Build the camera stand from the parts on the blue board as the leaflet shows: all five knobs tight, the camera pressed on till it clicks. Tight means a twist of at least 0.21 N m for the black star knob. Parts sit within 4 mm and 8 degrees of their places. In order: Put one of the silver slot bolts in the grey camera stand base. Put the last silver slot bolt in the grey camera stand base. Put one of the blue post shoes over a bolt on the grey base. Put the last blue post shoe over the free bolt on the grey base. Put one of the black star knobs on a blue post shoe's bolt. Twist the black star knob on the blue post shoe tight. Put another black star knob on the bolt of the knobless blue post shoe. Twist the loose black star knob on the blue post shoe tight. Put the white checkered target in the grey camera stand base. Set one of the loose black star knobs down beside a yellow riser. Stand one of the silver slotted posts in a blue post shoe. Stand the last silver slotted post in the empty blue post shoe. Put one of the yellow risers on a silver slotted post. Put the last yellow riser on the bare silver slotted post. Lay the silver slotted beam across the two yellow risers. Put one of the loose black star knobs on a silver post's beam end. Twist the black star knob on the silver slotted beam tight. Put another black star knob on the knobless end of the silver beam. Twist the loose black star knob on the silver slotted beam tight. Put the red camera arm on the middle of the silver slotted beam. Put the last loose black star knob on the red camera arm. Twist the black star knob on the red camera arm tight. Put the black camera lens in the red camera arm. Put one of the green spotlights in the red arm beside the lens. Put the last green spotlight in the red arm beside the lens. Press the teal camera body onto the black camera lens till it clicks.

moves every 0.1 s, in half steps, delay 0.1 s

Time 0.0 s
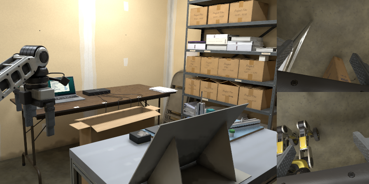C511 R422562420500600500578500438110e398541361 L379571491500600500422500562110e316549505

hold
R500498500 L500498500
R500490500e500490500 L500490500e500490500
R500480500e500480500 L500480500e500480500
R500472500e500472500 L500472500e500470500
R500464500e500464500 L500464500e500464500
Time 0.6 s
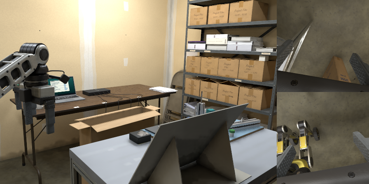C511 R422560420500600500578500438110e398539361 L379568491500600500422500562110e316546505

R500456500e498458501 L500456500e501458497
R500450500e497454503 L500450500e502456493
R500454500e499458503 L500454500e500458496
R500462500e502462499 L500460500e500462500
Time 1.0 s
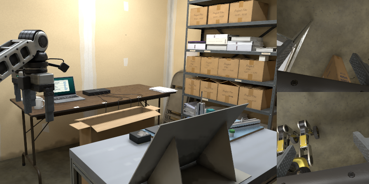C511 R422550420500600500578500438110e398530361 L379559491500600500422500562110e316537504

R500464500e502462499 L500462500e501462502
R500460500e500460500 L500462500e500460500
R500458500e498460501 L500460500e500460500
R500460500e500460500 L500460500e500460500
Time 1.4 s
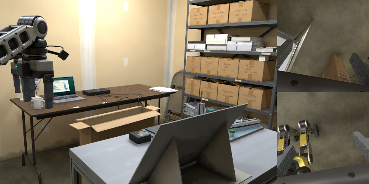C511 R422541420500600500578500438110e398521361 L379550491500600500422500562110e316529504

R500460500e500460500 L500460500e500460500
R500462500e500460500 L500462500e500460500
R500464500e502462499 L500462500e501462502
R500460500e500460500 L500460500e500460500
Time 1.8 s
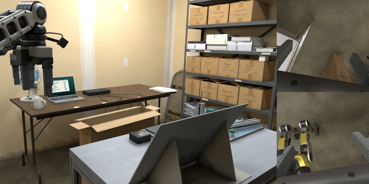C511 R422532420500600500578500438110e398512361 L379541491500600500422500562110e316520504

R500460500e500460500 L500462500e500460500
R500460500e500460500 L500460500e500460500
R500460500e500460500 L501458502e500460500
R500460500e500460500 L500458500e500460500
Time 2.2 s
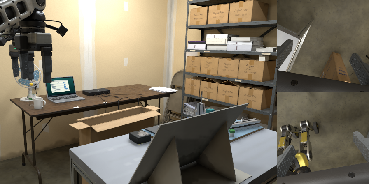C511 R422523420500600500578500438110e398503361 L379532491500600500422500562110e316511504

R500460500e500460500 L500460500e500460500
R500462500e500460500 L500462500e501460502
R500462500e500460500 L500462500e501460502
R500462500e502462499 L500462500e501460502
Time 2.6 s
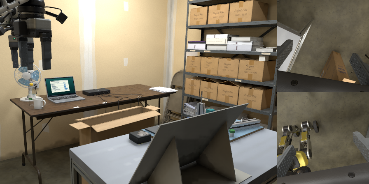C511 R422514420500600500578500438110e398494361 L379523491500600500422500562110e316502504

R500458500e500460500 L500460500e500460500
R500460500e500460500 L500460500e500460500
R500464500e502462499 L500462500e499460503
R500470500e502464495 L500470500e498462507
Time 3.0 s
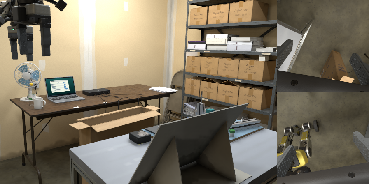C511 R422505420500600500578500438110e398485361 L379514491500600500422500562110e316493504

R500478500e502472495 L500480500e498472507
R500488500 L500490500e499486503
L500496500
hold
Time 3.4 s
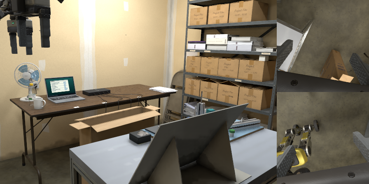C511 R422501420500600500578500438110e398480361 L379509491500600500422500562110e316487506

hold
hold
B502500502
B507500509
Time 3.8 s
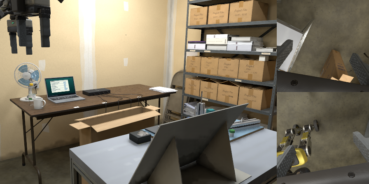C511 R422501420500600500578500438110e398480361 L379509491500600500422500562110e316487506

B515500520
R502500506 B524501532
B533501542
L500502506 B540502551
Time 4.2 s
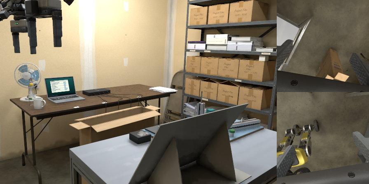C511 R426500435500600501583500444110e405480371 L378509502500600500417500556110e315487511

B545502559
R500500504 B549503566
B553504571
B557504575
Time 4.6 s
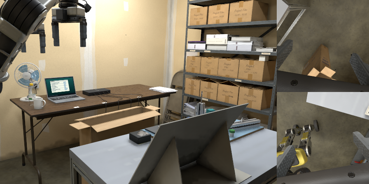C511 R433501475500600500592500460110e423480406 L373509532500600500408500540110e309487527

B558504576
B557504576
L497498499 B556504574
B554504571
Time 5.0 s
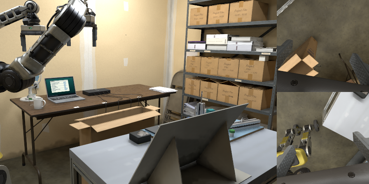C511 R431501526500600500599500483110e437479456 L359509567500600500401500517110e298487547

B550503566
B545503560
B538502551
B531501542
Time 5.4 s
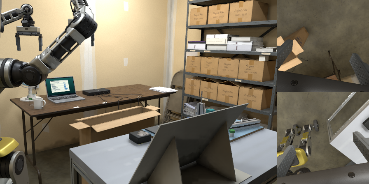C511 R418501570500600500600500505110e439479510 L338509595500600500400500496110e281487564

B524501532
R502500495 L503500497 B516500522
B508500510
L505498496 B503500499
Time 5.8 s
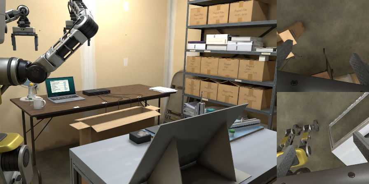C511 R411501584500600500599500512110e437479524 L330509603500600500401500488110e276487568

B505500490
R502500499 B510500482
B515499474
R501502502 B519499466
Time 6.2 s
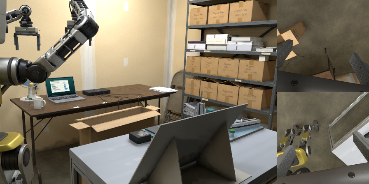C511 R414500583500600500600500508110e437480524 L335509605500600500400500492110e278487572

B523499458
B527499451
R501500502 B531499444
B534498438
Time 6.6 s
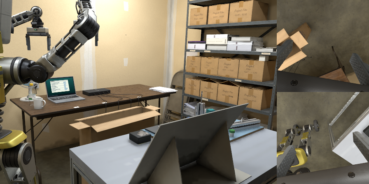C511 R424501581500600500600500494110e439480519 L348509614500600500400500506110e287487588

R502500499 L503500501 B537498433
L504500499 B539497429
B540497426
B542497423
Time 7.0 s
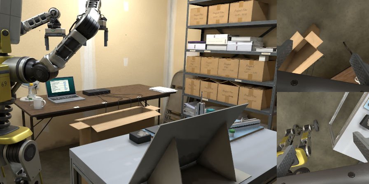C511 R441501574500600500595500470110e440480511 L375509625500600500405500530110e311487616

B543497421
B544497420
B544497420
B543497420
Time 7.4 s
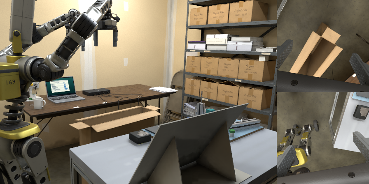C511 R453501566500600500587500450110e439480504 L400509629500600500413500550110e332487632

B542497422
B541497425
B539497429
B536497433
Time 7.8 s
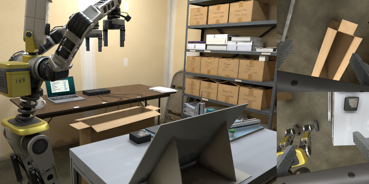C511 R466501551500600500571500429110e436480495 L432509627500600500429500571110e371487648

B533498438
B530499444
B527499451
B523499458
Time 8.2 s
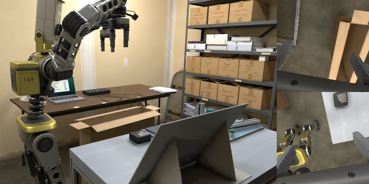C511 R472501541500600500558500419110e433480491 L450509621500600500442500581110e391487651

R500500500 B519499466
L498500501 B515500473
B510500481
R499498503 B505500490
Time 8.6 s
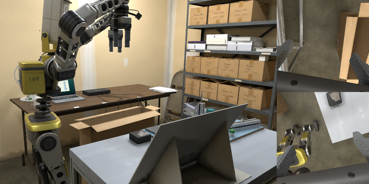C511 R475501534500600500550500413110e431480488 L461509616500600500450500587110e408487653

L498498501
R500500500
hold
hold
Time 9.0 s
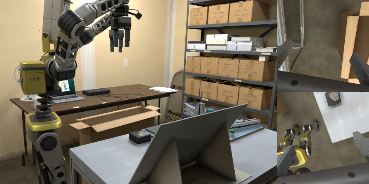C511 R475501534500600500549500413110e431480488 L461509616500600500451500587110e409487653

hold
hold
L493520514500486500500e488496524
L487544527500468500500e472490550
L479564540500450500500e466494565
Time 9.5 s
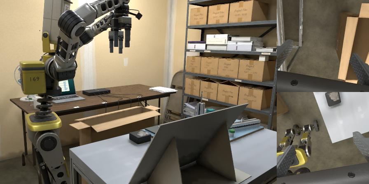C511 R475501534500600500549500413110e431480488 L461512618500600500444500583110e408486655

L475578546500436500500e464506572
L474582549498428501500e467514569
L476578548498424501500
L477572546500422500500
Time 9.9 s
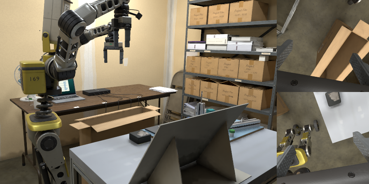C511 R475501534500600500549500413110e431480488 L455529628500600500411500546110e400487670

L478568541500422500500
L479568540500422500500
L479566540500422500500
L479564539500422500500
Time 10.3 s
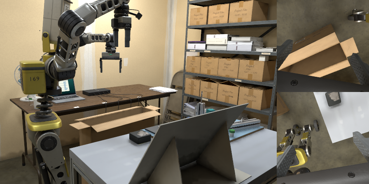C511 R475501534500600500549500413110e431480488 L451545637500600500401500488110e394490680

L481562538500422500500
L481562538500424500500
L481562538500424500500
L481562538500422500500
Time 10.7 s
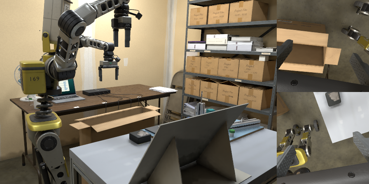C511 R475501534500600500549500413110e431480488 L446559646500600500425500434110e388493687

L481564538500422500500e482508516
L479566539500422500500
L479566540500422500500
L478568543500422500500
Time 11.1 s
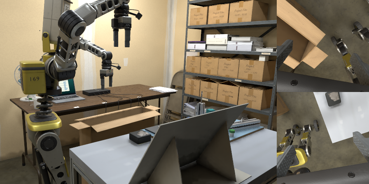C511 R475501534500600500549500413110e431480488 L441576656500600500483500401110e383497692

L478570543500424500500e484534526
L477574546500424500500e481552533
L475578546500424500500e478566537
L475574544500434500500e476562531
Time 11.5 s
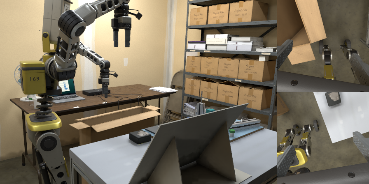C511 R475501534500600500549500413110e431480488 L437590665500600500534500406110e380504697

L478566541500446500500e477556524
L485552532502460499500e481544518
L489536521502474499500e492522507
L494518511500488500500e496506501
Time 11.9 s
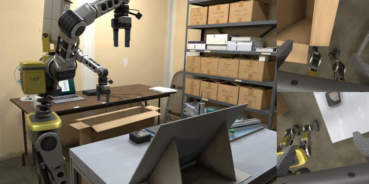C511 R475500534500600500549500413110e431480488 L432603673500600500566500425110e375516703

Le498504501
L502500499500500500500
hold
L499504498
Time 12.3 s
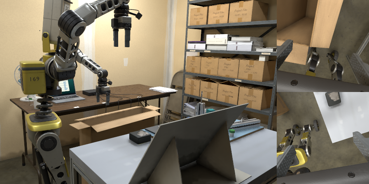C511 R475501534500600500549500413110e431480488 L432605673500600500569500427110e375517703

L491518488e503518501
L486540480e502536506
L488564481
L493582488
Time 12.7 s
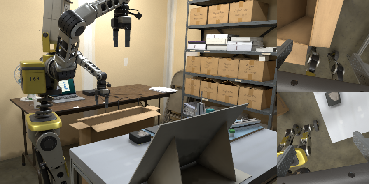C511 R475500534500600500549500413110e431480488 L430611671500600500569500427110e375521704

L498594494e522558496
L499594498e515566494
L500594500e517568489
L500594500e520556486
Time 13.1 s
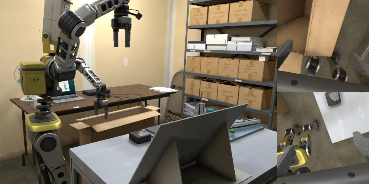C511 R475500534500600500549500413110e431480488 L430634669500600500569500427110e381537702

L500594500
L500592500
L500584500
L500572500
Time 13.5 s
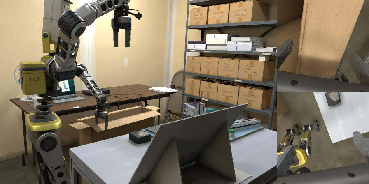C511 R475501534500600500549500413110e431480488 L430653669500600500569500427110e385547698

L500554500
L501536502e496532489
L500518500e491524495
L498506501
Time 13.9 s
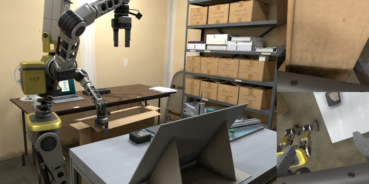C511 R475501534500600500549500413110e431480488 L430664669500600500569500427110e386557694

hold
hold
L500500500500500500493
L500500500
L500500500500500500493
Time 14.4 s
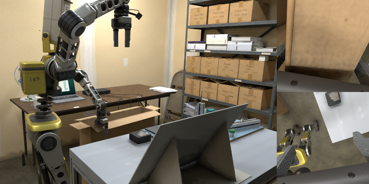C511 R475501534500600500549500413110e431480488 L430664669500600500569500427103e385557694

hold
L500500500500500500493
hold
L500500500500500500493
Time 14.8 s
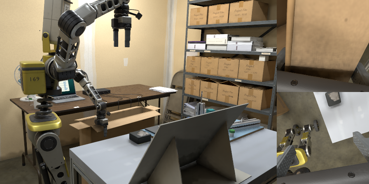C511 R475501534500600500549500413110e431480488 L430664669500600500569500427089e385557694

hold
L500500500500500500493
hold
hold
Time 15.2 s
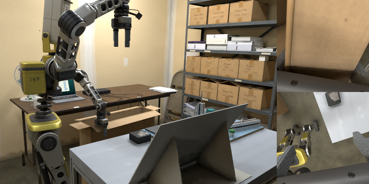C511 R475501534500600500549500413110e431480488 L429664669500600500569500427084e385557694

L500498500500500500504
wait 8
L507490506
L514482514498498501500
L519476516497500503500
L515480516
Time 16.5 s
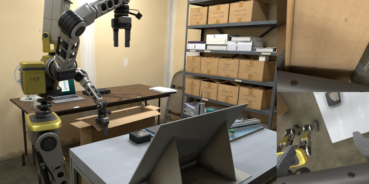C511 R475501534500600500549500413110e431480488 L432661672499600498569500428084e385556695

L506486515499502503500
L497488519500502500500
L485494521500506500500
L476498520501506502500
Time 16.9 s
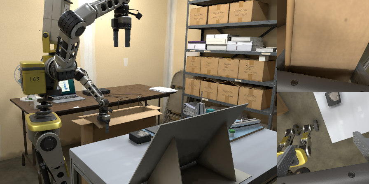C511 R475501534500600500549500413110e431480488 L432658675498600498568499427084e385554696

L470500523501508502500
L465500527500508500500
L464502529500510500500
L464502534498510501500
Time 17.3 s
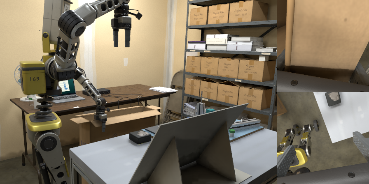C511 R475501534500600500549500413110e431480488 L425658680498600498564500423084e379553699

L464500534498510501500
L461500533500510500500
L464500534500510500500
L465500535501510502500
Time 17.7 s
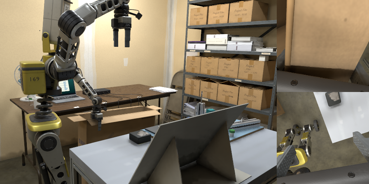C511 R475501534500600500549500413110e431480488 L417658687498600498558500419084e372551702

L468500534500508500500
L471500531500508500500
L474500527500508500500e472500505
L476500527501508502500e474502504
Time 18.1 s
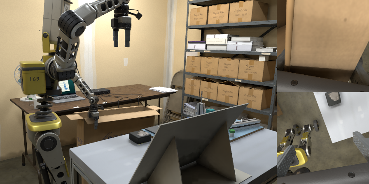C511 R475501534500600500549500413110e431480488 L410658694498600499553500415083e365549704

L483502522
L487502516500504500500
L484508504
L482514492501502497500
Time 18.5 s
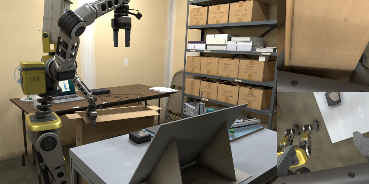C511 R475501534500600500549500413110e431480488 L406659698498600499550500413083e361549705

L482518488
L483514490501502497500
L486512493
L489510494500500500500
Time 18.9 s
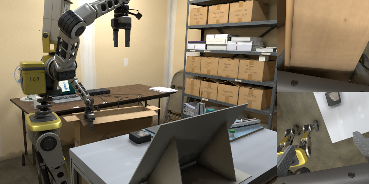C511 R475501534500600500549500413110e431480488 L402663696500600500550500413083e358551705

L494504496500500500500
hold
hold
hold
L498498501500502500527
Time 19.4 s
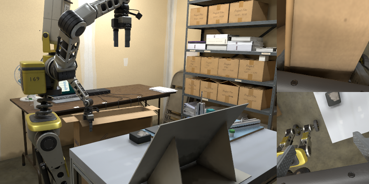C511 R475501534500600500549500413110e431480488 L401664695500600500550500413083e358552705

hold
hold
hold
hold
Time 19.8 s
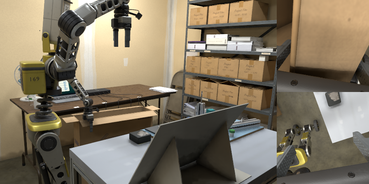C511 R475501534500600500549500413110e431480488 L401663695500600500549500413110e358551705

hold
hold
hold
L500502500
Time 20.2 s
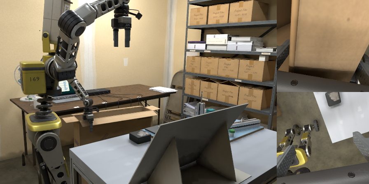C511 R475501534500600500549500413110e431480488 L401663695500600500549500413110e358551705

hold
hold
hold
L500478500
L500450500
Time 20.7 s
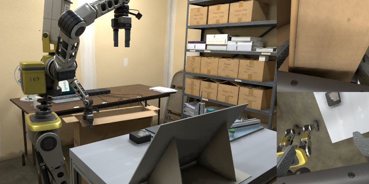C511 R475501534500600500549500413110e431480488 L401664695500600500549500413110e358552705

L500422500
L500404500e455446511
L502390499e454444508
L500384500
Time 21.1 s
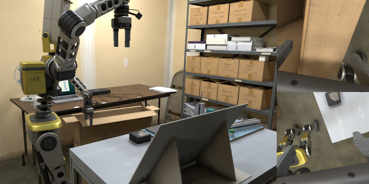C511 R475501534500600500549500413110e431480488 L401648695501600500549500413110e350543707

L500382500
L500382500
L500382500
L501380497
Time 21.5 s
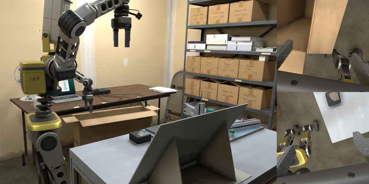C511 R475501534500600500549500413110e431480488 L401621695501600500549500413110e338533707

L504380494499508503500
L506382487499516503500
L512386476500522500500
L519388467500526500500e520470503
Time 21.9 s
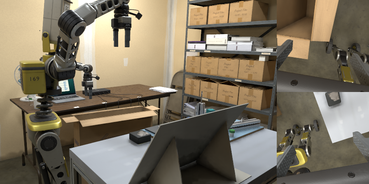C511 R475501534500600500549500413110e431480488 L402595694500600500544500410110e331529705

L521388460499528503500e535462506
L522390457499530503500
L524392456498530501500
L524392456498528501500
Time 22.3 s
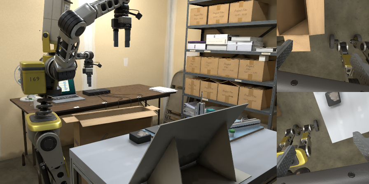C511 R475501534500600500549500413110e431480488 L406570686500600501524500403110e337522706

L524394456499526503500
L522400459501524502500e551446493
L518414465500520500500e541448488
L514430471498514501500
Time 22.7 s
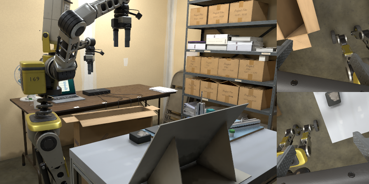C511 R475501534500600500549500413110e431480488 L411545675500600501502501400110e350508705

L511448479498510501500
L509464486500506500500
L505482491
L501494497
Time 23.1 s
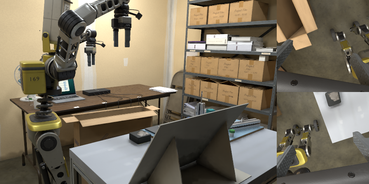C511 R475501534500600500549500413110e431480488 L413535671500600500496500400110e354504703

hold
hold
hold
B504500500
B511500500
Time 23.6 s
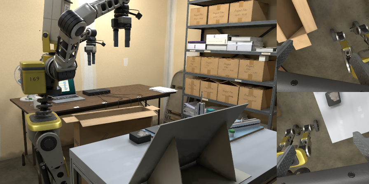C511 R475501534500600500549500413110e431480488 L413534671500600500496500400110e354504703

B519500500
B527500500
B535500500
B542500500
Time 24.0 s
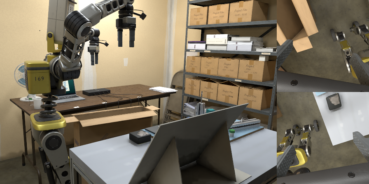C511 R481500537500600500549500413110e438480492 L420534675500600500496500400110e361504707

B548500500
B553500500
B557500500
B562500501
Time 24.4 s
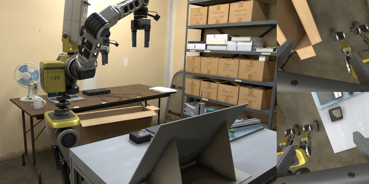C511 R500501548500600500549500413110e456480502 L438534685500600500496500400110e379504717

B565500501
B567500500
B569500500
B570500500
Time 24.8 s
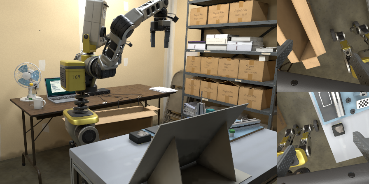C511 R525501562500600500549500413110e481480516 L463534699500600500496500400110e404504731

B569500500
B567500500
B565500500
B562500500
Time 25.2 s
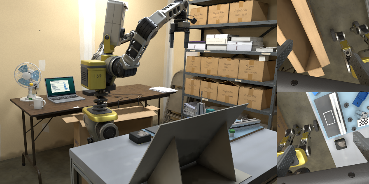C511 R552501578500600500549500413110e508480531 L490534715500600500496500400110e430504747

B558500500
B553500500
B548500500
B542500500
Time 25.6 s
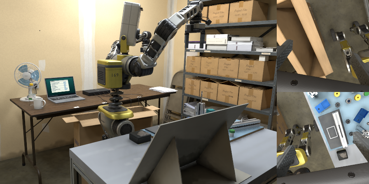C511 R575501591500600500549500413110e530480544 L513534728500600500496500400110e453504760

B535500500
B528500500
B521500500
B513500500
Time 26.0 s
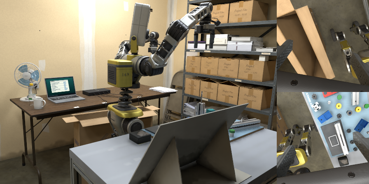C511 R589501599500600500549500413110e545480552 L527534736500600500496500400110e467504768

hold
B500500497
B499500492
B500500486
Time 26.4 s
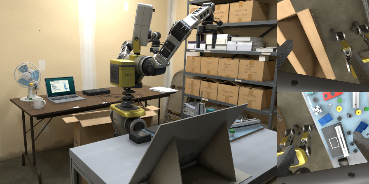C511 R591501600500600500549500413110e547480554 L530534737500600500496500400110e471504769

B501500481
B501500475
R499500498 B500500469
B500500463
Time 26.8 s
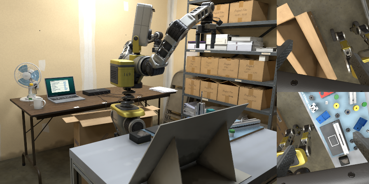C511 R589501594500600500544500410110e542480550 L535534734500600500490500401110e478504770

L501500497 B500500459
B500500454
R500500500 B500500449
B500500444
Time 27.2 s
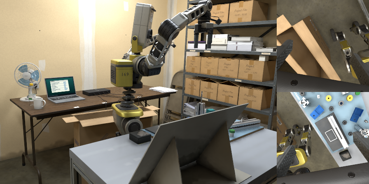C511 R581501581500600500532500405110e529480544 L546534727500600500478500403110e494504770

B500500440
B500500437
B500500433
B500500429
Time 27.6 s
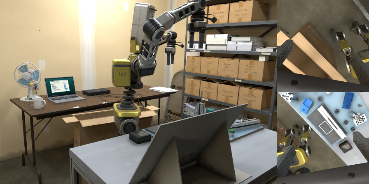C511 R568501564500600500514500401110e510480537 L560534714500600500460500408110e516504766

R497500499 B500500426
B500500424
B500500422
B500500420
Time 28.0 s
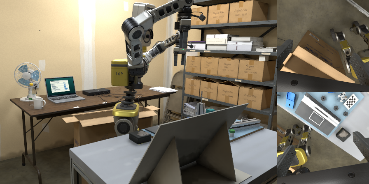C511 R544501545500600500489500401110e478480534 L575534692500600500438500422110e550504751

L502500499 B500500419
L502500499500502500500 B500500417
L500500500 B500500416
B500500416
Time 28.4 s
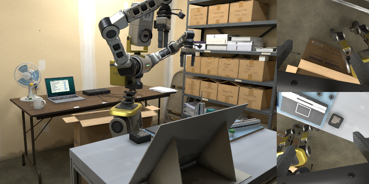C511 R520501534500600500467500406110e457480537 L583534671500600500422500438110e569504737

B500500417
B500500417
B500500418
B500500419
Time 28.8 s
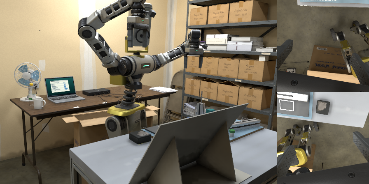C511 R490501529500600500444500417110e430480548 L587534644500600500408500460110e589504712

B500500421
B500500423
B500500426
B500500429
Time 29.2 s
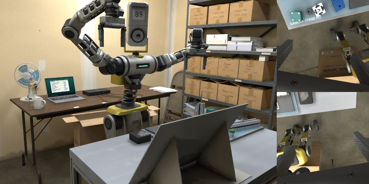C511 R462501531501600500425500434110e408480564 L583534619500600500401500484110e603504684

B500500432
B500500435
B500500439
B500500443
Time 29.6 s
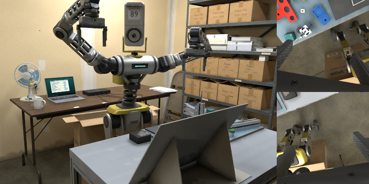C511 R435501539501600500412500453110e389480587 L574534596500600500400500508110e609504652

R502500499 B500500447
B500500452
L501500502 B500500457
B500500462
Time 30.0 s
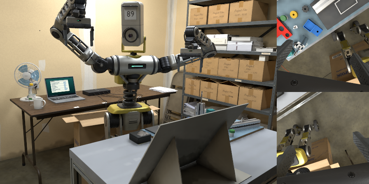C511 R421501547500600500406500466110e383480598 L567534584500600500402500522110e609504637

B500500467
B500500473
B500500479
R502500499 B500500484
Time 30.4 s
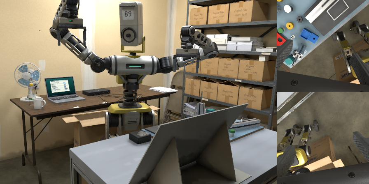C511 R411501554500600500403500476110e379480609 L560534576500600500405500532110e607504624

L501500502500498500500 B500500489
hold
hold
hold
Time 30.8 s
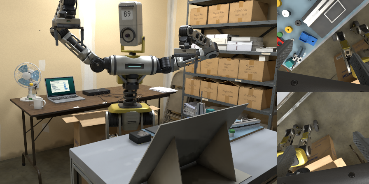C511 R408501557500600500402500480110e378480613 L557534574500600500406500534110e606504620

hold
hold
L520508507500492500460
L543520517500480500460
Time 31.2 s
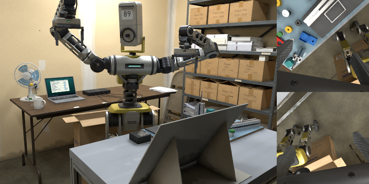C511 R408501557500600500402500479110e378480612 L558534574500600500406500534110e606504620

L567530527500464500460
L582536534500452500460
L592540537500440500460
L597544539500430500500
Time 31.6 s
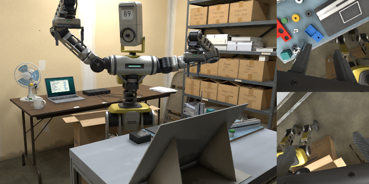C511 R408501557500600500402500479110e378480612 L574541580500600500400500503031e612512632

L598544541500428500500
L595546540501430497500
L585560535501436497500
L571574528500446500500
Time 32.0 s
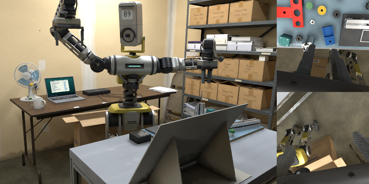C511 R408501557500600500402500479110e378480612 L595552589500600500413500451030e615524650

L545588517500466500500
L520600507499484498500
L505604502499494498500
L501602502e493514516
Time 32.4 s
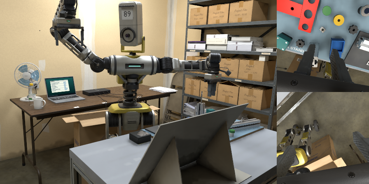C511 R408501557500600500402500479110e378480612 L604572592500600500426500432030e613532661

L500590500e495512509
L499574498e499506503
L500556500
L500540500
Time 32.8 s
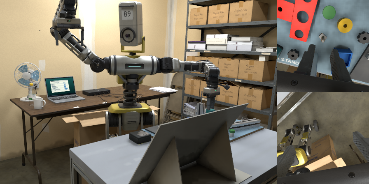C511 R408501557500600500402500479110e378480612 L603591592500600500426500432030e613534663

L500520500
hold
hold
hold
hold
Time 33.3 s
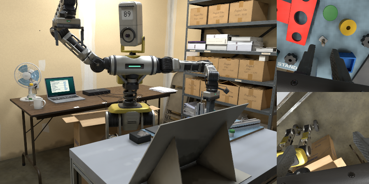C511 R408501557500600500402500479110e378480612 L604595592500600500426500432030e613534663

L499516498
L499532498500502500500
L500538500
L500538500
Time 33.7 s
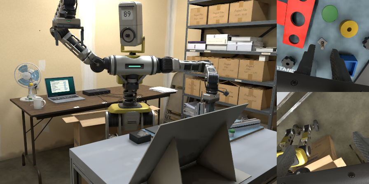C511 R408501557500600500402500479110e378480612 L603600592500600500426500433030e613533663

L500532500
L500524500
L500512500
hold
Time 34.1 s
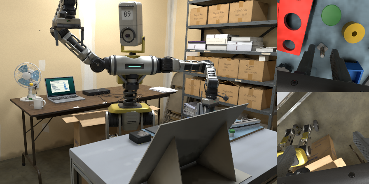C511 R408501557500600500402500479110e378480612 L603606592500600500426500433030e613533661

L500500500
hold
L500500500500500500470
hold
hold
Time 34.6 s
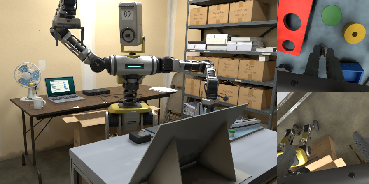C511 R408501557500600500402500479110e378480612 L603606592500600500426500433007e613533661

hold
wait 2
L500478500
L500454500
L500432500
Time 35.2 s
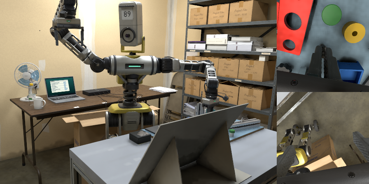C511 R408501557500600500402500479110e378480612 L603603592500600500426500433006e613533662

L499416498
L496404495500496500500
L484410487501488502500
L458460465500476506500
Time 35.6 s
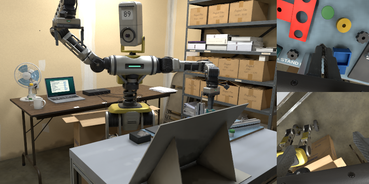C511 R408501557500600500402500479110e378480612 L603586591500600499427499432006e613533663

L435514444498464507500
L426538439497460508500
Re499500498 L431542445497462508500e507480435
L444542456496468506500
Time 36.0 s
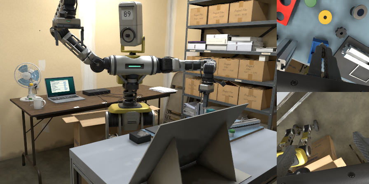C511 R408501556500600500402500479110e378480612 L591585581496600498445496417006e615529651

L461542466495478504500
L477540481497488503500
L493532492
L499518498
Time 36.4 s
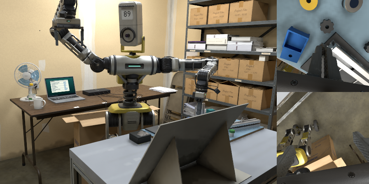C511 R408501556500600500402500479110e378480612 L581594574493600495461493408006e615527641

L500506500
L500502500
hold
hold
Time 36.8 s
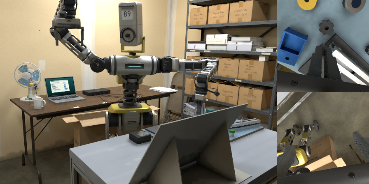C511 R408501557500600500402500479110e378480612 L581596574493600495461492408006e615528641

L497500499500498500500
L494500496
L491500495
L491500495
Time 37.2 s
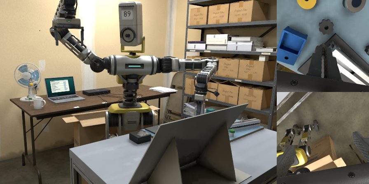C511 R408501557500600500402500479110e378480612 L581596573493600495462492408006e615527640

L493500494
L496500495
hold
L497502499
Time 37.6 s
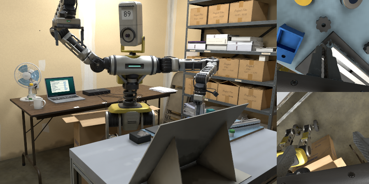C511 R408501557500600500402500479110e378480612 L579596572493600495462492408006e615527638

L497502499503500497500
L498502501504500494500
L497502499508500493500
L496500495507500491500
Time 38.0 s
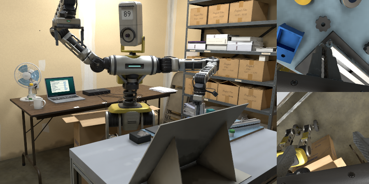C511 R408501557500600500402500479110e378480612 L579596572495600496462495408006e615527636

L493500494504500494500
L491500495
hold
L497500499
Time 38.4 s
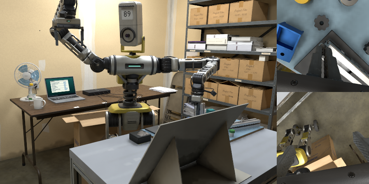C511 R408501557500600500402500479110e378480612 L577596571499600500461499408006e614526631

hold
hold
L487500490
L475500480e489488461
L463500472
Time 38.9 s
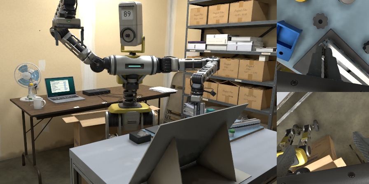C511 R408501557500600500402500479110e378480612 L576596570499600500461499408006e614525630

L457500467
L457500467
L460500469
L469500476
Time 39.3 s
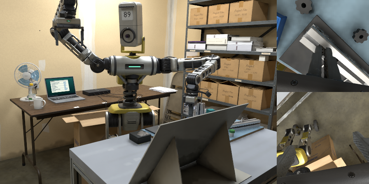C511 R408501557500600500402500479110e378480612 L567596563500600500461500408006e610523618

L479500485
L491500493
hold
hold
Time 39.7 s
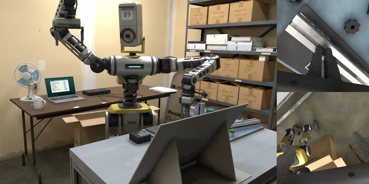C511 R408501557500600500402500479110e378480612 L562596559499600500461500408006e608522613

L500500500500500500524
hold
hold
hold
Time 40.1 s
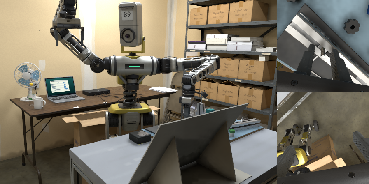C511 R408501557500600500402500479110e378480612 L562596559499600500462499408030e608522613

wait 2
L499476498
L502448493
L506426476500498500500
L511416457502494499500
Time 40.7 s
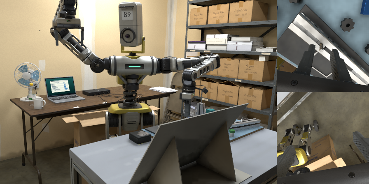C511 R408501557500600500402500479110e378480612 L563589558499600500462499408030e608521613

L518416431502492499500e475462465
L523424411500490500500
L524428402500488500500
L523436401500486500500
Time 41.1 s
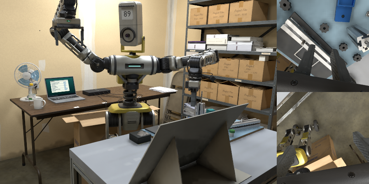C511 R408501557500600500402500480110e378480612 L567570542499600500468500405030e603513606

L524450398499486498500
L526470397499488498500
L524514402499488498500
L522560414497488499500
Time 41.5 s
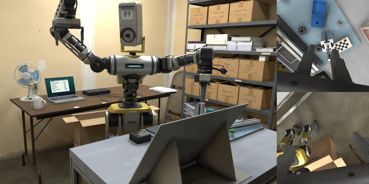C511 R408501557500600500402500479110e378480612 L572561519499600501478500403030e590511591

L517594435497488499500
L511608457499490498500
L508602476
L506588489
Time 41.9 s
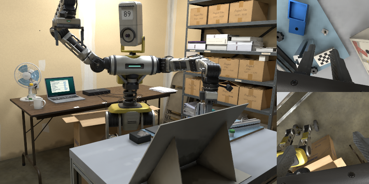C511 R408501557500600500402500479110e378480612 L574581507499600501485501401030e576522579

L503568497
L502550499497498499500
L500528500
L500510500
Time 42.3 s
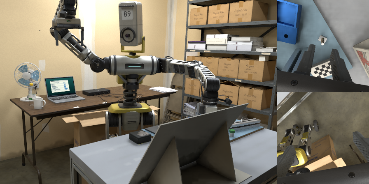C511 R408501557500600500402500479110e378480612 L575595506500600500486500401030e575530578

L502502499
hold
hold
L500512500
L500528500502502499500
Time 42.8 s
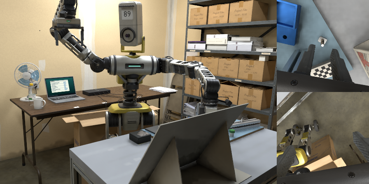C511 R408501557500600500402500479110e378480612 L575595506500600499486499401030e575531578

L500538500
L500540500
L501536502
L500526500
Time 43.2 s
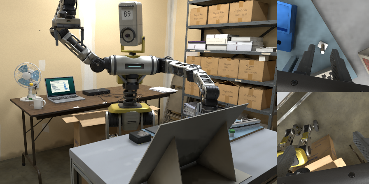C511 R408501557500600500402500479110e378480612 L575603506500600500485500401030e572535577

L500514500
hold
L500500500
hold
L500500500500500500470
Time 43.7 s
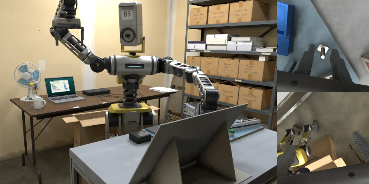C511 R408501557500600500402500479110e378480612 L575606506500600500485500401030e572537577

hold
hold
hold
hold
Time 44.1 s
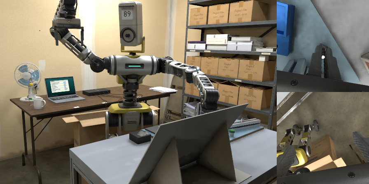C511 R408501557500600500402500479110e378480612 L575606506500600500485500401006e572537577

hold
L500476500
L500448500
L500420500
L498400501
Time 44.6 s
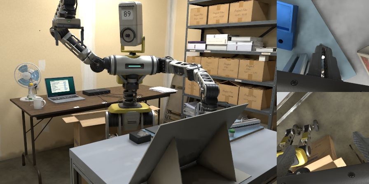C511 R408501557500600500402500479110e378480612 L575598506500600500485500401006e573534577

L491388504500504500500
L481384507502508499500
L463388515504514499500
L442404521504520499500e495440509
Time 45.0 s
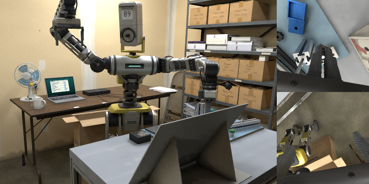C511 R408501557500600500402500479110e378480612 L572573507501600500481501402006e576521579

L422440531504522499500
L407480537504522499500
L404524536504524499500
L406556533506526498500
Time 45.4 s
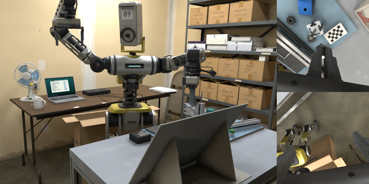C511 R408501557500600500402500479110e378480612 L552565515503600503462504408006e576511581

L406572535506524498500
L408572534504524499500
L414570534502522499500
L419568530502518499500
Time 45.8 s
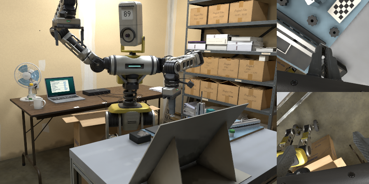C511 R408501557500600500402500479110e378480612 L534579522506600505447507415006e573515578

L434564524502514499500
L452560519502512499500
L472548511
L489536504500502500500
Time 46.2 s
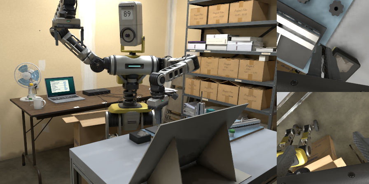C511 R408501557500600500402500479110e378480612 L520593527507600506439509421006e566523574

L498522501
hold
L500500500
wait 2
L503498503500502500500
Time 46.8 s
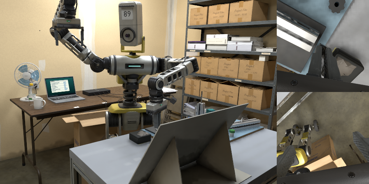C511 R408501557500600500402500479110e378480612 L520596527507600506439509421006e565524574

L507498506
L509498505
L509500505
L506500504
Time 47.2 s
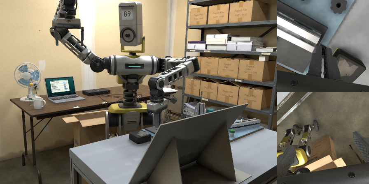C511 R408501557500600500402500479110e378480612 L521596528507600505438509422006e567524575

L503500503
L503500501
L503502501
L503502501497500503500
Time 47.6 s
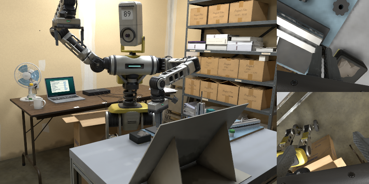C511 R408501557500600500402500479110e378480612 L522596529507600505438509422006e568524575

L503502503496500506500
L504500505495500509500
L504500505493500509500
L507498506
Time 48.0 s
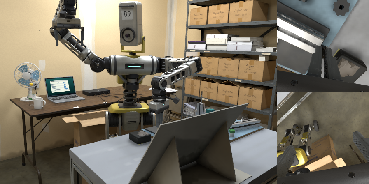C511 R408501557500600500402500479110e378480612 L523596529503600502438504422006e571524576

L509498505499500503500
L505500502
hold
hold
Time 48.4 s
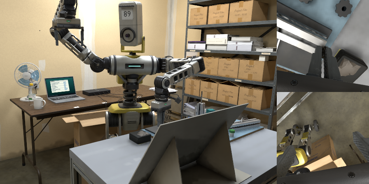C511 R408501557500600500402500479110e378480612 L524596530500600500438500422006e575524578

L513500510
L528500521e526486516
L539500528e537486524
L543500533
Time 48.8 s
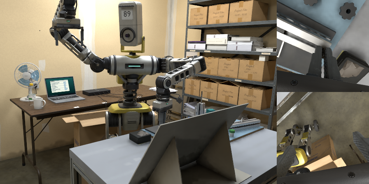C511 R408501557500600500402500479110e378480612 L528596533500600500438500422006e580522581

L543500533
L540498530
L530500522
L519500516
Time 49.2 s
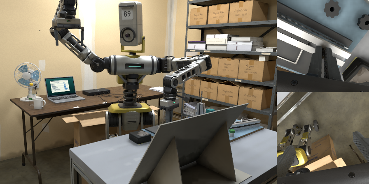C511 R408501557500600500402500479110e378480612 L536596539500600500438500422006e587521586

L510500509
hold
hold
hold
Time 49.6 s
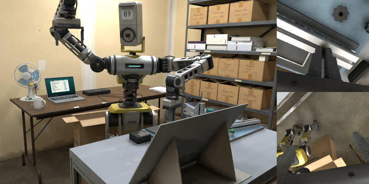C511 R408501557500600500402500479110e378480612 L539596542500600500438500422006e590521589

L499500498500500500524
hold
hold
hold
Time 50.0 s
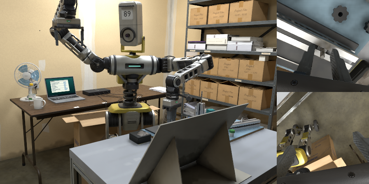C511 R408501557500600500402500479110e378480612 L539596541500600500438500422030e590521588

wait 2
L501476502500500500536
L504452505500502500500
L511446511500512500500
L516454519500526500500
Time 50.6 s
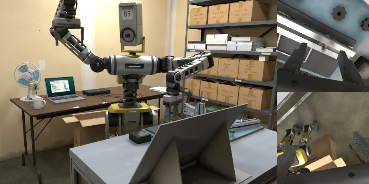C511 R408501557500600500402500479110e378480612 L539589542500600500436500423067e590519590

L526464528500544500500
L534476536500560500500
L538486541500570500500
L538492541500574500500
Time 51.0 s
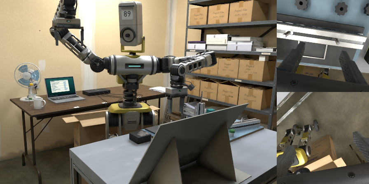C511 R408501557500600500402500479110e378480612 L546582549500600500412500452066e597516597

L534494538500576500500e530500544
L534496536502576499500e528500543
L534498536502574499500e525506542
L531498535500574500500e523506542
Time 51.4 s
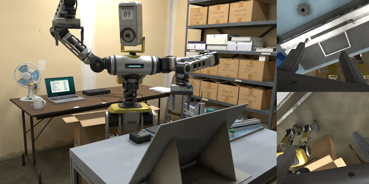C511 R408501557500600500402500479110e378480612 L555581559500600500401500515066e605517609

L530496533500576500500
L530496533502576499500
L531498535502574499500
L530498533500574500500
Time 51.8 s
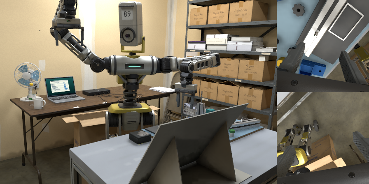C511 R408501557500600500402500479110e378480612 L560580565500600500421500561066e609518616

L530496533500576500500
L531496535500576500500
L531496535502574499500
L534496536502574499500
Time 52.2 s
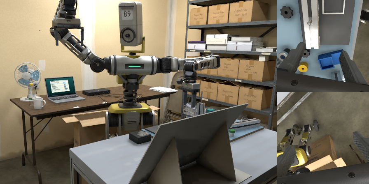C511 R408501557500600500402500479110e378480612 L568580574500600500474500596066e614522630

L534496536500576500500
L535498540500576500500
L538502541500574500500
L538508541502570499500
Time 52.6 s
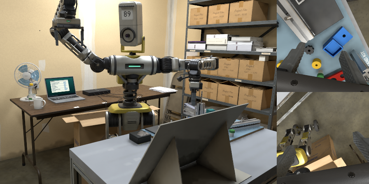C511 R408501557500600500402500479110e378480612 L576579583500600499530501595066e615527644

L534518536502560499500
L524530529500546500500
L516548519500526500500
L511562511
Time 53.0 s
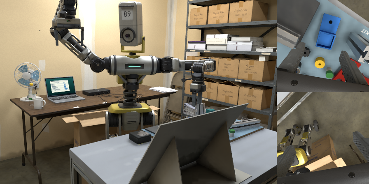C511 R408501557500600500402500479110e378480612 L582584589500600499560501580066e615529652

L506558504
L503542501
L500522500
hold
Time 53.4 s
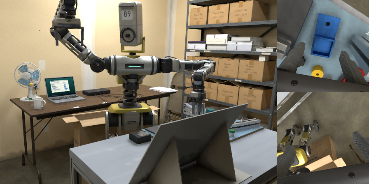C511 R408501557500600500402500479110e378480612 L583595590500600500561500579066e615531654

hold
hold
L503522501
L504544500
L503546501
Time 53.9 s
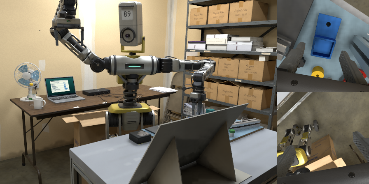C511 R408501557500600500402500479110e378480612 L583598590500600500561500579066e615531654

L500536500
L500520500
L500506500
hold
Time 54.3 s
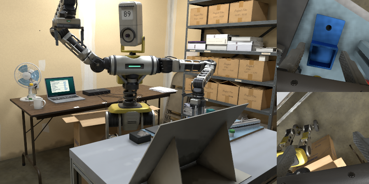C511 R408501557500600500402500479110e378480612 L584606590500600500561500579066e615532652

hold
L500500500500500500470
hold
hold
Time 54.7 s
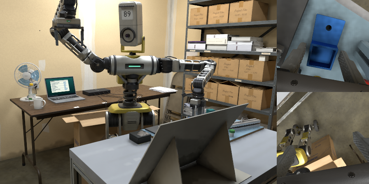C511 R408501557500600500402500479110e378480612 L583606590500600500561500579048e615532652

hold
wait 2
L500476500
L500448500
L500422500
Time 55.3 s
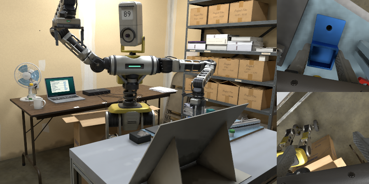C511 R408501556500600500402500479110e378480612 L584604590500600500561500579047e615532652

L499402498
L498396494502496499500
L496402491502492499500
L490430480500476500500
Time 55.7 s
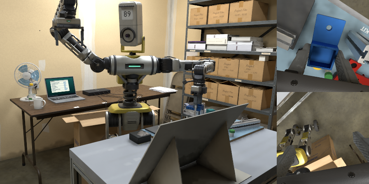C511 R408501557500600500402500479110e378480612 L583584589500600500560500580047e615530654

L484462470500456500500
L480488461500440500500
L477504453500430500500
L477512453500426500500e498484447
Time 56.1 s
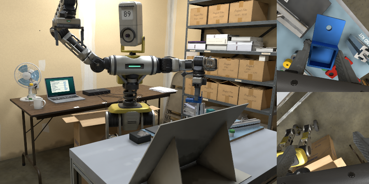C511 R408501557500600500402500479110e378480612 L580574582500600500527500596047e615527642

L479516457498426501500
L479520457498426501500
L479524457500428500500
L480528461500436500500
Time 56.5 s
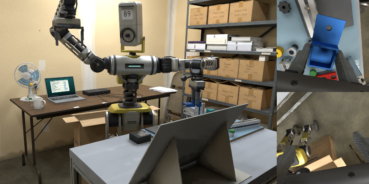C511 R408501557500600500402500479110e378480612 L575577573500600500477500597047e615525634

L483530468498448501500
L491532482498466501500
L496530491500484500500
L499518496
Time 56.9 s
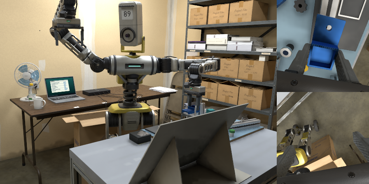C511 R408501557500600500402500479110e378480612 L572584566500600500442500581047e613526626

hold
hold
hold
hold
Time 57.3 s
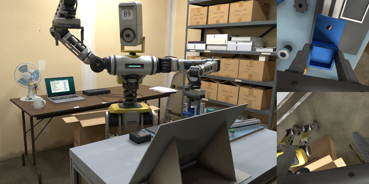C511 R408501557500600500402500479110e378480612 L572586566500600500440500580047e613527625

L501504502
L499508503497500499500
L499510503e501498504
L500508500e501498502
L500510500e501498502
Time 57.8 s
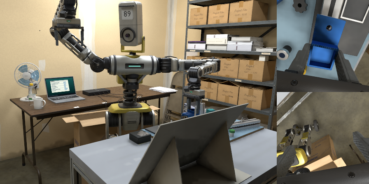C511 R408500557500600500402500479110e377480612 L571588566500600499440501580047e613527625

L500510500
L500508500
L500510500
L500510500
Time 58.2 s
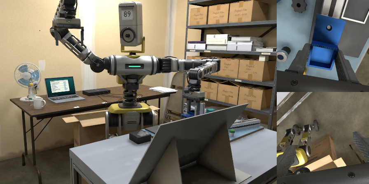C511 R408501557500600500402500479110e378480612 L572590566500600499440501580047e613527625

L500510500
L500510500
L500508500
L500508500
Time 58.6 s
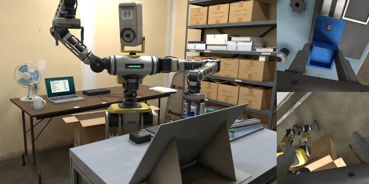C511 R408501557500600500402500479110e378480612 L572593566500600499440501580047e613528625

L500510500
L500510500
L500508500
L500506500
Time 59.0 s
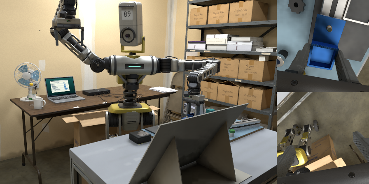C511 R408501557500600500402500479110e378480612 L572595566500600499440501580047e613528625

hold
hold
L498500501500500500518
hold
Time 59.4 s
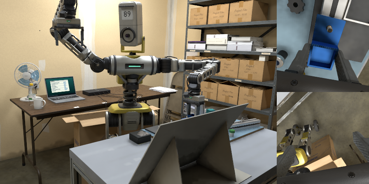C511 R408501557500600500402500479110e378480612 L572596566500600499440501580047e613529624

L500500500
hold
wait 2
L500476500
L501452497500498500504
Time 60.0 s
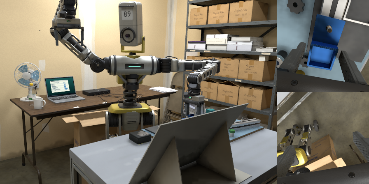C511 R408501557500600500402500479110e378480612 L571596566500600499440501580065e613529624

L505448490500486500500
L509458479500470500497
L515476466500452500500
L519492456500436500500
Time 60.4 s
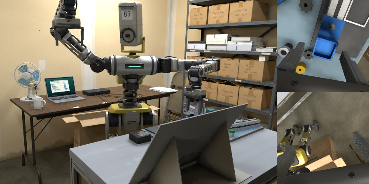C511 R408501557500600500402500479110e378480612 L572586564500600499431501572069e613526624

L518502454500426500500e490494469
L517506455500424500500e487490467
L517506457500424500500
L518504458500424500500
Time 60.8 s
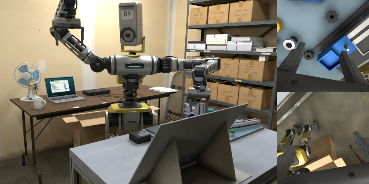C511 R408501557500600500402500480110e378480612 L576585554500600500404500527066e610524617

L517502461500424500500
L515504462499424498500
L515504462499424498500
L516502459500424500500
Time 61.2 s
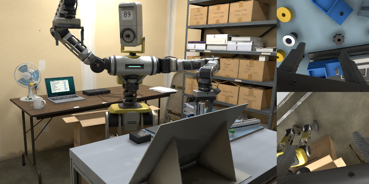C511 R408501557500600500402500479110e378480612 L580586545500600500405500469066e607525611

L518502458500424500500
L517504457499424498500
L518510454499424498500
L518514454497428499500e477502464
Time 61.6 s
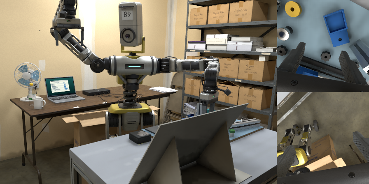C511 R408501557500600500402500479110e378480612 L584587534500600501444501417066e602526602

L515520462498440501500e480502471
L512526471500456500500
L509532484499476498500
L503534492
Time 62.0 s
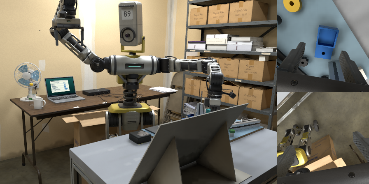C511 R408501557500600500402500480110e378480612 L587592527500600501482501402066e598527597

L501522497
hold
L500500500
hold
L500504500
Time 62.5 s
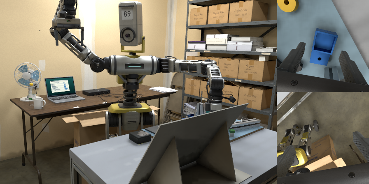C511 R408501557500600500402500479110e378480612 L588596526501600500483500401066e598529596

L497522499
L497542497
L497546497
L499538498
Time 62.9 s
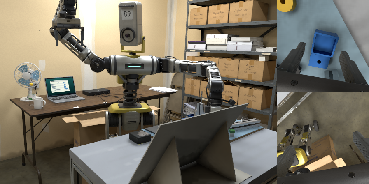C511 R408501557500600500402500479110e378480612 L587602526500600500483500401066e597532595

L500520500
hold
L500500500
hold
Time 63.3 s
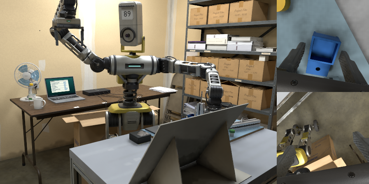C511 R408501557500600500402500479110e378480612 L587606526500600500483500401066e597533595

L502500499500500500470
hold
hold
hold
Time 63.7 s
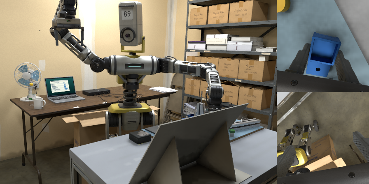C511 R408501557500600500402500479110e378480612 L587606526500600500483500401047e597533595

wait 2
L500476500
L500450500
L498426501501502502500
L496412501501508502500
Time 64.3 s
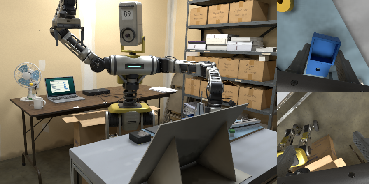C511 R408501557500600500402500479110e378480612 L587596526500600500483500402047e598529596

L492408501500524500500
L487408501500542500500
L482404503500558500500
L474400504500568500500
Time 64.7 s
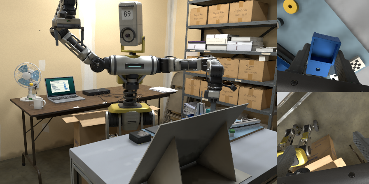C511 R408501557500600500402500479110e378480612 L585578526500600500460500408047e598523597

L464408506502572499500
L453422506502574499500
L436446508500574500500e484468493
L423466513500572500500e486478493
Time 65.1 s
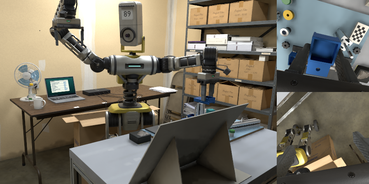C511 R408501557500600500402500479110e378480612 L576559527501600500417501444047e596515596

L417486513500572500500e487494488
L415498512501572502500e483496483
L415512512501572502500
L419524513500572500500
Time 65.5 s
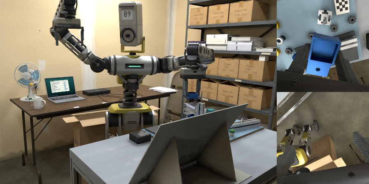C511 R408501557500600500402500479110e378480612 L558557530501600500400501496047e592512593

L423542513500574500500
L427556512501572502500
L431568510501570502500
L437576510500566500500
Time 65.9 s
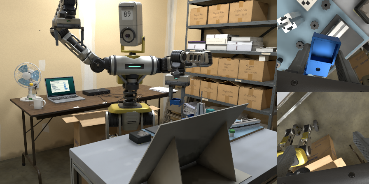C511 R408501557500600500402500479110e378480612 L539569533500600500417501556047e587518587

L450574509500554500500
L464564506500540500500
L479550502500522500500
L492538501500510500500
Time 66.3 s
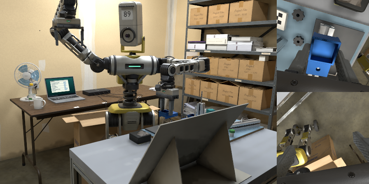C511 R408501557500600500402500479110e378480612 L530584535501600500439501579047e583525583

L498520501
hold
hold
hold
L503504501501498502500
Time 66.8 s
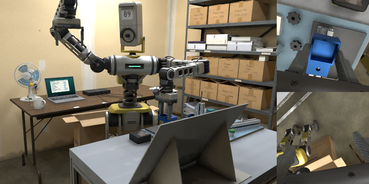C511 R408501557500600500402500479110e378480612 L530587535501600499440501580047e583526583

L503508501
L501510502
L500508500
L500508500
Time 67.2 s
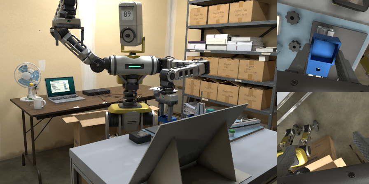C511 R408501557500600500402500479110e378480612 L530589535500600500440500580047e584527583

L500510500
L500510500
L500510500
L500510500
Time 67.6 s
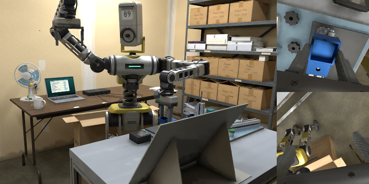C511 R408501557500600500402500479110e378480612 L530591535500600500440500580047e584528583

L500510500
L500510500
L500510500
L500508500
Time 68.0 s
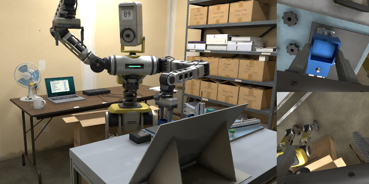C511 R408501557500600500402500479110e378480612 L530593535500600500440500580047e584529583

L501508502
L501510502
L501514502
L501516502
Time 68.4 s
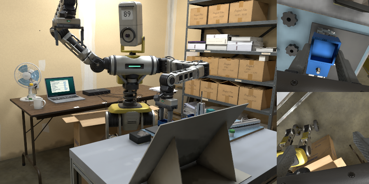C511 R408501557500600500402500479110e378480612 L530594535499600500440500580047e584530583

L500500500
hold
hold
hold
hold
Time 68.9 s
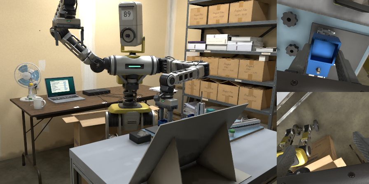C511 R408501557500600500402500479110e378480612 L530594535500600500439500580047e584530583

hold
L501500502
L501502504499498498500
L502504506
L499502503
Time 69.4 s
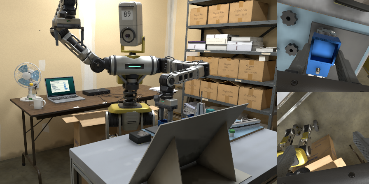C511 R408501557500600500402500479110e378480612 L531594535500600499439501579047e584530583

L497502503
L496504501500502500500
L496504500501504502500
L497502497501500502500
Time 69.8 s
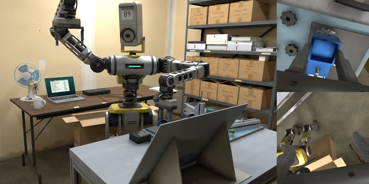C511 R408501557500600500402500479110e378480612 L530595535501600499440502580047e584530583

L499502498500496500500
L502502499500496500500
L504504499
L503506501500504500500
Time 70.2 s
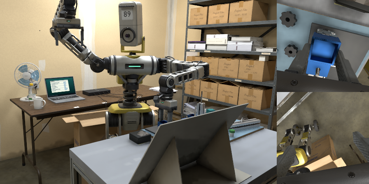C511 R408501557500600500402500479110e378480612 L530596535500600499439501579047e584531583

L503504503
L501504504500500500500
L501506504500496500500
L500506500
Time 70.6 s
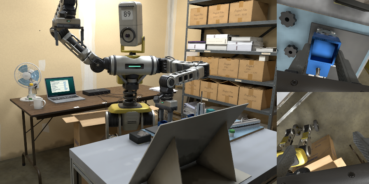C511 R408501557500600500402500479110e378480612 L530596535500600499440501580047e584531583

L498506501502500499500
hold
hold
L500500500500500500500
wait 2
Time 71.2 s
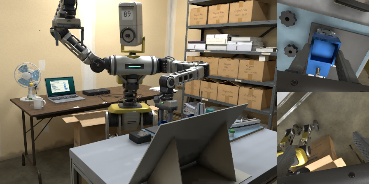C511 R408501557500600500402500479110e378480612 L530596535500600499439501579047e584531583

hold
L500500500500500500518
hold
hold
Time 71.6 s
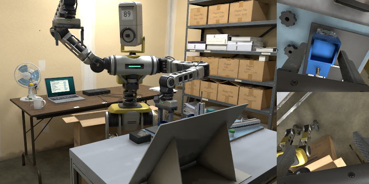C511 R408501557500600500402500479110e378480612 L530596535500600499439501579065e584531583

hold
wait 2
L500478500
L503458503500498500500
L517452510500488500500
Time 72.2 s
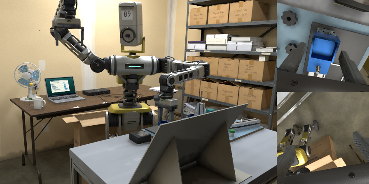C511 R408501557500600500402500479110e378480612 L531592535500600499439501579065e584530583

L533456519500472500500
L550468530502454499500
L560484537502438499500
L563496540500430500500
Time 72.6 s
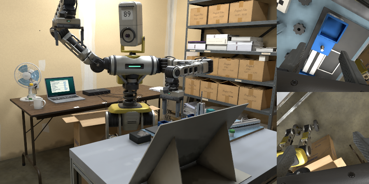C511 R408501557500600500402500479110e378480612 L541584542501600499416501554065e593525591

L562500538500426500500
L559500535502426499500
L556500534502426499500
L556502534500424500500e533496551
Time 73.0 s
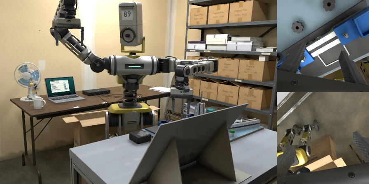C511 R408501557500600500402500479110e378480612 L554584550501600500400501500065e603526603

L556502532500424500500e532496554
L554500533501426502500e527498552
L554500533501426502500
L556500534500426500500
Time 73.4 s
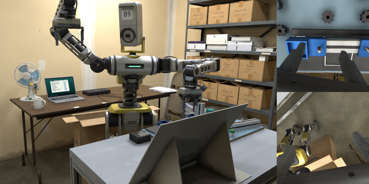C511 R408501557500600500402500479110e378480612 L565584556500600500412500452065e608525612

L559502535502426499500
L561502536502426499500
L562506538500428500500
L560516537500436500500
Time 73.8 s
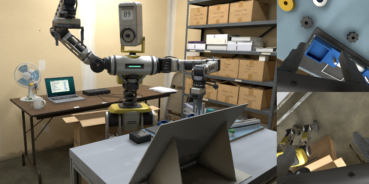C511 R408501557500600500402500479110e378480612 L578585564500600500453500412065e613527625

L551528531500448500500
L534544521500468500500
L520556512502486499500
L510552505
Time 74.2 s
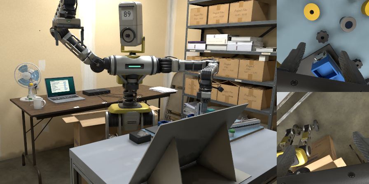C511 R408501557500600500402500479110e378480612 L588592570499600500484500401065e615530636

L503540501
L500522500
hold
hold
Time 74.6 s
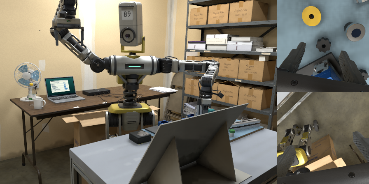C511 R408501557500600500402500479110e378480612 L589600570500600500485500401065e615531636

hold
L499514498497500499483
L499528496
L499530498
L501524497
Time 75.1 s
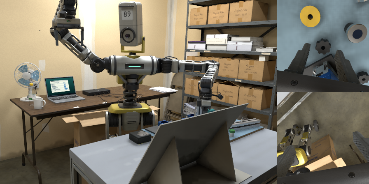C511 R408501557500600500402500479110e378480612 L589604569500600499485499401048e615533635

L500514500
hold
L500500500
hold
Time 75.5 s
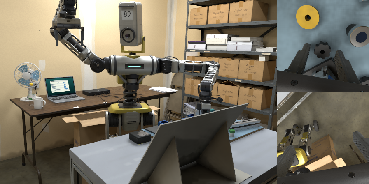C511 R408501557500600500402500479110e378480612 L589606569500600499485499401048e615533635

L500500500500498500471
hold
L500500500500500500500
hold
hold
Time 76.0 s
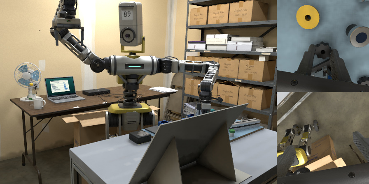C511 R408501557500600500402500479110e378480612 L589606569500600499485499401029e615533635

hold
L500478500
L500456500e502484506
L500434500
L498418501500498500500
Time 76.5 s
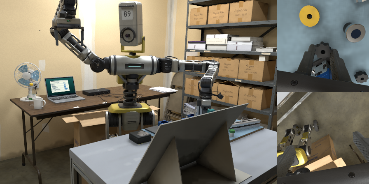C511 R408501557500600500402500479110e378480612 L589600569500600499485499401029e615531635

L495418498500488500500
L484430493502476499500
L458456482502460499500
L433480473500446500500
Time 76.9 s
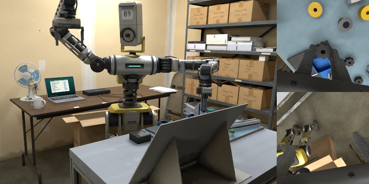C511 R408501557500600500402500479110e378480612 L586583568501600499499499400029e615528636

L421490469500440500500e484482433
L421492469500440500500
L431496471498450501500
L442508478498462501500
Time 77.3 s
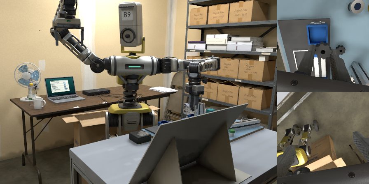C511 R408501557500600500402500479110e378480612 L569581562501600499542499409029e612525622

L464520486500476500500
L484524493501490502500
L496518500
L500506500
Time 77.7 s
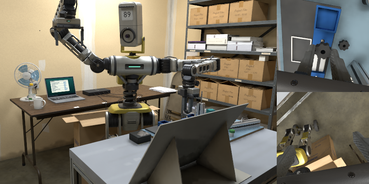C511 R408501557500600500402500479110e378480612 L562585559501600500555499416029e609525614

hold
hold
L500500500
L501504502
L501508502
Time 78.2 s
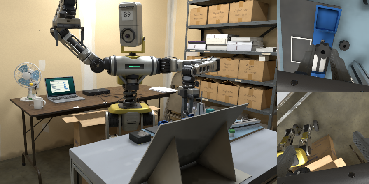C511 R408501557500600500402500479110e378480612 L562585559501600499555499416029e609525614

L500510500
L500512500
L500512500
L500510500
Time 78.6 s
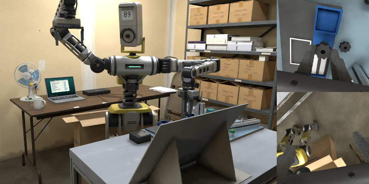C511 R408501557500600500402500479110e378480612 L562588559501600500555499416029e609526614

L500510500
L500510500
L500510500
L500510500
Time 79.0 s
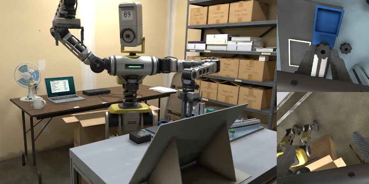C511 R408501557500600500402500479110e378480612 L562590559501600499555499416029e609527614

L500510500
L500510500
hold
hold
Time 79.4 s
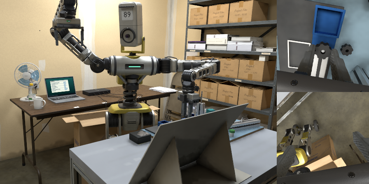C511 R408501557500600500402500479110e378480612 L562591559501600499555499416029e609528614

hold
L500500500500522500500
L500498500500548500500
L500498500499574498500
L500498500497594499500e501494504
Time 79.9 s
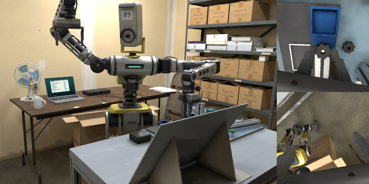C511 R408501557500600500402500479110e378480612 L562591559500600500539500408029e609528614

L502498499498602501500
L502498499500604500500
L502498499500606500500
L502498499500606500500
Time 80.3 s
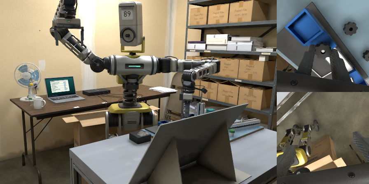C511 R408501557500600500402500480110e378480612 L562591560500600499465499406029e609528614

L502498499498604501500e501498504
L502498499498604501500
L502498499500606500500
L502498499500606500500
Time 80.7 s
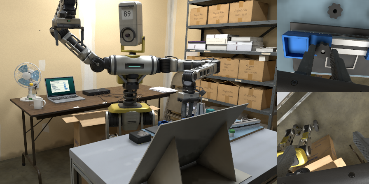C511 R408501557500600500402500479110e378480612 L563591560499600499408499460029e609528615

Re502500499 L500498500498604501500e499494498
L500498500498604501500
L500498500499606498500
L500498500500606500500
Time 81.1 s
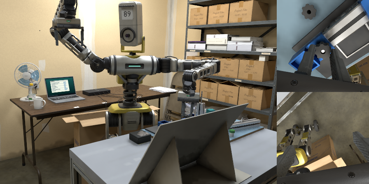C511 R408501557500600500402500479110e378480612 L563591559499600500412499547029e609528614

L502498499500606500500
L500498500500604500500e499496498
L499498498500604500500
L499498498500606500500
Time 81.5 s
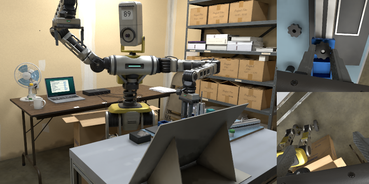C511 R408501557500600500402500479110e378480612 L563591559499600501473499596029e609528614

L499498498500606500500
Re502500499 L500498500500606500500e499494496
L500498500500604500500
L500498500500604500500
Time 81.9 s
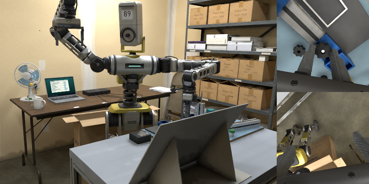C511 R408501557500600500402500479110e378480612 L563591559500600501551499586029e609528613

L500498500500606500500
L500498500500606500500
L500498500499604498500e496494495
L500498500499604498500
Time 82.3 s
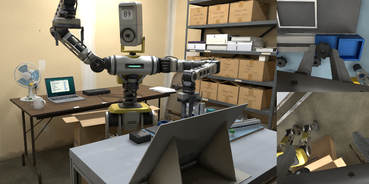C511 R408501557500600500402500479110e378480612 L563592559500600501595500533029e609528613

L500498500500606500500
L500498500500598500500
L500498500499560498500
L500498500499520498500
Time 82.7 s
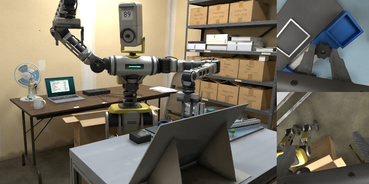C511 R408501557500600500402500479110e378480612 L562592559500600500590500457029e609528614

hold
hold
L502498499500492500515
L504496500500480500508
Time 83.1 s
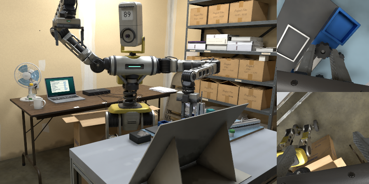C511 R408501557500600500402500479110e378480612 L562592559501600500586499449029e609528613

L504496500500448500500
L501500502500416500500e500496500
L499502503502402499500
L498500501500400500500
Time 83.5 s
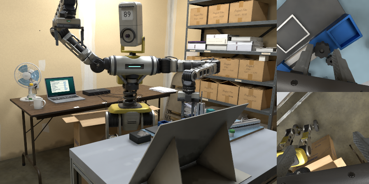C511 R408501557500600500402500479110e378480612 L563591559501600500599499485037e609528614

L500500500500400500500
L501500502500398500500e497496497
L499502503500398500500
L498500501500400500500
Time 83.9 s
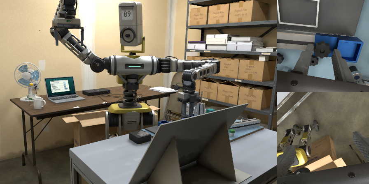C511 R408501557500600500402500479110e378480612 L563591559501600501575499566037e609528614

L500500500500400500500
L500500500500400500500
L498500501500400500500e500498500
L498500501500400500500
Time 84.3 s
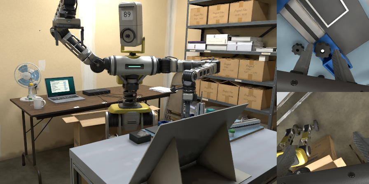C511 R408501557500600500402500479110e378480612 L563591560500600501518499598037e609528614

L497500499500400500500
L499500498500404500500e501496502
L500500500500428500500
L500500500500452500500
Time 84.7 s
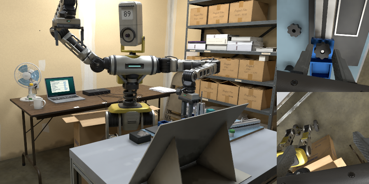C511 R408501557500600500402500480110e378480612 L562591559499600501445499584037e609528614

L500500500500464500500
L500500500500468500500
L500500500500468500500
L500500500500466500500
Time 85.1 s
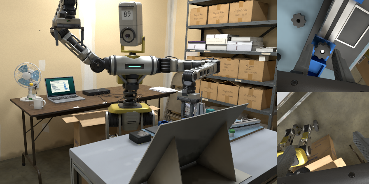C511 R408501557500600500402500479110e378480612 L562591559499600500422499562037e609528614

L500500500500466500500
L500500500500468500500
L500500500500468500500
L500500500500468500500
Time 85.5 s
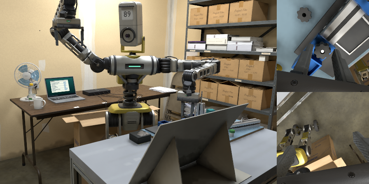C511 R408501557500600500402500479110e378480612 L562591559498600500408499540037e609528614

L500500500500468500500
L500500500500462500500
L500500500500438500500e500496500
L502500499500418500500
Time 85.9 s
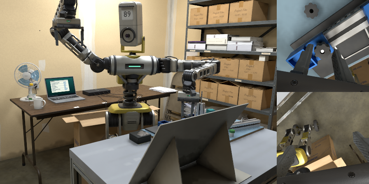C511 R408501557500600500402500479110e378480612 L562591559498600500401498514037e609528615

L502500499500430500500
L499500498500454500500
L499500498500466500500
L500500500500466500500
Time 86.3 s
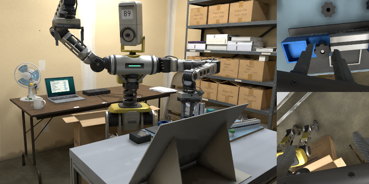C511 R408501557500600500402500479110e378480612 L562591559499600499406498465037e609528615

L500500500502466499500
L500500500502462499500e499494498
L500500500500440500500
L500498500499414498500
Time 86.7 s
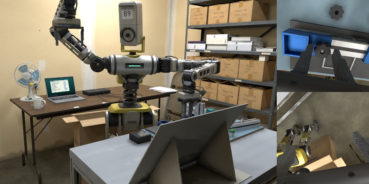C511 R408501557500600500402500479110e378480612 L562591559499600499419499441037e609528614

L502500499499402498500
L502500499500404500500e500498500
L500500500500428500500
L500500500500454500500
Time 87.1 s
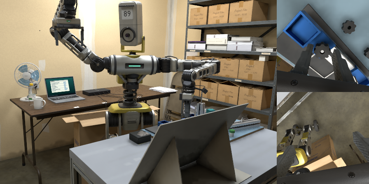C511 R408501557500600500402500479110e378480612 L563591559500600499476499403037e609528614

L500500500500464500500
L500500500500466500500
L500500500500468500500
L500500500500470500500
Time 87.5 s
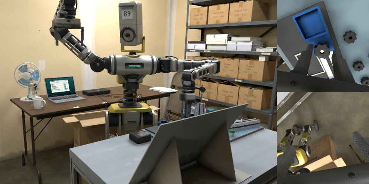C511 R408501557500600500402500479110e378480612 L563591559501600499508499400037e609528614

L500500500500482500500
hold
hold
L500500500500522500481
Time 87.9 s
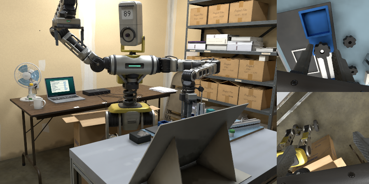C511 R408501557500600500402500479110e378480612 L563591559501600499522499402037e609528614

L500500500500548500500e501496502
L500500500500574500500
L500500500500596500500
L500500500500604500500
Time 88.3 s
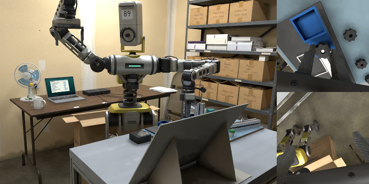C511 R408501557500600500402500479110e378480612 L563591559500600499488499401029e609528614

Re502500499 L500500500500606500500e500494500
L500500500500606500500
L500500500500606500500
L500500500500606500500
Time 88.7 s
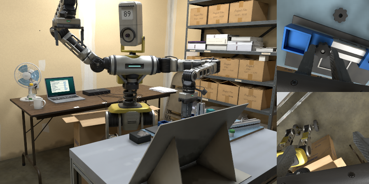C511 R408501557500600500402500479110e378480612 L562591559499600499420498440029e609528615

L500500500500608500500
L500500500500608500500e499498498
L500500500499606498500
L500500500499606498500
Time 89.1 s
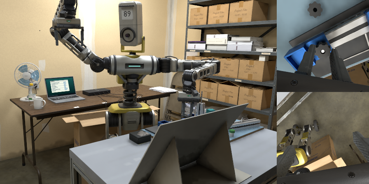C511 R408501557500600500402500479110e378480612 L562591559498600500402498517029e609528614

L501500502500606500500
L500500500500606500500e500496500
L500500500500606500500
L502500499500606500500
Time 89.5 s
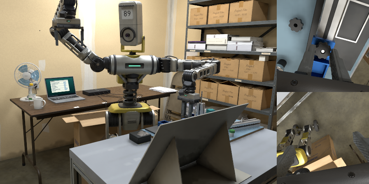C511 R408501557500600500402500480110e378480612 L562591560499600501444499583029e609528614

L502500499500606500500
L502500499500606500500e500496500
L502500499500608500500
L502500499500608500500
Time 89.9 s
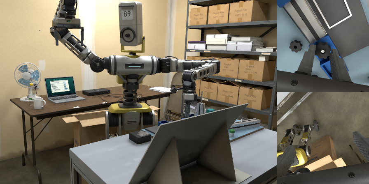C511 R408501557500600500402500479110e378480612 L563591560500600502532498595029e609528613

L502500499498606501500
L502500499498606501500e501498502
L502500499500606500500
L501500497499606498500
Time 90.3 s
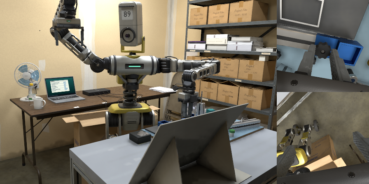C511 R408501557500600500402500479110e378480612 L563591560500600501586499550029e609528614

L501500497499606498500
L499500498500606500500e500496500
L500500500500600500500
L500500500500562500500
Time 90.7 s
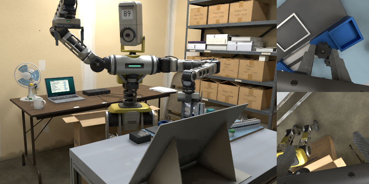C511 R408501557500600500402500479110e378480612 L563591559501600500596499472029e609528614

hold
hold
hold
L500500500500494500515
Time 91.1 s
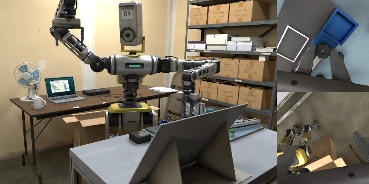C511 R408501557500600500402500479110e378480612 L563591559501600500585499447029e609528614

L500498500500480500508
L500498500500446500500
L500500500500412500500e500498500
L501500502500398500500
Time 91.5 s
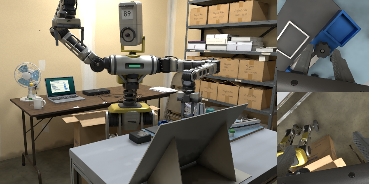C511 R408501557500600500402500479110e378480612 L563591559501600500594499466037e609528614

L500500500500396500500
L500500500500396500500e500498500
L500500500502396499500
L498500501500396500500
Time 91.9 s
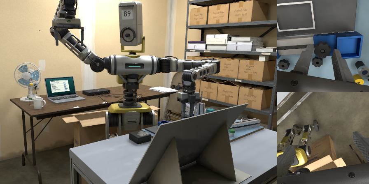C511 R408501557500600500402500479110e378480612 L563591559501600501586499551037e609528613

L498500501500396500500
L501500502500396500500e501498504
L500500500500396500500
L498500501500396500500
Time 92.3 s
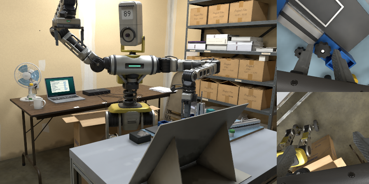C511 R408501557500600500402500479110e378480612 L563591560500600501533499595037e609528614

L498500501500396500500e501498502
L500500500500396500500
L499500498500400500500
L500500500500424500500
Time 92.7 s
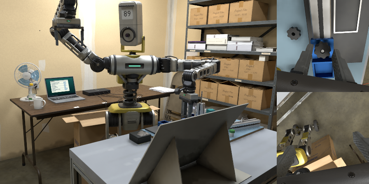C511 R408501557500600500402500479110e378480612 L562591560499600501455499589037e609528614

L500500500500452500500
L500500500500464500500
L500500500500466500500e497494497
L500500500500466500500
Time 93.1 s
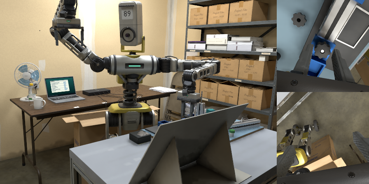C511 R408501557500600500402500479110e378480612 L562591560498600500421499561037e609528614

L500500500500466500500
L500500500500466500500
L500500500500466500500
L500500500500466500500
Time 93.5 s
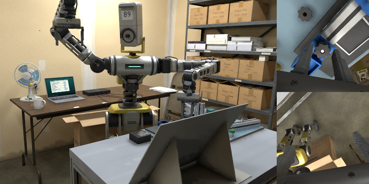C511 R408501557500600500402500479110e378480612 L562591559498600500407499538037e609528614

L500500500500466500500
L500500500500466500500
L500500500500462500500
L499500498500438500500
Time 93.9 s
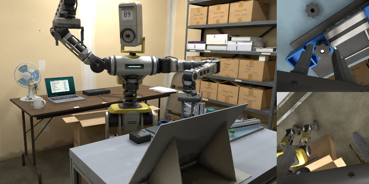C511 R408501557500600500402500479110e378480612 L562591559498600499400498508037e609528615

L501500497502410499500e499496496
L502500499502398499500
L500500500499402498500
L500500500499426498500
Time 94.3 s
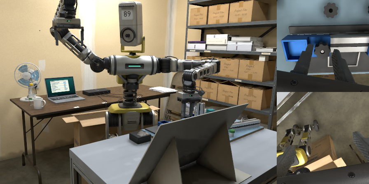C511 R408501557500600500402500480110e378480612 L562591559499600499417499444037e609528614

L500500500500452500500
L500500500500462500500
L500500500500466500500e500496500
L500500500500466500500
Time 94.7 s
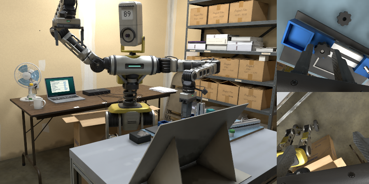C511 R408501557500600500402500479110e378480612 L562591559500600499442499419037e609528614

L500500500500460500500
L500500500500436500500
L502500499500412500500e500498500
L502500499500400500500
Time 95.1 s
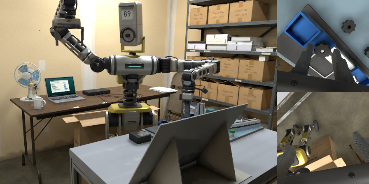C511 R408501557500600500402500479110e378480612 L563591559500600499474499403037e609528614

L500500500500404500500
L500500500500440500500
L500500500500478500500
hold
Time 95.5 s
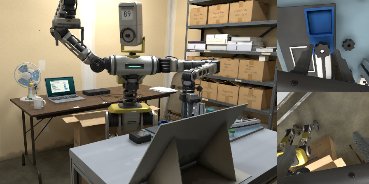C511 R408501557500600500402500479110e378480612 L563591559501600499538499407037e609528614

hold
L500500500500524500482
L500500500500550500500e501494502
L500500500500572500500
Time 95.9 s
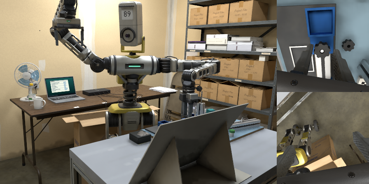C511 R408501557500600500402500479110e378480612 L563591559501600499527499404029e609528614

L499502498500590500500
L499502498500600500500
L500500500500602500500
L500500500498602501500e501498504
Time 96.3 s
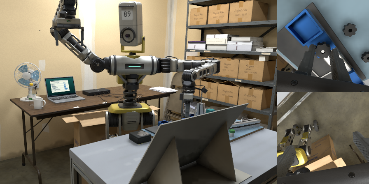C511 R408501557500600500402500479110e378480612 L563591559500600499468499405029e609528614

L498500501500602500500
L498500501500600500500
L500500500500600500500
L500500500500602500500e501496502
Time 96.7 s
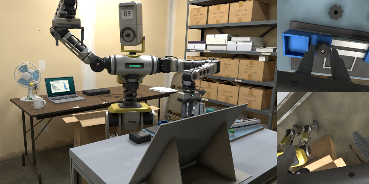C511 R408501557500600500402500479110e378480612 L562591559500600499411499455029e609528614

L500500500500602500500
L500500500500602500500
L501500502501602502500
L501500502500602500500e501494502
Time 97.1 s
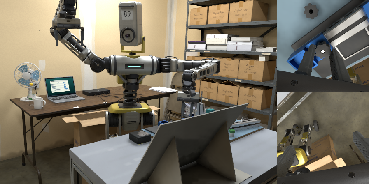C511 R408501557500600500402500479110e378480612 L562591559499600500405499530029e609528614

L501500502500600500500
L500500500500600500500
L500500500500602500500
L501500502500602500500
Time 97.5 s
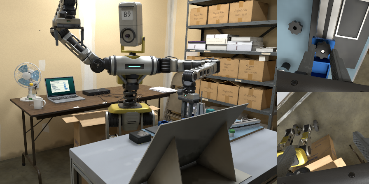C511 R408501557500600500402500479110e378480612 L562591559499600501462499592029e609528614

L501500502502602499500
L501500502502602499500e499492498
L500500500500602500500
L500500500500602500500
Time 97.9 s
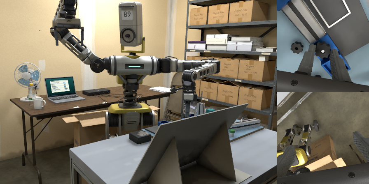C511 R408501557500600500402500479110e378480612 L563591560500600501529499596029e609528614

L500500500500600500500
L500500500500600500500
L502502499502602499500
L502502499502602499500e499496498
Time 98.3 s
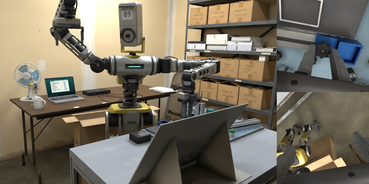C511 R408501557500600500402500479110e378480612 L563591560501600500587499549029e609528614

L502500499500602500500
L502500499500602500500
L501500497500594500500
L501500497500558500500
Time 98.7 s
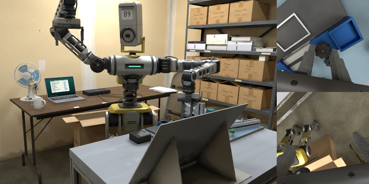C511 R408501557500600500402500479110e378480612 L563591559501600500596499473029e609528614

hold
hold
hold
L500500500499492498514
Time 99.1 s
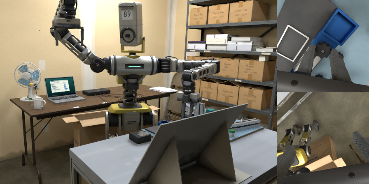C511 R408501557500600500402500479110e378480612 L563591559501600500586499449029e609528614

L500498500499478498508
L502498499500446500500e500494500
L500500500500416500500
L498500501500402500500
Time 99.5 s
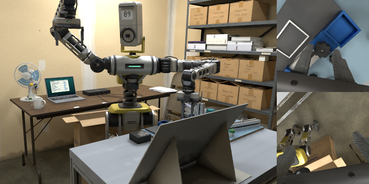C511 R408501557500600500402500479110e378480612 L563591559501600500595499468037e609528614

L499500503500398500500
L501500502500398500500e501498502
L501502502500398500500
L500500500500398500500
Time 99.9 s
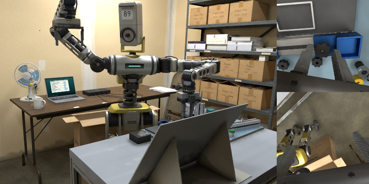C511 R408501557500600500402500479110e378480612 L563591560501600501590499543037e609528613

L500500500500400500500
L498500501500400500500e501496502
L498500501500398500500
L497500499500398500500
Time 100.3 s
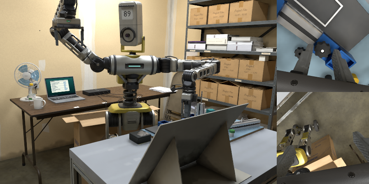C511 R408501557500600500402500479110e378480612 L563591560500600501534499594037e609528614

L500500500500398500500
L500500500500400500500e501498504
L500500500500404500500
L497500499499428498500
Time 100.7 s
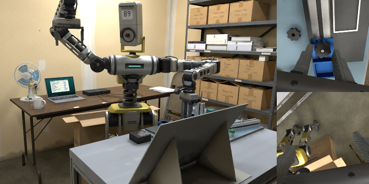C511 R408501557500600500402500479110e378480612 L563591560499600501459499591037e609528614

L500500500499452498500
L500500500500464500500
L500500500500468500500
L500500500500468500500
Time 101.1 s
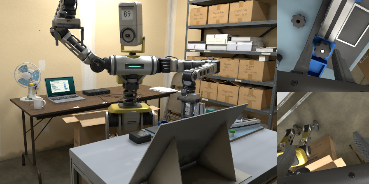C511 R408501557500600500402500479110e378480612 L562591559499600500424499565037e609528614

L500500500500462500500
L500500500500438500500e501494502
L499500498500420500500
L499502498500444500500
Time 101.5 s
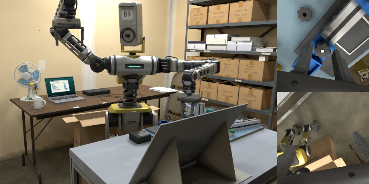C511 R408501557500600500402500479110e378480612 L562591559499600500404499527037e609528614

L500504500500480500500
L500504500
L500504500
L500504500
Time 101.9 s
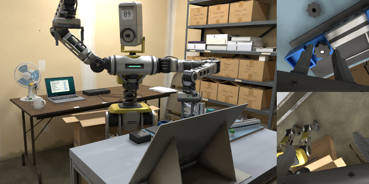C511 R408501557500600500402500479110e378480612 L562592559499600500401499510037e609528614

L500504500
L500504500
hold
hold
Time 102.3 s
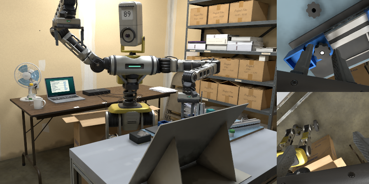C511 R408501557500600500402500479110e378480612 L562593559499600500401499511037e609528614

hold
L500500500500522500482
L500500500500548500500
L501500502500574500500
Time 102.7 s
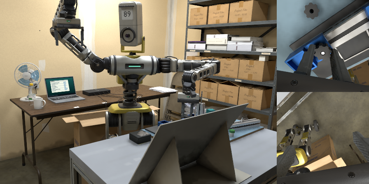C511 R408501557500600500402500479110e378480612 L562593559499600500403499522030e609528614

L501500502500592500500e501494502
L501500502500600500500
L501500502500604500500
L501500502500604500500
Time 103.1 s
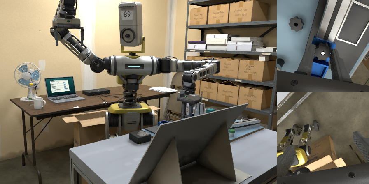C511 R408501557500600500402500479110e378480612 L562593559499600500440499580029e609528614

L501500502502604499500
L503500501502604499500e499498496
L503500501500604500500
L503500501500604500500
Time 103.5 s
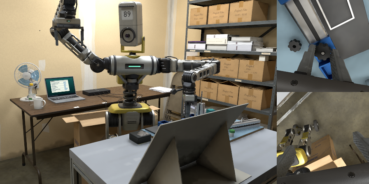C511 R408501557500600500402500479110e378480612 L562593560500600501525499597029e609528614

L502500499500604500500e500496500
L502500499500604500500
L502500499500604500500
L502500499500602500500
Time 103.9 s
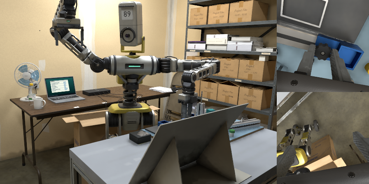C511 R408501557500600500402500479110e378480612 L562593560501600501581499558029e609528613

L502500499500598500500
L502500499500572500500e501494502
L502500499500542500500
L502500499500530500500
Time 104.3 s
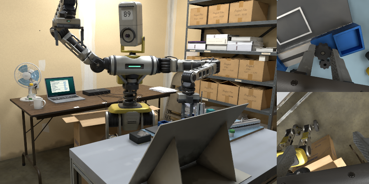C511 R408501557500600500402500479110e378480612 L563593559501600500600499498030e609528613

L502500499500528500500
L502500499500526500500
L502500499500524500500
L502500499500524500500
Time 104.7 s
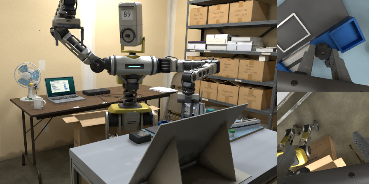C511 R408501557500600500402500479110e378480612 L562593559501600500598499480029e609528613

L503500501500524500500
L503500501499522498500
L500500500500498500500
hold
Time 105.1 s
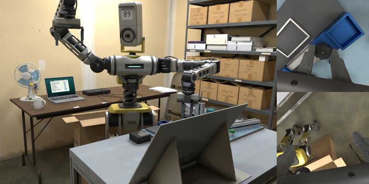C511 R408501557500600500402500479110e378480612 L562593559501600500594499466029e609528614

hold
hold
hold
L500500500500498500515
L500500500500498500508
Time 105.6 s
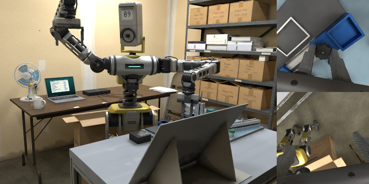C511 R408501557500600500402500479110e378480612 L562593559501600500595499470042e609528614

hold
hold
hold
L500494500
L500488500
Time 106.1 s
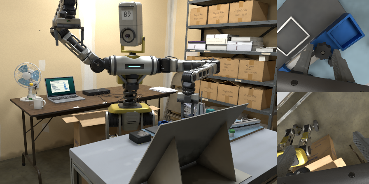C511 R408501557500600500402500479110e378480612 L562593559501600500596499471037e609528614

L500490500
hold
hold
L499484496500494500504
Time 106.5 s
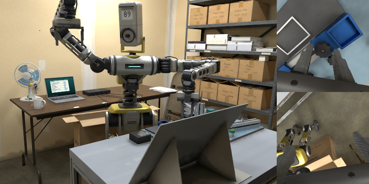C511 R408501557500600500402500479110e378480612 L562591559501600500596499471037e609528614

L498470494500486500500
L496472491500468500497
L495480487500450500500
L493486483500436500500
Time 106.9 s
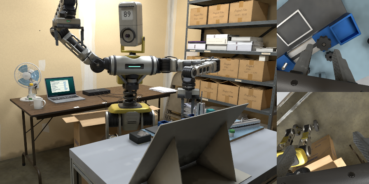C511 R408501557500600500402500479110e378480612 L562586558501600500599499489038e608526613

L493488481500426500500e492488484
L492490480500422500500
L492492480500422500500
L493494481500424500500
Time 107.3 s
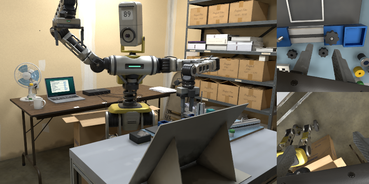C511 R408501557500600500402500479110e378480612 L560583553500600500587499550038e606524608

L493494483500424500500
L493496483500422500500
L493496481500422500500e490492485
L493496481500422500500e490490487
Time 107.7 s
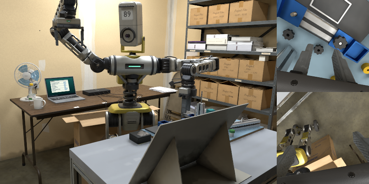C511 R408501557500600500402500479110e378480612 L558582549500600501544499590038e604523604

L493496483498422501500e490494487
L494498485499424498500e490494487
L494498485499424498500
L493496483500422500500
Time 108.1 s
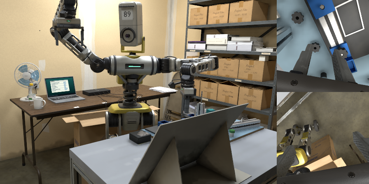C511 R408501557500600500402500479110e378480612 L557581546500600501493499600038e602522602

L493496483498422501500
L493498483500424500500
L493498483500424500500
L494496485500422500500
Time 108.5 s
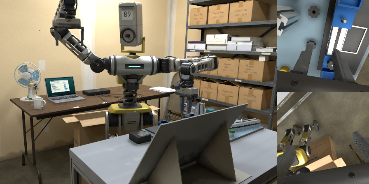C511 R408501557500600500402500479110e378480612 L555581542500600501433499574038e599522599

L494496485500422500500e489488489
L493496483499422498500
L493496483499422498500
L493498483500424500500
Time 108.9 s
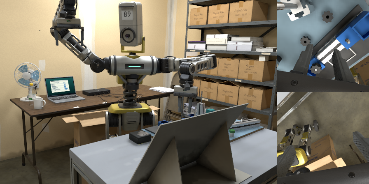C511 R408501557500600500402500479110e378480612 L554580539500600500405500530038e597520597

L493498483498424501500
L493496483498422501500
L493496483500422500500
L493494483500422500500
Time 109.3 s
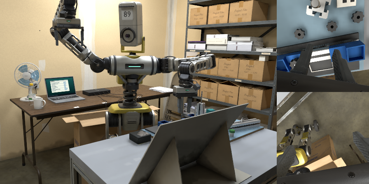C511 R408501557500600500402500479110e378480612 L553579534499600500407499464038e594519593

L492494484500424500500
L493494481500424500500e485486489
L493494481500422500500
L493494481500422500500
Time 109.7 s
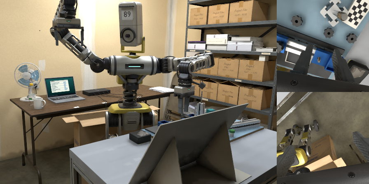C511 R408501557500600500402500479110e378480612 L551578531500600500436499423038e592518591

L493498481502424499500
L495508487500428500500
L497520493499434498500
L500536494500450500500
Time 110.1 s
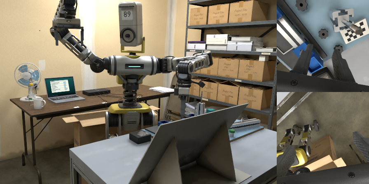C511 R408501557500600500402500479110e378480612 L550579528500600500488500401038e588517588

L498550494500470500500
L499564498500486500500
L500572500
L500562500
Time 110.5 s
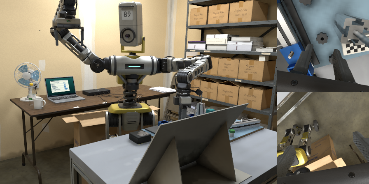C511 R408501557500600500402500479110e378480612 L549591527500600500509500400038e587521587

L498542501
L500522500
hold
hold
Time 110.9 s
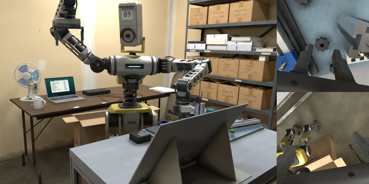C511 R408501557500600500402500479110e378480612 L549599527500600500509500400038e587526586

hold
L500516500
L498532501500502500500
L498534501
L500526500
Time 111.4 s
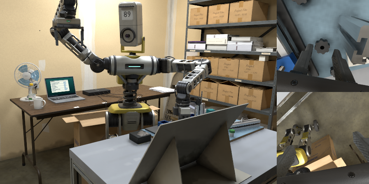C511 R408501557500600500402500479110e378480612 L549602527500600500508500400038e587528585

L500514500
hold
hold
L500500500500500500482
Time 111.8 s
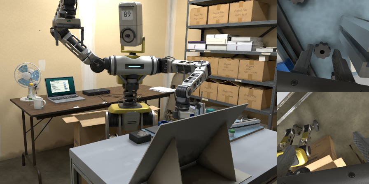C511 R408501557500600500402500479110e378480612 L549606527500600500508500400038e586530585

hold
hold
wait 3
L500478500
L500452500
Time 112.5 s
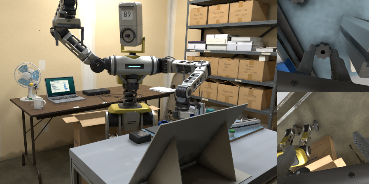C511 R408501557500600500402500479110e378480612 L549606527500600500508500400029e586530585

L500426500e505460507
L499410503e503450507
L496402506500496500500
L489408515500488500500
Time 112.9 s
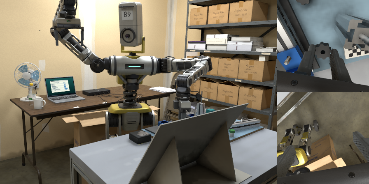C511 R408501557500600500402500479110e378480612 L549591527500600500508500400029e588522587

L475440536502472499500
L463476553502458499500
L462508556500458500500
L467528547501464502500
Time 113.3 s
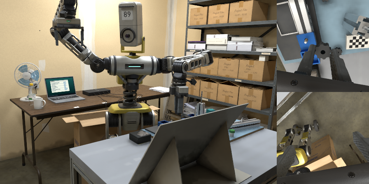C511 R408501557500600500402500479110e378480612 L544577534500600500527500404029e589514590

L479536530501476502500
L490534513500490500500
L497520503
hold
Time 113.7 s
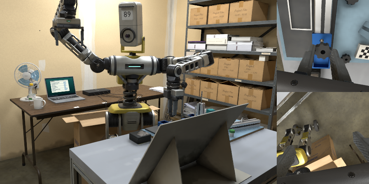C511 R408501557500600500402500479110e378480612 L539585542500600500545500411029e590516590

L500500500
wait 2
L500504500
L500508500
L501510502
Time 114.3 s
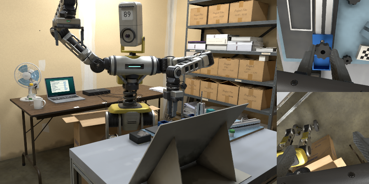C511 R408501557500600500402500479110e378480612 L539585542500600500545500410029e590516590

L500510500
L500510500
L500510500
L500512500
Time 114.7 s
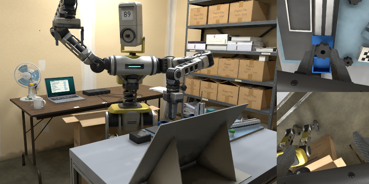C511 R408501557500600500402500479110e378480612 L539587542500600499545499411029e590517590

L500512500
L500510500
L500510500
L500510500
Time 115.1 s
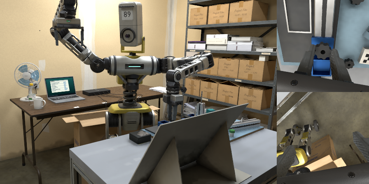C511 R408501557500600500402500479110e378480612 L539590542500600500545500410029e590519590

L500508500
L500506500
hold
L500504500503500501500
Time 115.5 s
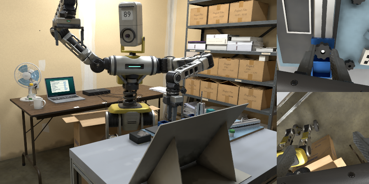C511 R408501557500600500402500479110e378480612 L539591542500600499545499410029e590519590

hold
hold
L500502500500522500500
L501500502500548500500
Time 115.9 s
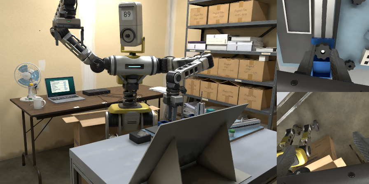C511 R408501557500600500402500479110e378480612 L539591542500600500543500410029e590519589

L501500502500574500500e500498500
L501500502500594500500
L500500500500602500500
L502500499500604500500
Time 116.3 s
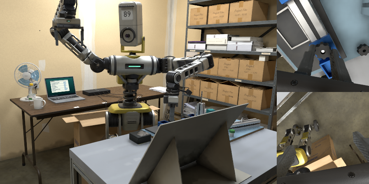C511 R408501557500600500402500479110e378480612 L539591542500600500483500401029e590520590

L503500501500604500500
L503500501500604500500
L502500499500606500500
L502500499499606498500e497500497
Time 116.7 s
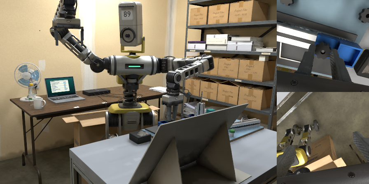C511 R408501557500600500402500479110e378480612 L539591542499600500418500443029e591522590

L502500499499604498500
L502500499500604500500
L502500499500604500500
L502500499499604498500
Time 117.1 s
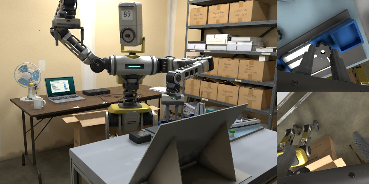C511 R408501557500600500402500479110e378480612 L539591542500600500402500520029e591523590

L502500499499606498500e500500500
L502500499500606500500
L502500499500604500500
L501500497500604500500
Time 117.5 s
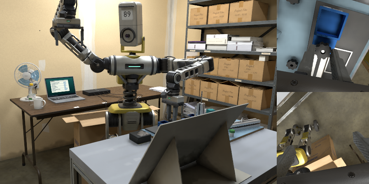C511 R408501557500600500402500479110e378480612 L539591542500600500455500589029e592524590

L501500497500606500500e500500500
L499500498500606500500
L499500498498604501500
L499500498498604501500
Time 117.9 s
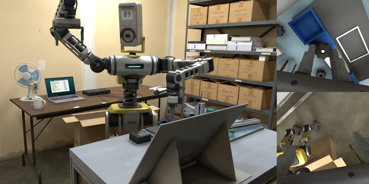C511 R408501557500600500402500479110e378480612 L539591542500600500524500597029e591524590

L500500500500604500500
L500500500500604500500e497496497
L500500500500604500500
L498500501500606500500
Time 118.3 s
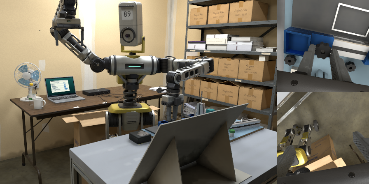C511 R408501557500600500402500479110e378480612 L539591541500600500591500542029e592525590

L498500501500606500500
L500500500500604500500
L501500502500604500500
L501500502500598500500
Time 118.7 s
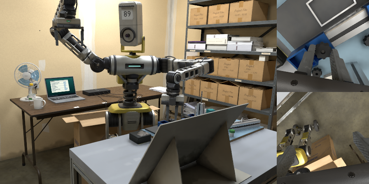C511 R408501557500600500402500479110e378480612 L539591541499600500596501474029e592526590

L501500502502560499500
L500500500502520499500
hold
hold
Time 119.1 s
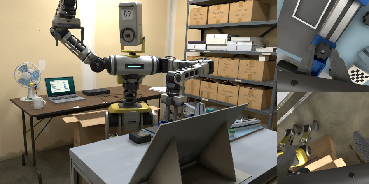C511 R408501557500600500402500479110e378480612 L539591542500600501580501441029e592527590

L502498499498492501514
L502498499498480501508e501490502
L502498499500448500500
L501498502502416499500
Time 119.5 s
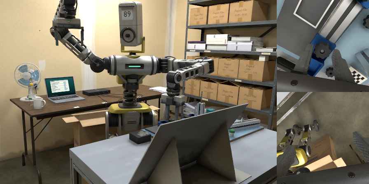C511 R408501557500600500402500479110e378480612 L539591541499600500587500451037e592526590

L500500500500402500500
L500500500499398498500
L501500502500398500500
L498500501500400500500e500496500
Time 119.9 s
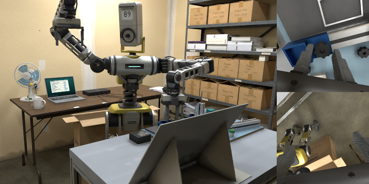C511 R408501557500600500402500479110e378480612 L539591542500600500594500533037e592525590

L500500500500400500500
L500500500500400500500
L500502500500398500500e497492499
L500500500500404500500
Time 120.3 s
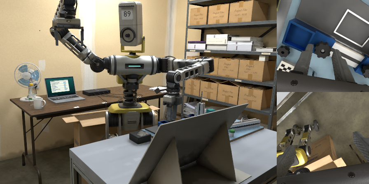C511 R408501557500600500402500480110e378480612 L539591542500600500553500585037e592525590

L500498500500428500500
L500498500500452500500
L500500500500464500500
L498500501500468500500
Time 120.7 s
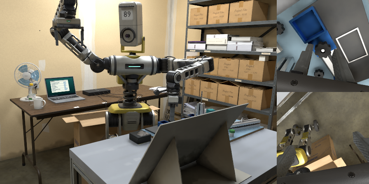C511 R408501557500600500402500479110e378480612 L539591542500600500506500600037e592524590

L498500501500468500500
L500500500500468500500
L500500500500468500500
L500500500500466500500
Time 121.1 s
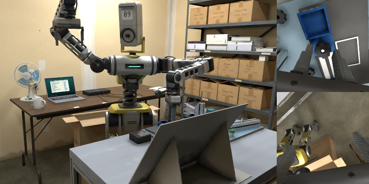C511 R408501557500600500402500479110e378480612 L539591542500600500481500598037e591524590

L500500500500466500500
L500500500500468500500
L500500500500468500500
L500502500499462498500
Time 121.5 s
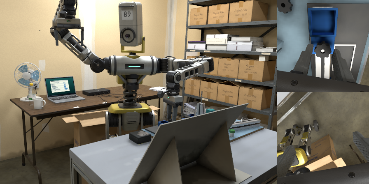C511 R408501557500600500402500479110e378480612 L539591542500600500456500590037e591524590

L500500500499438498500
L500500500500418500500e497490499
L499500498500430500500
L500500500500454500500
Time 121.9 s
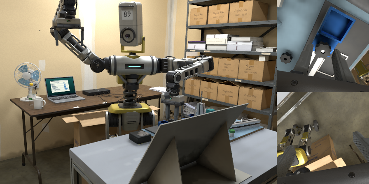C511 R408501557500600500402500479110e378480612 L539591542500600500419500559037e591523590

L500500500500466500500
L500500500500468500500
L500500500500466500500
L500500500500462500500
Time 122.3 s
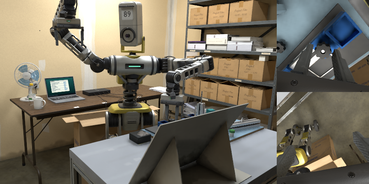C511 R408501557500600500402500479110e378480612 L539591542500600500406500534037e591522590

L500500500500440500500
L500500500500418500500
L500500500500430500500
L500500500500454500500
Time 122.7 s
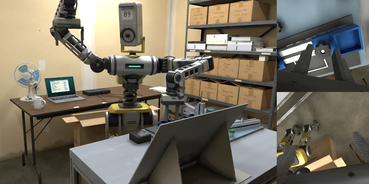C511 R408501557500600500402500479110e378480612 L539591542500600500402500481037e591522590

L500500500499464498500
L500500500499466498500e497492499
L500500500500468500500
L500500500500464500500
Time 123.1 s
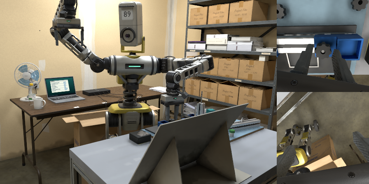C511 R408501557500600500402500479110e378480612 L539591542501600500409501458037e591522589

L500500500500438500500
L499500498500412500500
L499500498500402500500
L502500499500400500500e498490501
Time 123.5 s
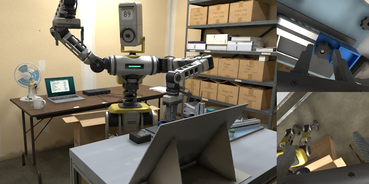C511 R408501557500600500402500479110e378480612 L539591541500600500451500413037e591521589

L502500499500400500500
L500498500500406500500
L500500500500442500500
L500500500500480500500
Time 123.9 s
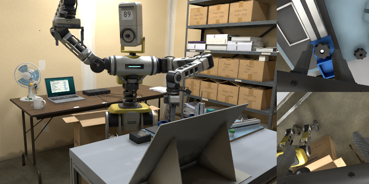C511 R408501557500600500402500479110e378480612 L539591541500600500510500400037e590520589

hold
hold
L500500500500524500481
L500500500500548500500
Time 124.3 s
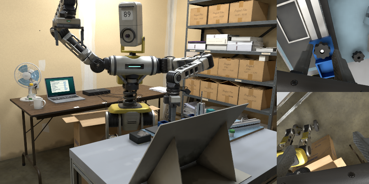C511 R408501557500600500402500479110e378480612 L539591541500600500511500401037e590520589

L500500500500574500500
L500500500500596500500
L500500500500606500500e500500500
L501500502500606500500
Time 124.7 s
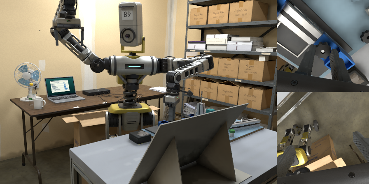C511 R408501557500600500402500479110e378480612 L539591541500600500452500413029e591521590

L501500502500606500500
L501500502502608499500
L501500502501608497500
L500500500500606500500
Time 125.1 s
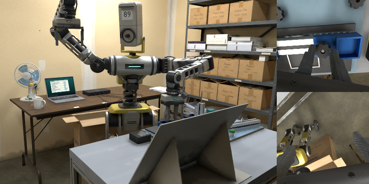C511 R408501557500600500402500479110e378480612 L539591542500600500401500486029e591522590

L500500500500606500500e500500500
L503500501500606500500
L503500501500606500500
L502500499500608500500
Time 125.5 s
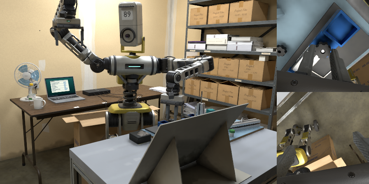C511 R408501557500600500402500479110e378480612 L539591542500600500416500554029e591523590

L502500499499608498500
L502500499499606498500e500498500
L502500499500606500500
L502500499500606500500
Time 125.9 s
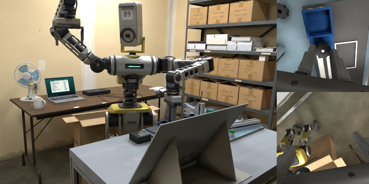C511 R408501557500600500402500479110e378480612 L539591542500600500482500598029e591524590

L502500499500606500500
L502500499500608500500
L502502499500608500500e500498500
L502502499500606500500
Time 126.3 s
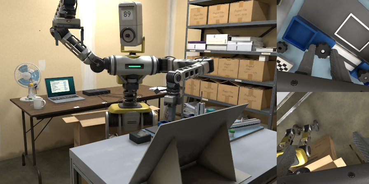C511 R408501557500600500402500479110e378480612 L539591542500600500560500580029e592525590

L500500500500606500500
L500500500500606500500
L500500500500606500500
L500500500500608500500
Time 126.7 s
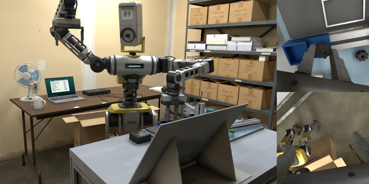C511 R408501557500600500402500479110e378480612 L539591542500600500599500512029e592525590

L502500499500608500500e500498500
L502500499500598500500
L500500500500560500500
L500500500499522498500
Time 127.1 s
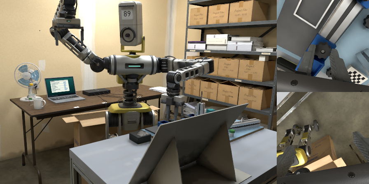C511 R408501557500600500402500479110e378480612 L539591542499600500581501442029e592526590

hold
L502500499500500500500
hold
L502500499500498500515
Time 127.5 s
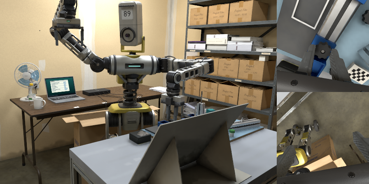C511 R408501557500600500402500479110e378480612 L539591542499600500579501438029e592526590

L500500500499492498508
L500498500500480500500
L500498500500446500500
L500500500500412500500
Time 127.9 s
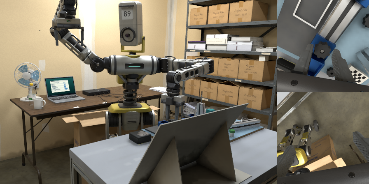C511 R408501557500600500402500479110e378480612 L539591542499600500586500449037e592526590

L498500501500400500500e501492502
L498500501500396500500
L500500500500396500500
L501500502500396500500
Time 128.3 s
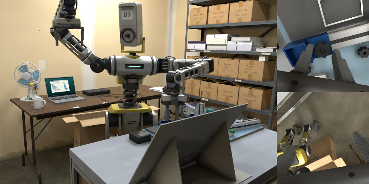C511 R408501557500600500402500479110e378480612 L539591542500600500597500523037e592525590

L501500502500396500500
L500500500500396500500e497490499
L500500500500396500500
L498500501500396500500
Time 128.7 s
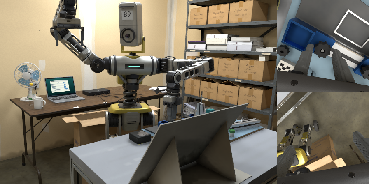C511 R408501557500600500402500479110e378480612 L539591542500600500542500591037e592524590

L498500501500396500500
L500500500500396500500
L500500500500396500500
L500500500500396500500
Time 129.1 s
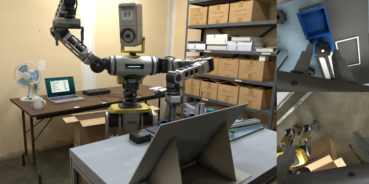C511 R408501557500600500402500479110e378480612 L539591542500600500465500594037e592524590

L499500498500396500500e497490499
L499500498500402500500
L500500500499426498500
L500500500500452500500
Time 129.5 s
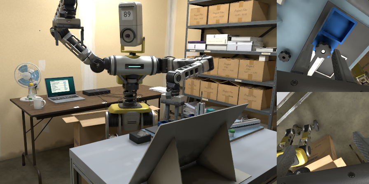C511 R408501557500600500402500479110e378480612 L539591542500600500413500549037e591522590

L500498500500464500500
L500500500500466500500
L498500501500466500500
L500500500500466500500
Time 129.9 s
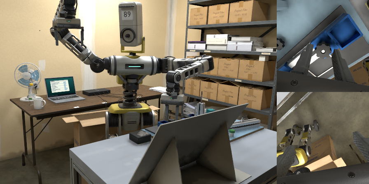C511 R408501557500600500402500479110e378480612 L539591542500600500403500523037e591522590

L500500500500466500500
L500500500500466500500
L500500500500466500500
L500500500500466500500
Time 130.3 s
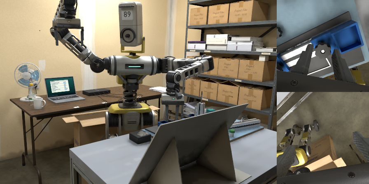C511 R408501557500600500402500479110e378480612 L539591542500600500400500497037e591522590

L500500500500466500500
L500500500500462500500
L500500500500436500500e497490499
L500500500500410500500
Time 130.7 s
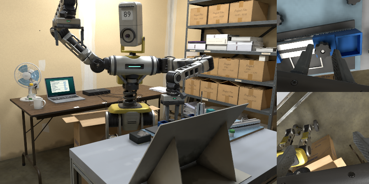C511 R408501557500600500402500479110e378480612 L539591542500600500405500469037e591522590

L499500498500400500500
L502500499500402500500
L502500499500424500500
L500500500500452500500
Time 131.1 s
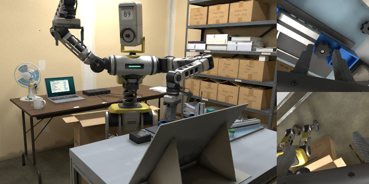C511 R408501557500600500402500479110e378480612 L539591542500600500449500414037e591521590

L500500500500464500500
L500500500502466499500
L500500500502466499500
L500500500500462500500
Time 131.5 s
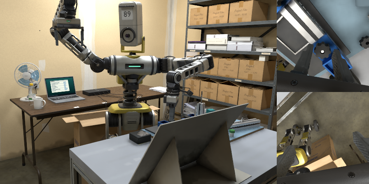C511 R408501557500600500402500479110e378480612 L539591541500600501476501403037e591521590

L500500500499436498500e498490501
L500500500499418498500
L500500500500444500500
L500500500501480502500
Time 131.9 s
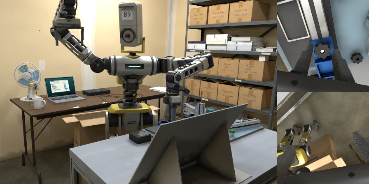C511 R408501557500600500402500479110e378480612 L539591541500600500523500403037e590519589

L502500499500496500500
hold
hold
L498500501500524500482
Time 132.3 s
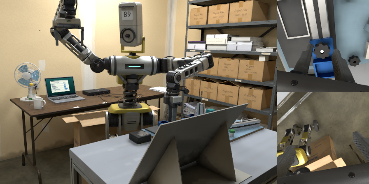C511 R408501557500600500402500479110e378480612 L539591541500600500528500404037e590519589

L498500501500548500500
L500500500500572500500
L500500500501592502500
L500500500501600502500e499504498
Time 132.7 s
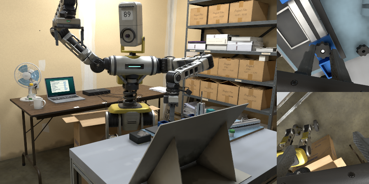C511 R408501557500600500402500479110e378480612 L539591542500600500485500401029e590520589

L500500500500600500500
L500500500500600500500
L500500500500602500500
L500500500498602501500
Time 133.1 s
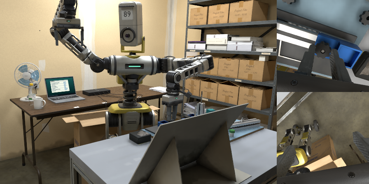C511 R408501557500600500402500479110e378480612 L539591542500600501420501439029e591521589

L500502500498602501500e500502500
L500502500500602500500
L500500500500600500500
L500500500500600500500
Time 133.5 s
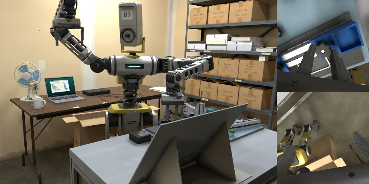C511 R408501557500600500402500479110e378480612 L539591542500600500402500522029e591523590

L500500500500602500500
L501500502500602500500e500498500
L501500502500602500500
L500500500500602500500
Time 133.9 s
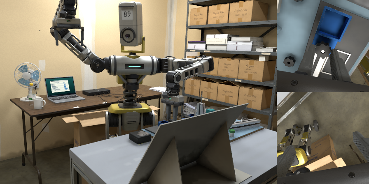C511 R408501557500600500402500479110e378480612 L539591542500600500438500579029e591523590

L500500500500600500500
L500500500500600500500
L500500500500602500500
L500500500500602500500
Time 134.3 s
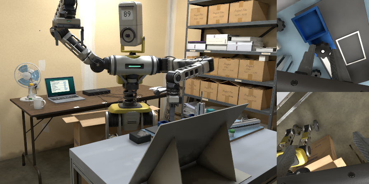C511 R408501557500600500402500479110e378480612 L539591542500600499511501599029e592524590

L502500499500602500500e500500500
L502500499502600499500
L502500499502600499500
L500502500500602500500
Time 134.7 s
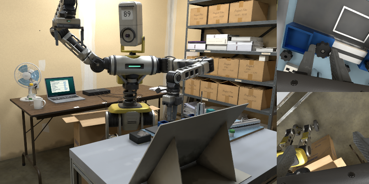C511 R408501557500600500402500479110e378480612 L539591542500600500583500556029e592525590

L500502500500602500500
L500500500500602500500e500500500
L502500499500600500500
L502500499500600500500
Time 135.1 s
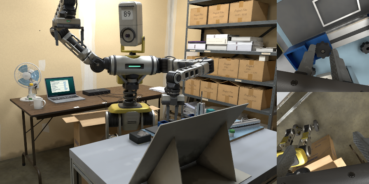C511 R408501557500600500402500479110e378480612 L539591542500600500600500491029e592526590

L502500499500594500500
L500500500500558500500
L500500500499520498500
hold
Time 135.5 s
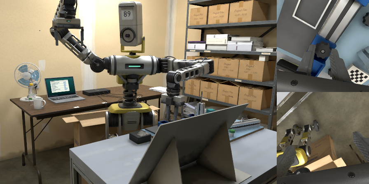C511 R408501557500600500402500479110e378480612 L539591542500600500581501441029e592527590

hold
L502500499500492500515
L502498499500480500508e501490502
L500498500500448500500
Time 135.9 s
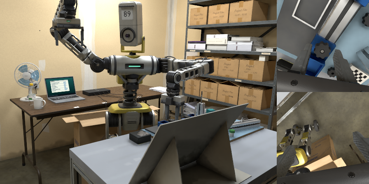C511 R408501557500600500402500479110e378480612 L540591542500600500584500446036e592526590

L498500501500418500500
L498500501500406500500
L500500500500404500500
L500500500500404500500
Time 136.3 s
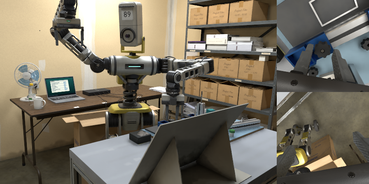C511 R408501557500600500402500479110e378480612 L539591542500600500600500502037e592525590

L500500500500404500500e500496500
L500500500500404500500
L500500500500404500500
L501502502500404500500e501492502
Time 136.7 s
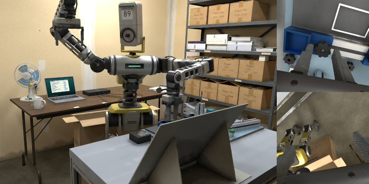C511 R408501557500600500402500479110e378480612 L539591542500600500573500568037e592525590

L500500500500402500500
L498498501500402500500
L498498501499404498500
L500500500499404498500
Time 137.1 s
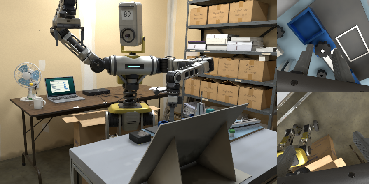C511 R408501557500600500402500479110e378480612 L539591542500600500507500600037e591524590

L500502500498404501500
L500500500498404501500
L500500500500410500500e497492499
L499502498500444500500
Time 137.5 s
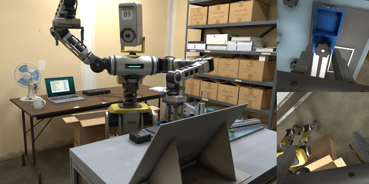C511 R408501557500600500402500479110e378480612 L539591542500600500439500579037e592524590

L500504500
L500504500500498500500
L500504500
L500504500
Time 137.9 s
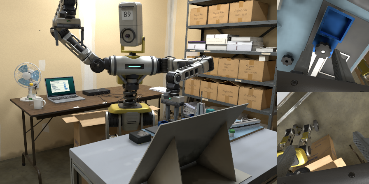C511 R408501557500600500402500479110e378480612 L539592542500600500426500568037e591523590

L500506500
hold
hold
hold
L500500500500522500482
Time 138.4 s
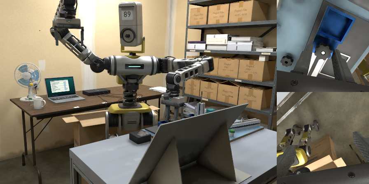C511 R408501557500600500402500479110e378480612 L539593542500600500427500568037e591523590

L500500500500548500500
L500500500500568500500
L501500502500582500500
L501500502500588500500
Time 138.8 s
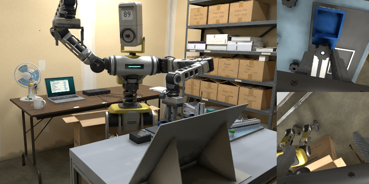C511 R408501557500600500402500479110e378480612 L539593542500600500452500588029e591524590

L501500502502590499500
L503500501502590499500e497498497
L503500501502590499500
L502500499500590500500
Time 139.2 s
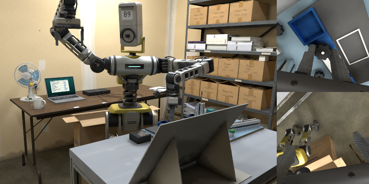C511 R408501557500600500402500479110e378480612 L539593542500600499526501596029e592525590

L502500499500590500500
L502500499502592499500
L502500499501588497500
L502500499499564498500e497496497
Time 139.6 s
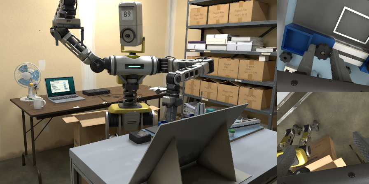C511 R408501557500600500402500479110e378480612 L539593542499600500582501557029e592526590

L502500499500542500500
L502500499500532500500
L502500499499530498500
L502500499499530498500
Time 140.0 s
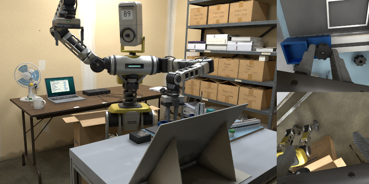C511 R408501557500600500402500479110e378480612 L539593542499600500595501530029e592526590

L502500499500530500500
L502500499500528500500
L502500499500526500500
L502500499500526500500
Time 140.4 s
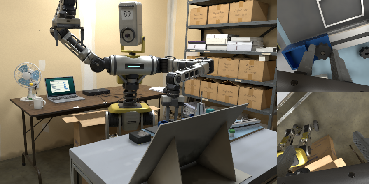C511 R408501557500600500402500479110e378480612 L539593542499600500600501506029e592526590

L502500499499526498500
L502500499499526498500
L502500499500526500500
L503500501500526500500
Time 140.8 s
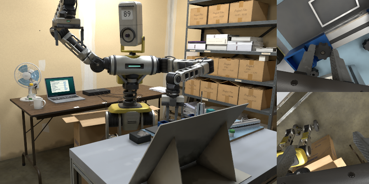C511 R408501557500600500402500479110e378480612 L539593542500600500599500486030e592526590

L503500501500524500500
L503500501502522499500
L502500499502522499500
L502502499499522498500
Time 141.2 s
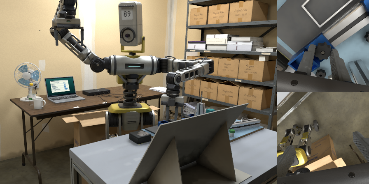C511 R408501557500600500402500479110e378480612 L539593542499600500596501471029e592526590

L502502499499520498500
L503502501500512500500
hold
hold
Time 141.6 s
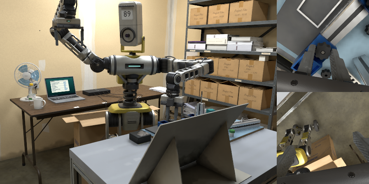C511 R408501557500600500402500479110e378480612 L539593542500600500591500459029e592527590

L503502501500502500514
L503502501500502500508
hold
hold
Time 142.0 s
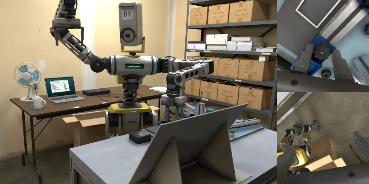C511 R408501557500600500402500479110e378480612 L539593542499600500591500458037e592527590

hold
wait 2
L501476497500498500540
L503454497500492500540e499470503
L507448495500476500538e500466504
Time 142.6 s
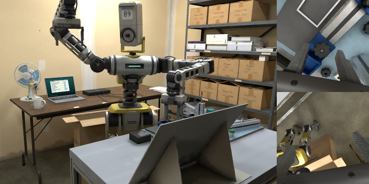C511 R408501556500600500402500479110e378480612 L540589541499600500591500459066e592526590

L512450491502458499500e499476503
L518450484502440499500
L519452484500428500500
L521452483500424500500
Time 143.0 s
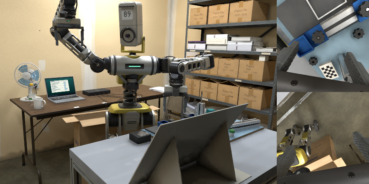C511 R408501557500600500402500479110e378480612 L542578539500600500600500495088e592520591

L523456482500422500500
L524460480500422500500
L524462480500424500500e494476502
L526466479499424498500e494476502
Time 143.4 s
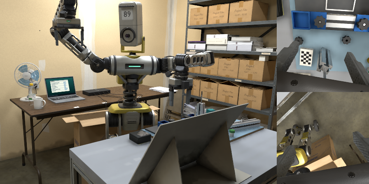C511 R408501557500600500402500479110e378480612 L548569535499600500585501552088e592516592

L528470478500422500500e494480500
L531476475500422500500
L533482474500424500500
L534488472500424500500
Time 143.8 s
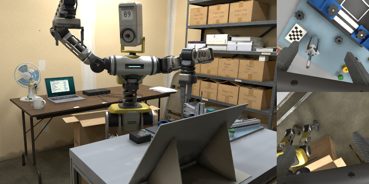C511 R408501557500600500402500479110e378480612 L555562529499600500535500594088e590511592

L538492470499422498500
L540498469499422498500
L541502467500424500500
L544504463500426500500
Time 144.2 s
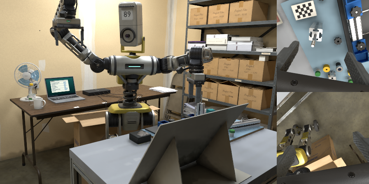C511 R408501557500600500402500479110e378480612 L563561523500600500483500599088e589511591

L544506465499428498500
L540504469497442499500
L533502474497460499500
L518502486500480500500
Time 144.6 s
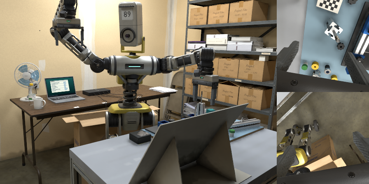C511 R408501557500600500402500479110e378480612 L572562516500600499438500579088e585512587

L505502496500494500500
hold
hold
B500500499
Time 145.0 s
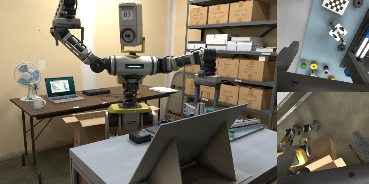C511 R408501557500600500402500479110e378480612 L573562514500600500434500575088e584513586

B500500489
B500500471
B500500456
R496500501 L495498498 B500500451
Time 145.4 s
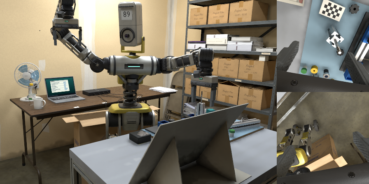C511 R404501561500600500401500485110e377480617 L565562509500600499439500579088e581513582

L497500499 B500500457
B500500472
hold
R504500499 L504500500
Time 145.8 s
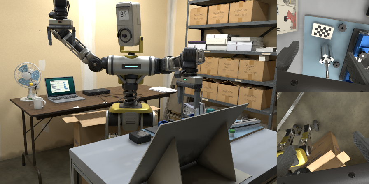C511 R394501571500600500400500496110e374480631 L549562501500600500448500585088e572513570

hold
hold
hold
hold
hold
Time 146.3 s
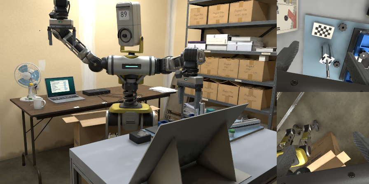C511 R395501570500600500400500496110e374480630 L550562501500600499447500585088e572512570

L500522500
L498546501
L500570500
L499586498
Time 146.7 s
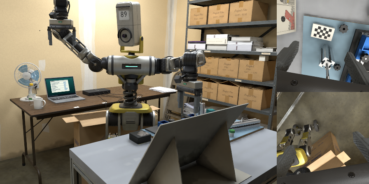C511 R395501570500600500400500496110e374480630 L550569501500600499447501585088e573515570

L499594498
L500594500
L500584500
L500568500
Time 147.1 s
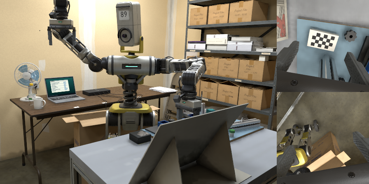C511 R395501570500600500400500496110e374480630 L550589501500600500447500585088e574524569

L500552500
L500536500
L500518500500500500500
hold
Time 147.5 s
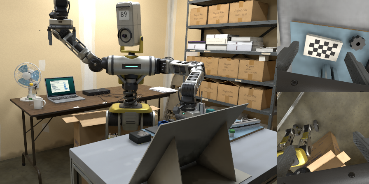C511 R395501570500600500400500496110e374480630 L550600501500600500447500585088e573530568

hold
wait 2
L501518502
L501536504
L501540502
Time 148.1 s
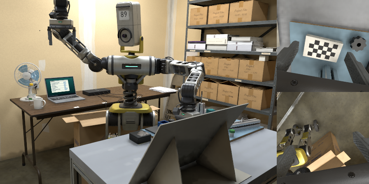C511 R395501570500600500400500496110e374480630 L550601501500600500447500585088e573531568

L500530500
L500516500
hold
hold
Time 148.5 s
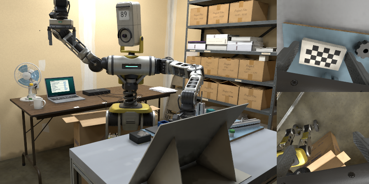C511 R395501570500600500400500496110e374480630 L550608502500600500447500585088e573534568

hold
L500500500500502500481
hold
L500500500
hold
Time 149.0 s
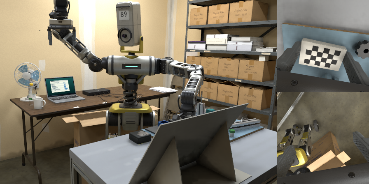C511 R395501570500600500400500496110e374480630 L550608502500600500448500586079e573534568

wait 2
L500476500
L500448500
L500420500
L500402500
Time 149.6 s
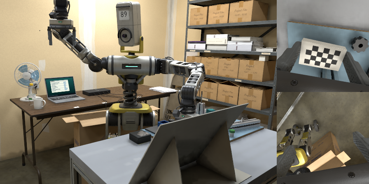C511 R395501570500600500400500496110e374480630 L550600502500600500448500586079e574532568

L498394505502502499500e505446507
L494398513502508499500e506444510
L485424534500526500500
L476454554500544500500
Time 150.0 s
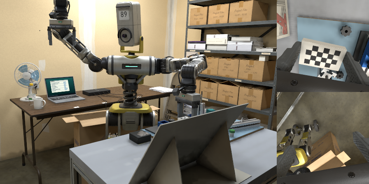C511 R395501570500600500400500496110e374480630 L549578504500600500453501588079e576520570

L470482570502560499500
L466502578503570501500
L464510579503574501500
L465512576503574501500
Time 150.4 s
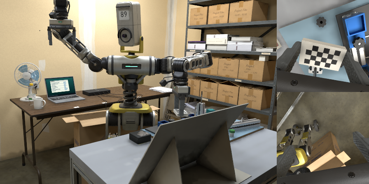C511 R395501570500600500400500496110e374480630 L542575520500600500499500600079e584516577

L467514573501574502500
L467514573500576500500e520500518
L465514576502576499500e514498514
L464514579503572501500e511502511
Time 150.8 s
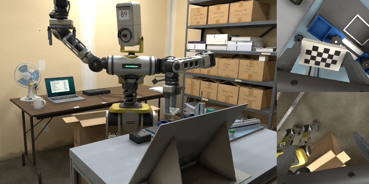C511 R395501570500600500400500496110e374480630 L535577536500600499554501584079e590517581

L467512575501564502500
L469510568500552500500
L476508553502538499500
L482506537502524499500
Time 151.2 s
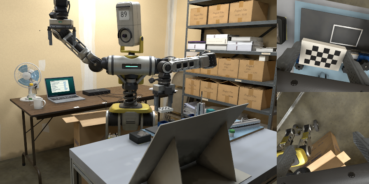C511 R395501570500600500400500496110e374480630 L528580552500600499585500552079e593518584

L491504521501512502500
hold
hold
hold
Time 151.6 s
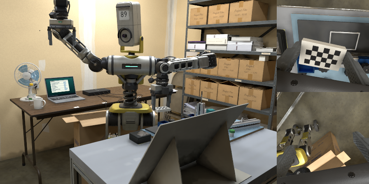C511 R395501570500600500400500496110e374480630 L526581556499600500589501545079e593518584

B500500501
B500500511
B500500529
R502500499 L503500501 B500500544
R504500499 L503500501500498500500 B500500550
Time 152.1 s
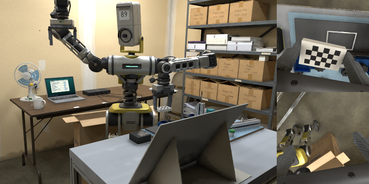C511 R398501567500600500400500492110e375480626 L530581558500600500587500549079e595518588

B500500544
B500500530
hold
R496500501 L497500499
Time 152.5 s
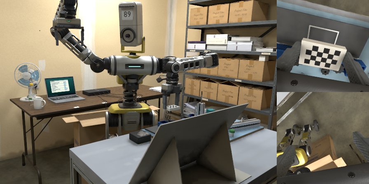C511 R409501556500600500402500479110e378480612 L541581564500600500580501560079e602518603

hold
hold
hold
L500518500
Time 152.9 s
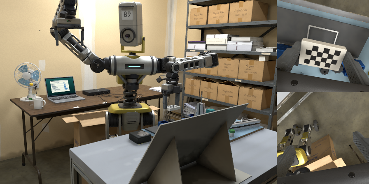C511 R409501556500600500402500479110e378480612 L541581564500600500580500560079e601518603

L500536500
L500552500
L499560498500502500500
L500560500
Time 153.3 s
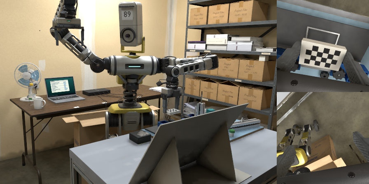C511 R409501556500600500402500479110e378480612 L541588564500600500580500560079e601521602

L500552500
L500540500
L500528500
L500514500
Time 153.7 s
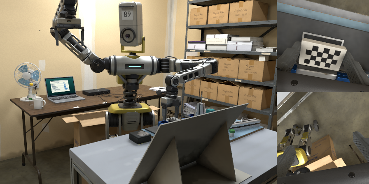C511 R409501556500600500402500479110e378480612 L541600564500600500580500560079e601527600

L500504500
hold
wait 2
L499504498499498498500
L499508498497498499500
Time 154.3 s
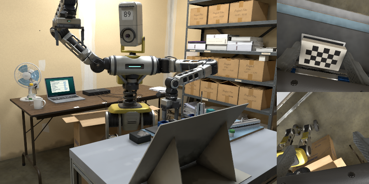C511 R409501556500600500402500479110e378480612 L541602564500600500580500560079e600528600

L499512498
L500512500
L500510500
L500510500
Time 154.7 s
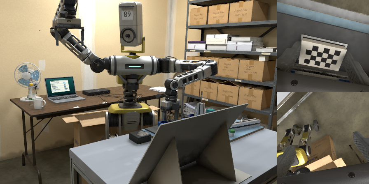C511 R409501556500600500402500479110e378480612 L541604564500600499580500560079e600529599

hold
L500502500
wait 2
L500502500500500500519
hold
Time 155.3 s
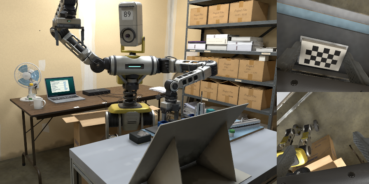C511 R409501556500600500402500479110e378480612 L541605564500600499580500560079e600530599

hold
hold
hold
hold
L500476500e501480502
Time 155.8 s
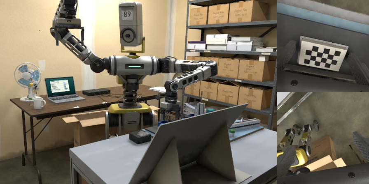C511 R409501556500600500402500479110e378480612 L541606564500600499580500560098e600530599

L500448500
L503422497
L507410495500496500500
L509430494500482500500
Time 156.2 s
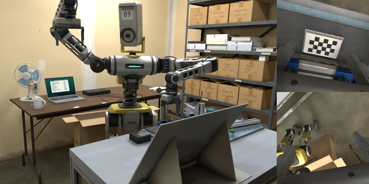C511 R409501556500600500402500479110e378480612 L541593563500600499579501561098e601524601

L510460492502464499500
L515474488502446499500
L520476486500434500500
L522480485500428500500e504486509
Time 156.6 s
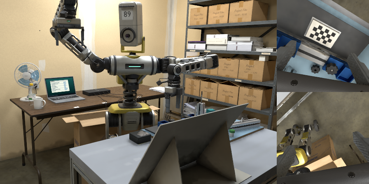C511 R409501556500600500402500479110e378480612 L544583561501600499556500583098e602520603

L522484485500428500500e500486506
L523488482500426500500e500490504
L523492482500426500500
L522494485500426500500
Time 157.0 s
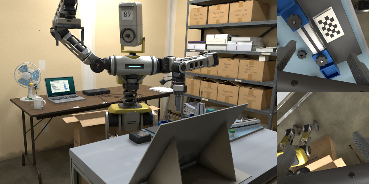C511 R409501556500600500402500479110e378480612 L550579557501600500496500600098e603517605

L522494485500426500500
L521494483500426500500
L522496485500426500500
L522496485500426500500e502494506
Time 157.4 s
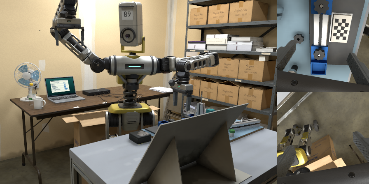C511 R409501556500600500402500479110e378480612 L554578554500600501448500585098e603517606

L522496485499426498500e499490503
L521496483499426498500e498490501
L521496483498426501500
L521496483498426501500
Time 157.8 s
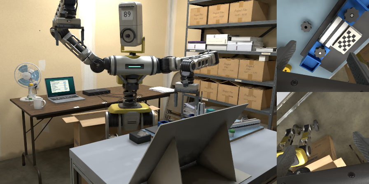C511 R409501556500600500402500479110e378480612 L559577550500600500407500537098e603515607

L523498482500426500500
L525500482500426500500
L525506482500426500500
L526512483499432498500
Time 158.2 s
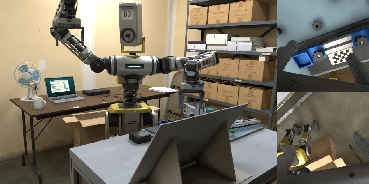C511 R409501556500600500402500479110e378480612 L564577547500600500401500487098e603516607

L522520485499440498500
L518536486500458500500
L515552488500476500500e496512491
L508564493500490500500
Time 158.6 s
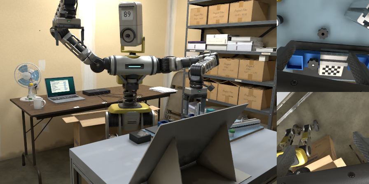C511 R409501556500600500402500479110e378480612 L569584543500600500413500450098e603518606

L503568497
L501558502
L501540502
L500522500
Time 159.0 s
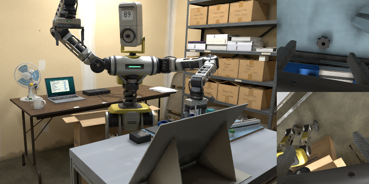C511 R409501556500600500402500479110e378480612 L569597543500600500415500448098e603522604

hold
hold
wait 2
L498520501500498500460
L496540501500498500460
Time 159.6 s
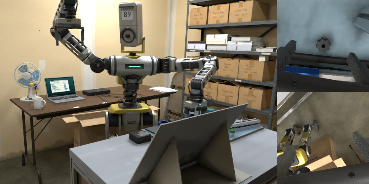C511 R409501556500600500402500479110e378480612 L569599543500600500414500448098e603524603

L496542501500500500469
L497532499
L500518500
hold
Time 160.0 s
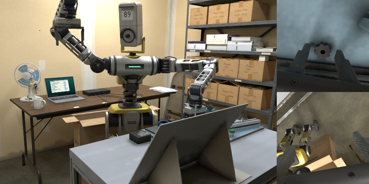C511 R409501556500600500402500479110e378480612 L569607543500600500415500448048e602527602

hold
L500500500
L500500500500500500472
hold
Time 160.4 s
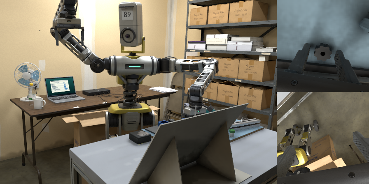C511 R409501556500600500402500479110e378480612 L569608543500600500415500448047e602527602

hold
hold
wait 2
L500480500
L500456500
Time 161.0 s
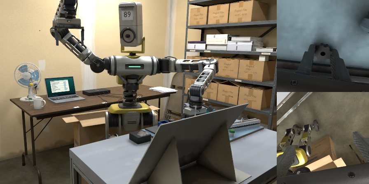C511 R409501556500600500402500479110e378480612 L569607543500600500415500448029e602527602

L502432499
L508420499
L537434496e507468519
L566462493e511482522
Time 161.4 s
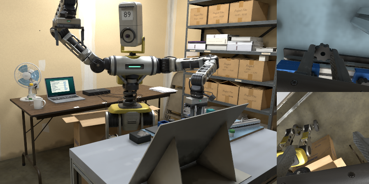C511 R409501556500600500402500479110e378480612 L571592543500600500415500448029e603522604

L576508491
L570546492
L549560494
L531556496
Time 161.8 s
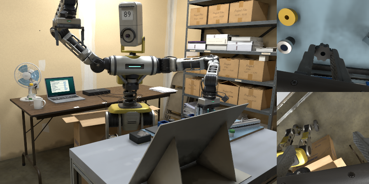C511 R409501556500600500402500479110e378480612 L586596541499600501415500448029e605523608

L516546498
L506536500
L502520499
hold
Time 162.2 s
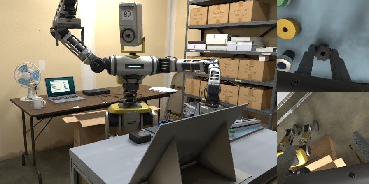C511 R409501556500600500402500479110e378480612 L589605541500600500415500448029e605527607

hold
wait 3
L498504501
L498508501
L500512500
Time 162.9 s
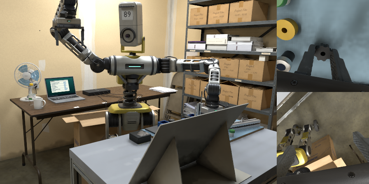C511 R409501556500600500402500479110e378480612 L589606540500600500415500448029e605528607

L502510499
L500506500
hold
hold
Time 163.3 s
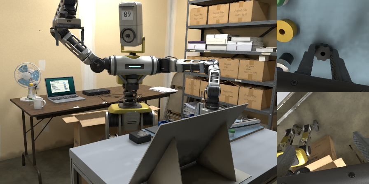C511 R409501556500600500402500479110e378480612 L589608540500600500415500448029e605528606

L500502500500500500515
hold
hold
hold
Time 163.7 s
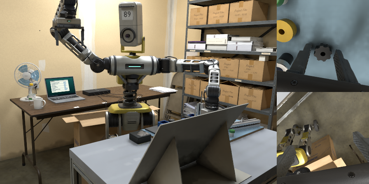C511 R409501556500600500402500479110e378480612 L589608540500600500415500448044e605529606

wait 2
L500478500
L497452499500502500500
L490428491500512500500
L481416484500526500500
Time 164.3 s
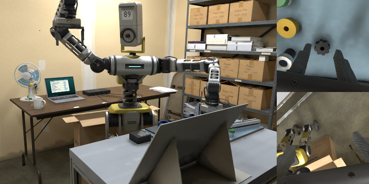C511 R409501556500600500402500479110e378480612 L588598540500600500413500451044e605525607

L468406474500538500500
L462402468500548500500e476456473
L458400465500554500500
L456404464500556500500
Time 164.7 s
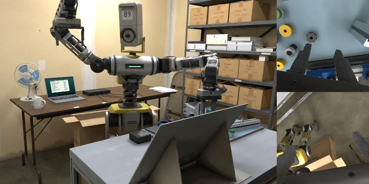C511 R409501556500600500402500479110e378480612 L581580534500600499402500479044e602519604

L452416461500552500500
L451428457500546500500
L448452456500536500500
L452474459500528500500
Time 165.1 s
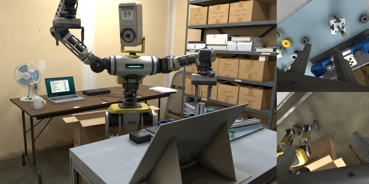C511 R409501556500600500402500479110e378480612 L571562525500600499401500517044e594511596

L462490468500520500500
L471496475500512500500
L484500487
hold
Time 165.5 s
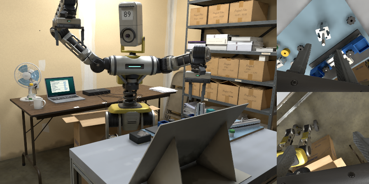C511 R409501556500600500402500479110e378480612 L563559519500600500404500530044e585510588

hold
L503520501500500500490
L503542501
L503562501
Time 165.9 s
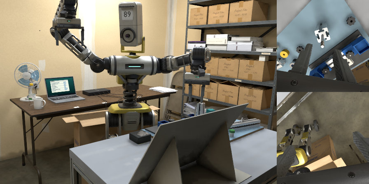C511 R409501556500600500402500479110e378480612 L563563519500600500404500530034e585511587

L500570500
L500568500
L500560500
L500546500
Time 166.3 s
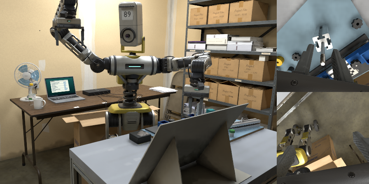C511 R409501556500600500402500479110e378480612 L563579519500600500404500529034e587519587

L500532500498500501500
L500516500
hold
L500500500
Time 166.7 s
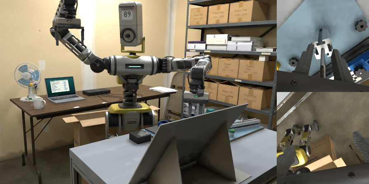C511 R409501556500600500402500479110e378480612 L563583519500600499404500529034e587521587

hold
L500500500500500500466
hold
hold
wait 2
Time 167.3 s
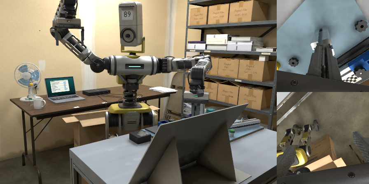C511 R409501556500600500402500479110e378480612 L563583519500600499404500529007e587521587

hold
L498480501500502500500
L493458503500506500500
L478444509500522500500
L464442518500538500500e494464502
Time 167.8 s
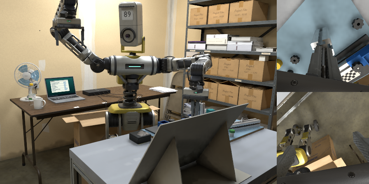C511 R409501556500600500402500479110e378480612 L562577519500600499406500534007e587519587

L451444524500554500500
L444446526500564500500
L437452527500566500500
L436458528500568500500
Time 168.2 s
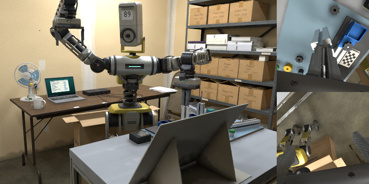C511 R409501556500600500402500479110e378480612 L549564525500600499433500574007e585511588

L434464530500568500500
L433472531500564500500
L434486530501554502500
L444500526501540502500
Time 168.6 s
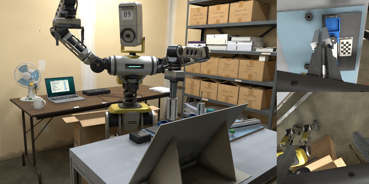C511 R409501556500600500402500479110e378480612 L536559531500600499471501596007e583509587

L465516516500524500500
L485526506500510500500
L496518501
L500504500500500500500
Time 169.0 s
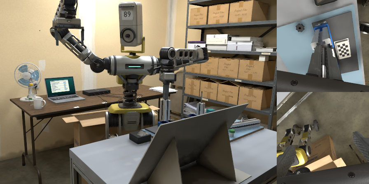C511 R409501556500600500402500479110e378480612 L529563535499600500487500599007e581510585

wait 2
L500500500
L500506500500502500500
L501510497
L501510497
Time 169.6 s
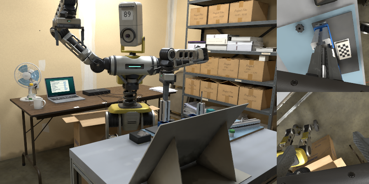C511 R409501556500600500402500479110e378480612 L529564534500600500487500599007e581511585

L500510500
L499510503
L501510502
L500510500
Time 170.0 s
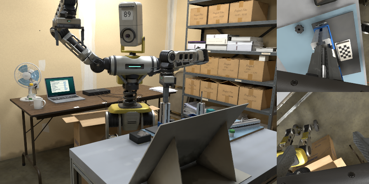C511 R409501556500600500402500479110e378480612 L529566534500600500488500599007e581513585

L500510500
L500510500
L500506500
L500502500
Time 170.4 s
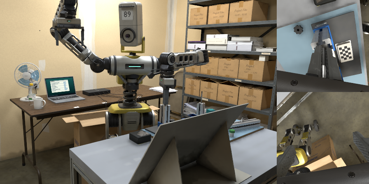C511 R409501556500600500402500479110e378480612 L529569534499600500488500599007e582514584

hold
hold
L500500500500500500523
hold
hold
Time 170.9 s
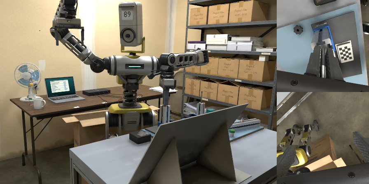C511 R409501556500600500402500479110e378480612 L529569534499600500488500599031e582514584

hold
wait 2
L500476500500500500504
L500450500
L500424500e490460506
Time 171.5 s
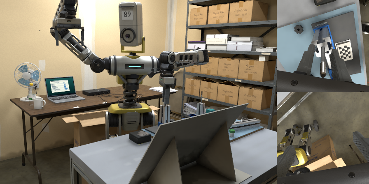C511 R409501556500600500402500479110e378480612 L529565534499600500488500599035e582513584

L503408503
L521414522500502500500
L542438541502506499500
L565478560502510499500
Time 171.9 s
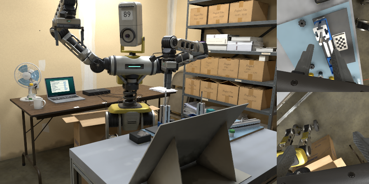C511 R409501556500600500402500479110e378480612 L533548537499600499489500599034e582505588

L580514572500512500500
L587530578500514500500
L585530580502516499500
L585528580502516499500e567530594
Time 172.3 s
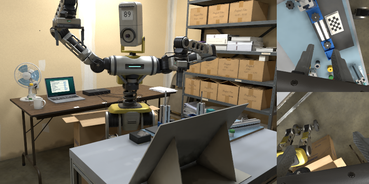C511 R409501556500600500402500479110e378480612 L550550553500600499499501600034e598507602

L585528578502516499500e559532599
L582528577502514499500e549538601
L578526572502512499500e537538599
L567520562500510500500
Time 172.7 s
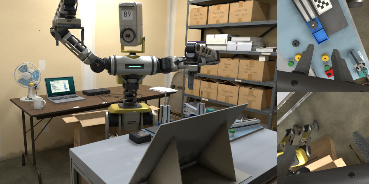C511 R409501556500600500402500479110e378480612 L569556570500600500510500599034e611515624

L555518552500508500500
L541514540
L530508527502502499500
L516504513
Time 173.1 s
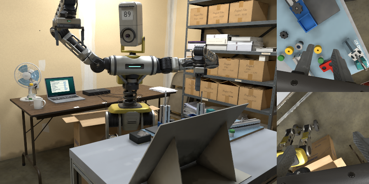C511 R409501556500600500402500479110e378480612 L580559581499600499515501599034e615522641

hold
hold
hold
hold
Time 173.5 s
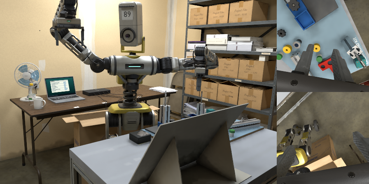C511 R409501556500600500402500479110e378480612 L581560582500600500515500599034e615523643

B500500504
B500500518
L501500502 B500500535
R502500499 B500500550
R504500499 B500500558
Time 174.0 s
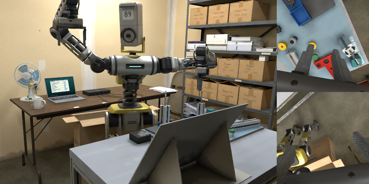C511 R414501552500600500404500474110e380480606 L584560587500600500510500600034e615523650

B500500559
L500500500 B500500553
B500500541
R498500501 B500500523
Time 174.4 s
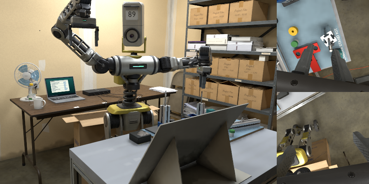C511 R433501541500600500410500456110e390480586 L594560608500600500491500600034e611523677

hold
R496500500 L499500498
L499500498
hold
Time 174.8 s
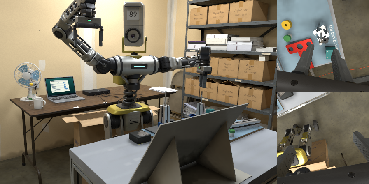C511 R435501539500600500411500454110e391480585 L594560610500600500488500599034e611523678

hold
L501520497
L500542494
L500560496500502500500
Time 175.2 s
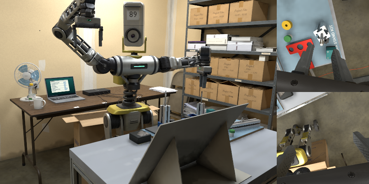C511 R435501539500600500411500454110e391480585 L594561610500600500488500599034e611524678

L501570497
L500568500
L500560500
L500546500
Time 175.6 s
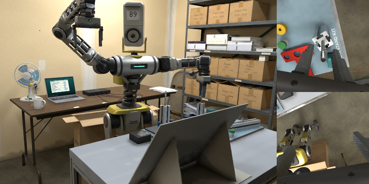C511 R435501539500600500411500454110e391480585 L594576609500600500489500599034e611527679

L500532500
L500516500
hold
hold
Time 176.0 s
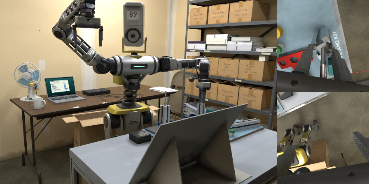C511 R435501539500600500411500454110e391480585 L595583609500600500489500599034e611528679

L500500500500500500466
hold
hold
hold
hold
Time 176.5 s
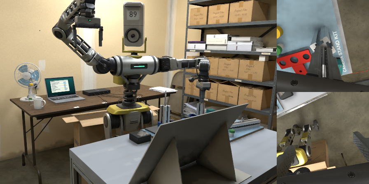C511 R435501539500600500411500454110e391480585 L595583609500600500489500599007e611528679

hold
L496476495
L492450484500502500500
L478438455499508498500
L465436428500512500500e511458414
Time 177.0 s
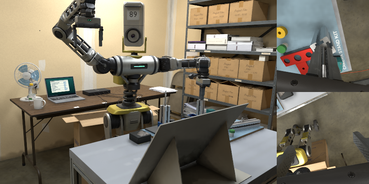C511 R435501540500600500411500454110e391480585 L593576606500600500491500600007e611527677

L455440408500516500500
L452444401500518500500
L450452399500520500500
L451458403498518501500
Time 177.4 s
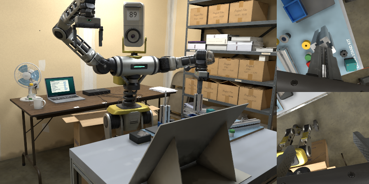C511 R435501539500600500411500454110e391480585 L583564586500600501503499600007e612518655

L455474414498514501500
L465490428497510499500
L478512455497506499500
L491526482
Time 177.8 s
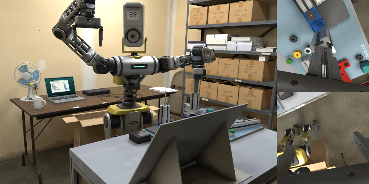C511 R435501539500600500411500454110e391480585 L574559568500600500513500599007e606513634

L499520496500502500500
hold
hold
hold
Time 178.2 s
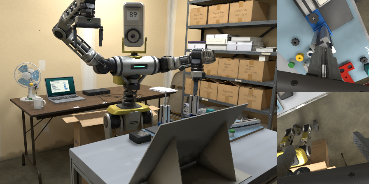C511 R435501539500600500411500454110e391480585 L573563567500600500515500599007e606514631

L502504499500498500500
L502508499
L500510500500498500500
L498510501
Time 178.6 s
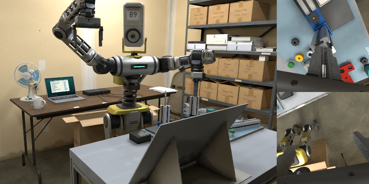C511 R435501539500600500411500454110e391480585 L573565567500600500513500599007e606515631

L500510500
L500510500
L500510500
L500510500
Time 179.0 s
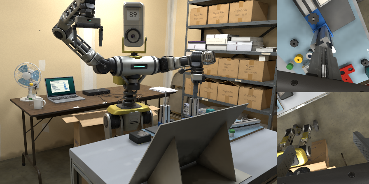C511 R435501539500600500411500454110e391480585 L573567567500600500513500599007e606516631

L500508500
L500508500
L500506500
hold
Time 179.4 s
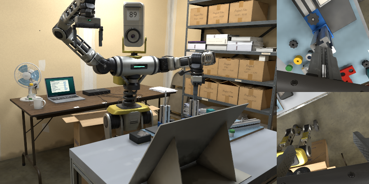C511 R435501539500600500411500454110e391480585 L573569567500600500513500599007e606517631

hold
L500500500500500500523
hold
hold
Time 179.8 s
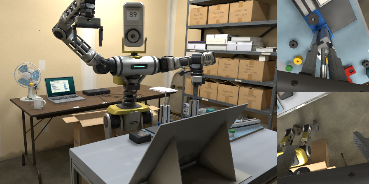C511 R435501539500600500411500454110e391480585 L573569567500600500513500599031e606517631

hold
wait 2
L500478500500500500522e499486503
L500452500e494470500
L500426500
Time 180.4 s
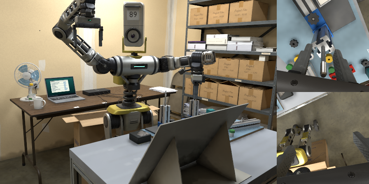C511 R435501539500600500411500454110e391480585 L573564567500600500513500599052e606514631

L503410501
L524412508500502500500
L549432515500506500500
L569490522500510500500
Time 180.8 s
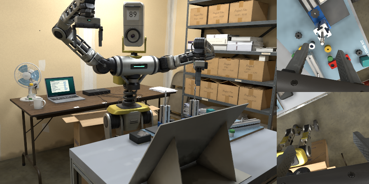C511 R435501539500600500411500454110e391480585 L577547568500600500515500599052e605508632

L577550526500512500500
L572588523502514499500
L560598517500514500500
L551602514500514500500e515540533
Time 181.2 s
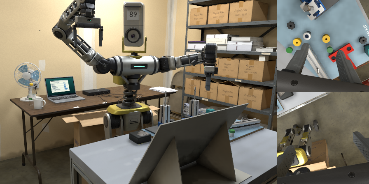C511 R435501539500600500411500454110e391480585 L593559573500600500524500597052e609514641

L544604515500514500500e512536530
L537604511500514500500e508536520
L527600509500512500500
L515586505499510498500
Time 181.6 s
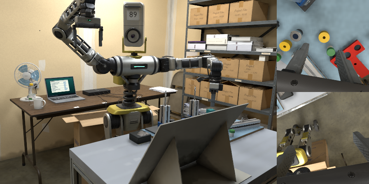C511 R435501539500600500411500454110e391480585 L602582576499600500534500594052e612523647

L508572503499506498500
L505554502500504500500
L503538501
L500520500
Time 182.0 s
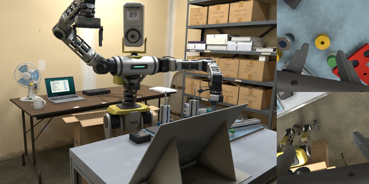C511 R435501539500600500411500454110e391480585 L604597576500600500539500592052e612529647

hold
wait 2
L500500500
L500512500
L500534500
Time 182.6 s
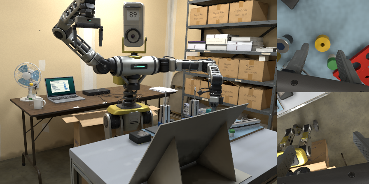C511 R435501539500600500411500454110e391480585 L604598576500600500539500592052e612530647

L500546500
L499542498
L500528500
hold
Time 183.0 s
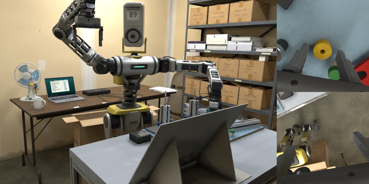C511 R435501539500600500411500454110e391480585 L604607576500600500539500592052e612533645

L500502500
hold
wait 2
L500500500500500500471
hold
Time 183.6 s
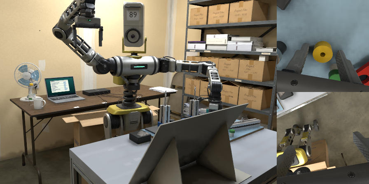C511 R435501539500600500411500454110e391480585 L604608576500600500539500592052e612534645

hold
hold
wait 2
L500476500
L500448500
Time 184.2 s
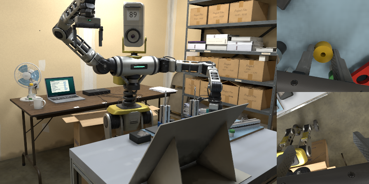C511 R435501539500600500411500454110e391480585 L604608576500600500539500592033e612534645

L498422501500502500500
L496406500500504500500e500460506
L490392495500508500500
L480388493500510500500
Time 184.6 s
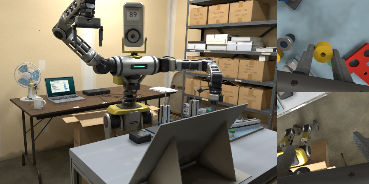C511 R435501539500600500411500454110e391480585 L603592576500600500540500592033e612528647

L466390490502512499500
L456392485502514499500
L446396483501516502500
L441402480501516502500
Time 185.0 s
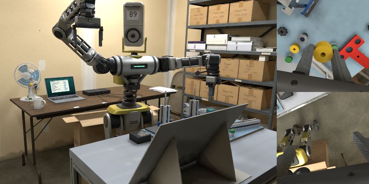C511 R435501539500600500411500454110e391480585 L596567574500600500548500587033e611519644

L436410480500514500500e478452459
L434422479500512500500e474450461
L435448478500510500500e476466460
L441476480500508500500
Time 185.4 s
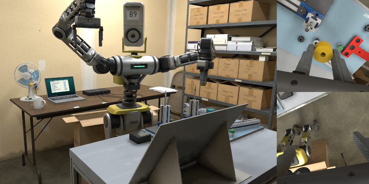C511 R435501539500600500411500454110e391480585 L582547570500600500558500582033e606509636

L461506489
L483524496
L497520499
hold
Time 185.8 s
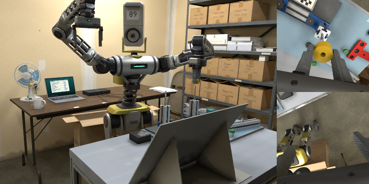C511 R435501539500600500411500454110e391480585 L573547567500600500561500579033e604508631

hold
hold
L497502499501502502500
L497506499503502501500
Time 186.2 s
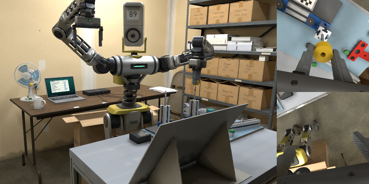C511 R435501539500600500411500454110e391480585 L573548567500600500561500579033e604508631

L497510499
L499510498
L500510500
L500510500
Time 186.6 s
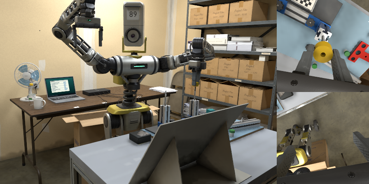C511 R435501539500600500411500454110e391480585 L573550567499600501561500579033e604509630

L500510500
L500510500
hold
L500502500
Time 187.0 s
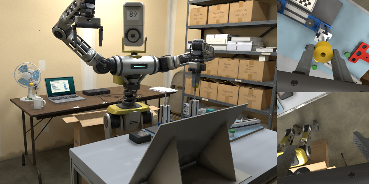C511 R435501539500600500411500454110e391480585 L573552567500600501561500579033e604510630

hold
hold
L500516500
L500532500
L500544500
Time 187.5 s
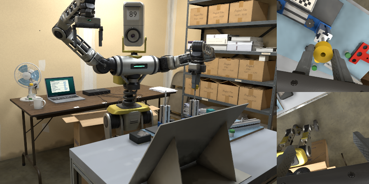C511 R435501539500600500411500454110e391480585 L573554567500600501561500579033e604511630

L500550500
L500550500
L500546500
L500536500
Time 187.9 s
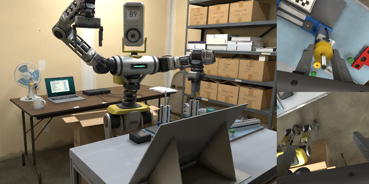C511 R435501539500600500411500454110e391480585 L573565567499600501561500579033e606515630

L500522500
L500510500
hold
hold
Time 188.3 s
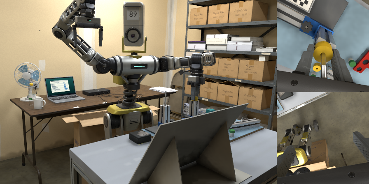C511 R435501539500600500411500454110e391480585 L573569567500600501561500579033e606518630

L500502500501500502519
hold
L500500500500500500500
hold
hold
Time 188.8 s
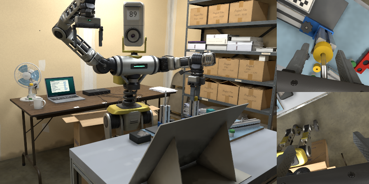C511 R435501539500600500411500454110e391480585 L573569567499600501561500579052e606518630

hold
L500476500
L500450500e494472500
L500422500
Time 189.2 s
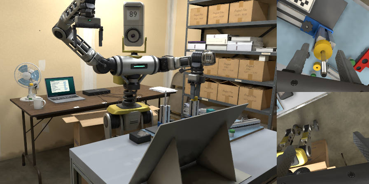C511 R435501539500600500411500454110e391480585 L573566567499600501561500579052e606517630

L503408497
L526414483500494500500
L550440468500488500500
L565498457500482500500
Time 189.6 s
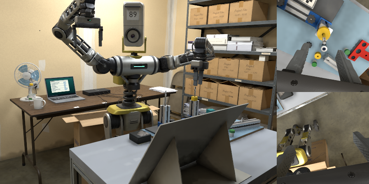C511 R435501539500600500411500454110e391480585 L577547564499600501559500581052e604509630

L570556455500476500500
L566590459499474498500
L558602462499472498500e502540482
L553606466499470498500e499540481
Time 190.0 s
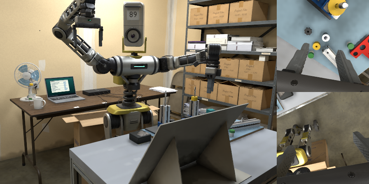C511 R435501539500600500411500454110e391480585 L591560555499600501543500590052e603514625

L551606467499470498500e496544478
L548604468499474498500e492548473
L545600472497476499500e490546474
L538588476497482499500
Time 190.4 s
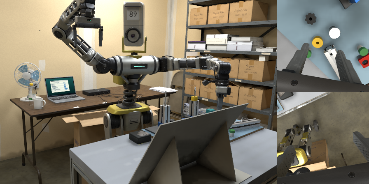C511 R435501539500600500411500454110e391480585 L602582547499600501524499597052e602523620

L528574483499486498500
L515558490499492498500
L507542495499496498500
L504522499
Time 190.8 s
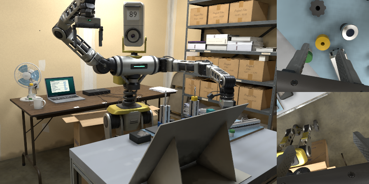C511 R435501539500600500411500454110e391480585 L607597544499600500515500599052e599531615

hold
hold
hold
L500500500500500500490
hold
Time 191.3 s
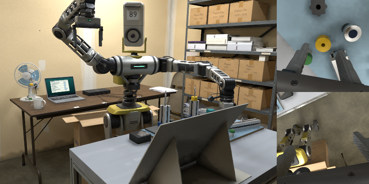C511 R435501539500600500411500454110e391480585 L608598544500600500514500599052e598532615

hold
hold
L500512500
L498534501
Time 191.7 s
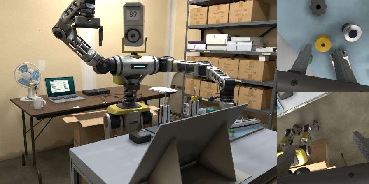C511 R435501539500600500411500454110e391480585 L608599544500600500514500599042e598532615

L499546503
L500542500
L500528500
L500512500
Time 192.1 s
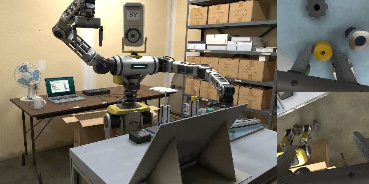C511 R435501539500600500411500454110e391480585 L607607544500600500514500599042e597537614

hold
hold
L500500500500500500481
hold
hold
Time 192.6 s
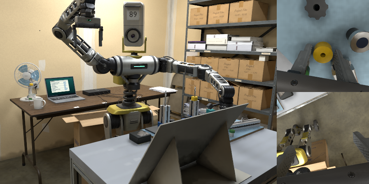C511 R435501539500600500411500454110e391480585 L607608544500600500514500599032e597537614

hold
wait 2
L500476500
L497448499
L487420499498504501500
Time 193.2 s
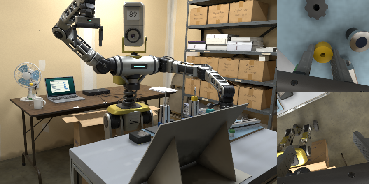C511 R435501539500600500411500454110e391480585 L607606544500600500514500599032e598536614

L471406497500510500500
L445404492500516500500
L423412490501522502500
L412420490503526501500
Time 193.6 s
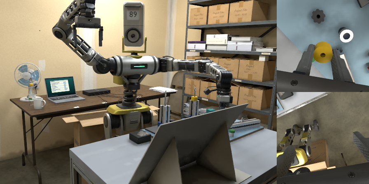C511 R435501539500600500411500454110e391480585 L601587543500600499521501598032e599527615

L404426486502530499500
L400432486500532500500
L398434487501532502500
L398436487501532502500e459462467
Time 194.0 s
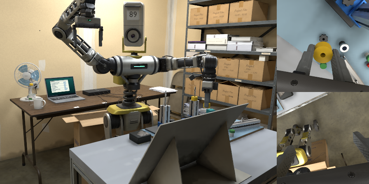C511 R435501539500600500411500454110e391480585 L580570541500600500542500591032e594519611

L397438485500534500500
L395438485500534500500
L396438487500532500500
L400440486500528500500
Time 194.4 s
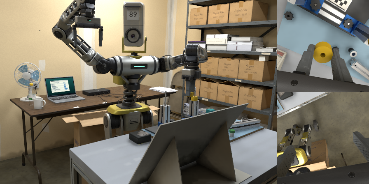C511 R435501539500600500411500454110e391480585 L557556538500600500564500577032e584511604

L404448486501524502500
L414464489500518500500
L428482492500514500500
L457506493498510501500
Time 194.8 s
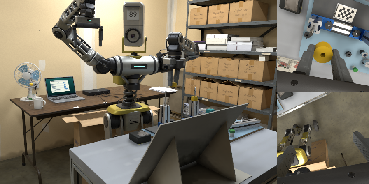C511 R435501539500600500411500454110e391480585 L536545535500600501577499564032e569505596

L481524497
L497520499
L500508500
hold
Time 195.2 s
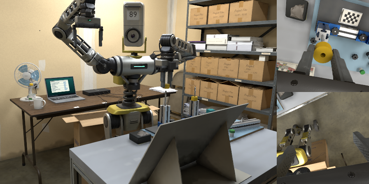C511 R435501539500600500411500454110e391480585 L529547534500600500580500560032e566507595

L500500500
hold
L500504500503500501500
L499508498
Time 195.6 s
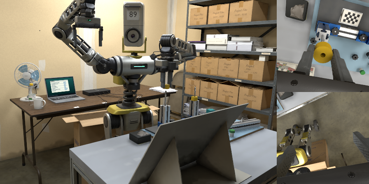C511 R435501539500600500411500454110e391480585 L529548534500600501580500560032e566507594

L499510498
L500510500
L500508500
L500508500
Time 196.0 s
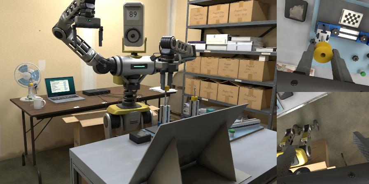C511 R435501539500600500411500454110e391480585 L529550534499600501580500560032e566508594

L500510500
L500508500
L500504500
hold
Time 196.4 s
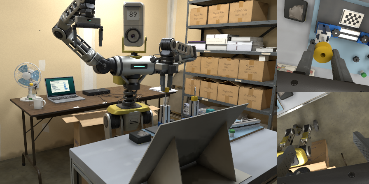C511 R435501539500600500411500454110e391480585 L529552534499600501580500560032e567509594

hold
L500516500
L500532500
L500544500
L500550500
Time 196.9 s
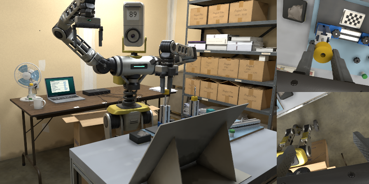C511 R435501539500600500411500454110e391480585 L529555534500600501580500560032e568511594

L500552500
L500546500
L500534500
L502522499
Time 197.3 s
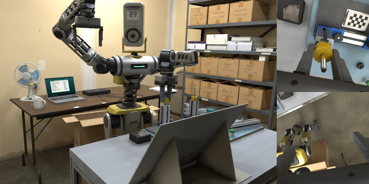C511 R435501539500600500411500454110e391480585 L529566534499600501580500560032e569516593

L500512500
hold
hold
L500500500502500499520
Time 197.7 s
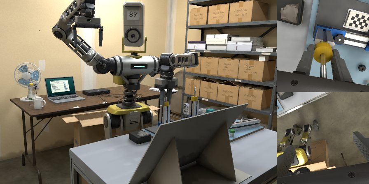C511 R435501539500600500411500454110e391480585 L529569534500600501580500560032e570517593

hold
hold
hold
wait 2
L500476500500500500506
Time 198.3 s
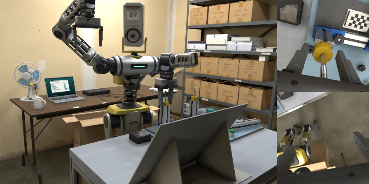C511 R435501539500600500411500454110e391480585 L529569534500600502580499560052e569517593

L500450500
L500424500
L505408502
L530412510500492500500e505452519
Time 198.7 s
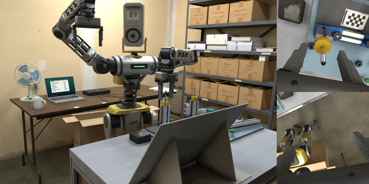C511 R435501539500600500411500454110e391480585 L529559534500600502580499560058e568513593

L559434518500484500500
L585480525500476500500
L602522531500470500500
L609542530500466500500
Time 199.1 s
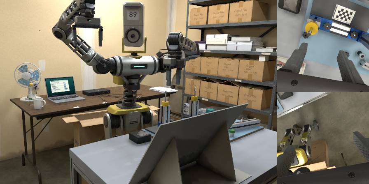C511 R435501539500600500411500454110e391480585 L541546537500600501573499569058e574505599

L607544531500462500500
L603544532500460500500
L605544532500458500500
L605546532500458500500
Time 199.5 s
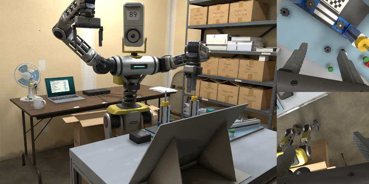C511 R435501539500600500411500454110e391480585 L565555544499600501550500586058e591511610

L607546531502456499500e542516552
L605546532500456500500
L605544532499456498500
L605544532501458497500
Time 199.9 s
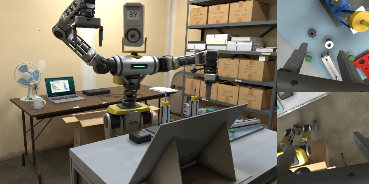C511 R435501539500600500411500454110e391480585 L588565551499600500519500598058e602516622

L604544530500458500500
L605544532500460500500
L605544532500462500500
L602542529499464498500
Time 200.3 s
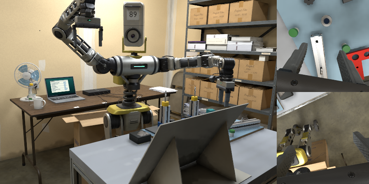C511 R435501539500600500411500454110e391480585 L612575558499600500486499599058e607521630

L597540528499470498500
L582534523499476498500
L566528521499482498500
L549522515500488500500
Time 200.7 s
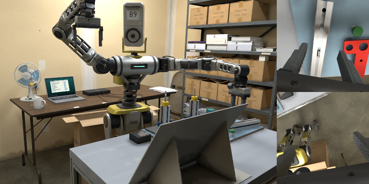C511 R435501539500600500411500454110e391480585 L633584564499600500463500593058e608526632

L536514509500492500500
L519508503
hold
hold
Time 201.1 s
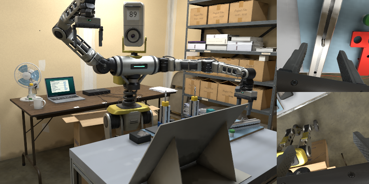C511 R435501539500600500411500454110e391480585 L641588567499600500457500590058e607528630

hold
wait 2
L499498498
hold
hold
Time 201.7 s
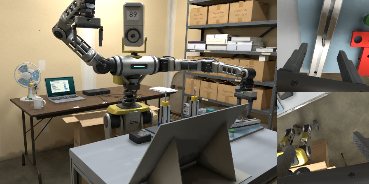C511 R435501539500600500411500454110e391480585 L641588567499600500457500590058e607528630

hold
L501518502
L501536502500498500500
L501552502
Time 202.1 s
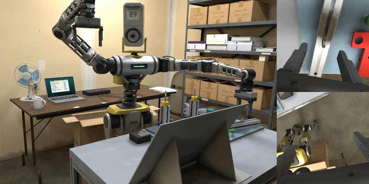C511 R435501539500600500411500454110e391480585 L641590567499600500457500590058e607529630

L498560501
L498558501
L500548500
L500536500
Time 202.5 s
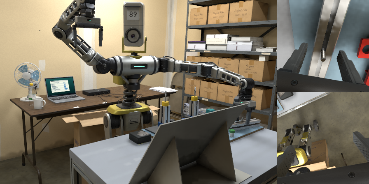C511 R435501539500600500411500454110e391480585 L641604567499600500456500590058e607536629

L500526500
L500514500
hold
hold
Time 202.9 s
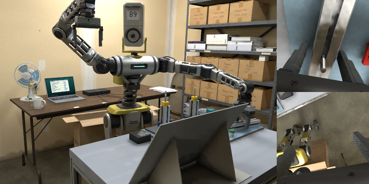C511 R435501539500600500411500454110e391480585 L641607567499600500456500590058e606538628

L500500500502500499469
hold
hold
hold
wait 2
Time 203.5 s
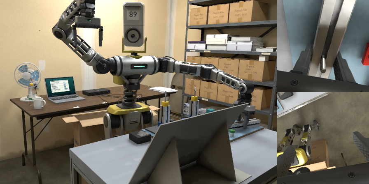C511 R435501539500600500411500454110e391480585 L641607567500600500456499590038e606538628

L500476500
L500450500
L492420497
Re499500498 L481398495e509446518
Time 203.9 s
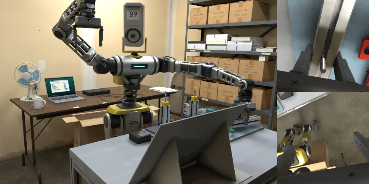C511 R435501539500600500411500454110e391480585 L641601567500600501456499590038e607535629

L465390492500498500500e505442519
L449394490500494500500e504452520
L437400488500494500500e500452515
L433400488500494500500
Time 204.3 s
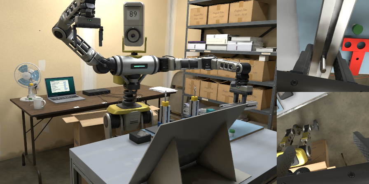C511 R435501539500600500411500454110e391480585 L632578565500600500454500589038e608524633

L428400487501494502500
L428402486501496502500
L426406486500494500500
L421412484500494500500
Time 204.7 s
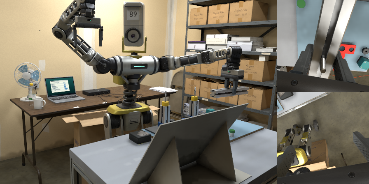C511 R435501539500600500411500454110e391480585 L617557562500600501450499587038e607514633

L409428482498494501500
L398448480498494501500
L389470479501494502500
L384484479501494502500
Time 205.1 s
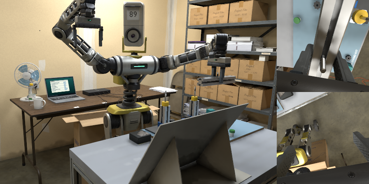C511 R435501539500600500411500454110e391480585 L596543559500600500445500584038e603507629

L383490477500494500500e471480464
L386490478500496500500e465478460
L389492479500496500500e462482457
L396494481500496500500e460484458
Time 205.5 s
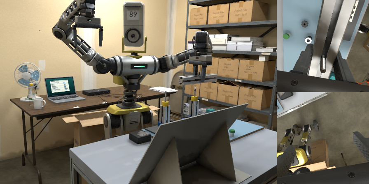C511 R435501539500600500411500454110e391480585 L571542554500600501442500581038e596503621

L412500483e465488465
L430508487499498503500
L457520493499498503500
L481526497
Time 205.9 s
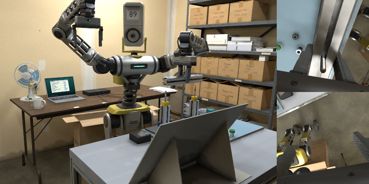C511 R435501539500600500411500454110e391480585 L552544551499600500440499580038e588501612

L496516500
hold
hold
hold
hold
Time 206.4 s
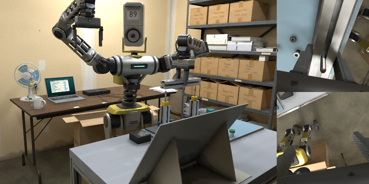C511 R435501539500600500411500454110e391480585 L551547550499600500440499580038e588502611

L500498500
L501502502499500498500
L501508504
L501508502
L500508500
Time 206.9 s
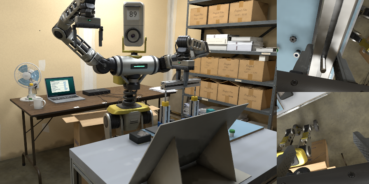C511 R435501539500600500411500454110e391480585 L551548551500600500440500580038e589503612

L500506500
L500506500
L498508501
L498508501
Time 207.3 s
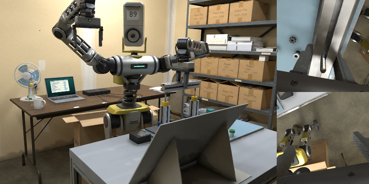C511 R435501539500600500411500454110e391480585 L551551551500600500440500580038e589504611

L500508500
L501506502
hold
hold
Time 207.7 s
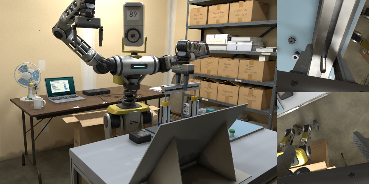C511 R435501539500600500411500454110e391480585 L551553551500600500440500580038e590505611

hold
L498510501
L498524501
L500534500
L500536500
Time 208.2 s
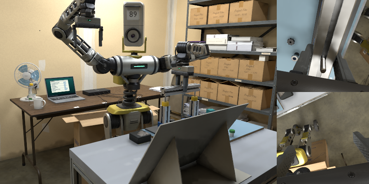C511 R435501539500600500411500454110e391480585 L551556551500600500440500580038e590506611

L500528500
L500516500
L498506501
hold
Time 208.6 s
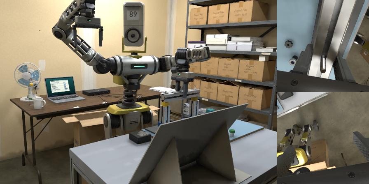C511 R435501539500600500411500454110e391480585 L551563551500600500440500580038e591510611

hold
L501500502502500499518
hold
hold
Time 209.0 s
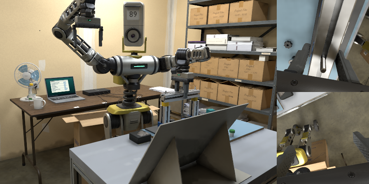C511 R435501539500600500411500454110e391480585 L551563551500600500440500580056e591510611

hold
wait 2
L500476500
L500448500
L504424505500498500500
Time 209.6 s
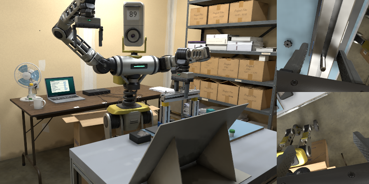C511 R435501539500600500411500454110e391480585 L551561551500600501440500580056e591509611

L510412513500494500500e495456519
L528428532500478500500
L545458555500460500500
L559488573500444500500
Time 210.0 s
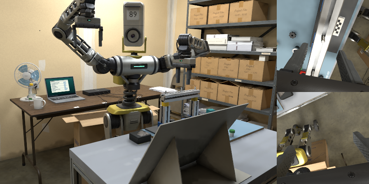C511 R435501539500600500411500454110e391480585 L554544554500600501434500575056e591501615

L567506583500432500500
L566514581500426500500
L562518576502424499500
L558524572502424499500e531512584
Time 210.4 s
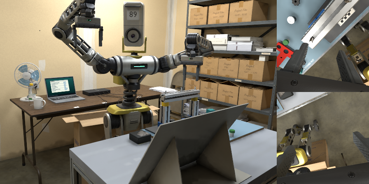C511 R435501539500600500411500454110e391480585 L570545574500600500404500528056e605503638

L554530567500424500500
L547544559500424500500
L542558552502426499500
L541564548502426499500
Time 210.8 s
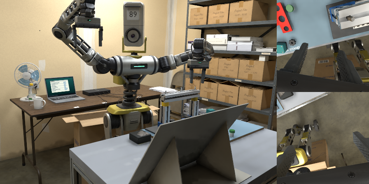C511 R435501540500600500411500454110e391480585 L580551586500600499403500477056e609507652

L540564547500424500500
L541564548500424500500
L539566549502426499500
L540568551502426499500
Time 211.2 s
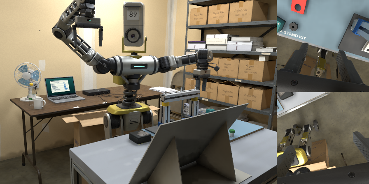C511 R435501539500600500411500454110e391480585 L589566597500600500432500427056e612516666

L542572552500426500500
L545576555500428500500
L545576555500432500500
L537572545500444500500
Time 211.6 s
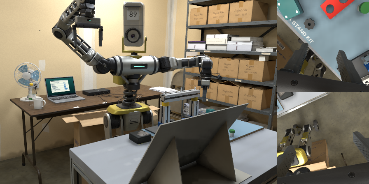C511 R435501539500600500411500454110e391480585 L599582609499600500482500402056e611526680

L526564533500458500500
L516552519499474498500
L507538508501488497500
L503520501
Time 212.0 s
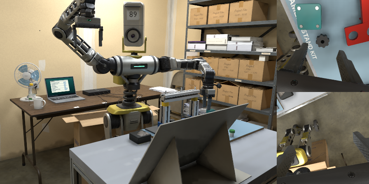C511 R435501539500600500411500454110e391480585 L605596616499600500515500401056e608531688

L500506500500500500500
hold
hold
L499520498500500500492
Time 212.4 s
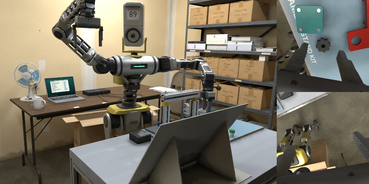C511 R435501539500600500411500454110e391480585 L605599617500600500517500401056e608531688

L499540496
L499542496
L497532499
L500518500
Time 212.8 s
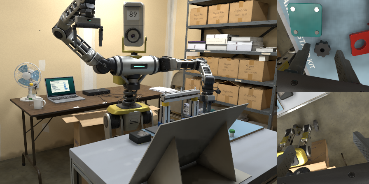C511 R435501539500600500411500454110e391480585 L605606616500600500517500401048e609531685

hold
hold
hold
L498500501500502500471
hold
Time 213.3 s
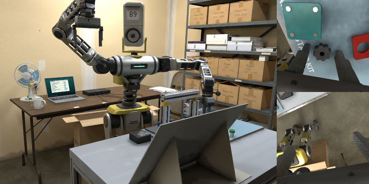C511 R435501539500600500411500454110e391480585 L605608616500600500517500401048e609531685

hold
hold
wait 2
L500476500
L499448498500498500500
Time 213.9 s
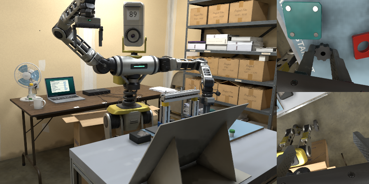C511 R435501539500600500411500454110e391480585 L605608616500600500516500401029e609531685

L494424490500496500500
L487408477500492500500
L475404458500484500500
L462408442501478502500e516458438
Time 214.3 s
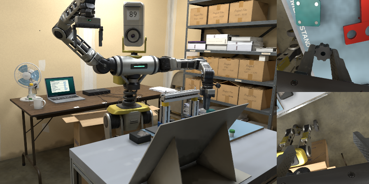C511 R435501539500600500411500454110e391480585 L603592614500600500520500402029e609530686

L456414431501474502500e516446421
L454416428500472500500e511448418
L452420427500470500500
L454420426500470500500
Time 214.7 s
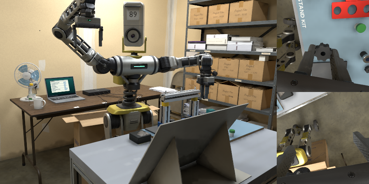C511 R435501539500600500411500454110e391480585 L594572600500600500538500407029e612520670

L454418426500470500500
L452418427500470500500
L452426427498472501500
L454436428498476501500e464446426
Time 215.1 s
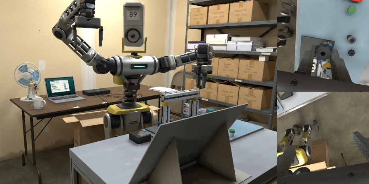C511 R435501539500600500411500454110e391480585 L583554583500600500558500419029e609508650

L456456433500482500500e465458432
L463478444500486500500
L477506464498492501500
L492524484498496501500
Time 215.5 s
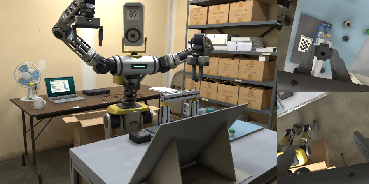C511 R435501539500600500411500454110e391480585 L574544569500600500570500429029e602499634

L499520496
hold
hold
hold
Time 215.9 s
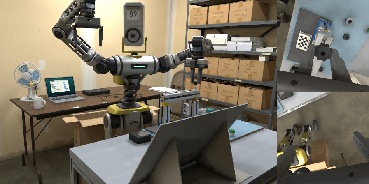C511 R435501539500600500411500454110e391480585 L572547567500600500571500430029e601500632

hold
L503504501
L501508502
L501512502
L500512500
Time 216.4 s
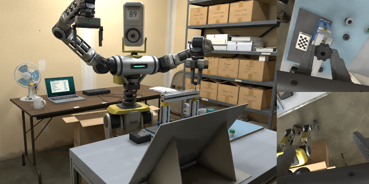C511 R435501539500600500411500454110e391480585 L573548567500600500571500430029e602501633

L500510500
L500510500
L500510500
L500510500
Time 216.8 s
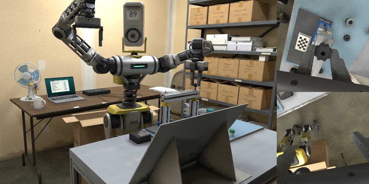C511 R435501539500600500411500454110e391480585 L573551567500600500571500430029e602501633

L500510500
L500510500
L500510500
L500510500
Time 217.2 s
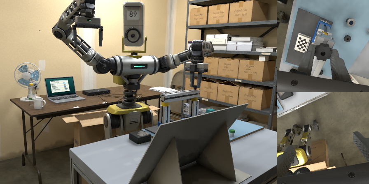C511 R435501539500600500411500454110e391480585 L573553567500600500571500430029e602502633

hold
hold
hold
L500502500500522500500
L501500502500548500500
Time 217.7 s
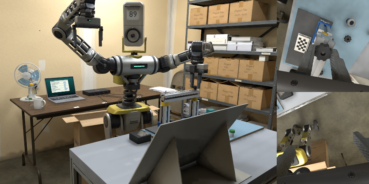C511 R435501539500600500411500454110e391480585 L573553567500600500571500430029e603502633

L501500502500574500500
L501500502500594500500
L501500502500602500500
L503500501500604500500e501508497
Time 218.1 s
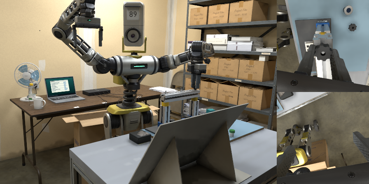C511 R435501539500600500411500454110e391480585 L573553567499600500526500403029e603505632

L503500501500604500500
L501500502500604500500
L503500501500604500500
L503500501500602500500
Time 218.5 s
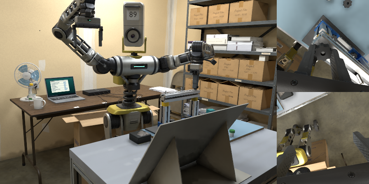C511 R435501539500600500411500454110e391480585 L573553567499600500449500414029e604508632

L502500499500602500500
L502500499499604498500e501506497
L502500499499604498500
L502500499500604500500
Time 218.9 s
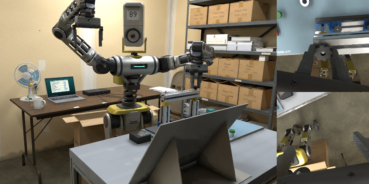C511 R435501539500600500411500454110e391480585 L573553567500600500403500476029e605510631

L502500499500604500500
L502500499500604500500
L502500499499604498500e499502498
L502500499499602498500
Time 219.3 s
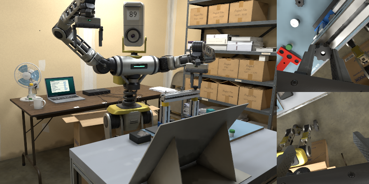C511 R435501539500600500411500454110e391480585 L573554567500600500415500552029e605513630

L501500497500602500500
L501500497500604500500
L499500498500604500500
L499500498499604498500
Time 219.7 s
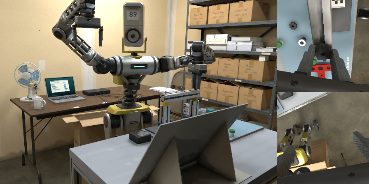C511 R435501539500600500411500454110e391480585 L573554567500600500477500597029e605515630

L499500498500604500500e502506499
L499500498500604500500
L497500499500604500500
L498500501500604500500
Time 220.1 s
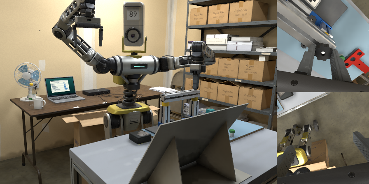C511 R435501539500600500411500454110e391480585 L573554567500600500553500585029e605516629

L498500501500604500500e500502500
L500500500500602500500e497482503
L500500500500602500500
L500500500502596499500
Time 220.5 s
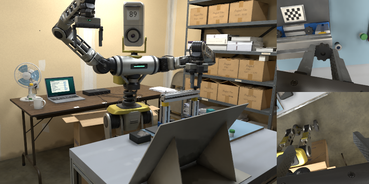C511 R435501539500600500411500454110e391480585 L573554567500600499598500521029e605516629

L500500500502560499500
L500500500500520500500
hold
hold
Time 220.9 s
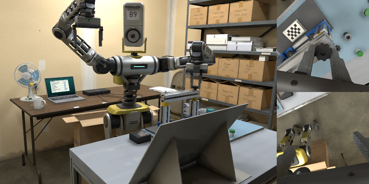C511 R435501539500600500411500454110e391480585 L573554567500600500597500476029e605517629

L503500501500492500514
L503500501500480500508
L503500501500448500500
L501500502500414500500e500488504
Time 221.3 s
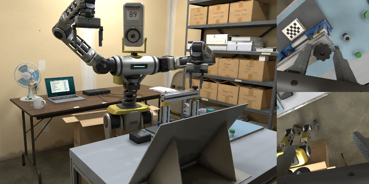C511 R435501539500600500411500454110e391480585 L573554567500600500598500483037e605517629

L498500501500400500500
L498500501500400500500
L500500500500400500500
L500500500500398500500
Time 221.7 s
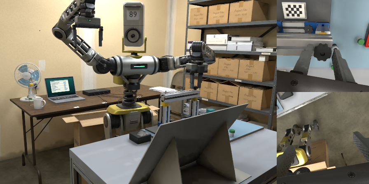C511 R435501539500600500411500454110e391480585 L573554567500600500581500559037e605515630

L500500500500398500500e497484503
L500500500500400500500
L500500500500400500500
L500500500500398500500
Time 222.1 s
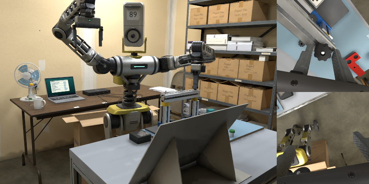C511 R435501539500600500411500454110e391480585 L573554567500600500526500597037e605512630

L500500500500398500500
L500500500500404500500
L500500500500428500500e499490503
L500500500500452500500
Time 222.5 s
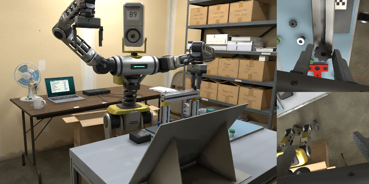C511 R435501539500600500411500454110e391480585 L573554567500600500452500588037e605511630

L498500501500464500500
L498500501500468500500
L500500500500468500500
L500500500500466500500
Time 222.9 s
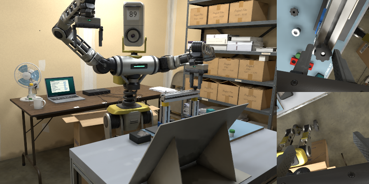C511 R435501539500600500411500454110e391480585 L573554567500600500427500568037e605510631

L500500500500466500500
L500500500500468500500
L500500500500468500500
L500500500500466500500
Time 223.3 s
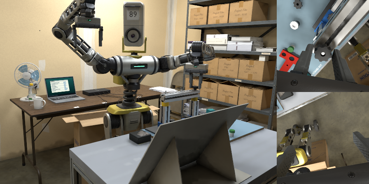C511 R435501539500600500411500454110e391480585 L573554567500600500410500544037e604509631

L500500500500466500500e496488501
L500500500500462500500
L500498500500440500500
L500500500500418500500
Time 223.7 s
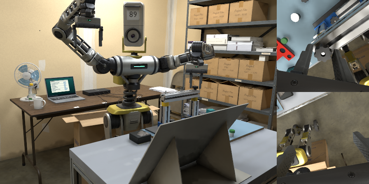C511 R435501539500600500411500454110e391480585 L573554567500600500402500521037e604508631

L500500500500430500500
L500500500500454500500
L500500500500464500500
L500500500500466500500
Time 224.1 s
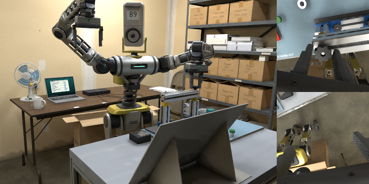C511 R435501539500600500411500454110e391480585 L573554567500600500404500472037e604506632

L500500500500468500500
L500500500500462500500
L499500498500438500500e496488501
L499500498502414499500
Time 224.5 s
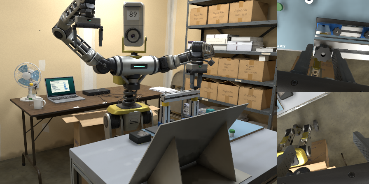C511 R435501539500600500411500454110e391480585 L573554567500600500415500447037e604506632

L500500500502402499500
L500500500500404500500
L500500500500428500500
L502500499500452500500
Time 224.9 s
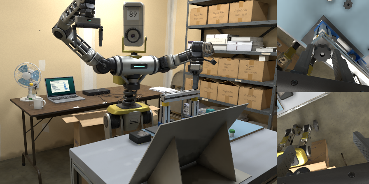C511 R435501539500600500411500454110e391480585 L573554567499600500469500405037e603503632

L502500499499464498500e495486504
L500500500500468500500
L498500501500468500500
L500500500500462500500
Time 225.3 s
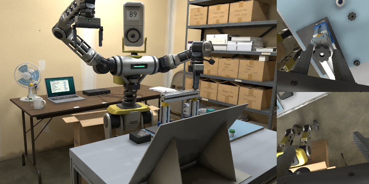C511 R435501539500600500411500454110e391480585 L573554567499600500504500400037e602501633

L500500500500438500500
L500500500500420500500
L500500500500444500500
L500500500500480500500
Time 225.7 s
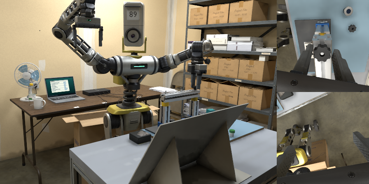C511 R435501539500600500411500454110e391480585 L573554567500600500544500410037e601499633

hold
hold
L501500502500524500481
L501500502500548500500
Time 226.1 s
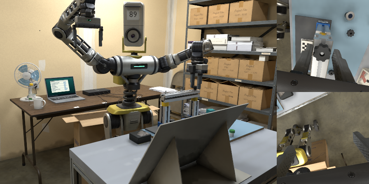C511 R435501539500600500411500454110e391480585 L573554567500600500552500415037e601499633

L502500499500574500500
L500500500500596500500
L500500500500604500500e503510497
L500500500500606500500
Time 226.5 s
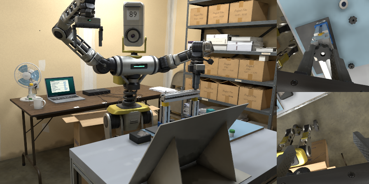C511 R435501539500600500411500454110e391480585 L573554567499600500501500400029e602502633

L500500500500608500500
L500500500500608500500
L500500500500606500500
L500500500500606500500e501506497
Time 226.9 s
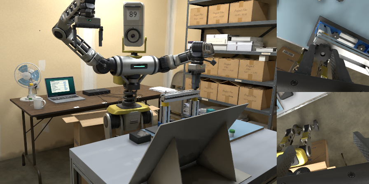C511 R435501539500600500411500454110e391480585 L573554567499600500428500431029e603505632

L500500500499606498500
L500500500499606498500
L502500499500606500500
L502500499500606500500
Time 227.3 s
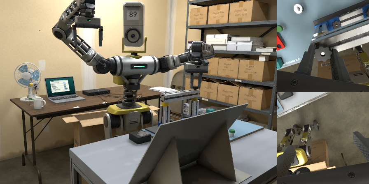C511 R435501539500600500411500454110e391480585 L573554567500600500400500505029e604507631

L500500500499606498500
L501500502499608498500e502506499
L502500499500608500500
L502500499500606500500
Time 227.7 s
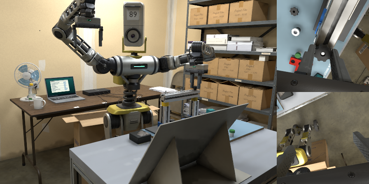C511 R435501539500600500411500454110e391480585 L573554567500600500435500576029e605510631

L500500500500606500500
L500500500500606500500
L502500499500606500500e502508499
L502500499500606500500
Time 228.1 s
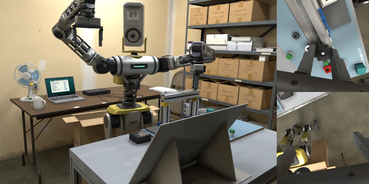C511 R435501539500600500411500454110e391480585 L573554567500600500521500598029e605513630

L502500499500606500500
L500500500500608500500e503508501
L500500500500608500500
L500500500500606500500
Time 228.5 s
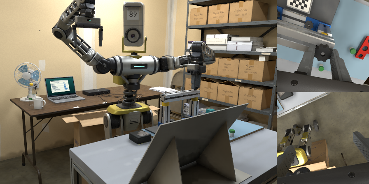C511 R435501539500600500411500454110e391480585 L573554567500600500586500551029e605515629

L502500499500606500500
L502500499500600500500e499502498
L500500500500562500500
hold
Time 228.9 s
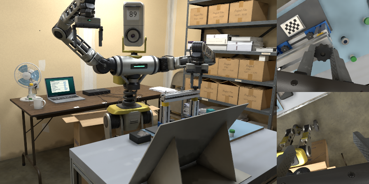C511 R435501539500600500411500454110e391480585 L573554567499600500599500485029e606517629

hold
hold
L500500500500492500514
L502500499500478500508
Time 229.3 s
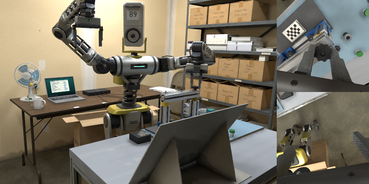C511 R435501539500600500411500454110e391480585 L573554567500600500597500476029e605517629

L502500499500446500500
L501500502500414500500
L499500503500400500500
L500500500500398500500
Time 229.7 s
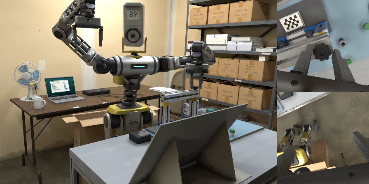C511 R435501539500600500411500454110e391480585 L573554567500600500599500515037e606516629

L500500500500398500500e500488504
L498500501500398500500
L498500501500398500500
L500500500500398500500
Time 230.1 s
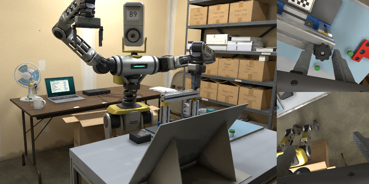C511 R435501539500600500411500454110e391480585 L573554567500600500559500581037e605514630

L500500500500398500500e497486503
L500500500500398500500
L500498500500398500500
L500500500500398500500
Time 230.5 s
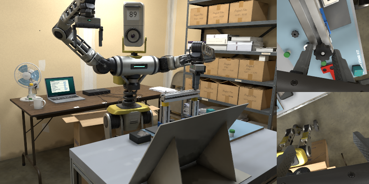C511 R435501539500600500411500454110e391480585 L573554567500600500485500599037e605512630

L500500500500398500500
L500500500500402500500e497484503
L499500498500426500500
L500500500500452500500
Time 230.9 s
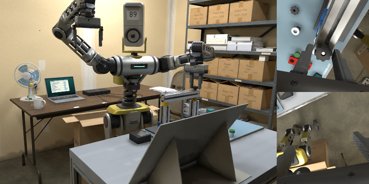C511 R435501539500600500411500454110e391480585 L573554567500600500420500560037e604509631

L500500500500464500500
L500500500500466500500
L500500500500468500500
L500500500500468500500
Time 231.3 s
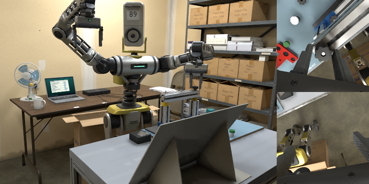C511 R435501539500600500411500454110e391480585 L573554567500600500404500528037e604508631

L500500500500466500500
L500500500500466500500
L500500500500468500500
L500500500500468500500
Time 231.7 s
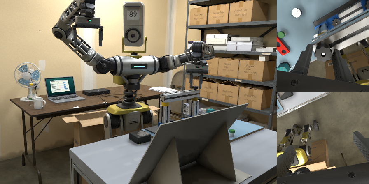C511 R435501539500600500411500454110e391480585 L573554567500600501400500503037e604508631

L500500500499466498500
L500500500499460498500
L500500500500438500500e496488501
L500500500500412500500
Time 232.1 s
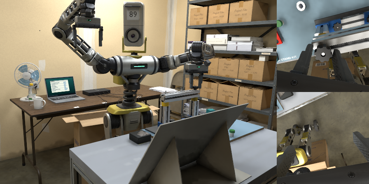C511 R435501539500600500411500454110e391480585 L573554567500600500402500478037e604507631

L499500498500400500500
L499500498500398500500
L500500500500398500500e495484504
L500498500500402500500
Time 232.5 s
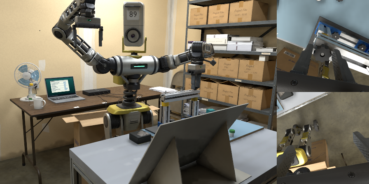C511 R435501539500600500411500454110e391480585 L573554567500600500441500419037e603505632

L500500500500428500500
L500500500500454500500
L500500500500464500500
L500500500500466500500
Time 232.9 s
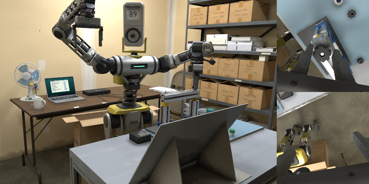C511 R435501539500600500411500454110e391480585 L573554567500600500497500400037e602502633

L500500500500466500500
L500500500500462500500
L500500500500438500500e495486504
L500500500500420500500
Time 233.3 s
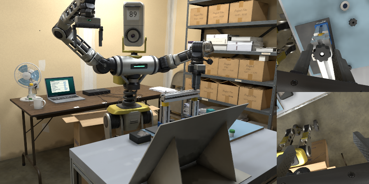C511 R435501539500600500411500454110e391480585 L573554567500600500521500402037e602501633

L500500500500444500500
L500500500500480500500
hold
hold
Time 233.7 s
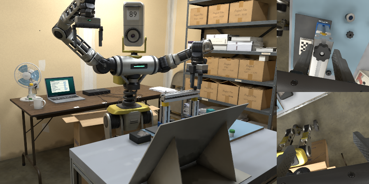C511 R435501539500600500411500454110e391480585 L573554567500600500558500418037e601499633

L500500500500522500481
L500500500500548500500
L501500502500576500500
L500500500500598500500
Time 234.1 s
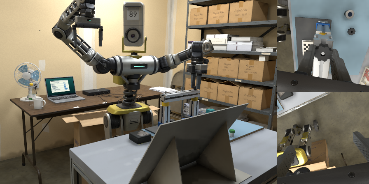C511 R435501539500600500411500454110e391480585 L573554567500600500542500409029e602500633

L500500500500606500500
L500500500500608500500e503510497
L500500500500608500500
L500500500500608500500
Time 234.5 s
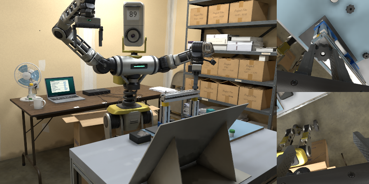C511 R435501539500600500411500454110e391480585 L573554567499600500456500410029e603504632

L500500500500608500500
L500500500500606500500
L500500500499606498500e501508497
L500500500499608498500
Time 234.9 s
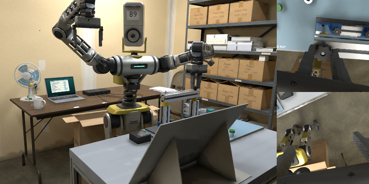C511 R435501539500600500411500454110e391480585 L573554567499600500405500470029e604507631

L502500499500608500500
L502500499500608500500
L500500500499608498500e502506499
L500500500499608498500
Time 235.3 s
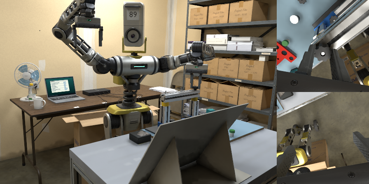C511 R435501539500600500411500454110e391480585 L573554567500600501409499541029e604510631

L502500499500608500500
L502500499500608500500
L502500499500608500500
L502500499500608500500e503506501
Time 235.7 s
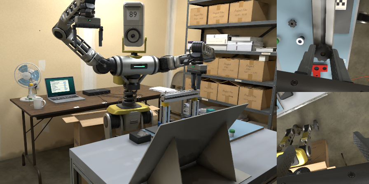C511 R435501539500600500411500454110e391480585 L573554567500600500469500595029e605512630

L500500500500608500500
L500500500498608501500
L500500500498608501500
L502500499500608500500
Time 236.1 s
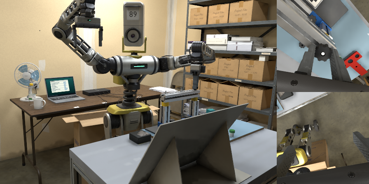C511 R435501539500600500411500454110e391480585 L573554567500600500549500587029e605514630

L502500499500608500500e500502500
L500500500500606500500
L500500500500606500500
L500500500500600500500
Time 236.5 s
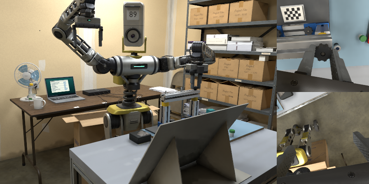C511 R435501539500600500411500454110e391480585 L573554567500600500597500524029e605516629

L500500500500564500500
hold
hold
hold
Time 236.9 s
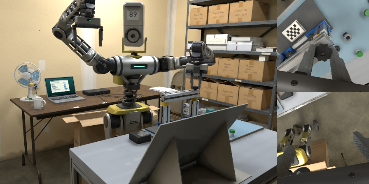C511 R435501539500600500411500454110e391480585 L573554567500600500597500476029e606517629

L502500499500492500514
L502500499500478500508
L500500500500446500500
L500500500500414500500
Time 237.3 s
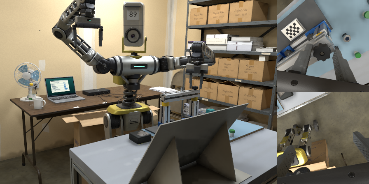C511 R435501539500600500411500454110e391480585 L573554567500600500599500483036e606517629

L501500502500400500500e500488504
L501500502500396500500
L498500501500396500500
L498500501500396500500
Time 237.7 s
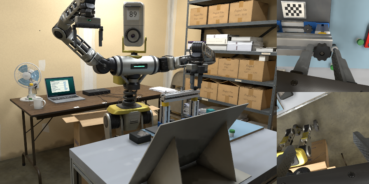C511 R435501539500600500411500454110e391480585 L573554567500600500585500552037e606515630

L500500500500396500500e497484503
L500500500500396500500
L500498500500396500500
L500500500500398500500
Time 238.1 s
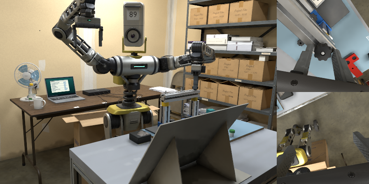C511 R435501539500600500411500454110e391480585 L573554567500600500512500599037e605512630

L500500500500398500500
L498500501500402500500
L500500500500426500500e499490503
L500500500500452500500
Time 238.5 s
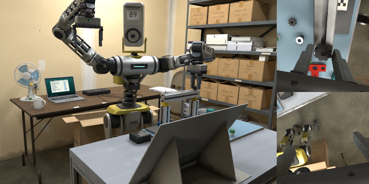C511 R435501539500600500411500454110e391480585 L573554567500600500447500585037e605511630

L500500500500464500500
L500500500500466500500
L500500500499466498500
L500500500499462498500
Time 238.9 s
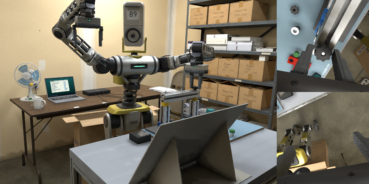C511 R435501539500600500411500454110e391480585 L573554567500600501423500564037e605510631

L500500500500436500500
L499500498500416500500e497486503
L499500498500428500500
L500500500500452500500
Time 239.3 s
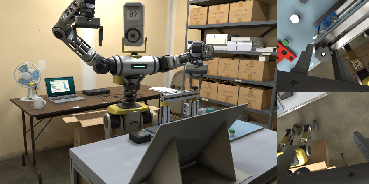C511 R435501539500600500411500454110e391480585 L573554567500600501402500522037e604508631

L500500500500464500500
L500500500500466500500
L500500500500466500500
L500500500500462500500
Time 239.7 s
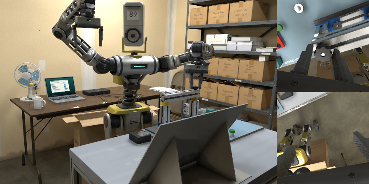C511 R435501539500600500411500454110e391480585 L573554567500600501401500486037e604507631

L500500500500438500500
L500500500500418500500
L500500500500444500500
L500500500500480500500
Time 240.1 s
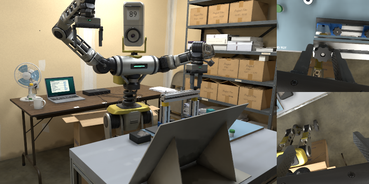C511 R435501539500600500411500454110e391480585 L573554567500600501416500446037e604506632

hold
hold
L500500500500524500481e498496501
L500500500500548500500
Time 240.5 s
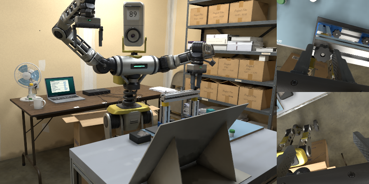C511 R435501539500600500411500454110e391480585 L573554567500600501421500439037e604506632

L500500500500572500500
L500500500500592500500
L501500502500600500500
L501500502500602500500
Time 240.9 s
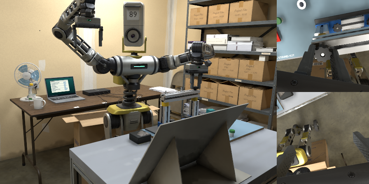C511 R435501539500600500411500454110e391480585 L573554567500600501401500487029e604508631

L501500502500602500500e502506499
L501500502500602500500
L501500502500602500500
L503500501500600500500
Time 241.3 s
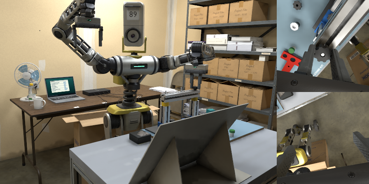C511 R435501539500600500411500454110e391480585 L573554567500600500427500568029e605511631

L502500499500600500500
L503500501500602500500e499502498
L503500501500602500500
L503500501500600500500
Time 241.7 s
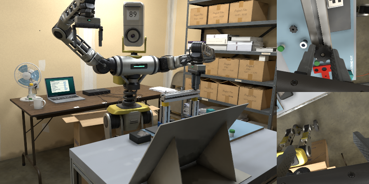C511 R435501539500600500411500454110e391480585 L573554567500600500485500599029e605512630

L503500501500592500500
L504500500500580500500
L502500499500556500500
L500500500500534500500
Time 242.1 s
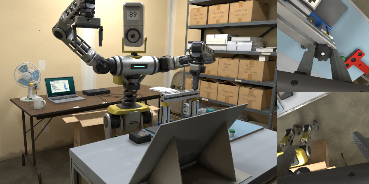C511 R435501539500600500411500454110e391480585 L573554567500600499552501586030e605514630

L499500503500524500500
L499500503502524499500
L500500500502524499500
L500500500502522499500
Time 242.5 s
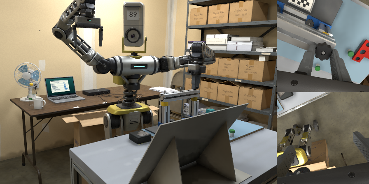C511 R435501539500600500411500454110e391480585 L573554567500600499569501573029e606515630

L501500502500514500500
hold
L500500500500498500500
hold
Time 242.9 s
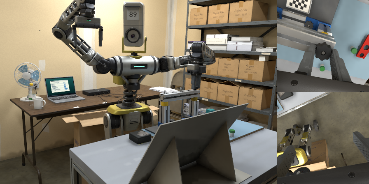C511 R435501539500600500411500454110e391480585 L573554567500600499575500566029e606515630

hold
hold
hold
L501500502500500500514
L501500502500500500508
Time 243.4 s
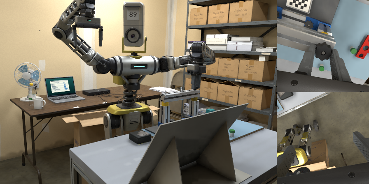C511 R435501539500600500411500454110e391480585 L573554567500600500574500567029e605515629

L500500500
hold
hold
hold
L502478499500500500511
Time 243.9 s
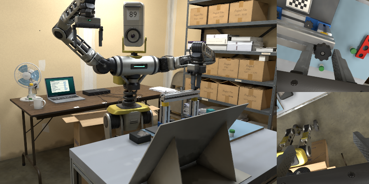C511 R435501539500600500411500454110e391480585 L573554567500600500574500567037e605515630

L504456499500498500500
L509456496500486500500e492470501
L519468493500470500500e491464506
L530480488500452500500e495478504
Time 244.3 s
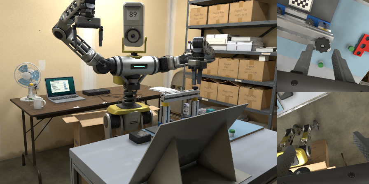C511 R435501539500600500411500454110e391480585 L574548566500600500571500570037e604511629

L535490486500440500500e498492501
L539500485500434500500e498494501
L537504485500430500500
L533508487500428500500
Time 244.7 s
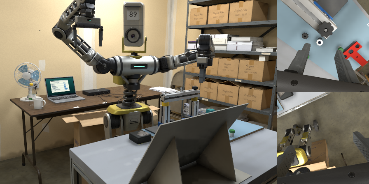C511 R435501539500600500411500454110e391480585 L582545564500600500535500594048e603508630

L532510489500430500500
L529516491500430500500
L524522490499428498500
L517528493499430498500
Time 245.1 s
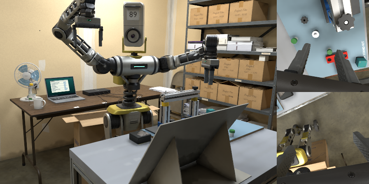C511 R435501539500600500411500454110e391480585 L589548561500600500474500597048e604509629

L511532496500430500500
L509534496500430500500
L509534496498428501500e504504505
L509534496498428501500
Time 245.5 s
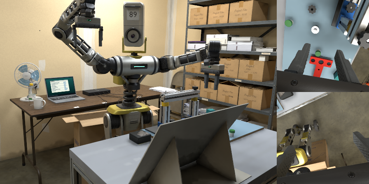C511 R435501539500600500411500454110e391480585 L592555559500600500428500569048e604511630

L509536496500430500500
L511540496500432500500
L511540496499434498500
L510536498500444500500
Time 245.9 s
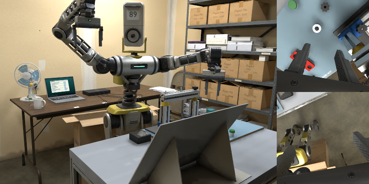C511 R435501539500600500411500454110e391480585 L594562559500600499404500529048e605513630

L507530497500460500500
L506518498500478500500
hold
hold
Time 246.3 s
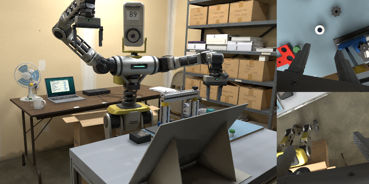C511 R435501539500600500411500454110e391480585 L596569558500600500400500497048e605515630

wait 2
B500500499
B500500492
B500500480
R498500501e503496507 L497498499 B500500465
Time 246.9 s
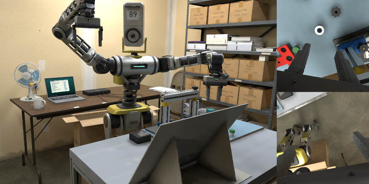C511 R434501540500600500411500455110e390480586 L595569557500600500400500498048e605515629

B500500452
L497500499 B500500442
R498500501 L497500499 B500500435
B500500431
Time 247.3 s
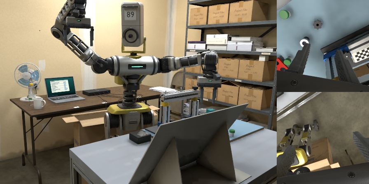C511 R420501548500600500406500467110e383480600 L582569542500600500401500512048e602515612

R498500501 B500500429
R498500501 L500500500 B500500430
B500500435
B500500443
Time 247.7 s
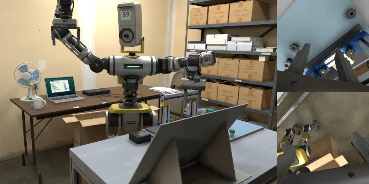C511 R400501564500600500401500488110e376480623 L557569524500600500406500533048e592515587

B500500453
R502500499 B500500466
L503500501 B500500480
hold
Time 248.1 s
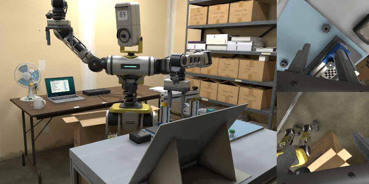C511 R389501578500600500400500504110e374480640 L537569514500600500412500547048e581515571

R503500497e495502493 L504500500
hold
R500500500
hold
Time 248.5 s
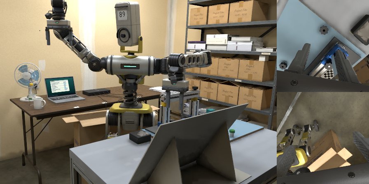C511 R389501578500600500400500505110e373480640 L537569514500600500412500547048e582515571

hold
hold
L499494498
L497496497
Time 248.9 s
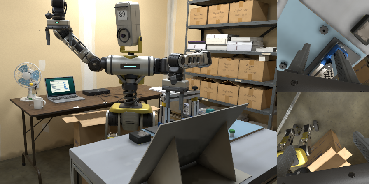C511 R389501578500600500400500505110e373480640 L537568514500600500412500548048e581515571

L497528499
L500566500
L502584499
L499584498
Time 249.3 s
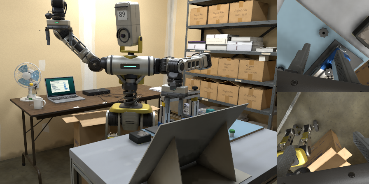C511 R389501578500600500400500505110e373480640 L537577513500600500412500548048e581518570

L499574498
L500562500
L500546500
L500532500
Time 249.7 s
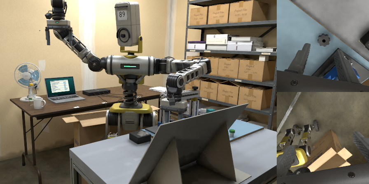C511 R389501578500600500400500505110e373480640 L537593513500600500412500548048e581525569

L500516500
hold
L500500500
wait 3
Le495482498
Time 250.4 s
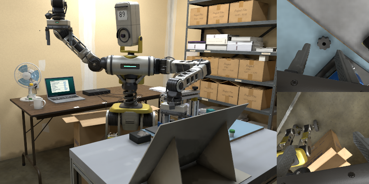C511 R389501578500600500400500505110e373480640 L537596513500600500412500548048e581527569

Le490466495
Le488462496
Le486460497
Le483462496
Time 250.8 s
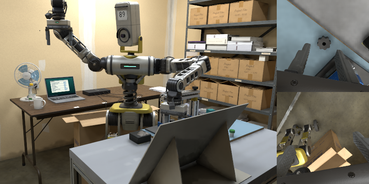C511 R389501578500600500400500505110e373480640 L537596513500600500412500548048e579521568

Le481464497
Le480464497
Le477464496
hold
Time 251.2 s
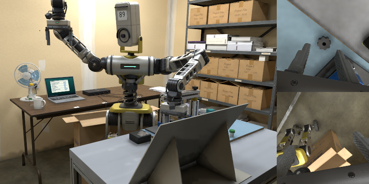C511 R389501578500600500400500505110e373480640 L537596513500600500412500548048e574511567

hold
hold
hold
L498516501
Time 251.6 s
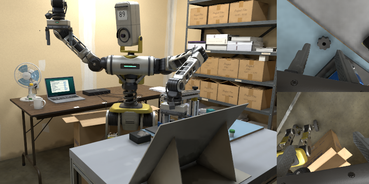C511 R389501578500600500400500505110e373480640 L537596513500600500412500548048e574510567

L497532503e504528494
L497540503499500498500e509540494
L499540503e506540493
L500534500e505532496
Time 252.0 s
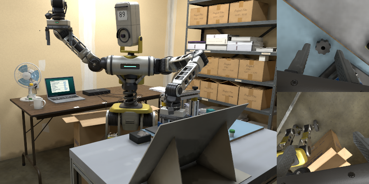C511 R389501578500600500400500505110e373480640 L536603514500600500412501548048e574516566

L500526500e503524497
L500514500
hold
hold
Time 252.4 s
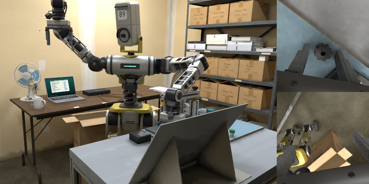C511 R389501578500600500400500505110e373480640 L536608514500600499412501548048e575521565

L500500500500500500471
hold
hold
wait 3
L500474500
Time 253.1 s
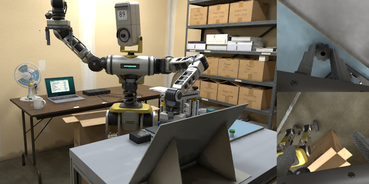C511 R389501578500600500400500505110e373480640 L536608514500600499412501547029e575521565

L500446500
L500416500
L500396500
L500382500
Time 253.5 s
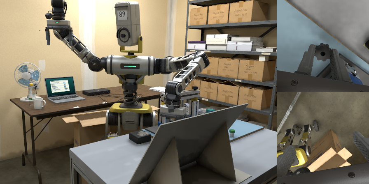C511 R389501578500600500400500505110e373480640 L536597514500600499412501547029e577516568

L501382502502498499500
L500400500502490499500
L498422501500478500500e492462512
L499442503500460500500
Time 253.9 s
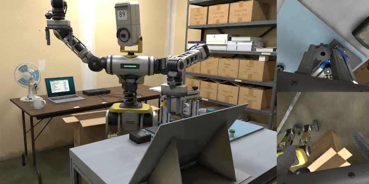C511 R389501578500600500400500505110e373480640 L536572514500600499410501545029e578506572

L499452503500442500500
L498458505500430500500
L497460508502424499500
L496462512500424500500
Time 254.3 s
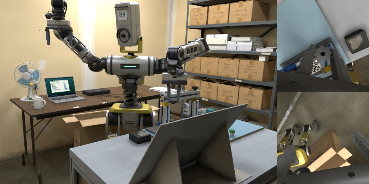C511 R389501578500600500400500504110e373480640 L536560515501600499400501505029e577499574

L495464515500424500500e493468516
L494468517500422500500e498480512
L494470517502422499500e504490509
L493472520500422500500
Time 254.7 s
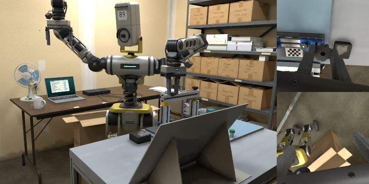C511 R389501578500600500400500505110e373480640 L534551518501600500419501442029e576493577

L492474524500422500500
L492476529500422500500e506488515
L491480532502422499500e508492514
L488482535502424499500
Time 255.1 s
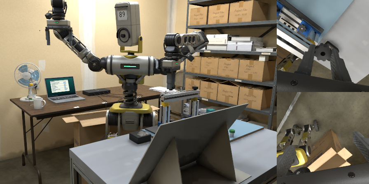C511 R388501578500600500400500505110e373480640 L533546523500600500459500409029e577491580

L487484537500424500500
L487492537500430500500
L488502535500442500500
L492516523502462499500
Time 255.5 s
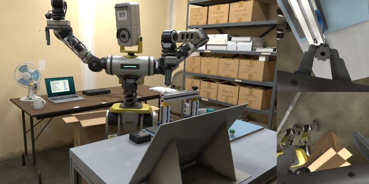C511 R389501578500600500400500505110e373480640 L530543531500600501514501401029e578487585

L497524510502482499500
L499518503501492502500
hold
hold
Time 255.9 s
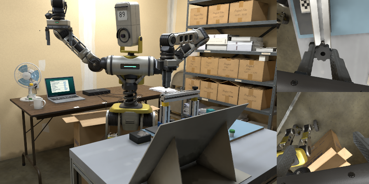C511 R389501578500600500400500505110e373480640 L529547534500600501533501406029e579486586

hold
L499502498
L499506498499502498500
L497508499
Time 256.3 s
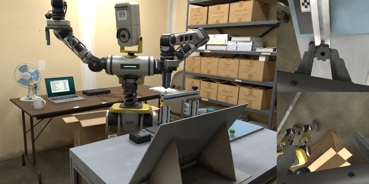C511 R389501578500600500400500505110e373480640 L529547534500600501533501406029e579486586

L497510499
L500510500
L500510500498500501500
L500510500
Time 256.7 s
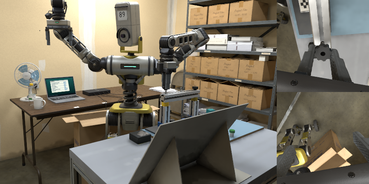C511 R389501578500600500400500505110e373480640 L529549534500600501532501405029e579487585

L500510500
L500510500
L500510500
L500510500
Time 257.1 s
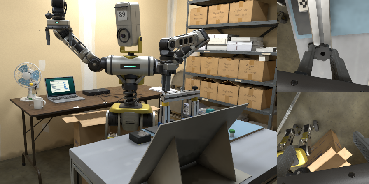C511 R389501578500600500400500505110e373480640 L529552534500600500532500405029e579487585

L500510500
L500510500
L500506500
hold
hold
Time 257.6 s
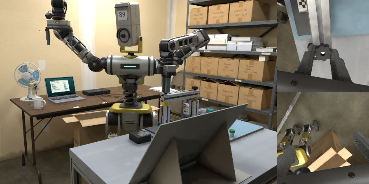C511 R389501578500600500400500505110e373480640 L529553534500600500532500405029e579488584

L500504500500522500500
L500502500500548500500
L500502500500574500500
L500502500500592500500e508514493
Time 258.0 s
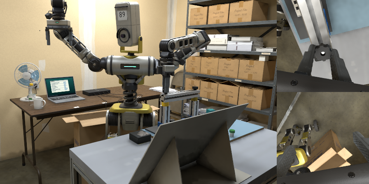C511 R389501578500600500400500505110e373480640 L529553534500600500508500400029e580489584

L500502500500600500500
L500502500500602500500
L500502500500602500500
L500502500500602500500e507516495
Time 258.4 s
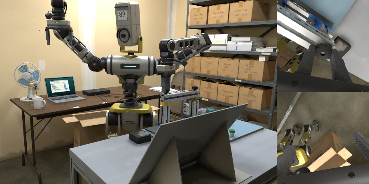C511 R389501578500600500400500505110e373480640 L529553534500600500437500422029e582493582

L500502500500602500500
L500502500500602500500
L502502499500602500500
L502502499500602500500e507514497
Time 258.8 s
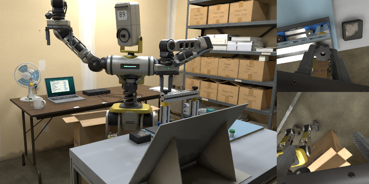C511 R389501578500600500400500505110e373480640 L529553534500600500400500499029e584498581

L502502499500602500500
L502502499500600500500
L502502499500600500500
L502502499500602500500e503510497
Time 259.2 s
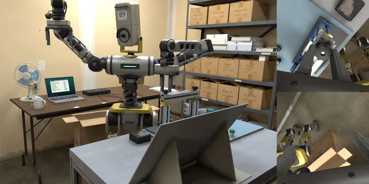C511 R389501578500600500400500505110e373480640 L529553534500600499421500562029e585501580

L502502499500602500500
L500502500500602500500
L499502498500602500500
L501502497500600500500e500510496
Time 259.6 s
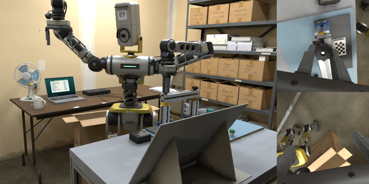C511 R389501578500600500400500505110e373480640 L529553534500600499488501599029e586504579

L499502498500600500500
L499502498500602500500
L499502498500602500500
L499502498500602500500e500510496
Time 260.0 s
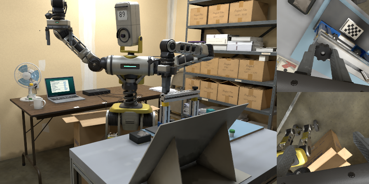C511 R389501578500600500400500505110e373480640 L529553534499600500561500579029e586506578

L499502498500602500500
L499502498500600500500
L499502498500600500500e499506496
L499502498500602500500
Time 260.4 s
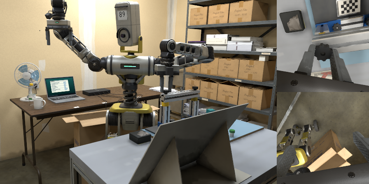C511 R389501578500600500400500505110e373480640 L529553534499600500599500514029e586509577

L498502501500602500500
L498502501500594500500
L500502500500558500500
L500502500500520500500
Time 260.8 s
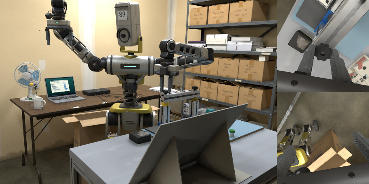C511 R389501578500600500400500505110e373480640 L529553534500600500584500446029e586511576

hold
hold
L500502500500492500514
L502502499500478500508
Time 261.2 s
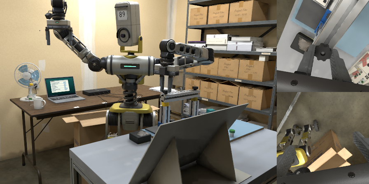C511 R389501578500600500400500505110e373480640 L529553534500600500583500444029e586511576

L503500501500446500500e500488504
L501498502500416500500
L498498501500402500500
L500500500500400500500
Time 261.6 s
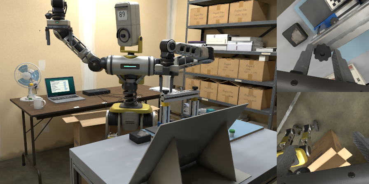C511 R389501578500600500400500505110e373480640 L529554534500600500599500488037e587510577

L500500500500400500500e500488504
L500500500500400500500
L500500500500400500500
L500500500500398500500e498486505
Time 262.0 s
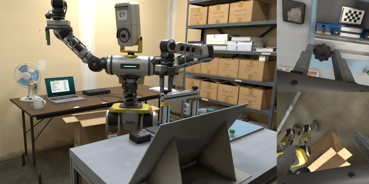C511 R389501578500600500400500505110e373480640 L529554534500600500580500560037e586508577

L500500500500398500500
L498500501500400500500
L498500501500400500500
L500500500500404500500e498484505
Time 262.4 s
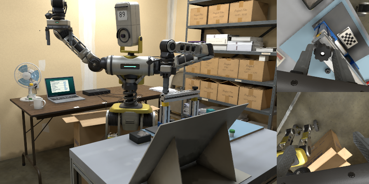C511 R389501578500600500400500504110e373480640 L529554534499600500515500599037e586505578

L500500500500428500500
L500500500500454500500
L500500500500466500500
L500500500500468500500
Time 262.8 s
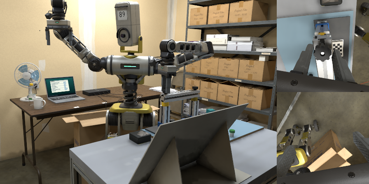C511 R389501578500600500400500505110e373480640 L529554534499600500466500594037e586503579

L500500500499468498500
L500500500499466498500
L500500500500466500500
L500500500500468500500
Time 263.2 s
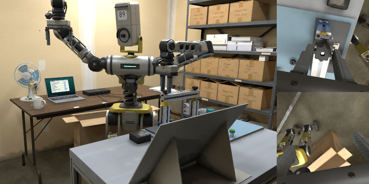C511 R389501578500600500400500505110e373480640 L529554534500600500440500580037e585502579

L499500498500468500500
L499500498500466500500e497490503
L500500500500466500500
L500500500500464500500
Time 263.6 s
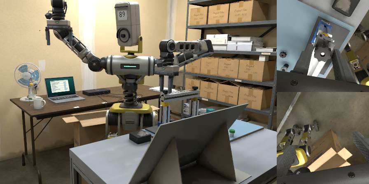C511 R389501578500600500400500505110e373480640 L529554534500600500424500565037e585501579

L500500500500440500500
L500500500500418500500
L500500500500430500500
L500500500500454500500e498488505
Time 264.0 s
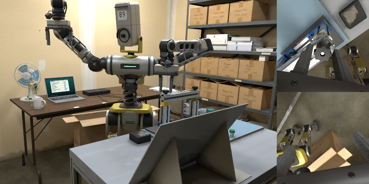C511 R389501578500600500400500505110e373480640 L529554534500600500402500522037e585500580

L500500500500464500500
L500500500500466500500
L500500500500468500500
L500500500500464500500
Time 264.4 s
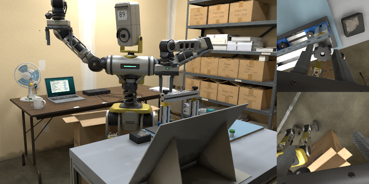C511 R389501578500600500400500505110e373480640 L529554534500600500400500493037e584498581

L500500500499440498500
L500500500499418498500
L500498500500430500500e494484507
L502500499500454500500
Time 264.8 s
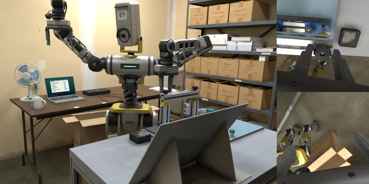C511 R389501578500600500400500505110e373480640 L529554534501600500418501443037e583495581

L500500500500464500500
L500500500500466500500
L500500500500468500500
L500500500500464500500
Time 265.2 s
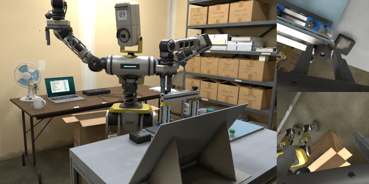C511 R389501578500600500400500505110e373480640 L529554534501600500436500424037e582494582

L500500500500438500500
L500500500500414500500
L500500500500402500500e490478508
L500500500500406500500
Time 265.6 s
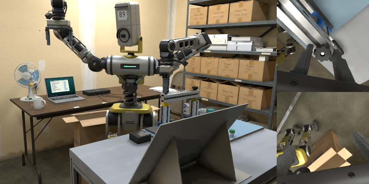C511 R389501578500600500400500505110e373480640 L529554534500600501490501401037e581491583

L500500500500442500500
hold
L502500499500498500500
hold
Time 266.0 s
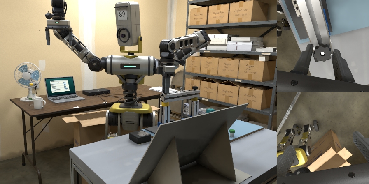C511 R389501578500600500400500505110e373480640 L529554534500600501515501401037e580489584

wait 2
L500500500500522500481
L500500500500548500500
L498500501500574500500
L500500500500596500500
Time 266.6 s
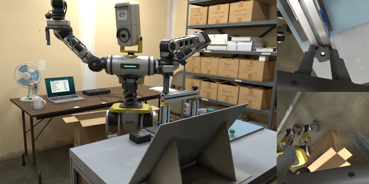C511 R389501578500600500400500505110e373480640 L529554534500600500490500400029e581491583

L500500500500606500500e506516493
L500500500500606500500
L498500501500606500500
L500500500500606500500
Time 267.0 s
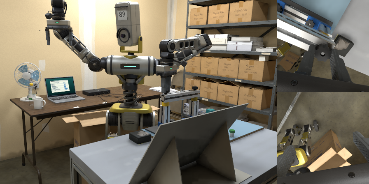C511 R389501578500600500400500505110e373480640 L529554534500600500429500430029e583494582

L500500500500606500500e505512496
L500500500500606500500
L500500500500606500500
L500500500500606500500
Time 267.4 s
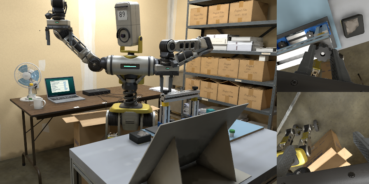C511 R389501578500600500400500505110e373480640 L529554534500600500400500503029e584498581

L500500500500608500500
L500500500500608500500e503510497
L501500502500606500500
L501500502500606500500
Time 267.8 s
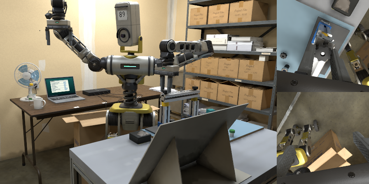C511 R389501578500600500400500505110e373480640 L529554534500600500442500582029e586502579

L500500500500606500500
L500500500500606500500e500510496
L500500500500606500500
L500500500500606500500
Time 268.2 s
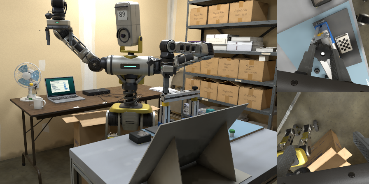C511 R389501578500600500400500505110e373480640 L529554534499600500520500598029e586505578

L502500499500606500500
L502500499500606500500e501508497
L500500500500608500500
L500500500500608500500
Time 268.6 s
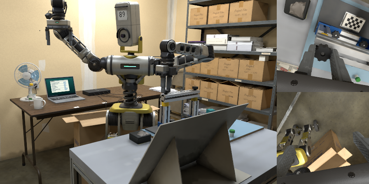C511 R389501578500600500400500505110e373480640 L529554534499600500585500553029e587508577

L502500499500606500500e501508497
L502500499500606500500
L500500500500606500500
L500500500500598500500
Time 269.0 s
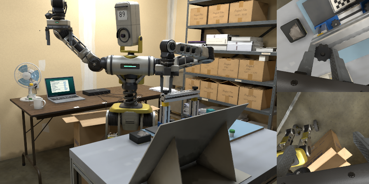C511 R389501578500600500400500505110e373480640 L529554534499600500599501484029e587510577

L500500500500562500500
hold
hold
hold
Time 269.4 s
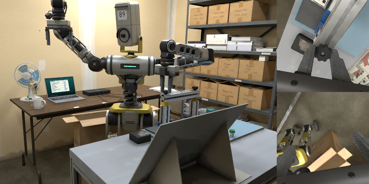C511 R389501578500600500400500505110e373480640 L529554534500600500581500441029e587512576

L500500500500492500515
L500500500500478500508e499490503
L500500500500446500500
L500500500500414500500
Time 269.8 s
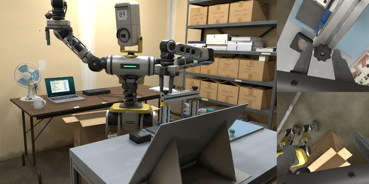C511 R389501578500600500400500505110e373480640 L529554534500600500585500447037e587511576

L500500500500400500500
L500500500500396500500e500488504
L500500500500396500500
L498500501500398500500
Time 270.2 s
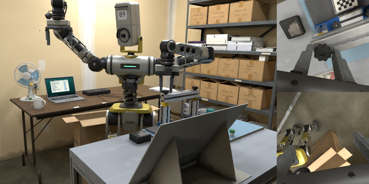C511 R389501578500600500400500505110e373480640 L529554534500600500597500526037e587508577

L498500501500398500500e498486505
L500500500500396500500
L500500500500396500500
L500500500500402500500
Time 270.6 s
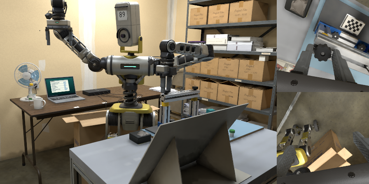C511 R389501578500600500400500505110e373480640 L529554534500600500558500582037e586506578

L500500500500426500500
L500500500500452500500e500488504
L500500500500464500500
L500500500500466500500
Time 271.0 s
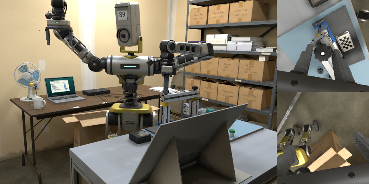C511 R389501578500600500400500505110e373480640 L529554534500600500501500600037e586504579

L500500500500466500500
L500500500500466500500
L500500500500468500500
L500500500500468500500
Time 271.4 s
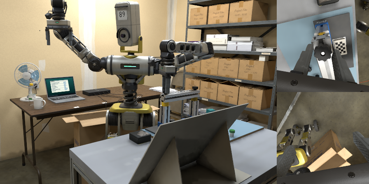C511 R389501578500600500400500505110e373480640 L529554534500600500478500597037e586504579

L500500500500466500500
L500500500500466500500
L500500500500466500500
L500500500500462500500
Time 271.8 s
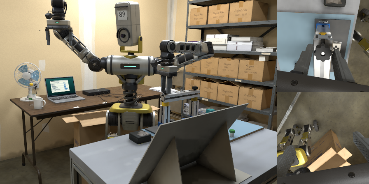C511 R389501578500600500400500505110e373480640 L529554534500600500453500588037e586503579

L500500500499438498500e495484504
L497500499499416498500
L497498499500428500500
L500500500500452500500
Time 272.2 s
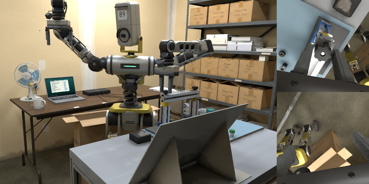C511 R389501578500600500400500505110e373480640 L529554534500600500419501558037e585501579

L502500499498464501500
L500500500500466500500
L500500500500466500500
L500500500500462500500
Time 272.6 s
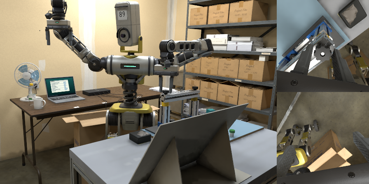C511 R389501578500600500400500505110e373480640 L529554534500600500404500529037e585500580

L500500500500436500500e496486506
L500500500500416500500
L500498500500430500500
L500500500500452500500
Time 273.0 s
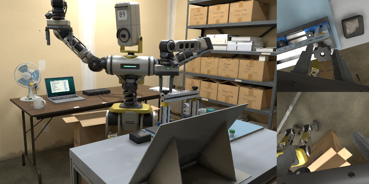C511 R389501578500600500400500505110e373480640 L529554534500600500402500483037e584498581

L502500499500464500500
L500500500500466500500
L500500500500466500500
L500500500500462500500e495488504
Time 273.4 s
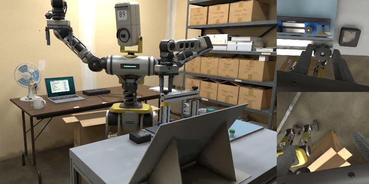C511 R389501578500600500400500505110e373480640 L529554534500600500412500452037e584497581

L500500500500438500500
L500500500500410500500
L500500500500398500500
L500500500500398500500e488478507
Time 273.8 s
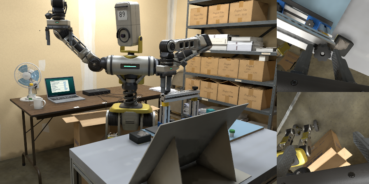C511 R389501578500600500400500505110e373480640 L529554534500600500445500417037e583494582

L500500500500398500500
L500498500500404500500
L502500499500440500500
hold
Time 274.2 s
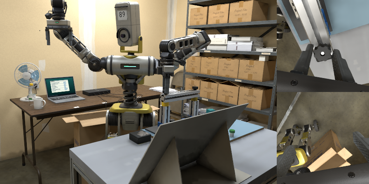C511 R389501578500600500400500505110e373480640 L529554534500600500518500402037e580489584

L500500500500498500500
hold
L500500500500504500481
L500500500500522500500
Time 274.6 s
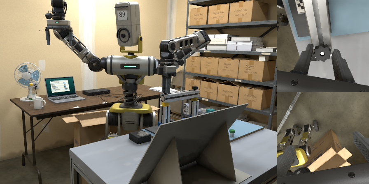C511 R389501578500600500400500505110e373480640 L529554534500600500527500404037e580489584

L500500500500546500500
L500500500500572500500
L500500500500592500500
L500500500500600500500e506514493
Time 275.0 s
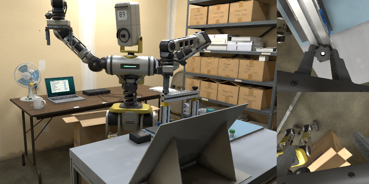C511 R389501578500600500400500505110e373480640 L529554534500600500484500401029e582493583

L500500500500600500500
L500500500500600500500
L500500500500600500500
L500500500500600500500
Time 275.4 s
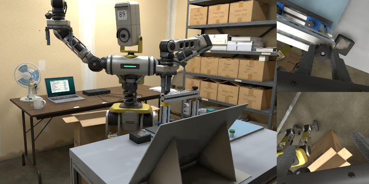C511 R389501578500600500400500505110e373480640 L529554534500600500426500433029e583495582

L500500500500602500500e502510495
L500500500499602498500
L500500500499600498500
L500500500500600500500
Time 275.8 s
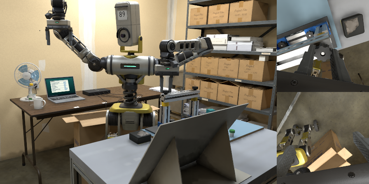C511 R389501578500600500400500505110e373480640 L529554534500600500400500503029e584498580

L500500500500602500500
L500500500500602500500e503510497
L500500500500600500500
L500500500500600500500
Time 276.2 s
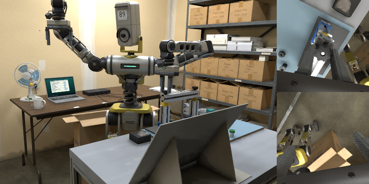C511 R389501578500600500400500505110e373480640 L529554534500600500431500572029e586502579

L500500500500602500500
L500500500500602500500e501510497
L500500500500600500500
L500500500500600500500
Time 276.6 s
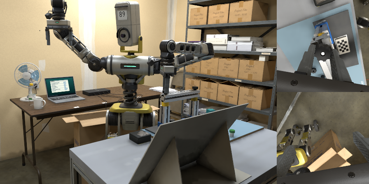C511 R389501578500600500400500505110e373480640 L529554534500600500501500600029e586505578

L500500500500602500500
L500500500500602500500e501506497
L500500500500600500500
L500500500500600500500
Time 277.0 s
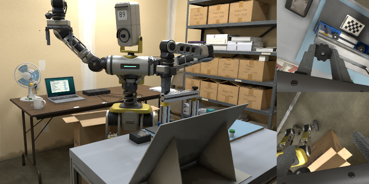C511 R389501578500600500400500504110e373480640 L529554534500600500571500571029e586507577

L500500500500602500500
L502500499500602500500e501510497
L502500499500596500500
L500500500500572500500
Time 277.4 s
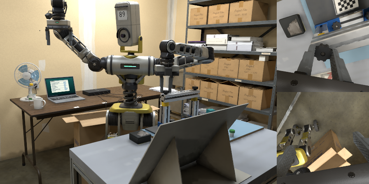C511 R389501578500600500400500505110e373480640 L529554534500600500600500501029e587510576

L500500500500546500500
L500500500500536500500
L500500500500534500500e501496502
L500500500500532500500
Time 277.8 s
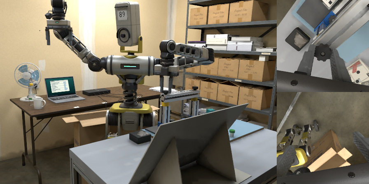C511 R389501578500600500400500505110e373480640 L529554534500600500591500459029e587512576

L500500500500530500500
L500500500500518500500
L500500500500506500500
hold
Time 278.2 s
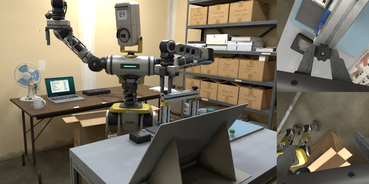C511 R389501578500600500400500505110e373480640 L529554534500600500581500441029e587511576

hold
L500500500500492500515
L500500500500478500508
L500500500500446500500
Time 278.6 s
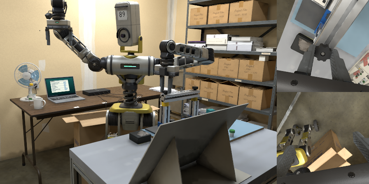C511 R389501578500600500400500505110e373480640 L529554534500600500582500443036e587511576

L500500500500416500500
L500500500500402500500e500488504
L500500500500398500500
L500500500500398500500
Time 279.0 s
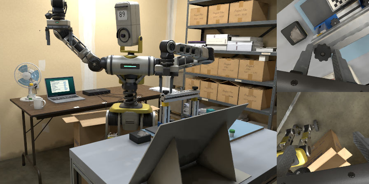C511 R389501578500600500400500505110e373480640 L529554534500600500600500495037e587510577

L500500500500398500500e500488504
L500500500500398500500
L500500500500400500500
L500500500500400500500e500488506
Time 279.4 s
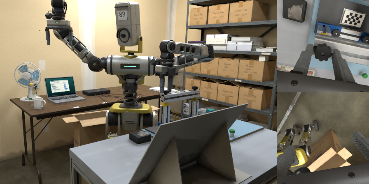C511 R389501578500600500400500505110e373480640 L529554534500600500574500567037e586507577

L500500500500398500500
L498498501498398501500
L500500500500400500500
L500500500500400500500e498484505
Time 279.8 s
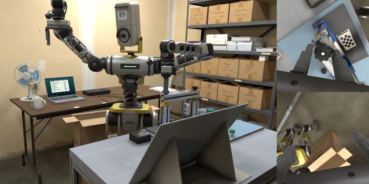C511 R389501578500600500400500505110e373480640 L529554534500600500506500600037e586505578

L500500500500402500500
L498500501500426500500
L500500500500454500500
L500500500500466500500
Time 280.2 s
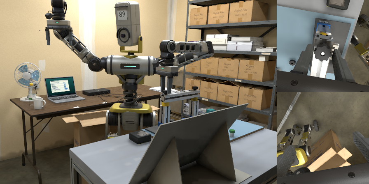C511 R389501578500600500400500505110e373480640 L529554534500600500441500581037e586503579

L500500500500466500500
L500500500500466500500
L500500500500462500500e498488505
L499500498499438498500
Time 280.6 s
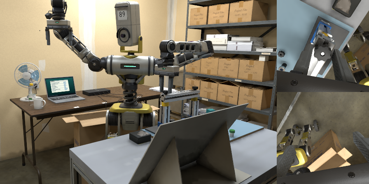C511 R389501578500600500400500505110e373480640 L529554534500600500422500562037e586502579

L500500500499418498500
L500500500500430500500
L500500500500454500500
L500500500500466500500
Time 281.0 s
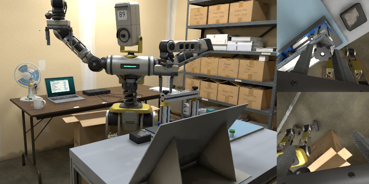C511 R389501578500600500400500505110e373480640 L529554534500600500401500513037e585499580

L500500500500466500500
L500500500500466500500
L500500500500470500500
L500500500500482500500
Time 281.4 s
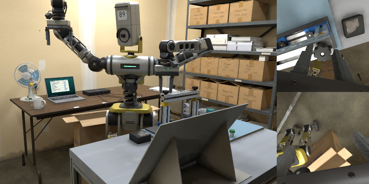C511 R389501578500600500400500505110e373480640 L529554534500600500401500487037e584499580

hold
hold
L500500500500522500481e499496503
L500500500500548500500
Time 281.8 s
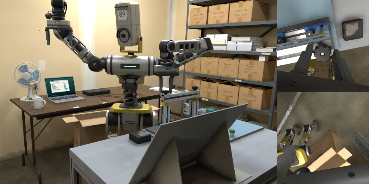C511 R389501578500600500400500505110e373480640 L529554534500600500402500482037e584498580

L500500500500572500500
L500500500500592500500
L500500500500600500500
L500500500500600500500e506510498
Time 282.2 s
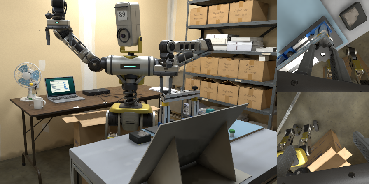C511 R389501578500600500400500504110e373480640 L529554534500600499409501542029e585501579

L500500500500600500500
L500500500500600500500
L500500500500600500500
L500500500500600500500e501508497
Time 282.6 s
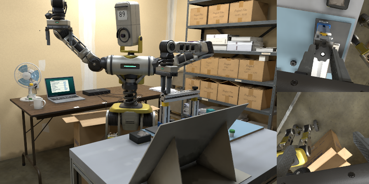C511 R389501578500600500400500505110e373480640 L529554534500600499455501589029e586503579

L500500500500602500500
L500500500500602500500
L500500500500600500500
L502500499500598500500
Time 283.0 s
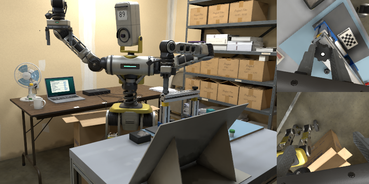C511 R389501578500600500400500505110e373480640 L529554534500600499530501595029e586506578

L502500499500592500500e499506496
L502500499500582500500
L500500500500574500500
L500500500500566500500
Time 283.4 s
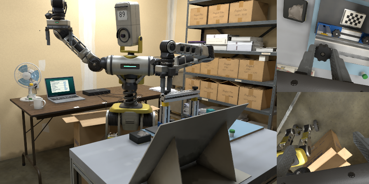C511 R389501578500600500400500505110e373480640 L529554534499600500584501555029e587508577

L501500502500540500500
L501500502500514500500
hold
hold
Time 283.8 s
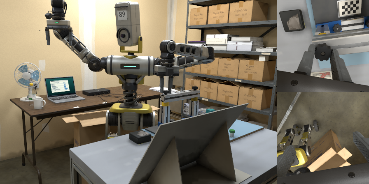C511 R389501578500600500400500505110e373480640 L529554534499600500596501527029e587510577

L500500500500502500515
L501500502500502500508
hold
hold
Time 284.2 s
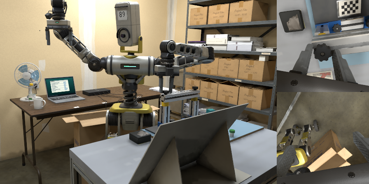C511 R389501578500600500400500505110e373480640 L529554534499600500597501526037e587510577

hold
hold
L502474499500500500521
L510450503500496500500
L541450512500482500500e519482527
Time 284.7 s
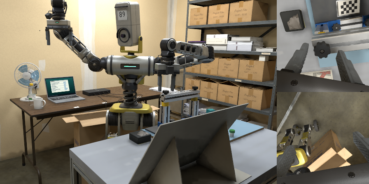C511 R389501578500600500400500505110e373480640 L530549534499600500596501527058e587508578

L579464520502466499500e542492548
L605482527502452499500e559510563
L617496529500442500500e562524570
L619506530500436500500e560534575
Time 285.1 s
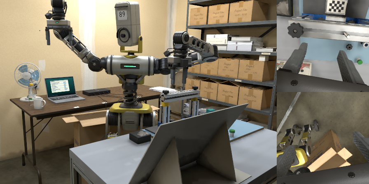C511 R389501578500600500400500505110e373480640 L551544540499600500581501558058e599509591

L618516531501432497500e550536573
L611538529501430497500
L603558526500428500500
L596574525502428499500
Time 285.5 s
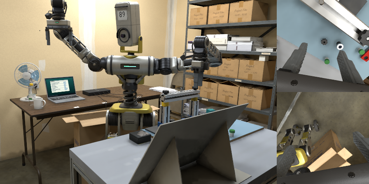C511 R389501578500600500400500505110e373480640 L576552546499600500540500592058e609519607

L589582523502430499500
L583584521499436498500
L579580520499444498500
L569568518500454500500
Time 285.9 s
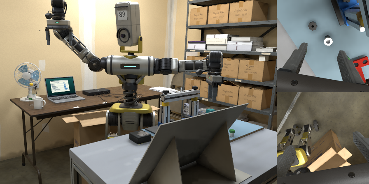C511 R389501578500600500400500505110e373480640 L593568550499600500496500600058e612527617

L557558514500466500500
L543544511499478498500
L529530508499486498500
L515514505500492500500
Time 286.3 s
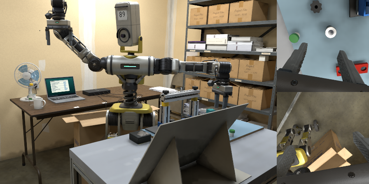C511 R389501578500600500400500505110e373480640 L605580553499600500473500596058e613531624

hold
hold
hold
B500500504
B500500517
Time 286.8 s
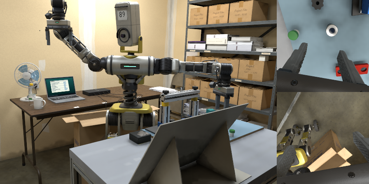C511 R389501578500600500400500504110e373480640 L606581554499600500470500595058e613532625

B500500534
R502500499 L503502501 B500500549
B500500559
R502500499 L501500502 B500500563
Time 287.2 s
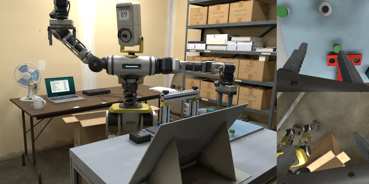C511 R397501567500600500400500493110e374480629 L616581569499600500459500591058e615532638

L501500502 B500500563
B500500557
B500500545
L499500498 B500500530
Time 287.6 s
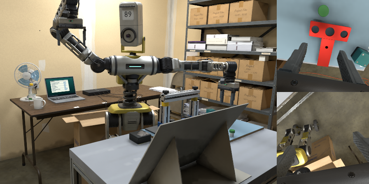C511 R413501553500600500403500475110e379480609 L628581595499600500443500582058e613532663

B500500513
R496500501 L499500496
hold
hold
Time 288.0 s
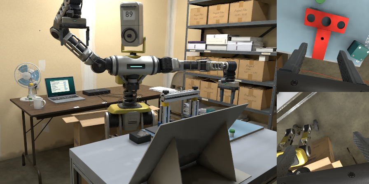C511 R416501550500600500404500471110e381480603 L629581599499600500440500580058e612532670

R502500499
hold
hold
hold
L501522502
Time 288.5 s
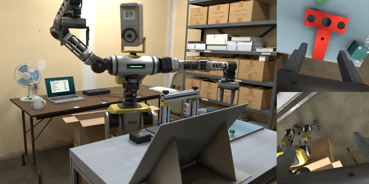C511 R416501550500600500404500471110e381480603 L629581599499600500440500580058e613532669

L501546502
L501560502
L501562502499498498500
L501552502
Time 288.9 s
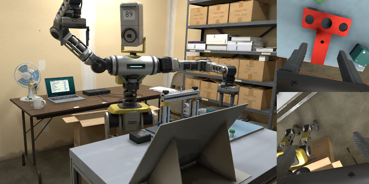C511 R416501550500600500404500471110e381480603 L629590600499600500440499580058e612532670

L499538503
L499520503
hold
L500500500
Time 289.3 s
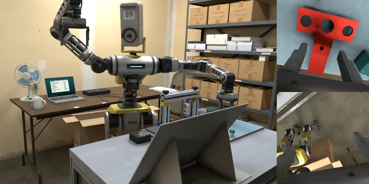C511 R416501550500600500404500471110e381480603 L629598600500600500440500580058e612532670

hold
L502502499
L503518501502500499500
L503534503
L504534500
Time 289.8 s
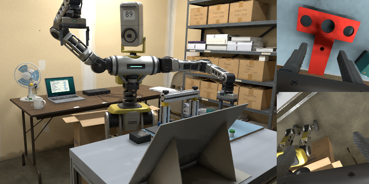C511 R416501550500600500404500471110e381480603 L630600600500600500440500580058e613532669

L503528501
L500516500
hold
hold
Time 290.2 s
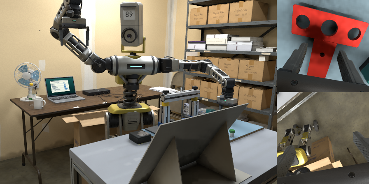C511 R416501550500600500404500471110e381480603 L630606600500600500440500580058e613532668

hold
L500500500500500500471
hold
L500500500
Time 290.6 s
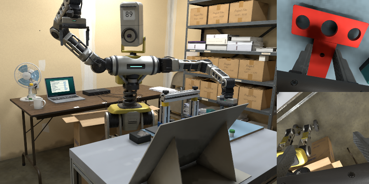C511 R416501550500600500404500471110e381480603 L630606600500600500440500580039e613532668

hold
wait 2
L500474500
L497446497500502500500
L483420490500510500500
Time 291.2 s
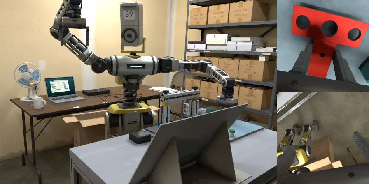C511 R416501550500600500404500471110e381480603 L630604600500600501440500580040e613532668

L469402482500520500500
L452396472500532500500
L440398461501542502500
L433402455501546502500
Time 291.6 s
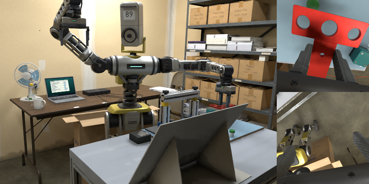C511 R416501550500600500404500471110e381480603 L622581596501600500456500590040e613530666

L430402454500550500500
L429402457500554500500e505462442
L429404457500556500500e502450439
L425412452500556500500
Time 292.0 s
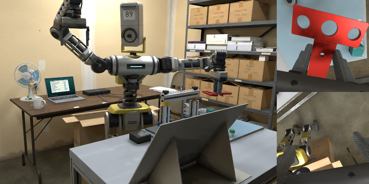C511 R416501550500600500404500471110e381480603 L608562587500600500489500599040e615525657

L417424449500556500500
L406446442501556502500
L400466438501556502500
L397480435500554500500
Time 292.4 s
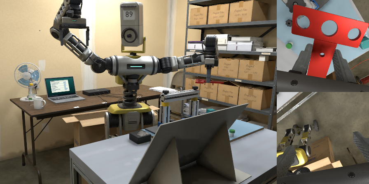C511 R416501550500600500404500471110e381480603 L590546576500600500532500595040e613514640

L394486434498550501500e462462410
L395490436498546501500e457468414
L401492440498540501500e452474416
L415498448500532500500e452482427
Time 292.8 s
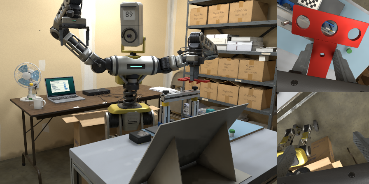C511 R416501550500600500404500471110e381480603 L564542560501600500569499572040e602505615

L431506456500524500500e458490441
L457520472498514501500
L480526487498506501500
L495518498
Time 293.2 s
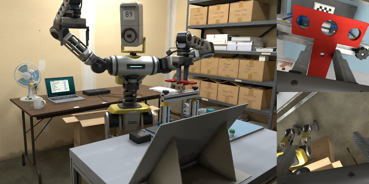C511 R416501550500600500404500471110e381480603 L551544552501600500579499561040e596504607

L500506500
hold
hold
L500500500500502500500
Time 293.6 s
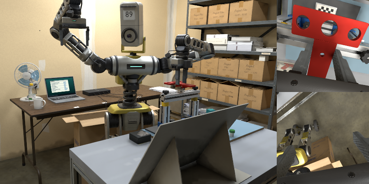C511 R416501550500600500404500471110e381480603 L550546552501600500580500561040e596505606

L499504498
L497508499
L498510501
L500510500
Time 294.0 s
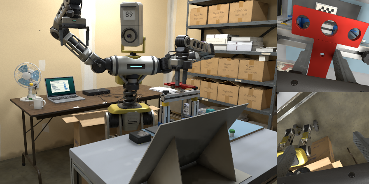C511 R416501550500600500404500471110e381480603 L550548552501600500580500560040e596505606

L500510500
L500510500
L500508500
L500508500
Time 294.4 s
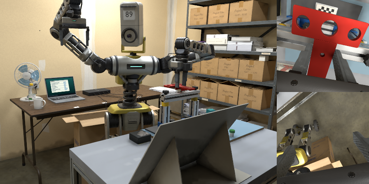C511 R416501550500600500404500471110e381480603 L550550552501600500580500560040e596506606

L500510500
L500510500
L500508500
L501508502
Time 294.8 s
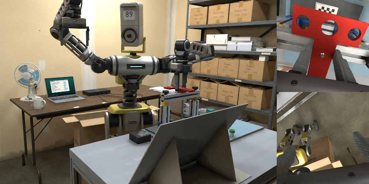C511 R416501550500600500404500471110e381480603 L550553551501600500580500560040e597507606

L501510502
L500510500
L500508500
L500506500
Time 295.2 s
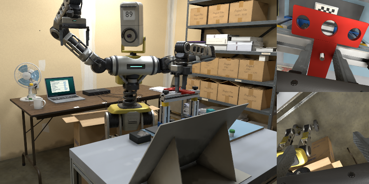C511 R416501550500600500404500471110e381480603 L550555552501600500580500560040e597509606

hold
hold
L500500500502500499518
hold
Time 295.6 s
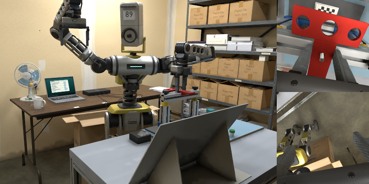C511 R416501550500600500404500471110e381480603 L550555552501600500580500560040e597509606

L500500500500500500500
hold
L500500500
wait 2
L500476500
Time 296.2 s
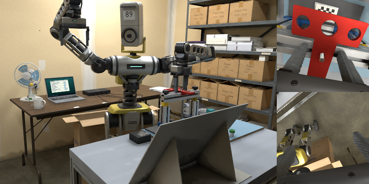C511 R416501550500600500404500471110e381480603 L550555552501600500580499560058e597509605

L504450499500498500500
L511444496500488500500
L521452494500474500500e495474510
L537470490500454500500
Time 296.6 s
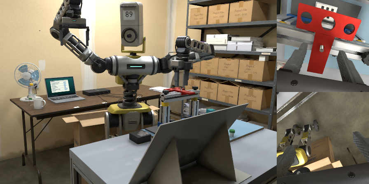C511 R416501550500600500404500471110e381480603 L551547551501600500578499563058e596506606

L551488486500436500500
L554502485500428500500
L552508486500424500500
L548510485500422500500
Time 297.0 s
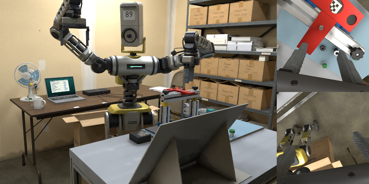C511 R416501550500600500404500471110e381480603 L561543548500600500543499590058e597504609

L546512486500422500500e506498510
L543514489500424500500
L541514490499424498500
L539522489499422498500
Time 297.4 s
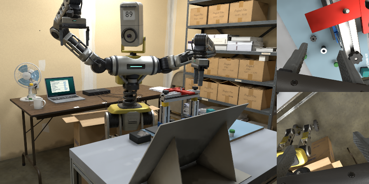C511 R416501550500600500404500471110e381480603 L573546545500600501477499597058e599504611

L534526489500422500500
L531530490500424500500
L527534492499424498500
L526538494499422498500e504502505
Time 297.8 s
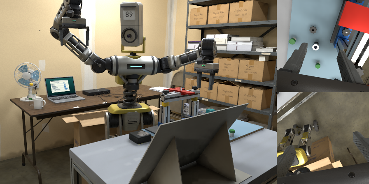C511 R416501550500600500404500471110e381480603 L580552543500600501426499568058e600507611

L524540495498422501500
L521540494498422501500
L521546494499424498500
L519550495499424498500
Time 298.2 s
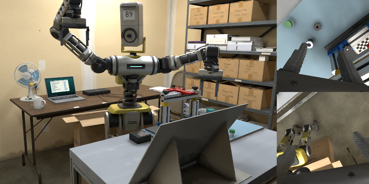C511 R416501550500600500404500471110e381480603 L585560542499600500402499521058e601508612

L516552496500424500500
L514552497500430500500
L509554496500442500500
L507568497500462500500
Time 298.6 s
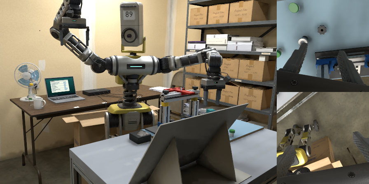C511 R416501550500600500404500471110e381480603 L589573541500600500408500460058e602513611

L506582498500480500500
L502584499e500528489
L500578500e498524490
L500562500
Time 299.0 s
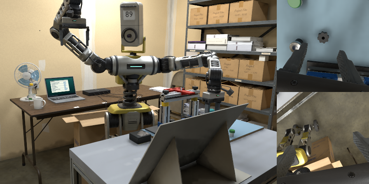C511 R416501550500600500404500471110e381480603 L590591540500600500415500448058e602519609

L500544500
L500522500
hold
hold
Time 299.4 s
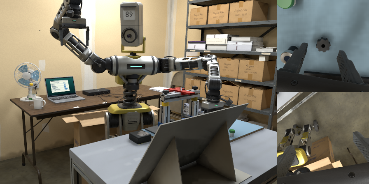C511 R416501550500600500404500471110e381480603 L590599540500600500414500448058e602522608

L498520501500500500490
L496540501
L496542501
L498532501
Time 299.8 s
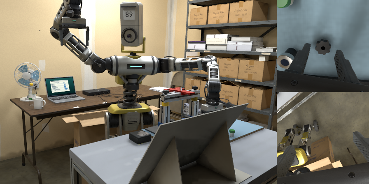C511 R416501550500600500404500471110e381480603 L589603540500600500414500448048e602524607

L500518500
hold
hold
L500500500
L500500500500500500472
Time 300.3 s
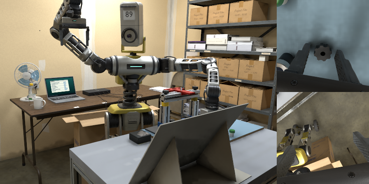C511 R416501550500600500404500471110e381480603 L589608541500600500414500448048e602526606

hold
hold
hold
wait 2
L500474500
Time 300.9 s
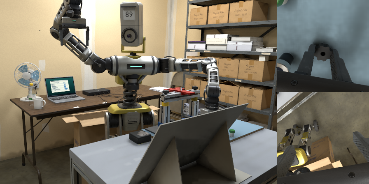C511 R416501550500600500404500471110e381480603 L589608541500600500414500448029e602526606

L500446500
L500418500
L500400500
L500388500500498500500
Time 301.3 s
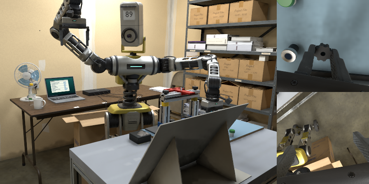C511 R416501550500600500404500471110e381480603 L589594540500600500414500448029e603522608

L498388501500494500500e495450510
L490404502502478499500e490450506
L480424504502460499500e491464504
L466430507500442500500e491466504
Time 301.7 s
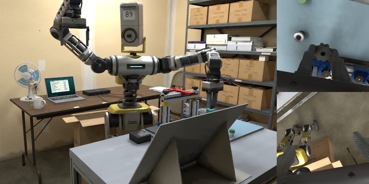C511 R416501550500600500404500471110e381480603 L588571541500600500421500438029e602511611

L455428511500430500500e487460505
L451430513500426500500e484458504
L451436513500424500500
L448442514501424502500
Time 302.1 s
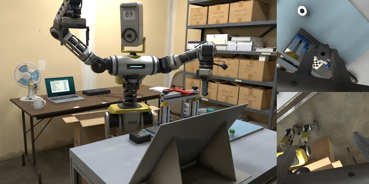C511 R416501550500600500404500471110e381480603 L578556543501600499464500407029e599503612

L441448515501424502500
L431456516502424499500
L426462519500424500500
L426474519501434502500e470462499
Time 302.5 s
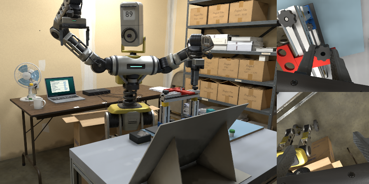C511 R416501550500600500404500471110e381480603 L564545547501600500521500402029e595494612

L432486518501448502500
L453506512500466500500
L474522506500484500500
L493518503501494502500
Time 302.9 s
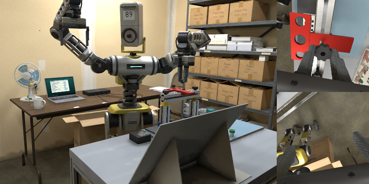C511 R416501550500600500404500471110e381480603 L551544550501600500553500415029e589488611

L500506500
hold
hold
hold
L500504500
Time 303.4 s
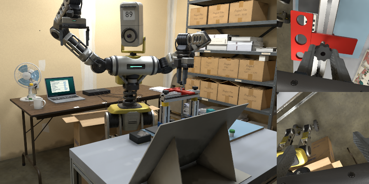C511 R416501550500600500404500471110e381480603 L551545550500600500554500416029e589488611

L500510500499500498500
L500512500
L498510501
L500510500
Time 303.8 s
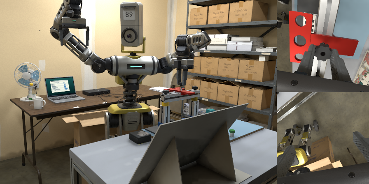C511 R416501550500600500404500471110e381480603 L551547551501600500554500416029e589489611

L500510500
L500510500
L500510500
L500510500
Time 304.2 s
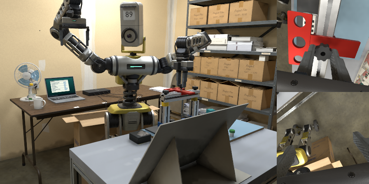C511 R416501550500600500404500471110e381480603 L551549551501600500554500416029e590489611

L500510500
L500510500
L500508500
L499506498
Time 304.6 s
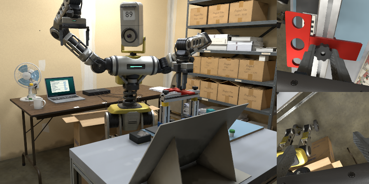C511 R416501550500600500404500471110e381480603 L551551551500600500554500416029e590490611

hold
L500500500
hold
hold
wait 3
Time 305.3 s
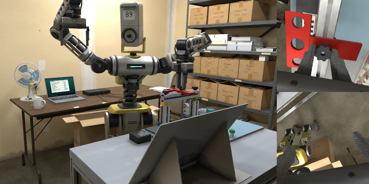C511 R416501550500600500404500471110e381480603 L551551551500600500554500416029e590490611

L499500498500522500500
L500500500499548503500
L500500500499574503500
L500500500500592500500
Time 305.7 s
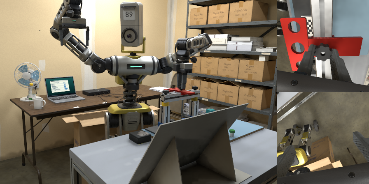C511 R416501550500600500404500471110e381480603 L551551551499600500531500405029e591492610

L500500500500598500500
L500500500500602500500
L500500500500602500500e507514495
L500500500500602500500
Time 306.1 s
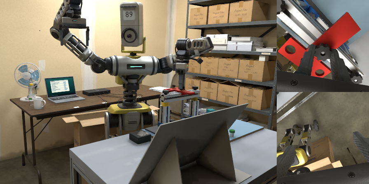C511 R416501550500600500404500471110e381480603 L551551551500600500457500410029e593496609

L500500500500602500500
L502500499500602500500
L502500499500602500500
L502500499500602500500e503512497
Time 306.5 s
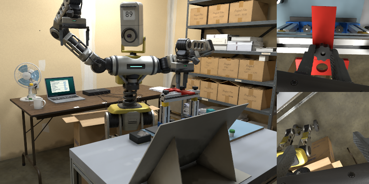C511 R416501550500600500404500471110e381480603 L551551551500600500406500467029e595500608

L502500499500602500500
L502500499500602500500
L501500497500602500500
L501500497500602500500e502512495
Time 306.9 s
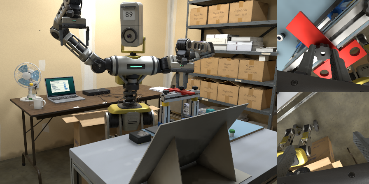C511 R416501550500600500404500471110e381480603 L551551551500600501414500551029e596505606

L499500498500602500500
L499500498500602500500
L499500498500602500500
L499500498500602500500e501508497
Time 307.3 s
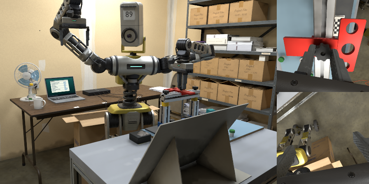C511 R416501550500600500404500471110e381480603 L551552550500600501466500594029e596507605

L499502498500602500500
L497502499500602500500
L497500499500602500500
L499500498500602500500e500510496
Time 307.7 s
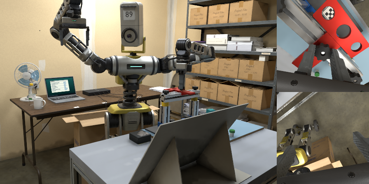C511 R416501551500600500404500471110e381480603 L551552550501600500542500591029e597509605

L499500498500602500500
L497500499500602500500
L497500499500604500500
L497500499500604500500e499506496
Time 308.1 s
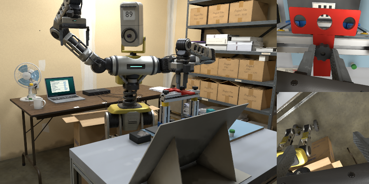C511 R416501550500600500404500471110e381480603 L551552550500600499594500535029e597512604

L497500499500602500500
L497500499500594500500
L497500499500558500500
L497500499500520500500
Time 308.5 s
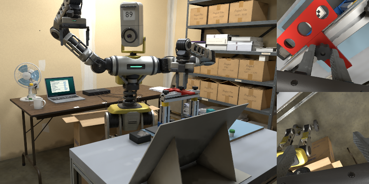C511 R416501550500600500404500471110e381480603 L551552550500600499594500465029e597514603

hold
hold
L500500500500492500515
L502500499500478500508
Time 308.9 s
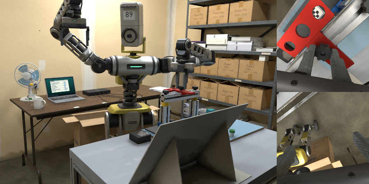C511 R416501550500600500404500471110e381480603 L551552550500600499592500462031e597515603

L503500501502446499500
L501500502502416499500e500486504
L500500500500402500500
L500500500500398500500
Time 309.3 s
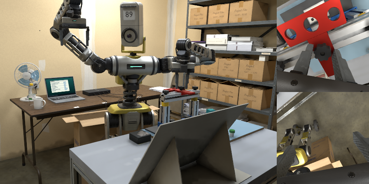C511 R416501550500600500404500471110e381480603 L551552550500600500598500518037e597512604

L500502500500398500500
L500500500500400500500
L499500503500400500500e498484505
L498500501500400500500
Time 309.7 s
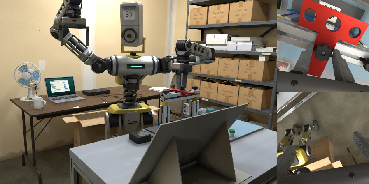C511 R416501550500600500404500471110e381480603 L551552550500600500565500576037e597511604

L500500500500400500500
L500500500500398500500
L500500500500398500500
L500500500500404500500e498482505
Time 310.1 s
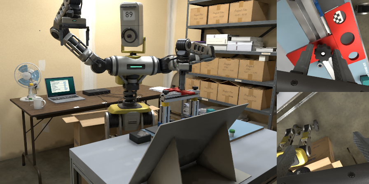C511 R416501550500600500404500471110e381480603 L551552551500600500484500599037e596508605

L500500500500428500500
L500500500500454500500
L500500500500466500500
L500500500500466500500
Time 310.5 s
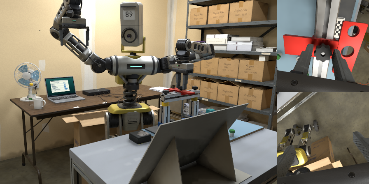C511 R416501550500600500404500471110e381480603 L551552551500600500447500585037e596506606

L498500501500466500500
L498500501500468500500
L500500500500468500500
L500500500500468500500
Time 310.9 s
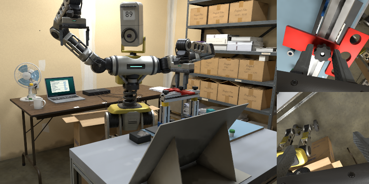C511 R416501550500600500404500471110e381480603 L551552551500600500427499568037e596505606

L500500500499468498500
L500500500499466498500
L500498500500466500500
L500498500500468500500
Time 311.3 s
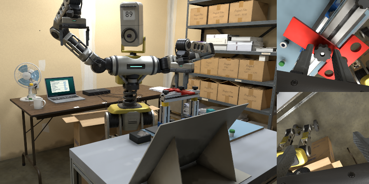C511 R416501550500600500404500471110e381480603 L551552551500600500412500547037e596504606

L499500498500468500500
L499502498500466500500e497490503
L500500500500466500500
L500498500500468500500
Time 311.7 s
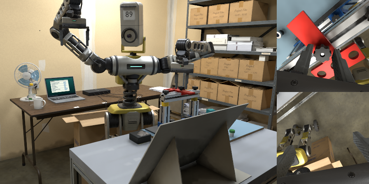C511 R416501550500600500404500471110e381480603 L551552550500600500403500523037e595503606

L500500500500468500500
L500502500500468500500
L500500500500468500500
L500500500500466500500
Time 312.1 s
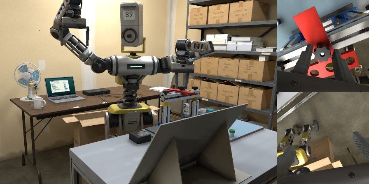C511 R416501550500600500404500471110e381480603 L551552550500600500400500498037e595502607

L500500500500466500500
L500500500500468500500
L500500500500468500500
L500500500500462500500
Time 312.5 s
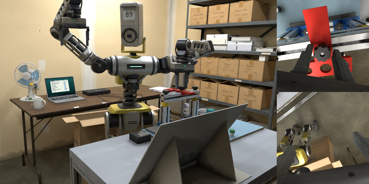C511 R416501550500600500404500471110e381480603 L551552550500600500405500469037e595501607

L500500500500438500500e496486506
L500500500500414500500
L500498500500402500500
L502500499500404500500
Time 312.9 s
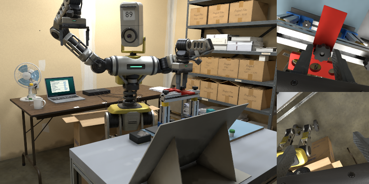C511 R416501550500600500404500471110e381480603 L551552550500600500431500427037e594499608

L502500499500428500500
L500500500500452500500
L500500500500464500500
L500500500500468500500e494488502
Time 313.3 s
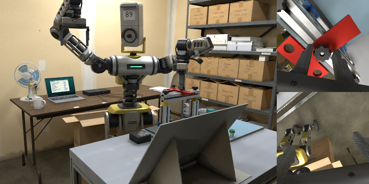C511 R416501550500600500404500471110e381480603 L551552550499600500475500403037e593497609

L500500500500468500500
L500500500500462500500
L500500500500438500500
L500500500500420500500
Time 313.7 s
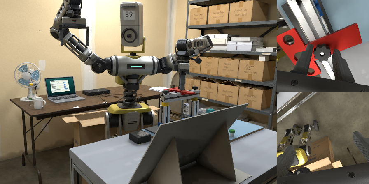C511 R416501550500600500404500471110e381480603 L551552550499600500505500400037e592494610

L500500500500446500500
L500500500500482500500
L500500500
L500500500500500500500
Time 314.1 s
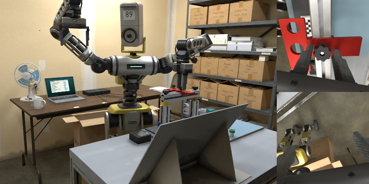C511 R416501550500600500404500471110e381480603 L551552550500600500537500407037e592493610

L500500500500504500481
L500500500500522500500
L500500500500546500500
L500500500500574500500
L500500500500596500500e507514497
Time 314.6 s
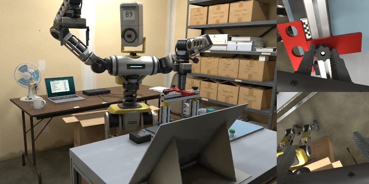C511 R416501550500600500404500471110e381480603 L551552550499600500520500402029e592494610

L500500500500604500500
L499500498500606500500
L499500498500608500500
L499500498500608500500
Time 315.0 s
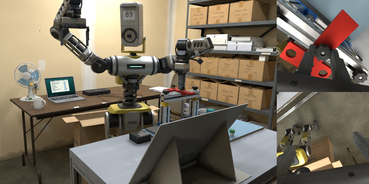C511 R416501550500600500404500471110e381480603 L551552551499600500446500416029e594498609

L499500498500606500500e502512495
L499500498500606500500
L498500501500606500500
L497500499500608500500
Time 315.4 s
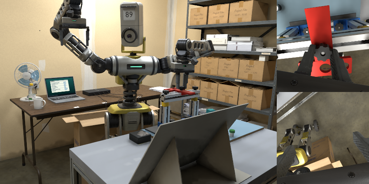C511 R416501551500600500404500471110e381480603 L551552551500600501400500492029e595502607

L499500498500608500500
L499500498500606500500e503510497
L499500498500606500500
L499500498500608500500
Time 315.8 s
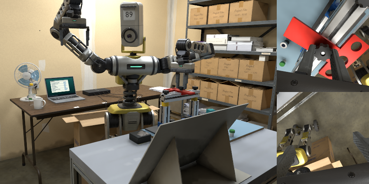C511 R416501550500600500404500471110e381480603 L551552551500600501426500567029e596505606

L499500498500608500500
L498500501501606502500
L498500501501606502500e502508499
L500500500501608502500
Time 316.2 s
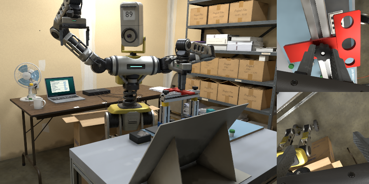C511 R416501550500600500404500471110e381480603 L551552551501600500488500599029e596508605

L500500500500608500500
L500500500500606500500
L500500500500606500500
L500500500500606500500e501508497
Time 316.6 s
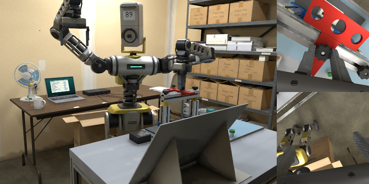C511 R416501550500600500404500471110e381480603 L551552550501600500565500576029e597511604

L500500500500606500500
L500500500500608500500
L500500500500608500500
L500500500500600500500e499504496
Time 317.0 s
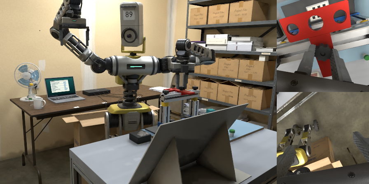C511 R416501550500600500404500471110e381480603 L551552550500600499600500505029e597514604

L500500500500562500500
hold
hold
hold
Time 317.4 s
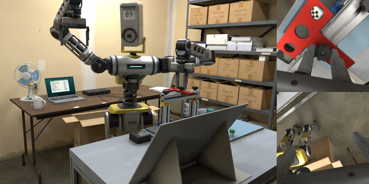C511 R416501550500600500404500471110e381480603 L551552550500600499591500458029e597514603

L502500499500492500515
L502500499500478500508
L500500500500446500500
L500500500500414500500
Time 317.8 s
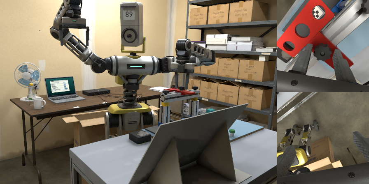C511 R416501550500600500404500471110e381480603 L551552550500600499594500465037e597514603

L500500500500402500500
L500500500500400500500e500486506
L500500500500398500500
L499500503500398500500
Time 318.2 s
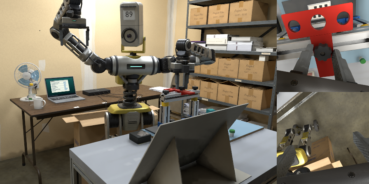C511 R416501550500600500404500471110e381480603 L551552550501600499594500534037e597512604

L498500501500398500500
L500500500500398500500
L500500500500398500500e498484505
L500500500500398500500
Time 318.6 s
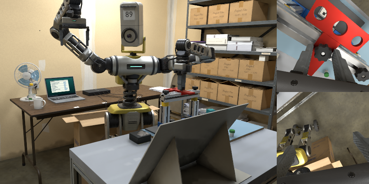C511 R416501550500600500404500471110e381480603 L551552550501600500542500591037e597510604

L500498500500398500500
L498498501498398501500
L498500501498398501500
L500500500500404500500e498484505
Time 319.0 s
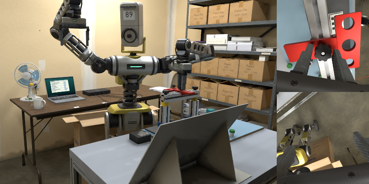C511 R416501550500600500404500471110e381480603 L551552551500600500466500594037e596507605

L502500499500428500500
L500500500500452500500
L500500500500464500500
L500500500500466500500
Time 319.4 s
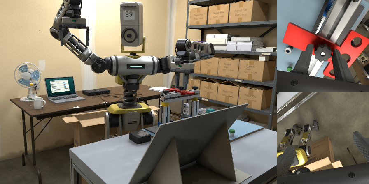C511 R416501550500600500404500471110e381480603 L551552551500600500421500561037e596505606

L500500500500466500500
L500500500500468500500
L500500500500468500500
L500500500500466500500
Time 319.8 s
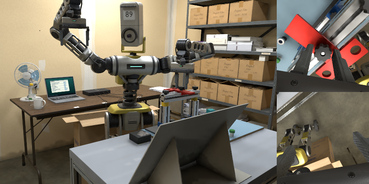C511 R416501550500600500404500471110e381480603 L551552551500600500408500539037e596504606

L500500500500466500500
L499500498500468500500
L497500499500468500500e497490503
L498500501500462500500
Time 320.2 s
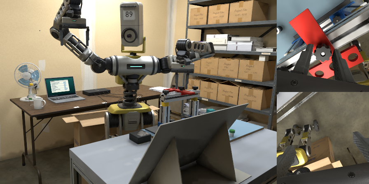C511 R416501550500600500404500471110e381480603 L551552550500600500401500514037e596504607

L500500500500438500500
L502500499500412500500
L502500499500400500500
L500500500500398500500e491478506
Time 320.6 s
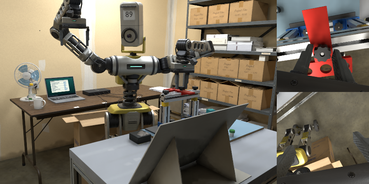C511 R416501550500600500404500471110e381480603 L551552550499600500406500467037e595501607

L500500500500398500500
L500498500500398500500
L500500500500398500500
L500500500500404500500
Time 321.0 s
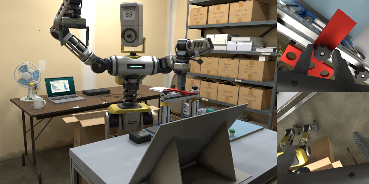C511 R416501550500600500404500471110e381480603 L551552550499600500457499410037e594497609

L500500500500428500500
L500500500502452499500
L500500500500464500500
L500500500500468500500e495488504
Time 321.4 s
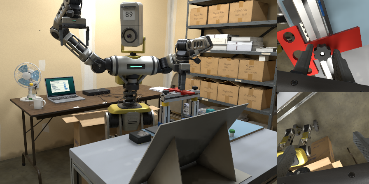C511 R416501550500600500404500471110e381480603 L551552550500600500512500401037e592495609

L501500502500468500500
L500500500500468500500
L500500500500480500500
hold
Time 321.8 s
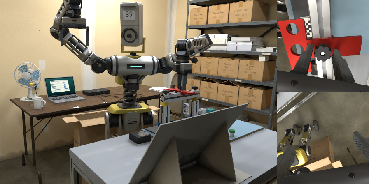C511 R416501550500600500404500471110e381480603 L551552550500600500536500407037e592493610

L500500500
hold
L500500500500504500481
L500500500500522500500
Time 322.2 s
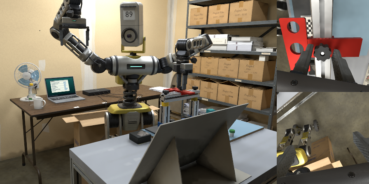C511 R416501550500600500404500471110e381480603 L551552550500600499539500408036e591492610

L500500500500546500500
L500500500500574500500
L500500500500598500500
L499500498500606500500
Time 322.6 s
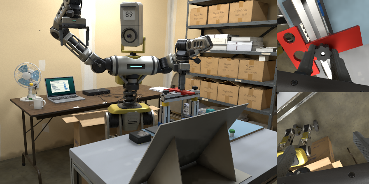C511 R416501550500600500404500471110e381480603 L551552551500600500485499401029e593496609

L499500498500606500500e504514494
L500500500500608500500
L500500500500608500500
L499500498502606499500
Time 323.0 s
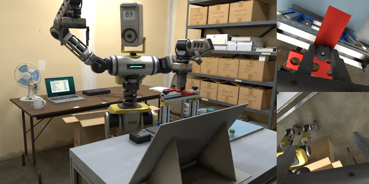C511 R416501550500600500404500471110e381480603 L551552551500600500424499435029e594499608

L499500498502608499500
L499500498500608500500e502512495
L500500500500608500500
L498500501500608500500
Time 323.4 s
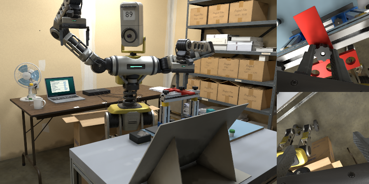C511 R416501550500600500404500471110e381480603 L551552551500600501401500512029e595503607

L500500500500606500500
L499500498500606500500
L500500500500608500500e503512497
L500500500501608502500
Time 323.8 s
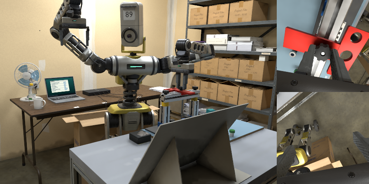C511 R416501550500600500404500471110e381480603 L551552551501600500441500581029e596506606

L500500500501608502500
L500500500501608502500e501508497
L500500500500608500500
L500500500500606500500
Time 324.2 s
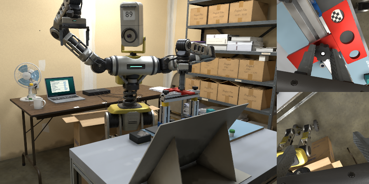C511 R416501550500600500404500471110e381480603 L551552550500600500519500598029e597509605

L500500500500606500500
L500500500500608500500
L500500500500604500500
L500500500500578500500e499502498
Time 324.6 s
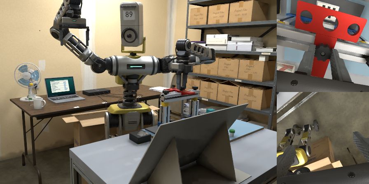C511 R416501550500600500404500471110e381480603 L551552550500600499585500553029e597512604

L500500500500550500500
L500500500500536500500
L500500500500534500500
L500500500500536500500
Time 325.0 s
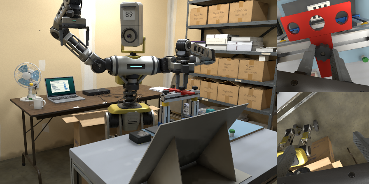C511 R416501550500600500404500471110e381480603 L551552550500600499599500513029e597513604

L500500500500536500500
L500500500500536500500
L500500500500536500500
L502500499500534500500
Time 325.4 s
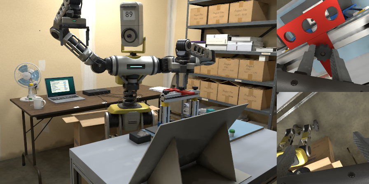C511 R416501550500600500404500471110e381480603 L551552550500600499599500489029e597514603

L502500499500534500500
L500500500500534500500
L500500500500532500500
L500500500500520500500
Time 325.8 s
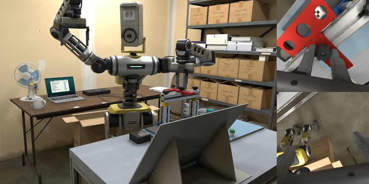C511 R416501550500600500404500471110e381480603 L551552550500600499593500463029e597515603

hold
L502500499500502500500
hold
hold
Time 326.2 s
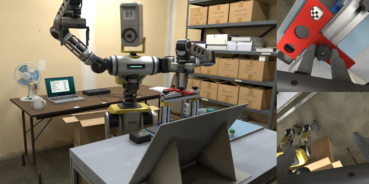C511 R416501550500600500404500471110e381480603 L551552550500600500590500457029e597515603

L500500500500492500515
L500500500500478500508
L500500500500446500500e499488503
L500500500499416498500
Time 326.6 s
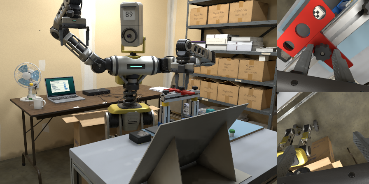C511 R416501550500600500404500471110e381480603 L551552550500600500595500469037e597515603

L500500500499402498500
L500500500500398500500
L500500500501398502500
L501500502500400500500e498482505
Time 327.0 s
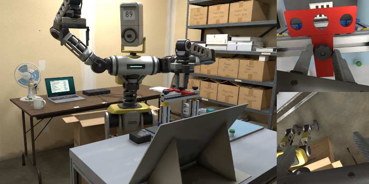C511 R416501550500600500404500471110e381480603 L551552550500600500586500551037e597513604

L501500502500400500500
L498498501500400500500
L500500500500398500500
L500500500500398500500
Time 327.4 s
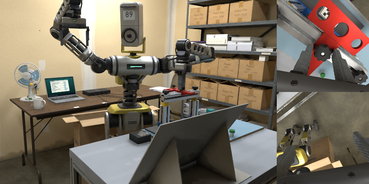C511 R416501550500600500404500471110e381480603 L551552551500600500526500597037e597510605

L500500500500400500500
L500500500500400500500e498484505
L498500501500400500500
L498500501499400498500
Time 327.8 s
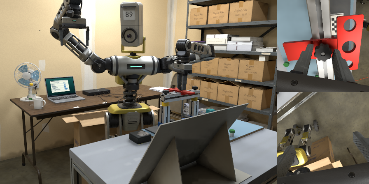C511 R416501550500600500404500471110e381480603 L551552551500600501460499592037e596508605

L500500500499398498500
L499500498500404500500
L499500498500428500500e498486505
L500500500500454500500
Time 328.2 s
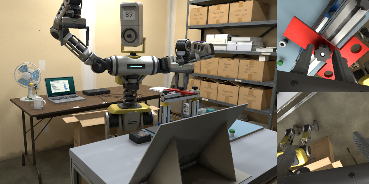C511 R416501550500600500404500471110e381480603 L551552550500600501409500542037e596505606

L500500500500464500500
L500500500500466500500
L500500500500468500500
L500500500500464500500
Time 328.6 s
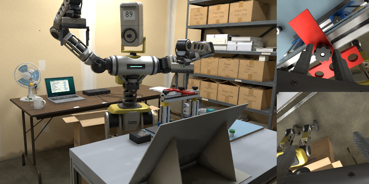C511 R416501550500600500404500471110e381480603 L551552550500600501401500511037e595503606

L500500500500438500500
L500500500500420500500
L500500500500446500500
L500500500500480500500
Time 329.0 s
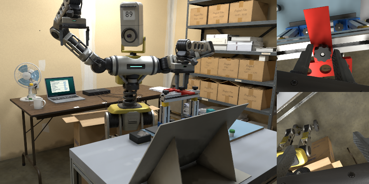C511 R416501550500600500404500471110e381480603 L551552550499600501406500466037e595502607

hold
hold
L500500500500524500481
L500500500500548500500e500500500
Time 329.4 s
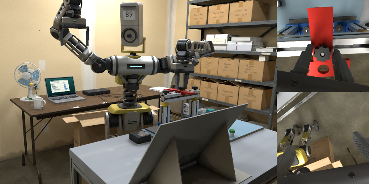C511 R416501550500600500404500471110e381480603 L551552550499600501404500471037e595502607

L500500500500572500500
L500500500500590500500
L500500500498596501500
L500500500500598500500
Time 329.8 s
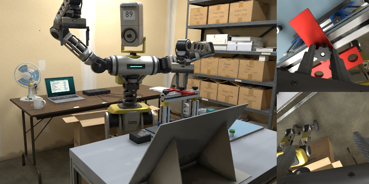C511 R416501550500600500404500471110e381480603 L551552550500600501403500525029e595503606

L500500500500598500500
L500500500500598500500e502508499
L500500500500598500500
L500500500500598500500
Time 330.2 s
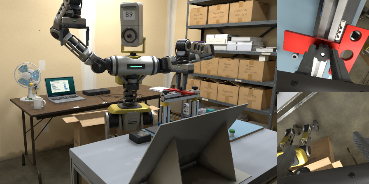C511 R416501550500600500404500471110e381480603 L551552551501600500446500584029e596506606

L500500500500600500500
L500500500500600500500
L502500499500598500500e502506499
L502500499501596502500
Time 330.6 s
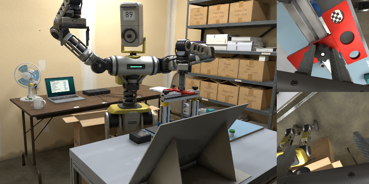C511 R416501550500600500404500471110e381480603 L551552551501600500528500596029e597510605

L502500499500590500500
L500500500500582500500
L500500500500574500500
L500500500500566500500
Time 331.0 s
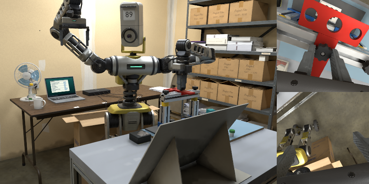C511 R416501550500600500404500471110e381480603 L551552550500600500574500567030e597512604

L500500500500542500500
hold
hold
L501500502500500500515
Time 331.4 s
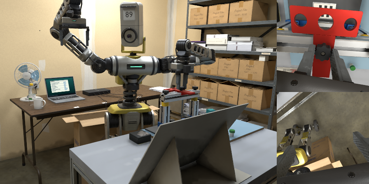C511 R416501550500600500404500471110e381480603 L551552550500600499588500547029e597513604

L501500502500500500508
hold
hold
hold
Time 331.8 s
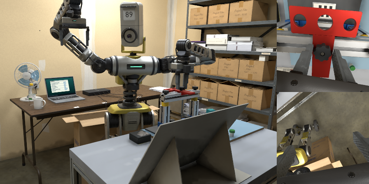C511 R416501550500600500404500471110e381480603 L551552551500600499588500547037e597513604

hold
L502476499500500500513
L509454501500498500500
L538456504500484500500e505472519
L570470509502466499500e522472545
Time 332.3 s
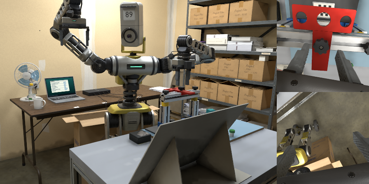C511 R416501550500600500404500471110e381480603 L553546551500600499587500549050e597511604

L598488513500450500500e529484553
L611508514500438500500
L611526514500430500500
L602540513500428500500
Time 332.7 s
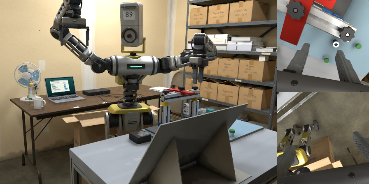C511 R416501550500600500404500471110e381480603 L575545553500600500560500580050e603508615

L588564510500428500500
L574586507499430498500
L557596508499438498500
L541600505500448500500
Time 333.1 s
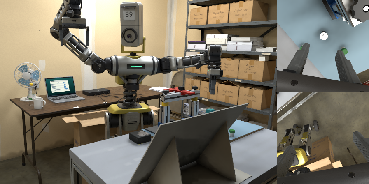C511 R416501550500600500404500471110e381480603 L593561555500600500510500600050e609516624

L525600503500466500500
L513596501499484498500
L505584502
L500572500
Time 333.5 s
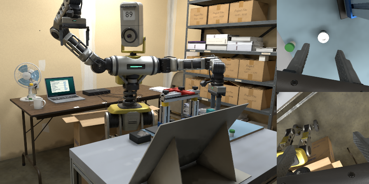C511 R416501550500600500404500471110e381480603 L598583556500600500488500599050e612524627

L500556500500500500500
L500540500
L500520500
L500506500
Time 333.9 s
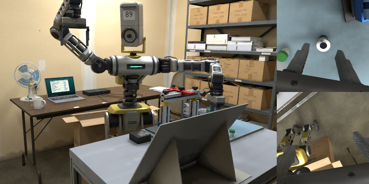C511 R416501550500600500404500471110e381480603 L598594556500600500488500599050e612529626

hold
hold
L503518501
L503536503
L503538503
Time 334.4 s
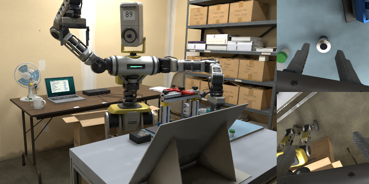C511 R416501550500600500404500471110e381480603 L599596556500600500488500599050e612529626

L500528500
L498516501
hold
hold
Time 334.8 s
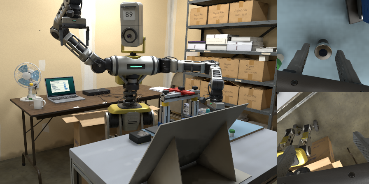C511 R416501550500600500404500471110e381480603 L599602557500600500488500599050e612532626

hold
hold
L500500500500500500471
hold
hold
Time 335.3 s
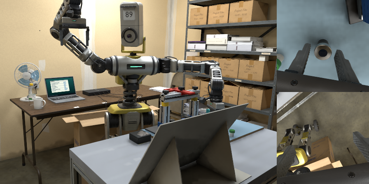C511 R416501550500600500404500471110e381480603 L599602557500600500488500599033e612532626

hold
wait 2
L500476500
L500450500e500476504
L500424500
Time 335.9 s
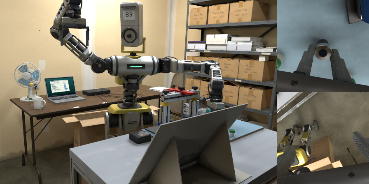C511 R416501550500600500404500471110e381480603 L599598557500600500488500599031e612529627

L500404500
L497390499501502502500
L491386499501506502500
L477388501500514500500
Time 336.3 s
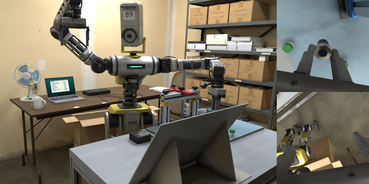C511 R416501550500600500404500471110e381480603 L599580557500600500488500599031e612524628

L458392504502526499500
L441398504502534499500e486458480
L431404504500536500500e482454477
L424412504500538500500e479456474
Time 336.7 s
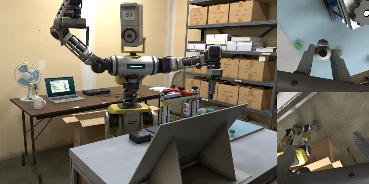C511 R416501550500600500404500471110e381480603 L588553557500600500510500600031e609513624

L419422506500540500500e476458471
L404446508500542500500e472454472
L391470507500540500500e468458468
L389486507501536502500e468472463
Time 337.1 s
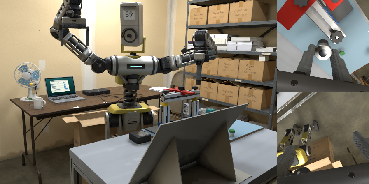C511 R416501550500600500404500471110e381480603 L571539559501600499536500593031e604506619

L395496507501532502500e467480459
L414508506501524502500
L435520504501518502500
L464530501500510500500
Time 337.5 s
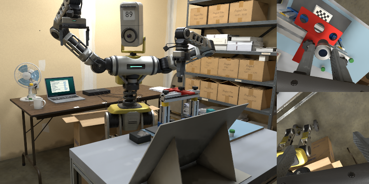C511 R416501550500600500404500471110e381480603 L549538560500600500558500582031e597501611

L487532501500504500500
L498520501
hold
hold
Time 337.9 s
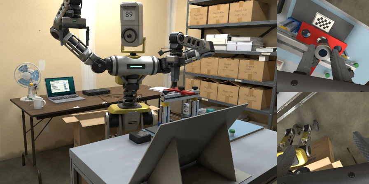C511 R416501550500600500404500471110e381480603 L544544561500600500562500579031e596502608

hold
L500502500498500501500
L499506498
L499510498
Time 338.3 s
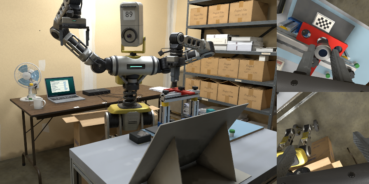C511 R416501550500600500404500471110e381480603 L544544561500600499562501579031e596503608

L499510498
L500510500
L500510500
L500510500
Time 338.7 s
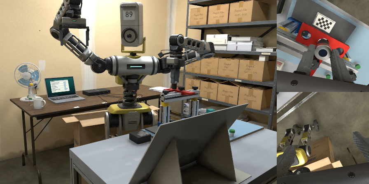C511 R416501550500600500404500471110e381480603 L544546561500600499562501579031e597504608

L500508500
L500506500
hold
hold
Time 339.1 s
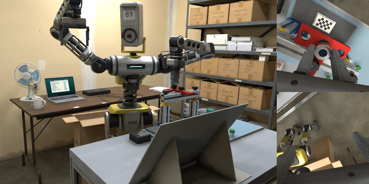C511 R416501550500600500404500471110e381480603 L544548560500600499562501579031e597504608

hold
L500514500
L500526500
L500526500
L500520500
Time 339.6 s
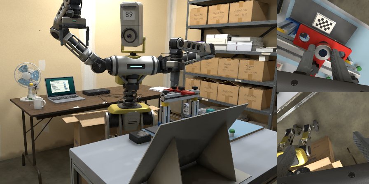C511 R416501550500600500404500471110e381480603 L544551560500600499562500579031e598506608

hold
hold
L500502500
hold
L500502500500502500519
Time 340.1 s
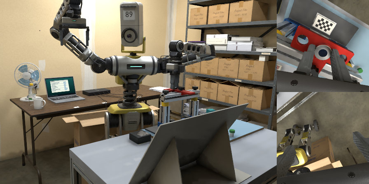C511 R416501550500600500404500471110e381480603 L544554561500600499562501579031e598507608

hold
hold
hold
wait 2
L503476501
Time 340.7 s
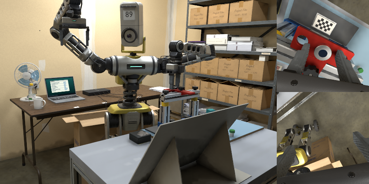C511 R416501550500600500404500471110e381480603 L544554561500600499562501578050e598507608

L510452503500498500500e495474510
L539448511499486498500
L570458520500474500500
L595480527501464502500
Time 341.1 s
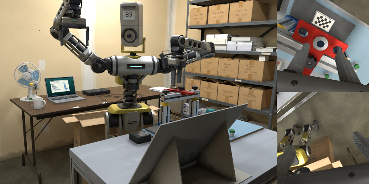C511 R416501550500600500404500471110e381480603 L547546562501600499559500581050e599504611

L611500531500454500500
L614510532499446498500
L611516531500442500500e532526576
L607532531502440499500e527528573
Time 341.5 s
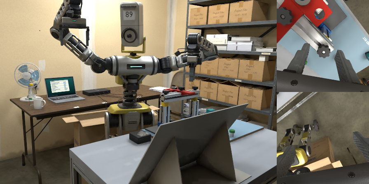C511 R416501550500600500404500471110e381480603 L571544568500600499528501596050e608509627

L601550527502438499500
L584574523500436500500
L570592520499436498500
L560600517499438498500
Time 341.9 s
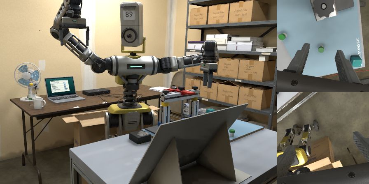C511 R416501550500600500404500471110e381480603 L592555574500600499481501598050e614517641

L558602516500442500500
L555598515500448500500
L551592514500454500500
L544580513499462498500
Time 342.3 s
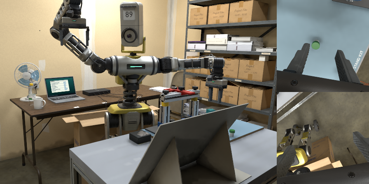C511 R416501550500600500404500471110e381480603 L606578577500600500440500580050e615525649

L539566511499472498500
L529548508500480500500
L519534505500488500500
L510518503500494500500
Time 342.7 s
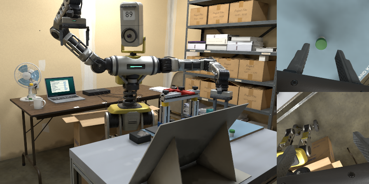C511 R416501550500600500404500471110e381480603 L615594580500600500422500563050e615529652

hold
hold
hold
L498518501500500500495
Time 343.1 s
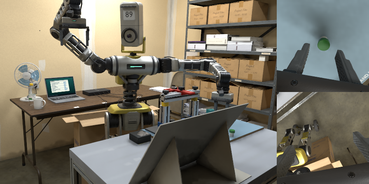C511 R416501550500600500404500471110e381480603 L615595580500600500421500561050e615529652

L499538503
L499540503e498502494
L500532500e500498494
L499518498
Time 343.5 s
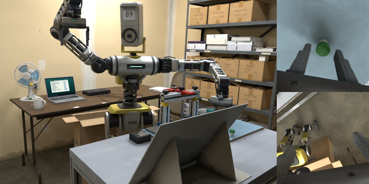C511 R416501550500600500404500471110e381480603 L615602581500600500421500561045e615530651

hold
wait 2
L500498500500500500471
hold
L500500500
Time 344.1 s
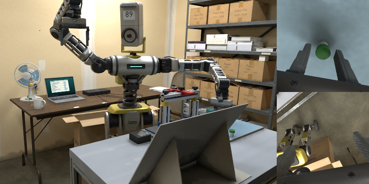C511 R416501550500600500404500471110e381480603 L615603580500600500421500561045e615530650

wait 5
L501502502
hold
hold
L498480501500502500500
L494454500
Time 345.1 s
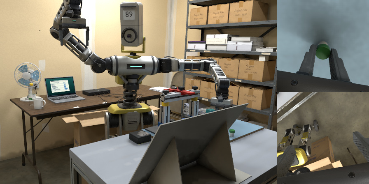C511 R416501550500600500404500471110e381480603 L615603580500600500421500561026e615530650

L481428497500506500500
L469412493500510500500
L457404489500514500500
L447402486500518500500
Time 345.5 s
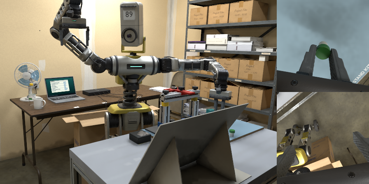C511 R416501550500600500404500471110e381480603 L611589580500600499424501565026e615528652

L443402486503518501500e498470473
L441402487503520501500e496462469
L438402486500522500500
L437406486500522500500
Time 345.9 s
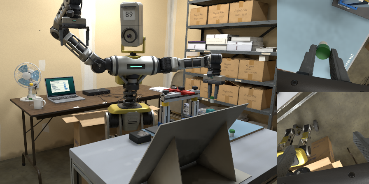C511 R416501550500600500404500471110e381480603 L599567577500600500434500575026e615521647

L435408487501520502500
L431410484501520502500
L417430481500520500500
L403456478500520500500e474452444
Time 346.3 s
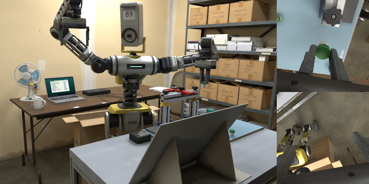C511 R416501550500600500404500471110e381480603 L584546574500600499447500585026e612512637

L399480478500518500500
L401494479500514500500
L415506480501512502500
L431516484499508503500
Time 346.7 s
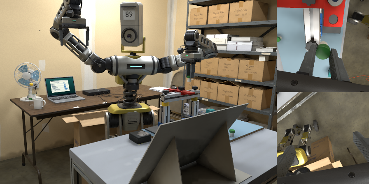C511 R416501550500600500404500471110e381480603 L562540570501600500459501591026e606504624

L460524490499504503500
L483528496
L496518500
L500506500
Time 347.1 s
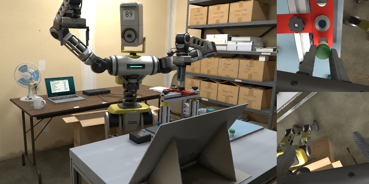C511 R416501550500600500404500471110e381480603 L552545567500600500463500593026e603503618

hold
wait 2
L500504500499502498500
L499508498
L499510498
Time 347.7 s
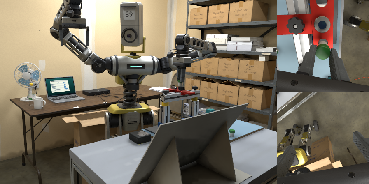C511 R416501550500600500404500471110e381480603 L552546567500600499464501593026e603504617

L500512500
L500512500e498498501
L500510500
L500508500
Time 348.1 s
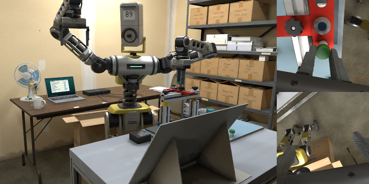C511 R416501550500600500404500471110e381480603 L552548567500600499464501593026e603504617

L500510500
L500512500
L500512500
L500510500
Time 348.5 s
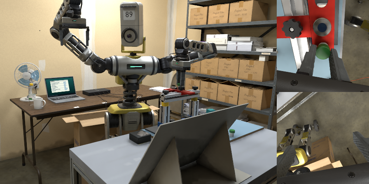C511 R416501550500600500404500471110e381480603 L552550567500600499464501593026e603505617

L500510500
L500510500
L500510500
hold
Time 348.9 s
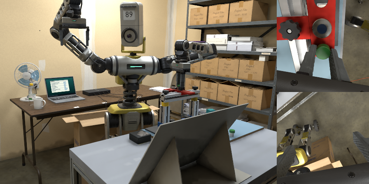C511 R416501550500600500404500471110e381480603 L552553567500600499464501593026e603506617

hold
hold
L500500500500500500519
hold
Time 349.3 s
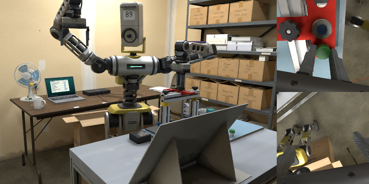C511 R416501550500600500404500471110e381480603 L552553567500600499464501593027e603506617

hold
hold
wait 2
L502476499
L511452496500498500500
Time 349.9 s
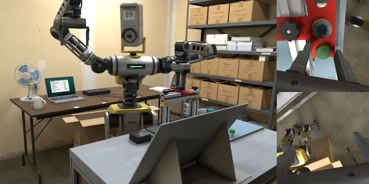C511 R416501550500600500404500471110e381480603 L552553567500600499464501593045e603506617

L539450480500490500500
L574466464502480499500
L598492453502470499500
L607516449500462500500e509514507
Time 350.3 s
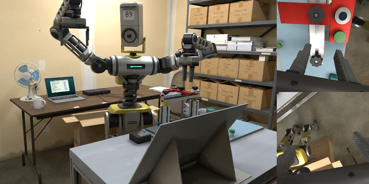C511 R416501550500600500404500471110e381480603 L567544560500600500451500587045e604505619

L603540451500458500500e509518505
L596562454499454498500
L586580457499452498500
L578592463499452498500
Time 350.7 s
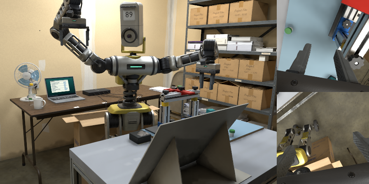C511 R416501550500600500404500471110e381480603 L588556549500600501424499565045e606511618

L572598465499452498500
L570600466499452498500
L568598465497456499500
L564592466497462499500
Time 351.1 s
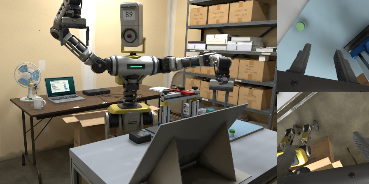C511 R416501550500600500404500471110e381480603 L602575543500600501408500538045e606518615

L556582474499470498500
L547568477499476498500
L535550480497484499500
L523536487497490499500
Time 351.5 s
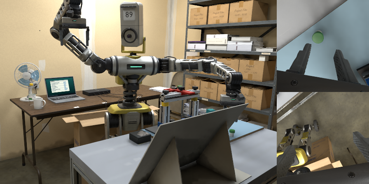C511 R416501550500600500404500471110e381480603 L613591537500600501402500518045e603526608

L512520493
L503506497500498500500
hold
hold
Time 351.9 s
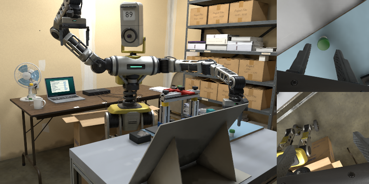C511 R416501550500600500404500471110e381480603 L616595536500600500401500514045e601529606

L500520500
L500538500
L497540499
L498532501
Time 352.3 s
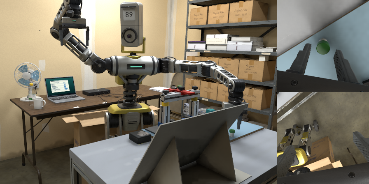C511 R416501550500600500404500471110e381480603 L615601536500600500401500514045e601532605

L500518500
hold
hold
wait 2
L500500500500500500471
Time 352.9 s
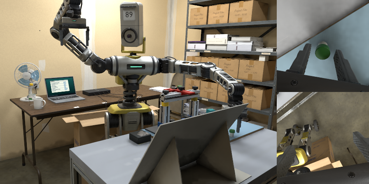C511 R416501550500600500404500471110e381480603 L615603536500600500401500514045e600533604

hold
hold
hold
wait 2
L498478501e503482503
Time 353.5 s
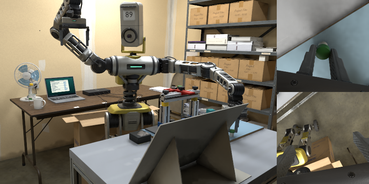C511 R416501550500600500404500471110e381480603 L615603536500600500401500514026e600533604

L490452502500504500500e506466509
L472432507500512500500
L455422511502518499500
L439416513500524500500
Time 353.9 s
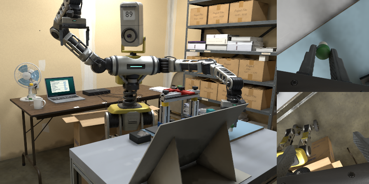C511 R416501550500600500404500471110e381480603 L612594536500600500402500518026e602527607

L429414517501528502500
L426412519503532501500
L423414517503534501500
L422414516501536502500
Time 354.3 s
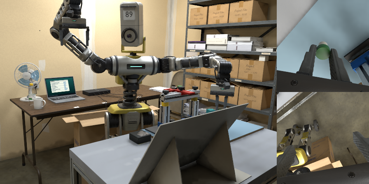C511 R416501550500600500404500471110e381480603 L598575540501600500408501539026e604518612

L422414516500536500500
L423414517500538500500
L421416518501538502500
L417422518503536501500e476458488
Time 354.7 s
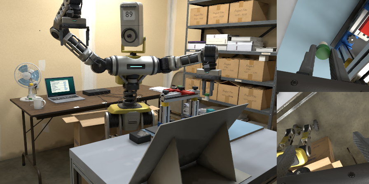C511 R416501550500600500404500471110e381480603 L581556544501600499422501563026e602510612

L413428519502536499500e471456486
L405444520500536500500
L397462523501532502500
L397482523501528502500
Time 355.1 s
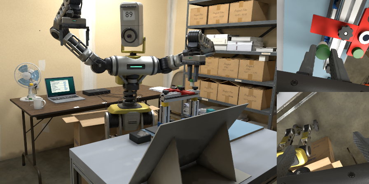C511 R416501550500600500404500471110e381480603 L558540549501600500445501584026e595500608

L401498522501526502500
L417512518500520500500
L437522514500514500500
L464530508501510502500
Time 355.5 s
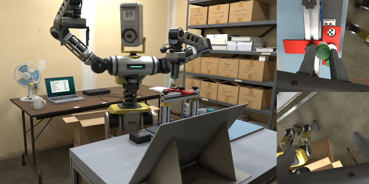C511 R416501550500600500404500471110e381480603 L540539553501600500460501591026e590498603

L488532503e500506496
L498520501
hold
L500500500
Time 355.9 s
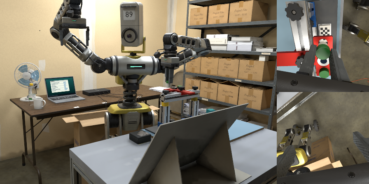C511 R416501550500600500404500471110e381480603 L535545554500600500464500593026e589499601

hold
hold
L502504499
L502510499
L500512500
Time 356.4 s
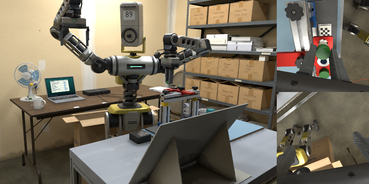C511 R416501550500600500404500471110e381480603 L535546554500600500464500593026e589500602

L500510500
L500510500
L500512500
L500512500
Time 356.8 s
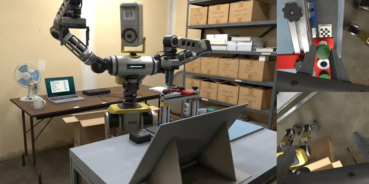C511 R416501550500600500404500471110e381480603 L535548554500600500464500593026e589501601

L500510500
L500510500
L500512500
L500512500
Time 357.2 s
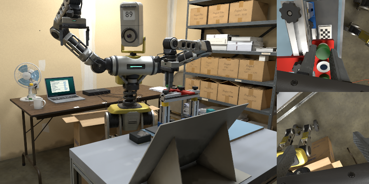C511 R416501550500600500404500471110e381480603 L535551554500600500464500593026e590502601

L500510500
L500510500
L500510500
L500506500
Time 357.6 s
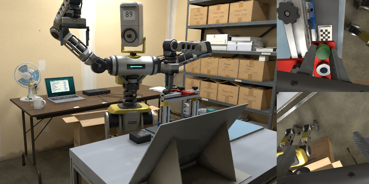C511 R416501550500600500404500471110e381480603 L535553554500600500464500593026e590503601

hold
hold
L500502500500500500519
hold
hold
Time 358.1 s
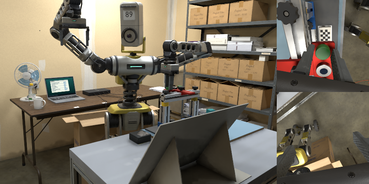C511 R416501550500600500404500471110e381480603 L535554554500600500464500593045e590503601

hold
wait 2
L503474501500500500519
L510452505500498500500
L539448517500488500500
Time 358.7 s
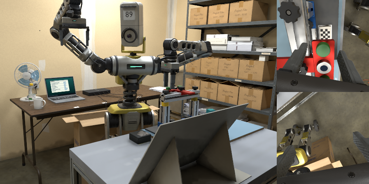C511 R416501550500600500404500471110e381480603 L536550554500600500463500593064e590502601

L570458530500476500500
L595480540500466500500
L608500545500458500500e559514584
L612508548500452500500
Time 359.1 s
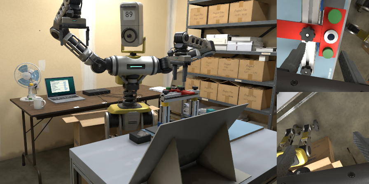C511 R416501550500600500404500471110e381480603 L553543562500600500445500583064e598501612

L610508549500448500500
L611510547502444499500
L611516547502444499500
L601540544499444498500
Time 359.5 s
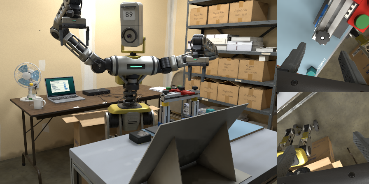C511 R416501550500600500404500471110e381480603 L577545572500600500416500554064e609508631

L588564538499446498500
L569584529502450499500
L551594521502456499500e507532545
L538586515499466498500e504526537
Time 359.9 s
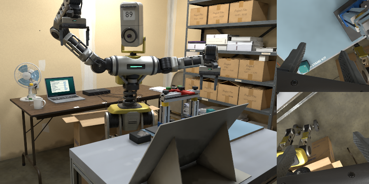C511 R416501550500600500404500471110e381480603 L595561580500600500401500517064e614519647

L530572512499474498500
L523556508500482500500
L516538507500488500500
L508518503
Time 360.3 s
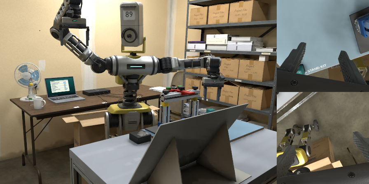C511 R416501550500600500404500471110e381480603 L601576582500600500400500499064e615524653

hold
L500500500
hold
B500500501
B500500509
B500500524
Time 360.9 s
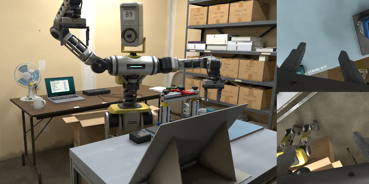C511 R417501550500600500404500471110e382480602 L602577583500600500400500497064e615525655

R502500499 B500500541
L503500501 B500500554
B500500562
R502500499 L501500502 B500500565
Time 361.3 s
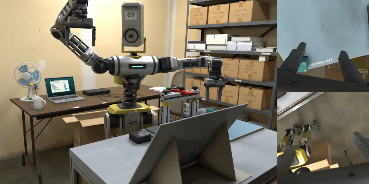C511 R428501543500600500408500460110e387480592 L608577597500600500401500486064e613525669

B500500563
B500500555
B500500543
R498500501 B500500528
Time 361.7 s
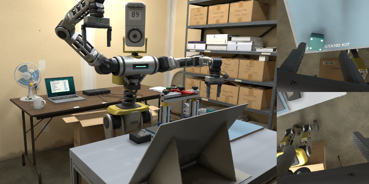C511 R450501534500600500418500442110e401480571 L616577624500600500406500466064e605525697

L499498498 B500500512
R496500500 L499500496
hold
L500500500
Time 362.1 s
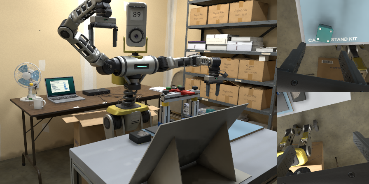C511 R454501533500600500421500439110e403480570 L616577628500600500407500463064e604525699

hold
hold
hold
L499522498
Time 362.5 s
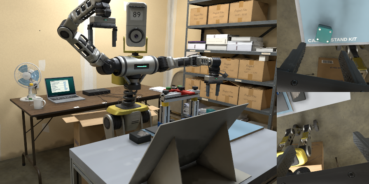C511 R454501533500600500420500439110e402480570 L616577628500600500407500463064e604525699

L499544498
L499558496
L499562496
L499552496
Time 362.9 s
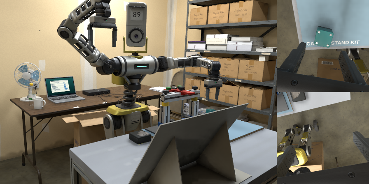C511 R454501533500600500420500439110e402480570 L616587627500600500407500463064e604527698

L499536498
L500520500
hold
hold
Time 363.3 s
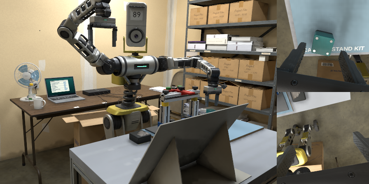C511 R454501533500600500420500439110e402480570 L616594627500600500407500463064e605527697

hold
hold
L499514503
L497528503
L499536503
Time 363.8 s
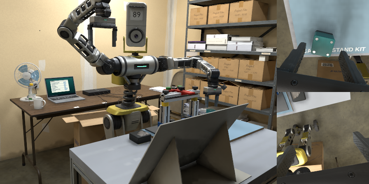C511 R454501533500600500420500439110e402480570 L616596627500600500407500463064e605528697

L501538502
L500532500
L500522500
L498512501
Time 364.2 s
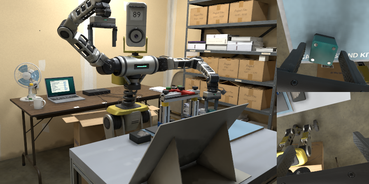C511 R454501533500600500420500439110e402480570 L616603627500600500407500463064e605529696

hold
hold
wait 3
L502498499
hold
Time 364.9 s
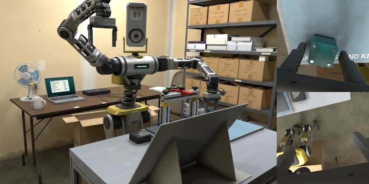C511 R454501533500600500420500439110e402480570 L616604627500600500407500463064e605529696

L499500498
hold
hold
L500500500500502500470
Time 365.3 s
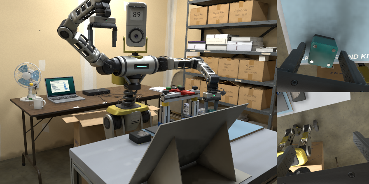C511 R454501533500600500420500439110e402480570 L616604627500600500407500463064e605529696

hold
hold
hold
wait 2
L497476497
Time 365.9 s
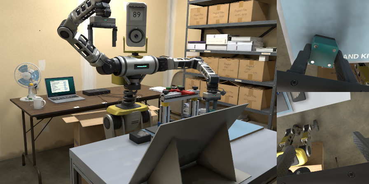C511 R454501533500600500420500439110e402480570 L616604627500600500407500464043e605529696

L490450491500504500500
L472434472500514500500e504478483
L452426454500524500500
L439422443500530500500
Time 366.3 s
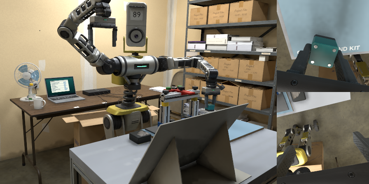C511 R454500533500600500421500439110e402480570 L611593623501600499404500471043e605527695

L430424437501534502500
L429426434501538502500
L429426434500542500500
L429426434500544500500e500452418
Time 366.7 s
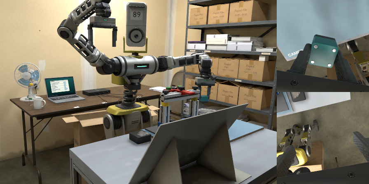C511 R454501533500600500420500439110e402480570 L596576609500600500400500498043e608520682

L429426434500546500500e493448417
L428424432500546500500e486450415
L429426434501544502500e479454414
L429426434499544503500e471456417
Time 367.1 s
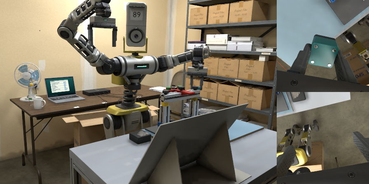C511 R454501533500600500420500439110e402480570 L580559594500600500406500533043e607509663

L428426432498544501500e465458417
L425432431500544500500e457462414
L423440429500540500500e448466413
L419456426498536501500e443474415
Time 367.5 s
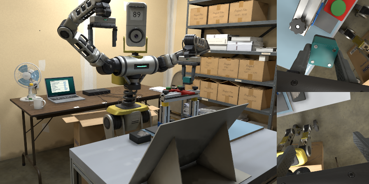C511 R454501533500600500421500439110e402480570 L563543579500600500422500562043e599499644

L419472426498532501500
L431492435500526500500
L445508447498518501500
L466522468498510501500
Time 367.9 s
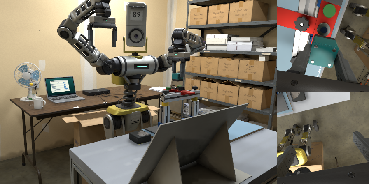C511 R453501532500600500420500439110e402480570 L545539563500600500439499579043e583496623

L486528486
L498520494498502501500
hold
hold
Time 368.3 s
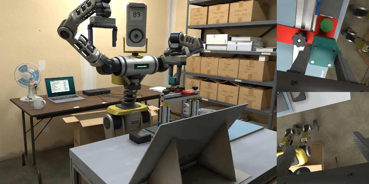C511 R454501533500600500421500439110e402480570 L543543561499600499441500581043e582498621

hold
L501502502501500497500
L503506501
L502510499501498497500
L502510499502498499500
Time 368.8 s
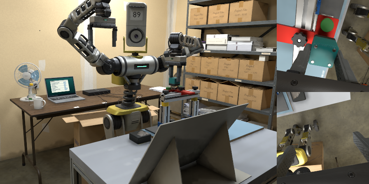C511 R454501533500600500420500439110e402480570 L544544561501600500441500581043e582498621

L500510500
L500510500
L500510500
L500510500
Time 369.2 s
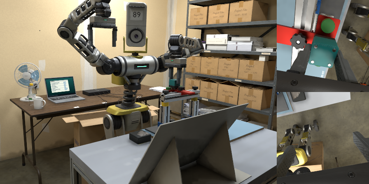C511 R454501533500600500420500439110e402480570 L544547561501600501440500580043e583499620

L500512500
L500512500
L500508500
hold
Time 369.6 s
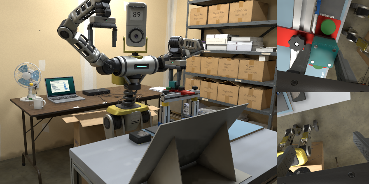C511 R454501533500600500420500439110e402480570 L544549561500600500440500580043e583500620

hold
Re500494506 L499500498500500500500
hold
hold
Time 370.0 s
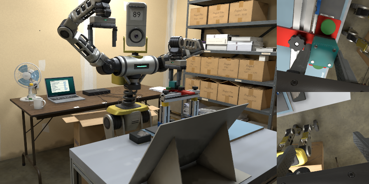C511 R454501533500600500421500439110e402480570 L544549561500600500440500580043e583500620

hold
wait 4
L500500500500500500519
hold
hold
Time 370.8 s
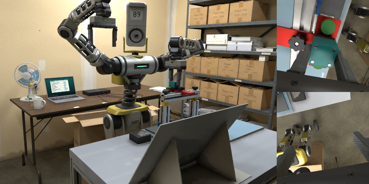C511 R454501533500600500420500439110e402480571 L544549561500600500440500580045e583500620

hold
L500500500
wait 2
L500484500
L500466500
L498446501
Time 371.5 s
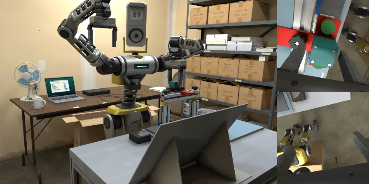C511 R454501533500600500420500439110e402480571 L544547561500600500440500580062e583499620

L499434503
L500434500
L500444500
L500458500
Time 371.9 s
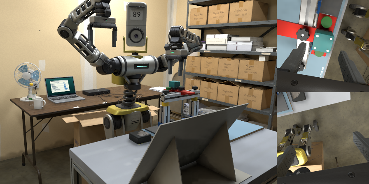C511 R454501533500600500420500439110e402480571 L544534561500600500440500580062e580494621

L500468500
L500484500
L500496500
hold
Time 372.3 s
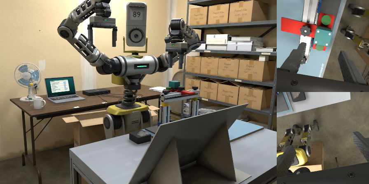C511 R454501533500600500420500439110e402480571 L543527561500600500440500580062e578491621

hold
B500500502
B500500507
B500500513
B500500521
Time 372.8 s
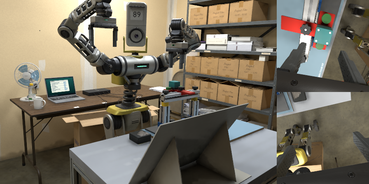C511 R455501532500600500421500438110e403480570 L545527562500600500439500579062e578491622

B500500528
R502500499 B500500535
B500500542
L503500501 B500500548
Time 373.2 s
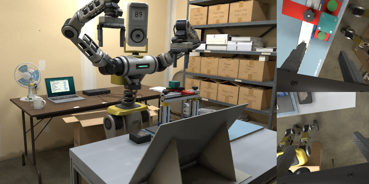C511 R468501530500600500429500430110e413480561 L554527569500600500431500572062e580491633

B500500553
B500500558
B500500564
R503500501 B500500568
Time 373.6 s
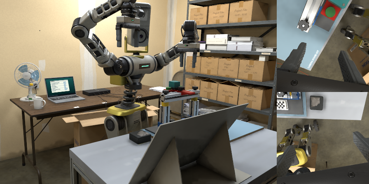C511 R486501528500600500440500420110e424480552 L565527581500600500420500561062e581491646

L500500500502498499500 B500500572
B500500575
L500500500500500500500 B500500577
L501500502 B500500579
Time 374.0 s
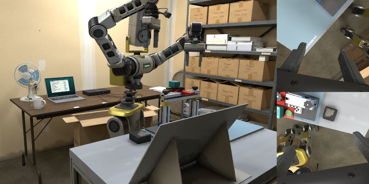C511 R513501532500600500460500408110e446479541 L577527601500600501408500540062e578491667

B500500581
B500500582
B500500582
B500500582
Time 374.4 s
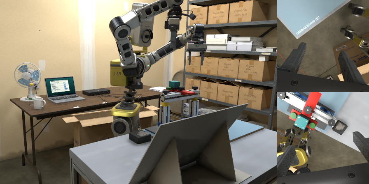C511 R540501543500600500484500401110e473479535 L585527626500600501401500516062e570491690

B500500580
B500500578
B500500576
B500500573
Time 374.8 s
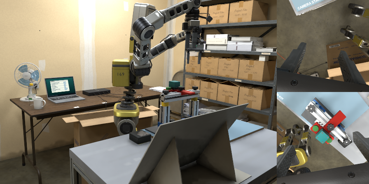C511 R563501560500600500509500400110e501479536 L587527651500600501400500492062e556491710

B500500569
B500500565
R499500498 B500500561
B500500555
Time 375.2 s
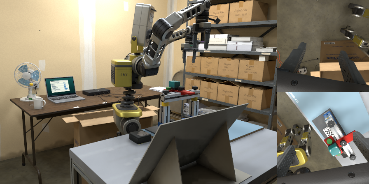C511 R579501578500600500530500405110e524479542 L583527673500600501404500471062e540491724

L499500498 B500500549
B500500544
B500500538
B500500531
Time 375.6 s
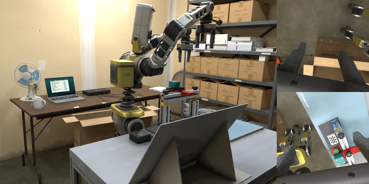C511 R588501593500600500544500410110e539479550 L578527687500600501410500457062e527491732

R499500498 B500500523
B500500516
R499500496 L501500497 B500500509
R499500498 B499500503
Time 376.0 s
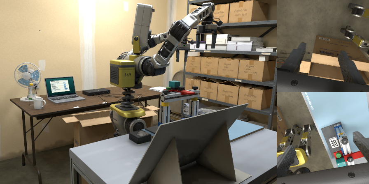C511 R591501600500600500549500413110e547480554 L575527693500600501413500451062e520491735

B494500500
B486500500
L497498499 B477500500
B469500500
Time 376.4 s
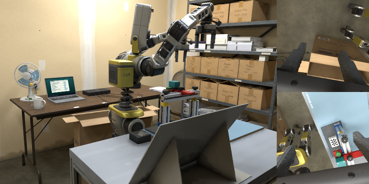C511 R588501598500600500549500413110e544480553 L572527691499600500413500451062e518491733

B462500500
B456500500
B450500500
B444500500
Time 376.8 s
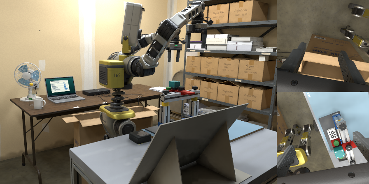C511 R570501588500600500549500413110e525480542 L554527681499600501413500451062e499491722

B440500499
B436500499
B434500500
B432500500
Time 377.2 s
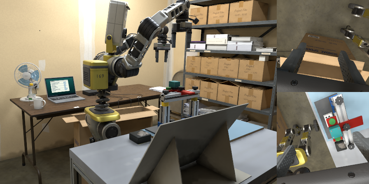C511 R548501575500600500549500413110e507480532 L533527668499600501413500451062e481491712

B431500500
B431500500
B433500499
B435500499
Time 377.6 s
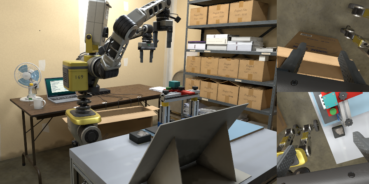C511 R521501560500600500549500413110e480480516 L506527653500600501413500451062e454491697

B439500500
B443500500
B448500500
B453500500
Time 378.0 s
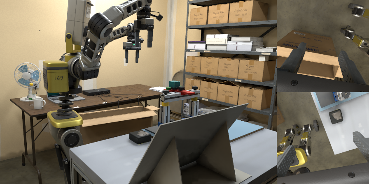C511 R496500545500600500549500413110e451480500 L480527638500600501413500451062e425491680

B459500500
B466500499
B474500499
B483500500
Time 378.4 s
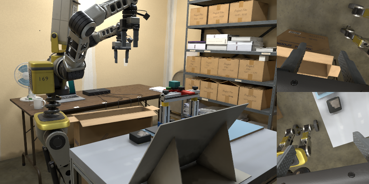C511 R482500537500600500549500413110e437480492 L466527630500600501413500451062e412491673

B491500500
hold
hold
hold
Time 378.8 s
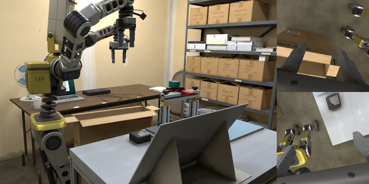C511 R480501536500600500549500413110e435480491 L465527630500600501413500451062e410491672

hold
hold
L487516511500494500540
L474532527500488500540
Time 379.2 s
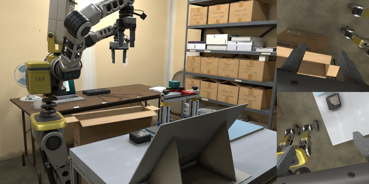C511 R480501536500600500549500413110e436480491 L464527630500600501413500451062e410491672

L459548544500478500540
L448560553500470500519
L442570560500464500500
L439574563500460500500
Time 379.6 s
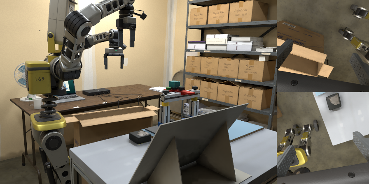C511 R480501536500600500549500413110e435480491 L455539640500600501424500435110e402495684

L438576565498454501500
L438574565500452500500e428530556
L437574564500450500500e425530549
L437574564500448500500e423534543
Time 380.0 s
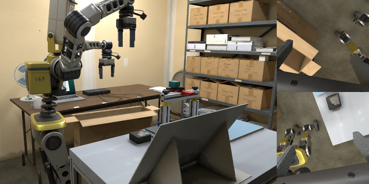C511 R480501537500600500549500413110e435480491 L441556654500600500451500413110e387502699

L437576564501448502500
L437574564501448502500
L438574565500448500500
L440576565500448500500
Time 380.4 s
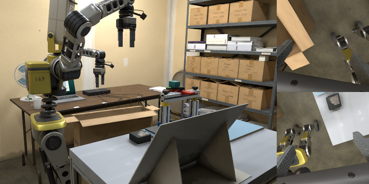C511 R480501536500600500549500413110e435480491 L427573669500600500490500401110e370511708

L437576564500450500500
L439574563500454500500
L441572562500460500500
L444568559502464499500
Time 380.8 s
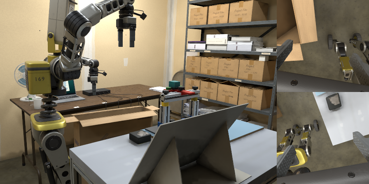C511 R480501536500600500549500413110e435480491 L413590683500600499527499404110e350522711

L451558550503470501500
L460546540501478502500
L471536531500484500500
L479526523500490500500
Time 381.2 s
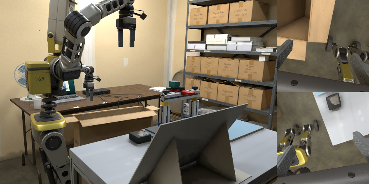C511 R480501536500600500549500413110e435480491 L403602693500600500546500411110e336529708

L490512513
hold
L500500500
hold
L500504500
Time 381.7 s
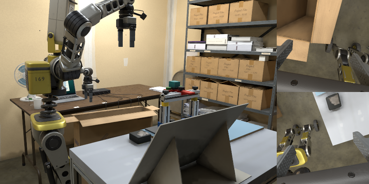C511 R480501536500600500549500413110e435480491 L401604696500600500549500413110e333530707

L500522496
L500546494
L500570496502498499500
L501586497
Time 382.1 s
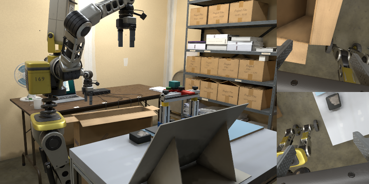C511 R480501536500600500549500413110e435480491 L401614695500600500549500413110e336532708

L500592500
L501594502
L500594500
L500592500
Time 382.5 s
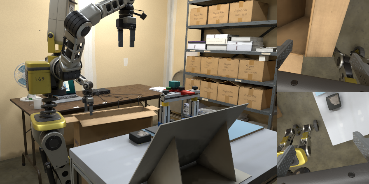C511 R480501536500600500549500413110e435480491 L401633695500600500550500413110e343535710

L500592500500498500500
L500592500
L500582500
L499570498
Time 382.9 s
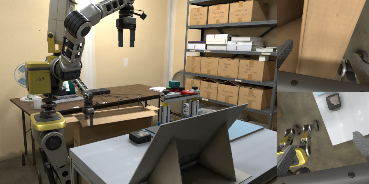C511 R480501536500600500549500413110e435480491 L401653695499600500550501414110e354544710

L500552500
L500536500
L500518500
hold
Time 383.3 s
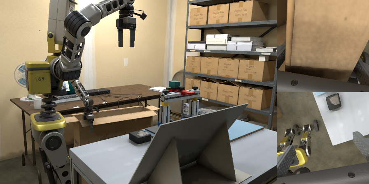C511 R480501536500600500549500413110e435480491 L401664695499600500550501414110e360551708

hold
L500500500500500500493
hold
L500500500500500500493
L500500500500500500493
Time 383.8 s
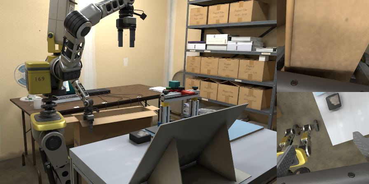C511 R480501536500600500549500413110e435480491 L401664695500600500550501414103e360551708

L500500500500500500493
L500500500500500500493
L500500500500500500493
L500500500500500500493
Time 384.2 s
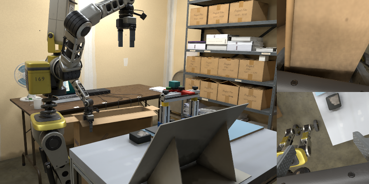C511 R480501536500600500549500413110e435480491 L401664695500600500550501414085e360551708

L500500500500500500493
hold
hold
L500500500500500500493
L500500500500500500504
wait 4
L507490506498500501500
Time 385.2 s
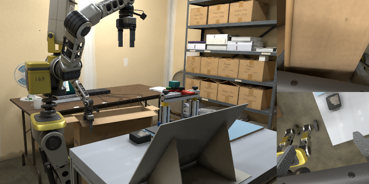C511 R480501536500600500549500413110e435480491 L401664695500600501550501414083e361551708

L514484509
L522480513499502503500
L523480510499502503500
L523484504499500503500
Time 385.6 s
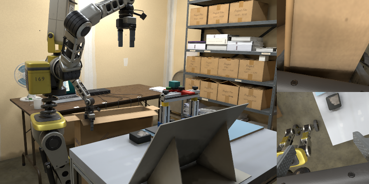C511 R480501536500600500549500413110e435480491 L404661696498600499550500414083e362550709

L522490496499498503500
L523494487500496500500
L524498480500494500500
L526498473500494500500
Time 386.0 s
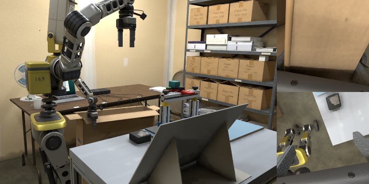C511 R480501536500600500549500413110e435480491 L408659695498600498552500415083e364550708

L527494470500494500500
L531494469500494500500e534504493
L532496468501494502500
L534496467501494502500
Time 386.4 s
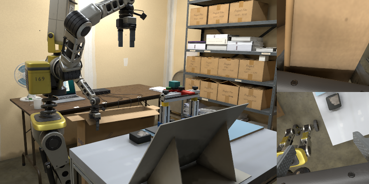C511 R480500537500600500549500413110e435480491 L415659689498600498557500418083e370552707

L536496466500492500500
L537496468500492500500
L536494471500492500500
L534494472500494500500
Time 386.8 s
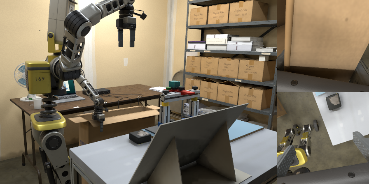C511 R480501537500600500549500413110e435480491 L423659682498600498563500422083e377554705

L533496474503494501500
L530498477503494501500
L527496481500494500500
L520496486500496500500
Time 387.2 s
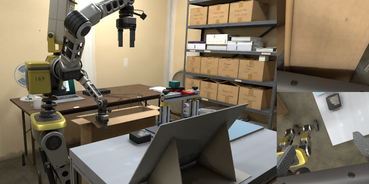C511 R480501537500600500549500413110e435480491 L430659676498600498567500426083e383556701

L514498486
L500504485502500499500
L490510485
L485514484504500499500
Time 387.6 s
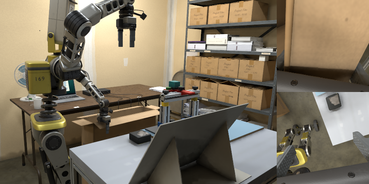C511 R480501537500600500549500413110e435480491 L433660673498600498569500428083e386558700

L485514484e503506497
L487510488502502499500e503506497
L491506493502502499500e502500499
hold
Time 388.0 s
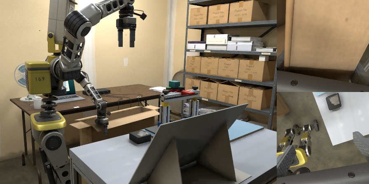C511 R480501537500600500549500413110e435480491 L430664670500600499569500428083e385560699

L497500497
hold
hold
L500496500
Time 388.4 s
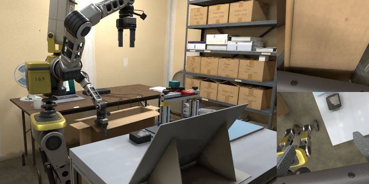C511 R480501536500600500549500413110e435480491 L429664669500600500569500427083e386559699

hold
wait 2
L500500500500500500527
hold
hold
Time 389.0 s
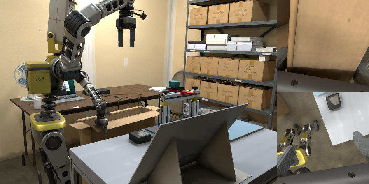C511 R480501536500600500549500413110e435480491 L429664669500600500569500427108e386559699

hold
hold
hold
hold
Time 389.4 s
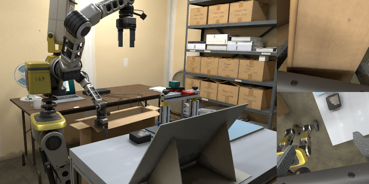C511 R480501536500600500549500413110e435480491 L429664669500600500569500427110e386559699

hold
hold
hold
hold
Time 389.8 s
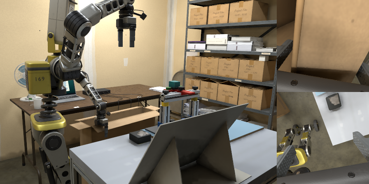C511 R480501536500600500549500413110e435480491 L429664669500600500569500427110e386559699

hold
hold
hold
L500496500
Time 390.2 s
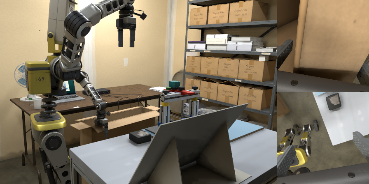C511 R480501536500600500549500413110e435480491 L429664669500600500569500427110e386559699

L500480500
L498460501502498499500
L500434500
L501414502500500500500
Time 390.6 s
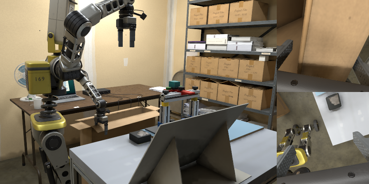C511 R480501536500600500549500413110e435480491 L429657669500600501569500428110e385557701

L500406500e482444524
L500406500
L500416500
L500432500
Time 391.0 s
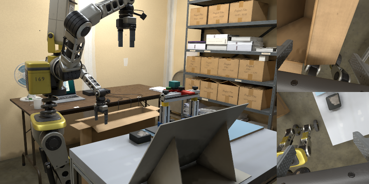C511 R480501536500600500549500413110e435480491 L429637669501600500569500428110e380546706

L500448500498502501500
L500464500
L502482499
hold
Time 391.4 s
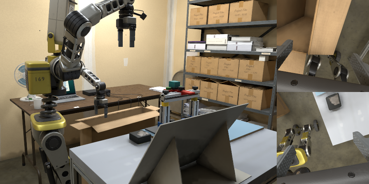C511 R480501536500600500549500413110e435480491 L429626669501600500568499427110e377540708

L500500500
hold
hold
hold
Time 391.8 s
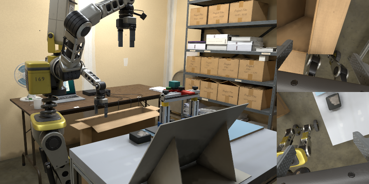C511 R480501536500600500549500413110e435480491 L429626669500600500568499427110e377540708

hold
hold
hold
hold
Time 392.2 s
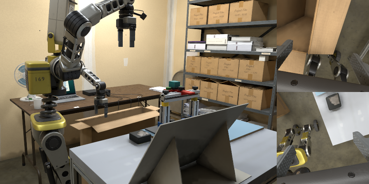C511 R480501536500600500549500413110e435480491 L429626669500600500568499427110e377540708

done
